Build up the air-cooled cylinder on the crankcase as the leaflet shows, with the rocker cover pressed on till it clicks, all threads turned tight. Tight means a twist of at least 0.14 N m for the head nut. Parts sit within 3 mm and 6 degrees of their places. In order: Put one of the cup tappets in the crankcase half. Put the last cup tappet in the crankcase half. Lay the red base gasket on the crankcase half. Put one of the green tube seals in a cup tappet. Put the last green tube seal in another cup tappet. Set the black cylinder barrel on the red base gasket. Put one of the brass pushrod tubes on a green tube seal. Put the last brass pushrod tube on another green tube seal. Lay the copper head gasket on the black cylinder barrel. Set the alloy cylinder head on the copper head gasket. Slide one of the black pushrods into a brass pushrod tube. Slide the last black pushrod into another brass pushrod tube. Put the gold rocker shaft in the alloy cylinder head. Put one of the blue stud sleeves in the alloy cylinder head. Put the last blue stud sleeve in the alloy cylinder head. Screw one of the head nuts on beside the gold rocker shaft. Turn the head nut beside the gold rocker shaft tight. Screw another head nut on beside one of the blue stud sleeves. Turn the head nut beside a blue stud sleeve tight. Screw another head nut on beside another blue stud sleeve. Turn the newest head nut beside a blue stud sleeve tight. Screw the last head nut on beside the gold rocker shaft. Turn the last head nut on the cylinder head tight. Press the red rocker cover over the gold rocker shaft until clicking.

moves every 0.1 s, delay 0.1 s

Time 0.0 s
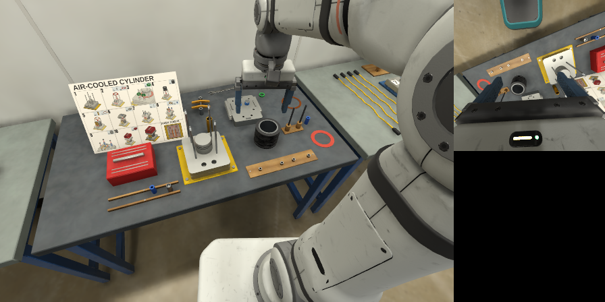C552 R521593356500600500400500497110e537510267

hold
R494505499
R485514498501500500500
R473524497502500500500
R464532496502500500460
R460536496503499500460
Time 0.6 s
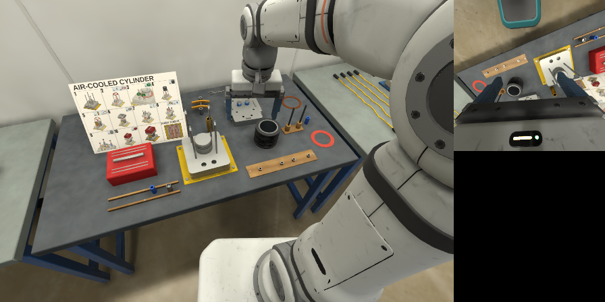C552 R513600355500600502400500497106e536510268

R459538496503499501460
R459538496503500501460
R458538496502500501460
R458537496502500500464
R458537496503499500500
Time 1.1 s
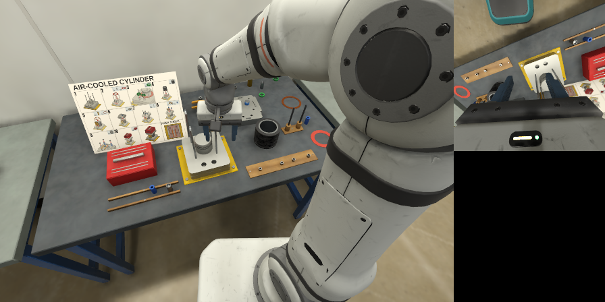C552 R494617352500600506400500496065e531511278

R458538495503499501500
R458538495503500501500
R458538496503500501500
R458537496503499501500
R458537496503499501500
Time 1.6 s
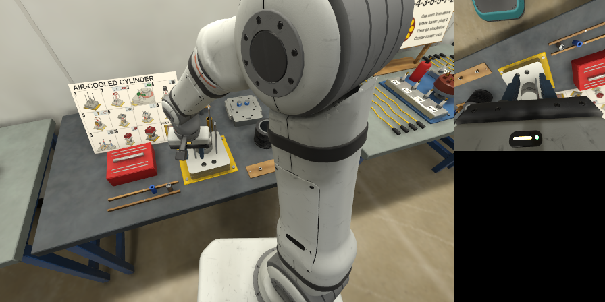C552 R472637349500599511400500495038e516516290

R458537496503500501500
R459537496503500501500
R459537496
R465532496502500500500
R473524497502499500500
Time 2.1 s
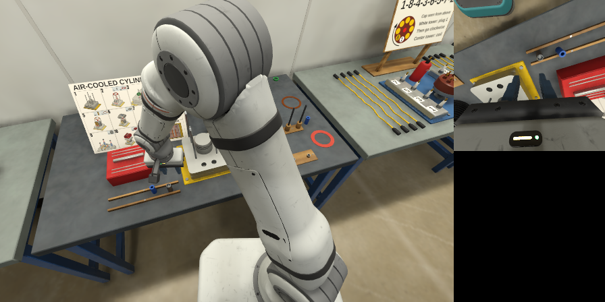C552 R449658346499599516400500495038e496526300

R484513498
hold
hold
hold
R500500500
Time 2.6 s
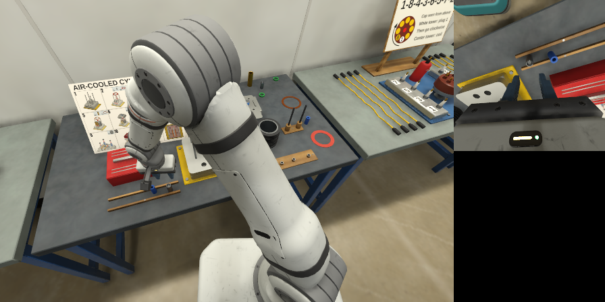C552 R443663346499599517400500494038e489531302

R500503500
R500514499
R499525499
R499534498
R499535498
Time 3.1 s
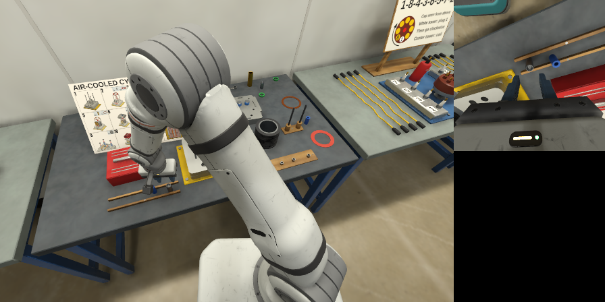C552 R443671345499599517400500494038e486534304

R500529498501501500500
R500519500
R500509500
hold
hold
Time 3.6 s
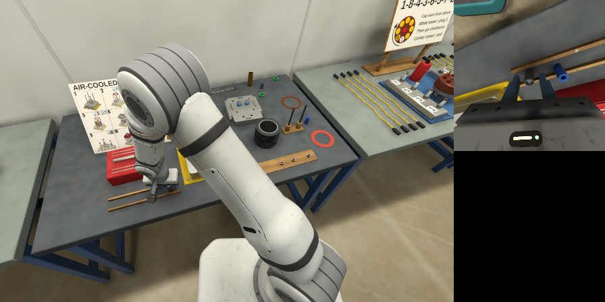C552 R443682345499598518400500495038e479541309

R500499500500500500462
hold
hold
hold
hold
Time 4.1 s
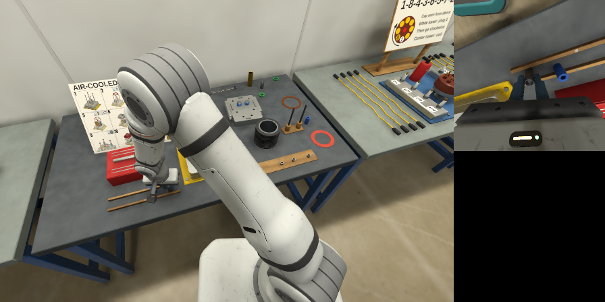C552 R443682345499598518400500495020e479541309

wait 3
R500494500
R501486500
R503471501
R509460504
R521459511500501500500
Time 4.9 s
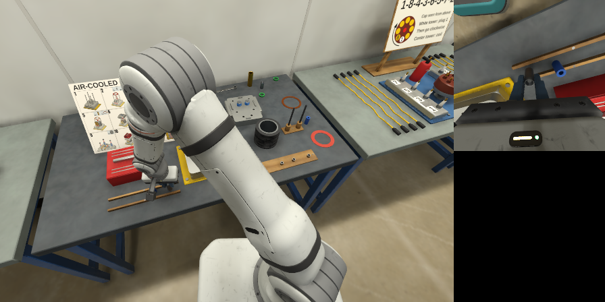C552 R443676345499598518400500495019e483537306

R533467517500503500500
R542481522500503500500
R547493524500503500500
R548499525500503500500
R546501524500503499500
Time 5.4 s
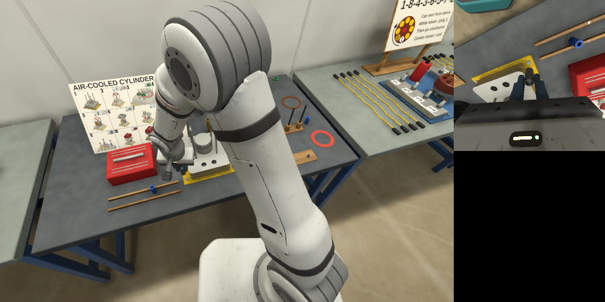C552 R457662353499598518400499498019e498528306

R537500520500503499500
R526500514
R513500507
R505500502
hold
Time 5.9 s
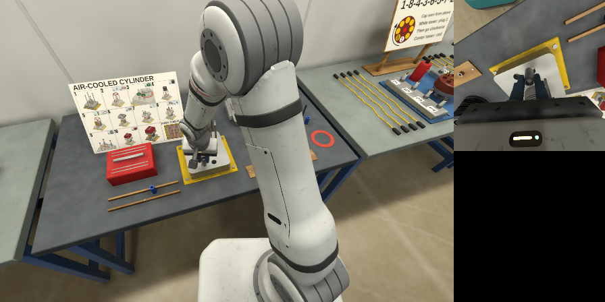C552 R477662363500598517400500502019e506527311

hold
R497505505501501500500
R494510509502501500500
R495511508
R498508504
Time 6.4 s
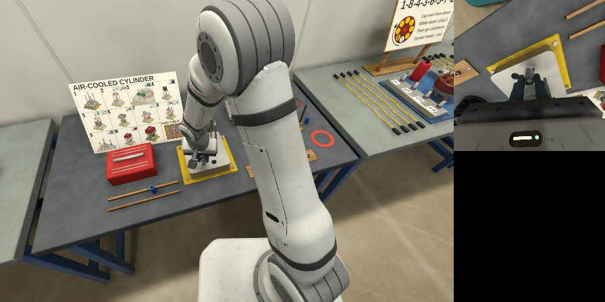C552 R475665366501598519400500503019e505528312

R500506501
R500506500
hold
hold
hold
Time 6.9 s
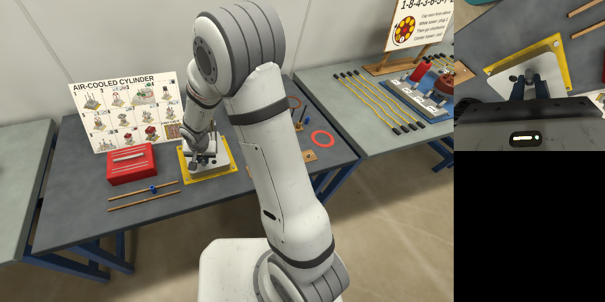C552 R475668366501598519400500503019e503531315

hold
R500505500
R500510500
R500511500
R500509500
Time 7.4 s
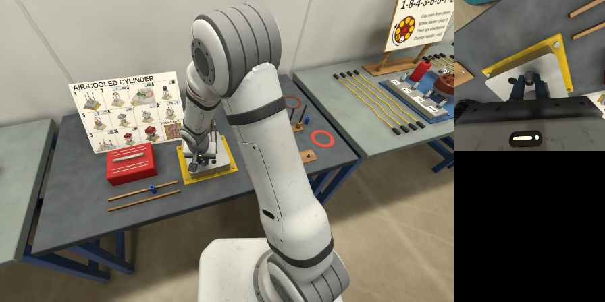C552 R475671366501598519400500503019e502532316

hold
hold
R500502500500500500510
R500502500500500500508
hold
hold
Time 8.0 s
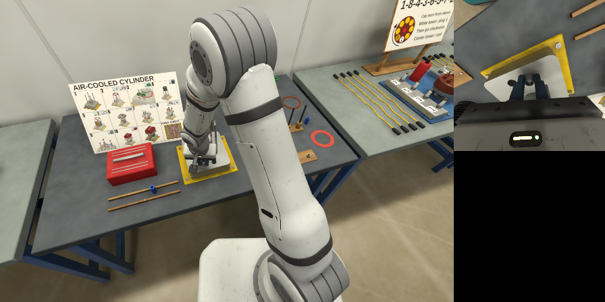C552 R475672366501598519400500503022e501533318

hold
hold
hold
R500491500
R500480500
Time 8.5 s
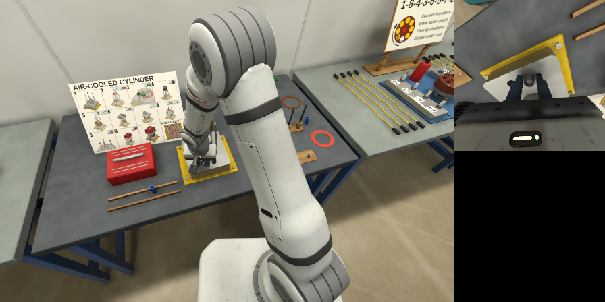C552 R475673366501598519400500503027e501533318

R500464499
R500453499
R500446499
R500444500
R499443501
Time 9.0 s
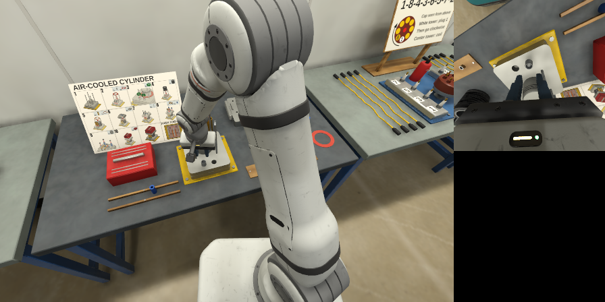C552 R475654366501598520400500503027e509524306

R497444503
R490447508
R482452516499498500500
R471465525499491500500
R463478532499483500511
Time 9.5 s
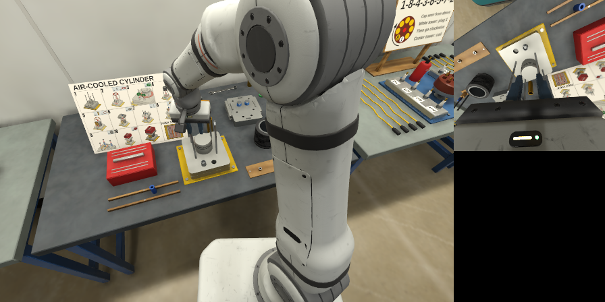C552 R471625370500598519400500502027e516517295

R458493536500480500500
R457503537500481500500
R457509537500482500500
R458511537500484501500
R460515536500484501500
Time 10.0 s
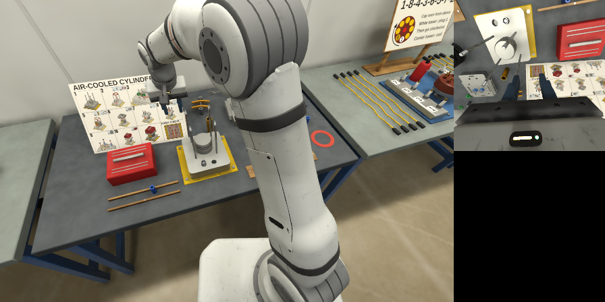C552 R452621385496598518403500474038e505526309

R464520532500485501500
R476524521500491500500
R489523510
R498514502
hold
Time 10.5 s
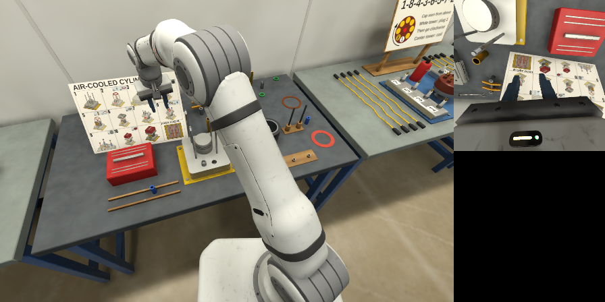C552 R435632400492599515412500453038e494541322

hold
hold
hold
hold
B504500495
B510500486
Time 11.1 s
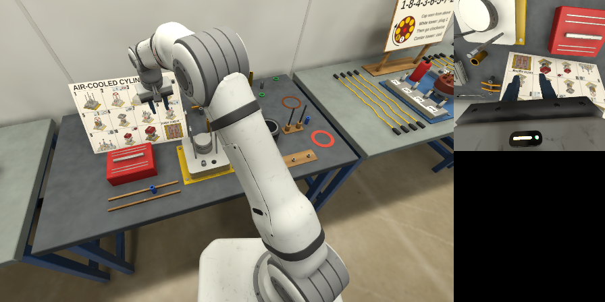C552 R435633400492598516412500453038e493541323

B518500473
B525499460
R501501502 B532498447
B537497435
R501500501 B542496427
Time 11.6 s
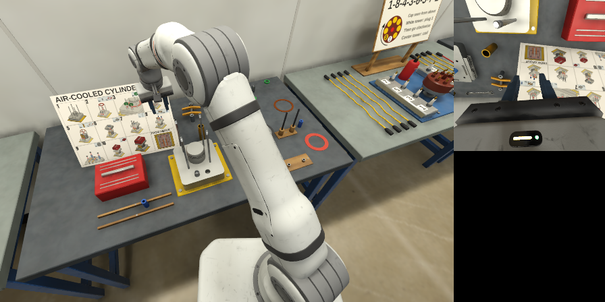C552 R435633400492598516412500453038e494541323

R501500501 B545494419
B547493415
B548491414
R501500500 B548488420
B547486429
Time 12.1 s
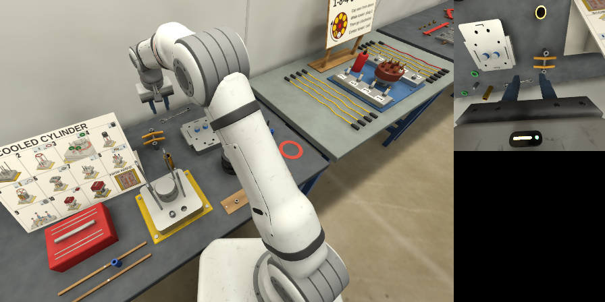C552 R435633401492598516412500453038e494541323

B544484438
R500499499 B541482449
B536480460
R499499499 B530478469
B523477478
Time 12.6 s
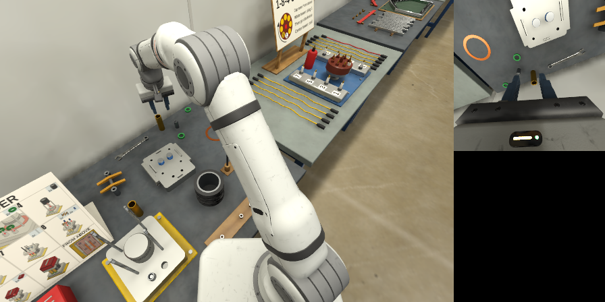C552 R435633400492598515412500453038e494541323

R499499498 B516475489
B508474501
R499499498
hold
hold
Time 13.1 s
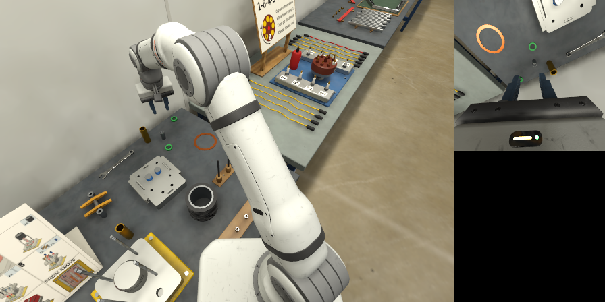C552 R435633400491598515412500453038e493541322

hold
hold
hold
hold
hold
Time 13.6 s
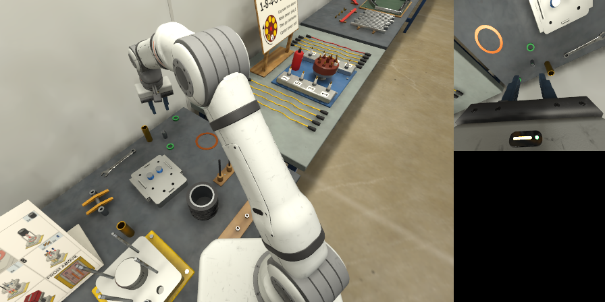C552 R435633400492598516412500453038e493541323

R496511505500498500500 B500500500
R492523511500496500500
R489537518500495500500
R486544521500493500500
R485547521500493500500
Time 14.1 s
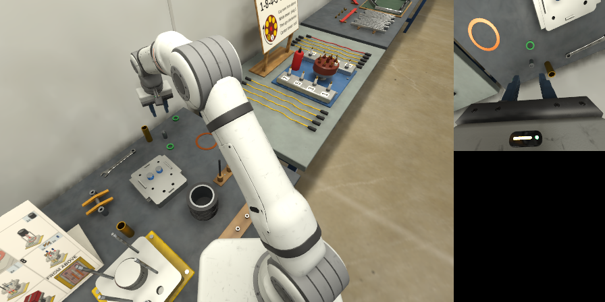C552 R432642404491598515414500449038e490548327

R486546521500493500500
R489537517500494500500
R492525512500496500500
R496512506
R499504502
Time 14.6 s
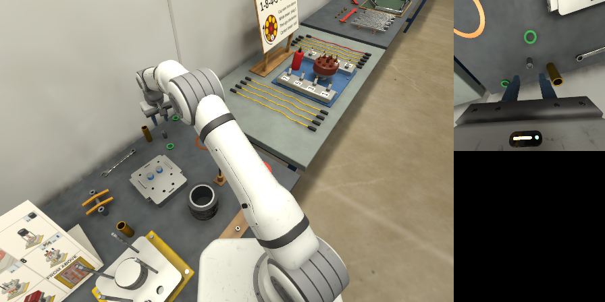C552 R425662413490599513420500440038e484567337

R500499500501500501500
hold
hold
hold
hold
R500506501500495500500
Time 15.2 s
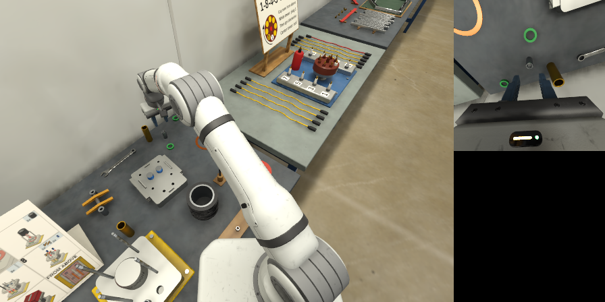C552 R425663414489598514420500440038e483568338

R499513501500489500500
R499521501500483500500
R498525501500481500500
R499528500500486500500
R500528500
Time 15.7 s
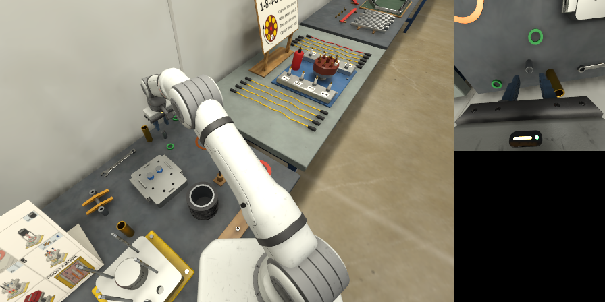C552 R424671414487598511435500424038e483573340

R500522500
R500515500500500500462
R500508499
hold
hold
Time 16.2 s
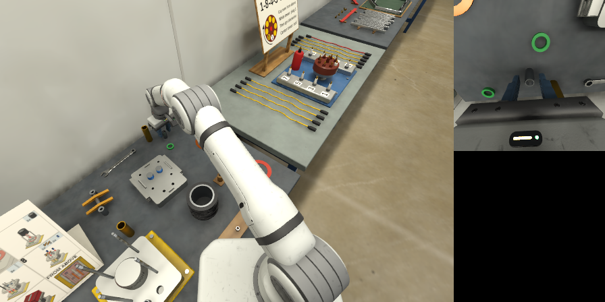C552 R424681414486599510439500421035e482579342

hold
hold
hold
hold
R500494500
R500486500
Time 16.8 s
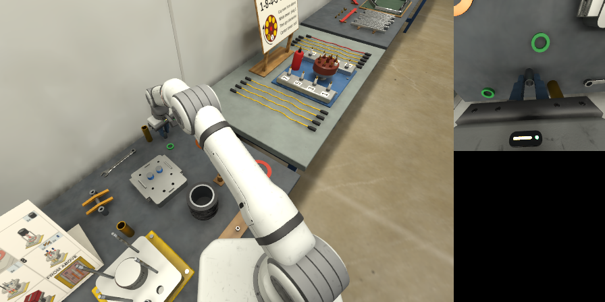C552 R424681414486599510439500421019e482579342

R500471500
R500459500
R500451500
R501452499
R501461499
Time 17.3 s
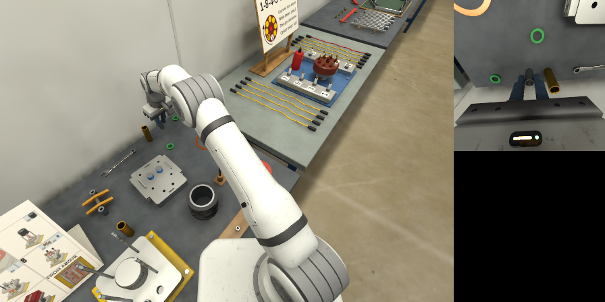C552 R424663414486599510439500421019e484571340

R500473499
R500486500
R500495500
hold
hold
hold
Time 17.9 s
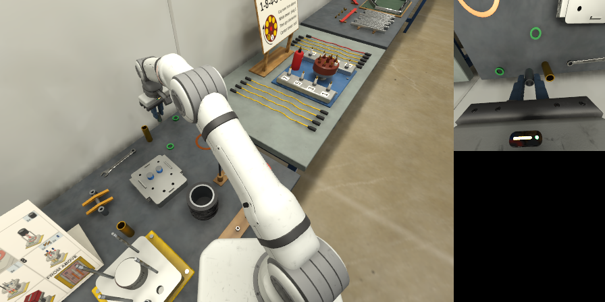C552 R425653414486599510439500421019e485565337

B494500501
B483500504
B470500508
B459500511
B451500515
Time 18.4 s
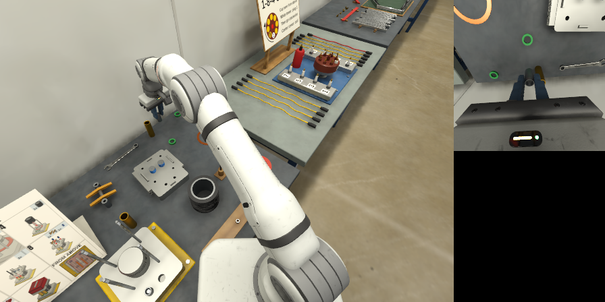C552 R424653414486599510439500421019e485565339

B446500518
B443501520
B443501520
R499499499 B446501522
B453501522
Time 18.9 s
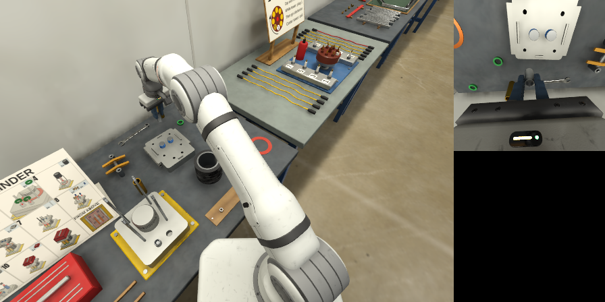C552 R425653414486599510439500421019e485565337

B463501521
R501501502 B474501519
B486501516
hold
hold
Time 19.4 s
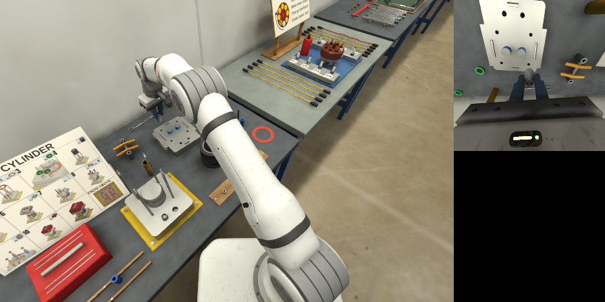C552 R424653414486599511439500421019e485565338

R501500501
hold
hold
R500500500
hold
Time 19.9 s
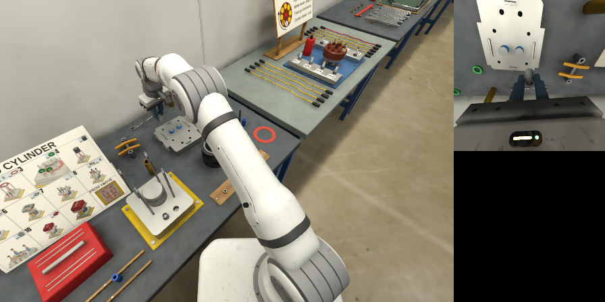C552 R424653414486599510439500421019e485565337

hold
R509498490500503500500 B500500500
R519497479500507500500
R530494467500510500500
R536494461500512500500
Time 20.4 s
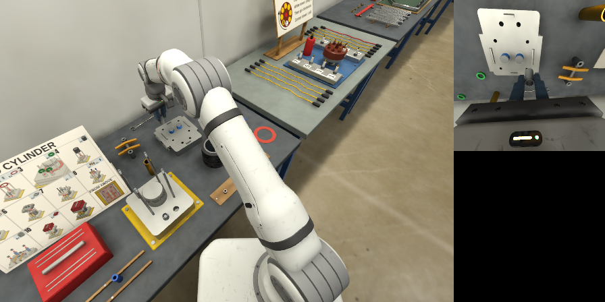C552 R430653409487598511434500425019e487559335

R539494458500514499500
R539494457499514499500
R538494457499514500500
R539495457499514500500
R540495457500513499500
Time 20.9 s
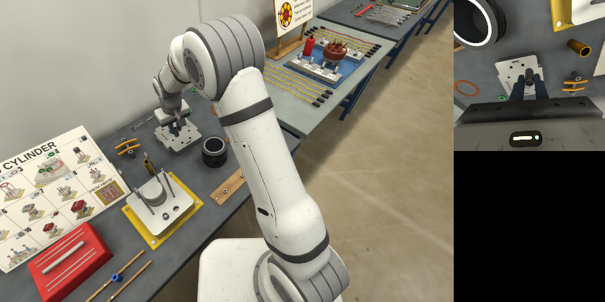C552 R448650390489598514419500441019e498537321

R539494458500513499500
R539494458499514499500
R539495458499514500500
R537494457499514500500
R534493455500515499500
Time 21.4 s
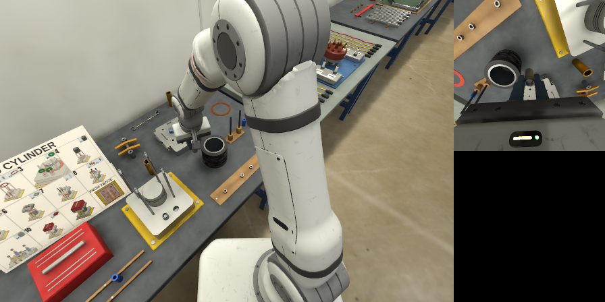C552 R471647366493598516406499465019e510523305

R525492451500516499500
R514491448500517500500
R498489447499517500500
R483488450499517500500
R470489454499516499500
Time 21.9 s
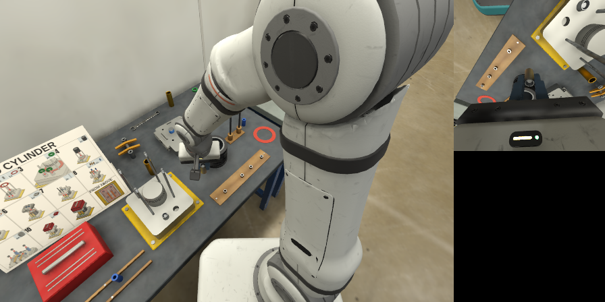C552 R478642340499598517400500494019e519514286

R463493458499515500500
R461505462499515500500
R463518466500514500500
R471534475500509501500
R481544484500504501500
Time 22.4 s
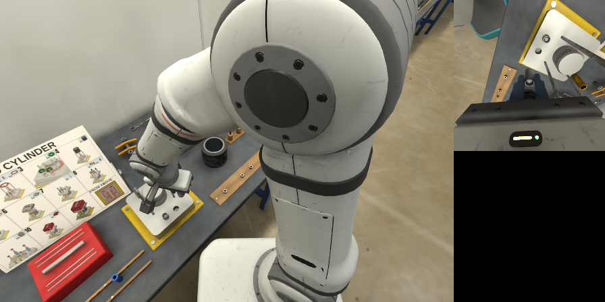C552 R463643321504598517402500519019e513514280

R491542493
R496531498
R499516499
hold
R500500500
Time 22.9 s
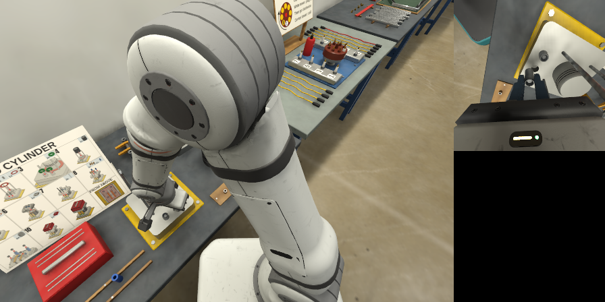C552 R458661316503599517403499522019e497521286

hold
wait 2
R497504503
R494508506
R493510507
R494508506501499500500
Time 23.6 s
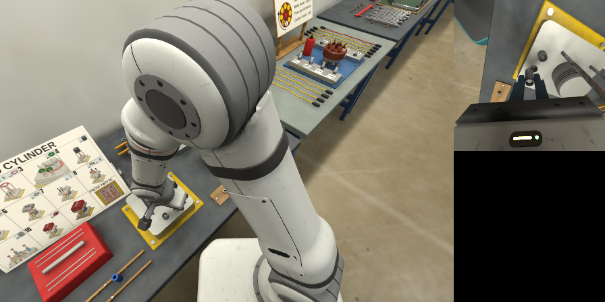C552 R457662318503599517403500522019e495522288

R496507504
R498507502
R500507501
R500506500
hold
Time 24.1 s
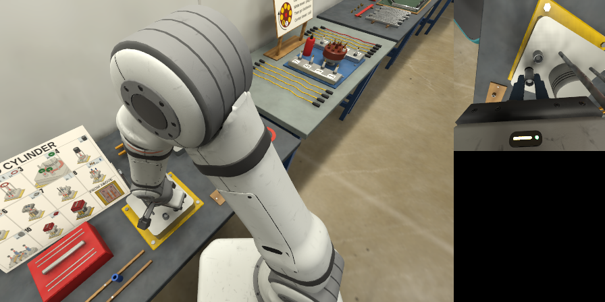C552 R455666319503598518402499521019e491525290

R500506500
hold
hold
R501506501
R501505501
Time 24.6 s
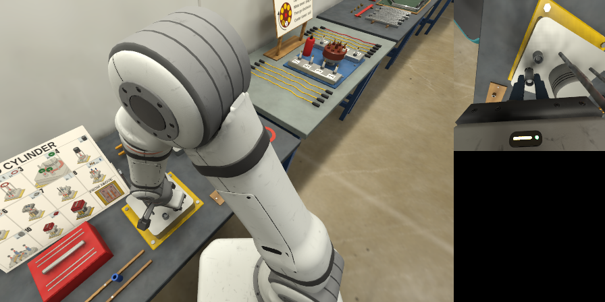C552 R455666319503598518402499521019e490525290

R500504501
R501503500
R500503500
R499502501
hold
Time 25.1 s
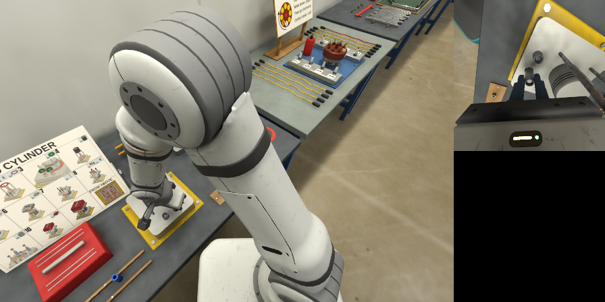C552 R455666319503598518402499521019e491525290

R500503501
R501503501
R502502501
hold
R502502500
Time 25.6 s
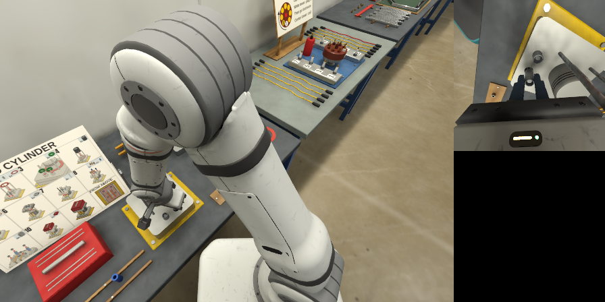C552 R455666320503598518402499521019e491525290

R502503498
hold
R502502497
R501502497
R499503497
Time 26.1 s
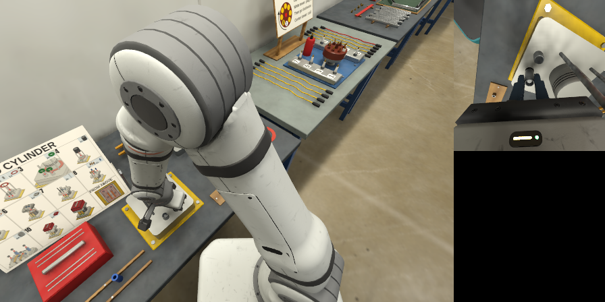C552 R455666319503598518402499521019e491525289

R498502499
R500502500
R502502501
hold
R501501500500500500500
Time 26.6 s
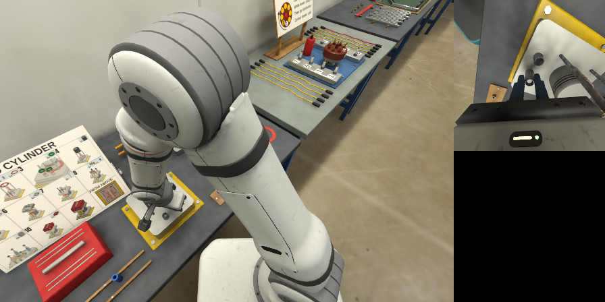C552 R455667319503598517402499521019e490525290

R500501500499500501500
R500502499
R500502499499500501500
R500502499499500501500
R500503499
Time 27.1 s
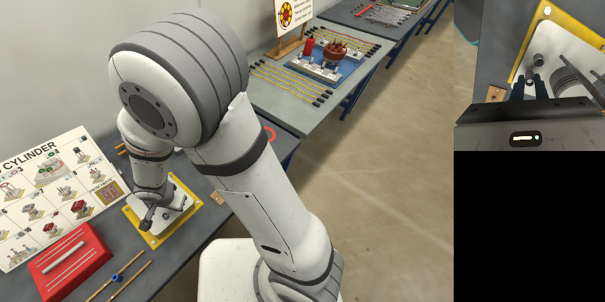C552 R455668318501599516402498521019e490525290

R500503499499500501500
R500503499
R500502499
R500502499500500501500
R500502499
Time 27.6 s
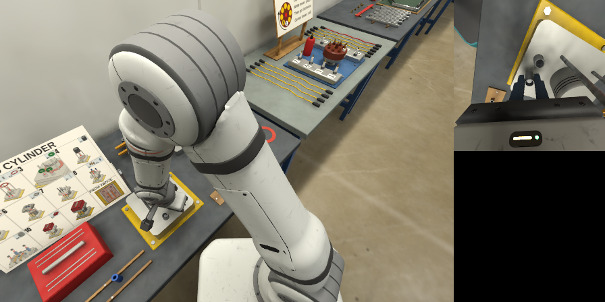C552 R455669318500599515402497521019e490526291

R499503499
hold
R499502500499500501500
R499502500
R499502500
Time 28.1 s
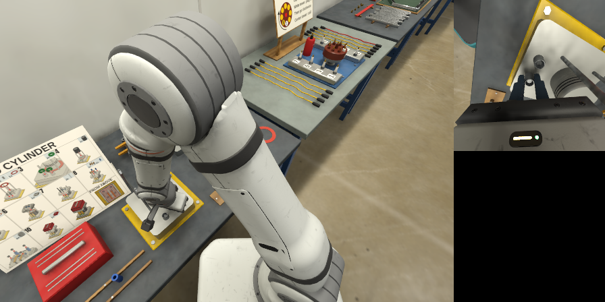C552 R455670319499599515402496522019e489527292

R499502499
hold
R500502499
R500503499499500500500
hold
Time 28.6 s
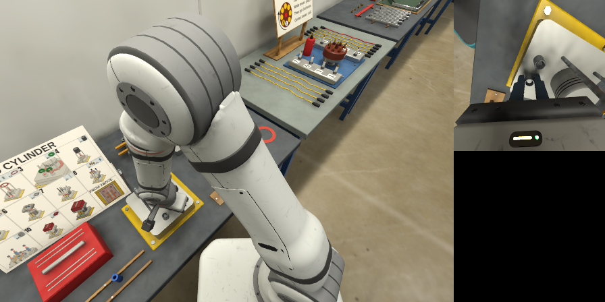C552 R455671319499599515402496522019e488527292

R500502499
R500502499
hold
R500503500499500501500
hold
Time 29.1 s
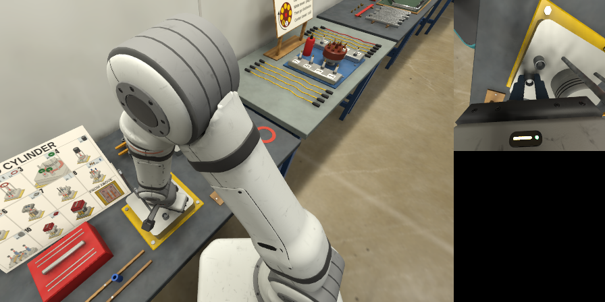C552 R455671319499599514403496522019e488527293

hold
hold
R500502500
R500500500500500500500
hold
hold
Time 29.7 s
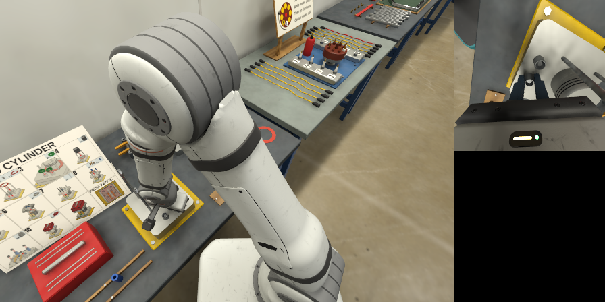C552 R455671319499599514403496522019e488527293

hold
hold
R501502500502500497500
R501503501504500495500
hold
R501503501
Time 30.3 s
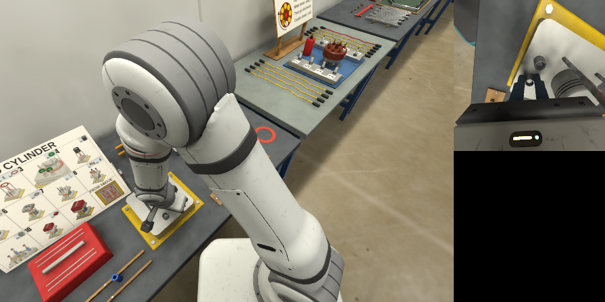C552 R455671319502599516402498522019e487528292

hold
hold
R500500500500500500500
hold
hold
hold
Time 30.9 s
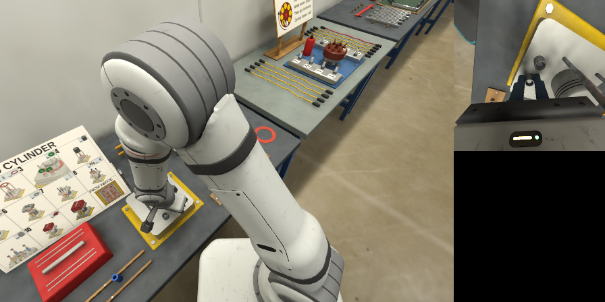C552 R455671319502598517402498522019e487528292

R500500500500500500510
R500500500500500500508
hold
hold
hold
hold
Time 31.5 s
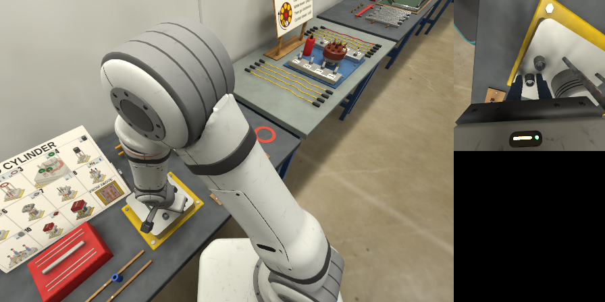C552 R455671319502598517402498522027e487528292

R500491500
R500480500
R500464500
R500452499
R500444499
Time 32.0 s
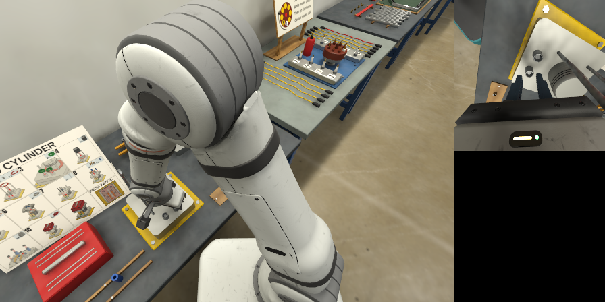C552 R455661319502598517402498522027e493523288

R501442499
R502443502
R504444505
R512449513499501500500
R520458522499502500500
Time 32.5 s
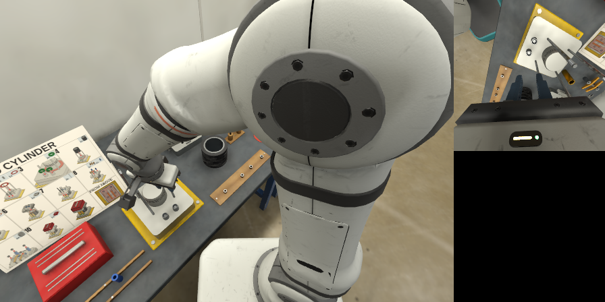C552 R456631320502598518402498522027e515513277

R529477532498505500500
R534495539498507500540
R537511541498507501540
R537519540498507501540
R536523539498507500540
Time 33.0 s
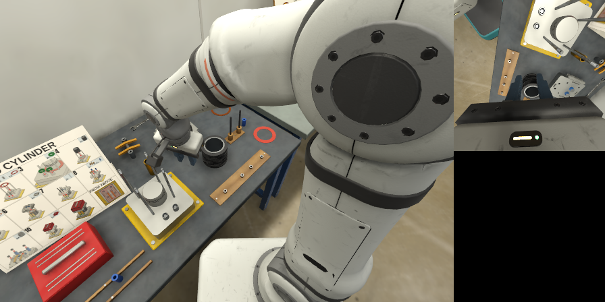C552 R472625338502599513405498531033e524512277

R535524540499506500540
R535525540499506500540
R536524539499506500540
R536524539499506500540
R535524539499506501536
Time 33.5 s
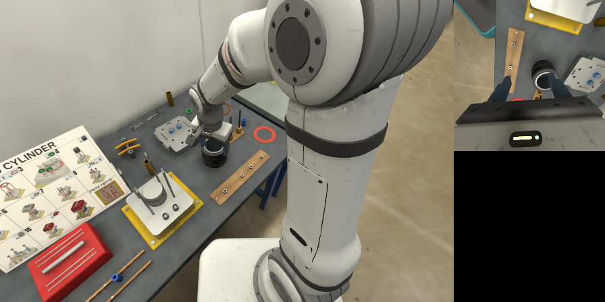C552 R490637359502600510409498542078e522515291

R535525539499506501500
R535525540499506500500
R536524540499505500500
R536524539499506500500
R535524539499506501500
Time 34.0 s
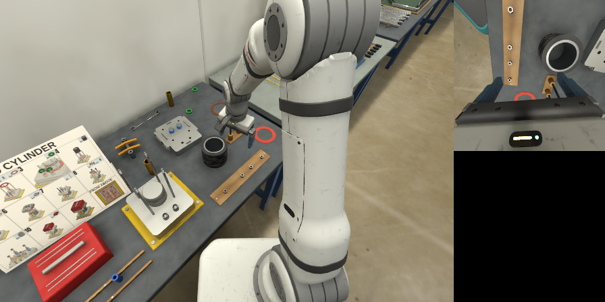C552 R508649380502600506414498551110e524523311

R535524539498506501500
R535523539498506500500
R535523539499506500500
R535523538499506500500
R535523538499506501500
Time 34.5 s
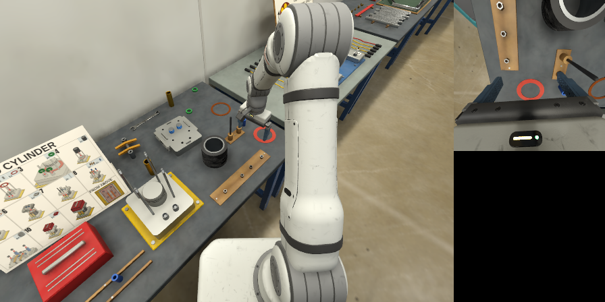C552 R526662400501600503420499560110e531535331

R535523539499505501500
R533522537499505500500
R527517529499505500500
R519512520
R510506511500502500500
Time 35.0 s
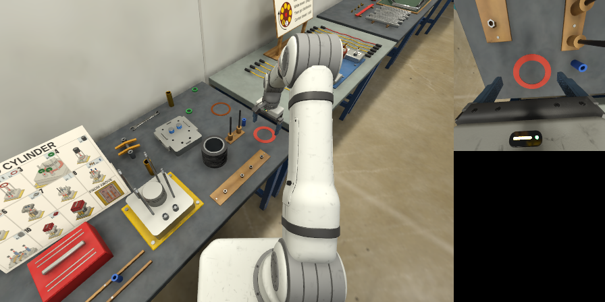C552 R542672418500600500426500567110e540552346

hold
hold
hold
hold
hold
R499510501
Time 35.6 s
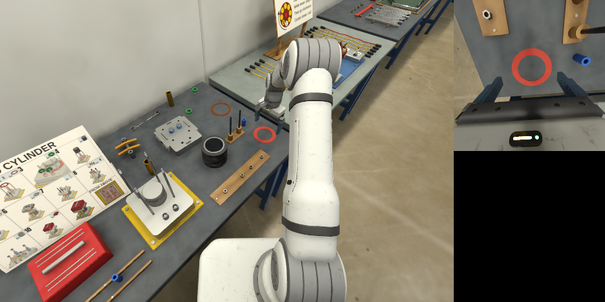C552 R543673420500600500427500568110e541555348

R499521502
R499530503
R499531504501499500500
R499525502
R499517501
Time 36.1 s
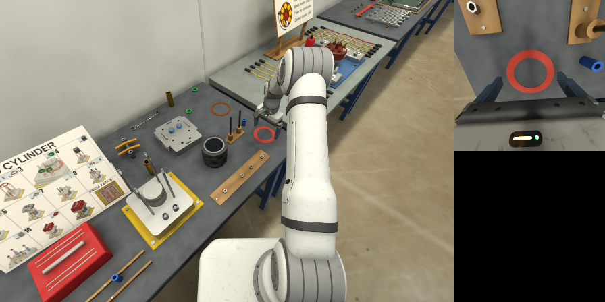C552 R543684421500600500426500568110e541562352

R500508500
hold
hold
R500500500500500500497
hold
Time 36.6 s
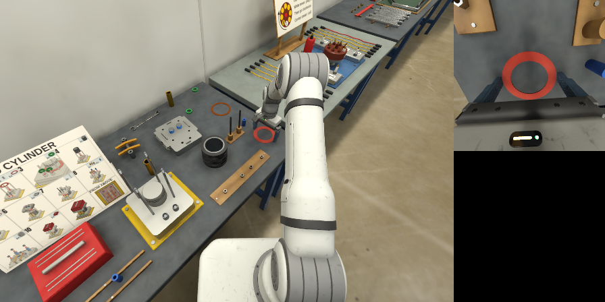C552 R543689421500600500426500567110e541565354

R500500500500500500497
hold
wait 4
R500494499
R500486499
R500469500
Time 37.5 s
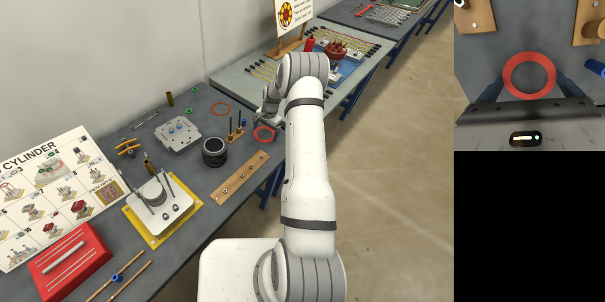C552 R543688421500600500426500567105e541565354

R499454499
R495445496
R490444492
R483447486500496500500
R477451481500492500500
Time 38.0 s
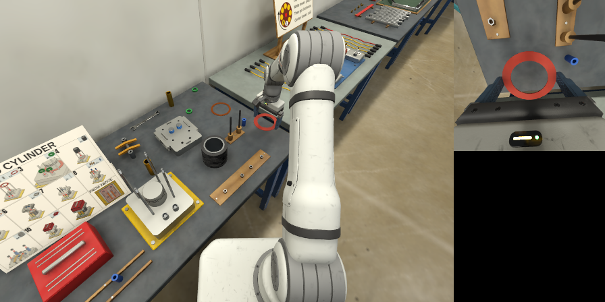C552 R541666420500600500426500567105e540551345

R470459474499486500500
R464466470499482500500
R460475466500480500500
R457480464500481500500
R456484463499481501500
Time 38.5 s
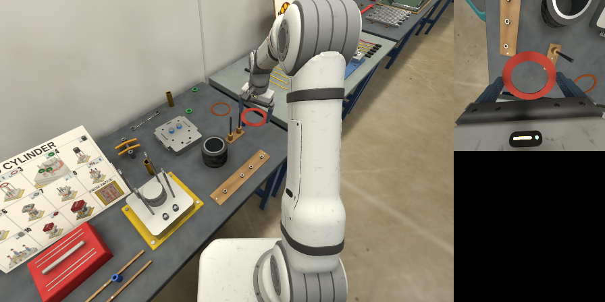C552 R523645404500600501410500543105e532534329

R456485464499481501500
R457486464500482500500
R456485464500482500500
R456485464499482500500
R456485464499482500500
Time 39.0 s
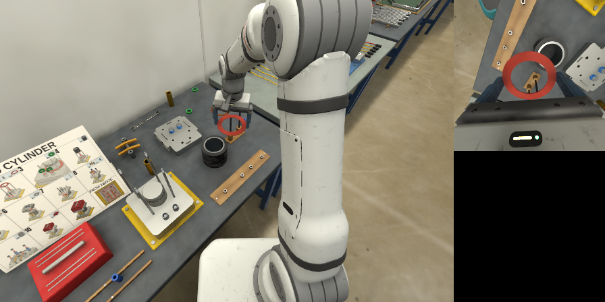C552 R500637385500600501401500511105e524524314

R456486464500482501500
R456485463500482501500
R457485464499482500500
R456485464499482500500
R456485464499482500500
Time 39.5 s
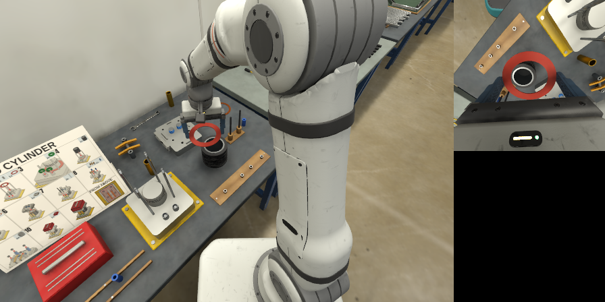C552 R478629366501600500402501479105e518518300

R456485464500482501500
R456485464500482501500
R456485464500482501500
R456485464499482500500
R456486464499481500500
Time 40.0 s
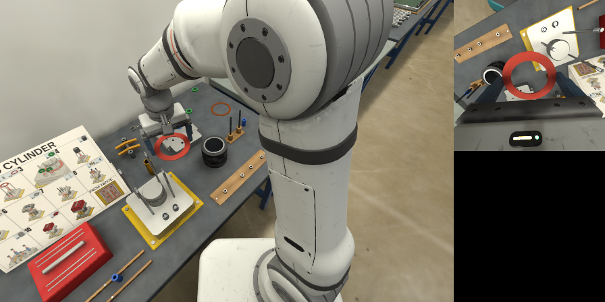C552 R455621346500600501415500448105e514516290

R457489464499481500500
R460494466500482501500
R472506477500488501500
R485517489
R495515497499499500500
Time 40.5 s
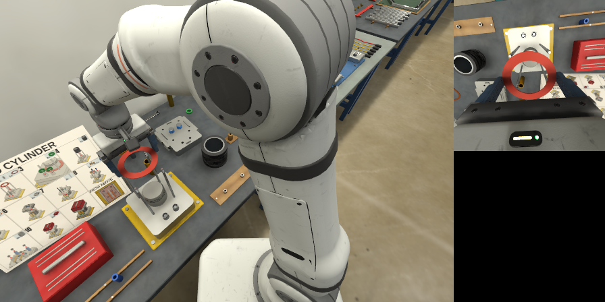C552 R437619330500600501432501426105e507517285

hold
hold
hold
R501512502
R500526502
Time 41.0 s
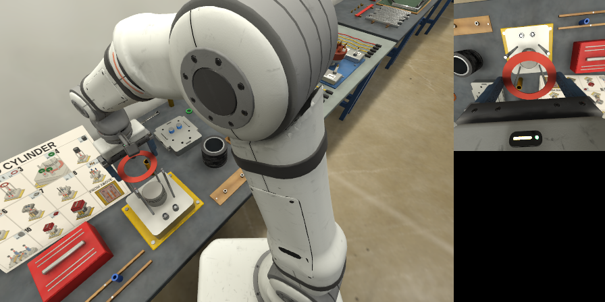C552 R436622330500600500432500426105e505518286

R500540502
R500548501
R500552500
R500551500
R500541500
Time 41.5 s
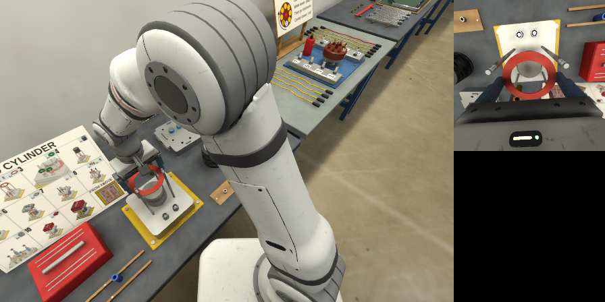C552 R436643330500600500432500426105e496523292

R500528500
R500514500
hold
hold
hold
hold
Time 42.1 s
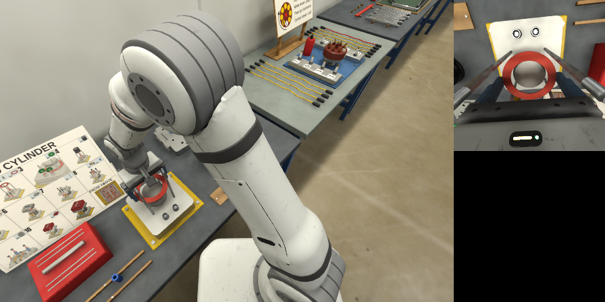C552 R436656330500600500432500426105e489528296

R500506500
R501512500
R500515500
R500516500
R500521500
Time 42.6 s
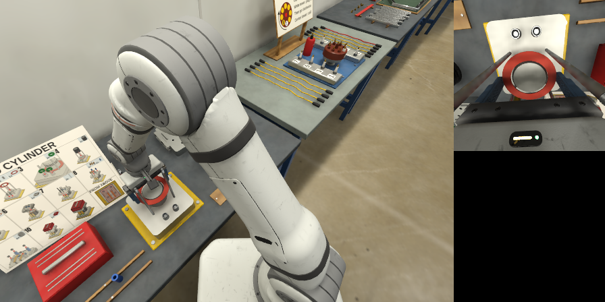C552 R436660330500600500432500426105e487530298

R500526500
R500525500
R500520500
R500514500
R500509500
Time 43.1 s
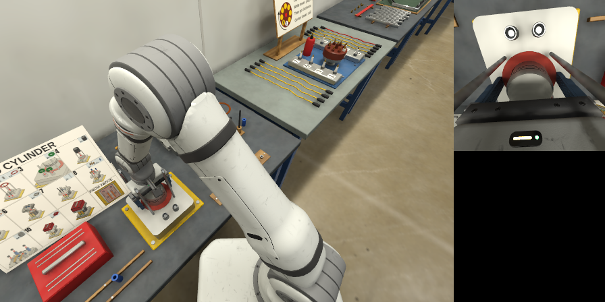C552 R436672330500600500433500426105e481536302

R500505500
hold
hold
R500500500
hold
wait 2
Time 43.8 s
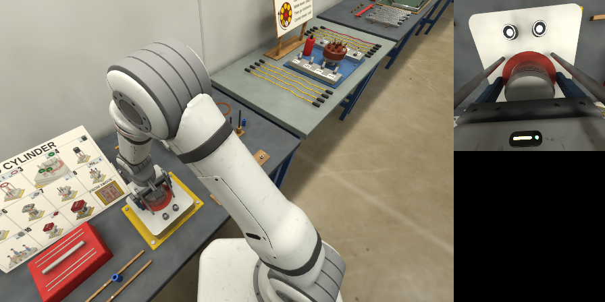C552 R436673330500600500433500426105e480537303

R500500500500500500505
hold
hold
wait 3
R500497500
R500491500
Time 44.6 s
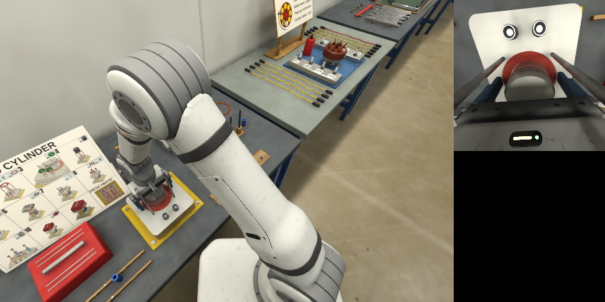C552 R436673330500600500433500426110e480537302

R500476500
R501461500
R501450500
R501446500
R500445500
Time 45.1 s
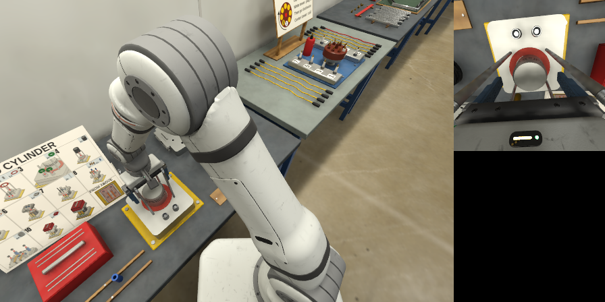C552 R436656330500600500432500426110e488529297

R500444499
R500444500
R500446502
R501452514500502500500
R503461527501504501500
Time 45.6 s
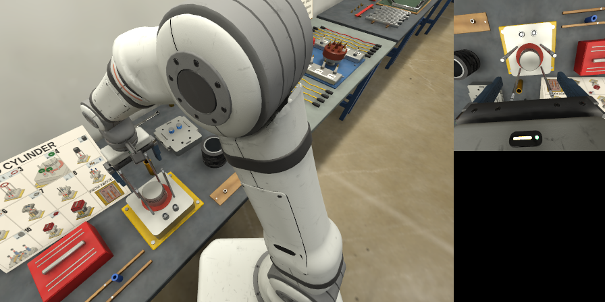C552 R436630331500600500432500426110e502520288

R505482542503506502500
R505501551504507503460
R505513554504507503460
R505516555504507502460
R506516554505507502460
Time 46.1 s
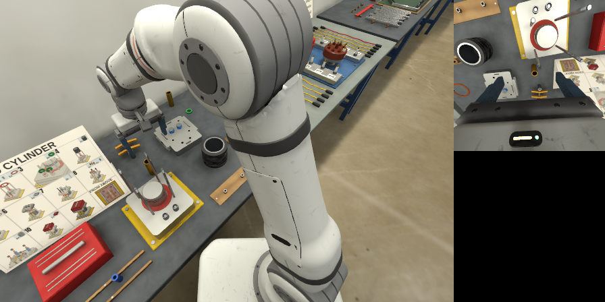C552 R438623355496600506424500434099e503521295

R505516554505508503460
R505516554505508503464
R506516555505507503500
R506516555504507503500
R505516554504508503500
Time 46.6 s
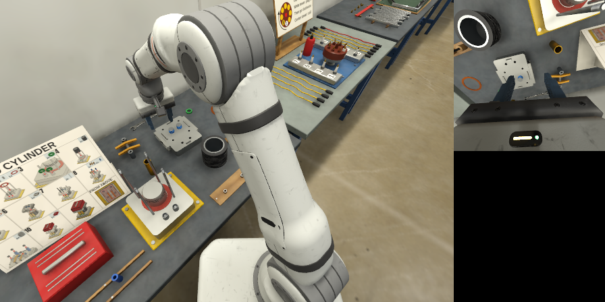C552 R441632383492599514416501445054e499529310

R505516554505508503500
R505517553505507503500
R505520550504507503500
R505524545504507502500
R503525529
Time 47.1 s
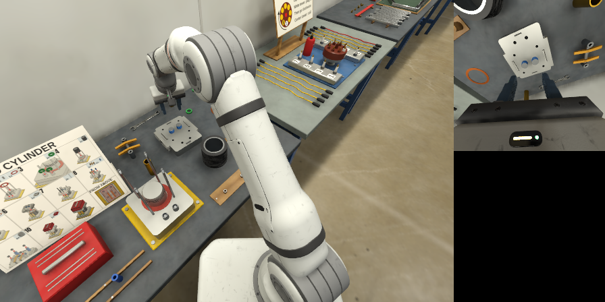C552 R443641410490597521410500457050e496543326

R501523513
R500513503
hold
R500500500
hold
B500500499
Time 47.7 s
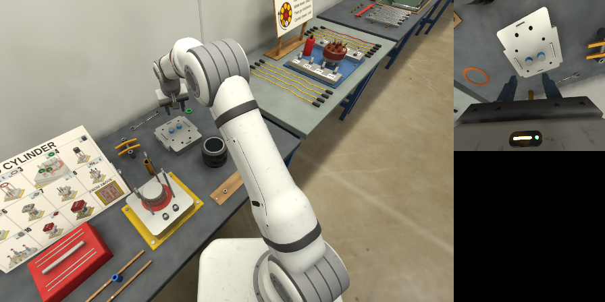C552 R443649416490597523409500459050e495550333

B500500490
R500500499 B500500473
R501500500 B500500451
R502500501 B499499433
R502500502 B499499422
R501500500 B499498419
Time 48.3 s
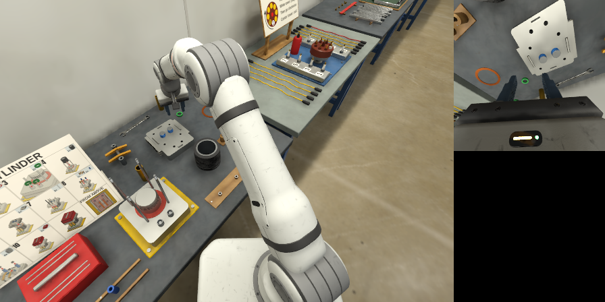C552 R444649416490597523409500459050e496550333

B499496426
B499495441
B500493462
R499500500 B504491480
R499500500 B510491494
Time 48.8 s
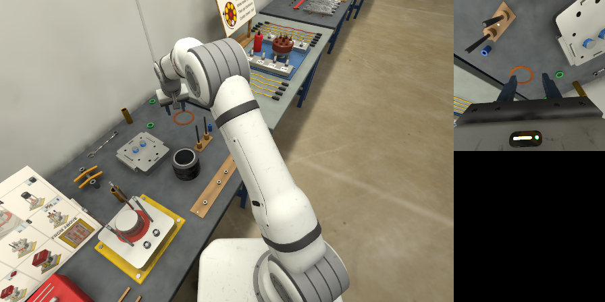C552 R444649416490597523409500459050e495550333

R498501500 B517491508
B523491523
R498500499 B529492536
R499499499 B535493548
B540495558
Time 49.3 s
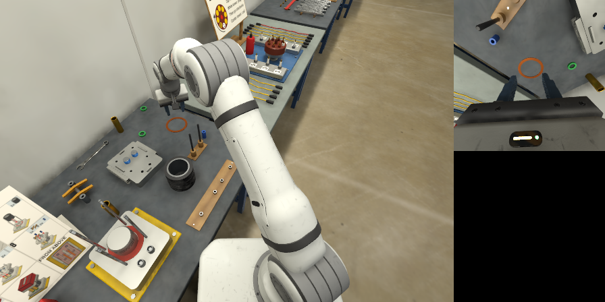C552 R443649416490597523409500459050e495550333

B544497565
R499501500 B547499570
R499500499 B549502572
B549504570
B548505565
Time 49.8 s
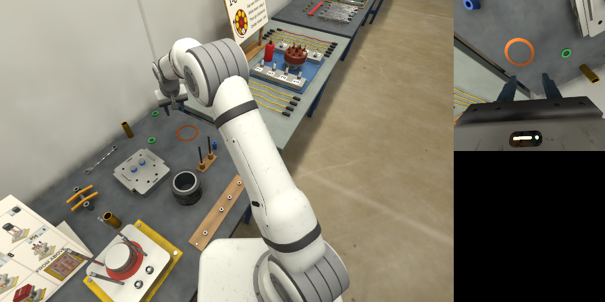C552 R443649416490597523409500459050e494550332

B546507556
B542509546
R500500500 B537510536
R501499500 B530511523
B523513506
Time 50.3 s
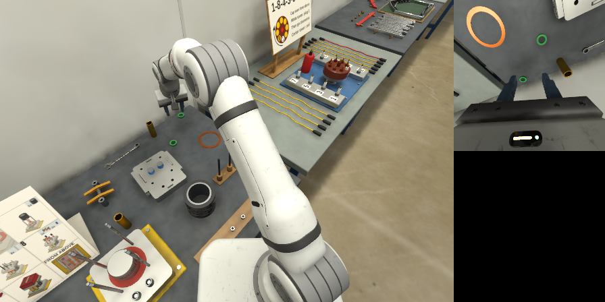C552 R443649415490597523409500459050e495550332

R502500501 B516514496
B509515490
hold
hold
hold
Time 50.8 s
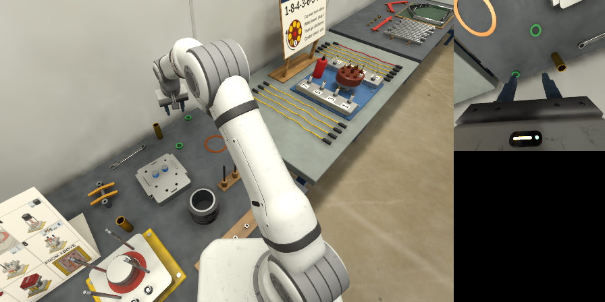C552 R443649416490597523409500459050e495550332

hold
hold
hold
hold
hold
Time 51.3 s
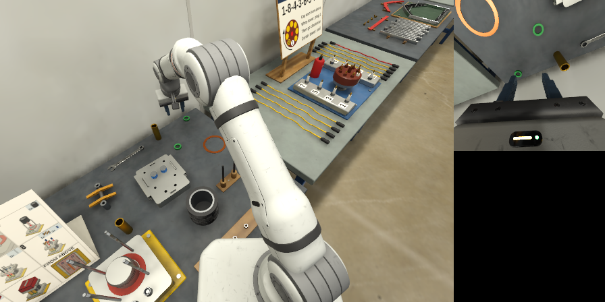C552 R443649416490597523409500459050e495550333

R501508511501501500500 B500500500
R501517523502503501500
R501528536503505501500
R502532543503506501500
R503534545504506501500
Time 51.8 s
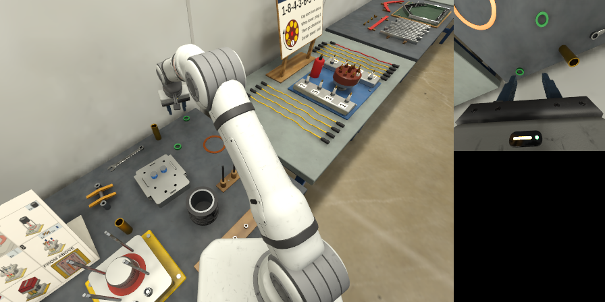C552 R443654422490596525408500462050e494558338

R502533544504506502500
R502527536504505502500
R502519526503503501500
R501509513
R500502504501501500500
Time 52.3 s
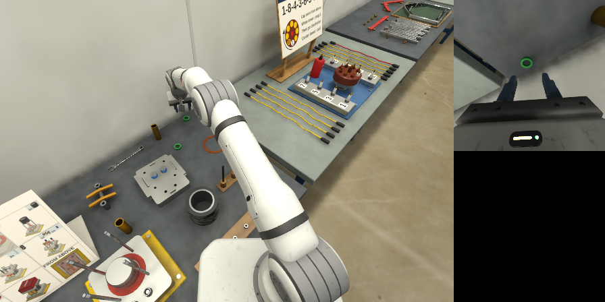C552 R444670444490594532404500471050e492581349

hold
hold
R500511501
R501522502
R502532503
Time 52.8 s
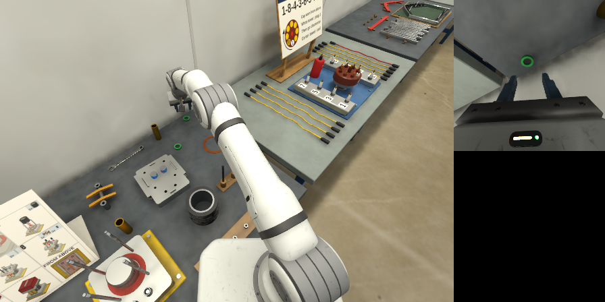C552 R444671445491594533404500472050e492584350

R502532503
R502527501
R501518500
R500508500
hold
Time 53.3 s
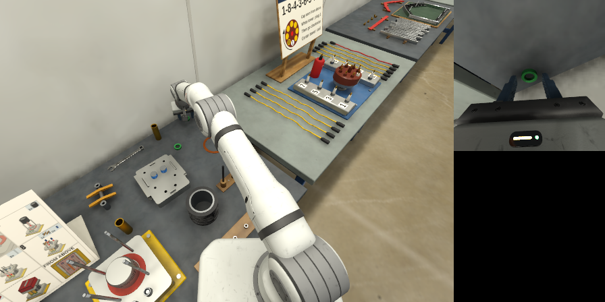C552 R445686446491594532404500472050e492594352

hold
R500499500500500500460
R500499500500500500460
R500500500500500500460
R500500500500500500460
R500499500500500500462
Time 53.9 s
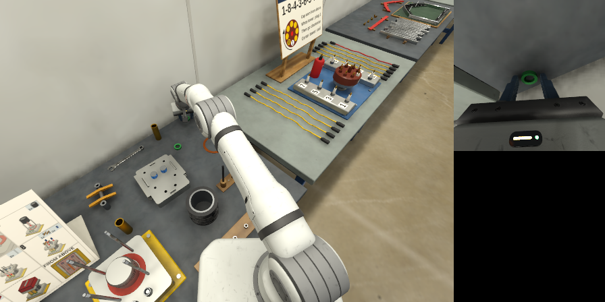C552 R445687446491594532404500472043e491594352

hold
hold
hold
R500494500
R500487498
R502474489500501500500
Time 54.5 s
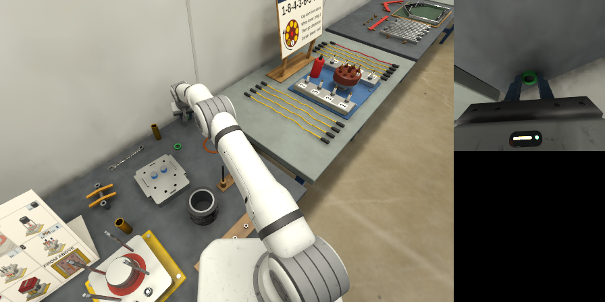C552 R445686446491594532404500472031e492594352

R503466478500503500500
R505462467500505500500
R505465459500506500500
R506467455499507500500
R506468454499507500500
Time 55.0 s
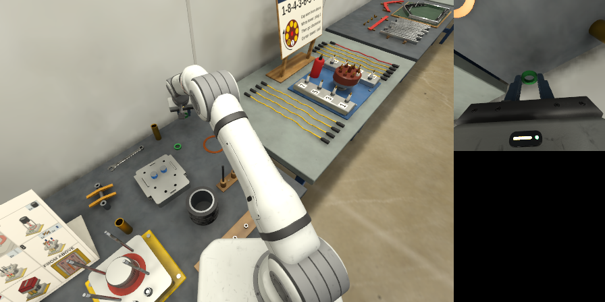C552 R447671434492594534403500478031e493569344

R506468454499507499500
R506468455500507499500
R506467455500507500500
R506467455499507500500
R507467455499507500500
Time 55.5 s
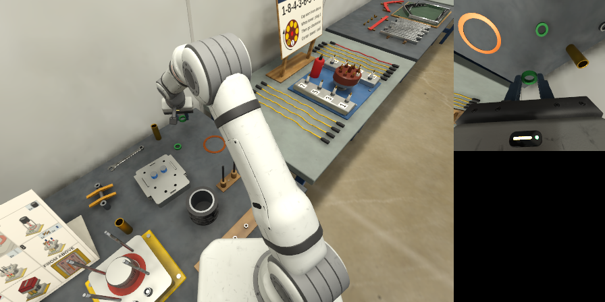C552 R450654411496594535401500490031e496544328

R506468455499507499500
R506468455499507499500
R505470457500507500500
R504476466500506500500
R504483476499504500500
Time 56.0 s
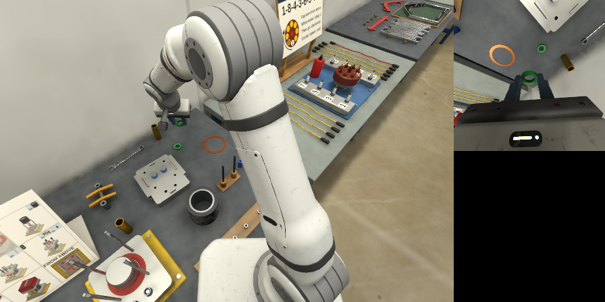C552 R454637387500594534400500502031e502527309

R501491488
hold
hold
hold
B500500499
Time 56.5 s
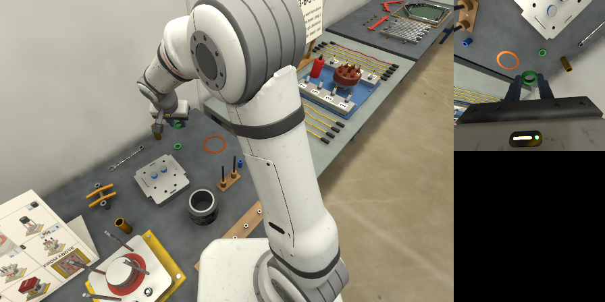C552 R455632381502594533400500506031e504524303

B496500491
B488500475
R501499499 B480501455
R502499499 B473500439
B469500424
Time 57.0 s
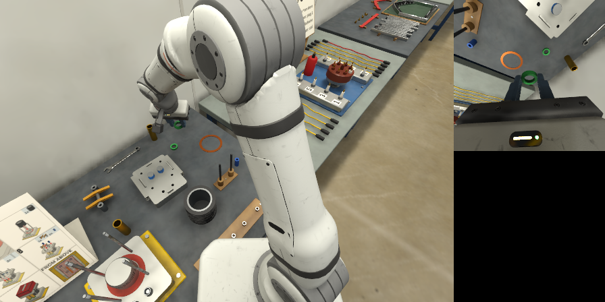C552 R455632381502594533400500506031e504524304

R501500500 B467500413
B468500408
R501500501500501500500 B470499409
B476499417
B485498432
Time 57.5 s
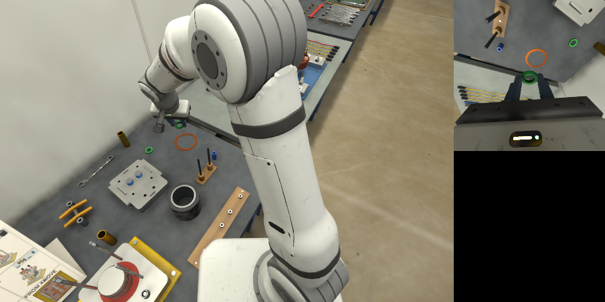C552 R455632381502594533400499506031e504524304

B494498451
R500501501 B499499475
R497500499 B501500496
R497500498501499499500 B501499515
B500499533
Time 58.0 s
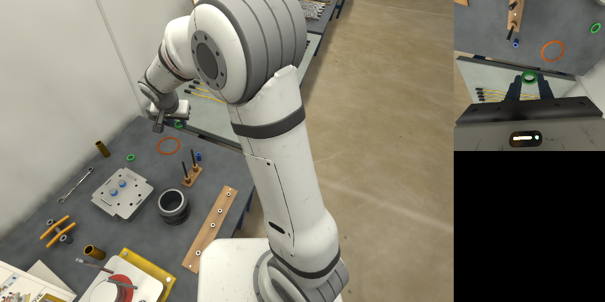C552 R455632381502594533400500507031e505524303

R499500499 B500500553
B500500569
R498499498 B501501581
B501502591
B502503601
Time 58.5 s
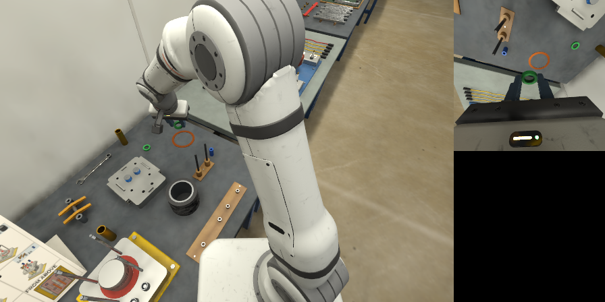C552 R454632381502594534400500506031e504524303

R500500499 B503504610
B505506614
R498502501 B503505617
B502506617
B503510609
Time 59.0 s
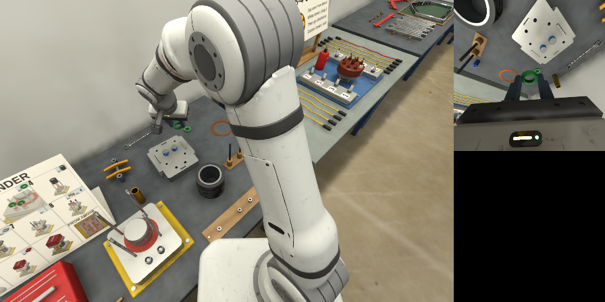C552 R454633380502594534400500506031e504524303

B502512597
R500502502499500500500 B499509590
B501512585
B503516569
R497505505 B501513553
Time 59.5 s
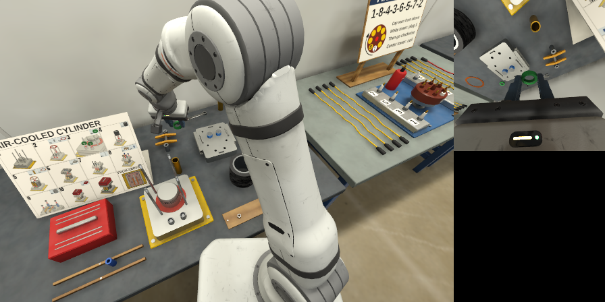C552 R453631381501594534400499505031e502524305

B499512547
B500515535
R498504503 B498515524
hold
R504497499
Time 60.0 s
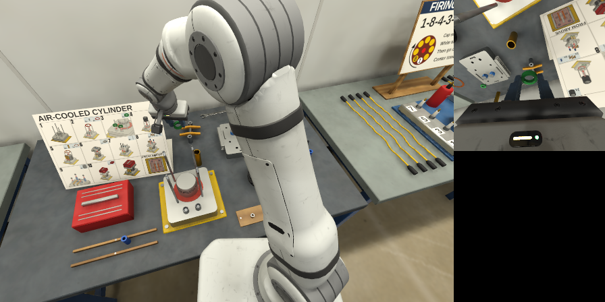C552 R455633381502594533400501506031e505524303

hold
hold
hold
hold
hold
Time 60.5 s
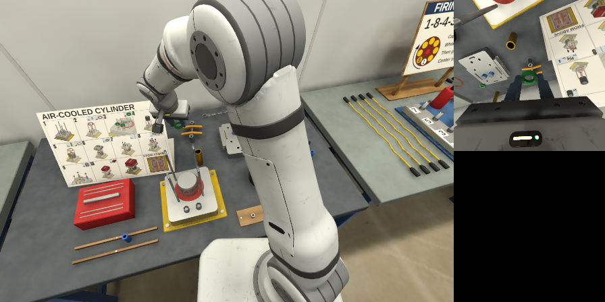C552 R455632381502594534400500506031e504524304

hold
hold
R500487499 B500500500
R501475497
R502469485500503500500
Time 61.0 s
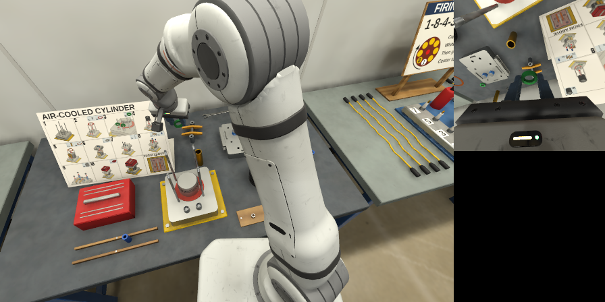C552 R455629381502594534400500506031e505523302

R505471468500507500500
R506479453500510500500
R508491449499512500500
R508498447499513500500
R508499445500513500500
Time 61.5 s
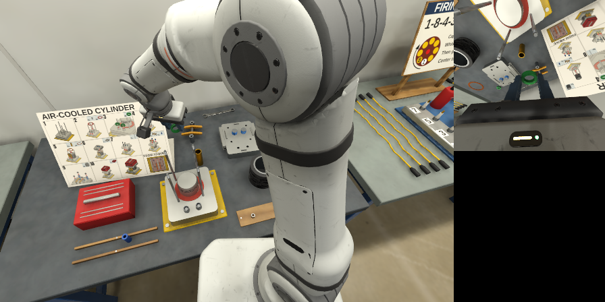C552 R458619361507594533402500521031e512516289

R509498445500513500500
R509499446499513500500
R508500446499513500500
R508502446499513500500
R508511448499513500500
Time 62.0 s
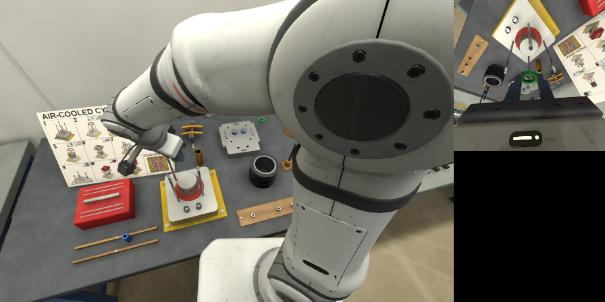C552 R463618336513594531409499541031e521512275

R507523454499513500500
R504538467
R501548479499503500500
R500553491
R500554497
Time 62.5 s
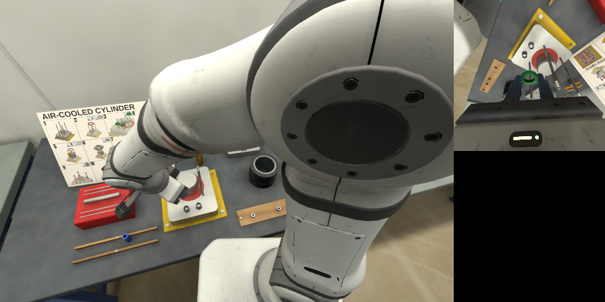C552 R466635315518594528417500555031e517512273

R500554500500500500500
R500551500
R499541500
R500528500
R500514500
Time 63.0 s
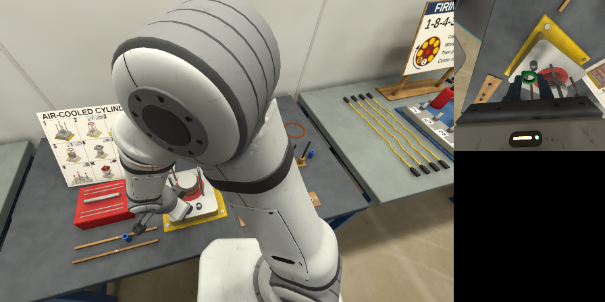C552 R466659315519594528417500555031e496521282

hold
hold
hold
hold
R498506507
R496512512501501500500
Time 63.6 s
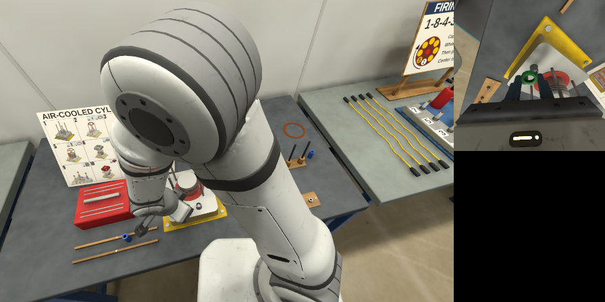C552 R466662315518594528417500555031e492523284

R497512510
R498508504
R500506501
R500506501
R500504500
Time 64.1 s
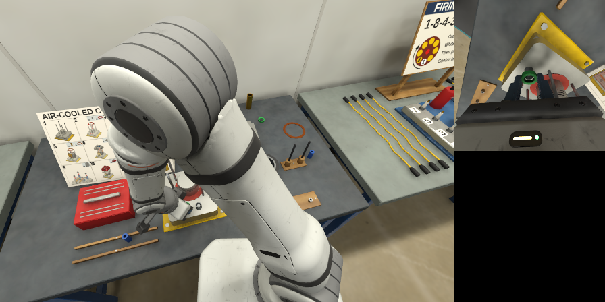C552 R465668319519594528417500556031e488526287

hold
hold
R500507500
R500511500
R500512500
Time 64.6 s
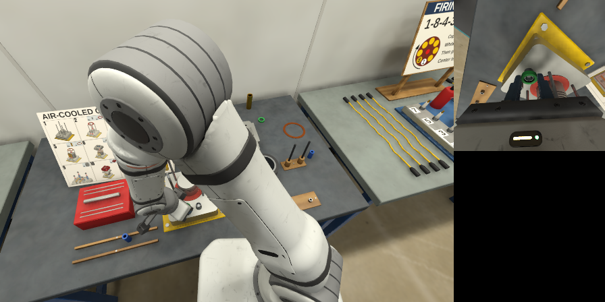C552 R464668319519594529417499556031e486527288

R500513500
R500513500
R500513500
hold
hold
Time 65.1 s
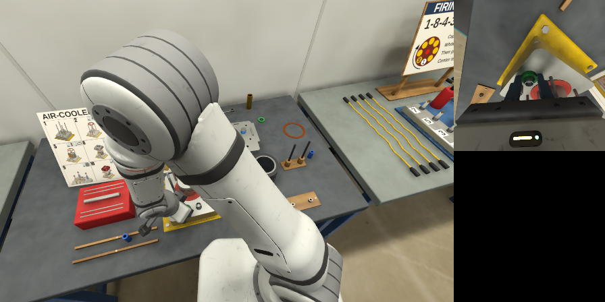C552 R464672319519594529417499556031e483529289

R500505500
R501503500498500500510
R501502500499500500506
hold
hold
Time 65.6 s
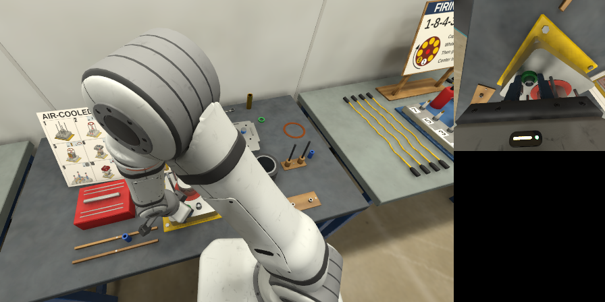C552 R465672318519594529417500556036e483529289

hold
hold
R500496500
R500490500
R500475500
R500459500
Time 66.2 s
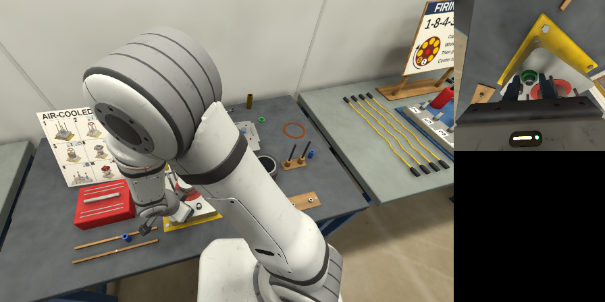C552 R465671318519594528417500556037e485528289

R501447499
R501443499
R500442500
R500442500
R502442501499500500500
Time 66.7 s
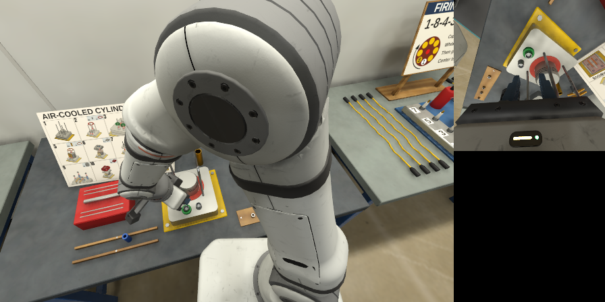C552 R465648318519594529417499556037e506516279

R503442504
R509446513
R515455524
R523473536499502500500
R527492544498503501513
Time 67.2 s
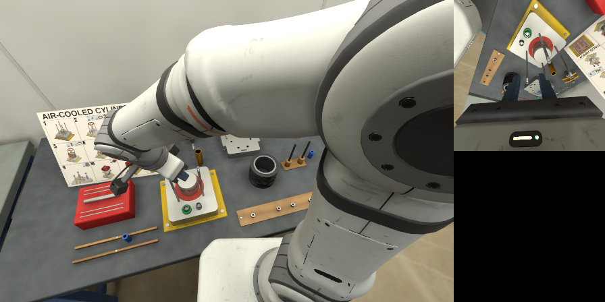C552 R468616324518594528417499556037e527511270

R529510547
R529519547499502501500
R529524546
R528525547500502501500
R528525546499502501500
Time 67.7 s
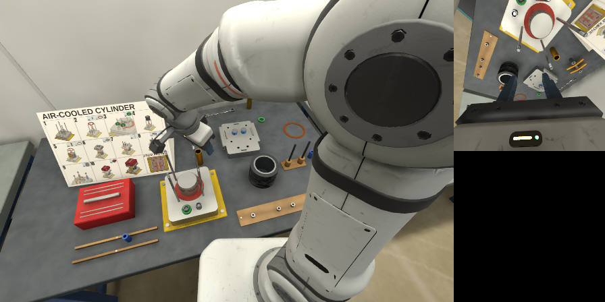C552 R482620347517596524419500559050e526511277

R528525546
R529525546499501501500
R528525546500502501500
R528526546500502501500
R528526546499502501500
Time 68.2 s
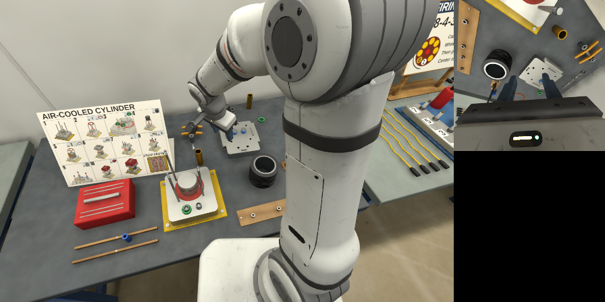C552 R497632371516596521421499562050e521516295

R529525546499502501500
R528525546499502501500
R528525545
R528526545499501501500
R528525545499502501500
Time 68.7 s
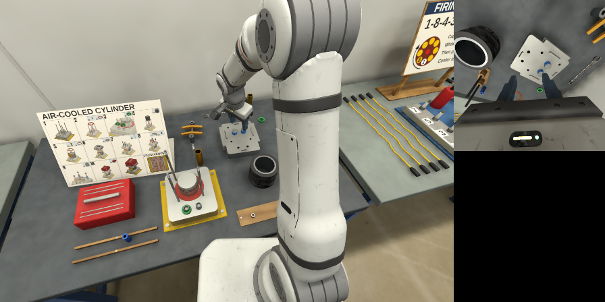C552 R511645395515597518423500564050e522526317

R528525546499502501500
R528525545499502501500
R528525545
R528524545500502501500
R528524545499502501500
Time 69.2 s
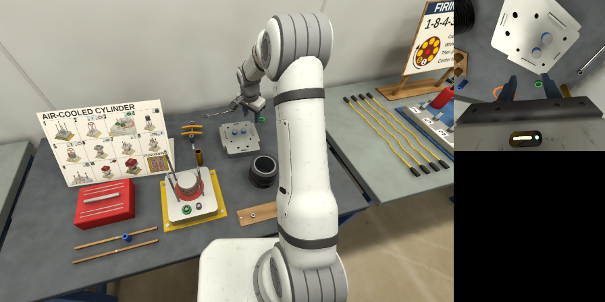C552 R524657416513598515425500567050e528542338

R528524545
R527523543499501501500
R522519535
R515514525500501501500
R507506513
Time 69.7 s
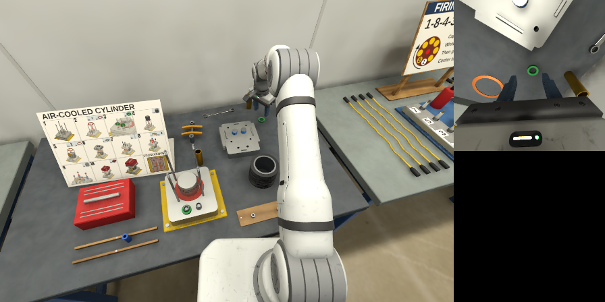C552 R539670441512599512427500569050e535564353

hold
R500499500
hold
R500502500
R500510501
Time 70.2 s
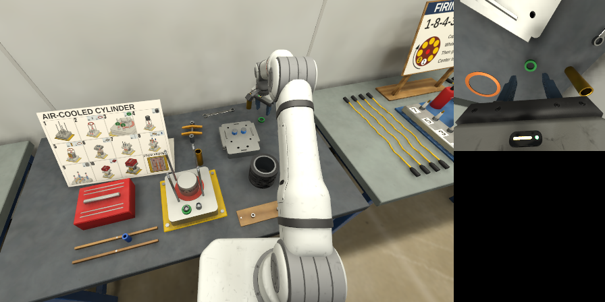C552 R540672444511599512428500569050e536568356

R500521502
R500530503
R501532503500501499500
R501527502
R500518501
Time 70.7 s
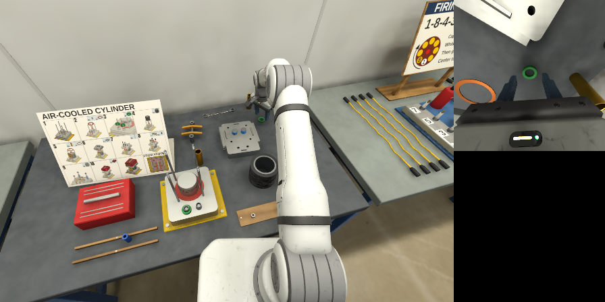C552 R540683445512599512428500570050e536576359

R500508500
hold
hold
R500499500501500500460
R500500500500500500460
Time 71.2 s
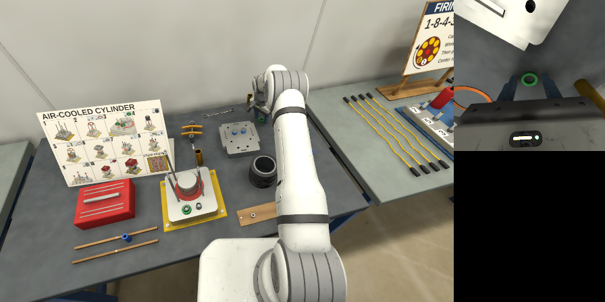C552 R541688446512598512428500570050e536579360

R500500500500500500460
R500500500500500500461
hold
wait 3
R500494500
R499486499
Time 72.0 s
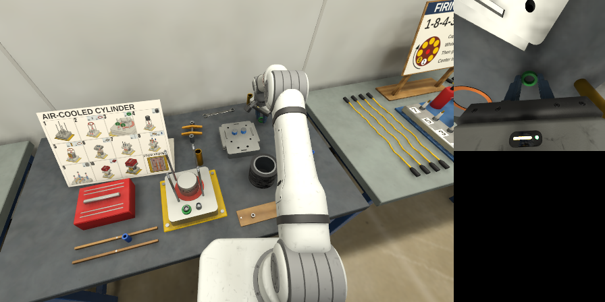C552 R541688446512598512428500570032e536579360

R497471494
R493460485500501500500
R486459472500502500500
R479467461499503500500
R476473455499504500500
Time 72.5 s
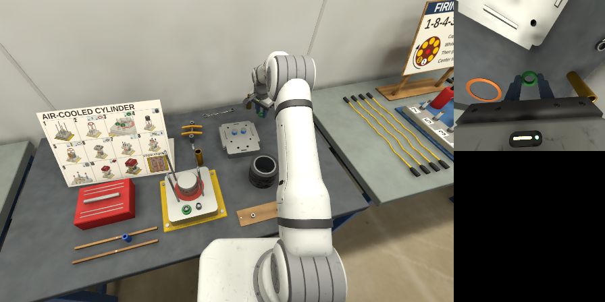C552 R538673440513598513429500571032e534565354

R476475453499504500500
R475475452500504500500
R475475452500504500500
R475476452499504500500
R475476453499503500500
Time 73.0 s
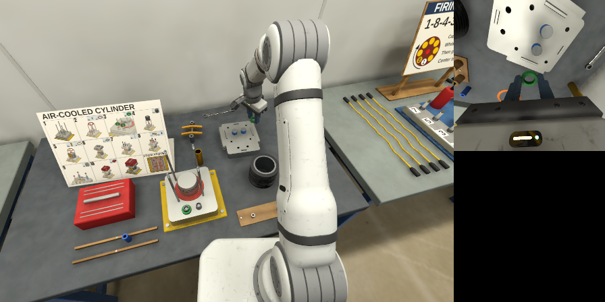C552 R525659416513598512434500575032e528542337

R475476453499503500500
R475475453499504500500
R476475453499504500500
R476476453499504500500
R475476453500504501500
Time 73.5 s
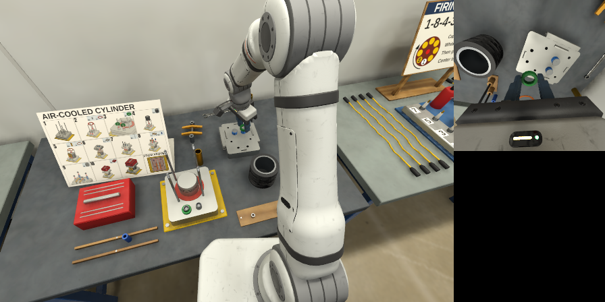C552 R513647391514598511439500579032e523526318

R475475453500504501500
R475475453499504500500
R475476453499504500500
R474476453499504500500
R475475453499503500500
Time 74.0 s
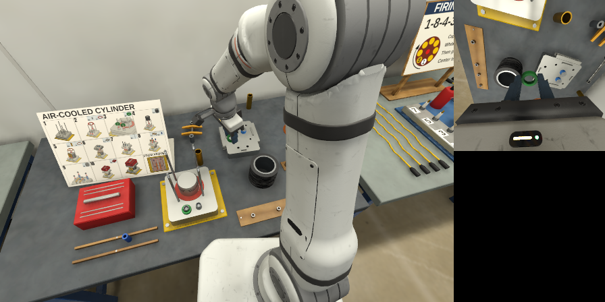C552 R502635369515598510444500583032e523516296

R475475452499503500500
R475476453499504500500
R474480452499505500500
R473486451499505501500
R473499450500505501500
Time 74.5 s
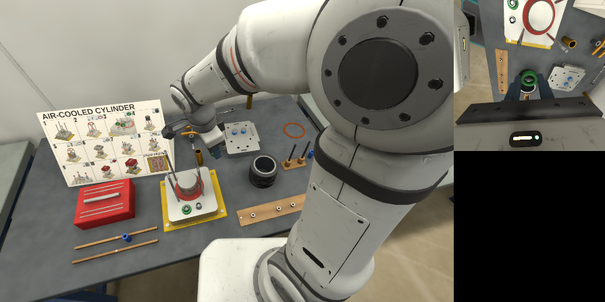C552 R489622341516598509451500587032e528511276

R474512453499505500500
R478530462499503500500
R483544473
R490554484
R495557492
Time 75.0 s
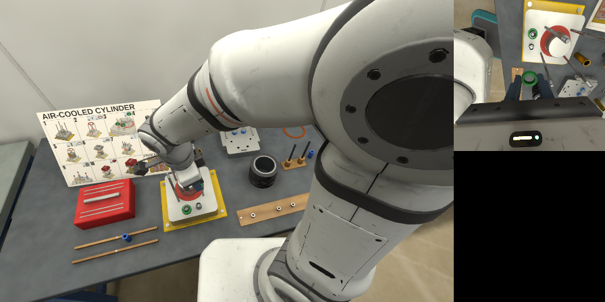C552 R478631320516598508456500590032e524511274

R497558497
R499555500
R500545500
R500531500
R500516500
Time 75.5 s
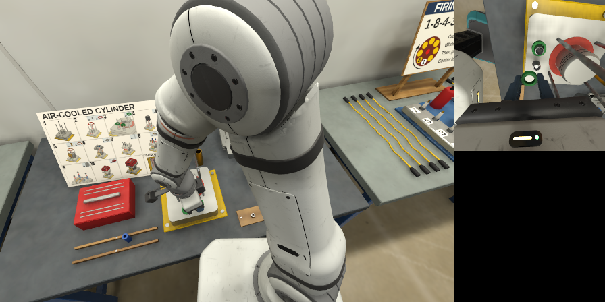C552 R477660317516598507456501590032e503519288

hold
R500500500
hold
R499500501
R497503508
R495506514501501500500
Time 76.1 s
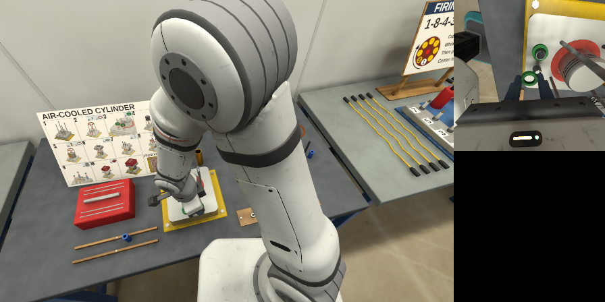C552 R476664317516599507456500590032e500521291

R496508512
R498507505
R500507500
R500506500
hold
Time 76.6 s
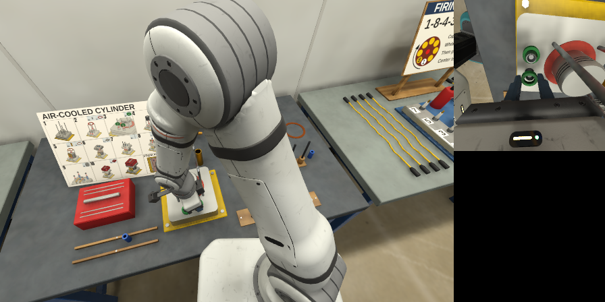C552 R475667321516598508457499590032e496524295

hold
R500501500
hold
R500502500
R500505500
R500509500
R500512500
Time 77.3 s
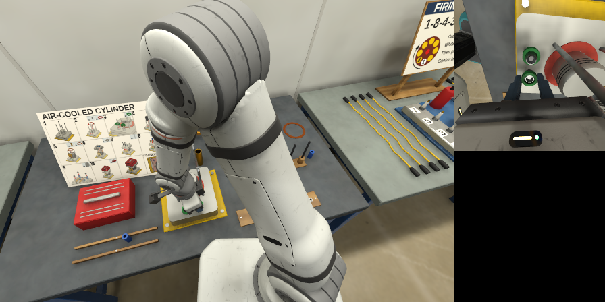C552 R474669321516598508457499590032e495525296

R500512500
R500511500
R500510500
R500508500
hold
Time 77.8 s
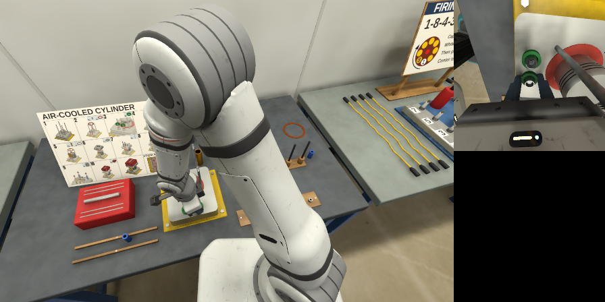C552 R474672322516598508457499590032e492527298

hold
R500504500
R500501500499500501510
R500501500499500501505
hold
hold
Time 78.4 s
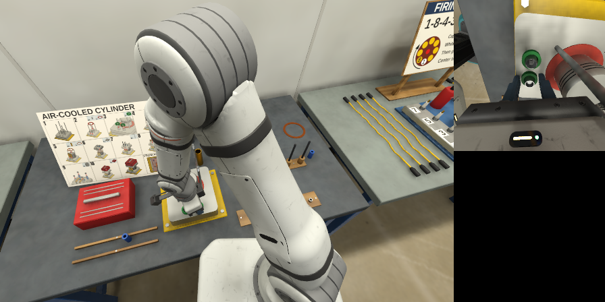C552 R474672321515599508457500590037e492527298

hold
hold
R500495500
R500488500
R500474499
R500461499
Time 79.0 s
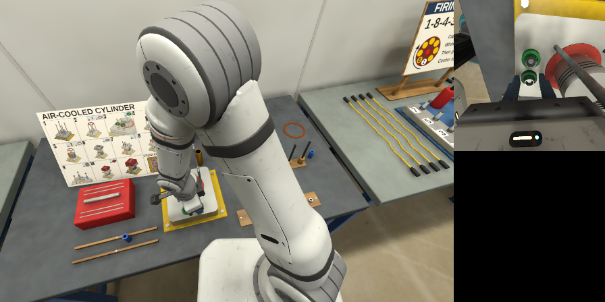C552 R475670321515599508457500590037e494526297

R500451499
R501447500
R500446500
R500445500
R500445499
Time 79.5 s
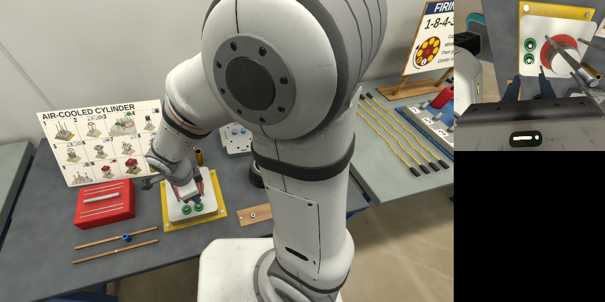C552 R475646321515599508457499590037e513515283

R502447501
R512455507499501500500
R523466515499502501500
R534488522499503502500
R539509526499503503500
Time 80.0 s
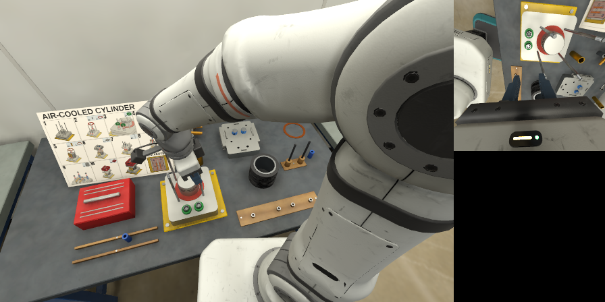C552 R479621324514599507458500591037e530510271

R541522528499503503500
R541525528499503503500
R542525527499503502500
R541525527499504502500
R541525527500504502500
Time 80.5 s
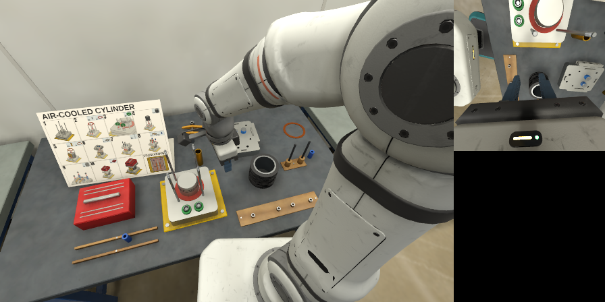C552 R497628337509600504462500593037e531511275

R541524527500503503500
R542524527500503503500
R541525527499503503500
R541525527499503502500
R539523526499503502500
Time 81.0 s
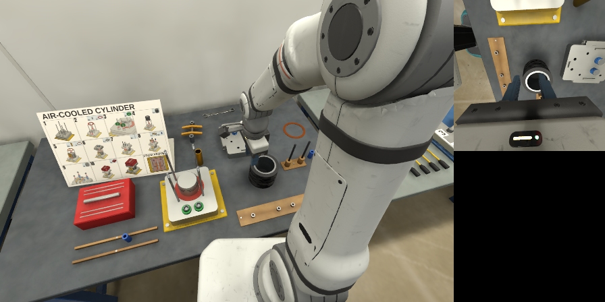C552 R521642352503600501469500595037e532514291

R532519521500503502500
R522514515500502501500
R511507508
hold
hold
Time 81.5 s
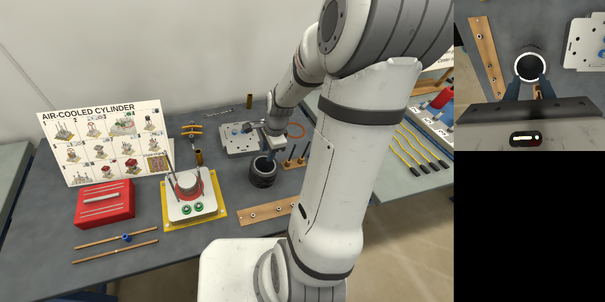C552 R534650362500600500473500596037e537518304

hold
R500510500
R500521500
R500530500
R500533501
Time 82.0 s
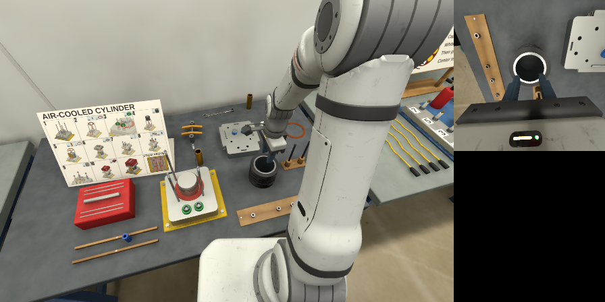C552 R535654362500600500473500596037e536520308

R500532500
R500527500
R500520500
R500514500500500500527
R500508500
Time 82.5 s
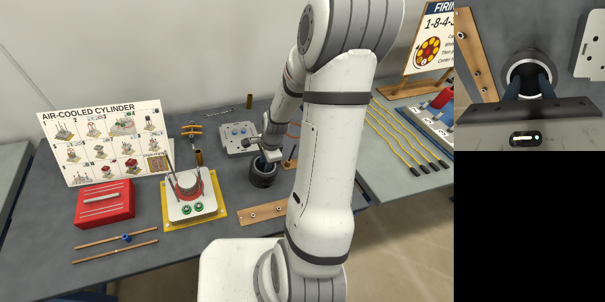C552 R535669362500600500473500596037e536527320

hold
hold
hold
hold
hold
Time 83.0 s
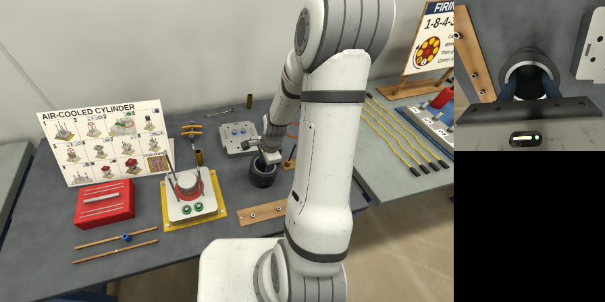C552 R535671362500600500473500596051e536528322

hold
hold
hold
hold
hold
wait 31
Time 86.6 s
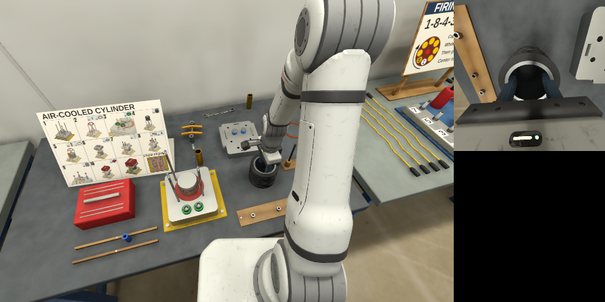C552 R535671362500600500473500596051e536528322

hold
hold
hold
hold
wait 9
R500491500
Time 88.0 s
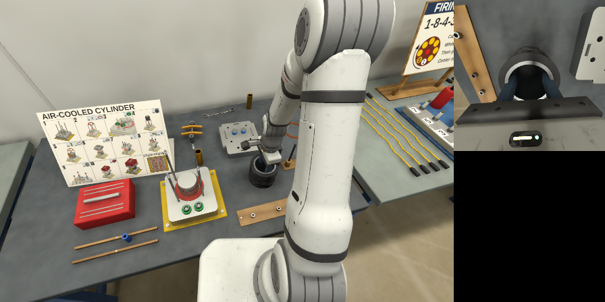C552 R535671362500600500472500596051e536528322

R500481500
R500462500
R499446498
R495438498
R491438497
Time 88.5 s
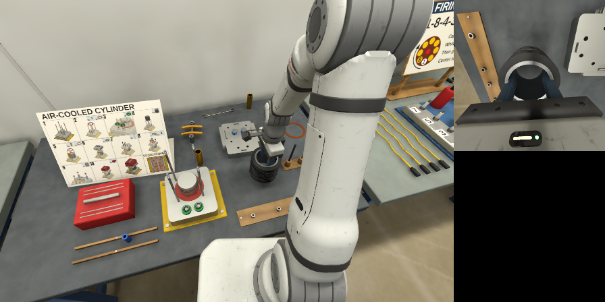C552 R534657362500600499473501596051e536522312

R485441496501497500500
R480445494501493500500
R475451492501485500500
R472456491501477500500
R468460491501473500500
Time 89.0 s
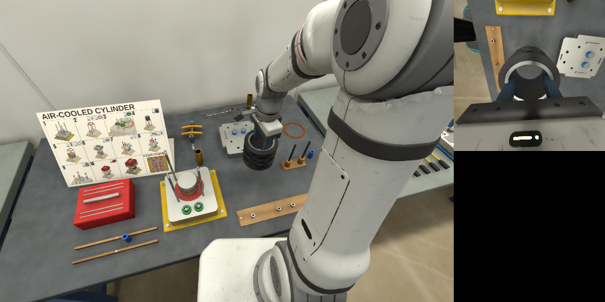C552 R525631359500600499458501591051e535513289

R464462490501472500500
R460465488500472500500
R457466487500472501500
R456467487501472501500
R456467487501472501500
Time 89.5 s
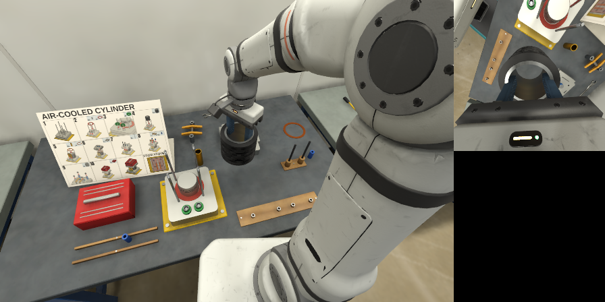C552 R507617353501600499423501564051e533511277

R456467487501472500500
R456467488501472500500
R455467488501472500500
R456467487500473501500
R457470487500473501500
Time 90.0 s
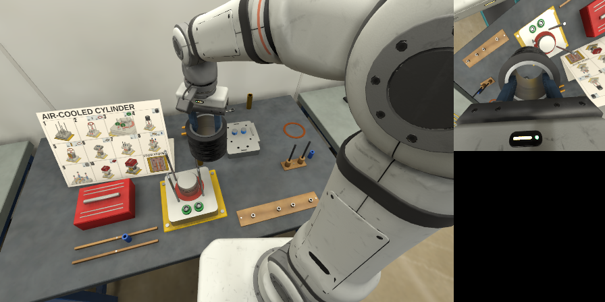C552 R483601346501600500401501513051e532510273

R460476488501473501500
R465492490501477500500
R472508492500483500500
R483518495500490500500
R492518498
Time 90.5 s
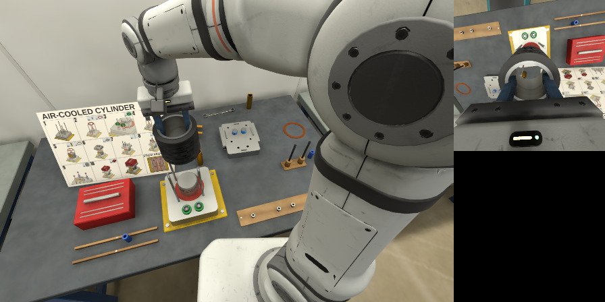C552 R466598340501600500403501476051e527511276

R499509499
hold
hold
hold
hold
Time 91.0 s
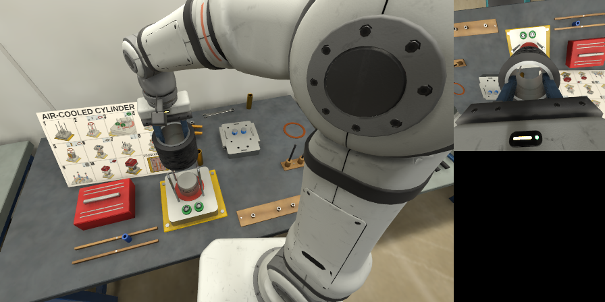C552 R464605340500600500404501473051e525512277

hold
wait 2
R501506500
R501520501500500501500
R501535501
R500543500
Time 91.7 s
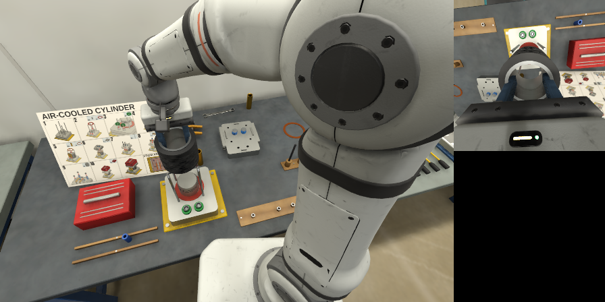C552 R464610340500600500404500473051e523512279

R500547499
R500546499
R501536499
R501524499
R501509499
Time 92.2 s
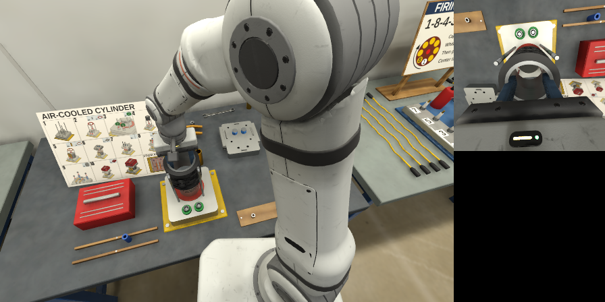C552 R464636340499600500404500473051e514516289

hold
hold
hold
hold
hold
hold
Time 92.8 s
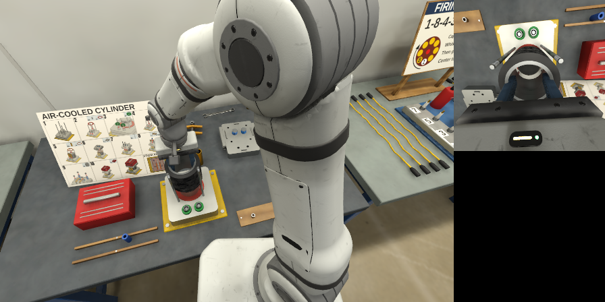C552 R464639340500600500404500473051e512517291

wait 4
R500498499
R501502498500500499500
R501504498
R501502499
R501501499
R501501499
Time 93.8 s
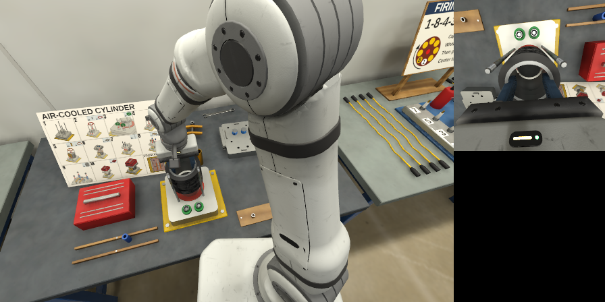C552 R464642340501600500404501473051e511518292

hold
hold
hold
hold
R500494500
R500496500
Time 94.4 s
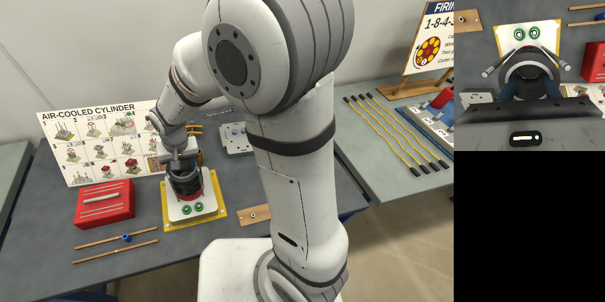C552 R464644340501600500404501473051e510518293

R500504499
R501513499
R501518499
R500516500
R500510499
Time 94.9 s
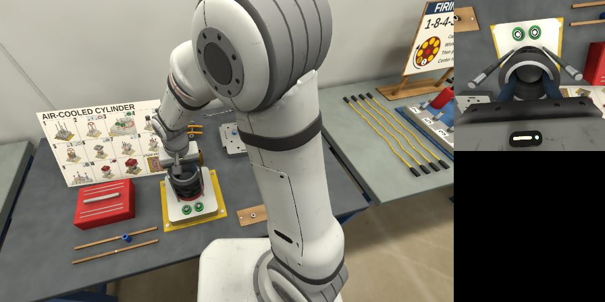C552 R464650340500600500404500473051e507520297

R501505499
R501503499
R501502500
R501501500
hold
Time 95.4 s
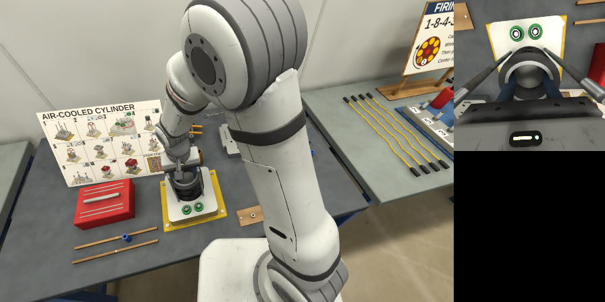C552 R464656340500600500404500473051e503523300

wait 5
R500501500500500500490
hold
hold
hold
R501500499
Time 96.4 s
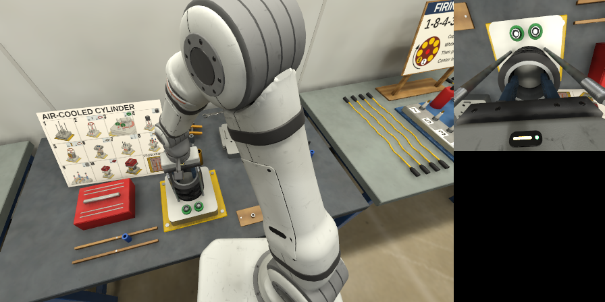C552 R464656341500600500404500473041e503523300

hold
hold
hold
R500487500
R500472500
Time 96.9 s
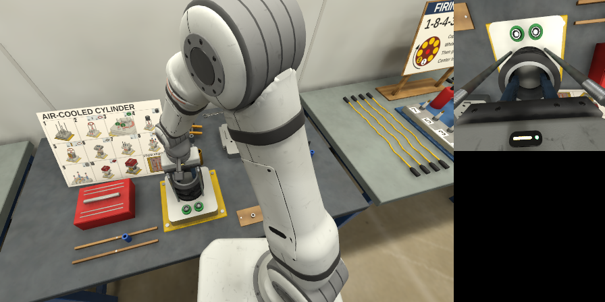C552 R464656340500600500404501473041e503523300

R500457499
R501448499
R501444502
R504445506
R510456520501500500500
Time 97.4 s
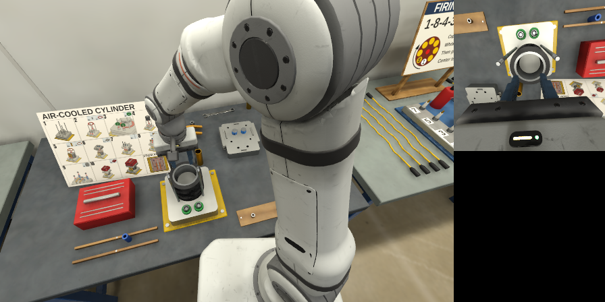C552 R464632341500600501404500473041e514516289

R518471534503500501500
R524490545504500501500
R526503550504500501505
R526510551504500500500
R526511551504500500500
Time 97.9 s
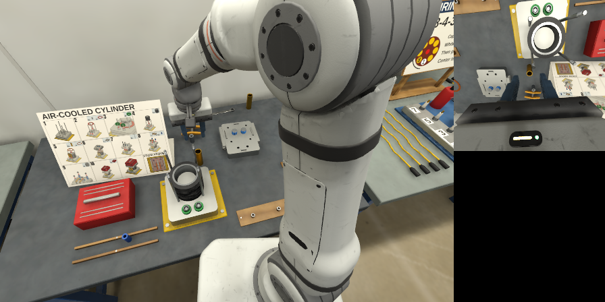C552 R474623361498600506404500473041e520515290

R527511551504500501500
R527511551505500501500
R526511551505500501500
R526511551505500501500
R526511551504500501500
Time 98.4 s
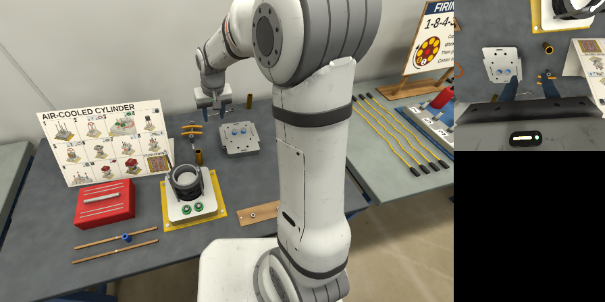C552 R488628388496599512404500473046e520520305

R526511551504500501500
R526511551505500501500
R526511550505500501500
R526511550505500501500
R526510551504500501500
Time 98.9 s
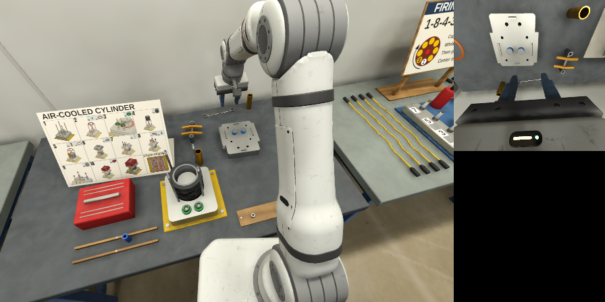C552 R500633412494598519404500473046e523529322

R526510551504500501500
R527510550505500501500
R527511550505500501500
R526510550505500501500
R525510551504500501500
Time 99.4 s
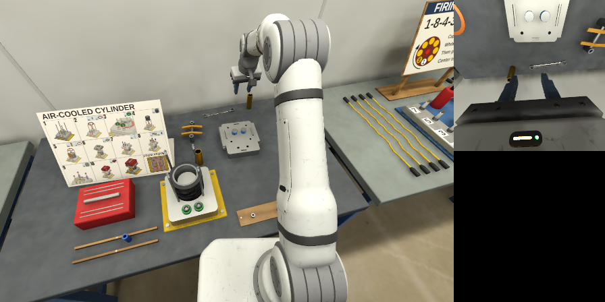C552 R514640441492596526404500473046e529544339

R526511550504500501500
R525515548505500501500
R522519543505500501500
R514522529
R507522514
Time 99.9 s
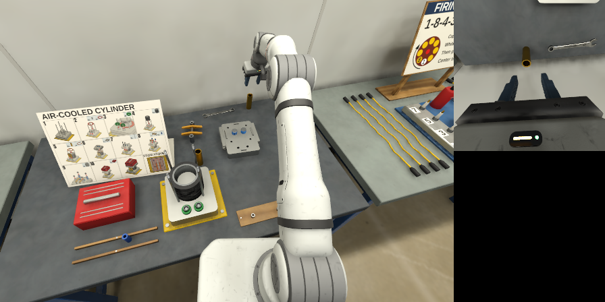C552 R526647465490594532404500472046e535567355

R501514504
R500505500
hold
hold
hold
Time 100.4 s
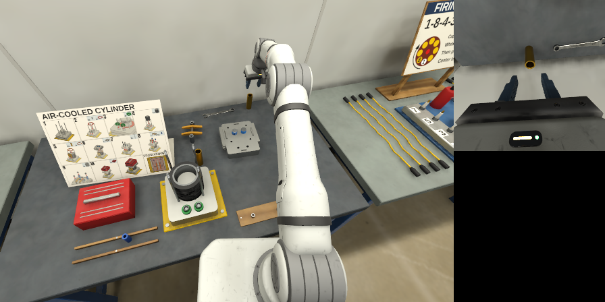C552 R527653467490594533404500472046e536574358

hold
R498513503
R496527507
R496538508
R497537505
R499530501
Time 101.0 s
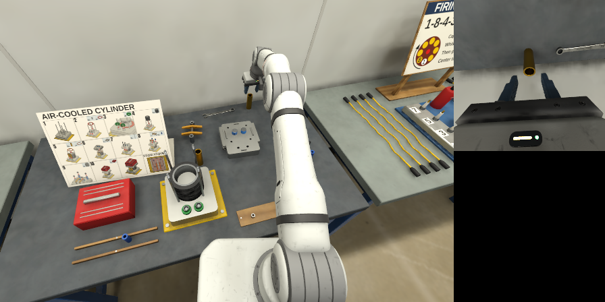C552 R526664469490594533404500472046e535581360

R500522501
R500512500
hold
hold
R500499500500501500460
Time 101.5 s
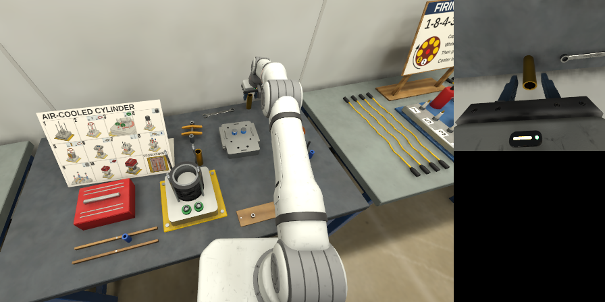C552 R526672470490594533404500472046e535587362

R500500500500501500460
R500500500500500500460
R500499500500499500464
hold
hold
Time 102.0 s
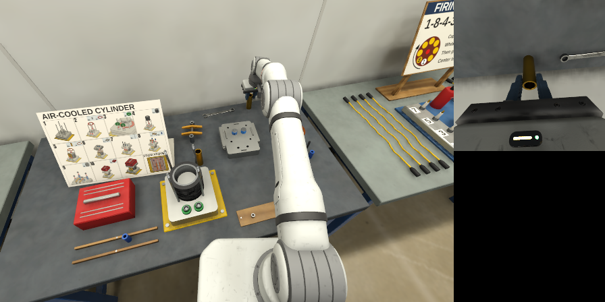C552 R526672470490594533404500473027e535587362

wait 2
R500493500
R499486498
R495476488500502500500
R490469475500503500500
R485468462500505500500
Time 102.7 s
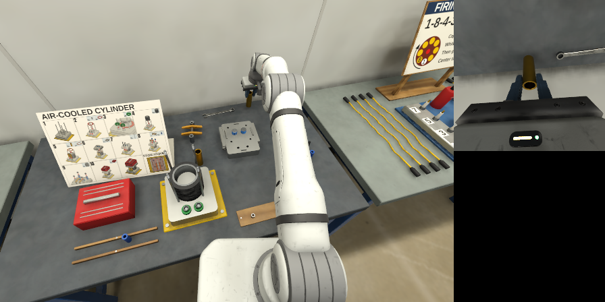C552 R524665467491594533403500474027e535582360

R482474454500506500500
R481478452499506500500
R480478451499506500500
R480477451499507500500
R480477451499507500500
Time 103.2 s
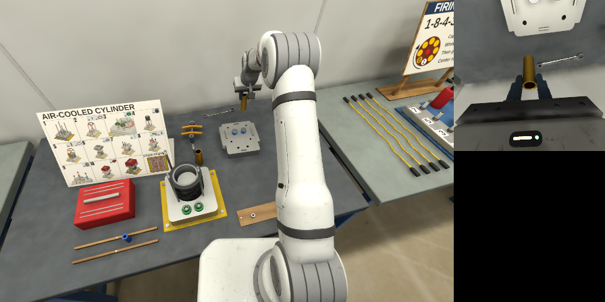C552 R515652443494594534401500484027e530551345

R480478451499506500500
R481478451499506500500
R480477451500506500500
R480477452500507500500
R480478452499507500500
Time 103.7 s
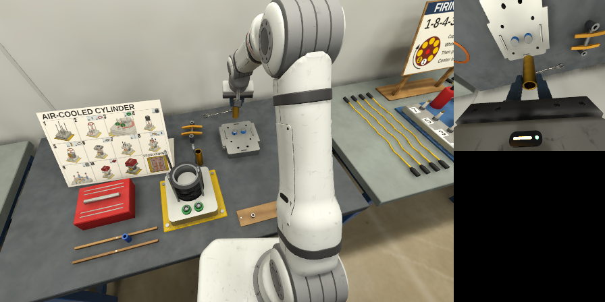C552 R505640418498594535400500496027e525532326

R480478452499506500500
R480478451499506500500
R480477451499506500500
R480477452499506500500
R480478452500507499500
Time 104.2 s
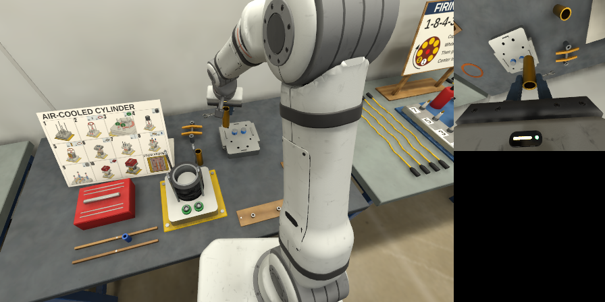C552 R496628392502594534400499507027e523519304

R480478452500507500500
R480477452499506500500
R481477452499506500500
R480477451499506500500
R479477451499507500500
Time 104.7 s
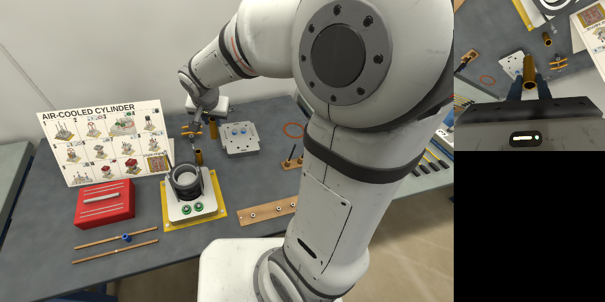C552 R487618369506594534402500517027e526512283

R479477452500507500500
R480478452500506500500
R479479451499506500500
R479483450499507500500
R478490449499508500500
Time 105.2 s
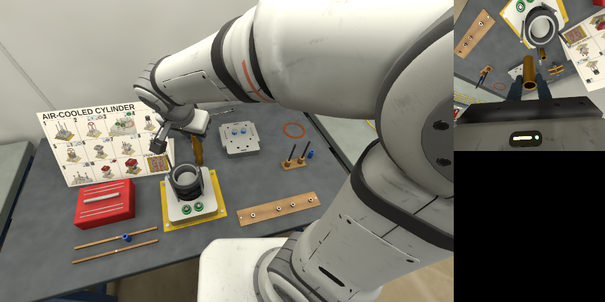C552 R477607344510594534404500529027e533510268

R479504450499509500500
R480517454499508500500
R483534464
R487546474
R492553484
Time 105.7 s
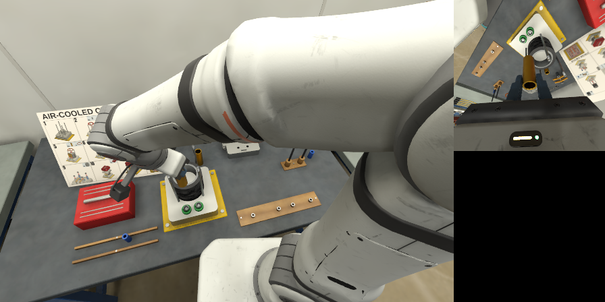C552 R467614318514594532409500541027e533510267

R495556492
R498556498
R499554500
R500543500
R500530499
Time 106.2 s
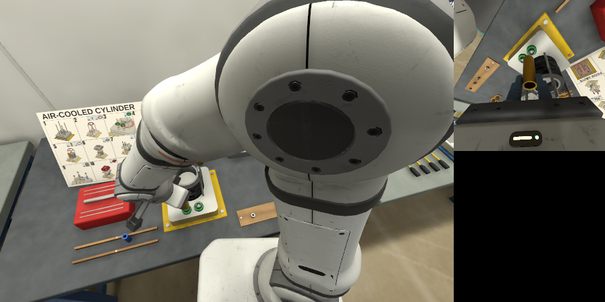C552 R466642315514594531409500541027e513513274

R500515500
R500505500
hold
hold
hold
R498504506
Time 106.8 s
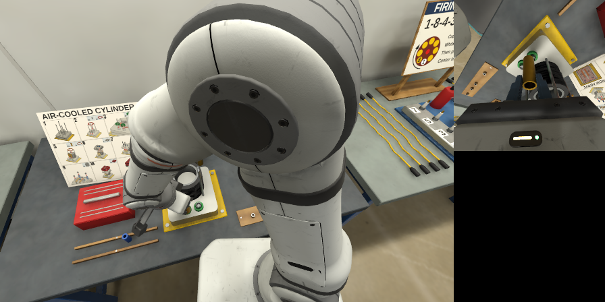C552 R466648315514594531409500541027e506516277

R496508511501500501500
R497509510
R499507504
R500506501
R499506500
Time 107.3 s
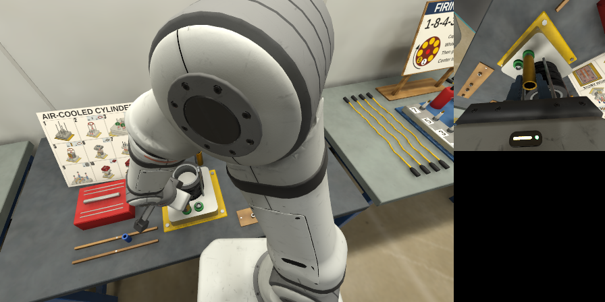C552 R465651318513594532409499541027e503517280

hold
R500501500
hold
hold
R500503500
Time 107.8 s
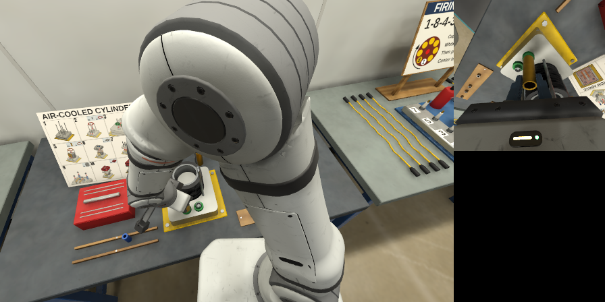C552 R464653318513594532409499541027e501518281

R500506500
R500505500
hold
hold
R500500500
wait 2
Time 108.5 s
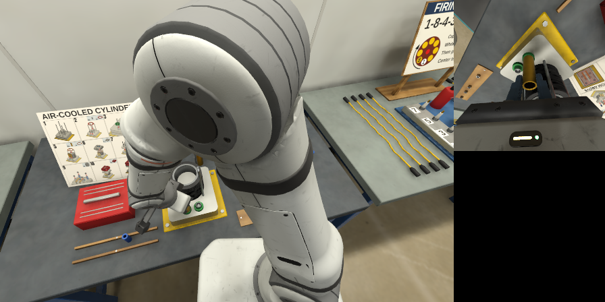C552 R464654318513594532409499541027e500519281

hold
R500500500500500500510
R500500500500500500507
hold
hold
hold
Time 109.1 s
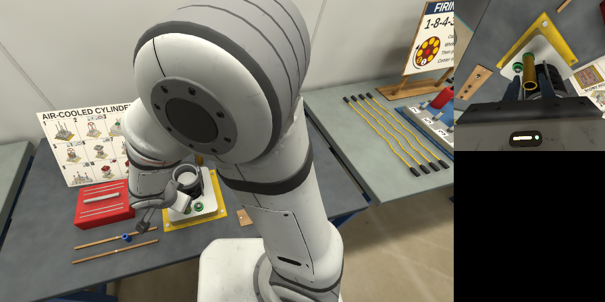C552 R464654318513594532409499541034e500519281

hold
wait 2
R500489500
R501476500
R501460500
R501449500
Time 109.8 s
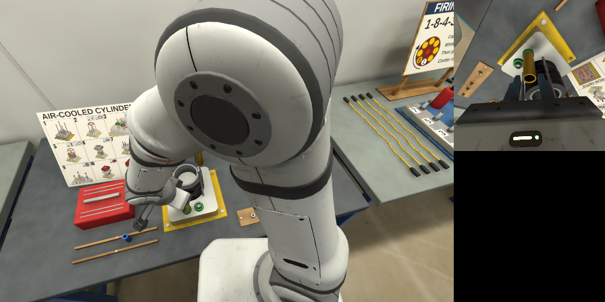C552 R465648318513594532409499541034e504517279

R500442501
R501443505499501500500
R502452520498503501500
R503463536497506501500
R505480549496509501500
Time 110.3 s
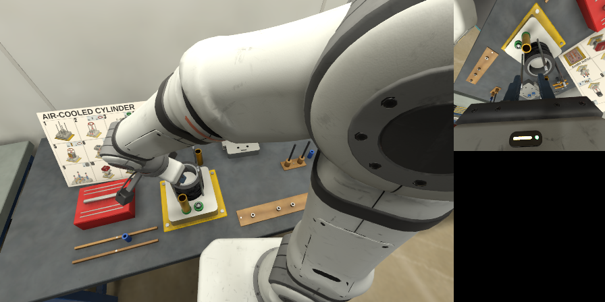C552 R465621324512595530410498543034e524511271

R505493555496510502513
R505500558497510502500
R505501558497509503500
R506502558496509503500
R506503557496510503500
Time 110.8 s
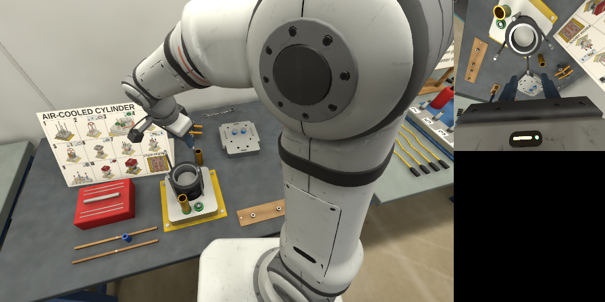C552 R467617352513597520418499558047e518513282

R505512554496510502500
R504523549497510502500
R503538538498507501500
R501550524
R500556511
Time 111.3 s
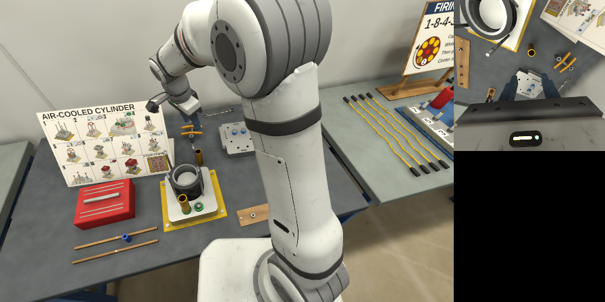C552 R469629377512599511428501570047e510522303

R500555503
R500546500
R500533499
R500517499
hold
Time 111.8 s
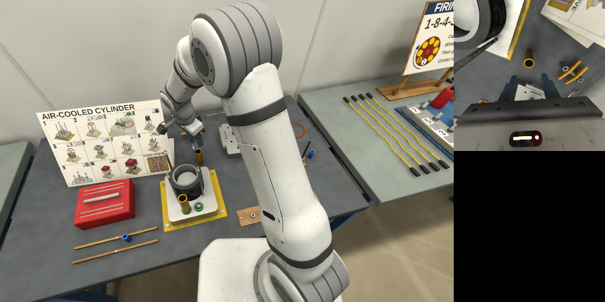C552 R469653378513598512428501570047e502531315

hold
hold
R499513500
R499527499
R499537499
R499536500
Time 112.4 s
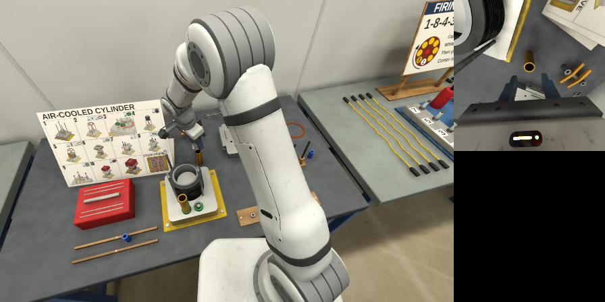C552 R469656378512598512428501570047e500534318

R500530499501500501500
R500521500
R500511500
hold
hold
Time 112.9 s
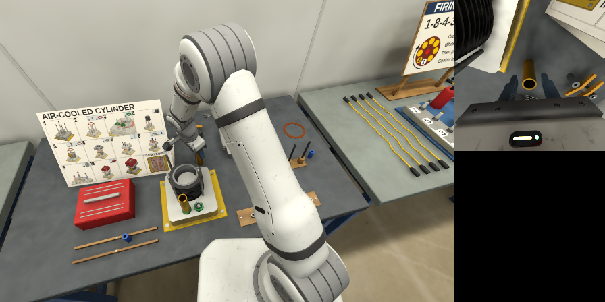C552 R468672378512598513428499570047e496541324

R501499499500500500460
R501499499500500500460
R500500500500500500460
R500500500500500500461
hold
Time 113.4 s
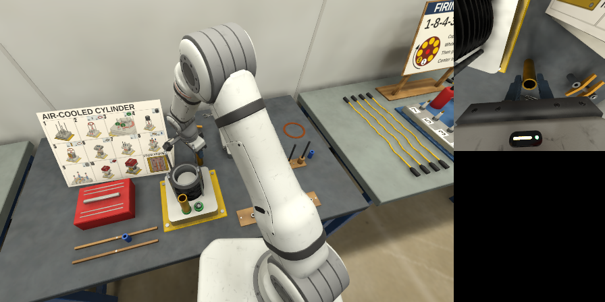C552 R469672378512598513428499570028e496541324

hold
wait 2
R500494500
R500486500
R500469499
R503455498
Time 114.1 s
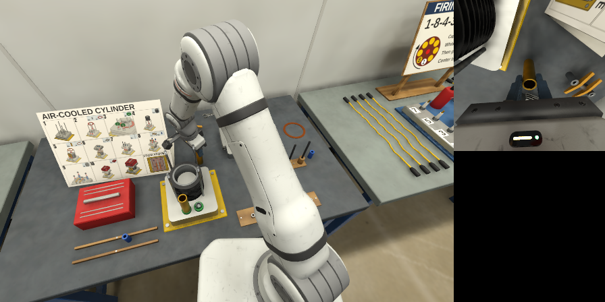C552 R469668378512598513428500570027e497539322

R515455489500501500500
R530465480500503500500
R541479472500504500500
R547488469499505499500
R549494467499505499500
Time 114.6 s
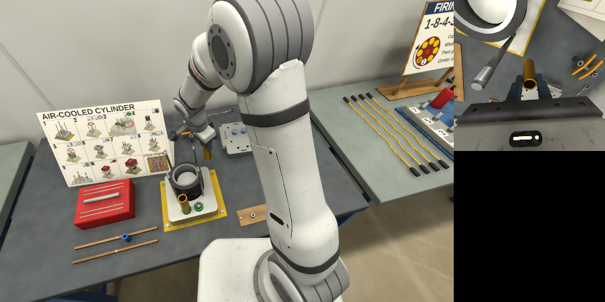C552 R482650369512599513431499572027e508526310

R549495467499505499500
R549495467500505500500
R549495466500505500500
R546494463500506499500
R537493459499506499500
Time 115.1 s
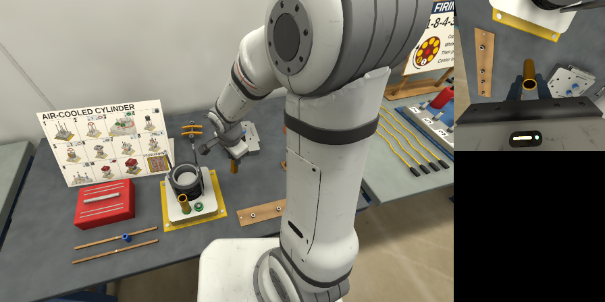C552 R505648354513599511437499578027e523516296

R511492457499507499500
R483492457500508500500
R460492463500507500500
R450493470500505500500
R446494474499505500500
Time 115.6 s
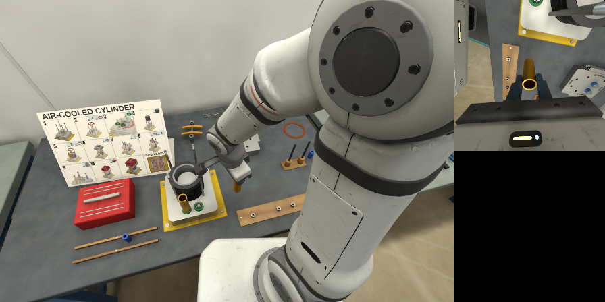C552 R504644332515598510448499586027e528512280

R445495475499505501500
R446497474500505501500
R450502476500505501500
R464512484
R480519493
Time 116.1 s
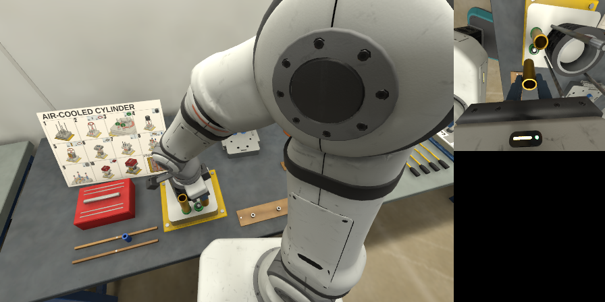C552 R479643319516598509456499590027e519513279

R492515498
R498506499
hold
hold
R498502505
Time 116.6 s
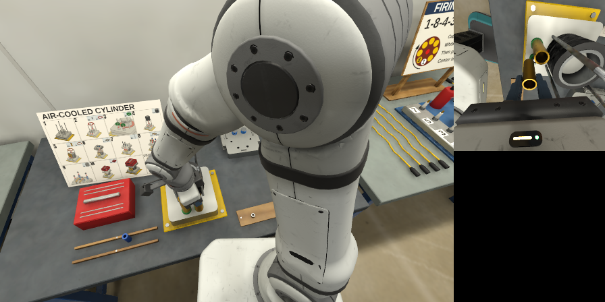C552 R476648317515599508456499590027e513515282

R497505509
R498507510500500501500
R498506508
R499506505
R499506503
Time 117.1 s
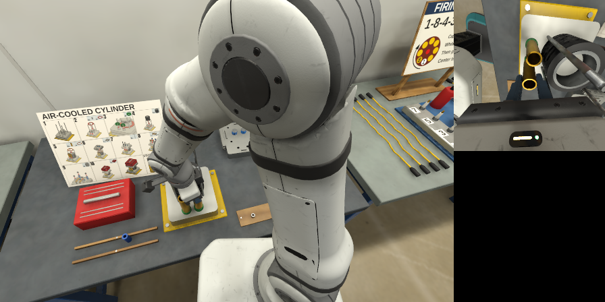C552 R475651321514599508456499590027e510516285

R500507501
R500506500
hold
R500501500
hold
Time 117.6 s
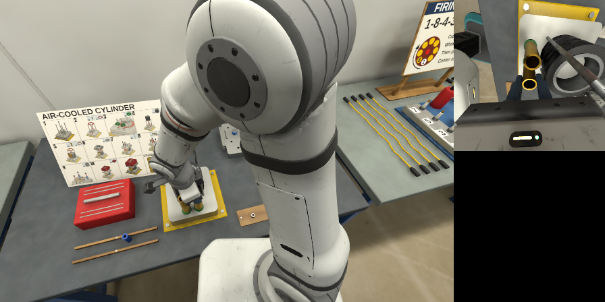C552 R475654322514599508456499590027e508517287

hold
R500503500
R500506500
R500505500
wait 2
R500502500
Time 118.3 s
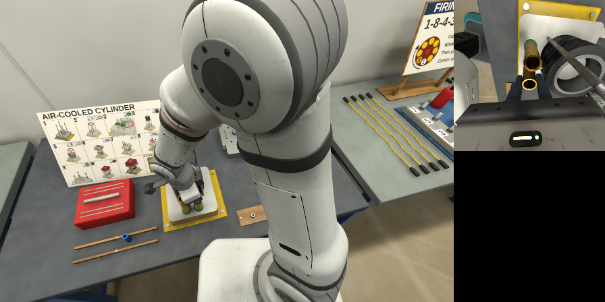C552 R475654322514599508456499590027e507518288

R500502500500500501510
R500502500500500501506
hold
hold
hold
hold
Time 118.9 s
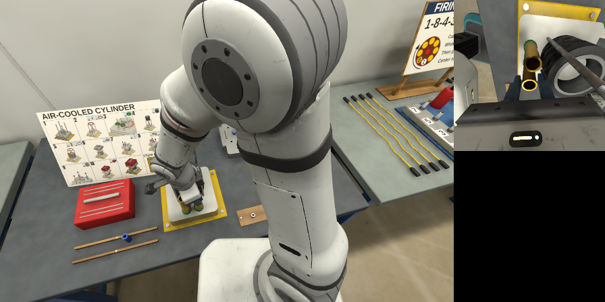C552 R475655321514599508456499590033e507518288

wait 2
R500488500
R500475500
R500460499
R500450500
R501444501
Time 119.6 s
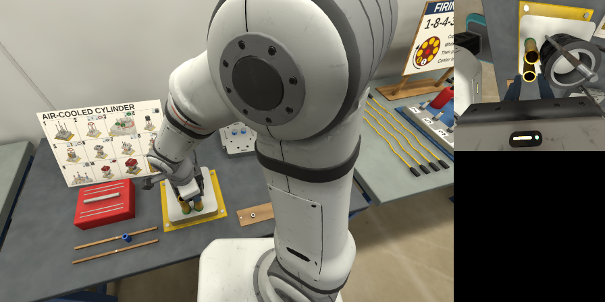C552 R475646321513599508456498590033e514514282

R505445504
R516458514499501500500
R527475526499502501500
R534497535499502501500
R538512537500502501540
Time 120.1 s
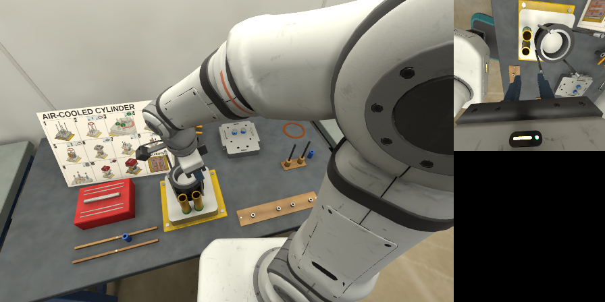C552 R479623326513599508457499590033e530511272

R539520538500502501540
R539521538500502501540
R539521538499501501540
R539521538500501501540
R539521538500502501540
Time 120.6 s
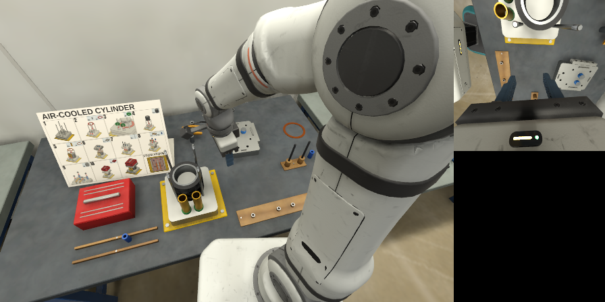C552 R500631347510599505460499592059e528512281

R539521538500502501540
R539521538500502501533
R539521538
R539521538500502501500
R538521538500502501500
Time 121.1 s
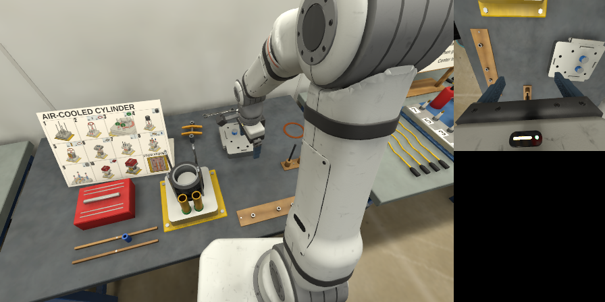C552 R520641367508600504463499593104e530517299

R539522538500502501500
R539521538500502501500
R539521538500502501500
R538520538499502501500
R538520537
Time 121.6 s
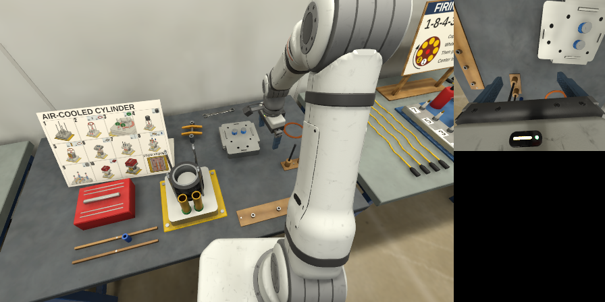C552 R539652387505600503467499594110e537526319

R539521537500502501500
R539521537500502501500
R539520538500502501500
R538519538500502501500
R538520537500502501500
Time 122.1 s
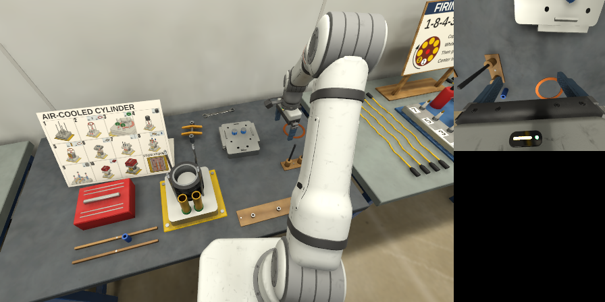C552 R557661405503600501469500595110e548542337

R538520536500501501500
R536519535500501501500
R529515529500501501500
R521510520500501501500
R511505510
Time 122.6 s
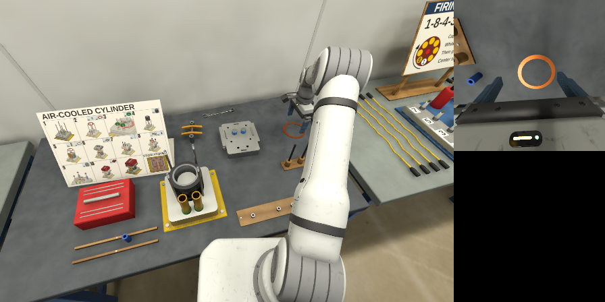C552 R577672425500600499472501596110e559562349

hold
hold
hold
hold
hold
R500509502
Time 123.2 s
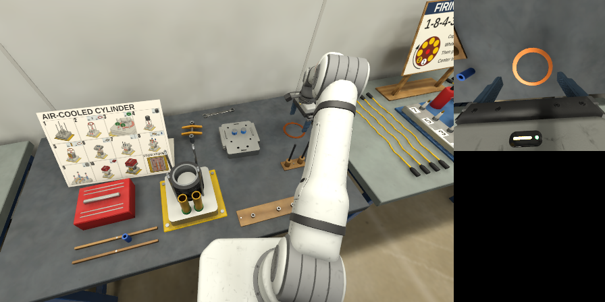C552 R580673428500600499473500596110e561565351

R500520504
R500531505
R500533504501500500500
R500527502
R500517501
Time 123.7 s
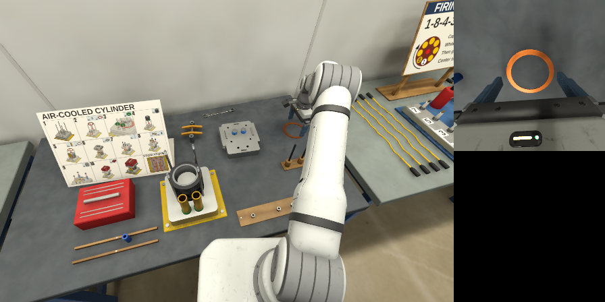C552 R580683429500600499473501596110e562573354

R500508500
hold
hold
R500501500500500500497
hold
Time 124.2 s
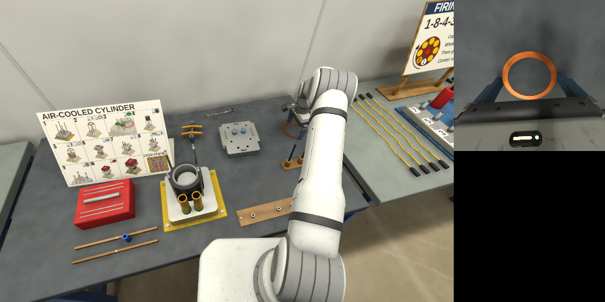C552 R580689430500600500473500596110e562576356

hold
R500501500500500500497
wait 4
R500494500
R498487499
R490475492500496500500
R479467483500492500500
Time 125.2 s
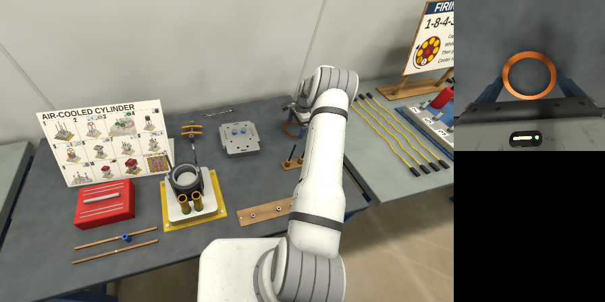C552 R580687429500600500473500596106e561574355

R468465476500488500500
R461470471500485500500
R458474469500484500500
R458474469500484500500
R458473469499484500500
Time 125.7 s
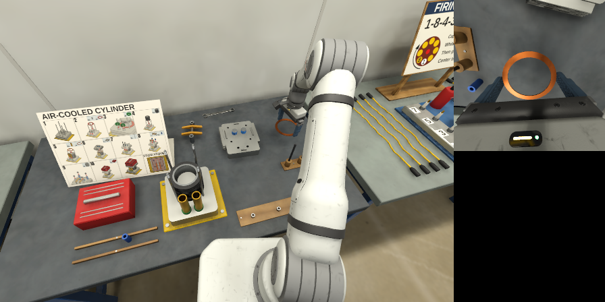C552 R564671417500600501452500588106e552553345

R458473469499484500500
R458474469499484500500
R459474468500484501500
R459474469500484501500
R458473469499484500500
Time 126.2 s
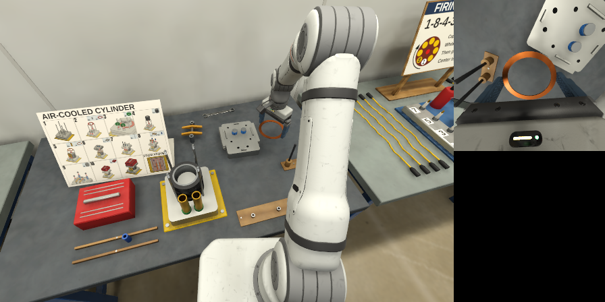C552 R542657400501600501429500571106e540535331

R458473469499484500500
R458474469499484500500
R458474469500485500500
R458474469500484500500
R458473469499484501500
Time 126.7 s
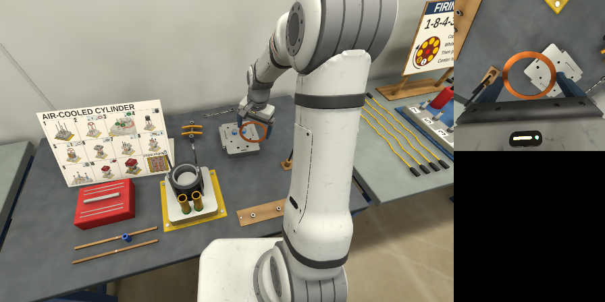C552 R521644384501600501412500548106e531523314

R459473469499484501500
R458474469499484500500
R458474469500484500500
R458473469500484501500
R458473469499484501500
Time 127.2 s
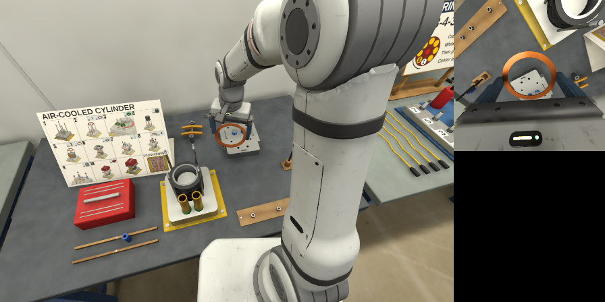C552 R499630367501600501402501520106e526516296

R458474469499484500500
R458474470499484500500
R458473470500484501500
R458476470500484501500
R460493471499485500500
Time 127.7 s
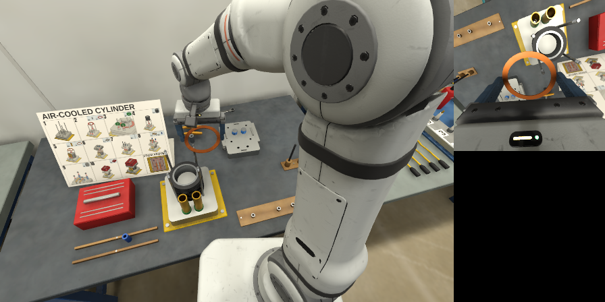C552 R480618352501600501400501494106e525513283

R464510475499487500500
R477523485499492500500
R490524494500497501500
R498516500
R500506501
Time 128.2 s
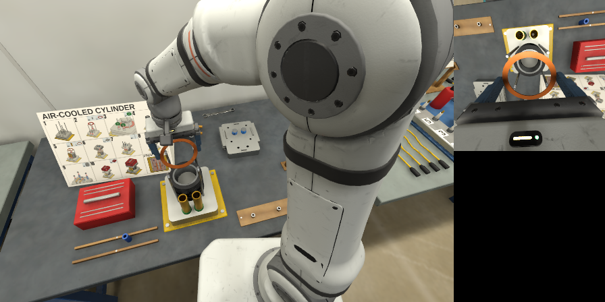C552 R464621340500600500404501473106e520513283

hold
hold
R500512501
R500527502
R500542502
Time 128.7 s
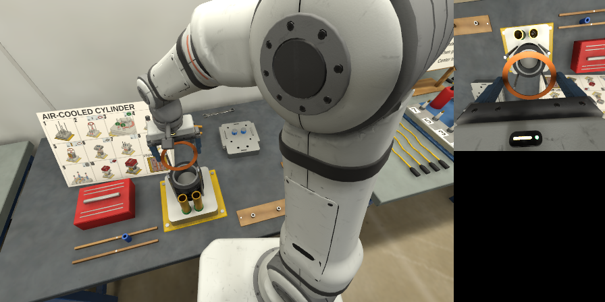C552 R464624340500600501404500473106e518514284

R500548501
R500543500
R500531500
R500516500
R501505500
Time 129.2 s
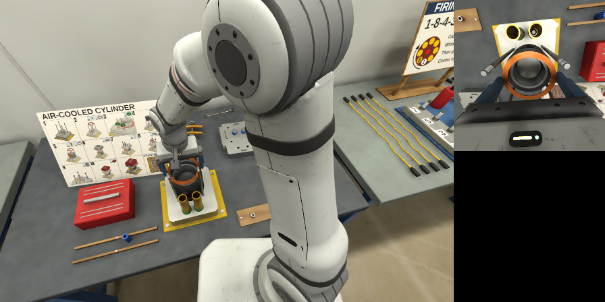C552 R464645341500600500404500473106e509519294

hold
R500499500
hold
hold
R500504499
R500509499
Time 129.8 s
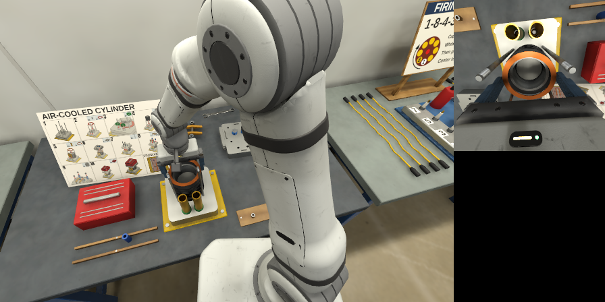C552 R464646341500600500404500473106e508519295

R500511499
R500509500
hold
hold
R500501500
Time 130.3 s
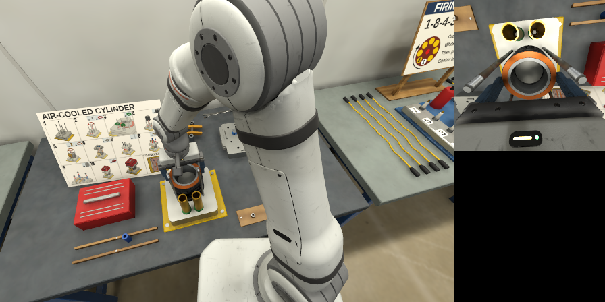C552 R464650340500600500404500473106e506521297

hold
R500501500500500500504
hold
hold
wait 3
R500497500
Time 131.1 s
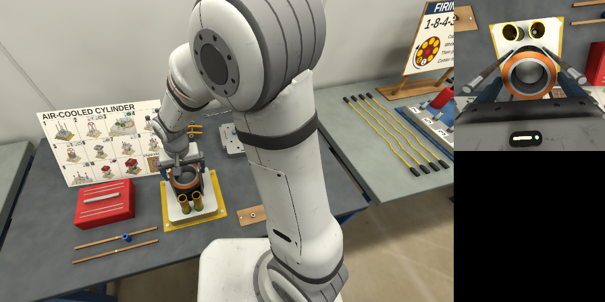C552 R464651340500600501404500473110e506521297

R500491500
R500476500
R501461500
R503450503
R506449508
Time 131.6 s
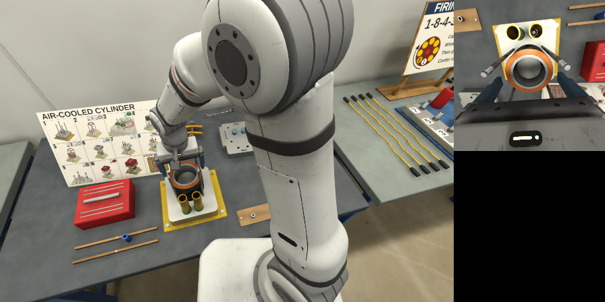C552 R464641340500600501404500473110e511518292

R512455519
R519466529500501500500
R526485539500502500500
R529503543500502500474
R528516544
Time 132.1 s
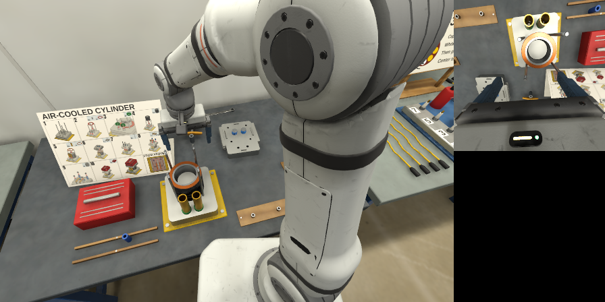C552 R471622352499600501403500474110e520514289

R527521543500502499500
R528523542
R528524542500502500500
R528524543
R528524542501501500500
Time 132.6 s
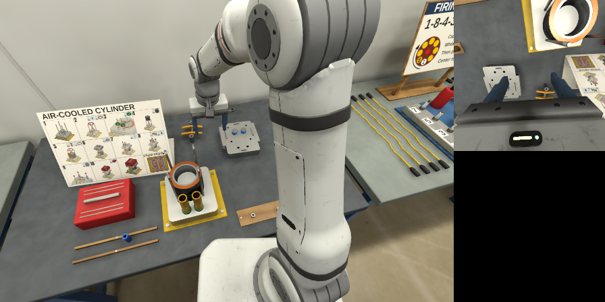C552 R486632375500600500403500477084e519520305

R527523542501501499500
R527523542501502499500
R527523542500502500500
R528524542
R527523541501501500500
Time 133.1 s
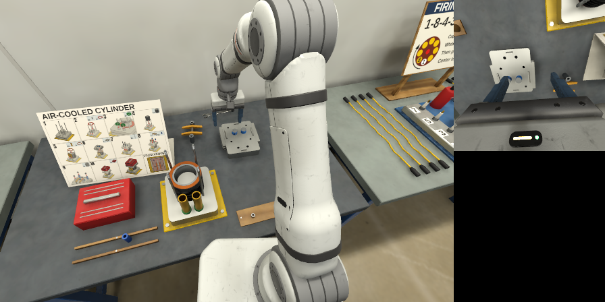C552 R500644397500600499402500480084e521531324

R526522539501502500500
R521517531
R515512522
R507506511
R503502504
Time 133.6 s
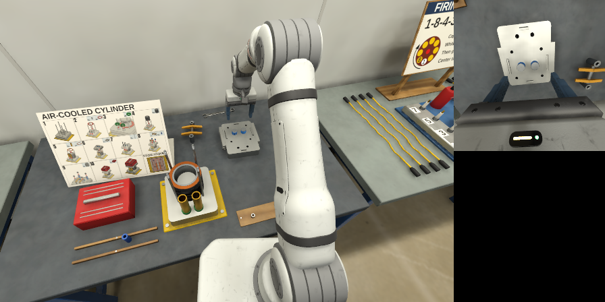C552 R511654415499600499402499482084e525544338

hold
hold
R499513500
R498528501
R498540501500499499500
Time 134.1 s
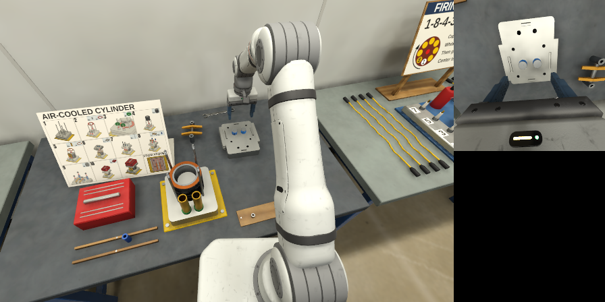C552 R512656416500600500402500482084e525545340

R499542502
R500538500
R500532500
R500523500
R500515500
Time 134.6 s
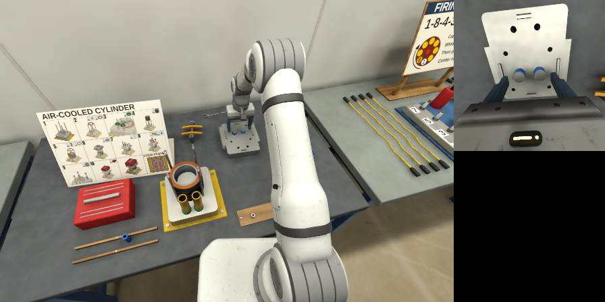C552 R511676416500600500402500481084e524556347

R500507500
hold
hold
R500503499500500500460
R500503499500500500460
R500503499499500500460
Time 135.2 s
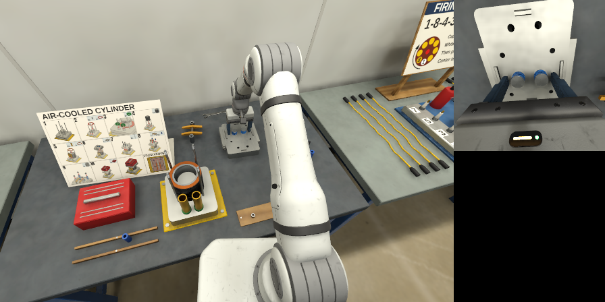C552 R511680417500600500402500481084e524558349

hold
R500503500500500500460
R501503500500500500460
R501503500500500500490
R501503500500500500490
R501503500500500500490
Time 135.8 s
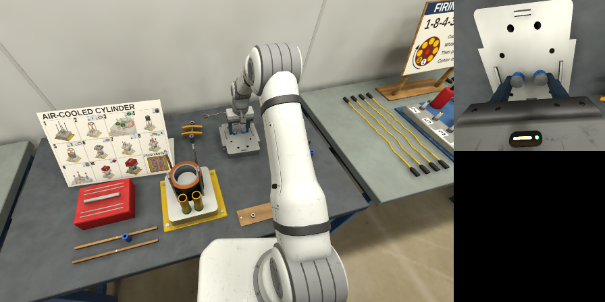C552 R511680417500600500402500481067e524558349

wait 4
R500496500
R500486499
R500466499
R500443499
R500425500
R500426499
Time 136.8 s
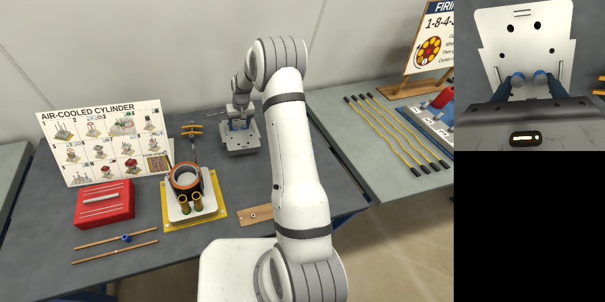C552 R511673416500600500402500481067e524552344

R499430499
R497434495
R493436489
R489438482
R483445472
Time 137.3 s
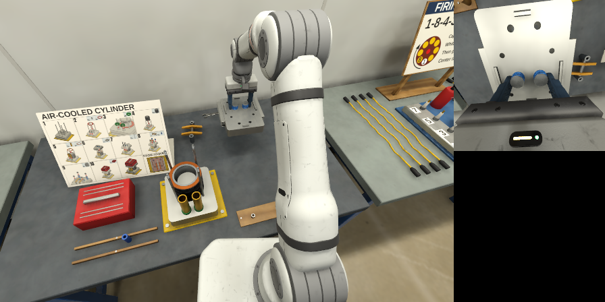C552 R510638414500600500402500481067e526537331

R477453465499499500500
R472464457499498500500
R470471454499498500500
R469478451499498500500
R468481450498498500500
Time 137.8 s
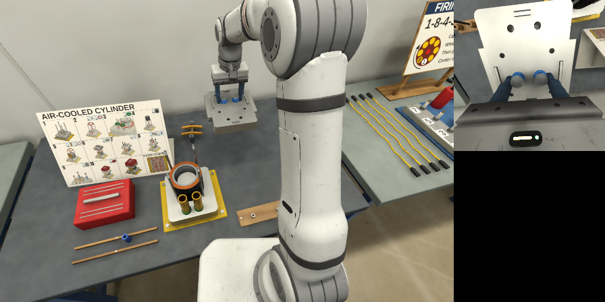C552 R500620399500600501402500480067e523524313

R468484449498498500500
R468484450499498500500
R468484450499498499500
R468483450498498499500
R468484450498498500500
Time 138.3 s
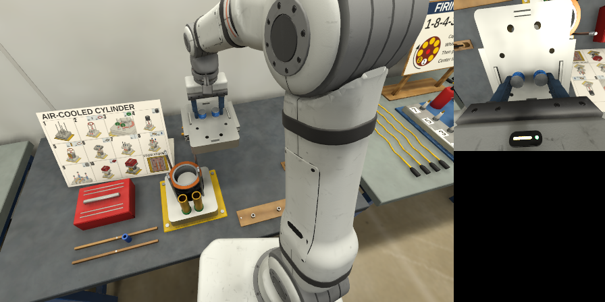C552 R484613373500600501403500477067e522516294

R468484451
R468487451499498500500
R470492454
R480504468
R490513484498499500500
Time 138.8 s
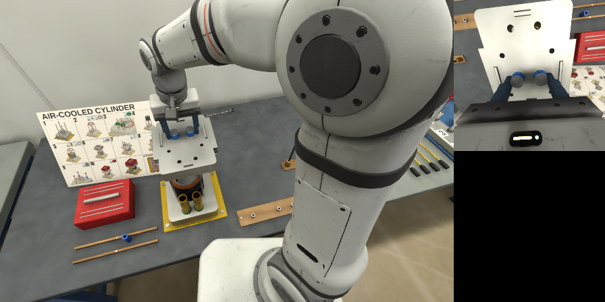C552 R468608348500600501403500474067e523512281

R497510496
R499501499
hold
hold
hold
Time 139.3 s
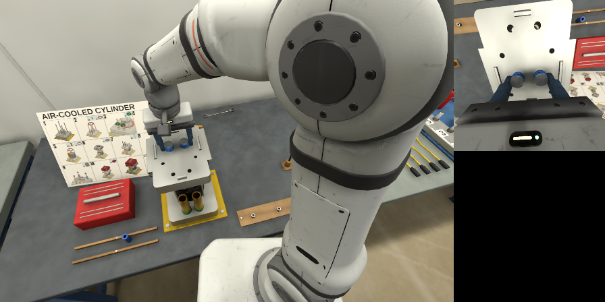C552 R463614342500600501404500473067e522513281

R501494499498500499500
R501497499
R501503499497500500500
R501507499497500500500
R501505499
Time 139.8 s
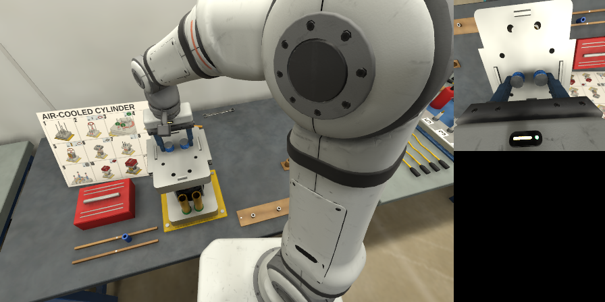C552 R463615342500600500404500473067e521513282

R501502499
R501501498
R501500499
hold
hold
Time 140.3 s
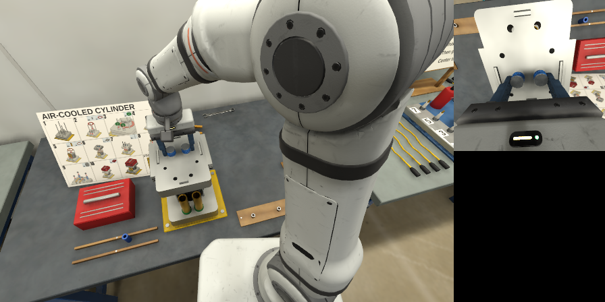C552 R464620342500600499404500473067e519514284

hold
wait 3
R501494498
hold
R501494498
hold
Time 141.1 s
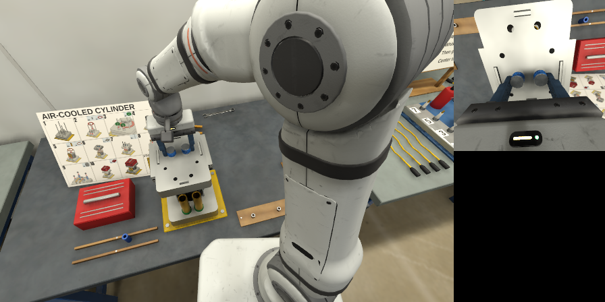C552 R464620342500600499404500473067e519514284

hold
R501504498
R501515498
R501523499
R501524498
R501523498
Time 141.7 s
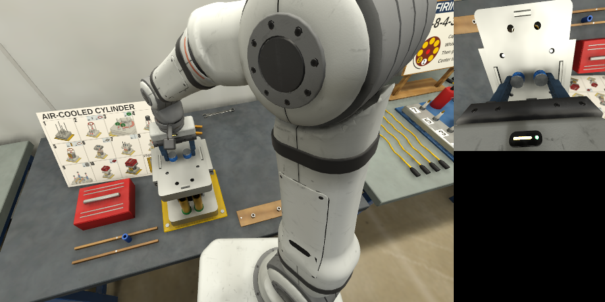C552 R464628342500600499404500473067e517515287

R501522498
R501516499
R501510498
R501505498
R501503498
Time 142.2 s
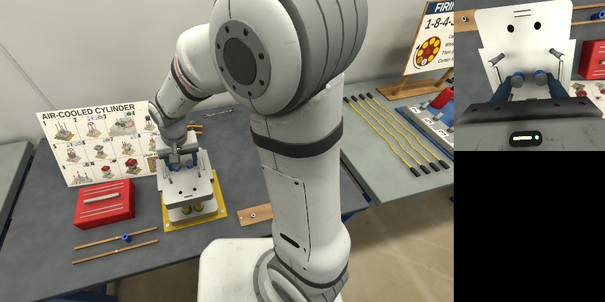C552 R464640341500600499404500473067e511518292

R501502499
hold
hold
R500494500
hold
hold
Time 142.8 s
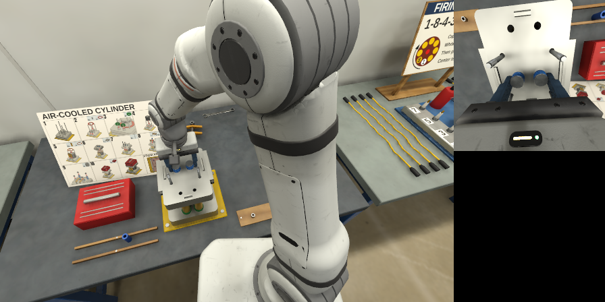C552 R464641342500600499404500473067e511518293

hold
hold
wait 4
R501499499500500500510
R501499499500500500509
hold
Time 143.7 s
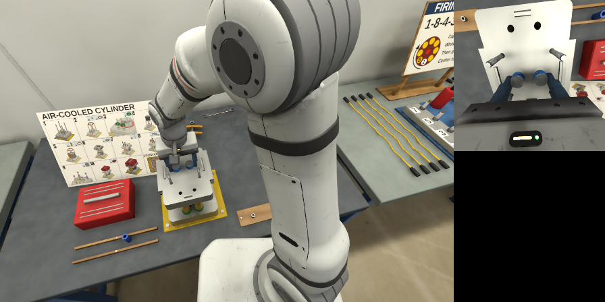C552 R464641342500600499404500473067e511518293

hold
R500501499
R500501500
hold
hold
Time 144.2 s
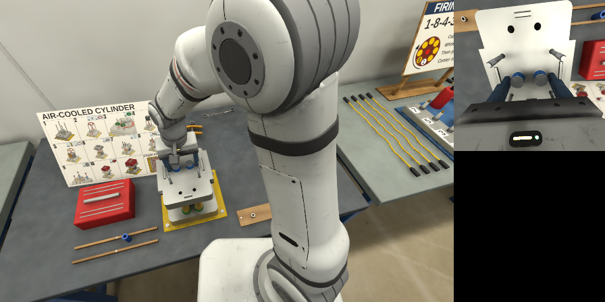C552 R464641342500600499404500473076e510518293

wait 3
R500500500
hold
hold
R500498500
R500494499
R500485499
R502476500
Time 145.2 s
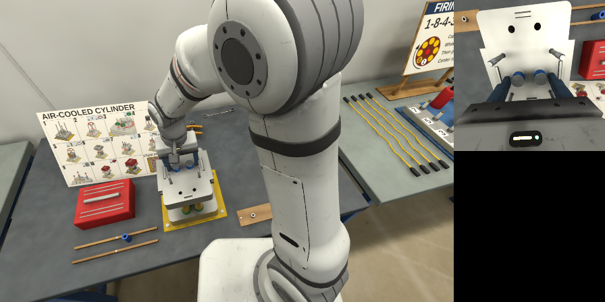C552 R464640342500600499404500473076e511518293

R514474504
R527477509
R541488513
R549498516500500500460
R553504517500500500460
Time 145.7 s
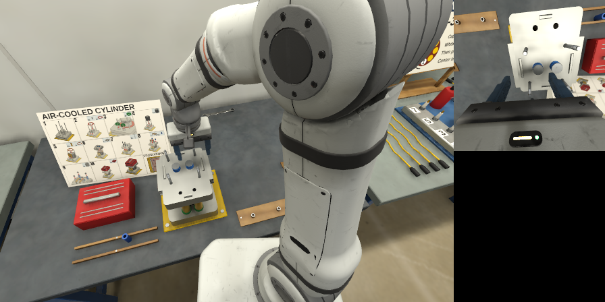C552 R476630346500600499404500473076e520514288

R553505517500500500460
R554505517501500499460
R554505517501500499463
R554505518
R554505518
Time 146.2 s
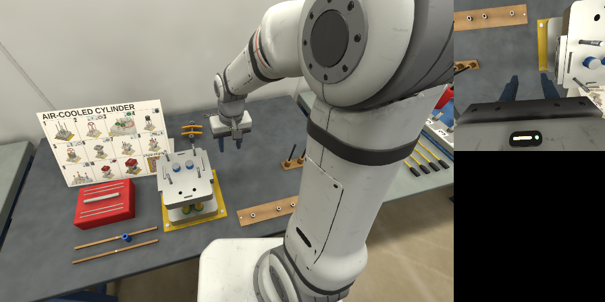C552 R501632354500600499404499473045e528513288

R554505518
R553505517
R553505517
R554505518
R554505518
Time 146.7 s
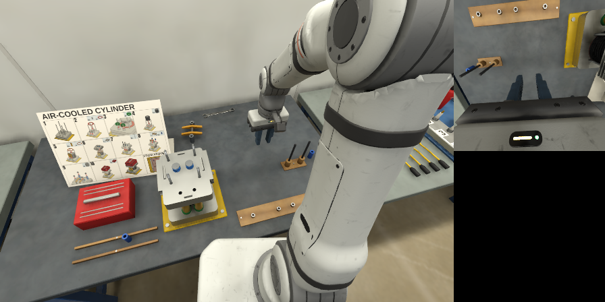C552 R531634365500600499404499473026e535514294

R554505518
R553505518
R551504517501500500500
R541503514
R529503510
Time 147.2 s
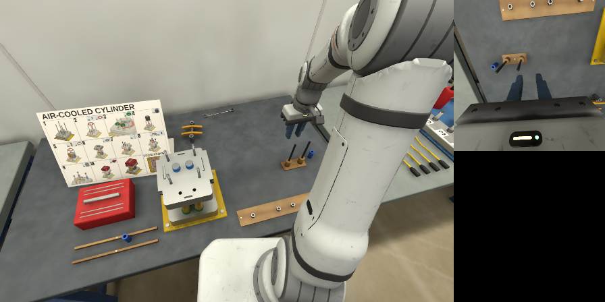C552 R558637374499600500404499473026e544518303

R515502505
hold
hold
hold
hold
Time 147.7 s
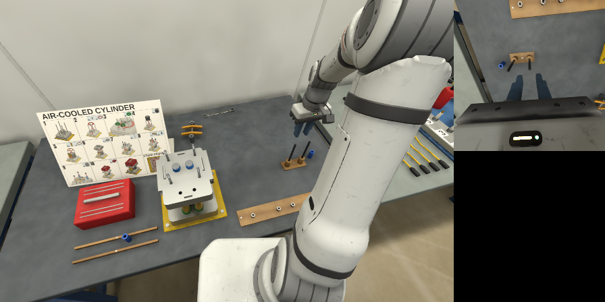C552 R563637376499600500404499473026e547519306

R500513501
R499527501
R499537501
R499537501500500499500
R499530500
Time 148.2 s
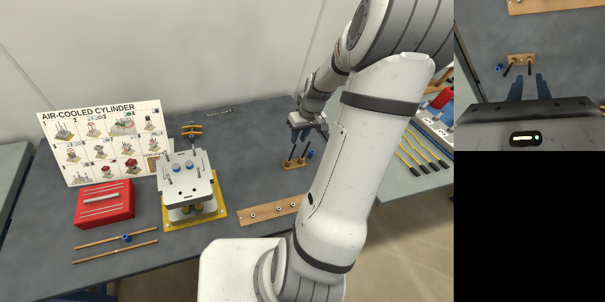C552 R563649376500600500404500473026e549522311

R499522500
R500511500
hold
R500500500
R500500500500500500474
hold
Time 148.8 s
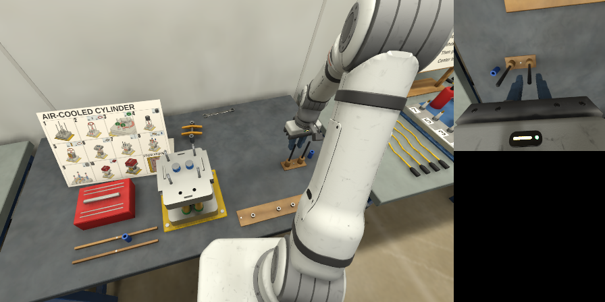C552 R563656377500600500404500473026e550526318

hold
hold
hold
hold
hold
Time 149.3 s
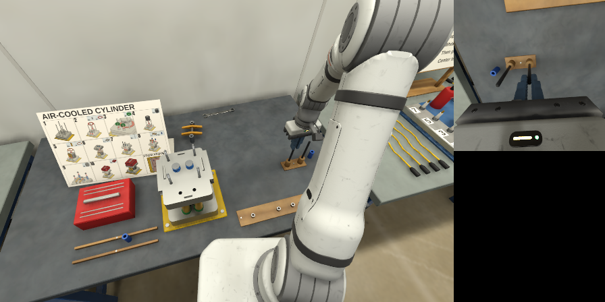C552 R563657376500600500404500473007e550526318

hold
R500493500
R500485500
R500475500
R499468499
R496457496
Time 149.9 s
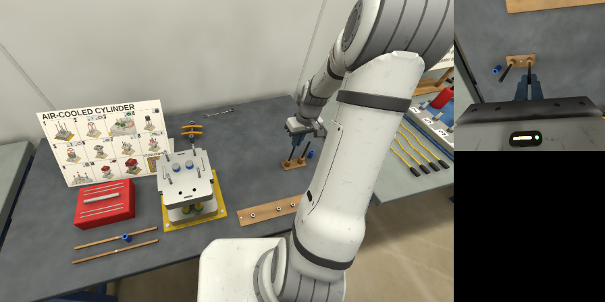C552 R563651377500600500404500473006e549524314

R492449492
R483449485
R474456477
R465467470
R460476466
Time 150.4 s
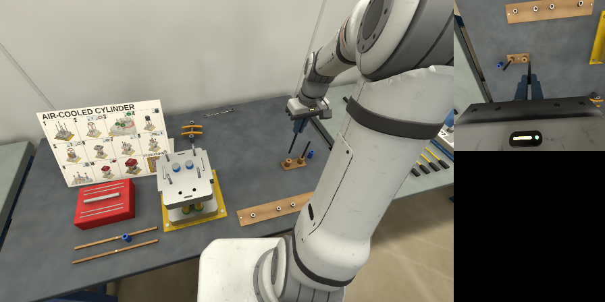C552 R556628371501600500404501473006e543515295

R457481464
R457484464
R455485464499500501500
R454485466
R452485469
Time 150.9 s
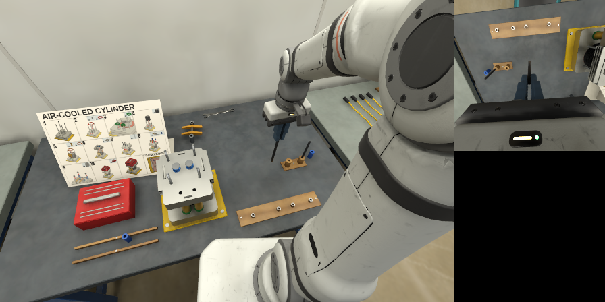C552 R535617352501600500404501473006e537510272

R451485471
R450485472
R449486474
R447486477
R446487479
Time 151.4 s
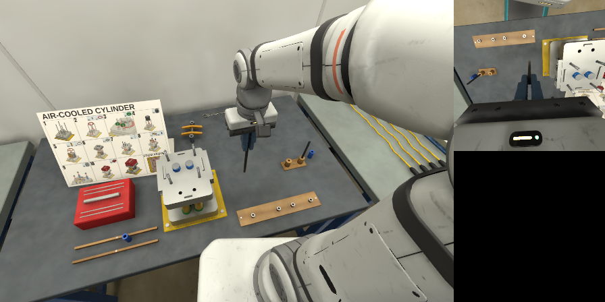C552 R510609337501600500404501473006e540510258

R446487480
R445487481
R445487481499500500500
R445488481
R445491481
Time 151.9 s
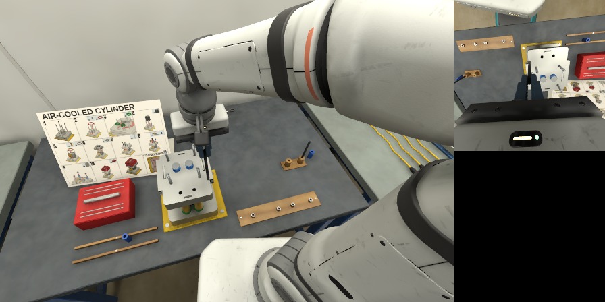C552 R482602325501600500404501473006e540510261

R448496483
R464508488
R481518494
R493515499
R498506500
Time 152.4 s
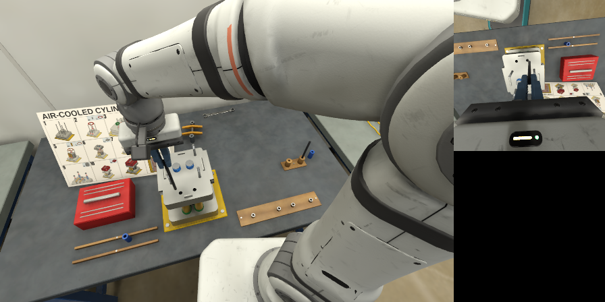C552 R462603318501600499404501473006e533510268

hold
hold
R503505502
R506509503501500500500
R508511503
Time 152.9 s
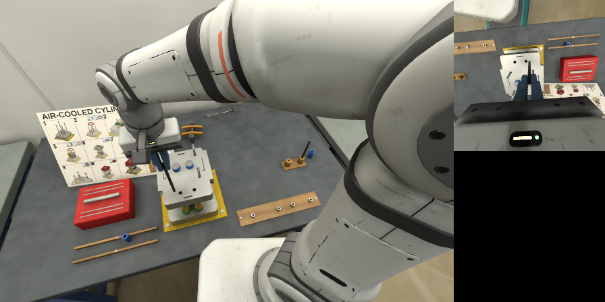C552 R461605318501600499404500473006e532510268

R507510502
R504509501
R501508501
R501507500
R500506500
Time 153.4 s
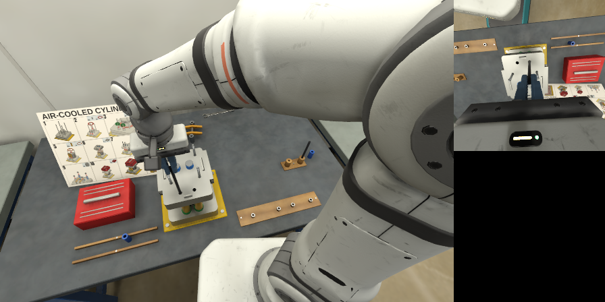C552 R464610319501600500404501473006e531510269

R500504500
hold
hold
hold
R500511500
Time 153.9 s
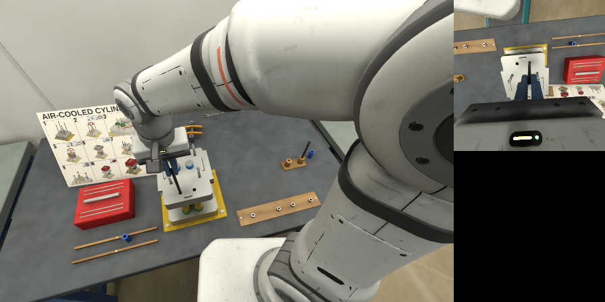C552 R465612319501600500404501473006e531510269

R500523500
R500531501
R499532501
R500532500
R500532500
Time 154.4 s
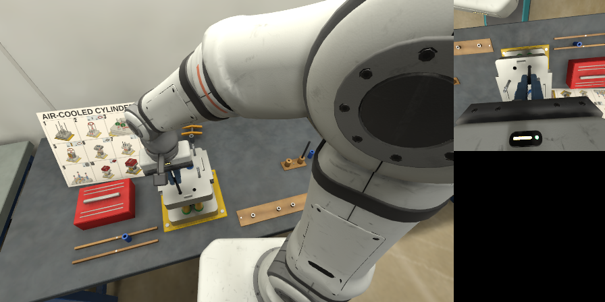C552 R464625319501600500404501473006e525511273

R500530500
R500527500
R500521500
R500514500
R500507500
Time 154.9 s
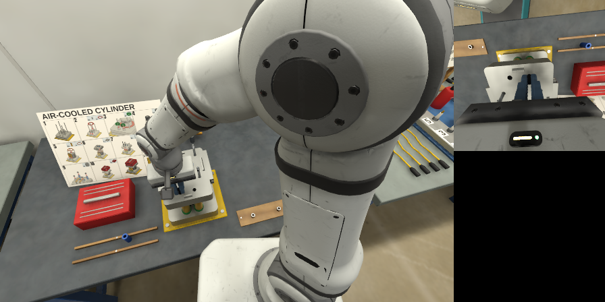C552 R464639319501600500404501473006e517513280

hold
hold
R500500500
hold
R500500500
hold
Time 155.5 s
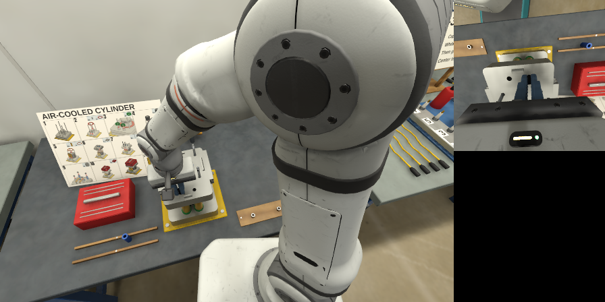C552 R464640319501600500404501473006e516513280

R500500500500500500511
hold
hold
hold
hold
hold
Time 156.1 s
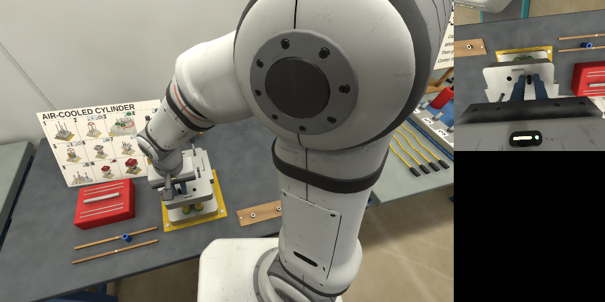C552 R464640319501600500404501473017e516513280

hold
hold
hold
hold
R500489500
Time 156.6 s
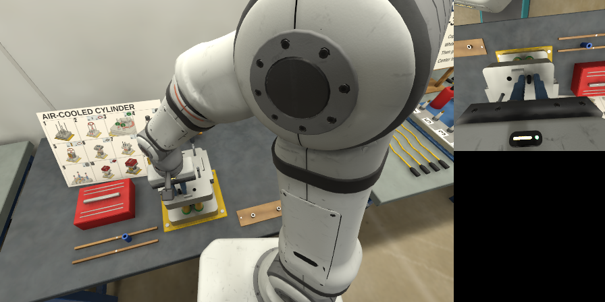C552 R464640319501600500404501473017e516513280

R501475501
R503459501
R508453504
R524466512
R541486521
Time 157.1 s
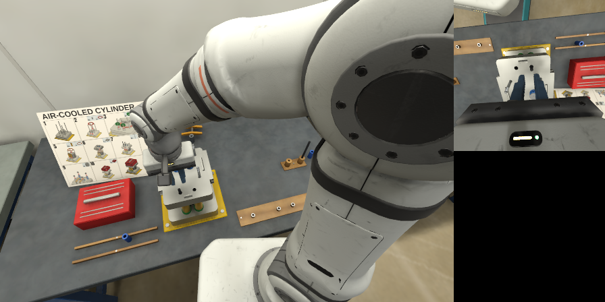C552 R467623321500600500404500473017e525511274

R550501526
R552506528500500500509
R552509527
R553509527
R553509528
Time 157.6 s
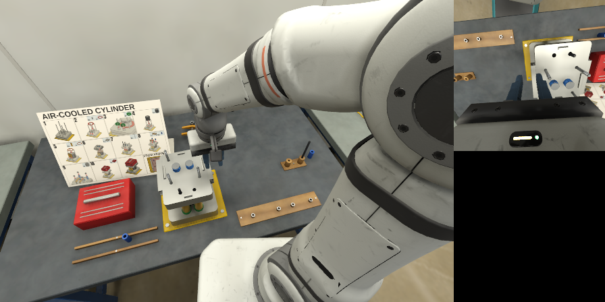C552 R492624334499600500404499473026e533510271

R553509528
R553509528
R553509528
R553509528
R553509528
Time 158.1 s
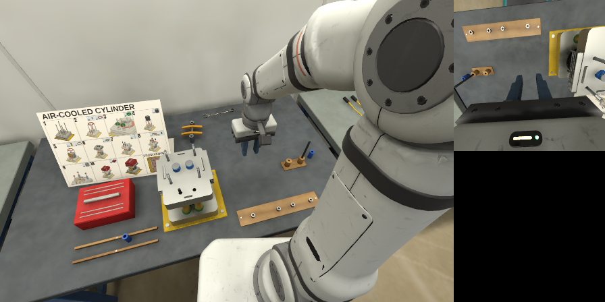C552 R519628349499600500404499473026e534511277

R553509527
R553509528
R553509528
R553509528
R553509527
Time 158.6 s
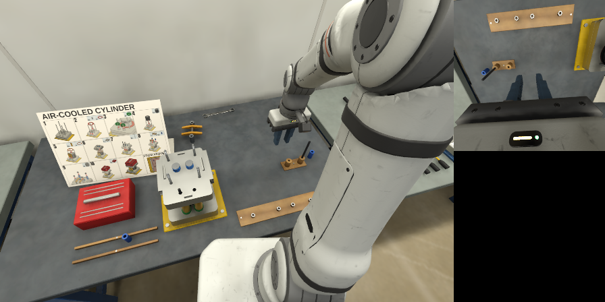C552 R546632363500600500404500473026e539513290

R553509527
R552509528
R550509527
R541507522
R530505515
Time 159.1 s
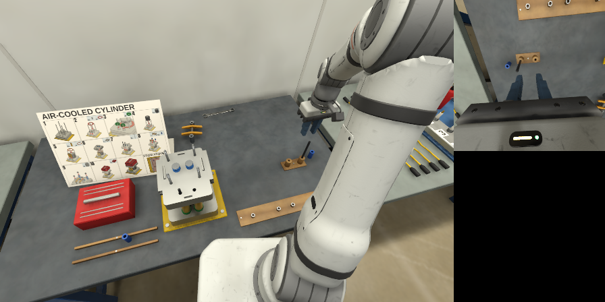C552 R572636377500600500404500473026e549520305

R516503508
hold
hold
hold
R500513500
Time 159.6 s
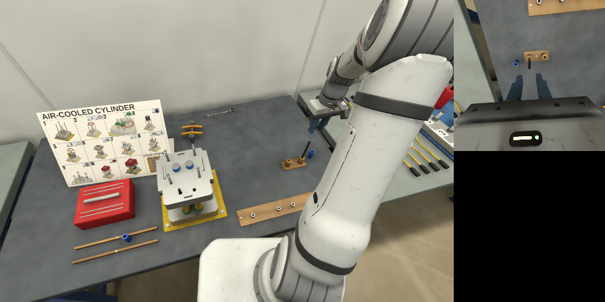C552 R577637381500600500404500473026e553522310

R501528500
R501537501
R501537501
R500530499
R500522499
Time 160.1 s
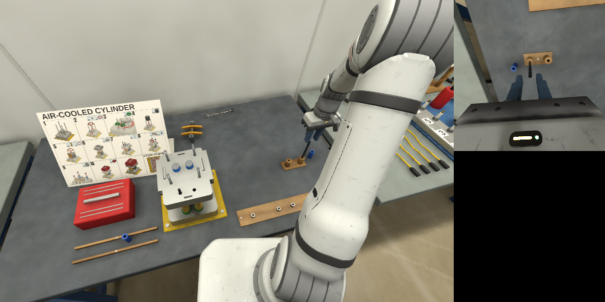C552 R578651381500600500404500473026e556527317

R500511500
R500504500
hold
R500499499500500501474
R500499500
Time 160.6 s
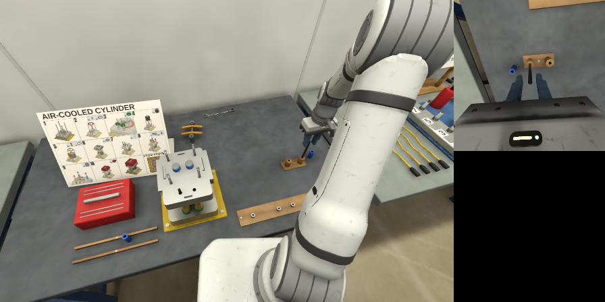C552 R578657381500600500404500473026e557529320

hold
R500500500
hold
hold
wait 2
R500493500
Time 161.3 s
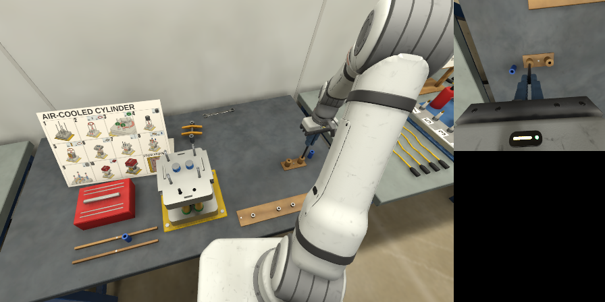C552 R578656381499600500404499473006e557529320

R500485500
R500475500
R498469498
R487466493
R474466486
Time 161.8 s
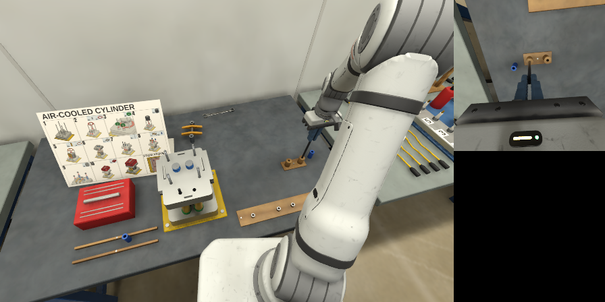C552 R577647381500600500404500473006e555526315

R464471479
R458477476
R456480475
R455480475
R455480474500500500500
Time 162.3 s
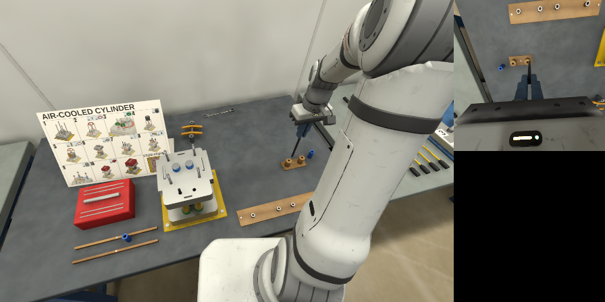C552 R560633370500600500404500473006e545516298

R455481474
R455481475
R454481475
R455480475
R455480475
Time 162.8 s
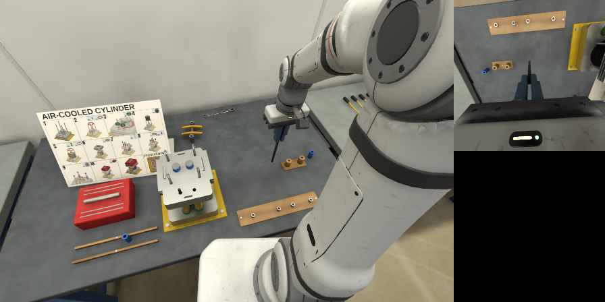C552 R537623357501600501404501473006e537511280

R455480475499500500500
R454481475
R454480475
R455480475
R455480475
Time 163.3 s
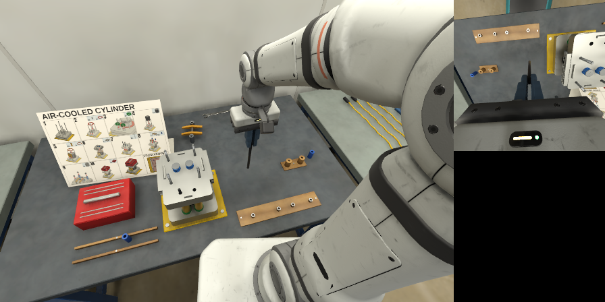C552 R513613343501600500404501473006e537510264

R455480475
R455480475
R455481475
R454484476
R457491478
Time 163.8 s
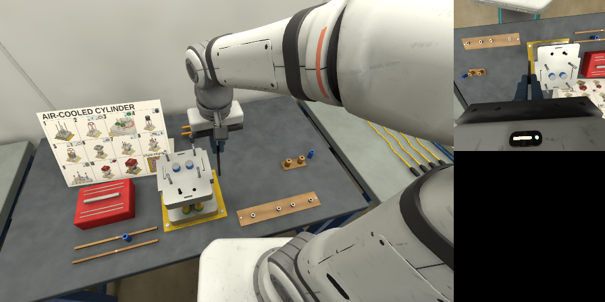C552 R491603329501600500404501473006e541510259

R471504485499500500500
R485514493
R495513498
hold
hold
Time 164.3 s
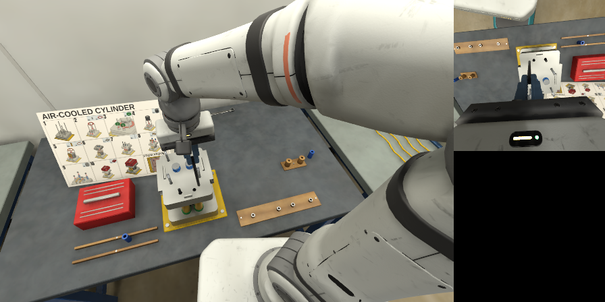C552 R478605322501600500404501473006e539510262

hold
hold
hold
R496504500
R493509500501500501500
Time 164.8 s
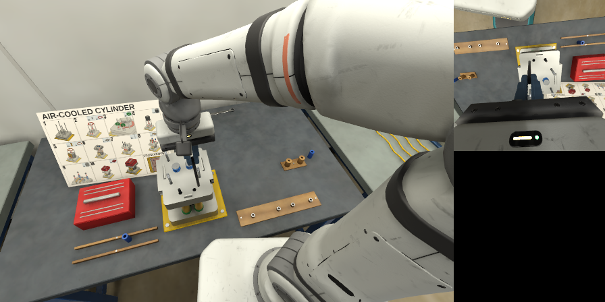C552 R478605322501600500404501473006e539510262

R491511499
R493510499
R495509499
R498508500
R500507500
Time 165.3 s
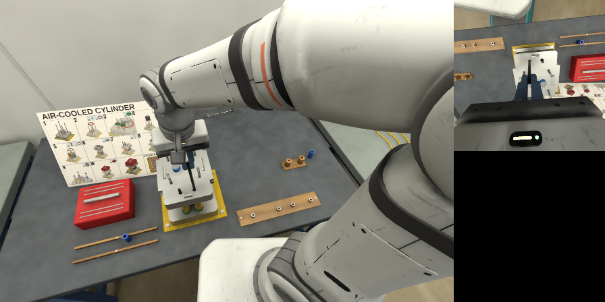C552 R475610322500600500404500473006e537510265

R500506500
hold
R500501500
hold
hold
R500511500
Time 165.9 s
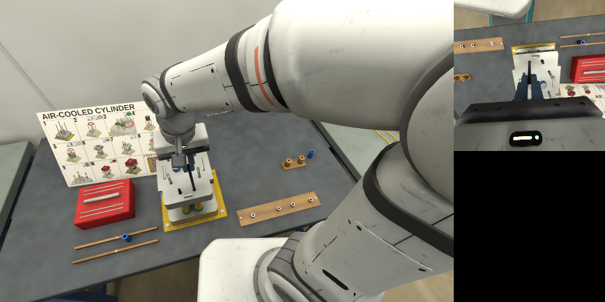C552 R475612322500600500404500473006e536510266

R500523500
R500531500
R500532500
R500532500
R500532500
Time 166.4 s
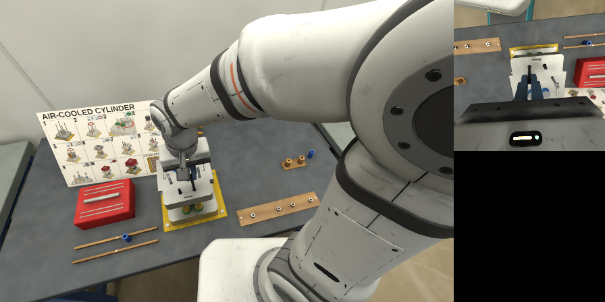C552 R475625322500600500404500473006e531510271

R500531500
R500528499
R500521500
R500513500
R500506500
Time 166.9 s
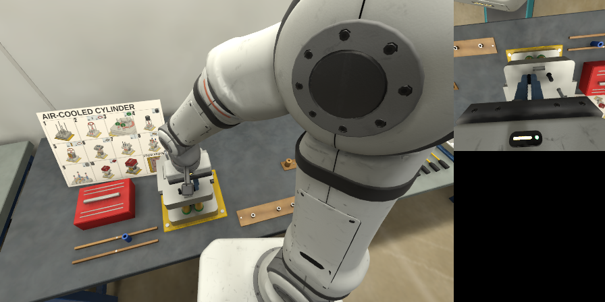C552 R475639322500600500404500473006e522512278

hold
R500503500500500500500
hold
hold
R500502500
R500501500500500500511
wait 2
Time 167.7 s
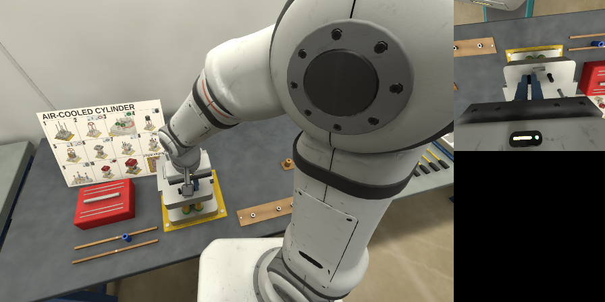C552 R474639322500600501404500473006e522512279

hold
hold
hold
hold
hold
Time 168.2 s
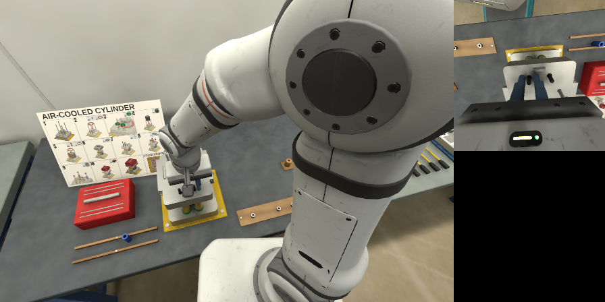C552 R475640322500600501404500473017e522512279

hold
hold
hold
hold
hold
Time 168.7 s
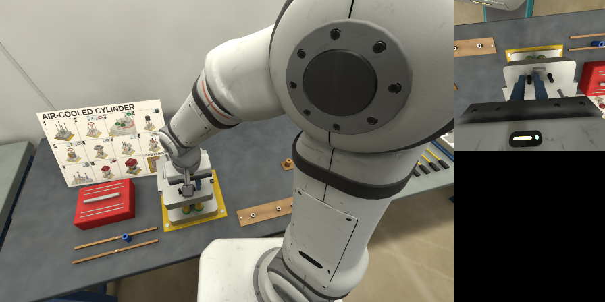C552 R475640322500600501404500473017e522512279

R500489500
R500476500
R500461503
R499453508
R496455522500501500500
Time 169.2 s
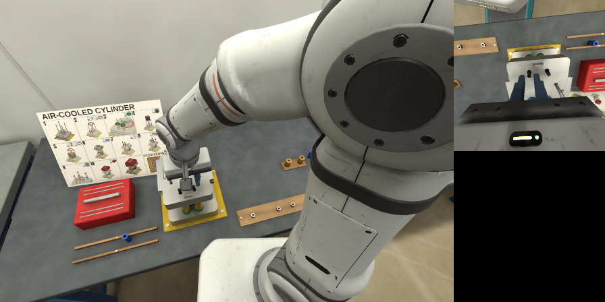C552 R474631322500600501404500473017e527511274

R494465535500502500500
R492483547500503500500
R491499552500503500513
R491510554500504500500
R491514554500503500500
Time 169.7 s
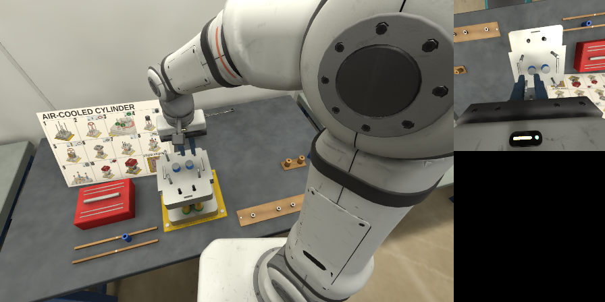C552 R471616338500600501403500476017e525512279

R491515554500503500500
R491516554500503500500
R491516554501503500500
R490516554501503500500
R490515554501503500500
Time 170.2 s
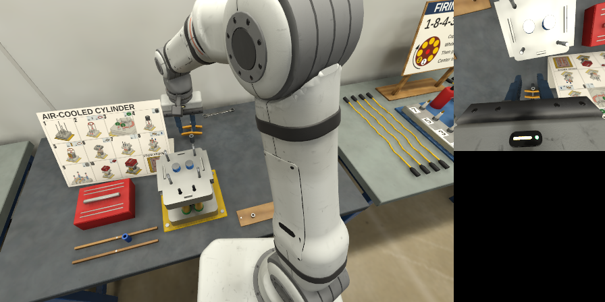C552 R466624368500600500402500482030e513520301

R491516554501503500500
R491516553501503500500
R491516553500504500500
R491519552500504500500
R491525549501503500500
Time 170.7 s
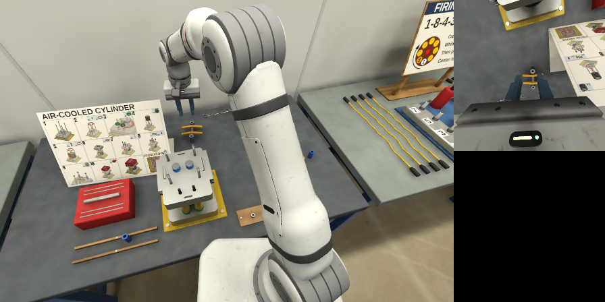C552 R460632396500600500401500488030e504536323

R492533543501503500500
R493540536
R495547526
R497549517501501501500
R499542508
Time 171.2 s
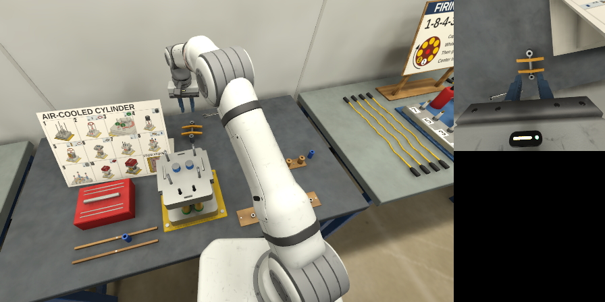C552 R456650417501600500400500492030e498558340

R499530504
R499515501
R500505499
R500500499
hold
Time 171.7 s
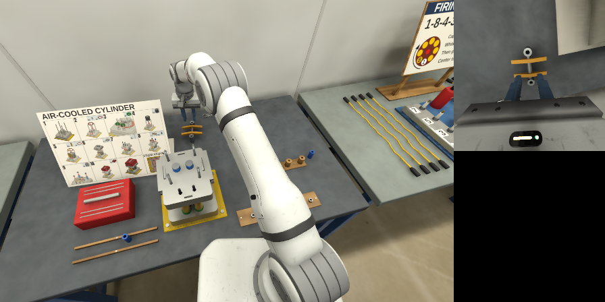C552 R456664419500600500400500493030e496566344

R500501500
R500510500
R500521501500499500500
R500531501
R500534501500499500500
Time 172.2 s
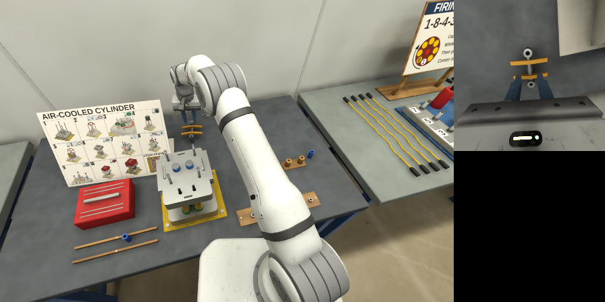C552 R456668420500600500400500492030e496568346

R500533500
R500528501
R500522500
R500516500500500500500
R500508500
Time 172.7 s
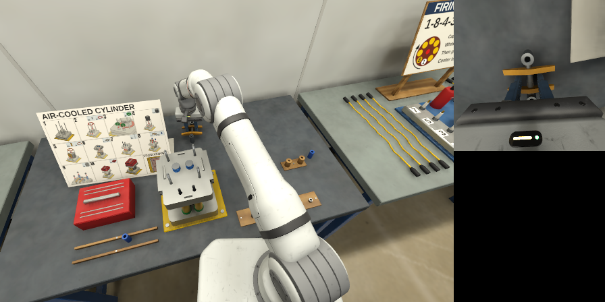C552 R456684420500600500400500492030e494577349

hold
hold
R500499499500500500470
hold
hold
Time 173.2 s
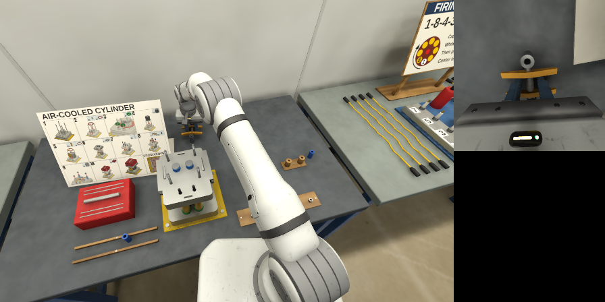C552 R456686420500600500400500492028e494579349

hold
hold
hold
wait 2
R500494500
R500485500
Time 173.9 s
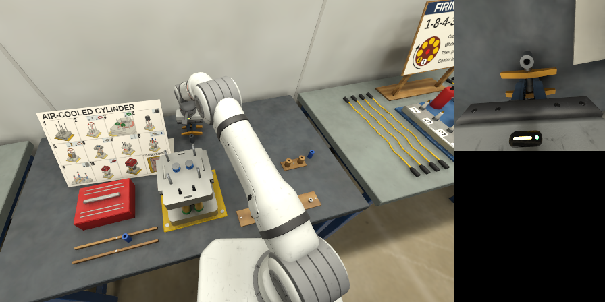C552 R456686420500600500400500492013e494579349

R500468500
R500452499
R500442495
R501442489
R502444481500503500500
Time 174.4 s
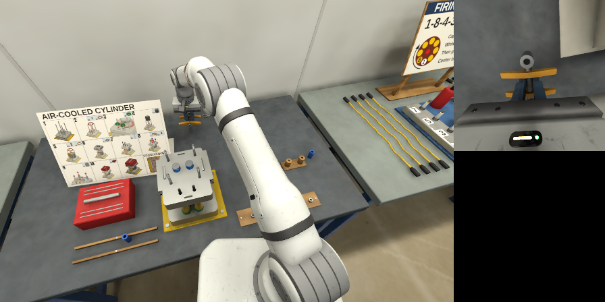C552 R456665418500600500400500492013e496568345

R503447474500508500500
R504452466500515500500
R504458460499522500500
R504464454499525500500
R505469450499525500500
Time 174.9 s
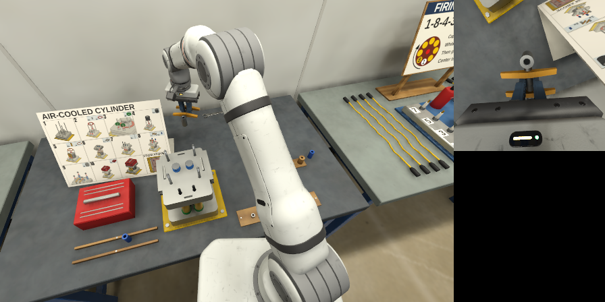C552 R458641402499600500401499516013e501545331

R506472448500524499500
R505474447500523499500
R505474447499523500500
R505474447499523500500
R506474447500523500500
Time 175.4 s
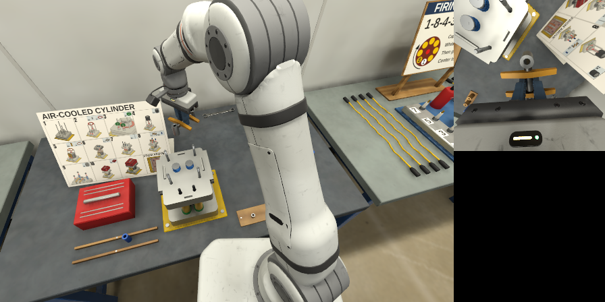C552 R461627376500600500417500555013e508526310

R505475447500523500500
R505475447499523500500
R505475447499523500500
R505475447499524500500
R505479447500524500500
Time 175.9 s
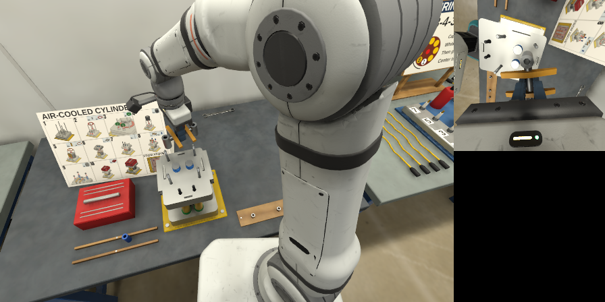C552 R465614348500600500446499584013e518514287

R505496453500521500500
R503513462499517500500
R501524478499510500500
R500524491
R501515498
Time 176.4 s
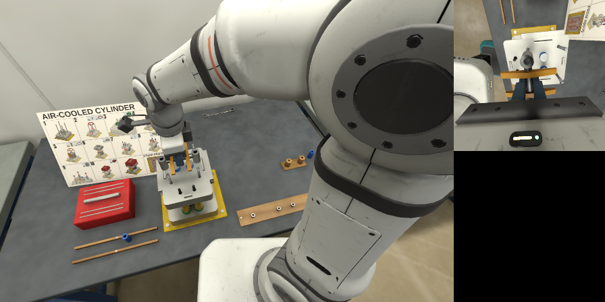C552 R467617330500600500472500596013e526511275

hold
R500499500
hold
hold
hold
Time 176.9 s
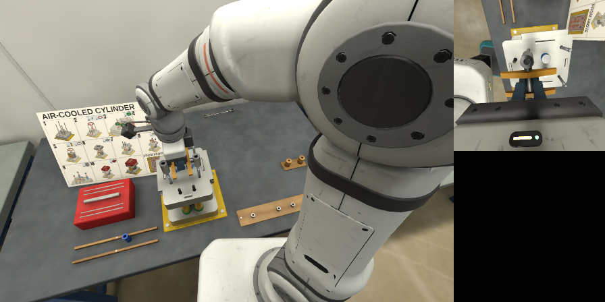C552 R467620330500600500472500596013e525511276

R499503500
R498507501
R498509501
R499507501
R501506500
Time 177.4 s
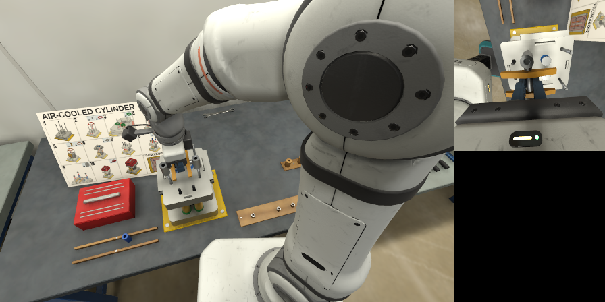C552 R466623330500600500472500596013e524512277

R501506500
R500504500
hold
R500499500500500500500
hold
R500501500
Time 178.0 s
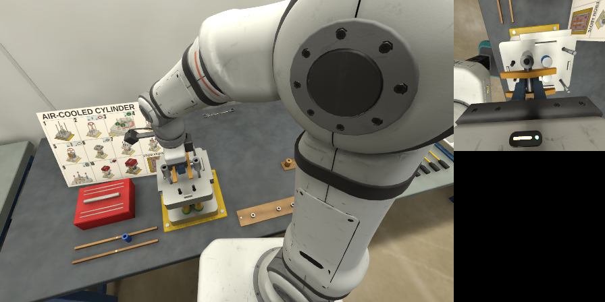C552 R466626330500600500472500596013e522512279

R500510500
R500519500
R499523500
R500522500
R499517500
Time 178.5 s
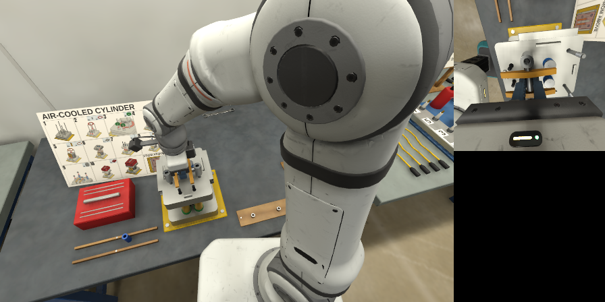C552 R466634330500600500472500596013e519513282

R499512500
R499505500
hold
hold
R500499500
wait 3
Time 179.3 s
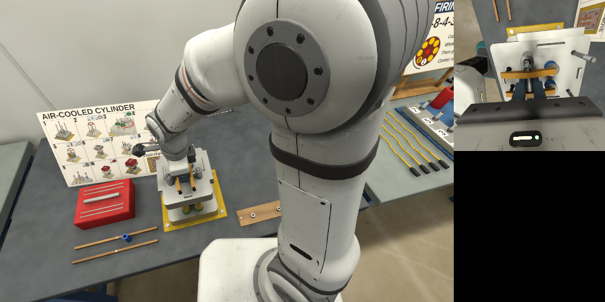C552 R466638330500600500472500596013e516514284

R500500500500500500510
R500500500500500500509
hold
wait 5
R500495500
R500490500
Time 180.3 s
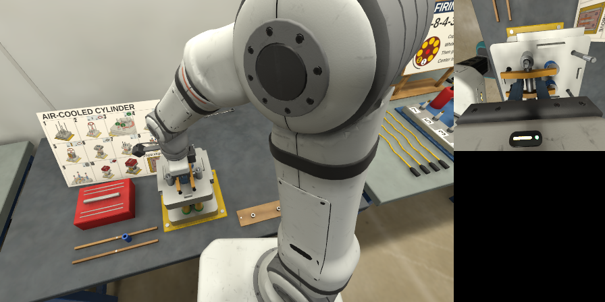C552 R466638330500600500472500596022e516514284

R500482500
R501476500
R508467504
R518463508
R532476514
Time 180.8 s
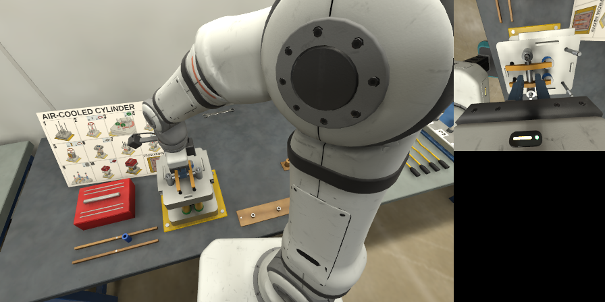C552 R467628331500600500472500596022e522512279

R543496519500500500515
R548510522
R549515523
R549516522
R549516522
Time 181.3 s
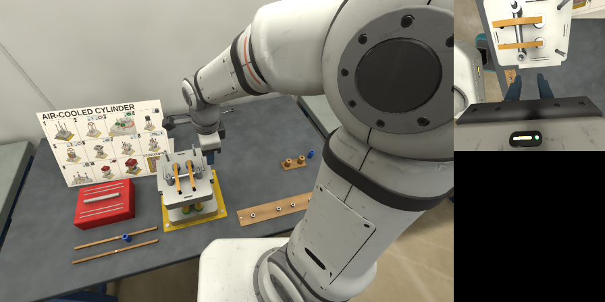C552 R488625340499600500472500596036e529511277

R549515523
R549515522
R549516522
R549516522
R549516523
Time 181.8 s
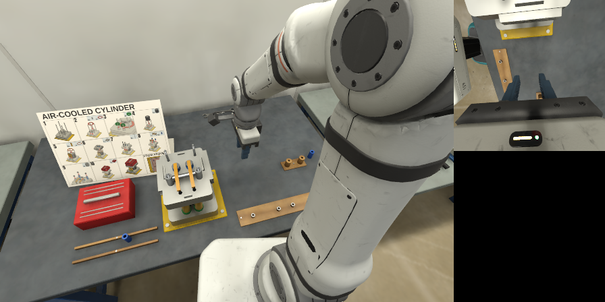C552 R511632351499600500472500596037e532512285

R549516523
R549516523
R549515522
R549515522
R549516523
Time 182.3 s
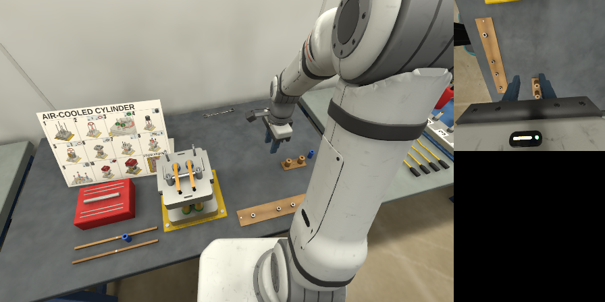C552 R538640364499600500472500596037e538516298

R549516523
R549516523
R549515522
R549515522
R549515522
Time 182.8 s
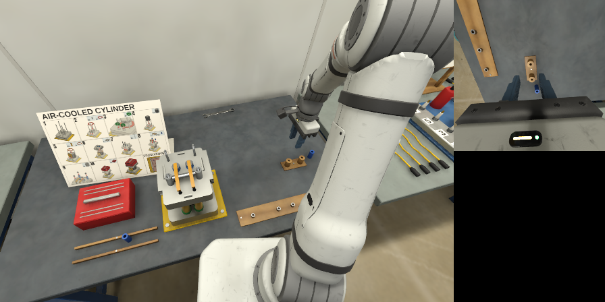C552 R563648376499600500472500596037e549523312

R548516522
R545520521
R540523518500501499500
R526525512
R512523506
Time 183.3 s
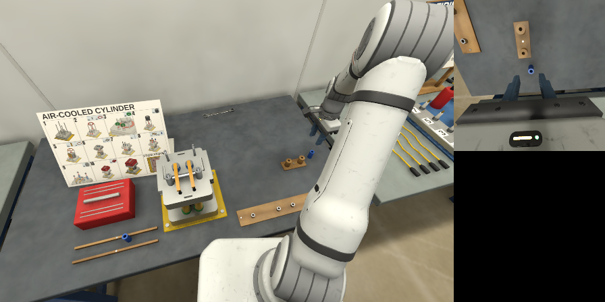C552 R587658387499600499473500596037e562534325

R503514501
hold
hold
R499500500
hold
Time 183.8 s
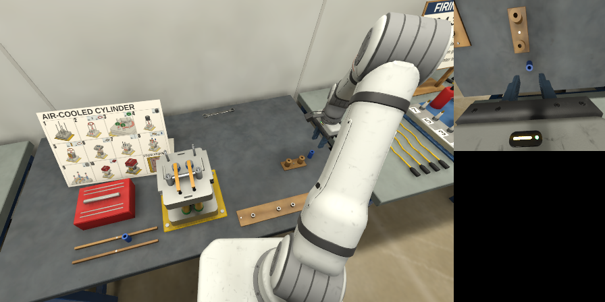C552 R590664389500600500473500596037e565538329

hold
R500509500
R499519500
R499528500
R499530499
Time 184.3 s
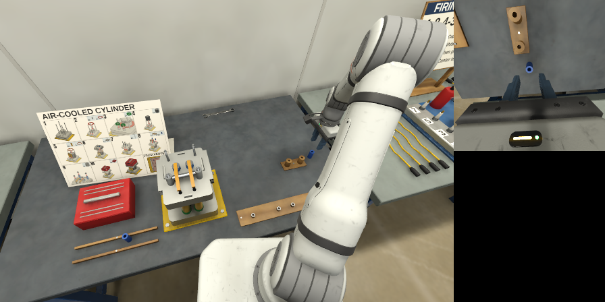C552 R590668389500600500473500596037e566540331

R499529499
R500526500
R500520500
R500513500501499500500
R500506500
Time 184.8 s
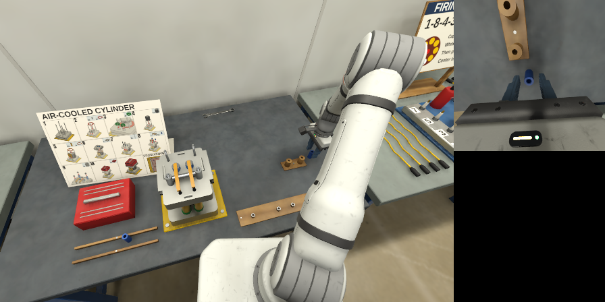C552 R589682389500600499473500596037e568548337

hold
hold
R500500499500500500463
hold
hold
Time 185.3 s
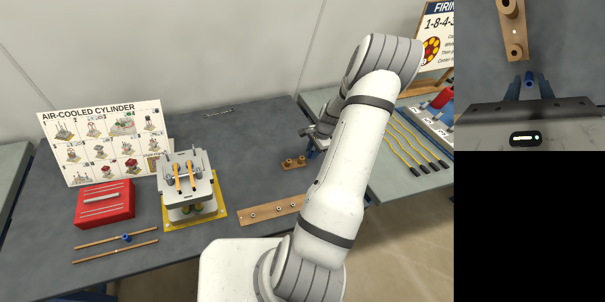C552 R589684389500600500472500596029e569549337

hold
hold
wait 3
R500494500
R499486500
R493471498
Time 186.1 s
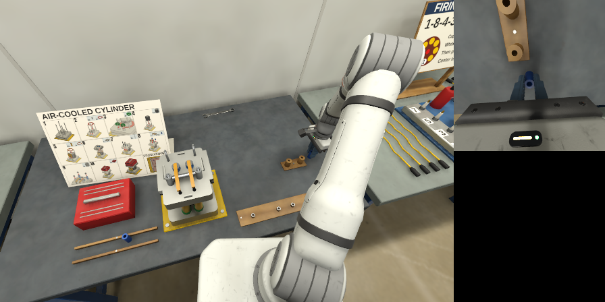C552 R589683389500600500472500596017e569549337

R485460495
R471459492500499500500
R459466489500498500500
R451473487
R449475486499498500500
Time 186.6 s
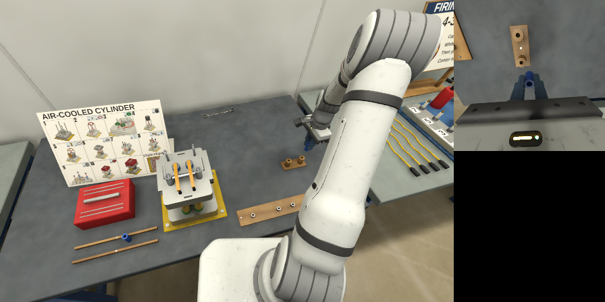C552 R578666386500600501471499596017e559536328

R449475486
R449475487500498501500
R449475486500498501500
R449475486
R449476486500498500500
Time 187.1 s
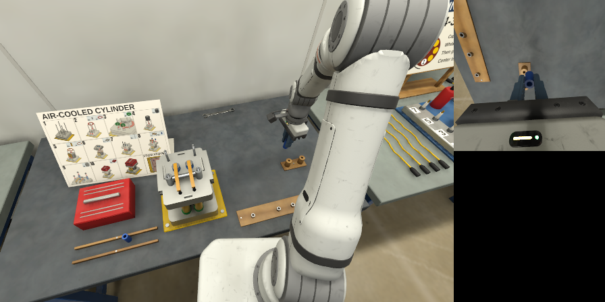C552 R552653378500600500468500595017e544524316

R449476487
R449475486500498501500
R449475486499498501500
R449475486
R449475487500498501500
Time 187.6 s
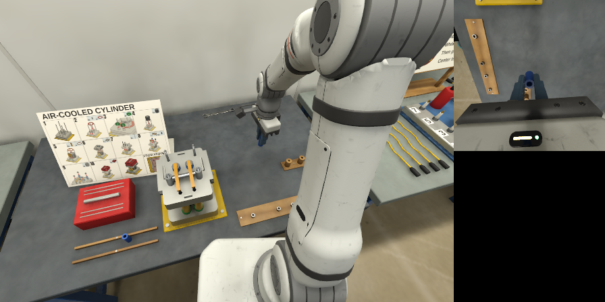C552 R526640370501600501465500594017e533517302

R449475487500498501500
R449475487500498500500
R449475488
R449475487500498501500
R449475487
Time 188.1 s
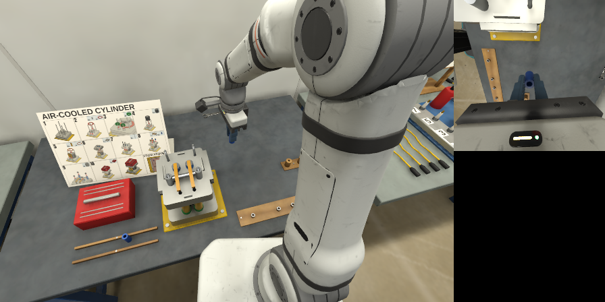C552 R502628363501600501462500593017e527514291

R449475487499498501500
R448475487499498500500
R448475487
R449475487500498501500
R450479487500498501500
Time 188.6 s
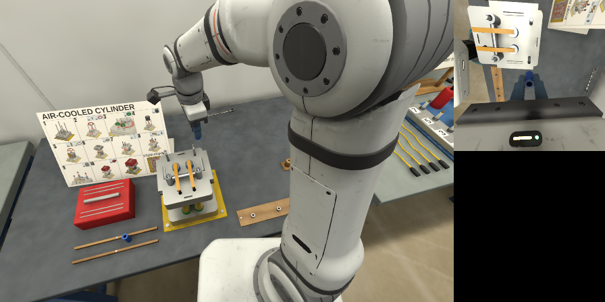C552 R476616356501600500459500591017e521514287

R453495488500498501500
R458512489
R473523494500499500500
R489525497
R499516499
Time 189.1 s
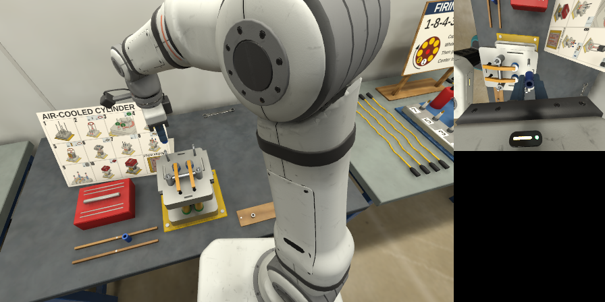C552 R451614349501600500457500590017e512516289

R501506500
hold
hold
R499503499
R497507498500500501500
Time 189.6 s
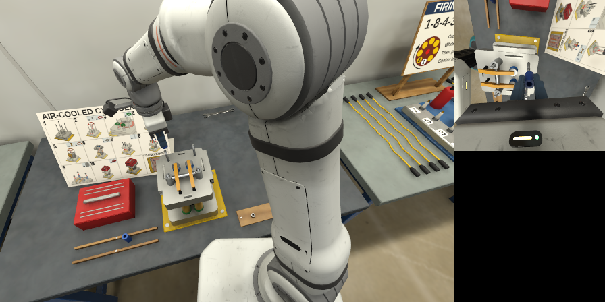C552 R451619349500600501457500590017e511517291

R497509498
R499509499
R500508500
R500507500
hold
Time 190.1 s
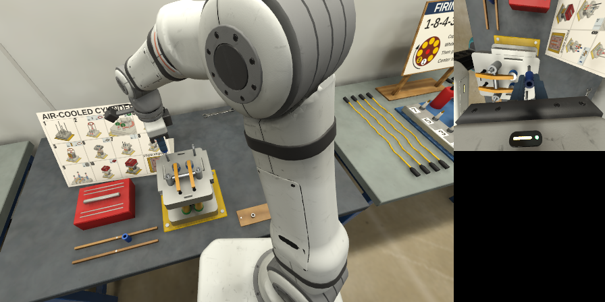C552 R450623348499600500456499590017e509518292

R500501500
hold
hold
R500510500
R500520500
R500526500
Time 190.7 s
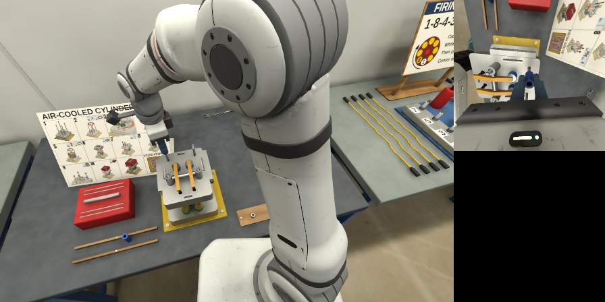C552 R450627348499600500456499590017e508518293

R500524500
R500518500
R500512500
R500506500
hold
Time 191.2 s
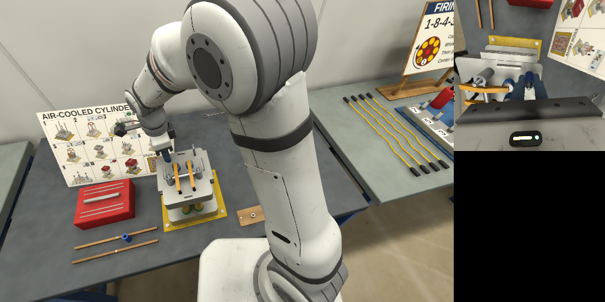C552 R450636348499600500456499590017e505521296

hold
R500500500
hold
hold
hold
R500500500500500500510
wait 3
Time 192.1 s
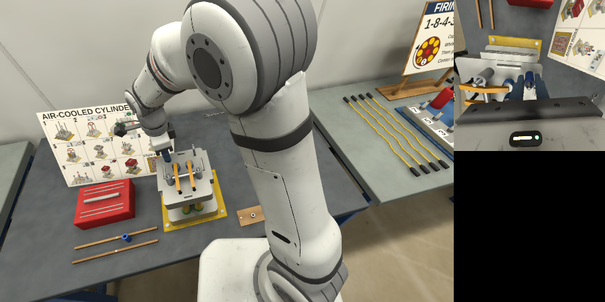C552 R450636348499600500456499590020e504521297

hold
hold
R500488500
R499477502
R496468509500501500500
R491468519500503500500
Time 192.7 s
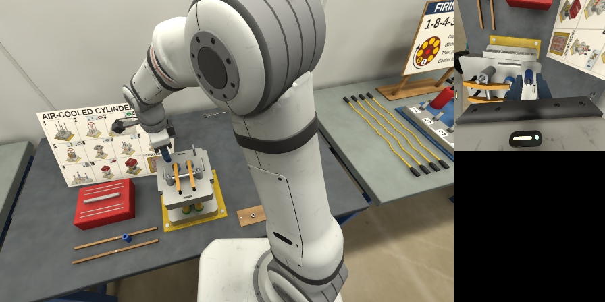C552 R450632348499600501456499590027e506520295

R485475532500505500500
R482486539499506499510
R480498541499506499500
R482505537500505500500
R489512523500503500500
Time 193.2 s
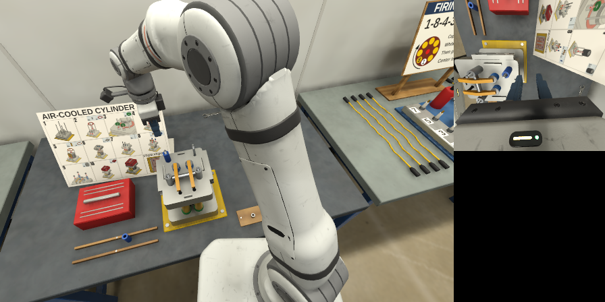C552 R442621364500600500464500593028e501525303

R495515510
R499512502
hold
hold
hold
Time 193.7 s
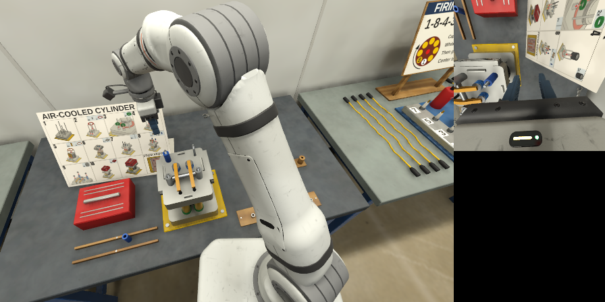C552 R439627370500600499467501594037e497530309

hold
B494500504
B484500510
B473499520
R499498496 B463499530
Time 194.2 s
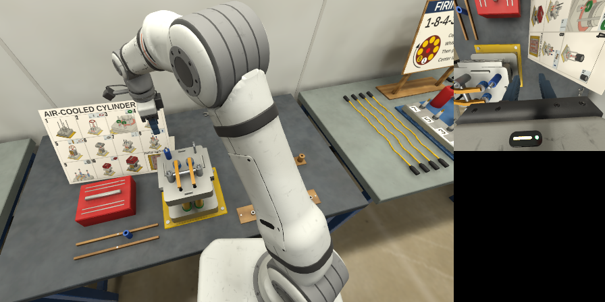C552 R439627370500600499467501594037e497530307

B454499537
B448499543
B445499550
R499500499 B445499553
B448499554
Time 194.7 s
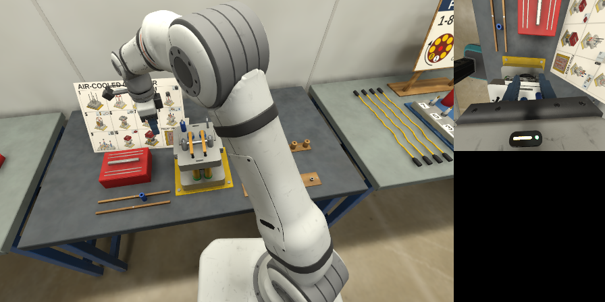C552 R438626370500600500467500594037e498530312

B453498553
B460498550
B470498542
B481498532
R501500502
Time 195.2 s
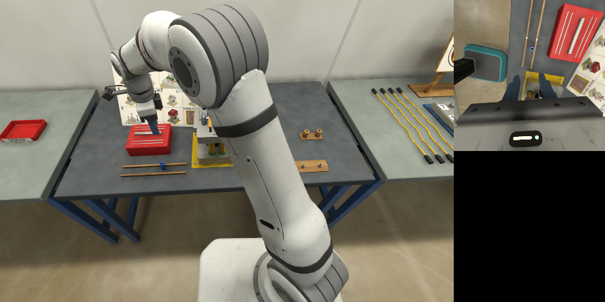C552 R438626370500600500467500594037e497530310

hold
R502500502
hold
hold
hold
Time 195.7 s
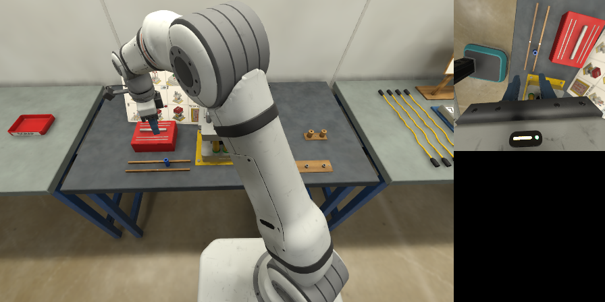C552 R439627370500600500467500594037e497530309

hold
R499510501 B500500500
R497521502
R495534505500501500500
R494541506
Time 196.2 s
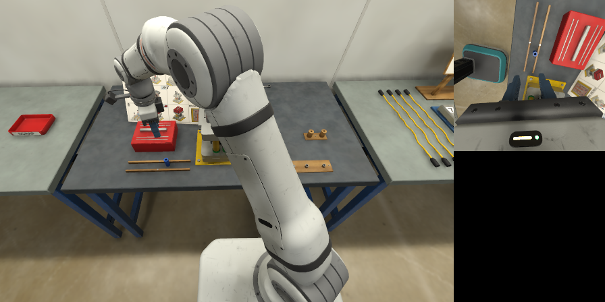C552 R438632371500600499467501594037e496531310

R495546506500501500500
R494546506
R494545506500501500500
R495542505
R496533504501501500500
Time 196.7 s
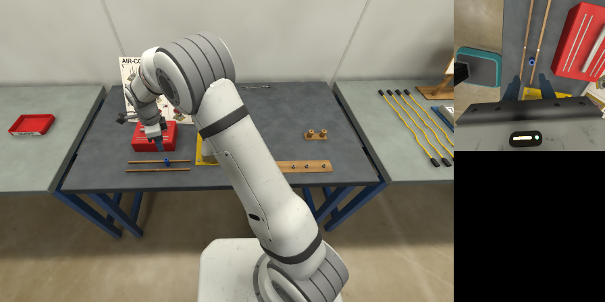C552 R435656374501600499468501595037e488542318

R497523503
R498511501
hold
hold
hold
R501514500
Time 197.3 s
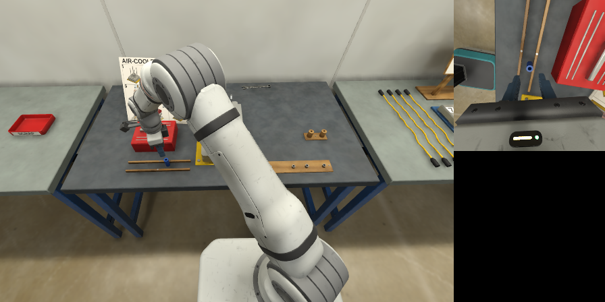C552 R434664375501600500469500595037e484547322

R501528500
R500537501
R499536501
R500531500500500501500
R500522500
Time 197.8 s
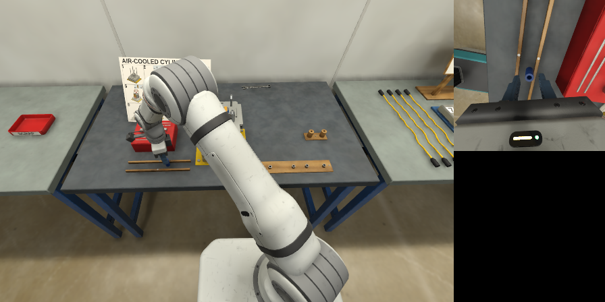C552 R434679375501600500469500595037e481555326

R500511500
R500503500
hold
R501500500500500500463
R500500500
hold
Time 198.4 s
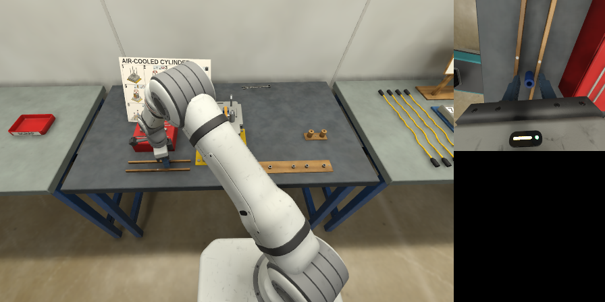C552 R434683375500600500469500595036e480558328

hold
hold
hold
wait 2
R501494500
R501486500
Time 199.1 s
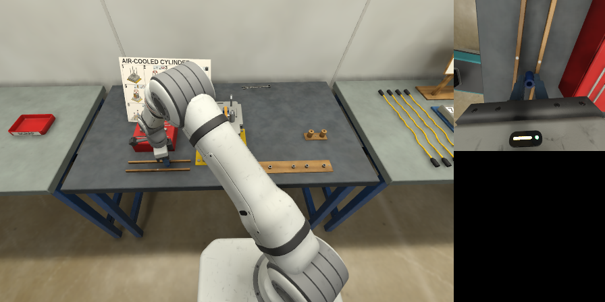C552 R434683375500600500469500595018e479558328

R500469500
R500454499
R500444499
R501441500
R503441502
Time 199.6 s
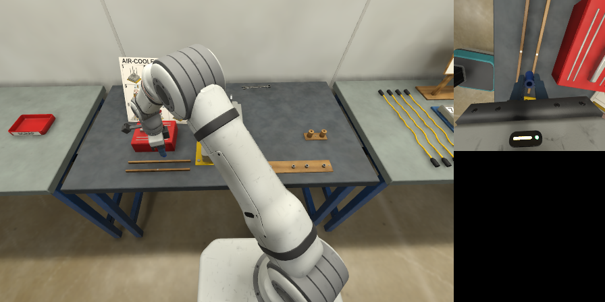C552 R434663375500600500469500595018e484548323

R508442506
R516446512
R524452519500499500500
R532461526
R538469531500498500500
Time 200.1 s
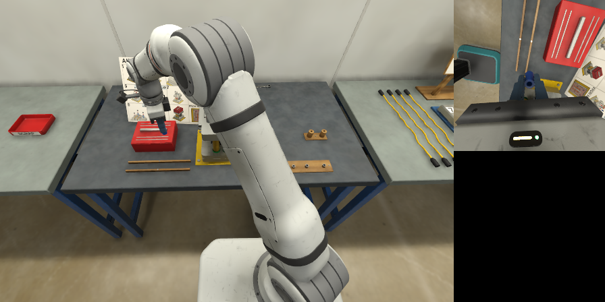C552 R442635381499600500468500595018e494536317

R542476533
R544479533500498500500
R546481531500498499500
R548482530500498499500
R549482528
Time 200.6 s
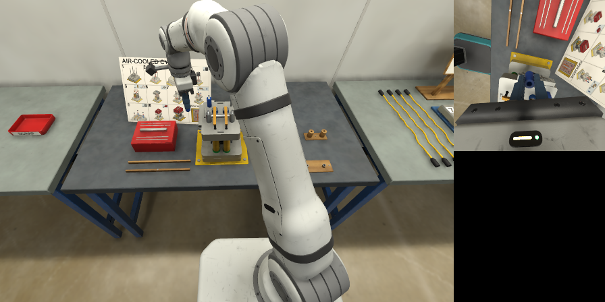C552 R464623398500600499465501594018e506534321

R550482526500498500500
R550481525
R551482523500498500500
R551485522
R548490521500498499500
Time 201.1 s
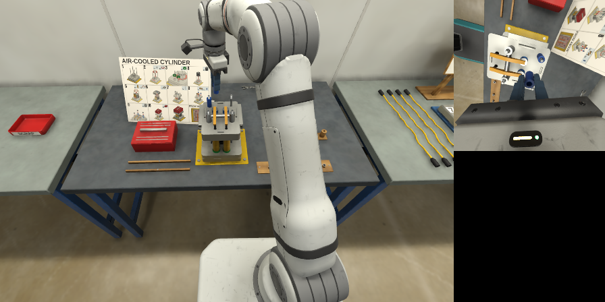C552 R490614412499600499462500593018e517534326

R533504515
R517516508
R505514502
R501505500
hold
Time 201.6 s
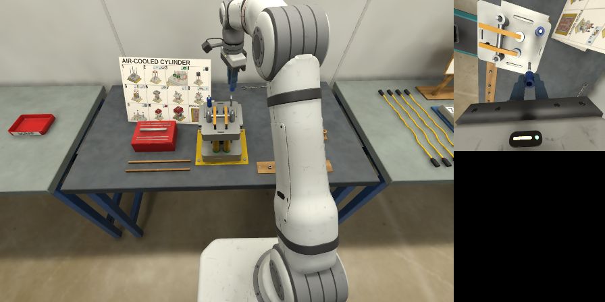C552 R502617418500600499461501592018e523536330

hold
R499506499501501501500
R498512498501501502500
R499513499
R499510500
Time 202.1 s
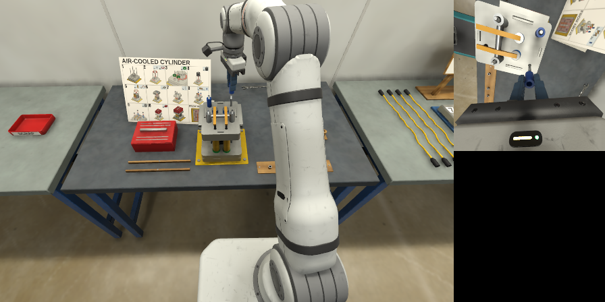C552 R501620418499600500462500592018e523536330

R500507500
R500506499
R500504500
hold
hold
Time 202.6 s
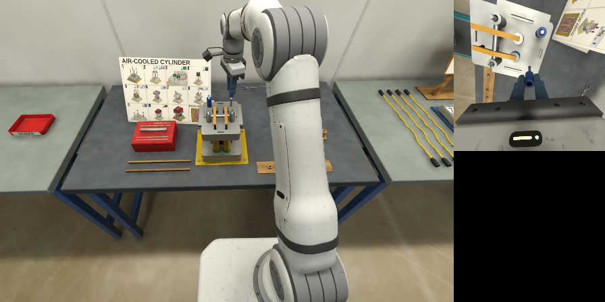C552 R501624418499600500462499592018e523537331

hold
R500509499
R500520500
R500526500
R500524500
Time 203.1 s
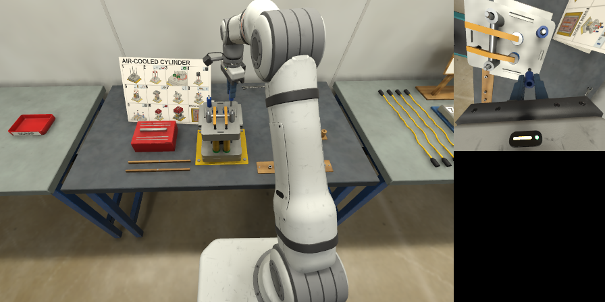C552 R501628418499600500462499592018e522538332

R500518499
R500512499
R500505500
hold
R500501500
hold
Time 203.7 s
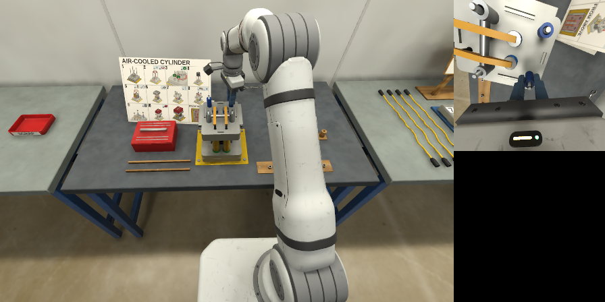C552 R501636418499600500462499592018e522540334

R500501500500500500510
hold
hold
hold
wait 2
R500488500
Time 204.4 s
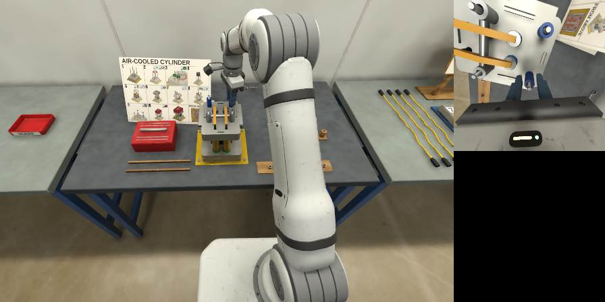C552 R501637418499600500462499592028e522540334

R501476499
R505464494500498500500
R510462489500495500500
R514476483500487500500
R518496479500478500496
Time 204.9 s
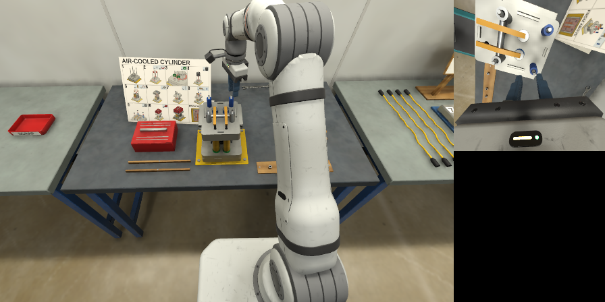C552 R504622415499600500457499590028e524535329

R522513475500473500500
R526520472500472500500
R527523470500473499500
R527524470500473499500
R526525471500472500500
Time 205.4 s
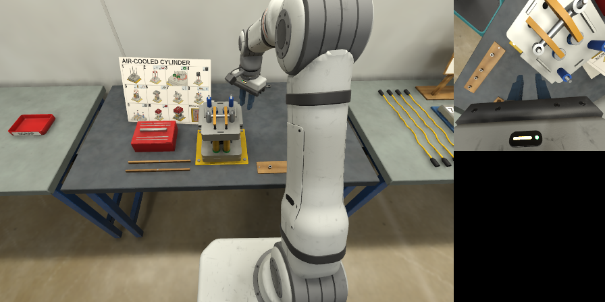C552 R515629403499600500423499564024e529528321

R526524471500472500500
R526524470500473499500
R526524470500473499500
R527524470500472500500
R527524471500472500500
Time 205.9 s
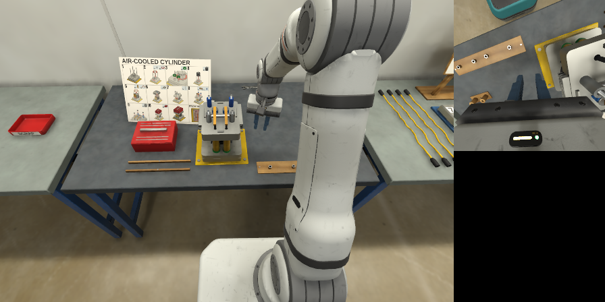C552 R531643386500600500401500515024e535524316

R524526473500473500500
R521529477500474499500
R517536481500480499500
R513541485500488500500
R508538491500495500500
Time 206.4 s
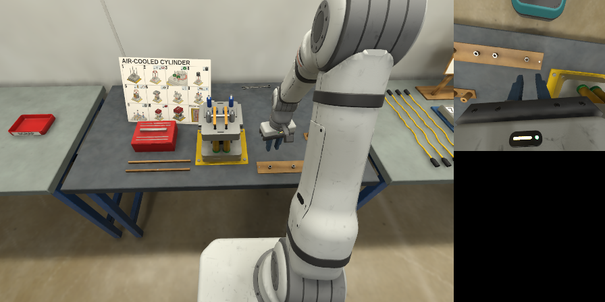C552 R542659374500600500404500473024e540525317

R504529497
R501516499
hold
hold
hold
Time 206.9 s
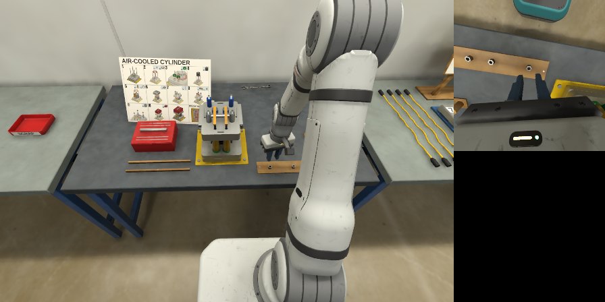C552 R543670372500600500405500470024e541530325

R500504500500495500500
R500509500500490500500
R500515500500484500500
R501519500500480500500
R501522500500480500500
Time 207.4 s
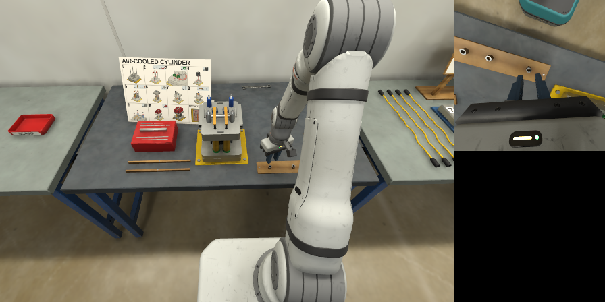C552 R543674372500600500411500454024e542532327

R501523500500484500500
R500523500500491500500
R500521500
R500516500
R500511500501500500476
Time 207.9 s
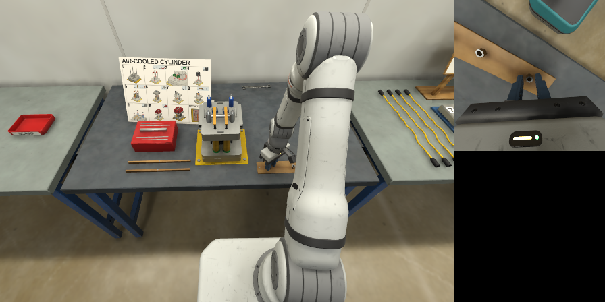C552 R544686372500600500421500438024e542540336

hold
R500503499
hold
hold
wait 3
R500495500
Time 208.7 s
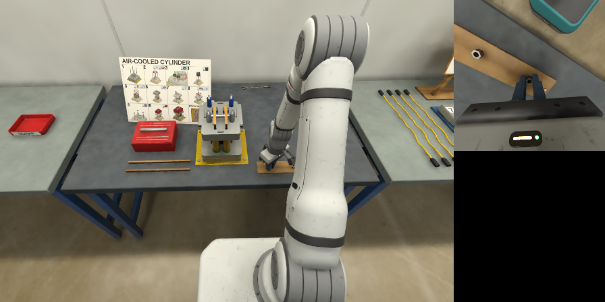C552 R544687372500600500421500438012e542541337

R500486500
R500468500
R500453499
R499445499
R498444499
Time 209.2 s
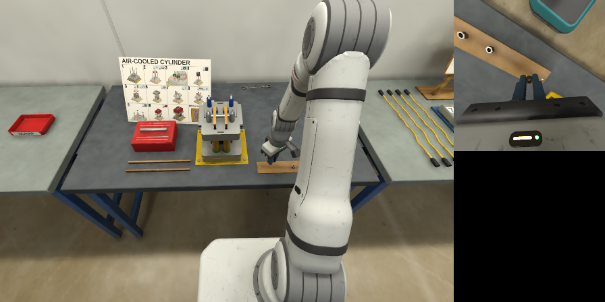C552 R544672372500600501421500438012e542534329

R493446500500499500500
R487450500500496500500
R482459501499487500500
R480469501499478500500
R477476501500473500500
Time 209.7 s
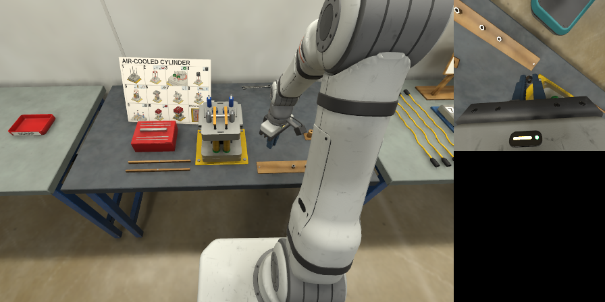C552 R539649372500600501427501432012e538521310

R473479501500473501500
R471480502500473501500
R470482504500473500500
R470482506500473500500
R469483507500473500500
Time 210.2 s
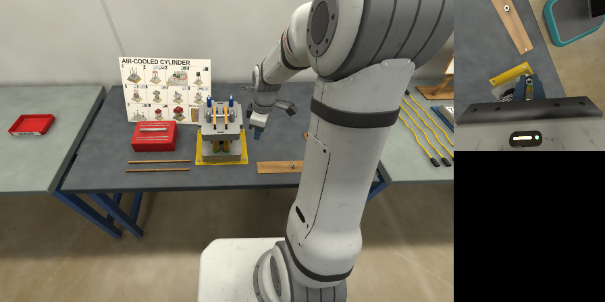C552 R525638373500600500467500406012e533518303

R470484509500473501500
R470485511500473501500
R471486514500473500500
R471486516500473500500
R471487517500473500500
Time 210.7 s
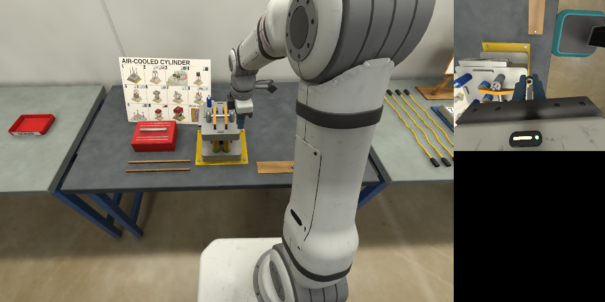C552 R508629379500600500521500402012e528518303

R471487518500473501500
R471487518500473501500
R471487518500473500500
R471487517500473500500
R471488517500473500500
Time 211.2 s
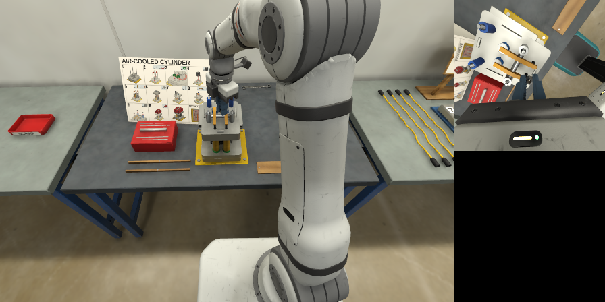C552 R492622388500600500565500424012e522521309

R474492516501473501500
R478499514501475501500
R485509510500485501500
R491517506500495500500
R496514502
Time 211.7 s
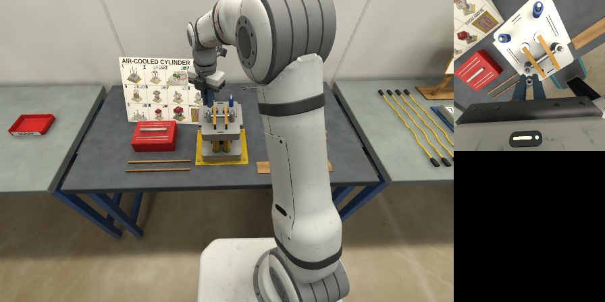C552 R481622394500600499588500453012e516526315

hold
hold
hold
hold
R501502500
R501505500
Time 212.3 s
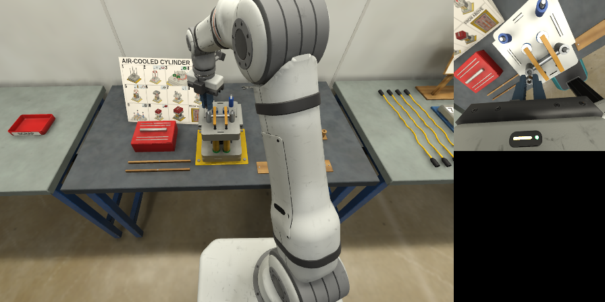C552 R480624395500600500588500453012e515527317

R501506500501499501500
R501506501
R501505500
R500506500
R499506500
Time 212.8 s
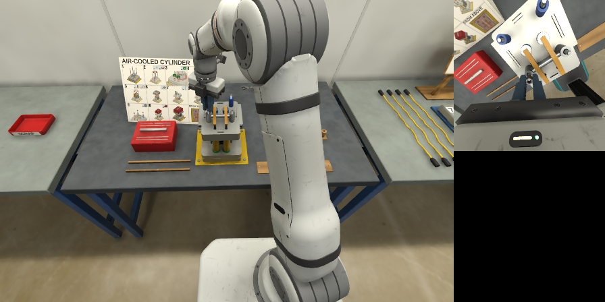C552 R481627395499600501589502454012e515528317

R500506500
R500506500
R500505500
hold
R500501500
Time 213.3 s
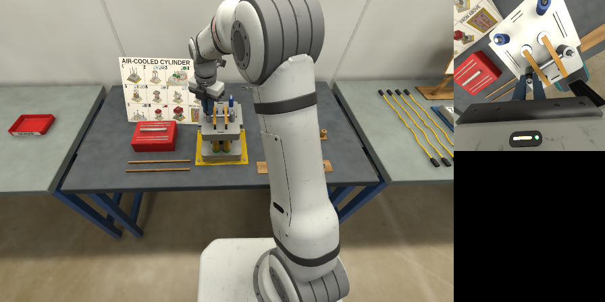C552 R481630395499600501589501454012e515529318

hold
hold
R500501500500522500500
R500501500499544500500
R500501500499555500500
R500501500499556500500
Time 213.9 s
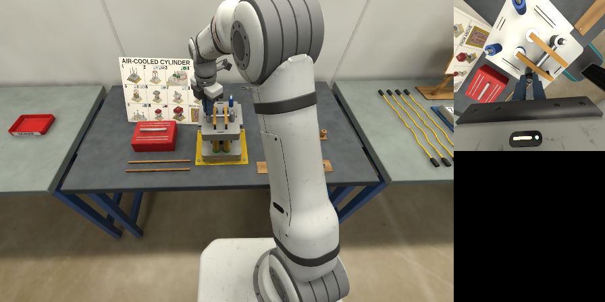C552 R481630395499600501564501423012e515529318

R500501500499556500500
R500501500499556500500
R500501500499556501500
R500501500499556501500
R500501500499556500500
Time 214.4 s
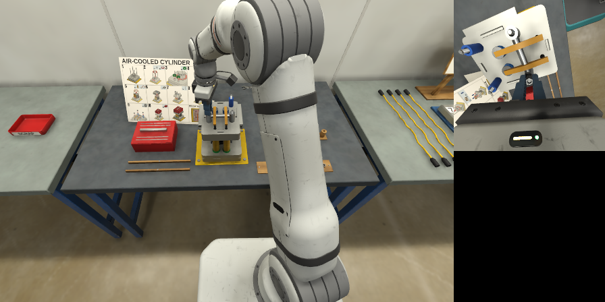C552 R481630395499600501471500404012e515529318

R500501500499556500500
R500500500499556500500
R500500500499556501500
R500500500499555501500
R500500500499555501500
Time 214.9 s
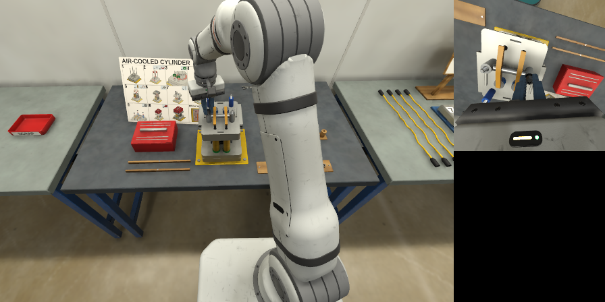C552 R481630395499600501407500463012e515529318

R500500500499555501500
R500500500499555501500
R499500500499555501500
R500500500499556501500
R500500500499555501500
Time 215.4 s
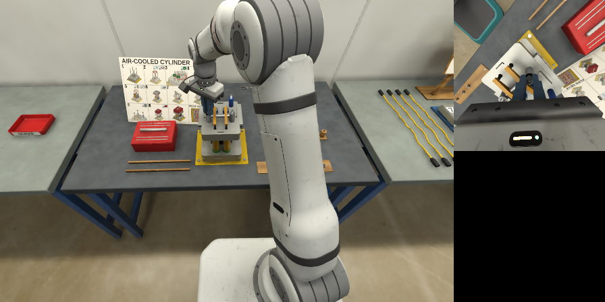C552 R480630395499600501424499565012e515529318

R500500500499555501500
R500500500499555501500
R500500500500555501500
R500500500500555500500
R500500500499555500500
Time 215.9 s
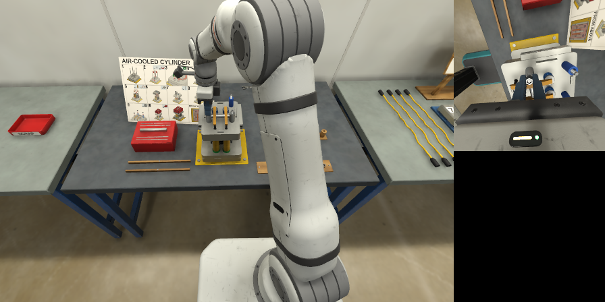C552 R481630395499600501513500599012e515529318

R500500500499555500500
R500500500499552500500
R500500500499534500500
hold
hold
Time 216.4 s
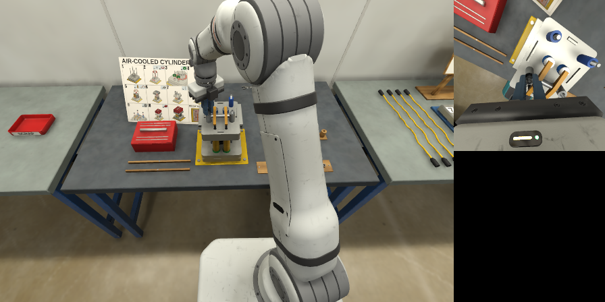C552 R481630395499600501580500560012e515529318

hold
R500500500500500500510
R500500500500500500509
hold
hold
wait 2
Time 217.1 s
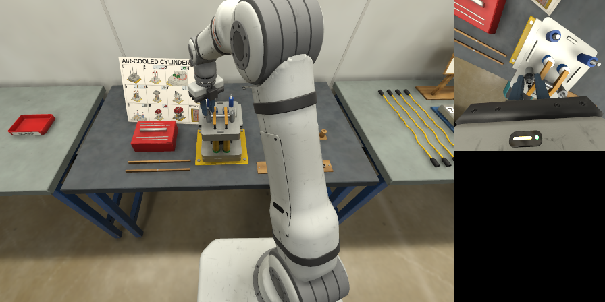C552 R480630395499600501580500560021e515529318

R500499500500487500500
R500499500500464500500
R500499500501447500500
R500499499501440500500
R500499499501439500500
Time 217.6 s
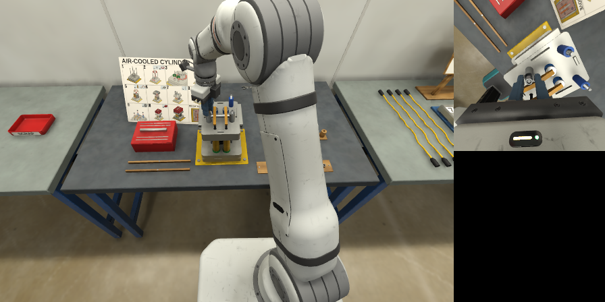C552 R480630395499600500547500588021e515529318

R500500500501439500500
R500500500501439500500
R500500500500439499500
R500499500501439499500
R500500500501440500500
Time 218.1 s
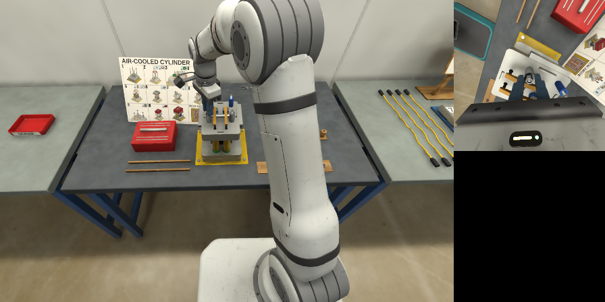C552 R480630395499600501435499576021e515529318

R501500499500440500500
R501500500500439500500
R500500500501439500500
R500500500501439500500
R500499499501439499500
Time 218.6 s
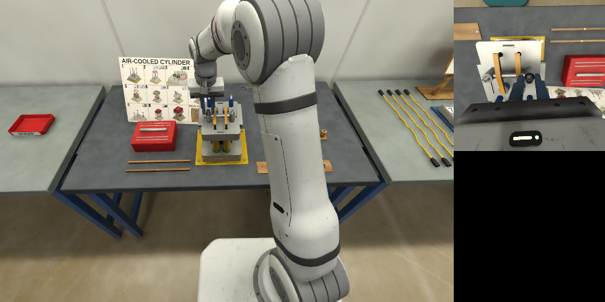C552 R481630395499600501403499477021e515529318

R500500500501439499500
R500500500501439500500
R500500500500439500500
R500499500501440500500
R500500500501440500500
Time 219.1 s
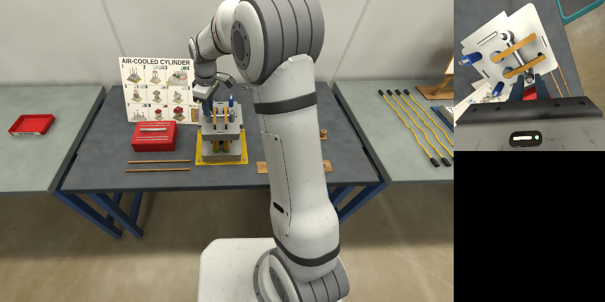C552 R481630395499600500475500403021e515529318

R500500499501439500500
R500500500501439499500
R500500500501439499500
R500499500501439500500
R500499500500452500479
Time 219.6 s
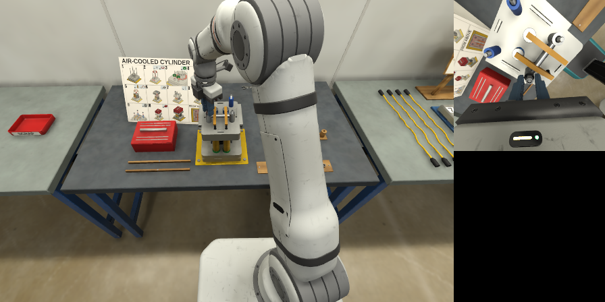C552 R481630395499600501575501433021e515529318

R500500500500476500500
R500500500500493500500
hold
hold
hold
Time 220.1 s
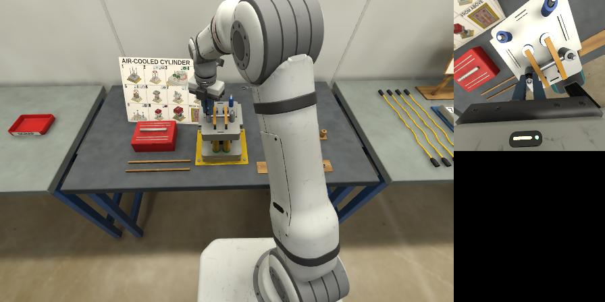C552 R481630395499600500592501461012e515529318

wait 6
R500498500500523500500
R500498500500545500500
R500498500500555500500
R500498500500555500500
R500498500499556501500
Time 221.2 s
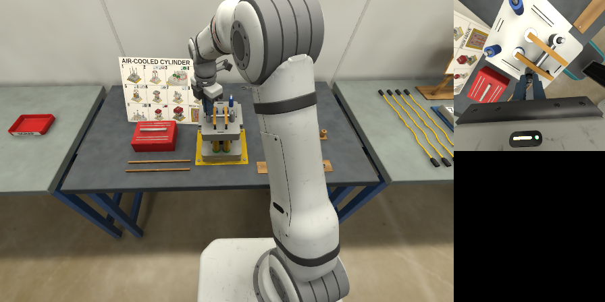C552 R481630395499600501569501428012e515529318

R500498500499556501500
R500498500499556500500
R500498500500556500500
R500498500500556500500
R500498501499556500500
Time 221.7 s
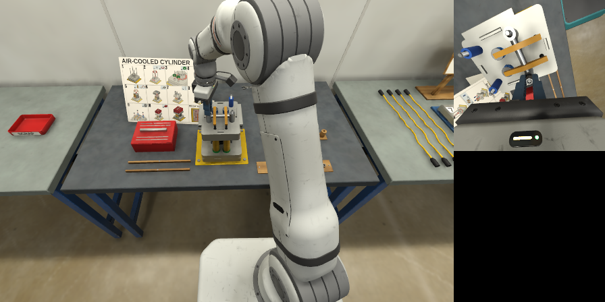C552 R481630395499600501466500406012e515529318

R500498501499556501500
R500498501500556501500
R500498501500556500500
R500498501500557501500
R500498501500557501500
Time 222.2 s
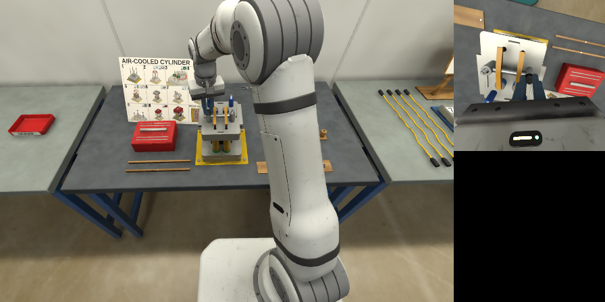C552 R481630395500600500403500478012e515529318

R500498501500556501500
R500498501499556501500
R500498501499556501500
R500498501500556501500
R500498501500556500500
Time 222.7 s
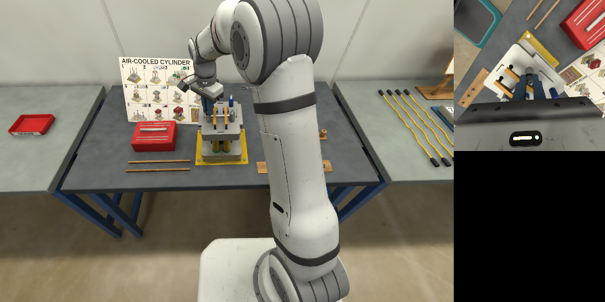C552 R481630395499600500423499564012e515529319

R500498501500556500500
R500498501500556500500
R500498500500556501500
R500498500500556501500
R500498500500556500500
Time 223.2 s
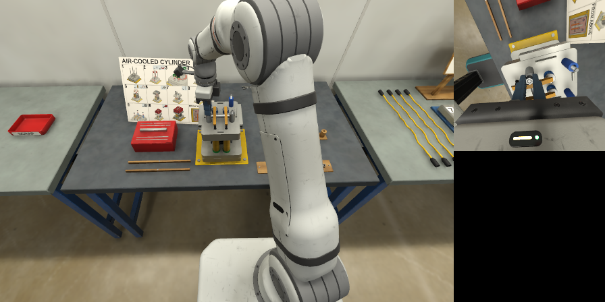C552 R481630395499600501522500598012e515529318

R500498500499552500500
R500498500499534501500
R500497500500514500500
hold
hold
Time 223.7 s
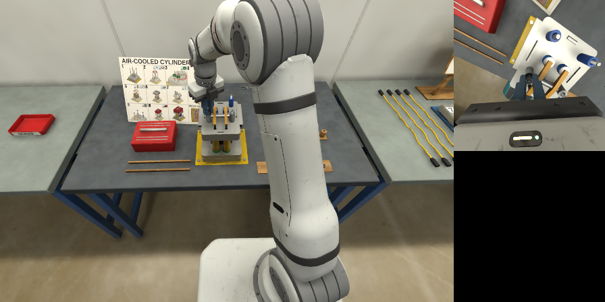C552 R481630395499600500580500560012e515529318

R500497500500499500510
R500497500500499500509
hold
hold
R500501500500496500500
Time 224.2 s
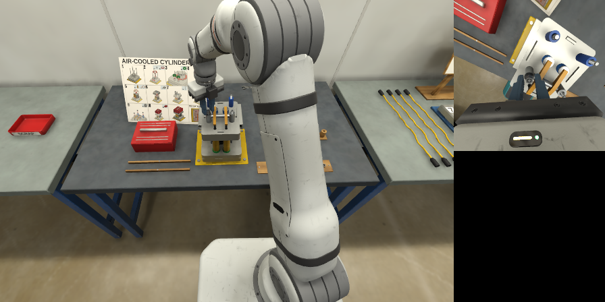C552 R480629395499600501580500560021e515529318

R500502500500476500500
R500501499500454500500
R500500499500442500500
R500500500501440500500
R501500500501439500500
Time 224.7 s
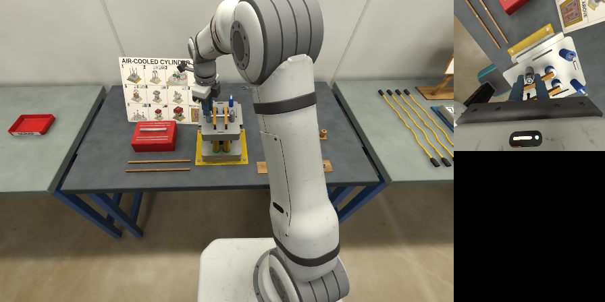C552 R480630395499600500527500596021e515529318

R501500500501439500500
R500499500500439500500
R500500500500439500500
R500500500501439500500
R500500499501440500500
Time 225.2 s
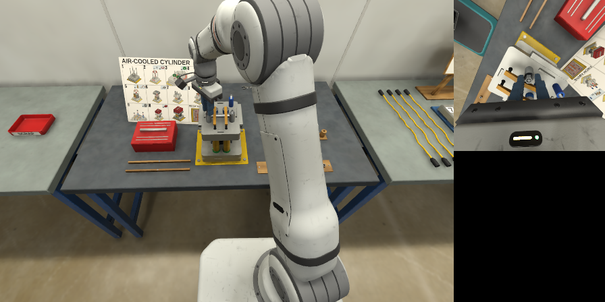C552 R481630395499600500427499568021e515529318

R500499499501440499500
R500500500501439499500
R500500500501439500500
R500500500500439500500
R500499500500439500500
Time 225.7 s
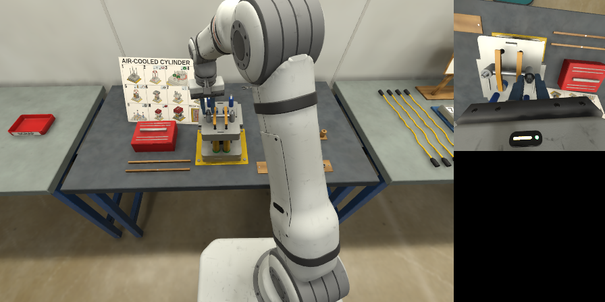C552 R481630395499600501406499467021e515529318

R500500500501439500500
R500500500501439500500
R500499499501439499500
R500499500501440499500
R500500500501440500500
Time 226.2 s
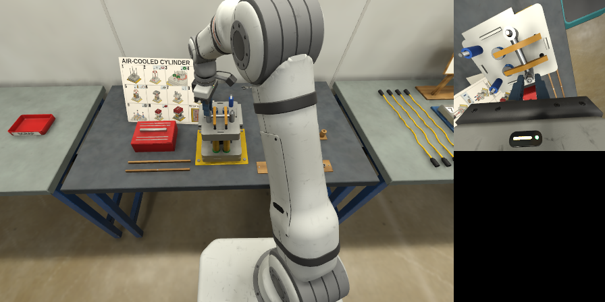C552 R480630395499600501486500401021e515529318

R500500500501439500500
R500500500501439500500
R500500500501439499500
R501500500500443499479
R500500500500463500500
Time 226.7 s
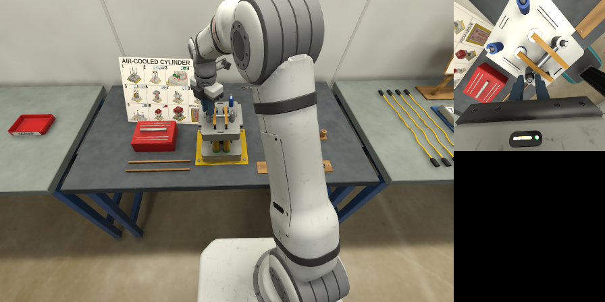C552 R481630395499600501575501433021e515529318

hold
R500499499
hold
R500499500500500500500
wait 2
R500499500500523500500
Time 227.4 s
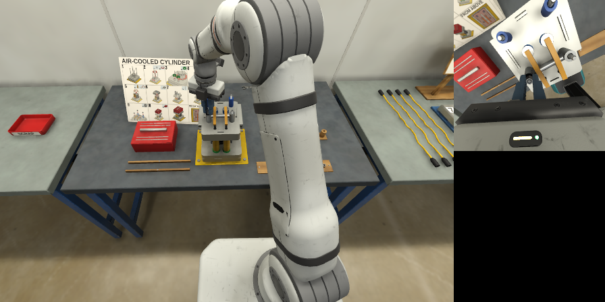C552 R481630395499600500592501461012e515529318

R500499500500545500500
R499499500500555500500
R499499500499555500500
R499499500499556501500
R499499500500556501500
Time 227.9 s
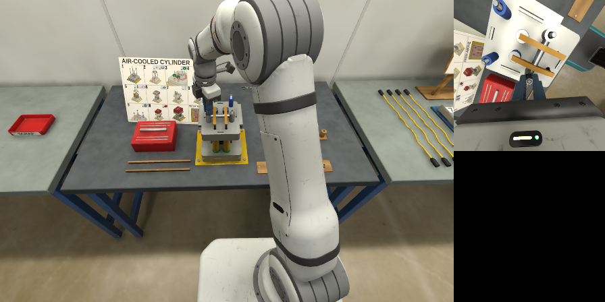C552 R481630395500600500545501411012e514529318

R499499500500556501500
R499499500500556501500
R499499501499556501500
R499499501499556501500
R499499501499556501500
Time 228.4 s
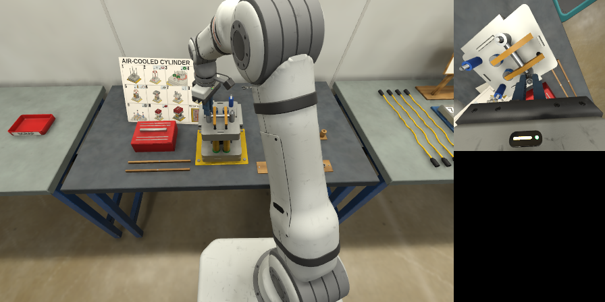C552 R481630395499600501448500414012e515529318

R499499501500556500500
R499499501500556500500
R500499501500556501500
R500499501499556501500
R500498501499557501500
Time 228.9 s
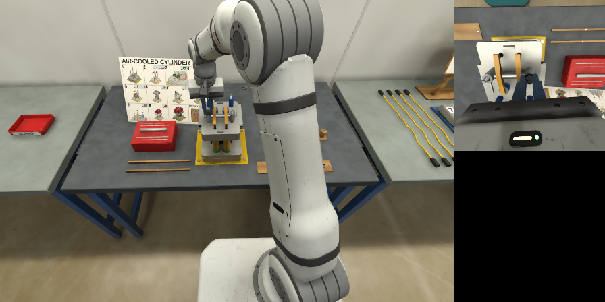C552 R481630395500600501400500498012e515529318

R500498501500557501500
R500498501500556500500
R500498501500556500500
R501498501500556501500
R501498501500556501500
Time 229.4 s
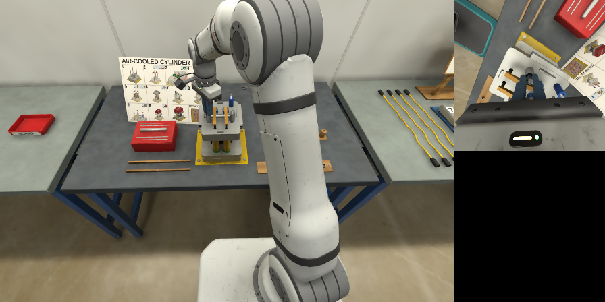C552 R480630395500600500445499583012e515529318

R501498501500556500500
R501498501499556500500
R501498500499556500500
R501498500500556500500
R501498500500552500500
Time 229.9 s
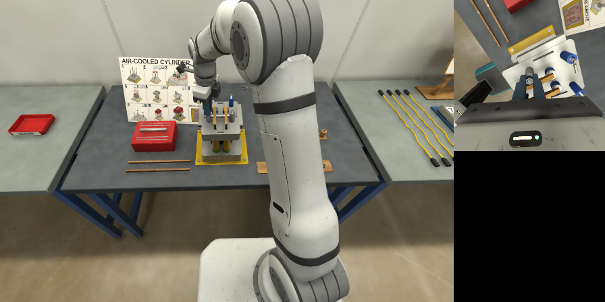C552 R480630395499600500541500591012e515529318

R501498500500534500500
hold
hold
R500498500500500500500
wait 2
R500498500500500500510
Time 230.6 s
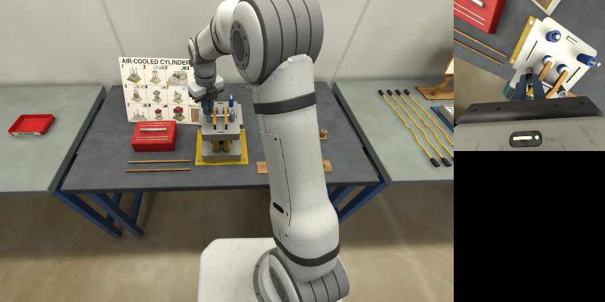C552 R480630395499600501580500560012e515529318

R500498500500500500509
hold
hold
R501501499500496500500
R501501499500476500500
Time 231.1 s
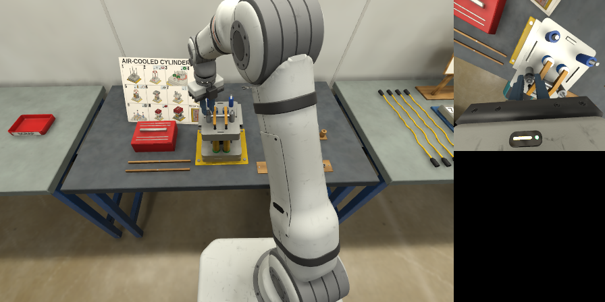C552 R480630395499600501580500560021e515529318

R500500499500454500500
R500500500500442500500
R500500500501439500500
R500500500501439500500
R500500500501439500500
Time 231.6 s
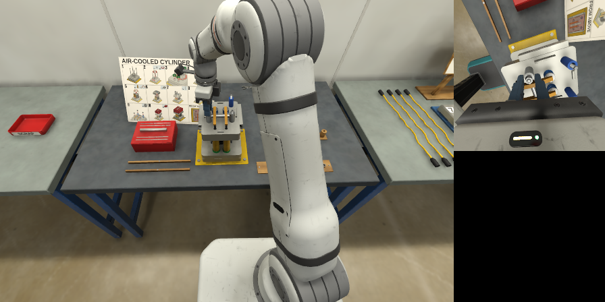C552 R481630395499600501505499600021e515529318

R500500500500439499500
R500500500500439499500
R500499499501439500500
R500500499501439500500
R500500500501439500500
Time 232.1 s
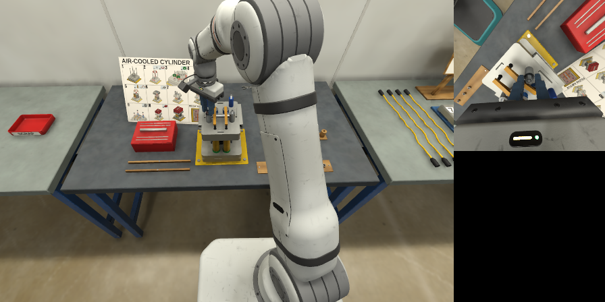C552 R481630395499600501414499551021e515529318

R500500501500439500500
R500499500500440500500
R500499499501440500500
R500500499501439500500
R500500500501439499500
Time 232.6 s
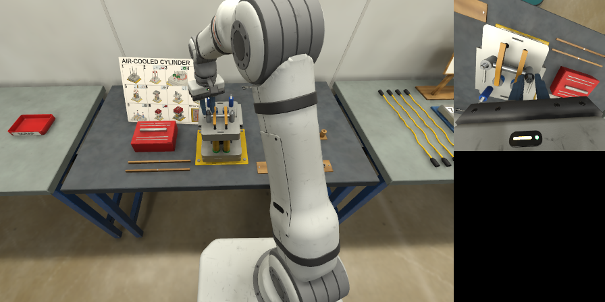C552 R480630395499600501415499447021e515529318

R500500501501439499500
R500500500501439500500
R500500499501439500500
R501499500501439500500
R500499500501439499500
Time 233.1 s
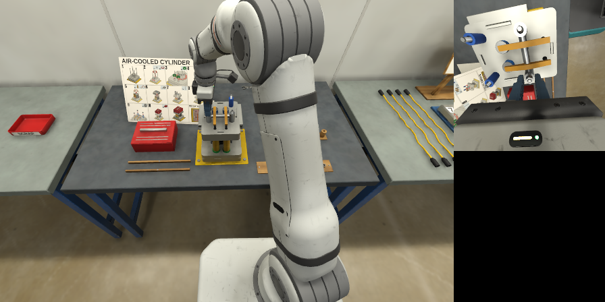C552 R480630395499600501508501400021e515529318

R500500500501440499500
R500500500500440500500
R500500500500443500479
R500500500500463500500
hold
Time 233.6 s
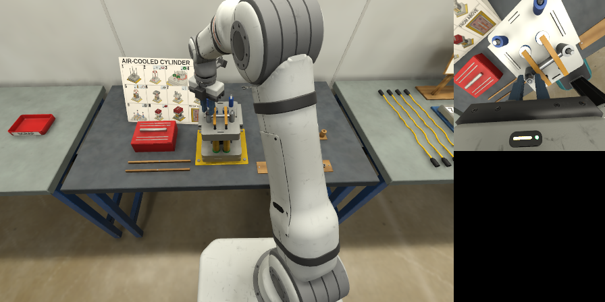C552 R480630395499600500590501456021e515529318

R500499499500498500500
hold
hold
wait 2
R500499500500522500500
R500499500500545500500
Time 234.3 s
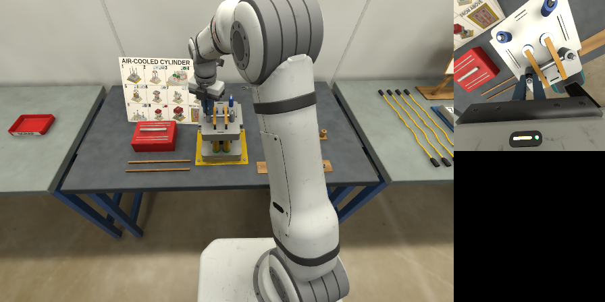C552 R481630395499600500592501461012e515529318

R500499500500555500500
R500499500500556500500
R499499500500556500500
R499499500499556501500
R499499500499556501500
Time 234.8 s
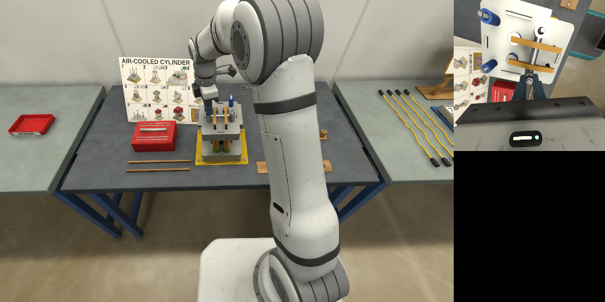C552 R481630395500600501526501403012e515529318

R499499500499556501500
R499499501499556500500
R499499501499556500500
R499499501500556500500
R500499501500556501500
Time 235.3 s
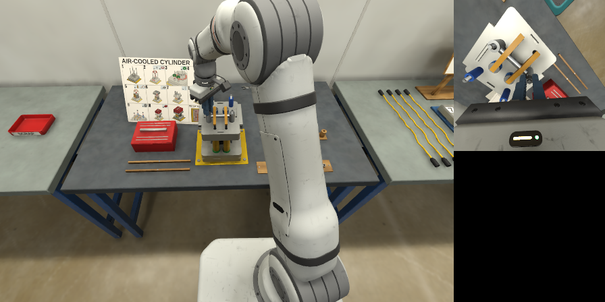C552 R481630395500600500432500426012e514529319

R500499501500556501500
R500499501500556501500
R500499501500556501500
R500499501499556501500
R500499501499556501500
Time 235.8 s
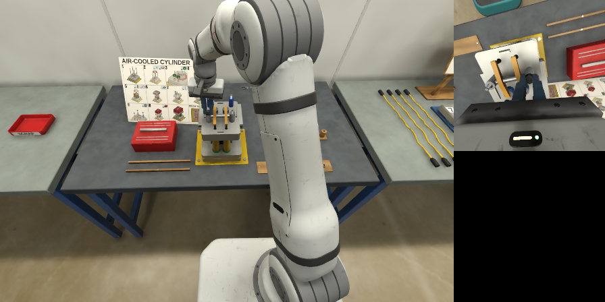C552 R481630395500600501402499518012e515529318

R500499501500556501500
R500499501500556500500
R500499501500556500500
R500499501500556500500
R500499501500556501500
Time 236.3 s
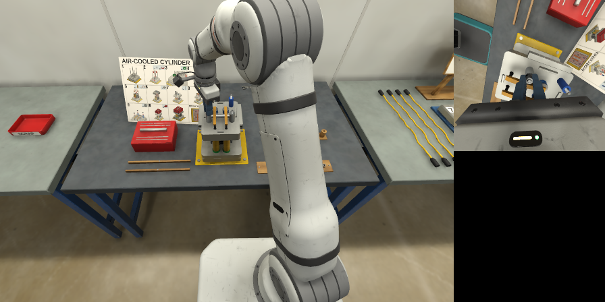C552 R480630395499600501462499593012e514529319

R500499501500556501500
R500499500499557501500
R500499500499556500500
R500498500499552500500
R500498500500534500500
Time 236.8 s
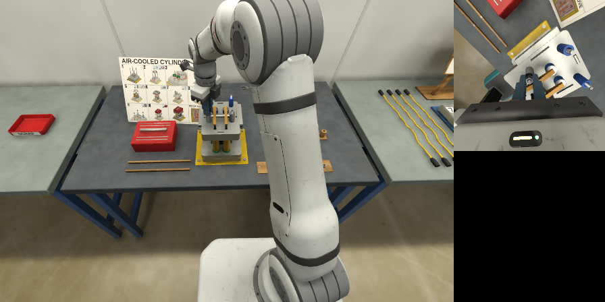C552 R480630395499600500558500581012e515529318

hold
hold
R500498500500500500500
R500498500500500500510
R500498500500500500509
hold
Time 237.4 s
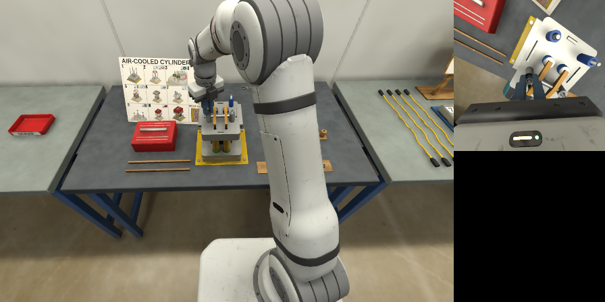C552 R481630395499600501580500560012e515529318

hold
R500501499500496500500
R500501500500476500500
R500501500500454500500
R501500500500442500500
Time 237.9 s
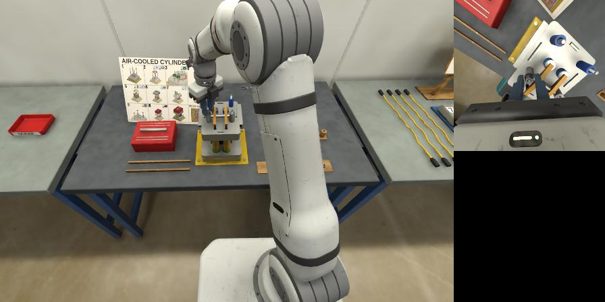C552 R480630395499600501564500577021e515529318

R501500499501439500500
R500500499501439500500
R500500500501439500500
R500500500500439500500
R500500500500439500500
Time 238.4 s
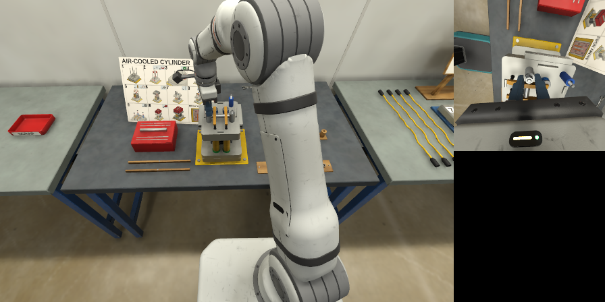C552 R480630395499600501473499596021e515529318

R500499500501439500500
R500499500501440500500
R500500500501440499500
R500500500501439499500
R500500500501439500500
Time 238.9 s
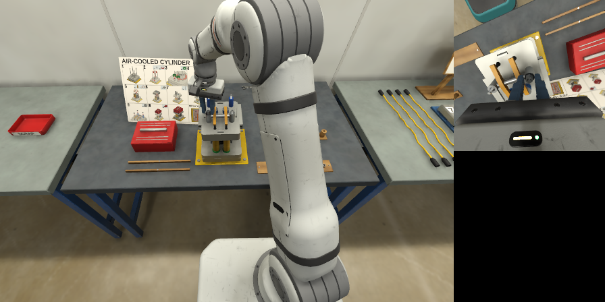C552 R480630395499600501400499510021e515529318

R500499499500439500500
R500500499500439500500
R500500500501439500500
R500500500501439500500
R501499500501439500500
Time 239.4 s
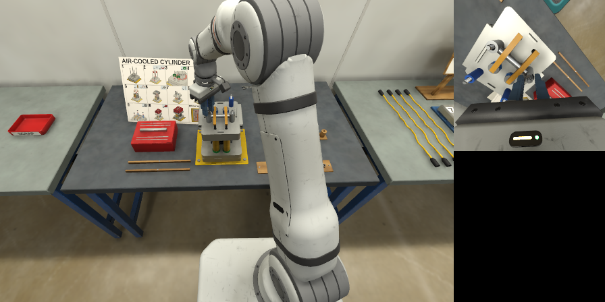C552 R480630395499600500437499422021e515529318

R500500500501440499500
R500500500501440499500
R500500500501439500500
R500500500500439500500
R500500500501439500500
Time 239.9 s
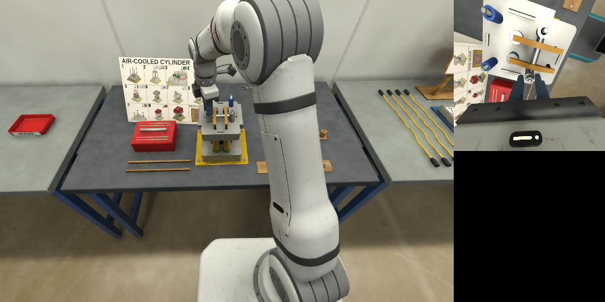C552 R481630395499600501549501413021e515529318

R500499500501443500479
R500499499501463500500
hold
R500500500500498500500
hold
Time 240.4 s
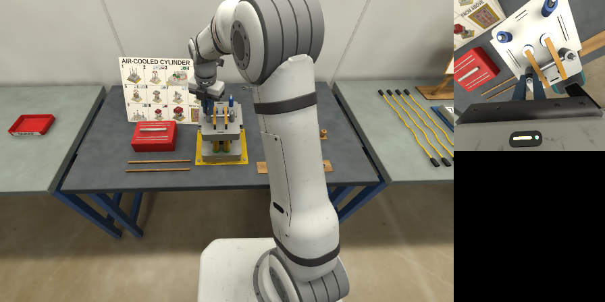C552 R481630395499600501592501461012e515529318

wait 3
R500501500
hold
hold
R500501500499522500500
R500501500499545500500
R500501500499556500500
R499501500500556500500
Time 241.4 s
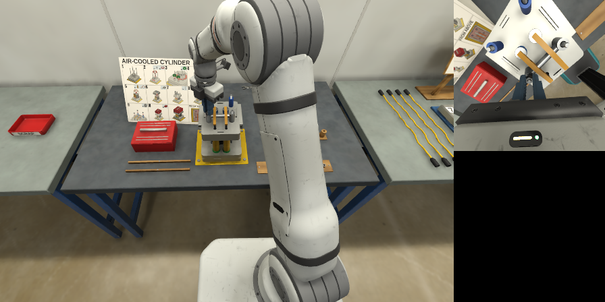C552 R481630395499600500576501435012e515529319

R499501500499556501500
R499501500499556501500
R499501500499556500500
R499501500499556500500
R499501501499556500500
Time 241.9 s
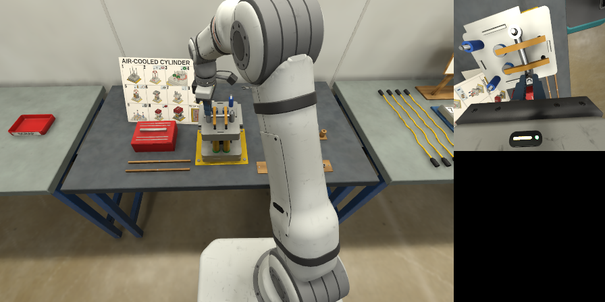C552 R481630395499600500477500403012e514529319

R499501501500556501500
R499501501500557501500
R499501501499557501500
R499501501499556501500
R500501501499556500500
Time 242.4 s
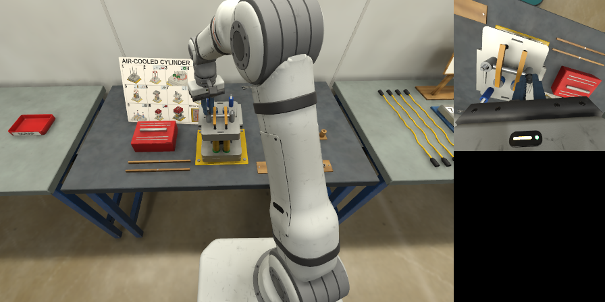C552 R481630395499600500405499468012e514529319

R500501501500556500500
R500501501500556501500
R500501501500556501500
R500501501499556501500
R500501501499556501500
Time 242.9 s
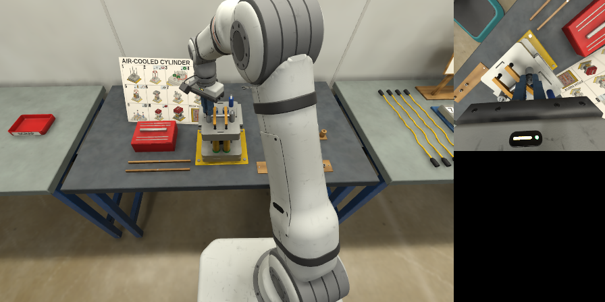C552 R480630395499600501422499563012e515529318

R500501501499556500500
R500500501500557500500
R500500501500555500500
R500500500500500500500
hold
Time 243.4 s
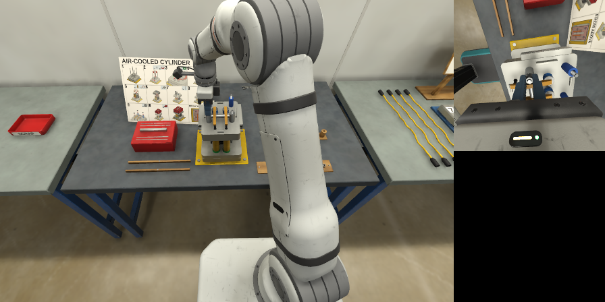C552 R480630395499600501503499600012e515529319

hold
hold
hold
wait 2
R500500500500517500500
R500500500500532500500
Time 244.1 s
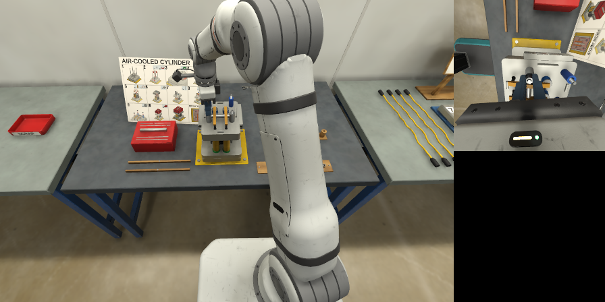C552 R480630395499600500483499599012e515529318

R500500500500526500500
R500500500500511500500
hold
hold
R500500500500501500510
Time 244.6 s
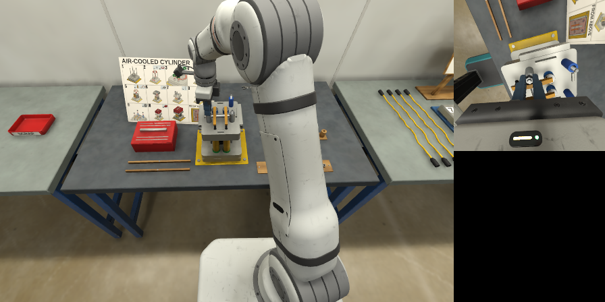C552 R480630395499600501511499599012e514529318

R500500500500501500509
hold
hold
hold
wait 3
R500492500
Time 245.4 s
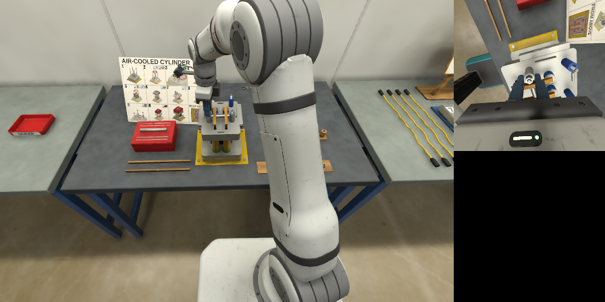C552 R480630395499600501512499599021e514529318

R502483499
R510474497500496500500
R521471494500490500500
R537483490500482500500
R549499487500476500503
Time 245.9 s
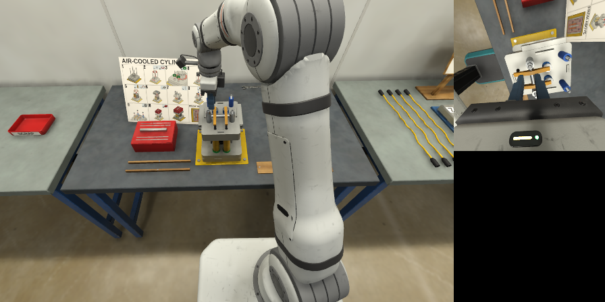C552 R486620393499600501503499600021e518525314

R555509486500474500500
R556511486500473500500
R556511485500473499500
R556510485500473499500
R556510485500473499500
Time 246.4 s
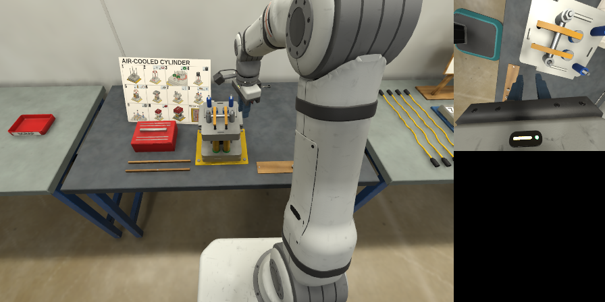C552 R515625386499600500457499590024e529520307

R556511485500473500500
R555512485500472499500
R554513486500472499500
R551516487500472499500
R547520488500472499500
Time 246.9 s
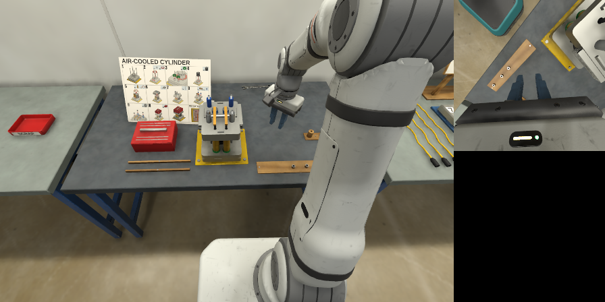C552 R544631379499600500419499559024e539518303

R542525489500471499500
R537530491500473499500
R532540492500483499500
R527547493
R520553495
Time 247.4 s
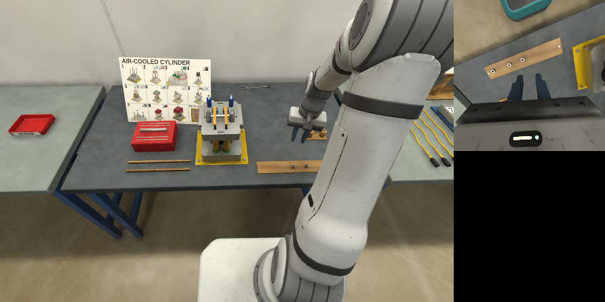C552 R564647375500600500402500522024e548521309

R513553497500500500500
R506544498
R502531499
R500516499
hold
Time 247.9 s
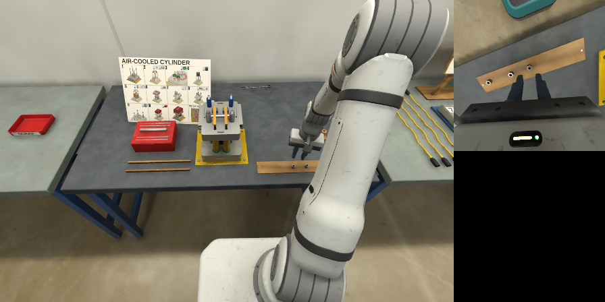C552 R569669373499600500402500522024e555532324

R500500500
hold
R500501501
R500509501500503500500
R500519500500506500500
R500528500500507500500
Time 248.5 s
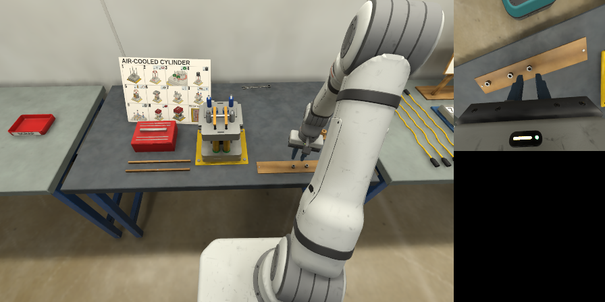C552 R569671374500600500403500523024e556533326

R500532500500506500500
R500528500500504500500
R500521500
R500514500
R500510500
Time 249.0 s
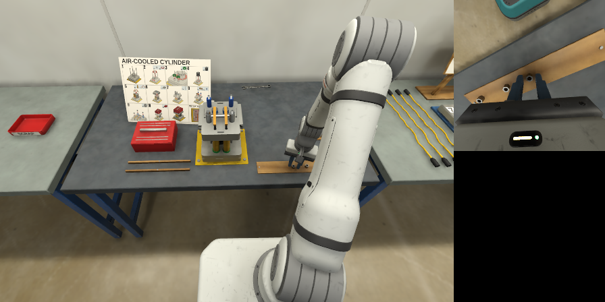C552 R568684373500600500405500532024e558542335

R500505500
R500504500500500500476
hold
hold
hold
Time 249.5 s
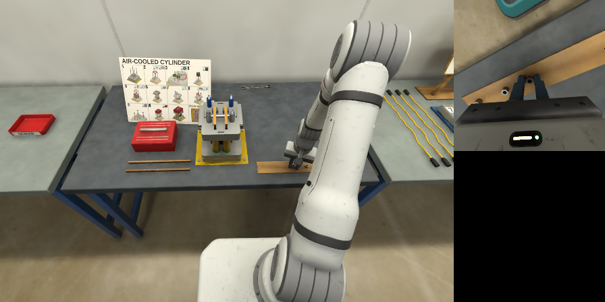C552 R569687374500600500405500532019e559543336

hold
hold
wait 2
R500496500500500500500
R499487501500499500500
R495475504500493500500
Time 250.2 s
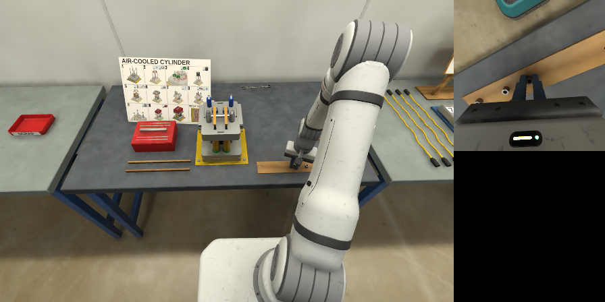C552 R569686373500600500405500532012e559543335

R488468507500486500500
R482470511500479500500
R479475515500474500500
R477477516500472500500
R476478516500472500500
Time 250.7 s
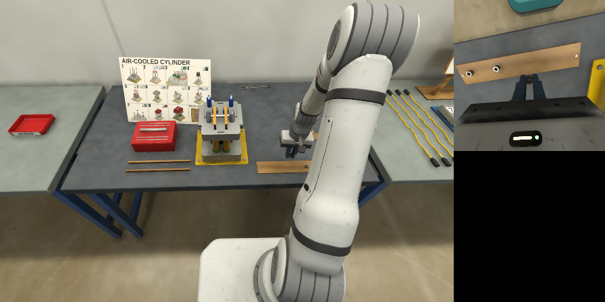C552 R562673378500600500400500504012e552535329

R476478516500472500500
R477478516500472501500
R477478516500472501500
R477478516500472500500
R477478516500471500500
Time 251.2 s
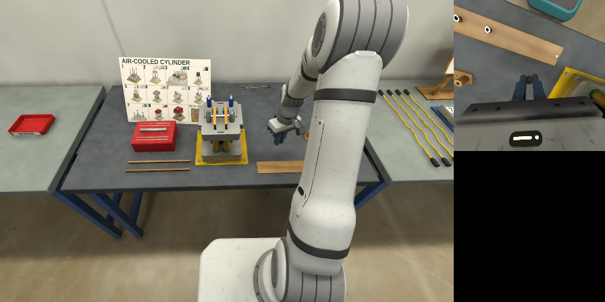C552 R548660387500600500413500450012e544531326

R477478515500471500500
R477478515500472501500
R477478516500472500500
R476478516500472500500
R477478516500472500500
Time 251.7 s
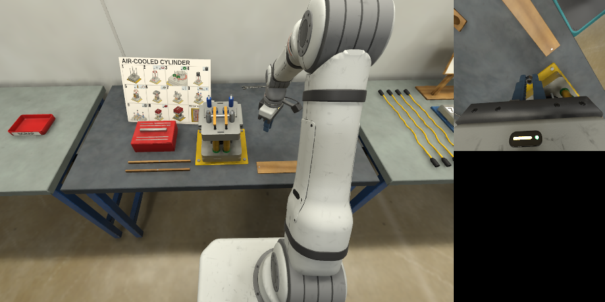C552 R537650394500600500445500416012e538530324

R477478515500472501500
R477478516500472501500
R477478516500472500500
R477478516500472500500
R477479515500472500500
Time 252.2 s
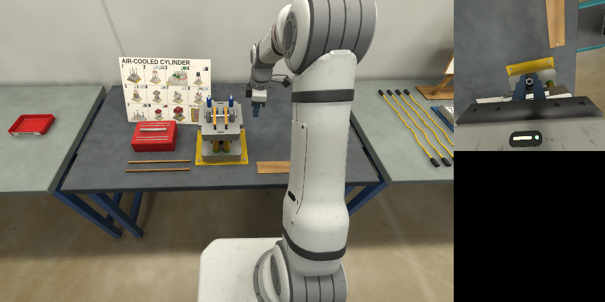C552 R525639402500600500493500400012e533530324

R477479515500472500500
R477478516500471500500
R476478516500471501500
R477478516500472501500
R477479515501472501500
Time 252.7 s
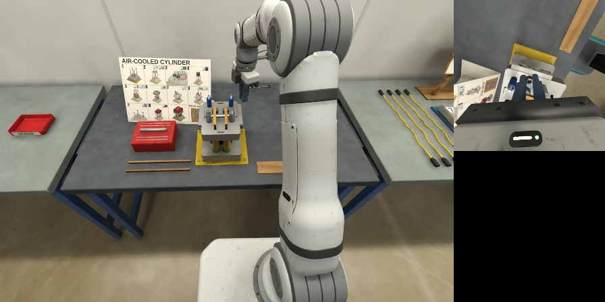C552 R512626411500600499548500412012e528532326

R479483514501472500500
R482489512500474500500
R487503509500483500500
R492515506500493500500
R496513503500498500500
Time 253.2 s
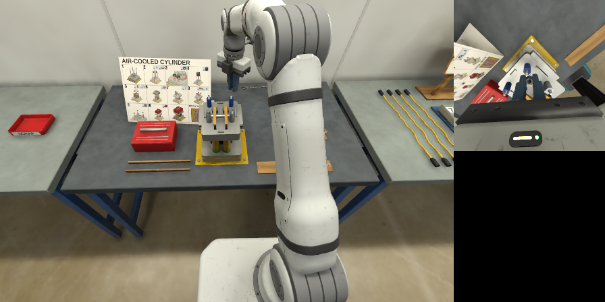C552 R502622417500600500579500438012e523536330

hold
hold
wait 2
R500500500
R500502500
R499505500
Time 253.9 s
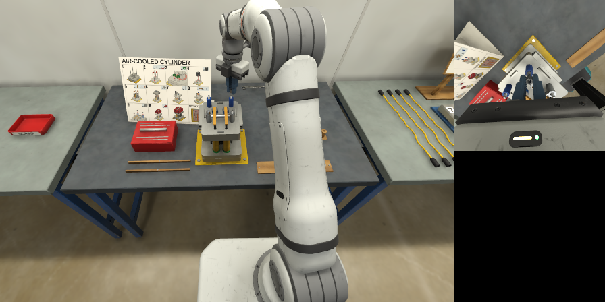C552 R502624418500600500579500439012e522537331

R499506500
R500506500
R500506500
R500506499
R500506499
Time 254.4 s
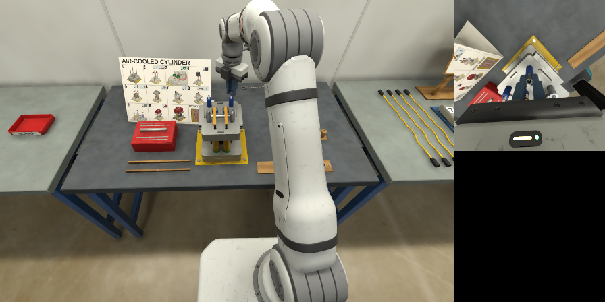C552 R501627418500600500579500439012e522538332

R500505500
R500505500
R500505500
R500503500
hold
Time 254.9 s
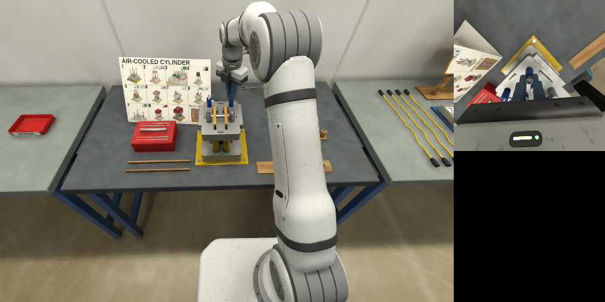C552 R501630418500600500579500439012e522539333

hold
R500501500500522500500
R500501500500544500500
R500501500500555500500
R500501500500556500500
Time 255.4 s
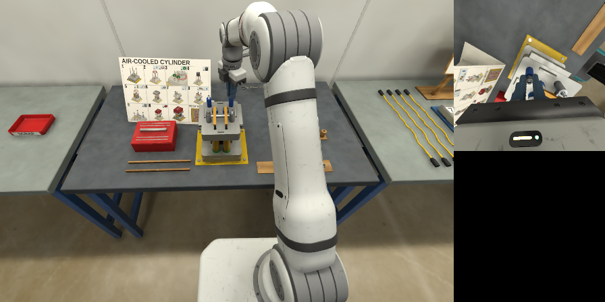C552 R501630418500600500550500413012e522539333

R500501500500556500500
R500501500500556500500
R500501500500556500500
R500501500500556500500
R500501500499555500500
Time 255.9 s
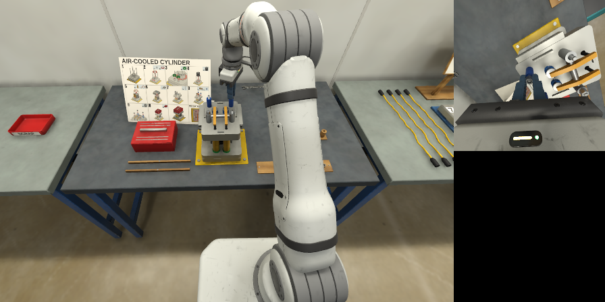C552 R501630418500600500454500411012e522538333

R500501500499555500500
R500501500500556500500
R500501500500556500500
R500501500499555500500
R500501500499555500500
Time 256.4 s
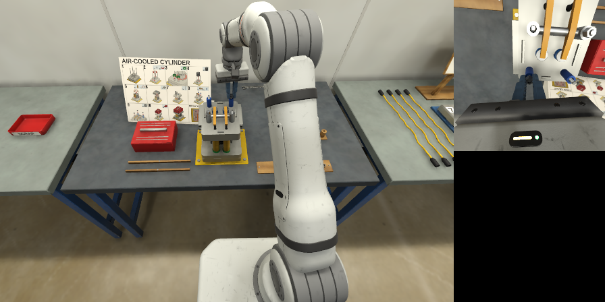C552 R501630418500600500401500490012e522538333

R500501500500555500500
R500501500500555500500
R500501500500555500500
R500501500500555500500
R500501500500555500500
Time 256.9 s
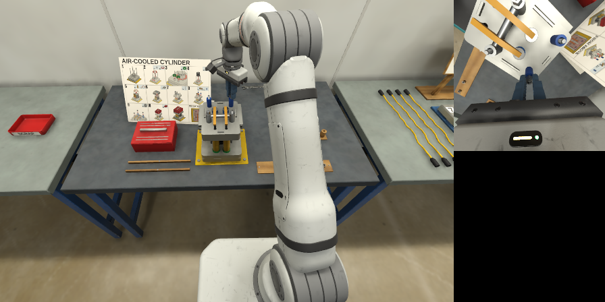C552 R501630418500600500437500577012e522538333

R500501500499555500500
R500501500500555500500
R500501500500556500500
R500501500500556500500
R500501500500555500500
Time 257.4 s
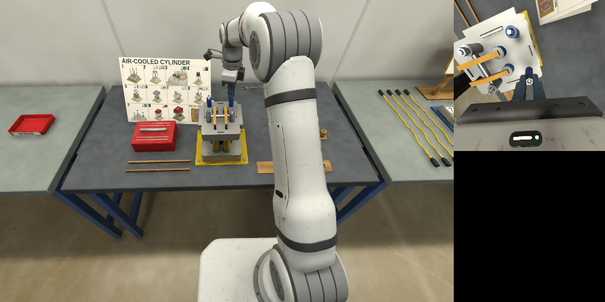C552 R501630418500600500530500595012e522538333

R500501500500555500500
R500501500500552500500
R500500500500533500500
R500500500500513500500
hold
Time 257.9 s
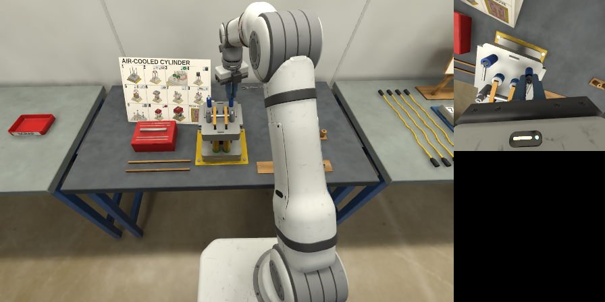C552 R501630418500600500589500546012e522538333

hold
R500500500500500500510
R500500500500500500509
hold
hold
R500500500500496500500
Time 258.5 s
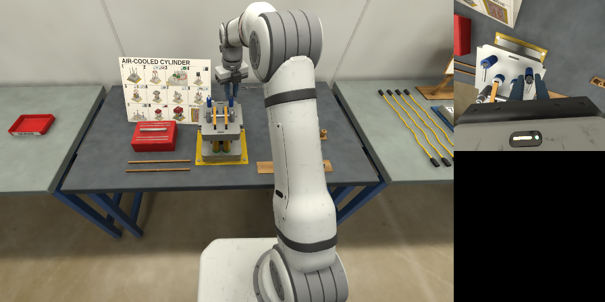C552 R501630418500600500589500545021e522538333

R500499500500475500500
R500499500500453500500
R500499500500442501500
R500499500500440501500
R500500500500439500500
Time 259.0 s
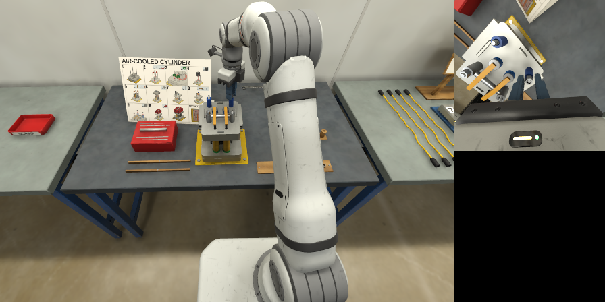C552 R501630418500600500543500590021e522539333

R500500500501439500500
R500500500500439500500
R500499500500439500500
R500500500500439500500
R500500499500440500500
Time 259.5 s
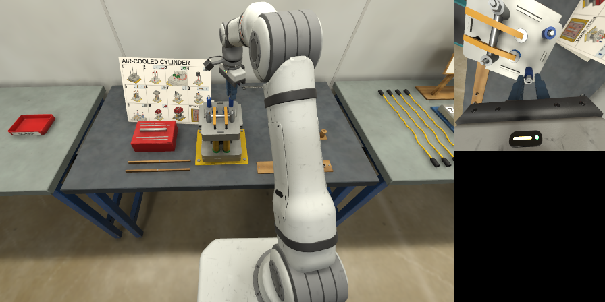C552 R501630418500600500439500580021e522539333

R500499499500440500500
R500499500500439500500
R500500500501439500500
R500500500500439500500
R500500500500439500500
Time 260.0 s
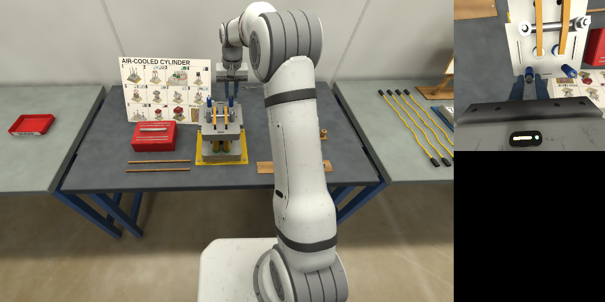C552 R501630418500600500401500483021e522538333

R500500500500439500500
R500500499500439500500
R500499499500439500500
R500500500500440500500
R500500500500440501500
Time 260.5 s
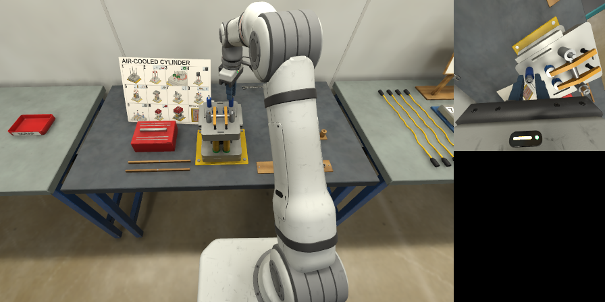C552 R501630418500600500459500409021e522539333

R500500500500439501500
R501499500501439500500
R500499500501439500500
R500500500501443500479
R500500500500463500500
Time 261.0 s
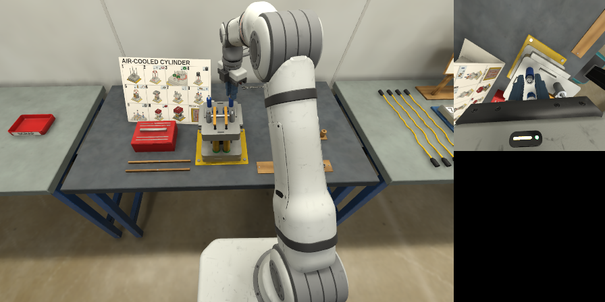C552 R501630418500600500562500422021e522538333

hold
R500500500500498500500
hold
hold
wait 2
R499500500500522500500
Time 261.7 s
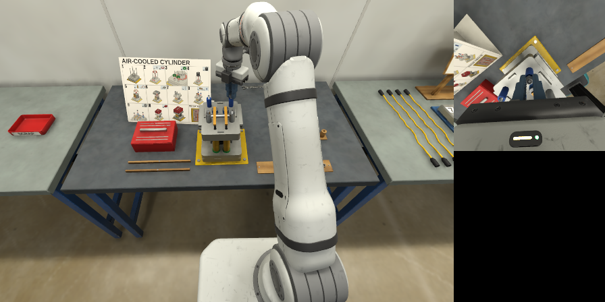C552 R501630418500600500584500446012e522539333

R499500500500545500500
R499500500500555500500
R499500500500556500500
R499500500500557500500
R499500500500557500500
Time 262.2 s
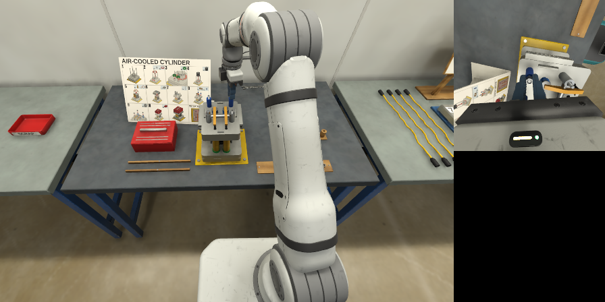C552 R501630418500600500519500402012e522539333

R499500500500557500500
R499500500500556500500
R499500501500556500500
R499500501499557500500
R499500501500557500500
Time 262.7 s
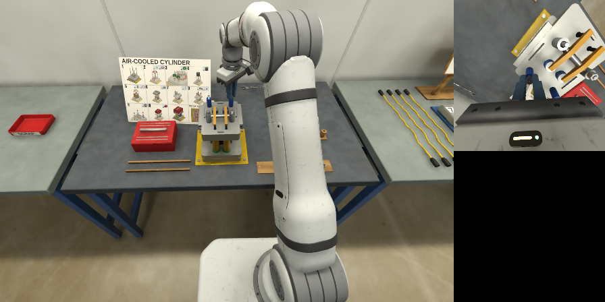C552 R501630418500600500427500431012e522538333

R499500501500557500500
R500499501500556500500
R500499501500556500500
R500499501500557500500
R500499501500557500500
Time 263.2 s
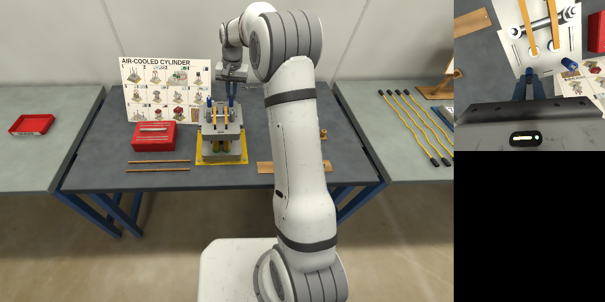C552 R501630418500600500403500524012e522538333

R500499501500557500500
R500499501500556500500
R500499501500556500500
R501499501500557500500
R501499501500557500500
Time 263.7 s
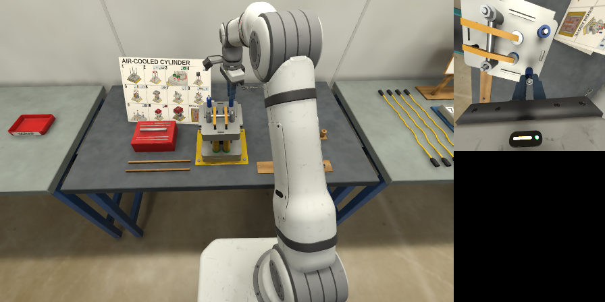C552 R501630418500600500460500591012e522539333

R501499500500556500500
R501499500500556500500
R501499500499556500500
R501499500499556500500
R501499500499553500500
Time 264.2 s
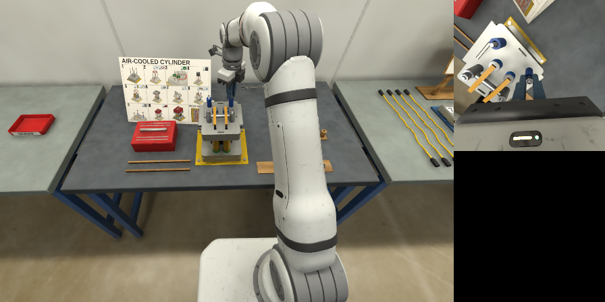C552 R501630418499600500564500577012e522538333

R500499500500534500500
R500499500500513500500
hold
hold
R500499500500500500510
R500499500500500500509
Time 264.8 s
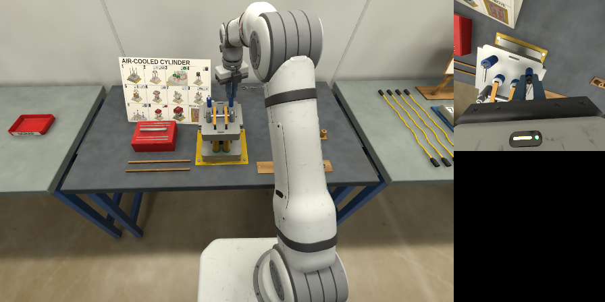C552 R501630418500600500589500545012e522538333

hold
hold
R500500499500496500500
R500500499500476500500
R500500500500454500500
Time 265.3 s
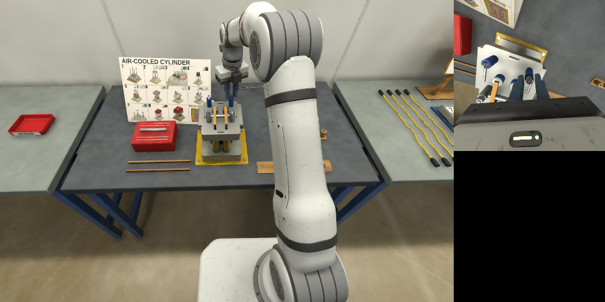C552 R501630418500600500588500547021e522538333

R500500500500442500500
R500500500500439500500
R500500499500439500500
R500500500501439500500
R500500500501439500500
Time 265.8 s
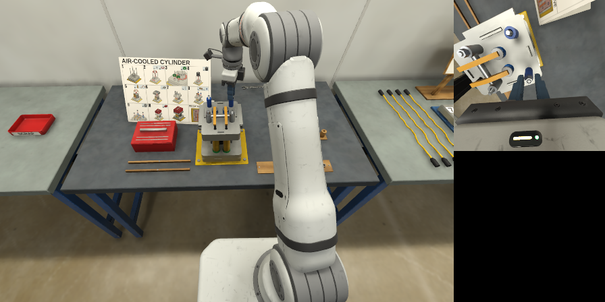C552 R501630418500600500512500599021e522539333

R500499500500439500500
R500500499500439500500
R500500500500440500500
R501499500500440500500
R500499500500439500500
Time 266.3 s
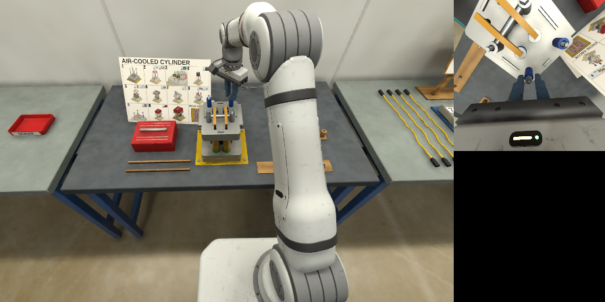C552 R501630418500600500417500556021e522538333

R500500500500439500500
R500500500500439500500
R500500499500439500500
R500500499500439500500
R500500500501439500500
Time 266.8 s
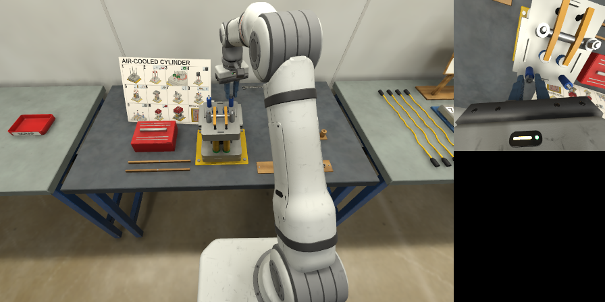C552 R501630418500600500412500452021e522539333

R500499500501440500500
R500499500500440500500
R500500500500439500500
R500501500500439500500
R500500500500439500500
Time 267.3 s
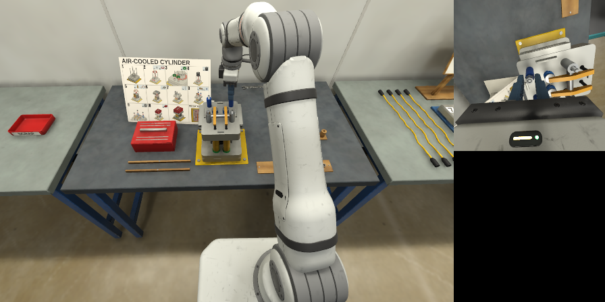C552 R501630418500600500501500400021e522539333

R500499499500439500500
R500499500500443500479
R500499500501464500500
R500500500500486500500
hold
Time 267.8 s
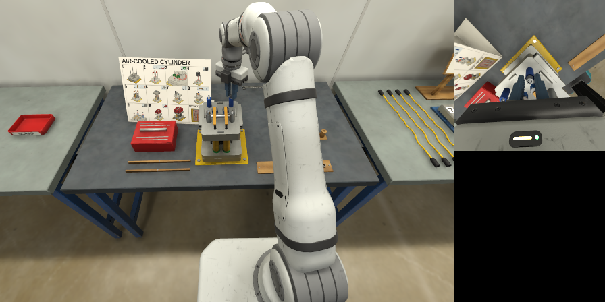C552 R501630418500600500583500444015e522539333

R500500500500500500500
hold
hold
hold
R500500500500522500500
R500500500500545500500
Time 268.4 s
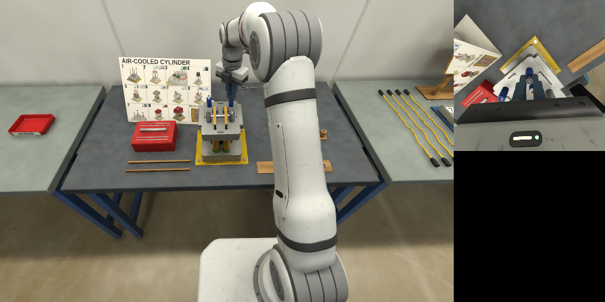C552 R501630418500600500584500446012e522539333

R500500500500555500500
R500500500500556500500
R499500500500556500500
R499500500500556500500
R499500500500556500500
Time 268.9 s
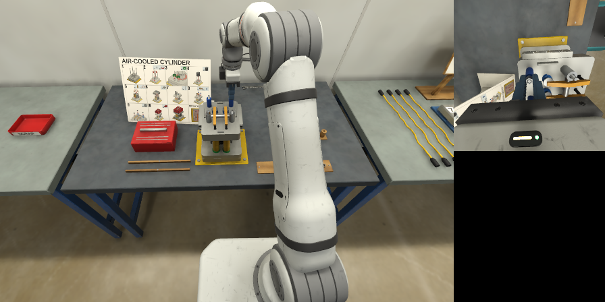C552 R501630418500600500499500400012e522539333

R499500500500556500500
R499500500500556500500
R499500501500556500500
R500500501500556500500
R500499501500556500500
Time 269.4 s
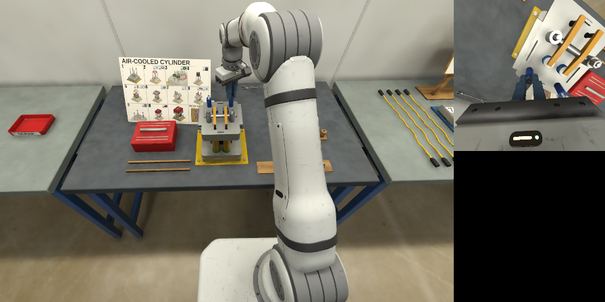C552 R501630418500600500415500447012e522538333

R500499501500556500500
R500499501500556500500
R500499501500556500500
R500499501500556500500
R500499501500556500500
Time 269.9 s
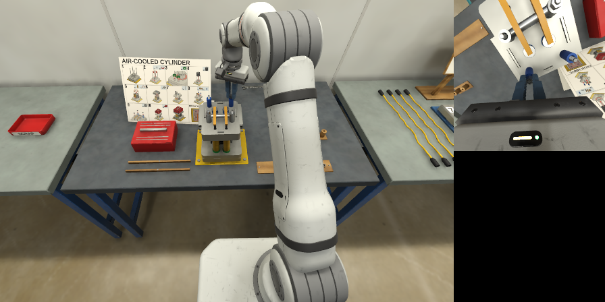C552 R501630418500600500410500544012e522538333

R500499501500556500500
R500499501500556500500
R500499501500556500500
R500499501500556500500
R500499500500556500500
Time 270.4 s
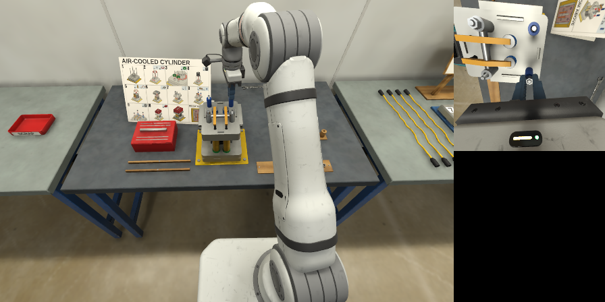C552 R501630418500600500489500599012e522539333

R500499500500556500500
R500499500500557500500
R500499500500557500500
R500499500500552500500
R500499500500533500500
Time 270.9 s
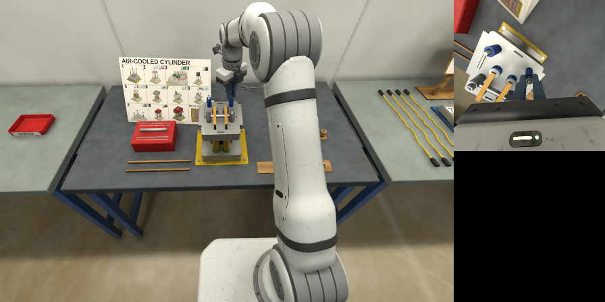C552 R501631418500600500578500562012e522539333

R500499500500513500500
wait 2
R500499500500500500500
hold
R500499500500500500510
R500499500500500500509
hold
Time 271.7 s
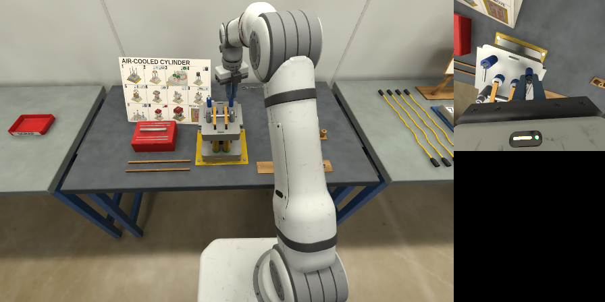C552 R501631418500600500589500546012e522539333

hold
R500500499500487500500
R500500499500464500500
R500500500500446500500
R500500500500440500500
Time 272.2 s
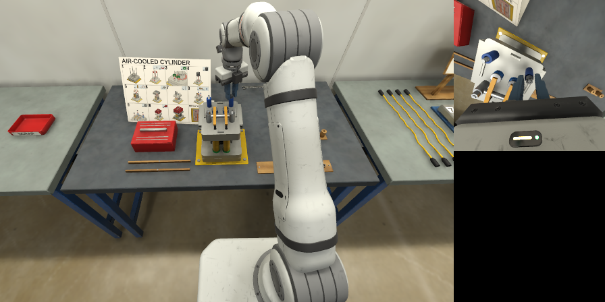C552 R501630418500600500577500564021e522538333

R500500500500439500500
R500500500500439500500
R500500500500439500500
R500500500500440500500
R500500499500440501500
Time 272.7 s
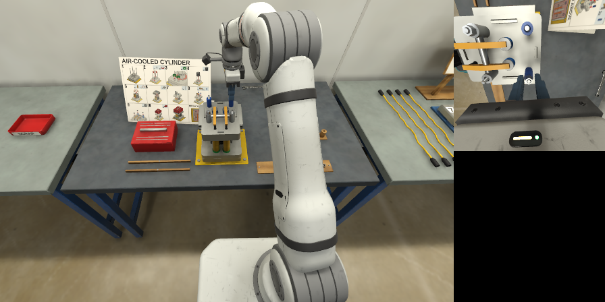C552 R501631418500600500479500598021e522539333

R500499499500439501500
R501499500500439500500
R500500500501439500500
R500500500501439500500
R500500500500439500500
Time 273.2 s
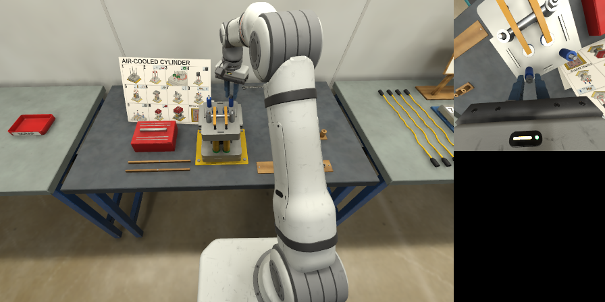C552 R501630418500600500407500537021e522539333

R500500500500439500500
R500500500500439500500
R500499499501439500500
R500499499501440500500
R500500500500440500500
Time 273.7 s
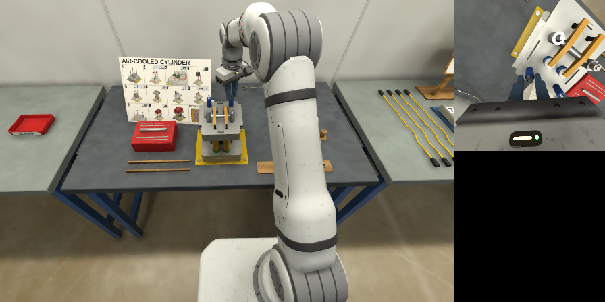C552 R501630418500600500432500427021e522539333

R500500500500439500500
R500500500500439500500
R500499500501439500500
R500500500501439500500
R500500500500439500500
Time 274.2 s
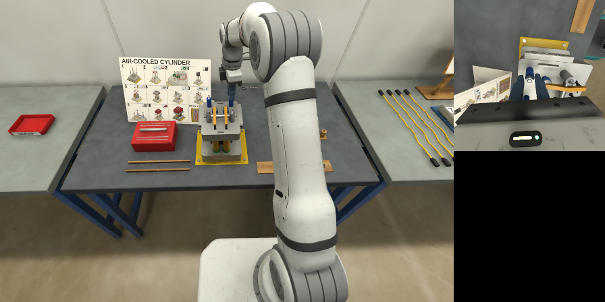C552 R501630418500600500534500406021e522539333

R500500500500452500479
R500500500500476500500
hold
hold
R500499500500500500500
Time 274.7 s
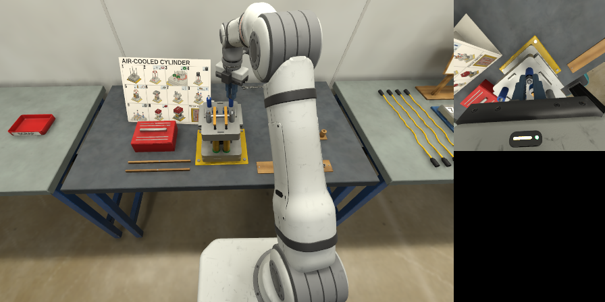C552 R501631418500600500584500446012e522539333

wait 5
R500498500
hold
hold
R500498500500522500500
R500498500500545500500
R500498500500555500500
R500498500500556500500
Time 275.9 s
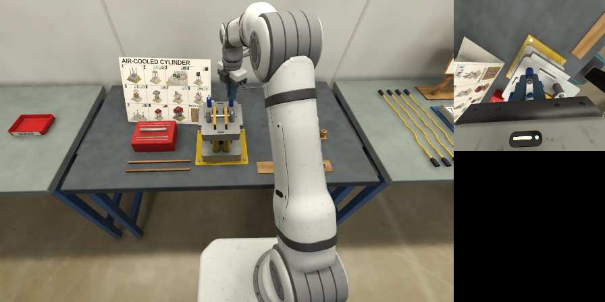C552 R502631418500600500564500423012e522539333

R500498500500556500500
R500498500500556500500
R499498500500556500500
R499498500500556500500
R500498500499556500500
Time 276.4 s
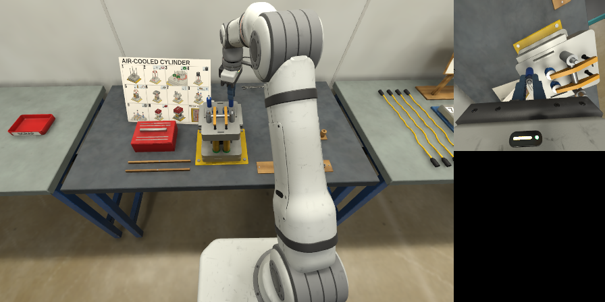C552 R501631418500600500460500408012e522538333

R500498500499556500500
R500498500500556500500
R500498500500556500500
R500498500500556500500
R500498500500556500500
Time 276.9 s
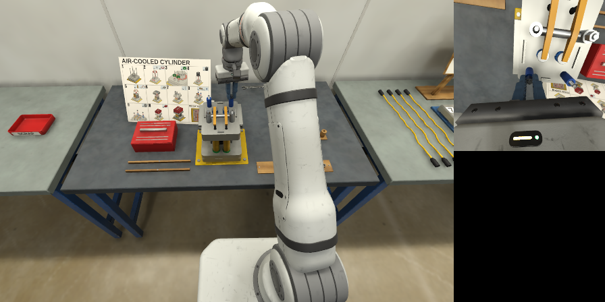C552 R501631418500600500401500485012e522538333

R500497500500556500500
R500497500500556500500
R500497500500556500500
R500497500500556500500
R500497500500557500500
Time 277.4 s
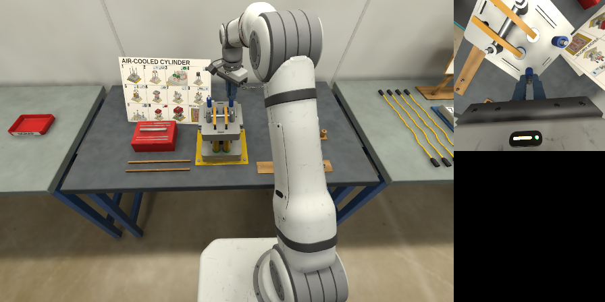C552 R501631418500600500434500575012e522538333

R500497500500557500500
R500497500500556500500
R500497500500556500500
R500497500500556500500
R500497500500556500500
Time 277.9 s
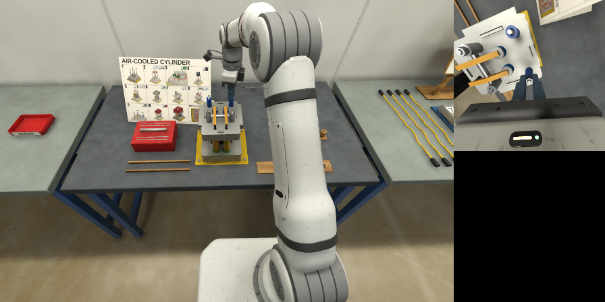C552 R501631418500600500519500598012e522538333

R500497500500556500500
R500497500500552500500
R500497500500534500500
hold
hold
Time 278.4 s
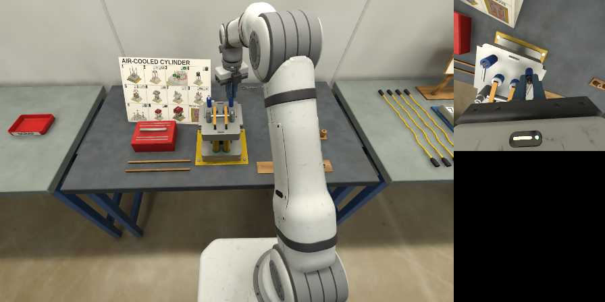C552 R501631418500600500589500546012e522539333

hold
R500499499500500500500
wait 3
R500499499500500500510
R500499499500500500509
hold
R500501500
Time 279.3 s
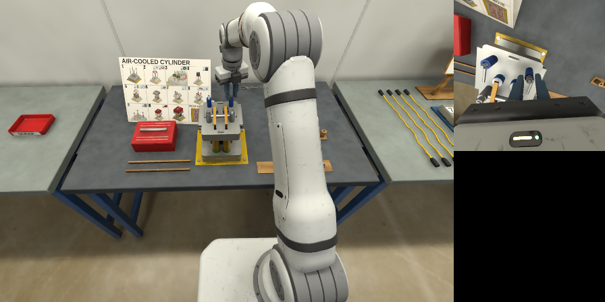C552 R501631418500600500589500545021e522538333

R500500500500490500500
R500499500500468500500
R500498500500449500500
R500499500500441500500
R500500500500439500500
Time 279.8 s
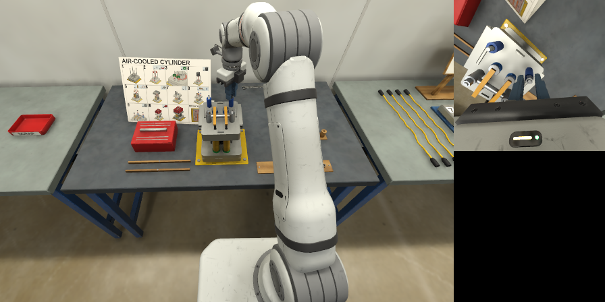C552 R501630418500600500556500583021e522539333

R500500500500439500500
R500499500500439500500
R500499500500439500500
R500499499500439501500
R500500499500440500500
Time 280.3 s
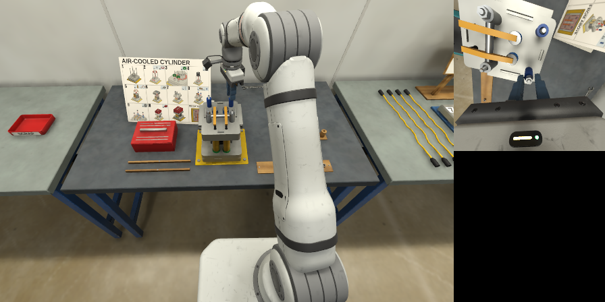C552 R501630418500600500452500588021e522539333

R501500500500440500500
R500500500500439500500
R500500500500439500500
R500500500500439500500
R500499500500439500500
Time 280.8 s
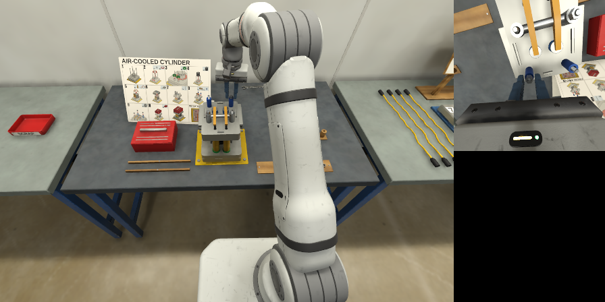C552 R501630418500600500400500499021e522539333

R500499500500439500500
R500499500501439500500
R500500499501439500500
R500500499500440500500
R500500500500440500500
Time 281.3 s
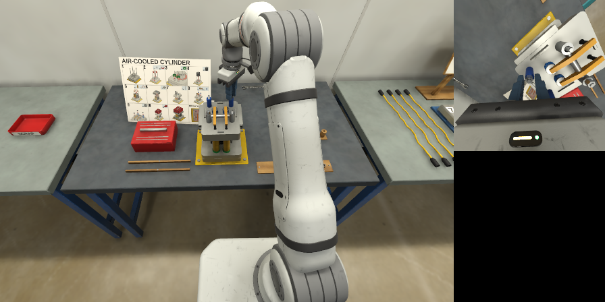C552 R501630418500600500455500410021e522538333

R500500500500439500500
R500500500500439500500
R500500500500439500500
R500500500500439500500
R500499500501448500479
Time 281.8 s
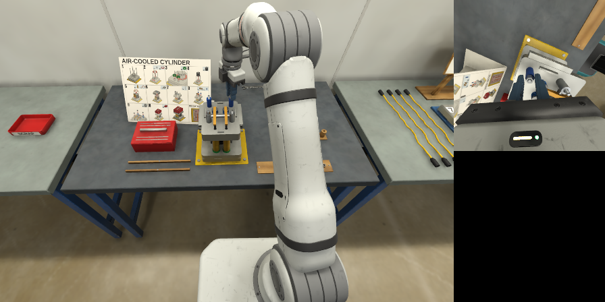C552 R501631418500600500559500419021e522539333

R500499499501471500500
R500499499500491500500
hold
hold
hold
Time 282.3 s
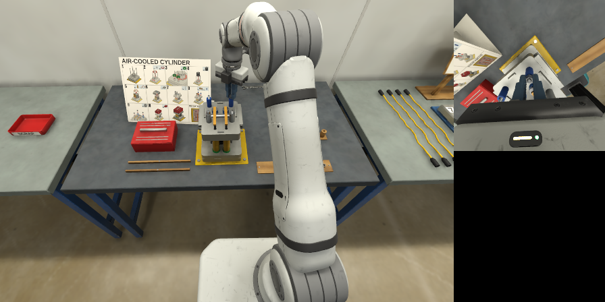C552 R501630418500600500584500445012e522538333

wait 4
R500501501
hold
hold
R500501501500522500500
R500501501500544500500
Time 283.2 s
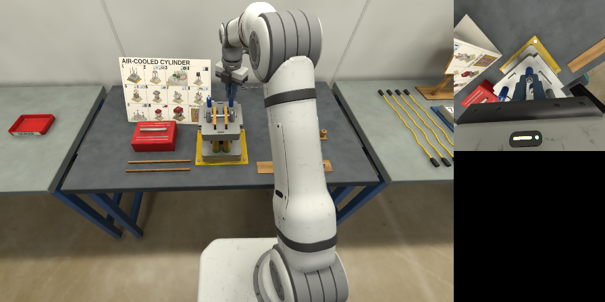C552 R501630418500600500582500443012e522539333

R500501501500555500500
R500501501500556500500
R501501501500557500500
R501501501500557500500
R501501500500557500500
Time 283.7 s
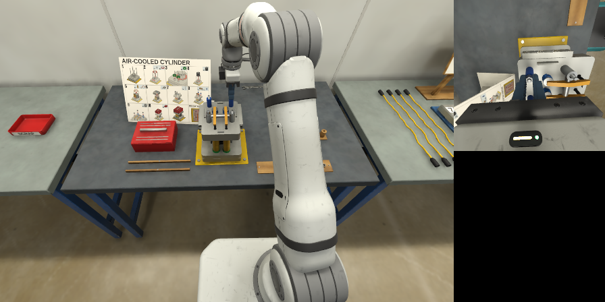C552 R501630418500600500499500400012e522539333

R501501500500556500500
R501501500500556500500
R500501500500556500500
R500501500500556500500
R500500500500556500500
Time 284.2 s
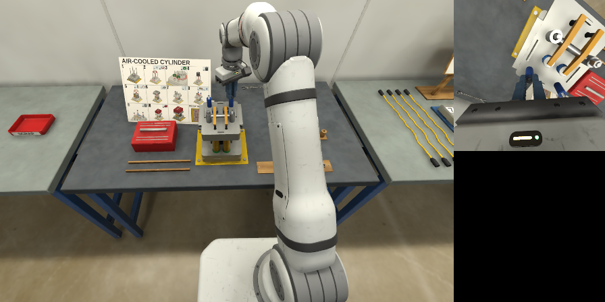C552 R501630418500600500415500447012e522539333

R500500500499556500500
R500500500499557501500
R500500500500557500500
R500500500500556500500
R500500500500556500500
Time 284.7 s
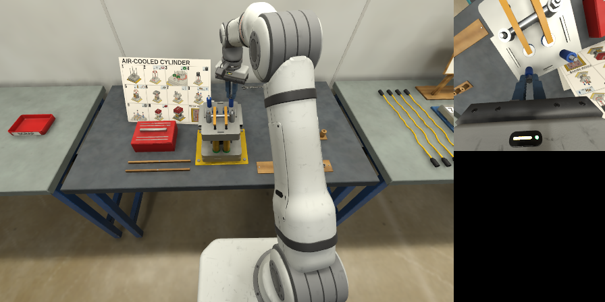C552 R501630418500600500410500544012e522539333

R500500500500554500500
R499500500500542500500
R499500500500528500500
R500500500500499500500
hold
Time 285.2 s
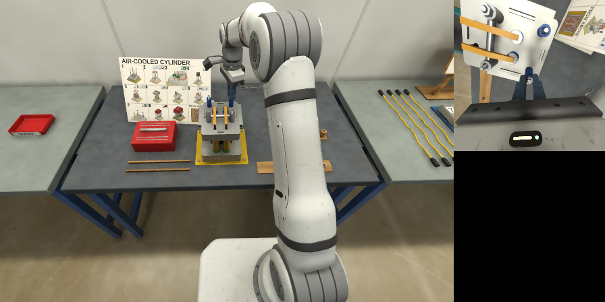C552 R501631418500600500460500592012e522539333

hold
hold
hold
R500500500500517500500
R500500500500531500500
R500500500500526500500
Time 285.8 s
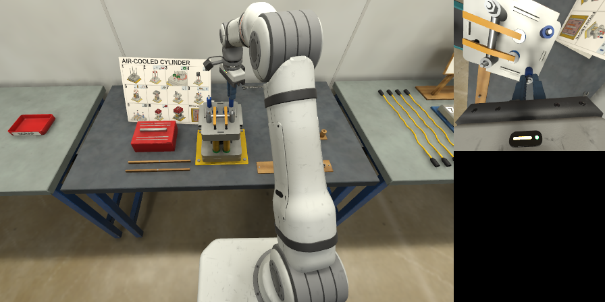C552 R502630418500600500459500591012e522539333

hold
hold
hold
R500500500500511500500
R500500500500519500500
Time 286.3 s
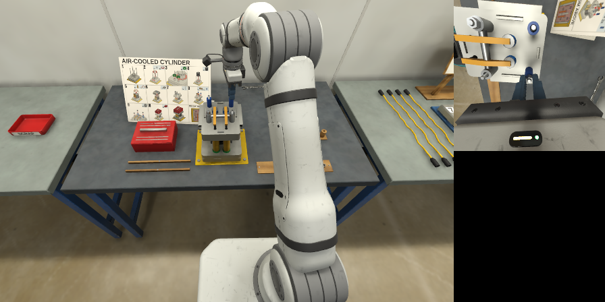C552 R502631418500600500480500598012e522539333

R500500500500515500500
hold
hold
R500500500500502500510
R500500500500502500509
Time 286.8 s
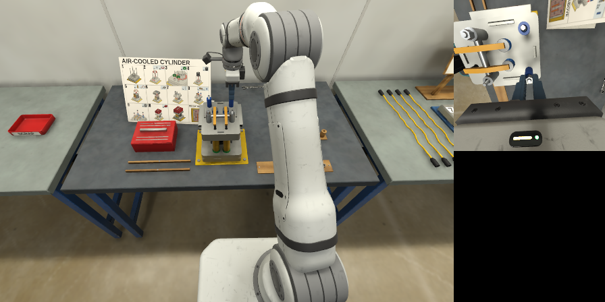C552 R502631418500600500497500600012e522539333

hold
hold
hold
hold
R500492500
R502484499500499500500
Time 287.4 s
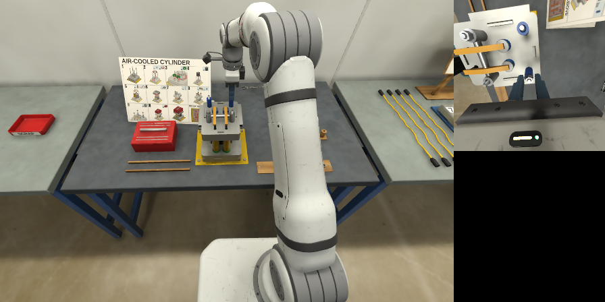C552 R502630418500600500498500600021e522539333

R510477494500495500500
R520479489500490500500
R531496483500485500500
R539516478500482500503
R543527476500480500500
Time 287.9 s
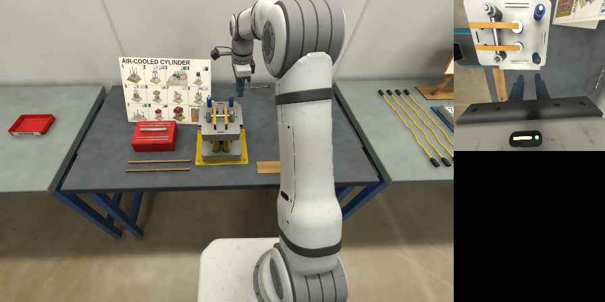C552 R509623414500600500485500599021e526533328

R544527476500479500500
R543527476500479500500
R543527477500480499500
R543527477500480499500
R543527477500480500500
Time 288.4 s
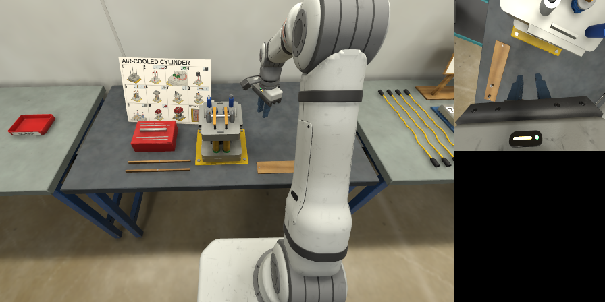C552 R534639401500600500448500585024e536529323

R543527476500479500500
R543527476500479500500
R543527476500479499500
R543528477500480499500
R543527477500480499500
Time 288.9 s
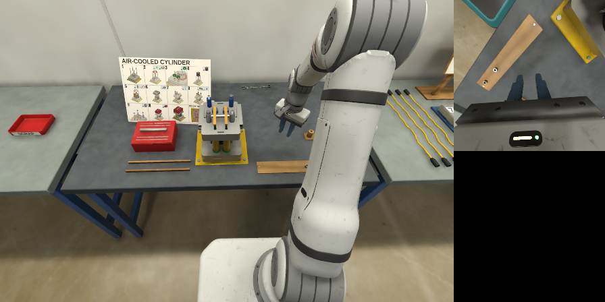C552 R555652390500600500422500563024e546529322

R543527477500480500500
R542527476500480500500
R540526477500480500500
R533520482500484499500
R523514487500489499500
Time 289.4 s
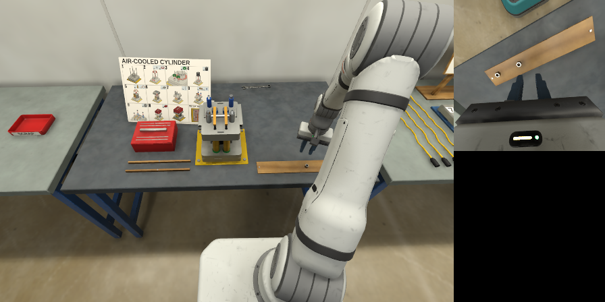C552 R577666379499600501405499531024e559533324

R512507494500494499500
hold
hold
hold
hold
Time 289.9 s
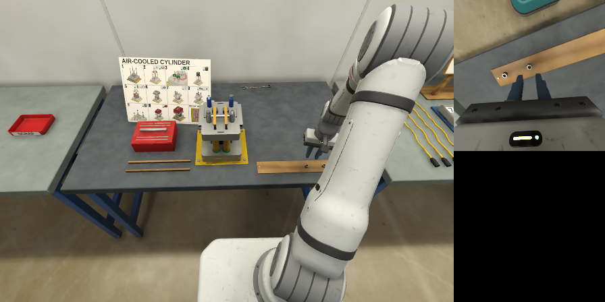C552 R583670375500600500402500521024e563535325

R500504499500495500500
R500509499500489500500
R500515499500483500500
R500518499500479500500
R499521498500478500500
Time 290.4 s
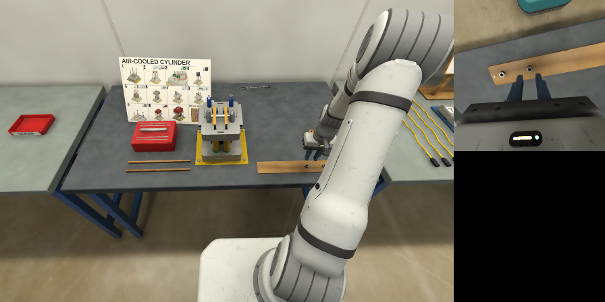C552 R583674375500600500400500503024e564536327

R499522498500481500500
R500523499500489500500
R500522500
R500518500
R500512500500500500476
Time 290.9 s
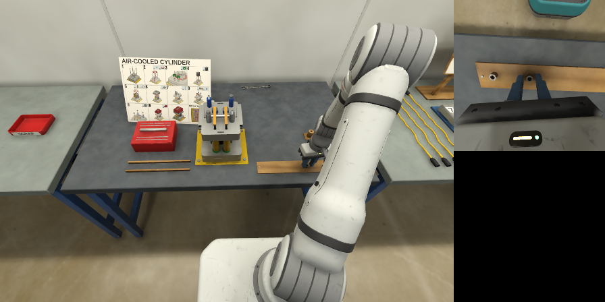C552 R583686374500600500402500481024e567543333

R500506500
hold
hold
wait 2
R500496500
R498487501500499500500
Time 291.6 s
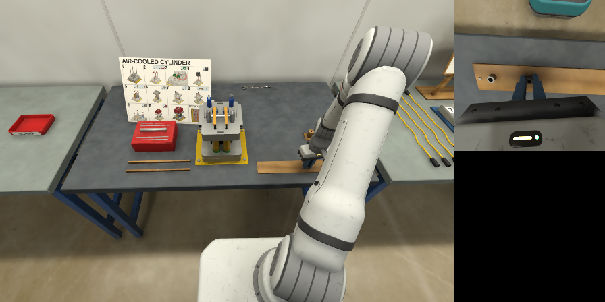C552 R583687375500600500402500481012e567545335

R490474505500493500500
R480465508500486500500
R469465513500479500500
R463470516500475500500
R460472517500472500500
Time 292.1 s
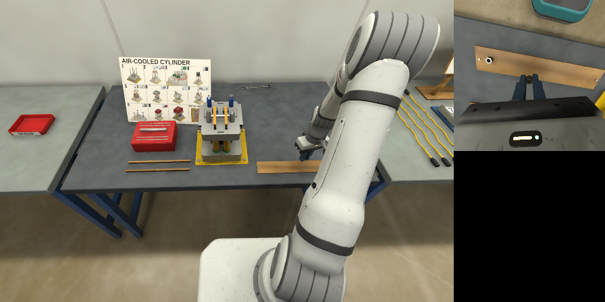C552 R575674378500600500407500464012e560537329

R459472517500472501500
R459472517500472501500
R460473517500472500500
R460473518500472500500
R460472518500473501500
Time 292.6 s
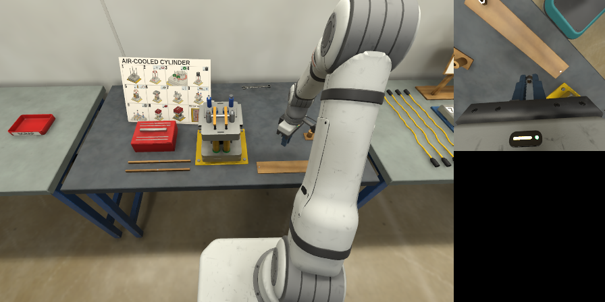C552 R556661385500600500432500426012e546531325

R459472517500473501500
R459473517500472500500
R460473517500472500500
R460473517500472501500
R460472517500472501500
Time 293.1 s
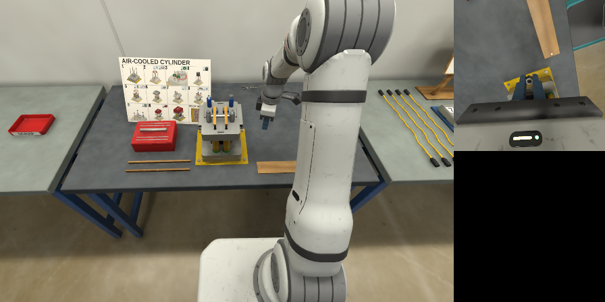C552 R533646395500600500481500402012e536528322

R460472517500472500500
R460473517500473500500
R460473517500473501500
R460473518500472501500
R460472518500472500500
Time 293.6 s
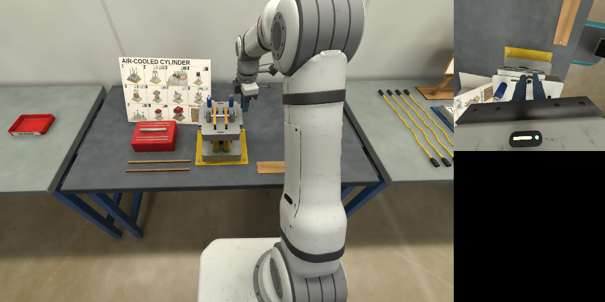C552 R512631404500600500531500405012e527529323

R460473517500472500500
R460473517500472501500
R461476516500472501500
R464482515501473500500
R468497514501477500500
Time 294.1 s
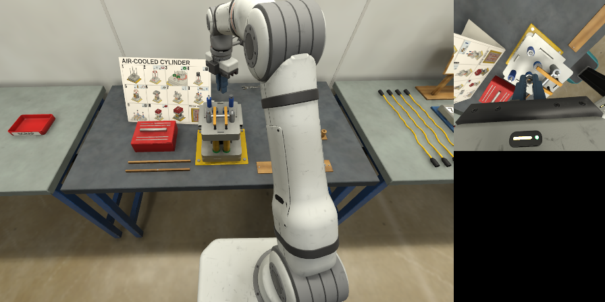C552 R493618412500600499570500429012e518534327

R474512511500483501500
R484523507500491501500
R493524503
R499515500
R501506500500500500500
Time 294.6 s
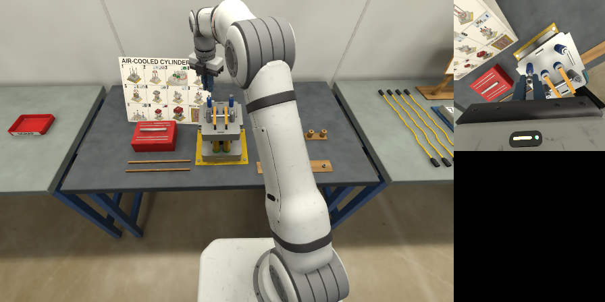C552 R479623417500600500589500454012e512541333

hold
hold
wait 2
R500501500
R499503499
R499505499
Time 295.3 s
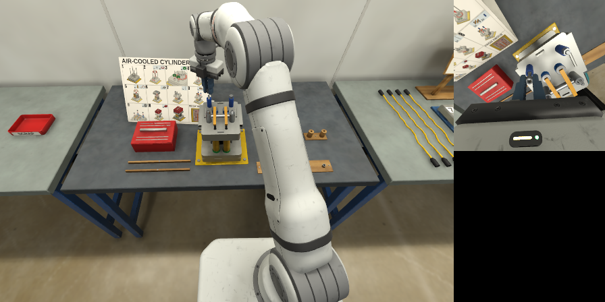C552 R479625417500600500589500454012e512542333

R500506499
R500506500
R500506500
R500506500
R500506500
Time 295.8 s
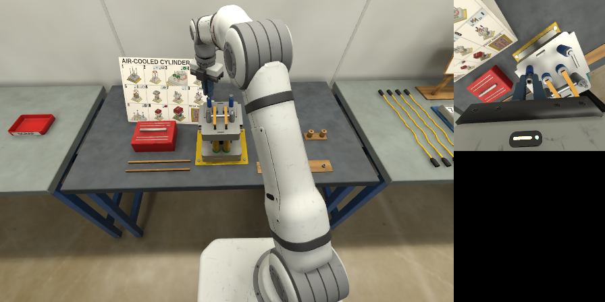C552 R479627417500600500589500454012e512542334

R500508500
R500507500
hold
hold
R499502501500522499500
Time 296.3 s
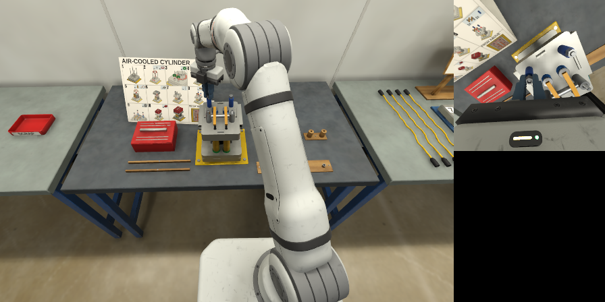C552 R479630417500600500589500454012e512543334

R499502501500544499500
R499502501500555500500
R499502501500556500500
R499502501500556499500
R499502501500556499500
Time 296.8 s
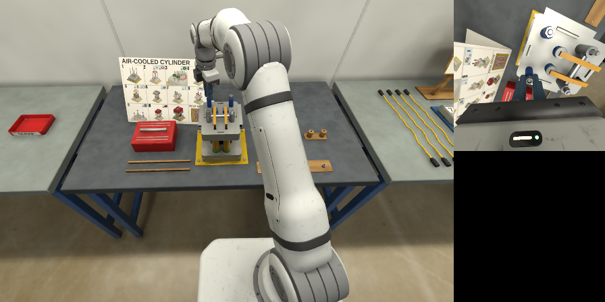C552 R479630417500600500539500408012e512543334

R499502501500557500500
R499502500500557500500
R499502500500556500500
R499502500500556500500
R499502500500556500500
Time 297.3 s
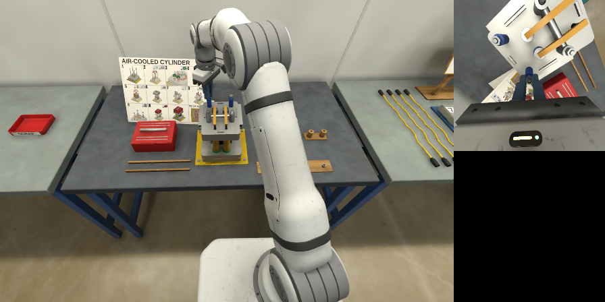C552 R479630417500600500443500418012e512543334

R499502500500556500500
R499501500499556500500
R499501500499557500500
R499501500500557500500
R499501500500556500500
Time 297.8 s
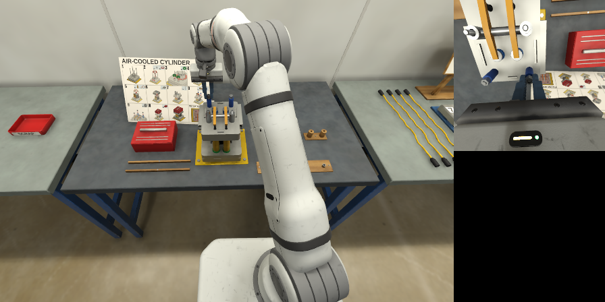C552 R479630417500600500400500503012e512543334

R499501500500556500500
R499501500500556500500
R499501500500556500500
R499501500500556500500
R499501500499556500500
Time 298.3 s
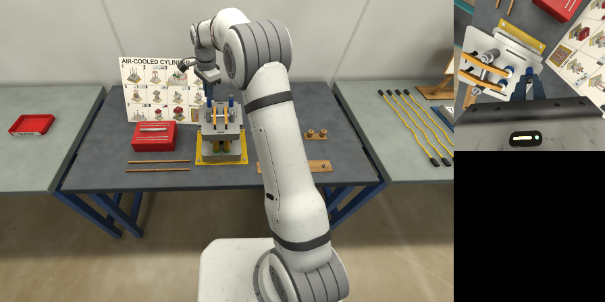C552 R479630417500600500449500586012e512543334

R499501500499556500500
R499501500500556500500
R499501500500556500500
R499501501500556500500
R499501501500552500500
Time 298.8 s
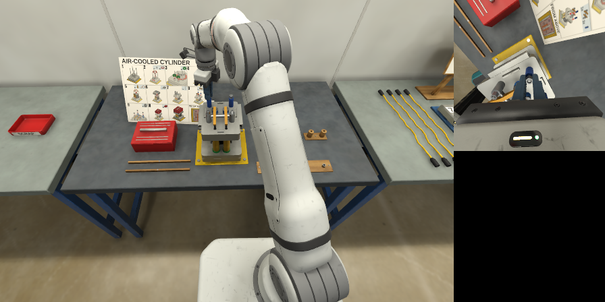C552 R479630417500600500545500589012e512543334

R499501501500534500500
hold
hold
hold
R500500500500500500500
hold
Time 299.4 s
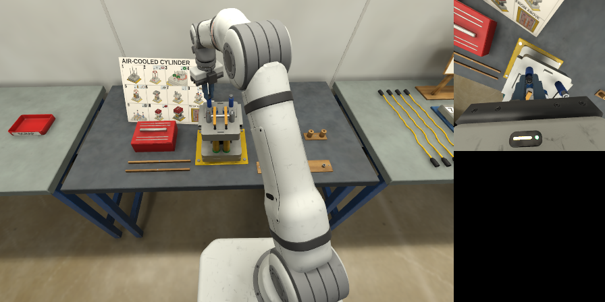C552 R479630417500600500582500557012e512543334

hold
hold
R500500500500500500510
R500500500500500500509
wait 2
R500500500500490500500
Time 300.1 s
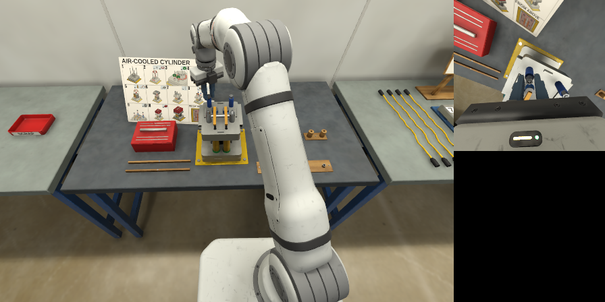C552 R479630417500600500583500556022e512543334

R499499500500468500500
R499499500500449500500
R499499500500441500500
R500500500500439500500
R500500500500439500500
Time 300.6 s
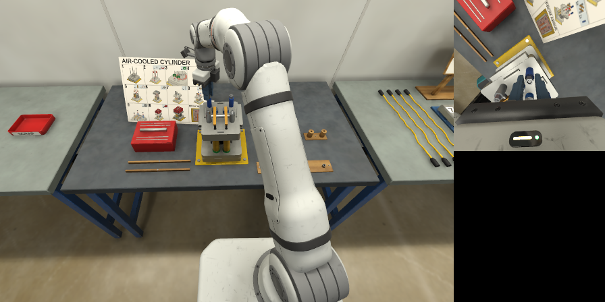C552 R479630417500600500535500594021e512543334

R500500500500439500500
R500500500500439500500
R500500500500439500500
R500500500500440500500
R500500500499440500500
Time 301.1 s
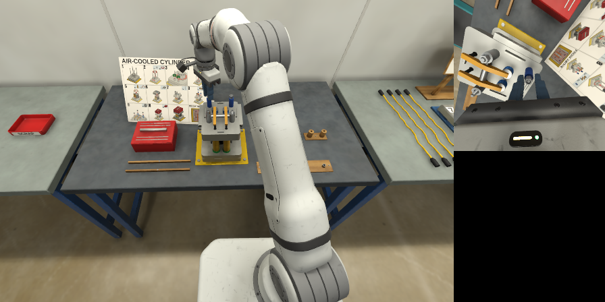C552 R479630417500600500433500574021e511543334

R500499499499439500500
R501500500500439501500
R501500500500439501500
R500500500500439500500
R499500500500439500500
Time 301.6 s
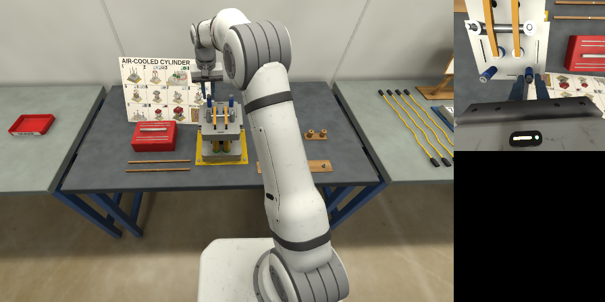C552 R479630417500600500403500475021e512543334

R500500499500440500500
R501499499500440500500
R500499500500439500500
R500500500500439501500
R500500500500439501500
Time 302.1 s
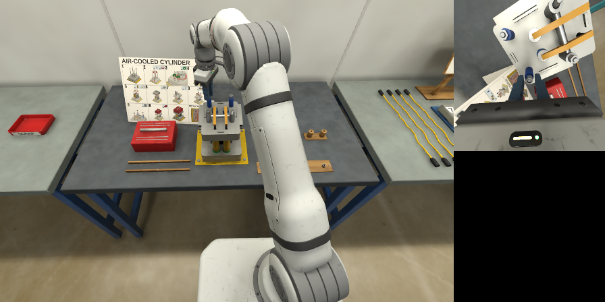C552 R479630417500600500478500403021e511543334

R500499500500439500500
R500499500501439500500
R500500500500439500500
R501500500500448500479
R500500500500471500500
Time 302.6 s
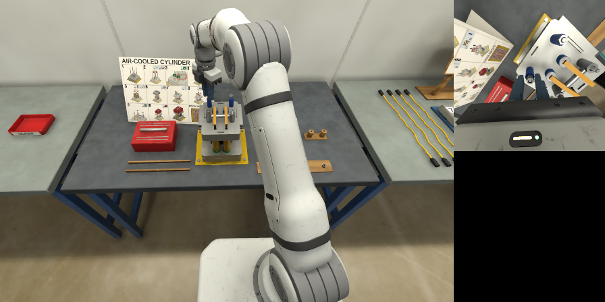C552 R479630417500600500576500435021e512543334

hold
R500499499500499500500
hold
hold
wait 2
R499500500500523501500
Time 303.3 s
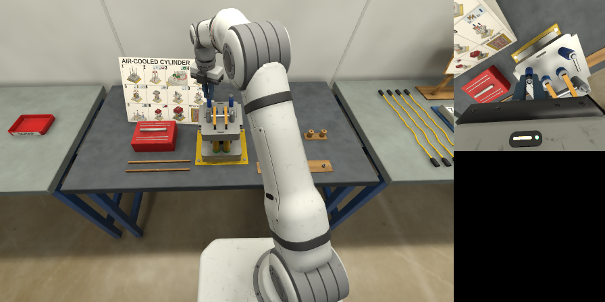C552 R479630417501600500591499458012e511543334

R499500500500545500500
R499499500500556500500
R499499500500556500500
R498499500500557500500
R498499500500557500500
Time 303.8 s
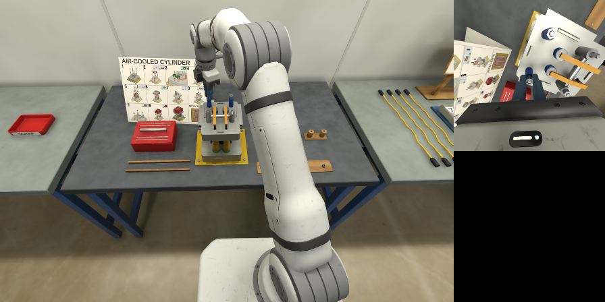C552 R479630417500600499542499409012e512543334

R498499500500556500500
R498499500500556499500
R498499501500557499500
R498499501500557500500
R498499501501557500500
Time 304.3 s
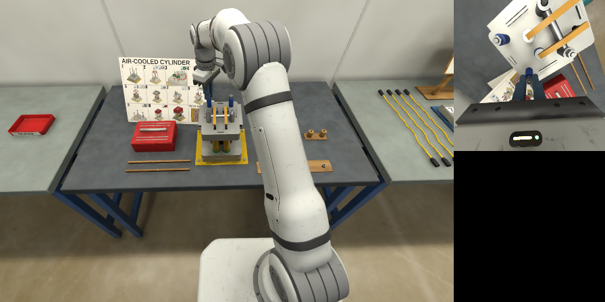C552 R479630417501600499445500416012e511543334

R499499501501556500500
R499499501500556500500
R499499501500557500500
R499499501501557500500
R499499501501557500500
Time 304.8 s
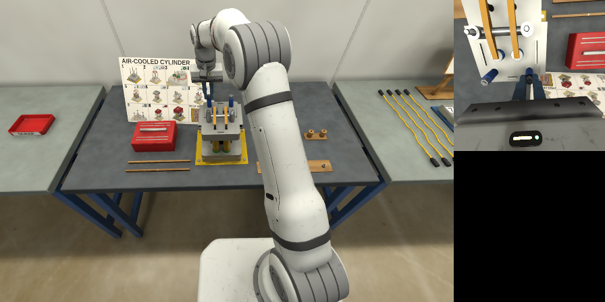C552 R479630417500600499400500501012e512543334

R499499501500557499500
R499499501500556499500
R499499501500556499500
R500499501500557500500
R500499501500557500500
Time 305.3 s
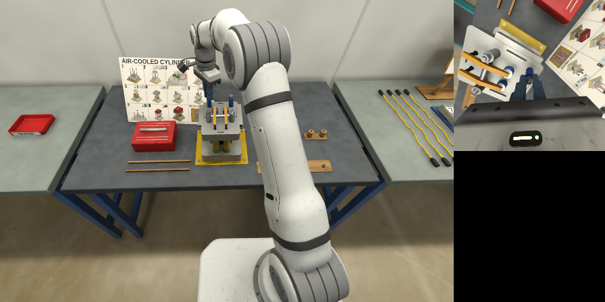C552 R479631417500600499448501585012e511543334

R500499501500556499500
R500499501500556499500
R500499500500556499500
R500499500500557500500
R500499500500553500500
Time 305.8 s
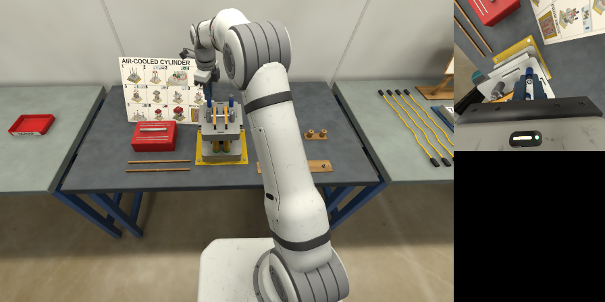C552 R479631417500600500544500590012e512543334

R500499500500534500500
R499499500500513500500
hold
hold
R499499500500500500510
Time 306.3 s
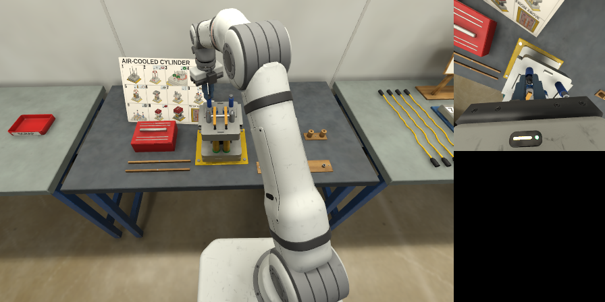C552 R479631417500600500582500557012e511543334

R499499500500500500509
hold
hold
R501500500500495500500
R501500500500475500500
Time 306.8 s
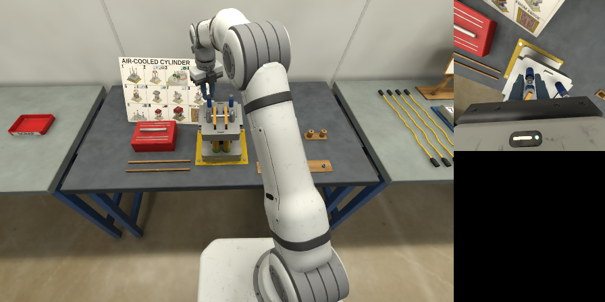C552 R479630417500600500582500557021e511543334

R500500500500454500500
R500500499500442500500
R500500499500440500500
R500499500500439501500
R500499500500439501500
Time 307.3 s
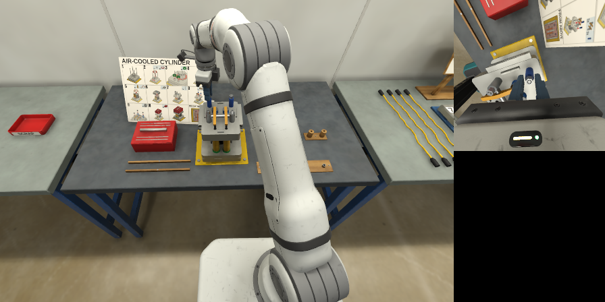C552 R479631417500600500509500600021e511543334

R500500500500439500500
R500500500500439500500
R500500500500439500500
R501500500500440500500
R500500499500440500500
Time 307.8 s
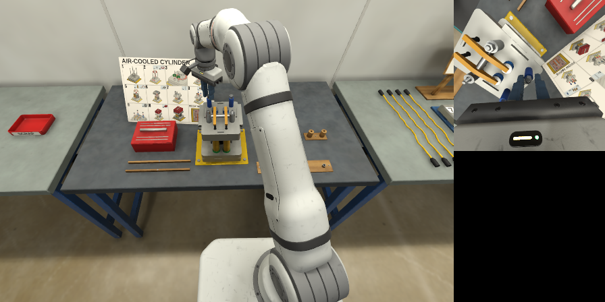C552 R479631417500600500416500554021e512543334

R500499499500439500500
R500499500500439500500
R500500500500439500500
R500500500500439500500
R500500500500439500500
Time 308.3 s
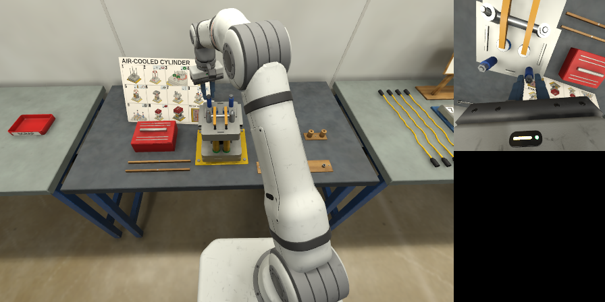C552 R479630417500600500408500460021e511543334

R500499500500439500500
R500500500500439500500
R500500500500439500500
R500500499500440500500
R500500499500440500500
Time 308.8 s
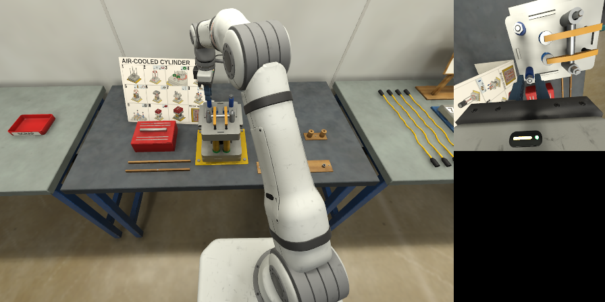C552 R479631417500600500504500400021e511543334

R500499500500439500500
R500499500500439500500
R500500500500443501479
R500500500500463501500
hold
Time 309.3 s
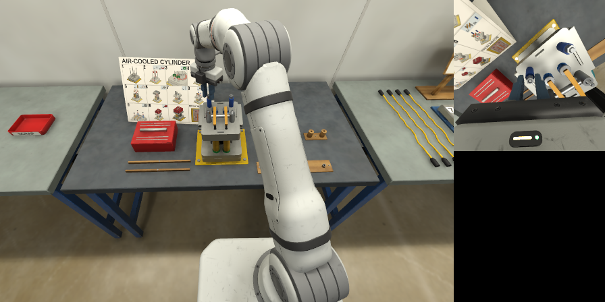C552 R479630417500600500588500453021e511543334

hold
hold
R499500500500500500500
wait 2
R499500500500523500500
R499500500500545500500
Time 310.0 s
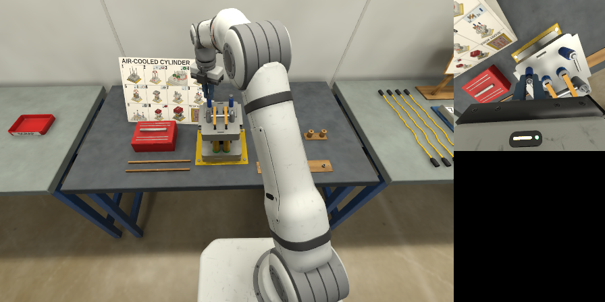C552 R479630417500600500591500458012e512543334

R499500500500556500500
R499500500500557499500
R499500500500557499500
R499500500500557500500
R499500500500557500500
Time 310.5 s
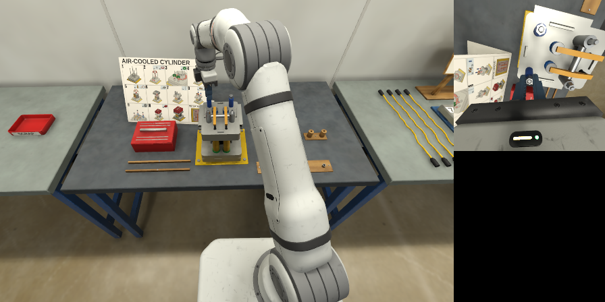C552 R479631417500600500523500403012e511543334

R499499500500557500500
R499499501500557500500
R499499501500557500500
R499499501500557500500
R499499501500557500500
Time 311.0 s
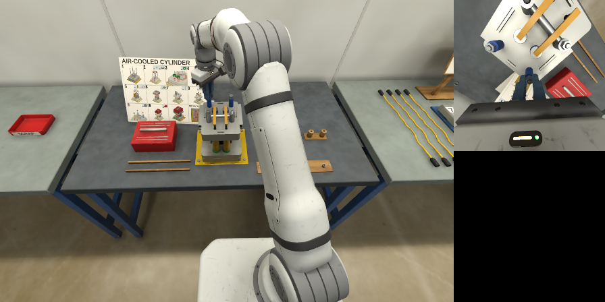C552 R479631417500600500430500429012e512543334

R499499501500557500500
R499499501500557500500
R499499501500557500500
R499499501500557500500
R499499501500557500500
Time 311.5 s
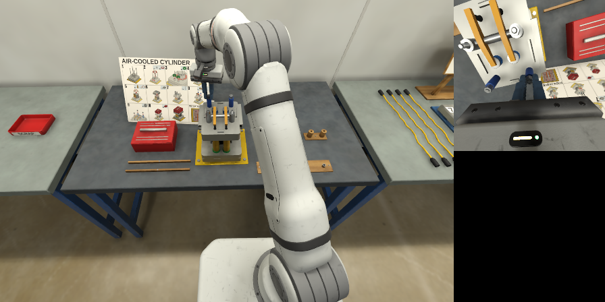C552 R479631417500600500402500522012e512543334

R499499501500556500500
R499499501500556500500
R499499501500557500500
R499499501500557500500
R499499501500557500500
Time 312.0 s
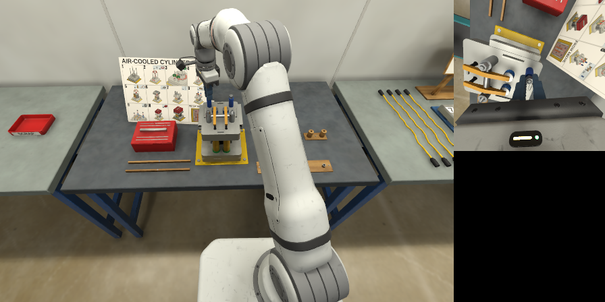C552 R479631417500600500466500594012e511543334

R499499501500557500500
R499499500500557500500
R499499500500557500500
R499499500500553500500
R499499500500534500500
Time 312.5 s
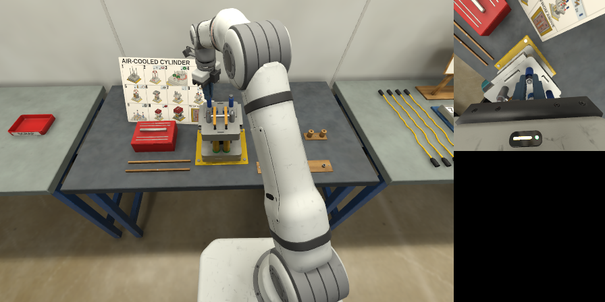C552 R479631417500600500561500579012e511543334

R499499500500514500500
hold
hold
R499499500500500500510
R499499500500500500509
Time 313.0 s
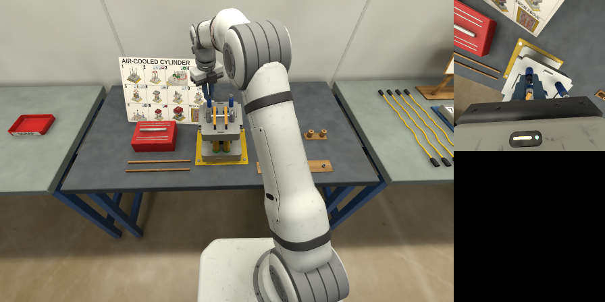C552 R479631417500600500582500557012e511543334

hold
hold
R501499500500496500500
R500500500500476500500
R500500500500454500500
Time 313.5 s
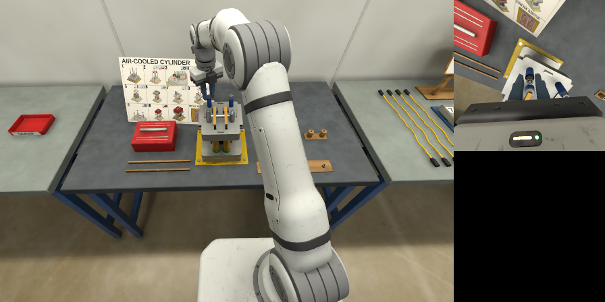C552 R479631417500600500582500557022e511543334

R500500500500442500500
R500500500500440500500
R500500500500439500500
R500500500500439500500
R500500499500439500500
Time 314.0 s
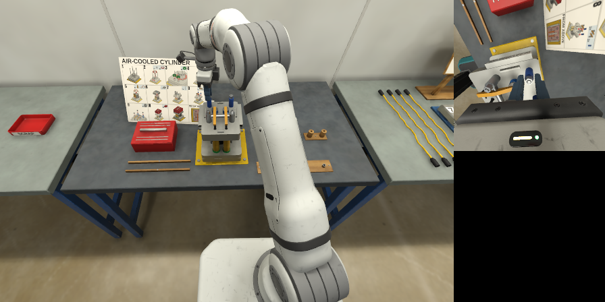C552 R479631417500600500498500600021e511543334

R500500499499439500500
R500499500499439500500
R500499500500440501500
R501500500500440501500
R501500499500439500500
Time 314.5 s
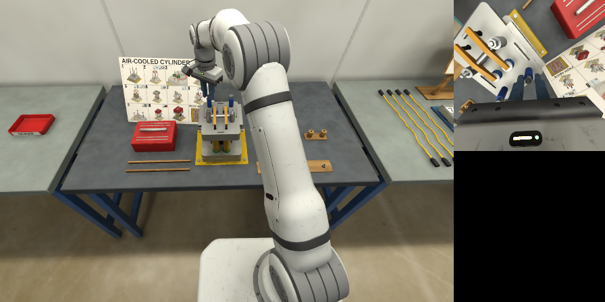C552 R479631417500600500411500545021e512543334

R500500500500439500500
R499500500500439500500
R500499500500439500500
R500500500500439500500
R500500500500439501500
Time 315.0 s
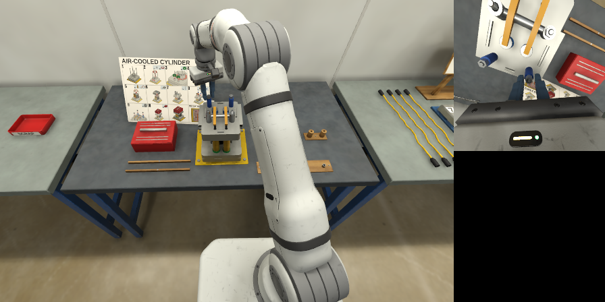C552 R479631417500600500419500441021e511543334

R500500500500440501500
R501499500500440500500
R500499500500439500500
R500500499500439500500
R500500499500439500500
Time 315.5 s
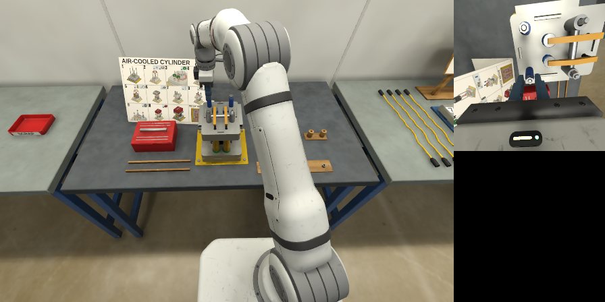C552 R479631417500600499514499401021e512543334

R500500500500439501500
R500499500500443501479
R500500500501464500500
R500499500501486500500
R499500500
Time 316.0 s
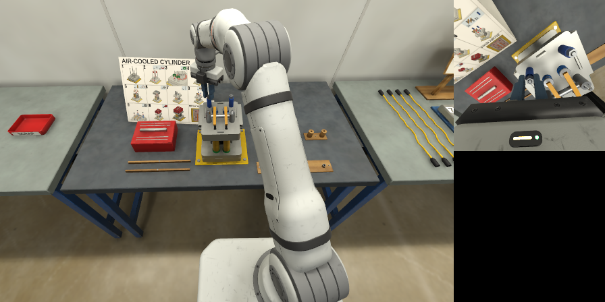C552 R479631417500600500589499455013e511543334

hold
hold
R499500500500522500500
R499500500500545500500
R499500500500556500500
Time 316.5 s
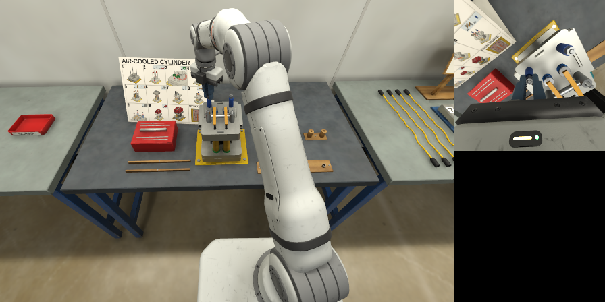C552 R479631417500600500580500440012e511543334

R499500500500557500500
R499500500500557500500
R499500500500557500500
R499500500500557500500
R499499500500557500500
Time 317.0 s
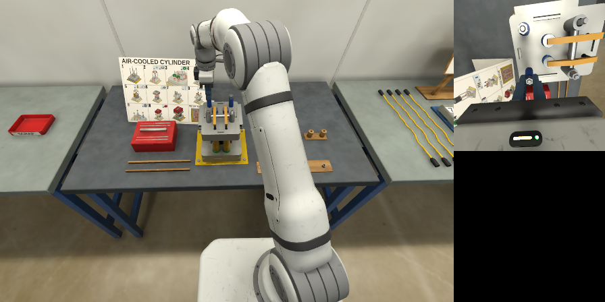C552 R479631417500600500493500400012e512543334

R499499501500557500500
R499499501500557500500
R499499501500557500500
R499499501500557500500
R499499501500557500500
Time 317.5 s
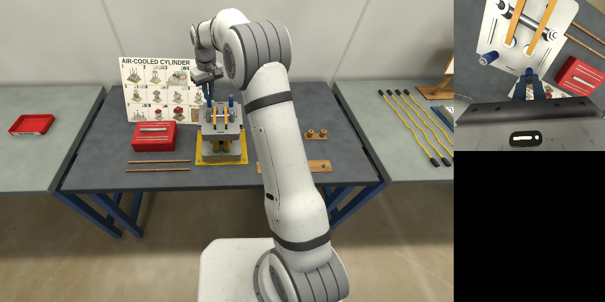C552 R479631417500600500412500453012e512543334

R499499501500557500500
R499499501500557500500
R499499501500557500500
R499499501500557500500
R499499501500557500500
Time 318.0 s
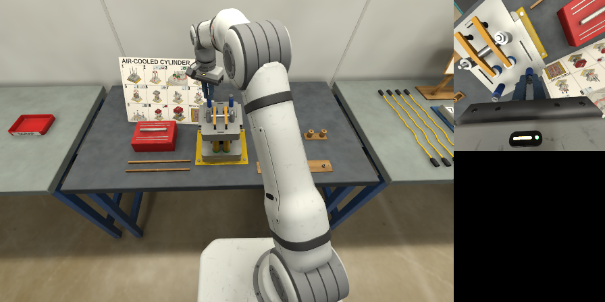C552 R479631417500600500413500549012e512543334

R499499501500557500500
R499499501500557500500
R499499501500557500500
R499499501500557500500
R499499501500557500500
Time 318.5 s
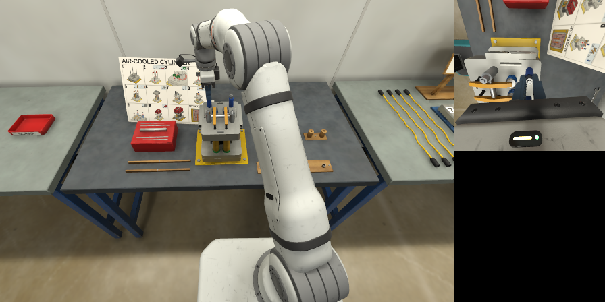C552 R479631417500600500495500600012e511543334

R499499500500557500500
R499499500500557500500
R499499500500553500500
R499499500500535500500
hold
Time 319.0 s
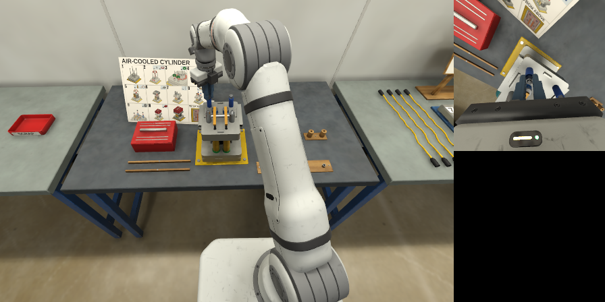C552 R479631417500600500579500562012e511543334

hold
R499499500500501500500
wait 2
R499499500500500500510
R499499500500500500509
hold
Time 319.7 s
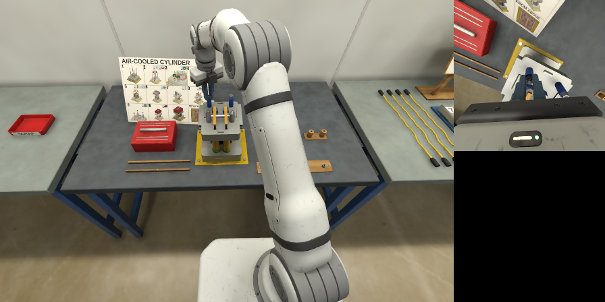C552 R479631417500600500582500557012e511543334

hold
R501499500500497500500
R501500500500476500500
R500500500500454500500
R500500500500442500500
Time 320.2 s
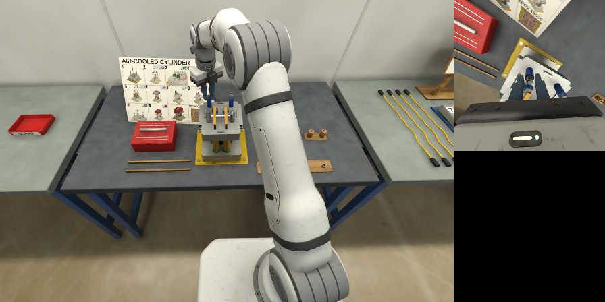C552 R479631417500600500574500568021e512543334

R500500500500440500500
R500500499500439500500
R500500499500439500500
R500499500500439500500
R500499500500439500500
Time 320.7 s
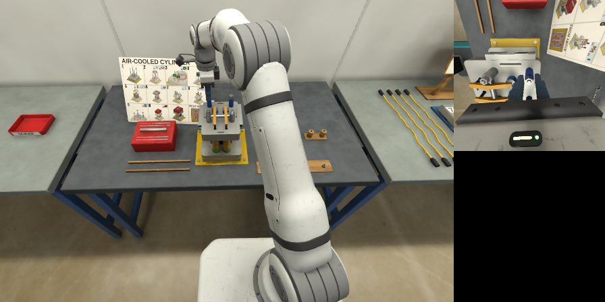C552 R479631417500600500476500597021e511543334

R500500500499439500500
R500500500499439500500
R500500500500440500500
R500500500500440501500
R500499499500439501500
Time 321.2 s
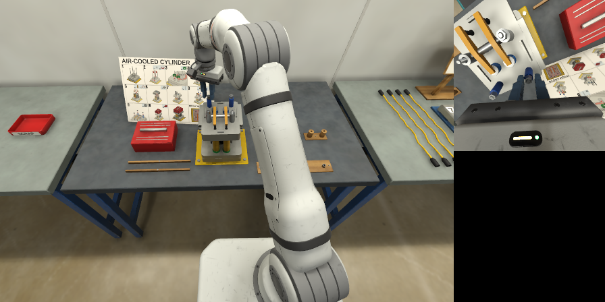C552 R479631417500600500403501524021e511543334

R500500500500439500500
R500500500500439500500
R500500500500439500500
R501500500500439500500
R501500500500439500500
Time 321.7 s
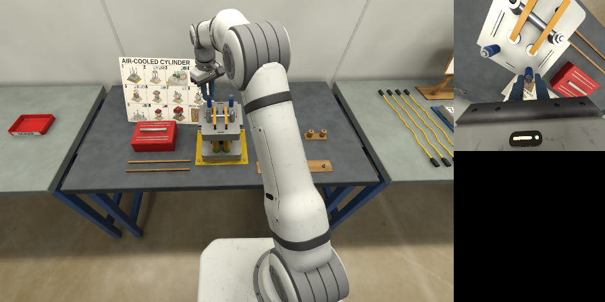C552 R479631417500600500434500425021e511543334

R500499499500440501500
R500499500500440501500
R500499500500439500500
R500500500500439500500
R499500499500439500500
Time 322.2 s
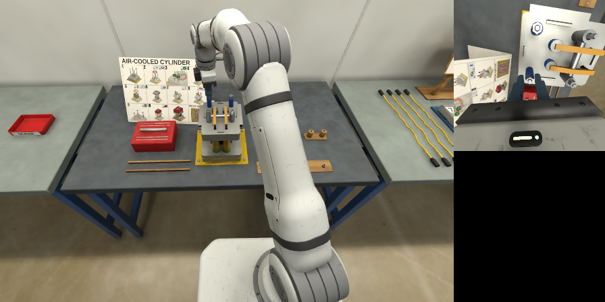C552 R479631417500600500536499407021e511543334

R500500500500443501479
R500500500501463501500
hold
R499499501500498500500
hold
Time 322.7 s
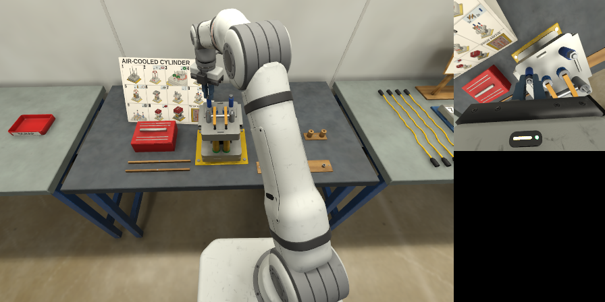C552 R479631417500600500591500458012e511543334

hold
R499499500501523500500
R499499500501545500500
R499499500500556499500
R499499500500557499500
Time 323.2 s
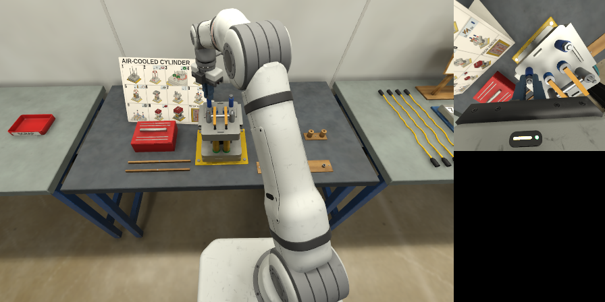C552 R479631417500600500574500433012e512543334

R499499500500557500500
R499499500500557500500
R499499500500557500500
R499499500500557500500
R499499501500557500500
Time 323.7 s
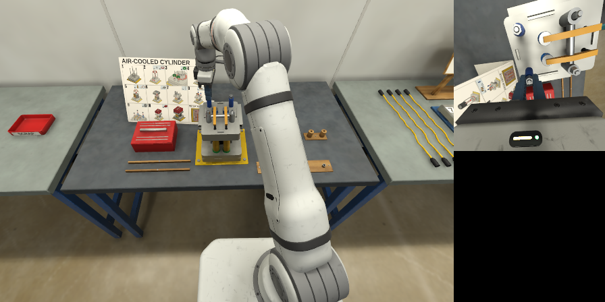C552 R479631417500600500492500400012e512543334

R499499501500556500500
R499499501500556500500
R499499501500557500500
R499499501500557500500
R499499501500557500500
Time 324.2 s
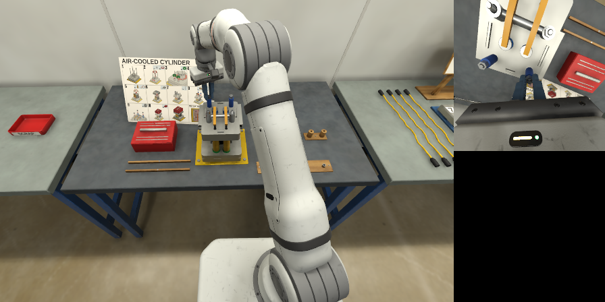C552 R479631417500600500407500462012e512543334

R499499501500557500500
R499499501500557500500
R499499501500557500500
R499499501500557500500
R499499501500556500500
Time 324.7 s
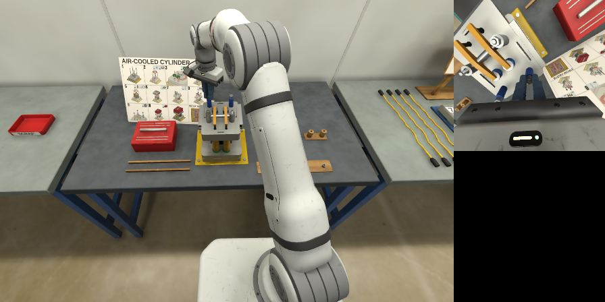C552 R479631417500600500419500558012e511543334

R499499501500556500500
R499499501500557500500
R499499501500557500500
R499499501500558500500
R500500500500484500500
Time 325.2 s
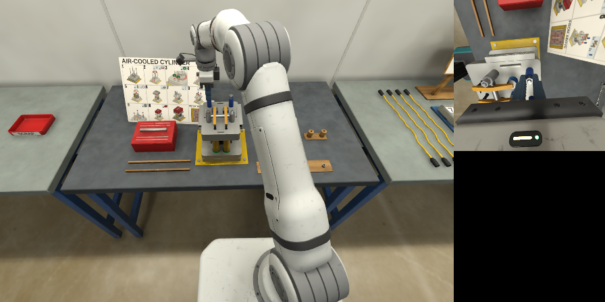C552 R479631417500600499495501600012e511543335

hold
hold
hold
R501500500500500500500
R501500500500507500500
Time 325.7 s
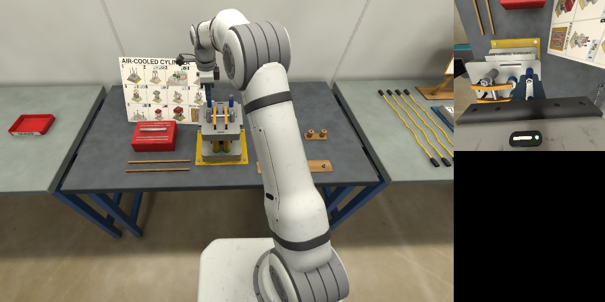C552 R479631417500600500491501600012e512543334

R501500500500523500500
R501500500500530500500
R501500500500521500500
hold
R500500500500503500500
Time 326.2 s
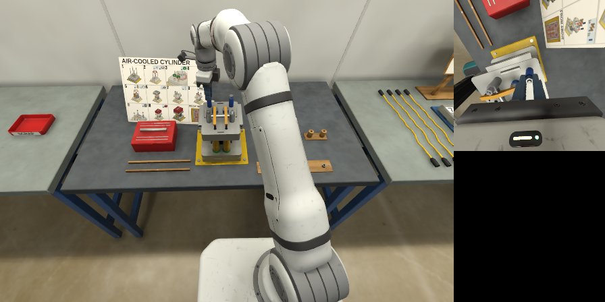C552 R479631417500600499519501598012e512543334

hold
hold
R500500500500501500510
R500500500500501500509
hold
hold
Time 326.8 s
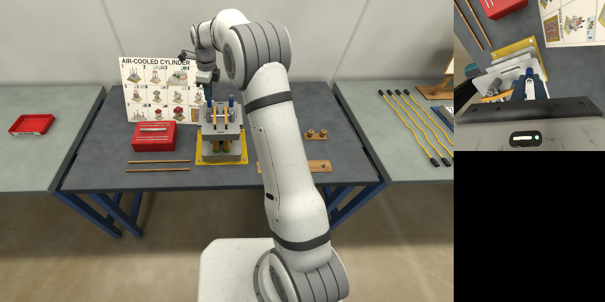C552 R479631417500600500521500598016e512543334

hold
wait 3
R500492500
R501482499
R506467497
R514460494500499500500
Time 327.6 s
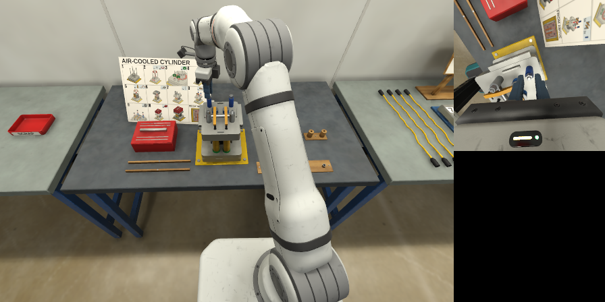C552 R480626416500600500522500598021e512542333

R529472490500492500500
R543494484500485500500
R550512482500483500500
R550519481500483500503
R549523482500484499500
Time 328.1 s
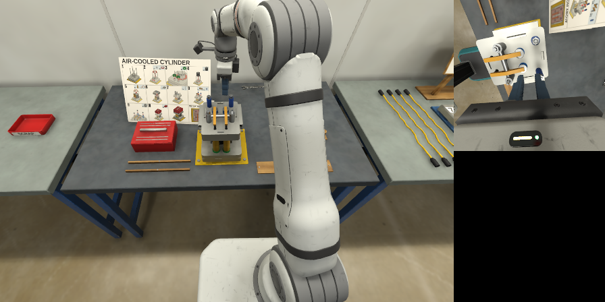C552 R496619411500600500505500600021e521532326

R549524482500485499500
R549524482499485500500
R549523482499485500500
R549523482500485500500
R549523482500485500500
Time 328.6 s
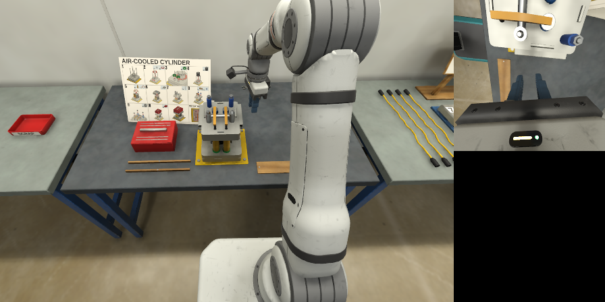C552 R524633401500600499474501597024e531528321

R549523482500484500500
R550524482500484499500
R549524482500485499500
R549523482500485500500
R549523482500485500500
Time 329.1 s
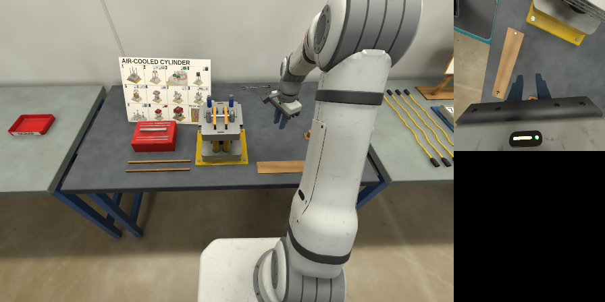C552 R550645392500600499449500586024e542527321

R550523482500485499500
R549523482500484499500
R549524482500484500500
R549523483500485500500
R549523482500485500500
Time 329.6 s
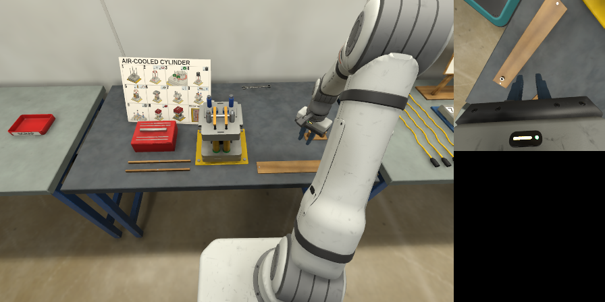C552 R576658384500600499427500568024e555530322

R549523482500485499500
R547522483500485499500
R538518486500488500500
R527512490500492500500
R514506495500496499500
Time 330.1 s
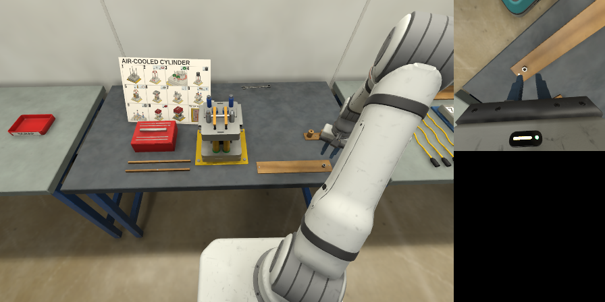C552 R597668376500600499413500550024e570537324

hold
hold
R499500500500500500500
hold
hold
R500510500500502500500
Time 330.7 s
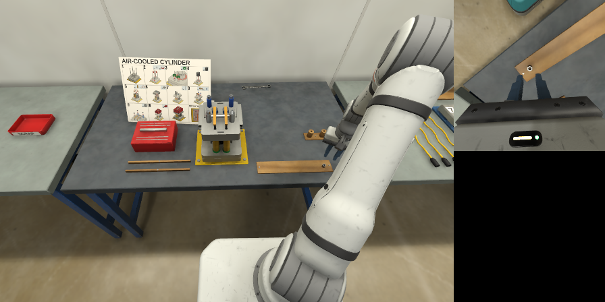C552 R601669375500600500411500546024e572538324

R500520500500504500500
R500530501500506500500
R500532501501505500500
R500529500501503500500
R500522500
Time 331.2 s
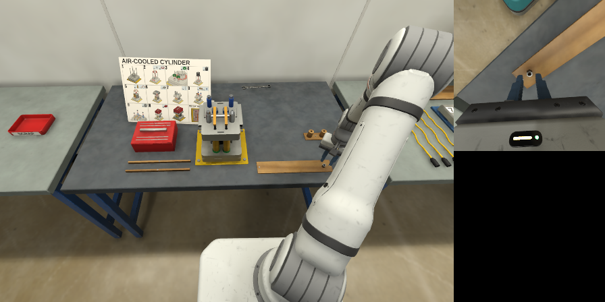C552 R601680375500600500415500552024e576544329

R500515500
R500510500
R500505500
R500504500
R500504500500500500476
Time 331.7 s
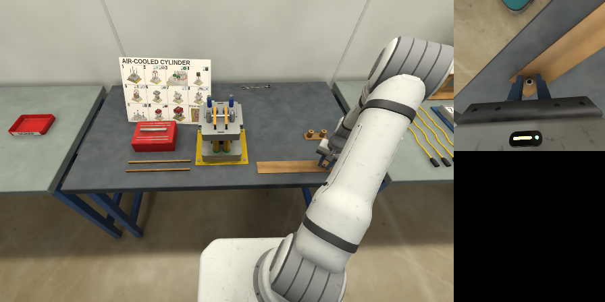C552 R601687376500600500415500553024e578549333

hold
hold
hold
hold
hold
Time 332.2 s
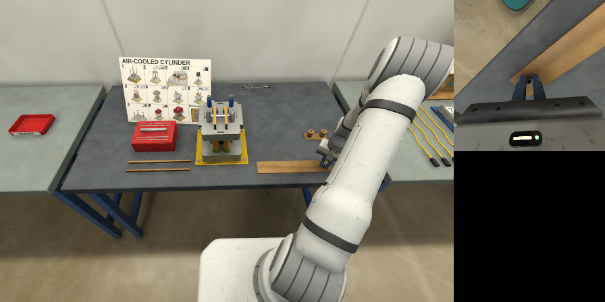C552 R601687376500600500415500553012e578549333

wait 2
R500496500
R499488500500499500500
R493476501500494500500
R485470502500487500500
R477472505500480500500
R472477507500475500500
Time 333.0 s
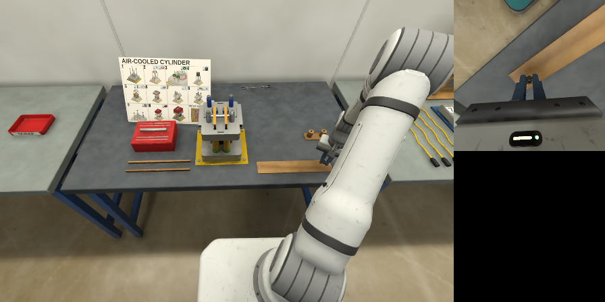C552 R598679376500600500411500546012e574543329

R470480507500473500500
R469481507500473500500
R469481507500473500500
R470481507500473501500
R470481507500473501500
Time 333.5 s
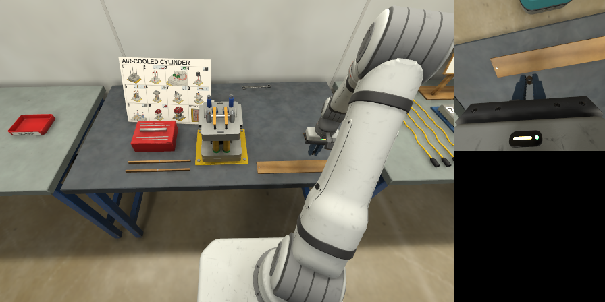C552 R583668379501600501400501500012e562535326

R470481506500474500500
R470480507500474500500
R470480507500473500500
R470481507500473500500
R469481507500473500500
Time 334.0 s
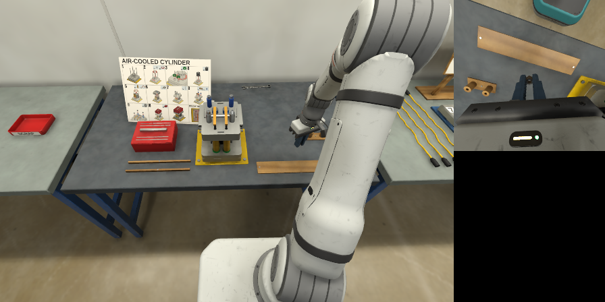C552 R569659382500600501409501458012e552529322

R470481507500473501500
R470481507499473501500
R470481507500473500500
R469481507500473500500
R470480506500474500500
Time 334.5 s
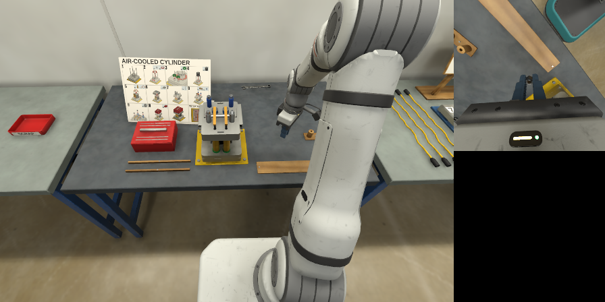C552 R551648386500600500444500417012e544526318

R470480507500474500500
R470481507500473501500
R470481507500473501500
R470481507500473500500
R470481506500473500500
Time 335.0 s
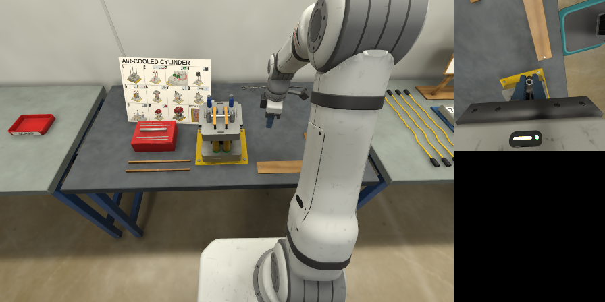C552 R535638389500600500490500401012e537523314

R470481507500473500500
R470481507500474501500
R470480507500474501500
R470480507500473500500
R470480507500473500500
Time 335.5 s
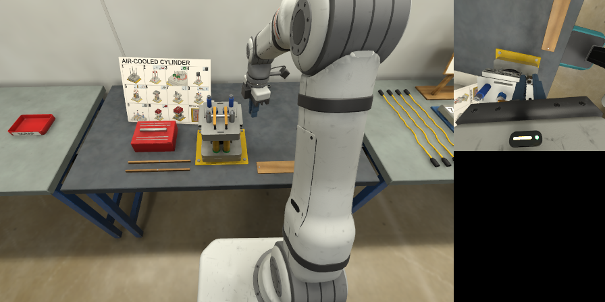C552 R520628392500600500537500407012e531522312

R470482506500473500500
R473487506500474501500
R477493505500476501500
R484506504500484500500
R490516502
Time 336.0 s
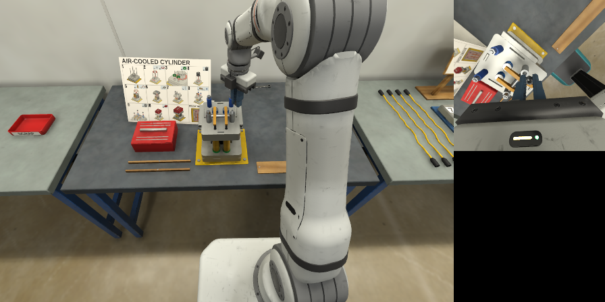C552 R505620395500600500576500435012e526523313

R495513501
hold
R501500499
hold
hold
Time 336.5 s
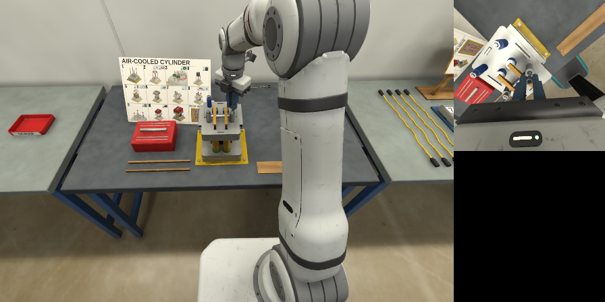C552 R502624396500600500579500439012e524525315

hold
R500501500
R500503501
R501505501
R501506500500500501500
R501506500
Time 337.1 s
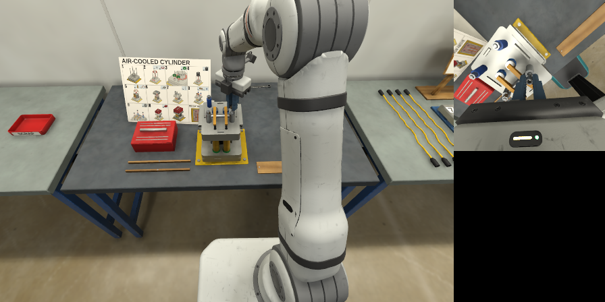C552 R503626396500600500579500439012e524525316

R500506500
R500505500
R500506500
R500506501
R500505500
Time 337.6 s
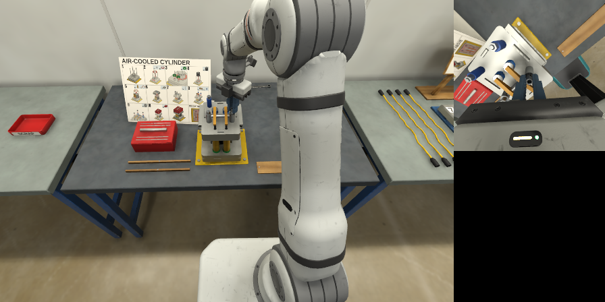C552 R503629396499600500579500439012e524526317

R500503500
R500502501
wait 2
R500502501500522500500
R500502501500544500500
R500502501500555500500
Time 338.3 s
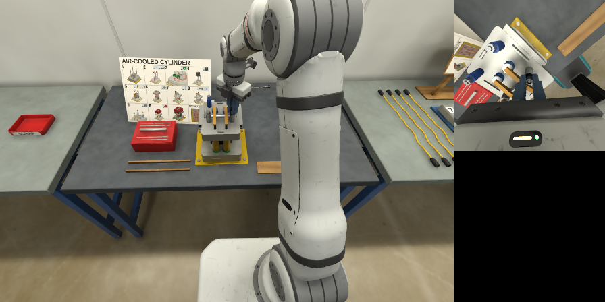C552 R503630396499600500578500437012e524526318

R500502500500555500500
R500502500500556500500
R499502500499556500500
R499502501499556500500
R499502501499555500500
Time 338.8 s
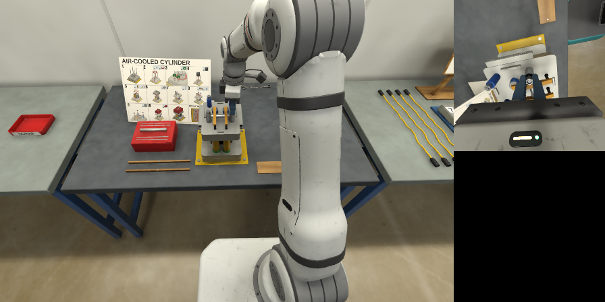C552 R503630396499600500483500401012e524526317

R499502501499555500500
R499502501499556500500
R499502501499556500500
R499502501500556500500
R499502501500555500500
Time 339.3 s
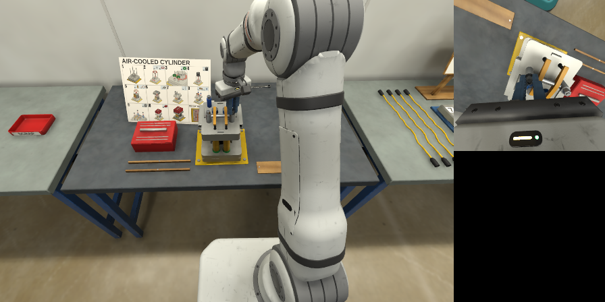C552 R503630396500600500413500451012e524526317

R499502501499555500500
R499502501499556500500
R499502501500556500500
R499502501500556500500
R499502501500556500500
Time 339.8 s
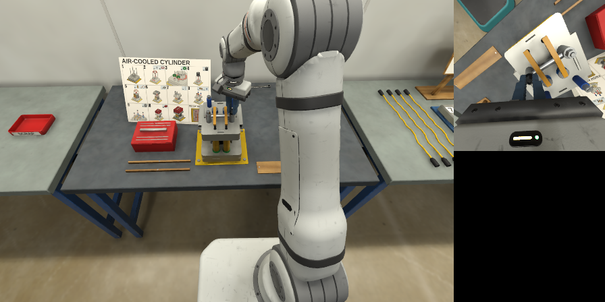C552 R502630396500600500411500546012e524526317

R499502502500556500500
R500502502500555500500
R500502502500555500500
R500502501500556500500
R500502501500556500500
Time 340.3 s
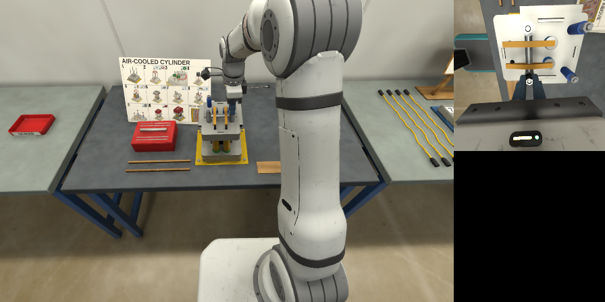C552 R502630396500600500499500600012e524526318

R500502501500556500500
R500501501500556500500
R500501501500552501500
R500501501500534501500
hold
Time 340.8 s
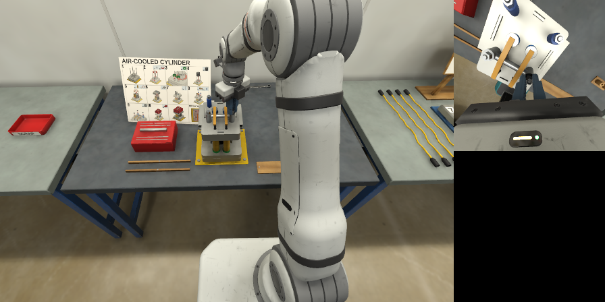C552 R502630396500600500582500557012e524526317

hold
hold
R500500500500500500500
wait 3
R500500500500500500510
R500500500500500500509
hold
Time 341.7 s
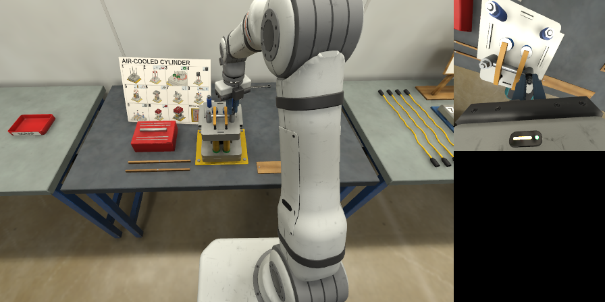C552 R502630396500600500588500547012e524526317

hold
R500500500500491500500
R500500500500469500500
R500500500500449500500
R500500500500441500500
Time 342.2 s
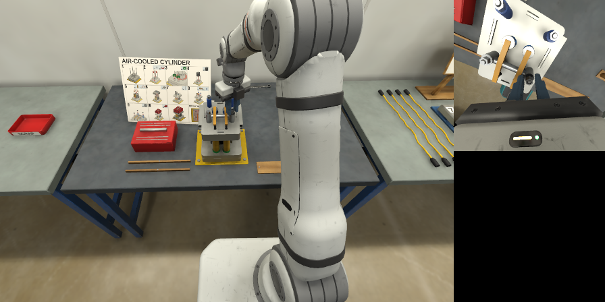C552 R502630396500600500578500563021e524526317

R500500500500439500500
R500500500500439500500
R500500500500439500500
R500499499500439500500
R500499499500439500500
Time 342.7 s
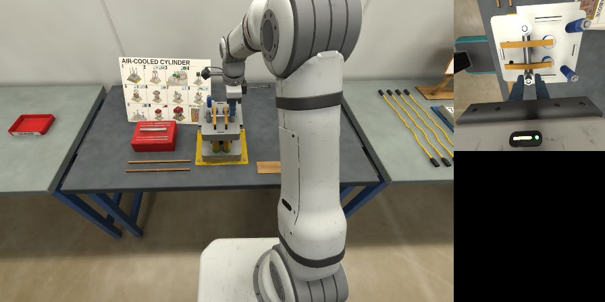C552 R502630396500600500492500600021e524526317

R500500500500440501500
R500500500500440501500
R501500500501439500500
R500500500501439500500
R500500500500439500500
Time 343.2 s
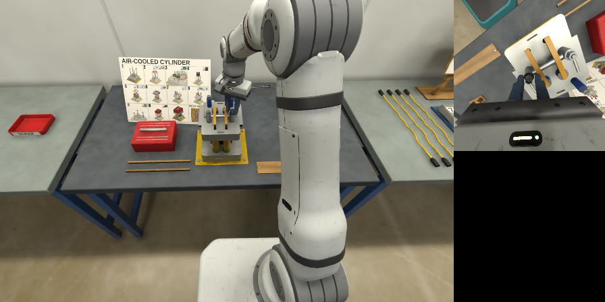C552 R503630396499600500404499529021e524526317

R500500500500439500500
R500500500501439500500
R500499499501439500500
R500499499500439500500
R500500500500440500500
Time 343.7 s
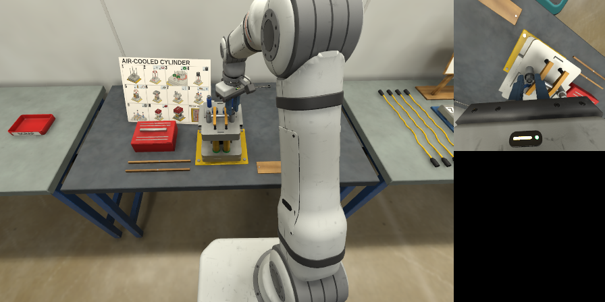C552 R502630396499600500430500428021e524526317

R500500500501440500500
R500500500501439500500
R500500500500439500500
R500500500500439500500
R500500500501439500500
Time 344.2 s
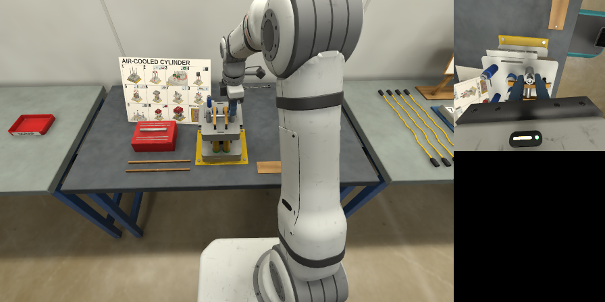C552 R502630396499600500521500402021e524526317

R500499500501448500479
R500499500500471500500
R500500500500490500500
hold
hold
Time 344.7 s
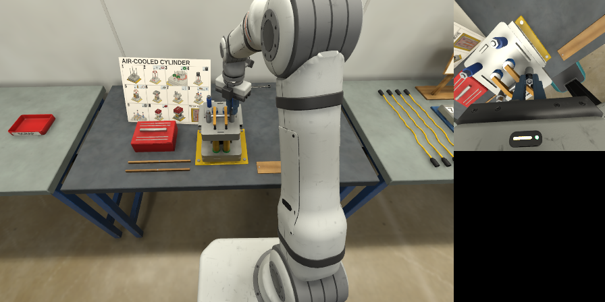C552 R503630396500600500585500448012e524526317

hold
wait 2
R499500501500523500500
R499500501500546500500
R499500501500556500500
R499500501500557500500
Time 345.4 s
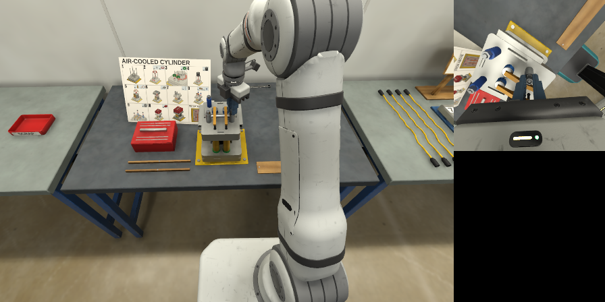C552 R503630396500600500566500425012e524526317

R499500501500558500500
R499500501500558500500
R499500501500557500500
R499500501500557500500
R499500501500557501500
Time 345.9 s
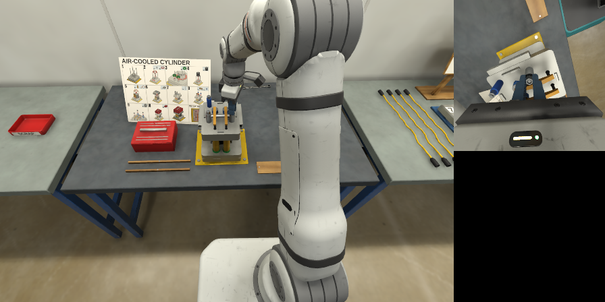C552 R503630396500600500462500407012e524526317

R499500501500557501500
R499500501500558500500
R499500501499558500500
R499500502500557501500
R500500502500557501500
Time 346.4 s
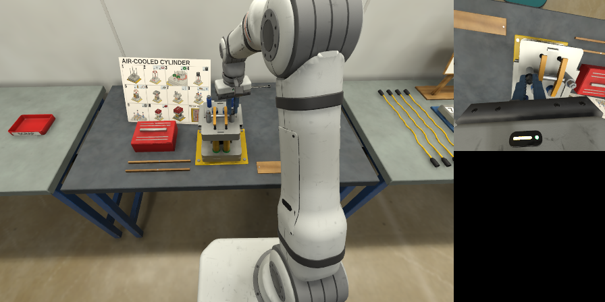C552 R502630396500600500402500482012e524526317

R500500502500557500500
R500500502500558500500
R500500502500558500500
R500500502500557500500
R500500501500557500500
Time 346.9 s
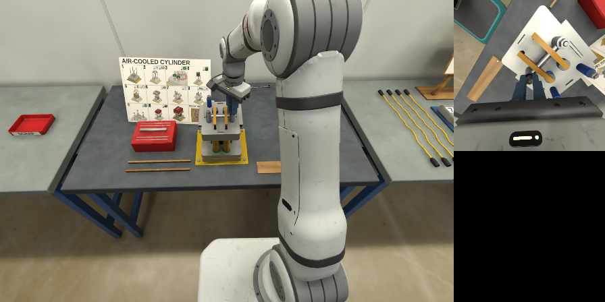C552 R502630396500600500433500574012e524526317

R500500501500557500500
R500500501500558500500
R500499501500558500500
R500499501500557500500
R500499501500556500500
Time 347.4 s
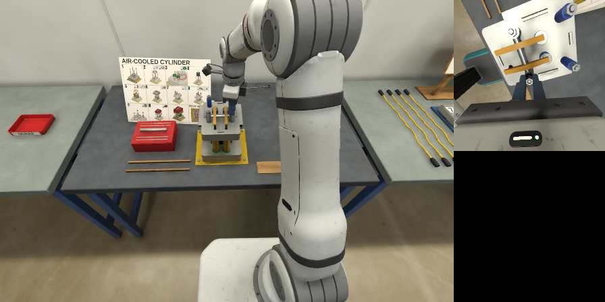C552 R502630396500600500527500596012e524526317

R500499501500556500500
R500499501500553500500
R500499501500535500500
hold
hold
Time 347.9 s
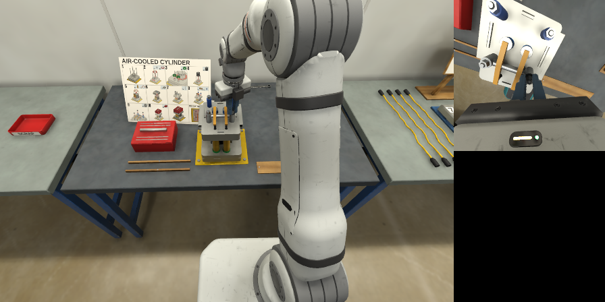C552 R502630396500600500587500549012e524526317

hold
R500499501500500500510
R500499501500500500509
hold
hold
R500500499500487500500
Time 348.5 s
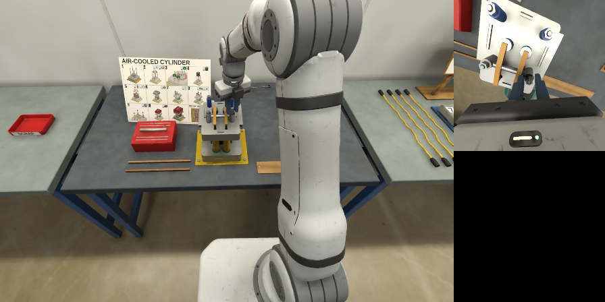C552 R502630396500600500588500547021e524526317

R500500499500464500500
R500500500500446500500
R500500500500440500500
R500500500500439500500
R500500499500439500500
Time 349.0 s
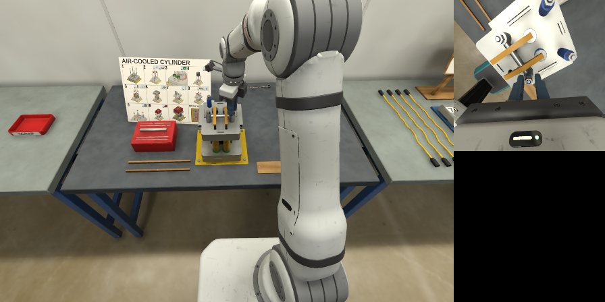C552 R502630396500600500531500595021e524526317

R500500500500439500500
R500500500500440501500
R500500500500440501500
R500500500500439500500
R500500500501439500500
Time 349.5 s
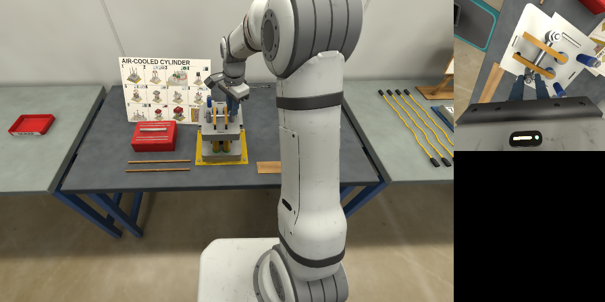C552 R502630396499600500439500579021e524526317

R500500500501439500500
R501499499500439500500
R500499499500439500500
R500500500500439500500
R500500500501439500500
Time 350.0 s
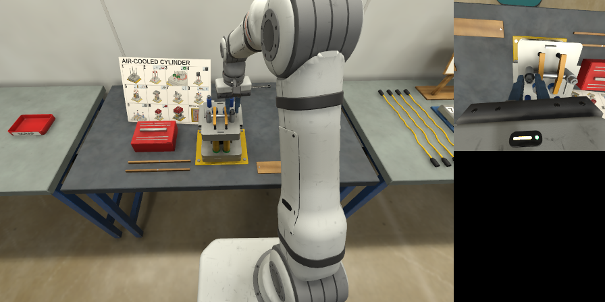C552 R502630396499600500404499471021e524526317

R500500500501439500500
R500500500501440500500
R500500500500440500500
R500500500500439500500
R500500500501439500500
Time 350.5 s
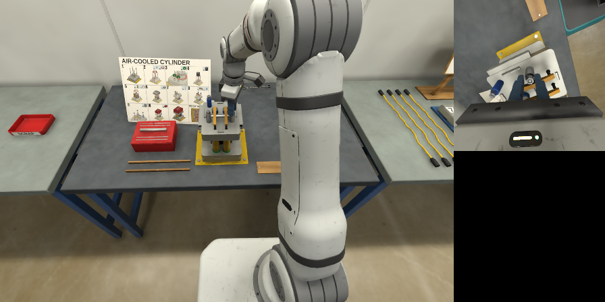C552 R502630396499600500481500402021e524526317

R500499500501439500500
R500499499500439500500
R500500500500439500500
R500500500501452500479
R500500500501476500500
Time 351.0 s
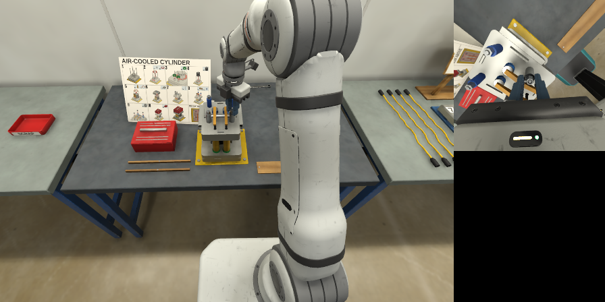C552 R502631396500600500578500437021e524526317

R500499499500493500500
hold
hold
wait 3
R499500500500523500500
R499500500500545500500
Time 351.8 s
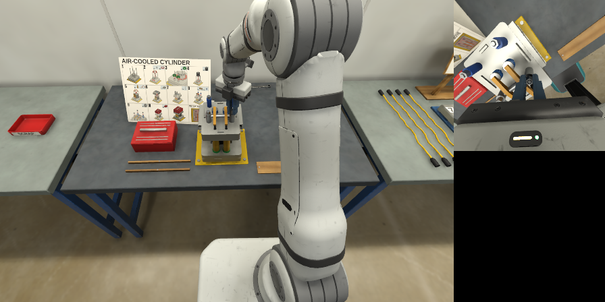C552 R503630396500600500585500448012e524526317

R499500500500556500500
R499500500500557500500
R499500501500557500500
R499500501500557500500
R499500501500557500500
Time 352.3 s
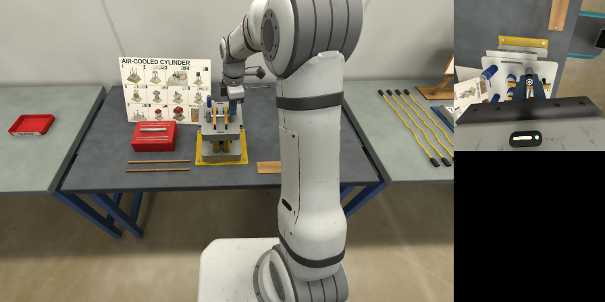C552 R503631396500600500521500402012e524526317

R499500501500557501500
R499500501500557501500
R499499502500557500500
R499499502500557500500
R499499502500557500500
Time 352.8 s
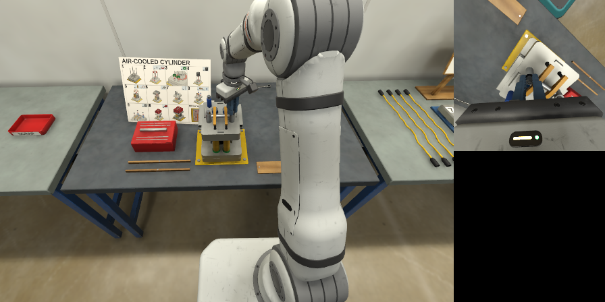C552 R503631396500600500422500437012e524526317

R499499502500557501500
R499499502500557501500
R500499502500557500500
R500499502500557500500
R500499502500557500500
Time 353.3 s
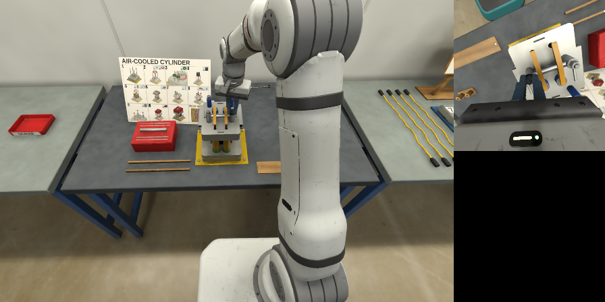C552 R502631396500600500405500532012e524526317

R500499502500557500500
R500499502500557500500
R500499502500557500500
R501499501500557500500
R501499501500557500500
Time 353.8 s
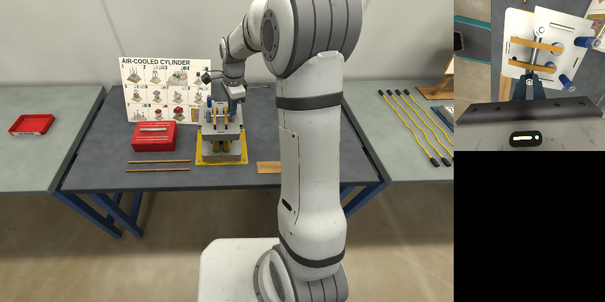C552 R502631396500600500476500597012e524526317

R501499501500557500500
R501499501499557500500
R501499501499557500500
R500499501500553500500
R500499500500535500500
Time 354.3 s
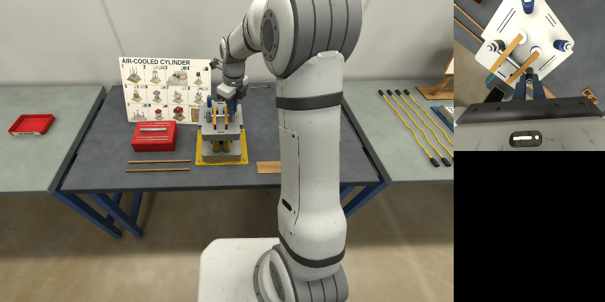C552 R502631396500600500569500572012e524526317

hold
R500499500
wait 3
R500498500
hold
hold
R500498500500500500510
R500498500500500500509
hold
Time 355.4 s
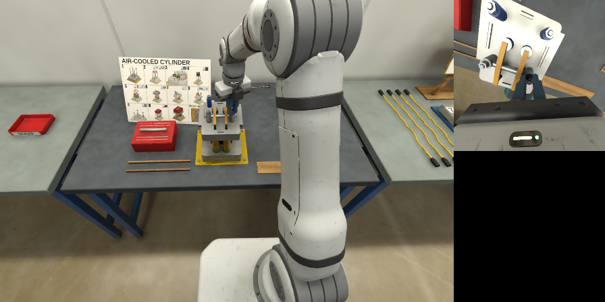C552 R502631396500600500588500548012e524526317

hold
hold
hold
R500500500500487500500
R500500500500464500500
R500501500500447500500
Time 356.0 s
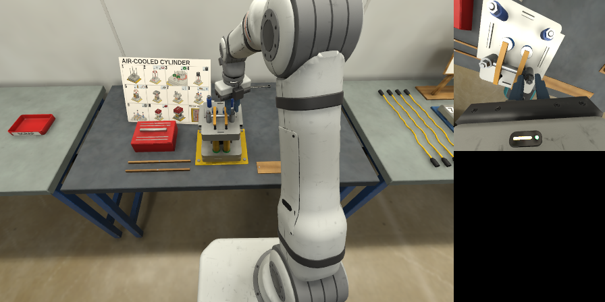C552 R502630396500600500585500553021e524526317

R500500499500441500500
R500500499500439500500
R500500500500439500500
R500500500500439500500
R500500500500439500500
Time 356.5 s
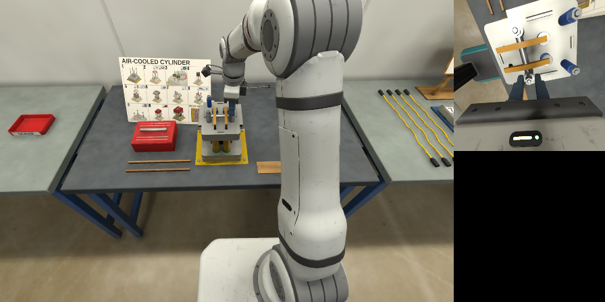C552 R502630396500600500509500600021e524526317

R500499499500439500500
R500500500500439500500
R500500500500439500500
R501500500500439500500
R501499500500440501500
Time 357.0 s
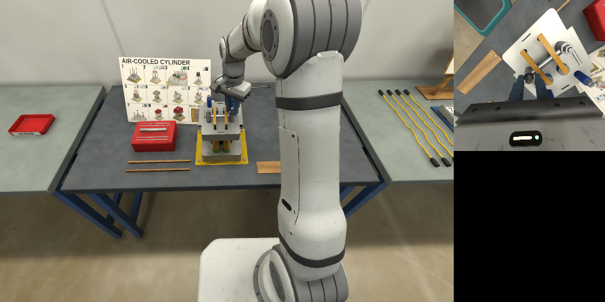C552 R502631396500600500411500545021e524526317

R500499500500440501500
R500500500501439500500
R500500500501439500500
R500500499501439500500
R500500500500439500500
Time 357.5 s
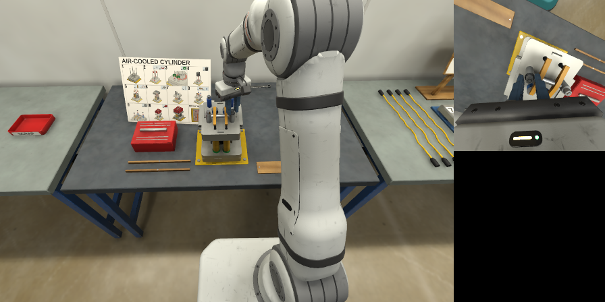C552 R503630396499600500419500442021e524526317

R500500500500439500500
R500500500501439500500
R500499500501439500500
R500499499501439500500
R500500500500440500500
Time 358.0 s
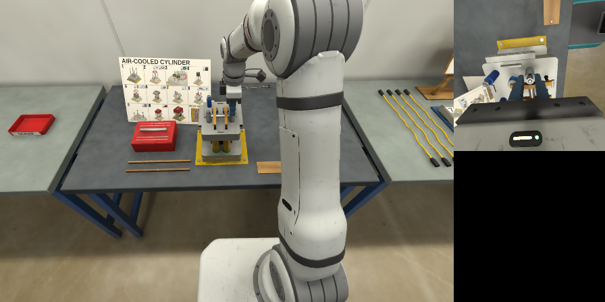C552 R503630396499600500515500401021e524526317

R500500500500440500500
R500500500501452500479
R500500500501475500500
hold
hold
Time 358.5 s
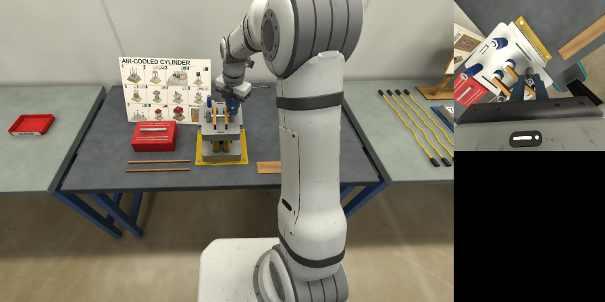C552 R503630396500600500585501447014e524526317

hold
hold
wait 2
R499499500500523500500
R499499500500545500500
R499499500500556500500
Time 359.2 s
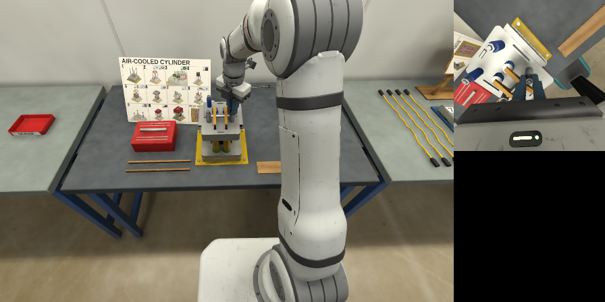C552 R503630396500600500573500431012e524526317

R499499500499557500500
R499499501499557500500
R499499501500557500500
R499499501500557500500
R499499501500557500500
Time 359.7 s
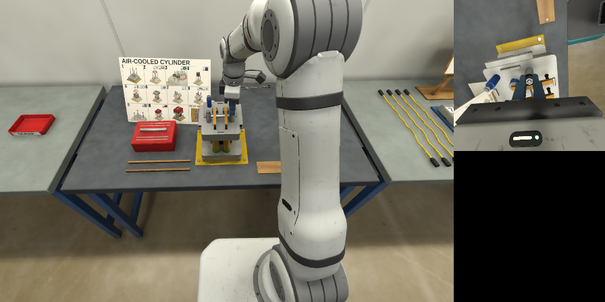C552 R503631396500600500482500402012e524526317

R499499501500557500500
R499499501500557500500
R499499501500557500500
R499499501500557500500
R499499502500557500500
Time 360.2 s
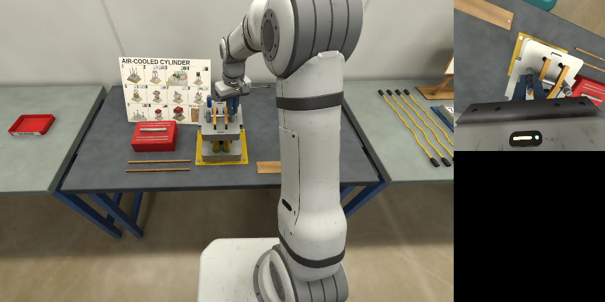C552 R503631396500600500407500462012e524526317

R500499502500557500500
R500499502500557500500
R500499502500558500500
R500499502500558500500
R500499502500557500500
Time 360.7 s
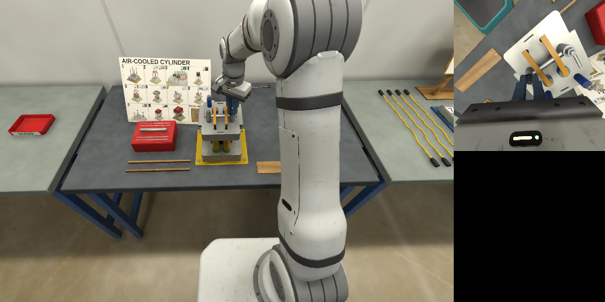C552 R502631396500600500419500559012e524526317

R500499501500557500500
R500499501500557500500
R500499501500557500500
R500499501500557500500
R500499501500557500500
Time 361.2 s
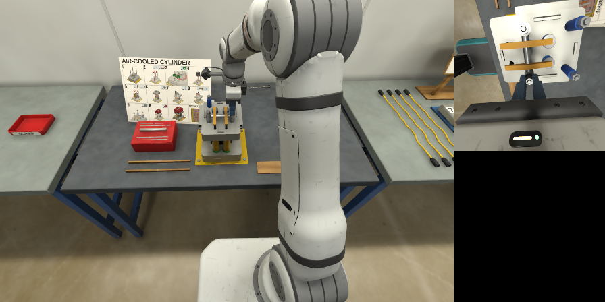C552 R502631396500600500506500600012e524526317

R500499501500557500500
R500499501500556500500
R500499501500552500500
R500499500500534500500
R500498500500514500500
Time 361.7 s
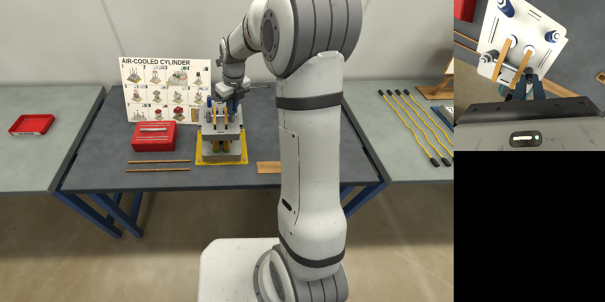C552 R502631396500600500585500552012e524526317

hold
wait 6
R500497500500500500510
R500497500500500500509
hold
R500498500
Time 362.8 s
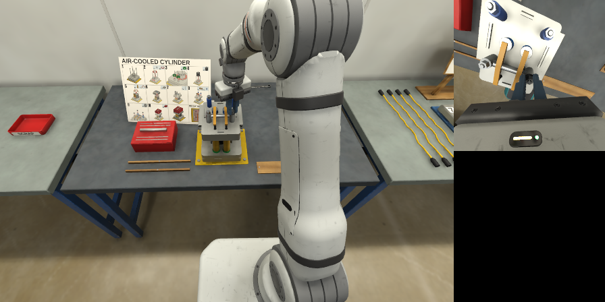C552 R502630396500600501588500548018e524526317

hold
hold
R500500499500487500500
R500500499500464500500
R500500500500447500500
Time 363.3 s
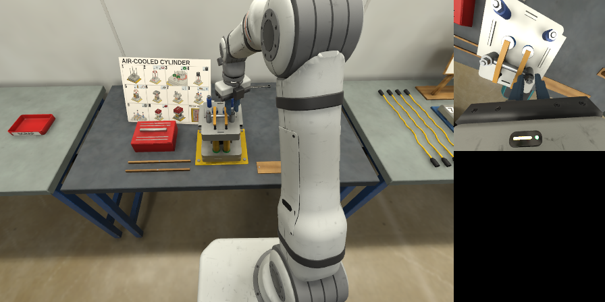C552 R502630396500600501581500559021e524526317

R500500500500440500500
R500500500500439500500
R500500500500439500500
R500500500500439500500
R500500500500439500500
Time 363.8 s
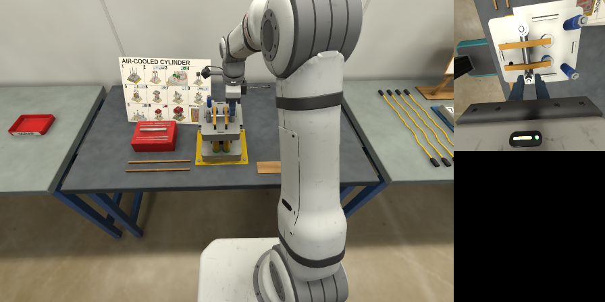C552 R502630396500600500487500599021e524526317

R500500499500439500500
R500500500500440500500
R500500500500440500500
R500500500500439500500
R500499500500439501500
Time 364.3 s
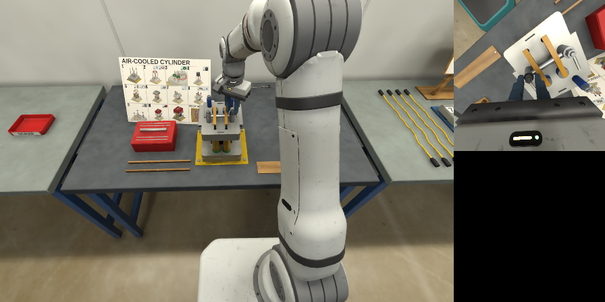C552 R502630396500600500406500535021e524526317

R500499500500439501500
R501500500501439500500
R500500499501439500500
R500499499501439500500
R500499500500439500500
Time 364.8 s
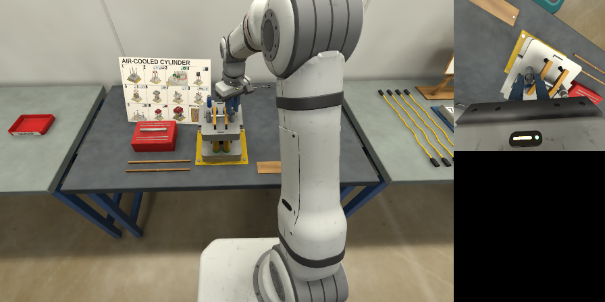C552 R502630396499600500419500441021e524526317

R500500500500439500500
R500500500500440500500
R500500500501440500500
R500500500501439500500
R500500500501439500500
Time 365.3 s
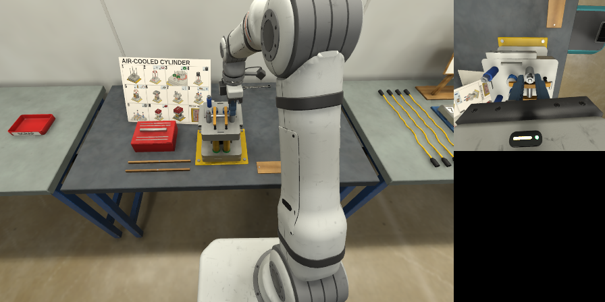C552 R502630396500600500525500403021e524526317

R500500500500439500500
R500500500500452500479
R500500500500475500500
hold
hold
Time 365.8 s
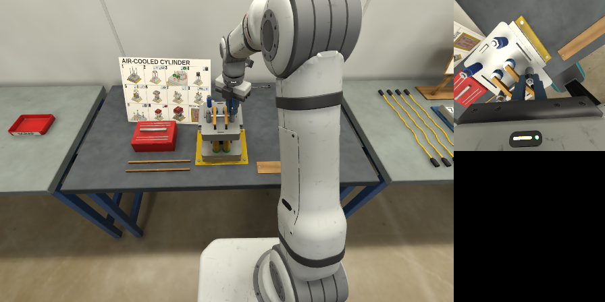C552 R503630396500600500586500448013e524526318

R499499500
hold
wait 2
R499499500500523500500
R499499500500545500500
R499499500500556500500
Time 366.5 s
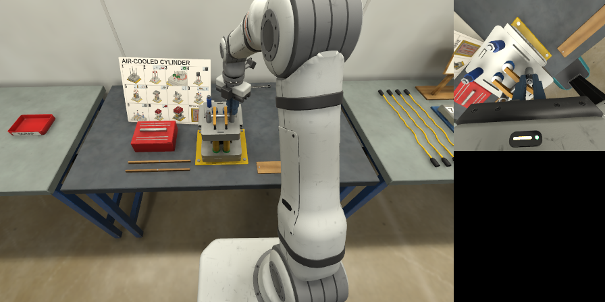C552 R503630396500600500573500432012e524526317

R499499500500557500500
R499499500500558500500
R499499501500557500500
R499499501500557500500
R499499501500557500500
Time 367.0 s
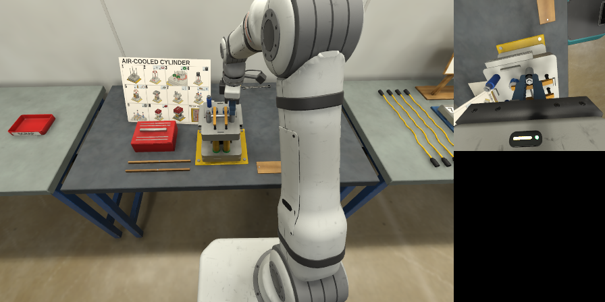C552 R503630396500600500482500402012e524526317

R499499501500558500500
R499499501499558500500
R499499501499557500500
R499499502500557500500
R499499502500557500500
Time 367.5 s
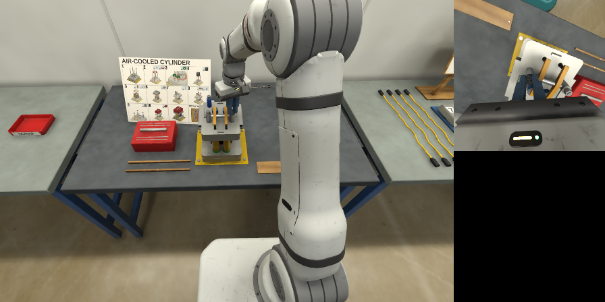C552 R503631396500600500407500462012e524526317

R499499502500557500500
R500499502500557500500
R500499502501558500500
R500499502501558500500
R500499502500557500500
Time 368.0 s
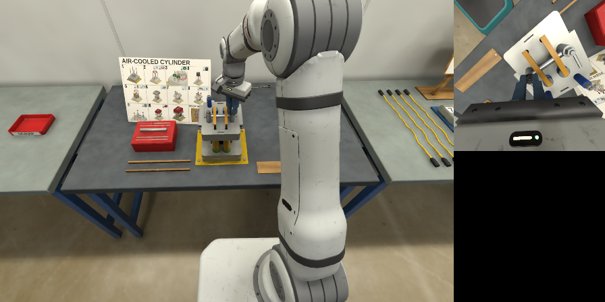C552 R502631396500600500419500559012e524526317

R500499502500557500500
R500499501500557500500
R500499501500557500500
R500499501500555500500
R500500500500493500500
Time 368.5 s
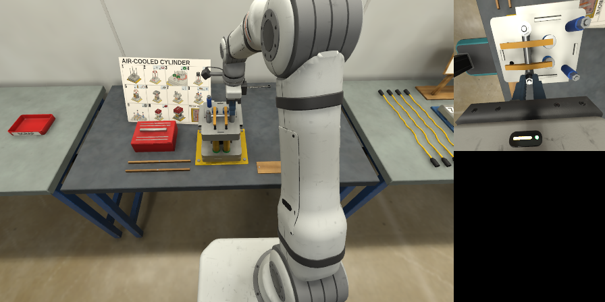C552 R502631396499600500505500600012e524526317

hold
hold
hold
hold
R500500500500517500500
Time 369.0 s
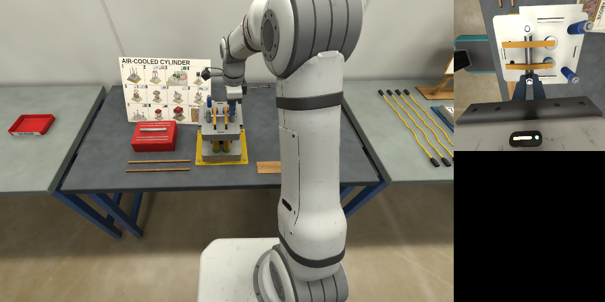C552 R502631396499600500490500599012e524526317

R500500500500532500500
R500500500500526500500
R500500500500511500500
hold
hold
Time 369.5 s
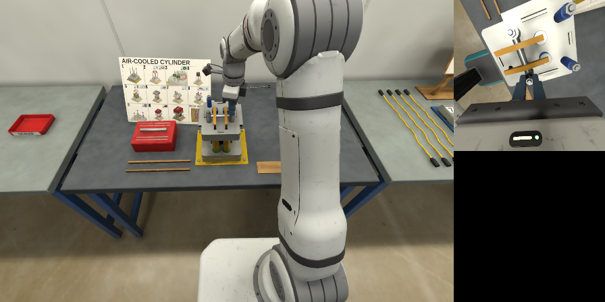C552 R502631396499600500519500598012e524526317

hold
hold
R500501500
hold
R500502500
hold
hold
R500500500500500500500
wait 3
R500500500500500500510
R500500500500500500509
hold
hold
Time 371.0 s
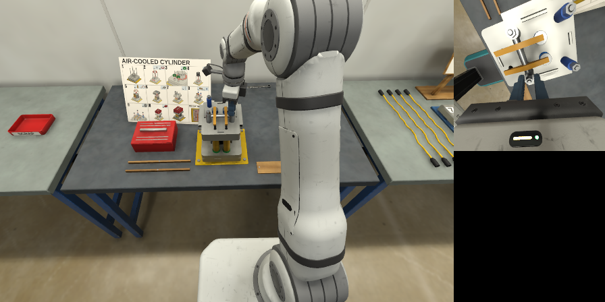C552 R502631396499600500519500598018e524526317

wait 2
R500493500500501500500
R499484500500500500500
R496470500
R489462502
R473472505500498500500
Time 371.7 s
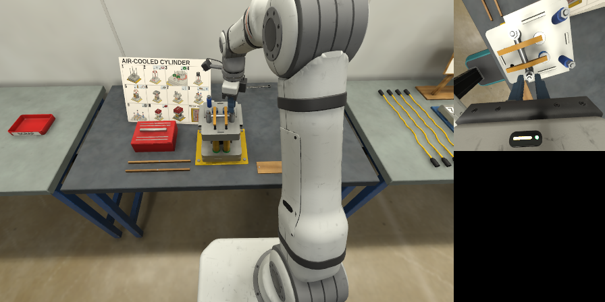C552 R502624396499600500519500598021e524525315

R459489508500496500500
R451508509499496500500
R451518509500496500511
R452522509500496500500
R452521509500496500500
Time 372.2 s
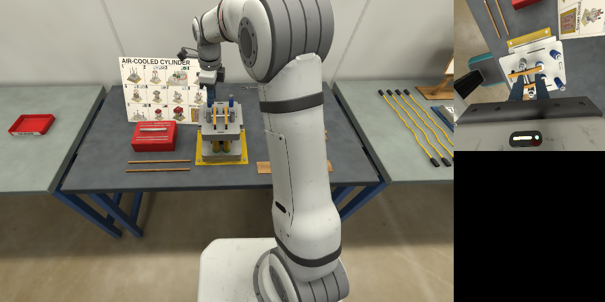C552 R482621399500600500514500599021e516529319

R452522509500496500500
R452522509500496500500
R452522509500496501500
R452521509500496501500
R452521509501496500500
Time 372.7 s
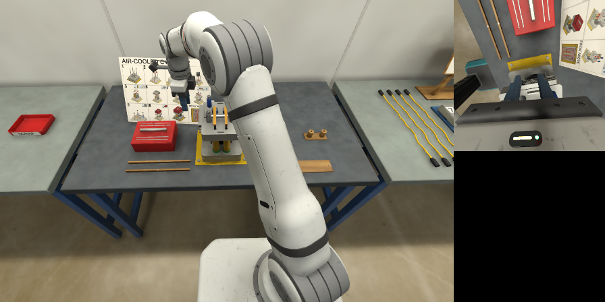C552 R457632404500600499506501600032e501542328

R452521509501496500500
R452522509500496501500
R453522509500497501500
R453521509500497500500
R455520509500496500500
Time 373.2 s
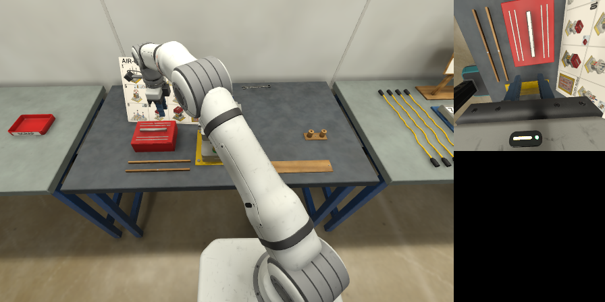C552 R432643408500600499500501600032e486562336

R464517507
R475511505501498501500
R487504503
hold
hold
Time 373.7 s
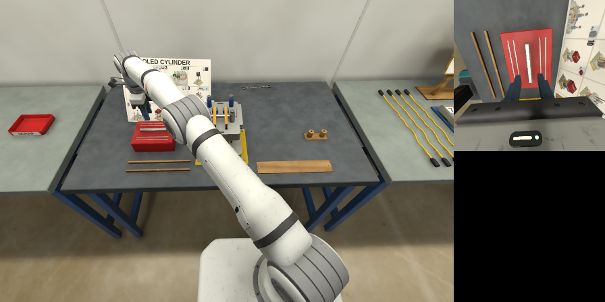C552 R416651410500600500495500600032e476586340

hold
R500509499
R500521499
R500531499
R499534499
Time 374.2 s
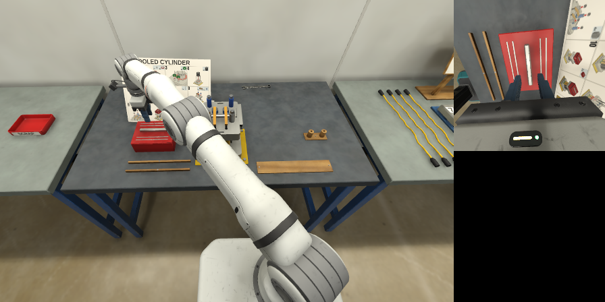C552 R415653411500600500495500600032e475587340

R499534498
R499530499
R500523500
R500515500
R500507500
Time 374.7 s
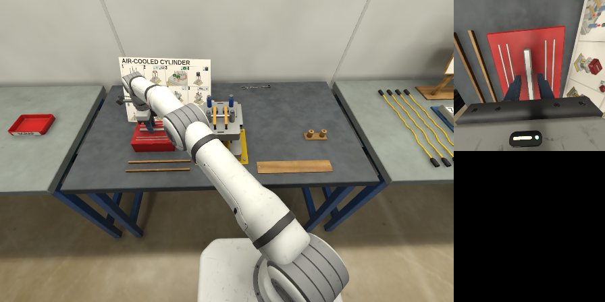C552 R415671410500600500495500600032e474593341

hold
hold
R501499500500500500468
hold
hold
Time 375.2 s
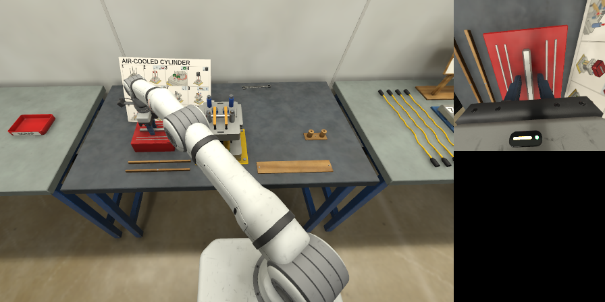C552 R415673410500600500495500600027e474594341

hold
hold
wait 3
R500494500
R500486500
R500467500
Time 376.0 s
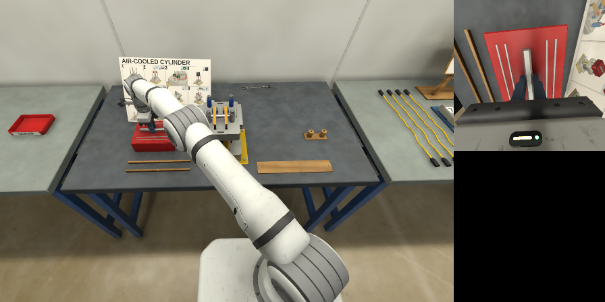C552 R415672410500600500495500600014e475593341

R500452499
R500441499
R501440499
R501439500
R504440499
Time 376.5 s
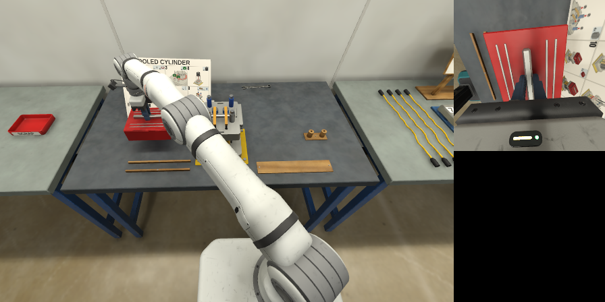C552 R415652410500600500495500600014e476584339

R510443498
R518445497500498500500
R524453496500491500500
R528462495500484500500
R531471495500478500500
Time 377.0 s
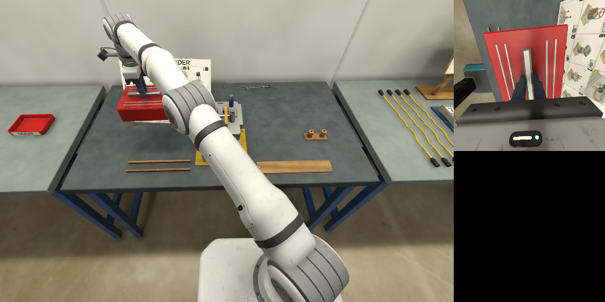C552 R421621409500600500490500599014e480572337

R534476495500474500500
R538481495500472500500
R542484494500472500500
R545486494500472500500
R547487493500473500500
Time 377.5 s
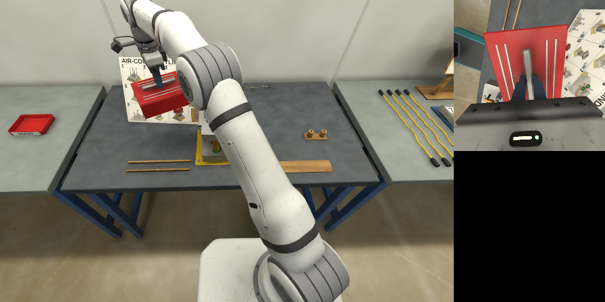C552 R440610407500600500447500585014e493549330

R547488493500473500500
R547489493500472500500
R547489493500472500500
R547488494500472500500
R547488494500472499500
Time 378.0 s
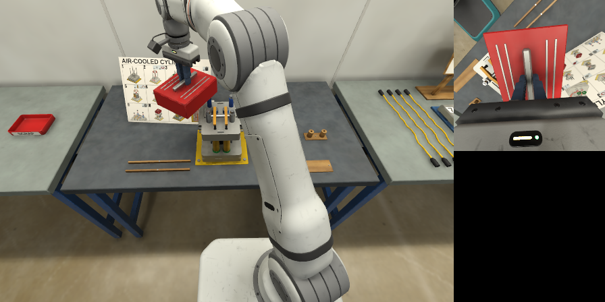C552 R464605404499600500412499548014e508534322

R547489494500472499500
R543493494500473500500
R538498494500475500500
R526509496500484500500
R513517498
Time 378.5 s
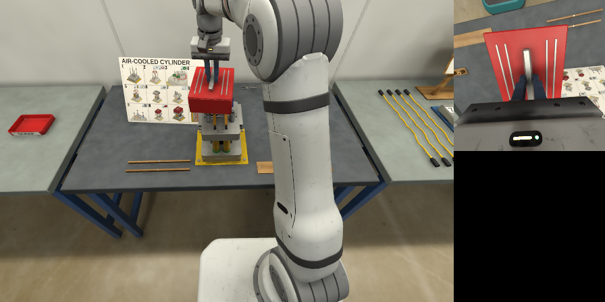C552 R487602402500600500400500501014e519526316

R504514499
hold
hold
hold
R500498500
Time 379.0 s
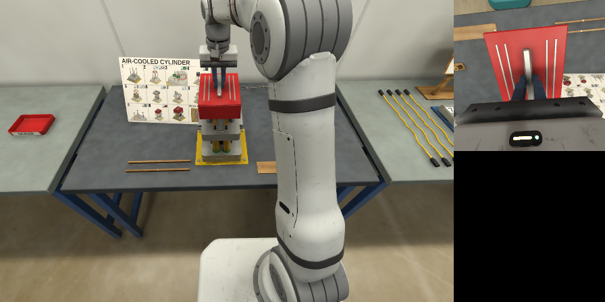C552 R491607401500600500400500495014e521526316

hold
hold
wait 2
R500510500500500499500
R501523500
R501533500
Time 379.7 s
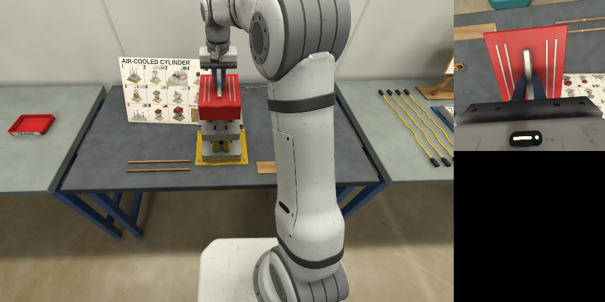C552 R491608402500600500400500495014e520526316

R501532499
R500523499
R500514499
R500510499
R500509499
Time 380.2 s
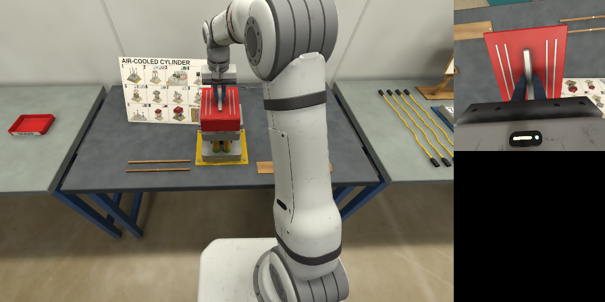C552 R491623401501600500400501495014e519529320

R500508500
R500508500
hold
R500508501
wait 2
R500511501
R500513501
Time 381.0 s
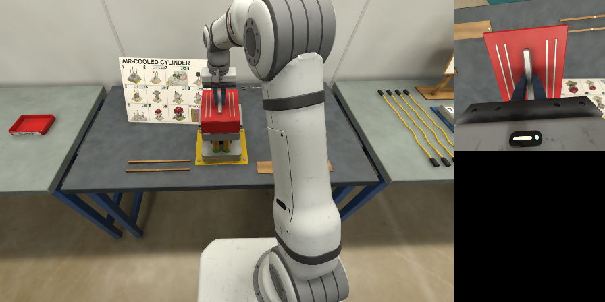C552 R491625402501600501400501495014e519529321

R500515501
R500517501
hold
R500517501
hold
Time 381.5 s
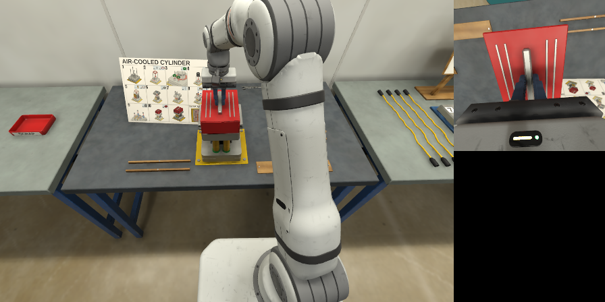C552 R491625402500600501400500495014e519529322

hold
R500511501
R500506501
R500500501
R500496501
R500495501
hold
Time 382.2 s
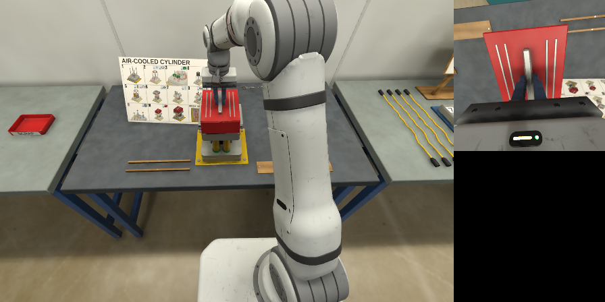C552 R491625401500600501400500495014e519529320

hold
R500498500500500500500
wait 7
R500500500500500500515
hold
hold
hold
R500500499
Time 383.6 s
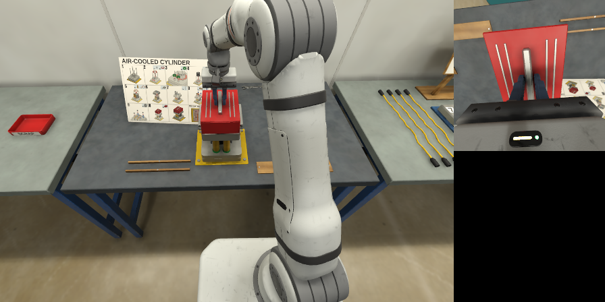C552 R491625401500600500400500495023e519529320

hold
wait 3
R500498500
R500486500
R501473499
R503462492
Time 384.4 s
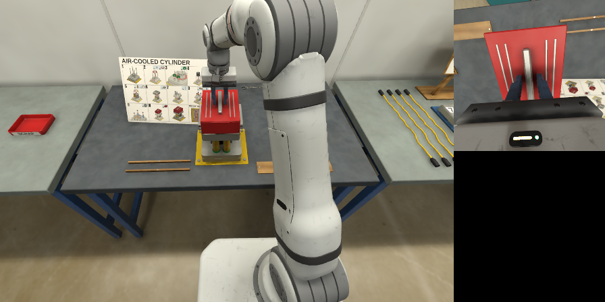C552 R491623401501600500400501495029e519528319

R505458483
R509463470
R512471461500500500531
R514477456
R513479458
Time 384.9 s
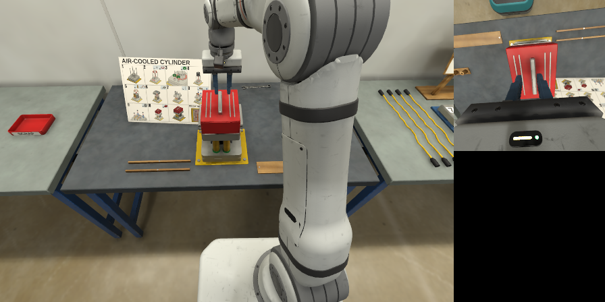C552 R494606392500600501400500495029e524520305

R511484466
R508489476
R504495488
hold
hold
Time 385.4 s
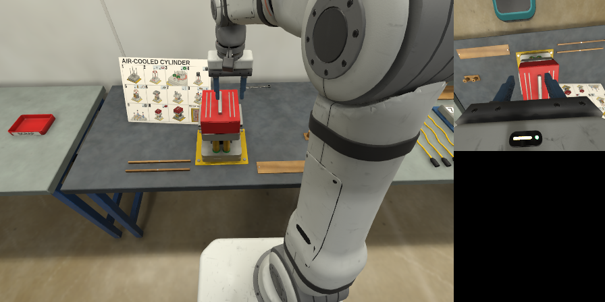C552 R500597375500600501400500495060e529513290

hold
hold
hold
hold
hold
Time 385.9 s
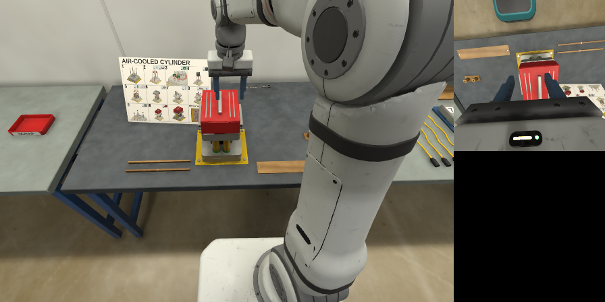C552 R500597375500600500400500495060e529514290

hold
hold
hold
hold
hold
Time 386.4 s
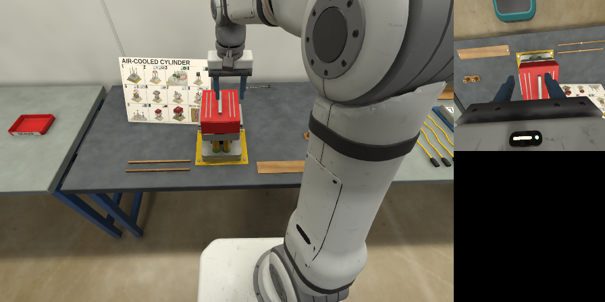C552 R500597375500600500400500495060e529514290

done
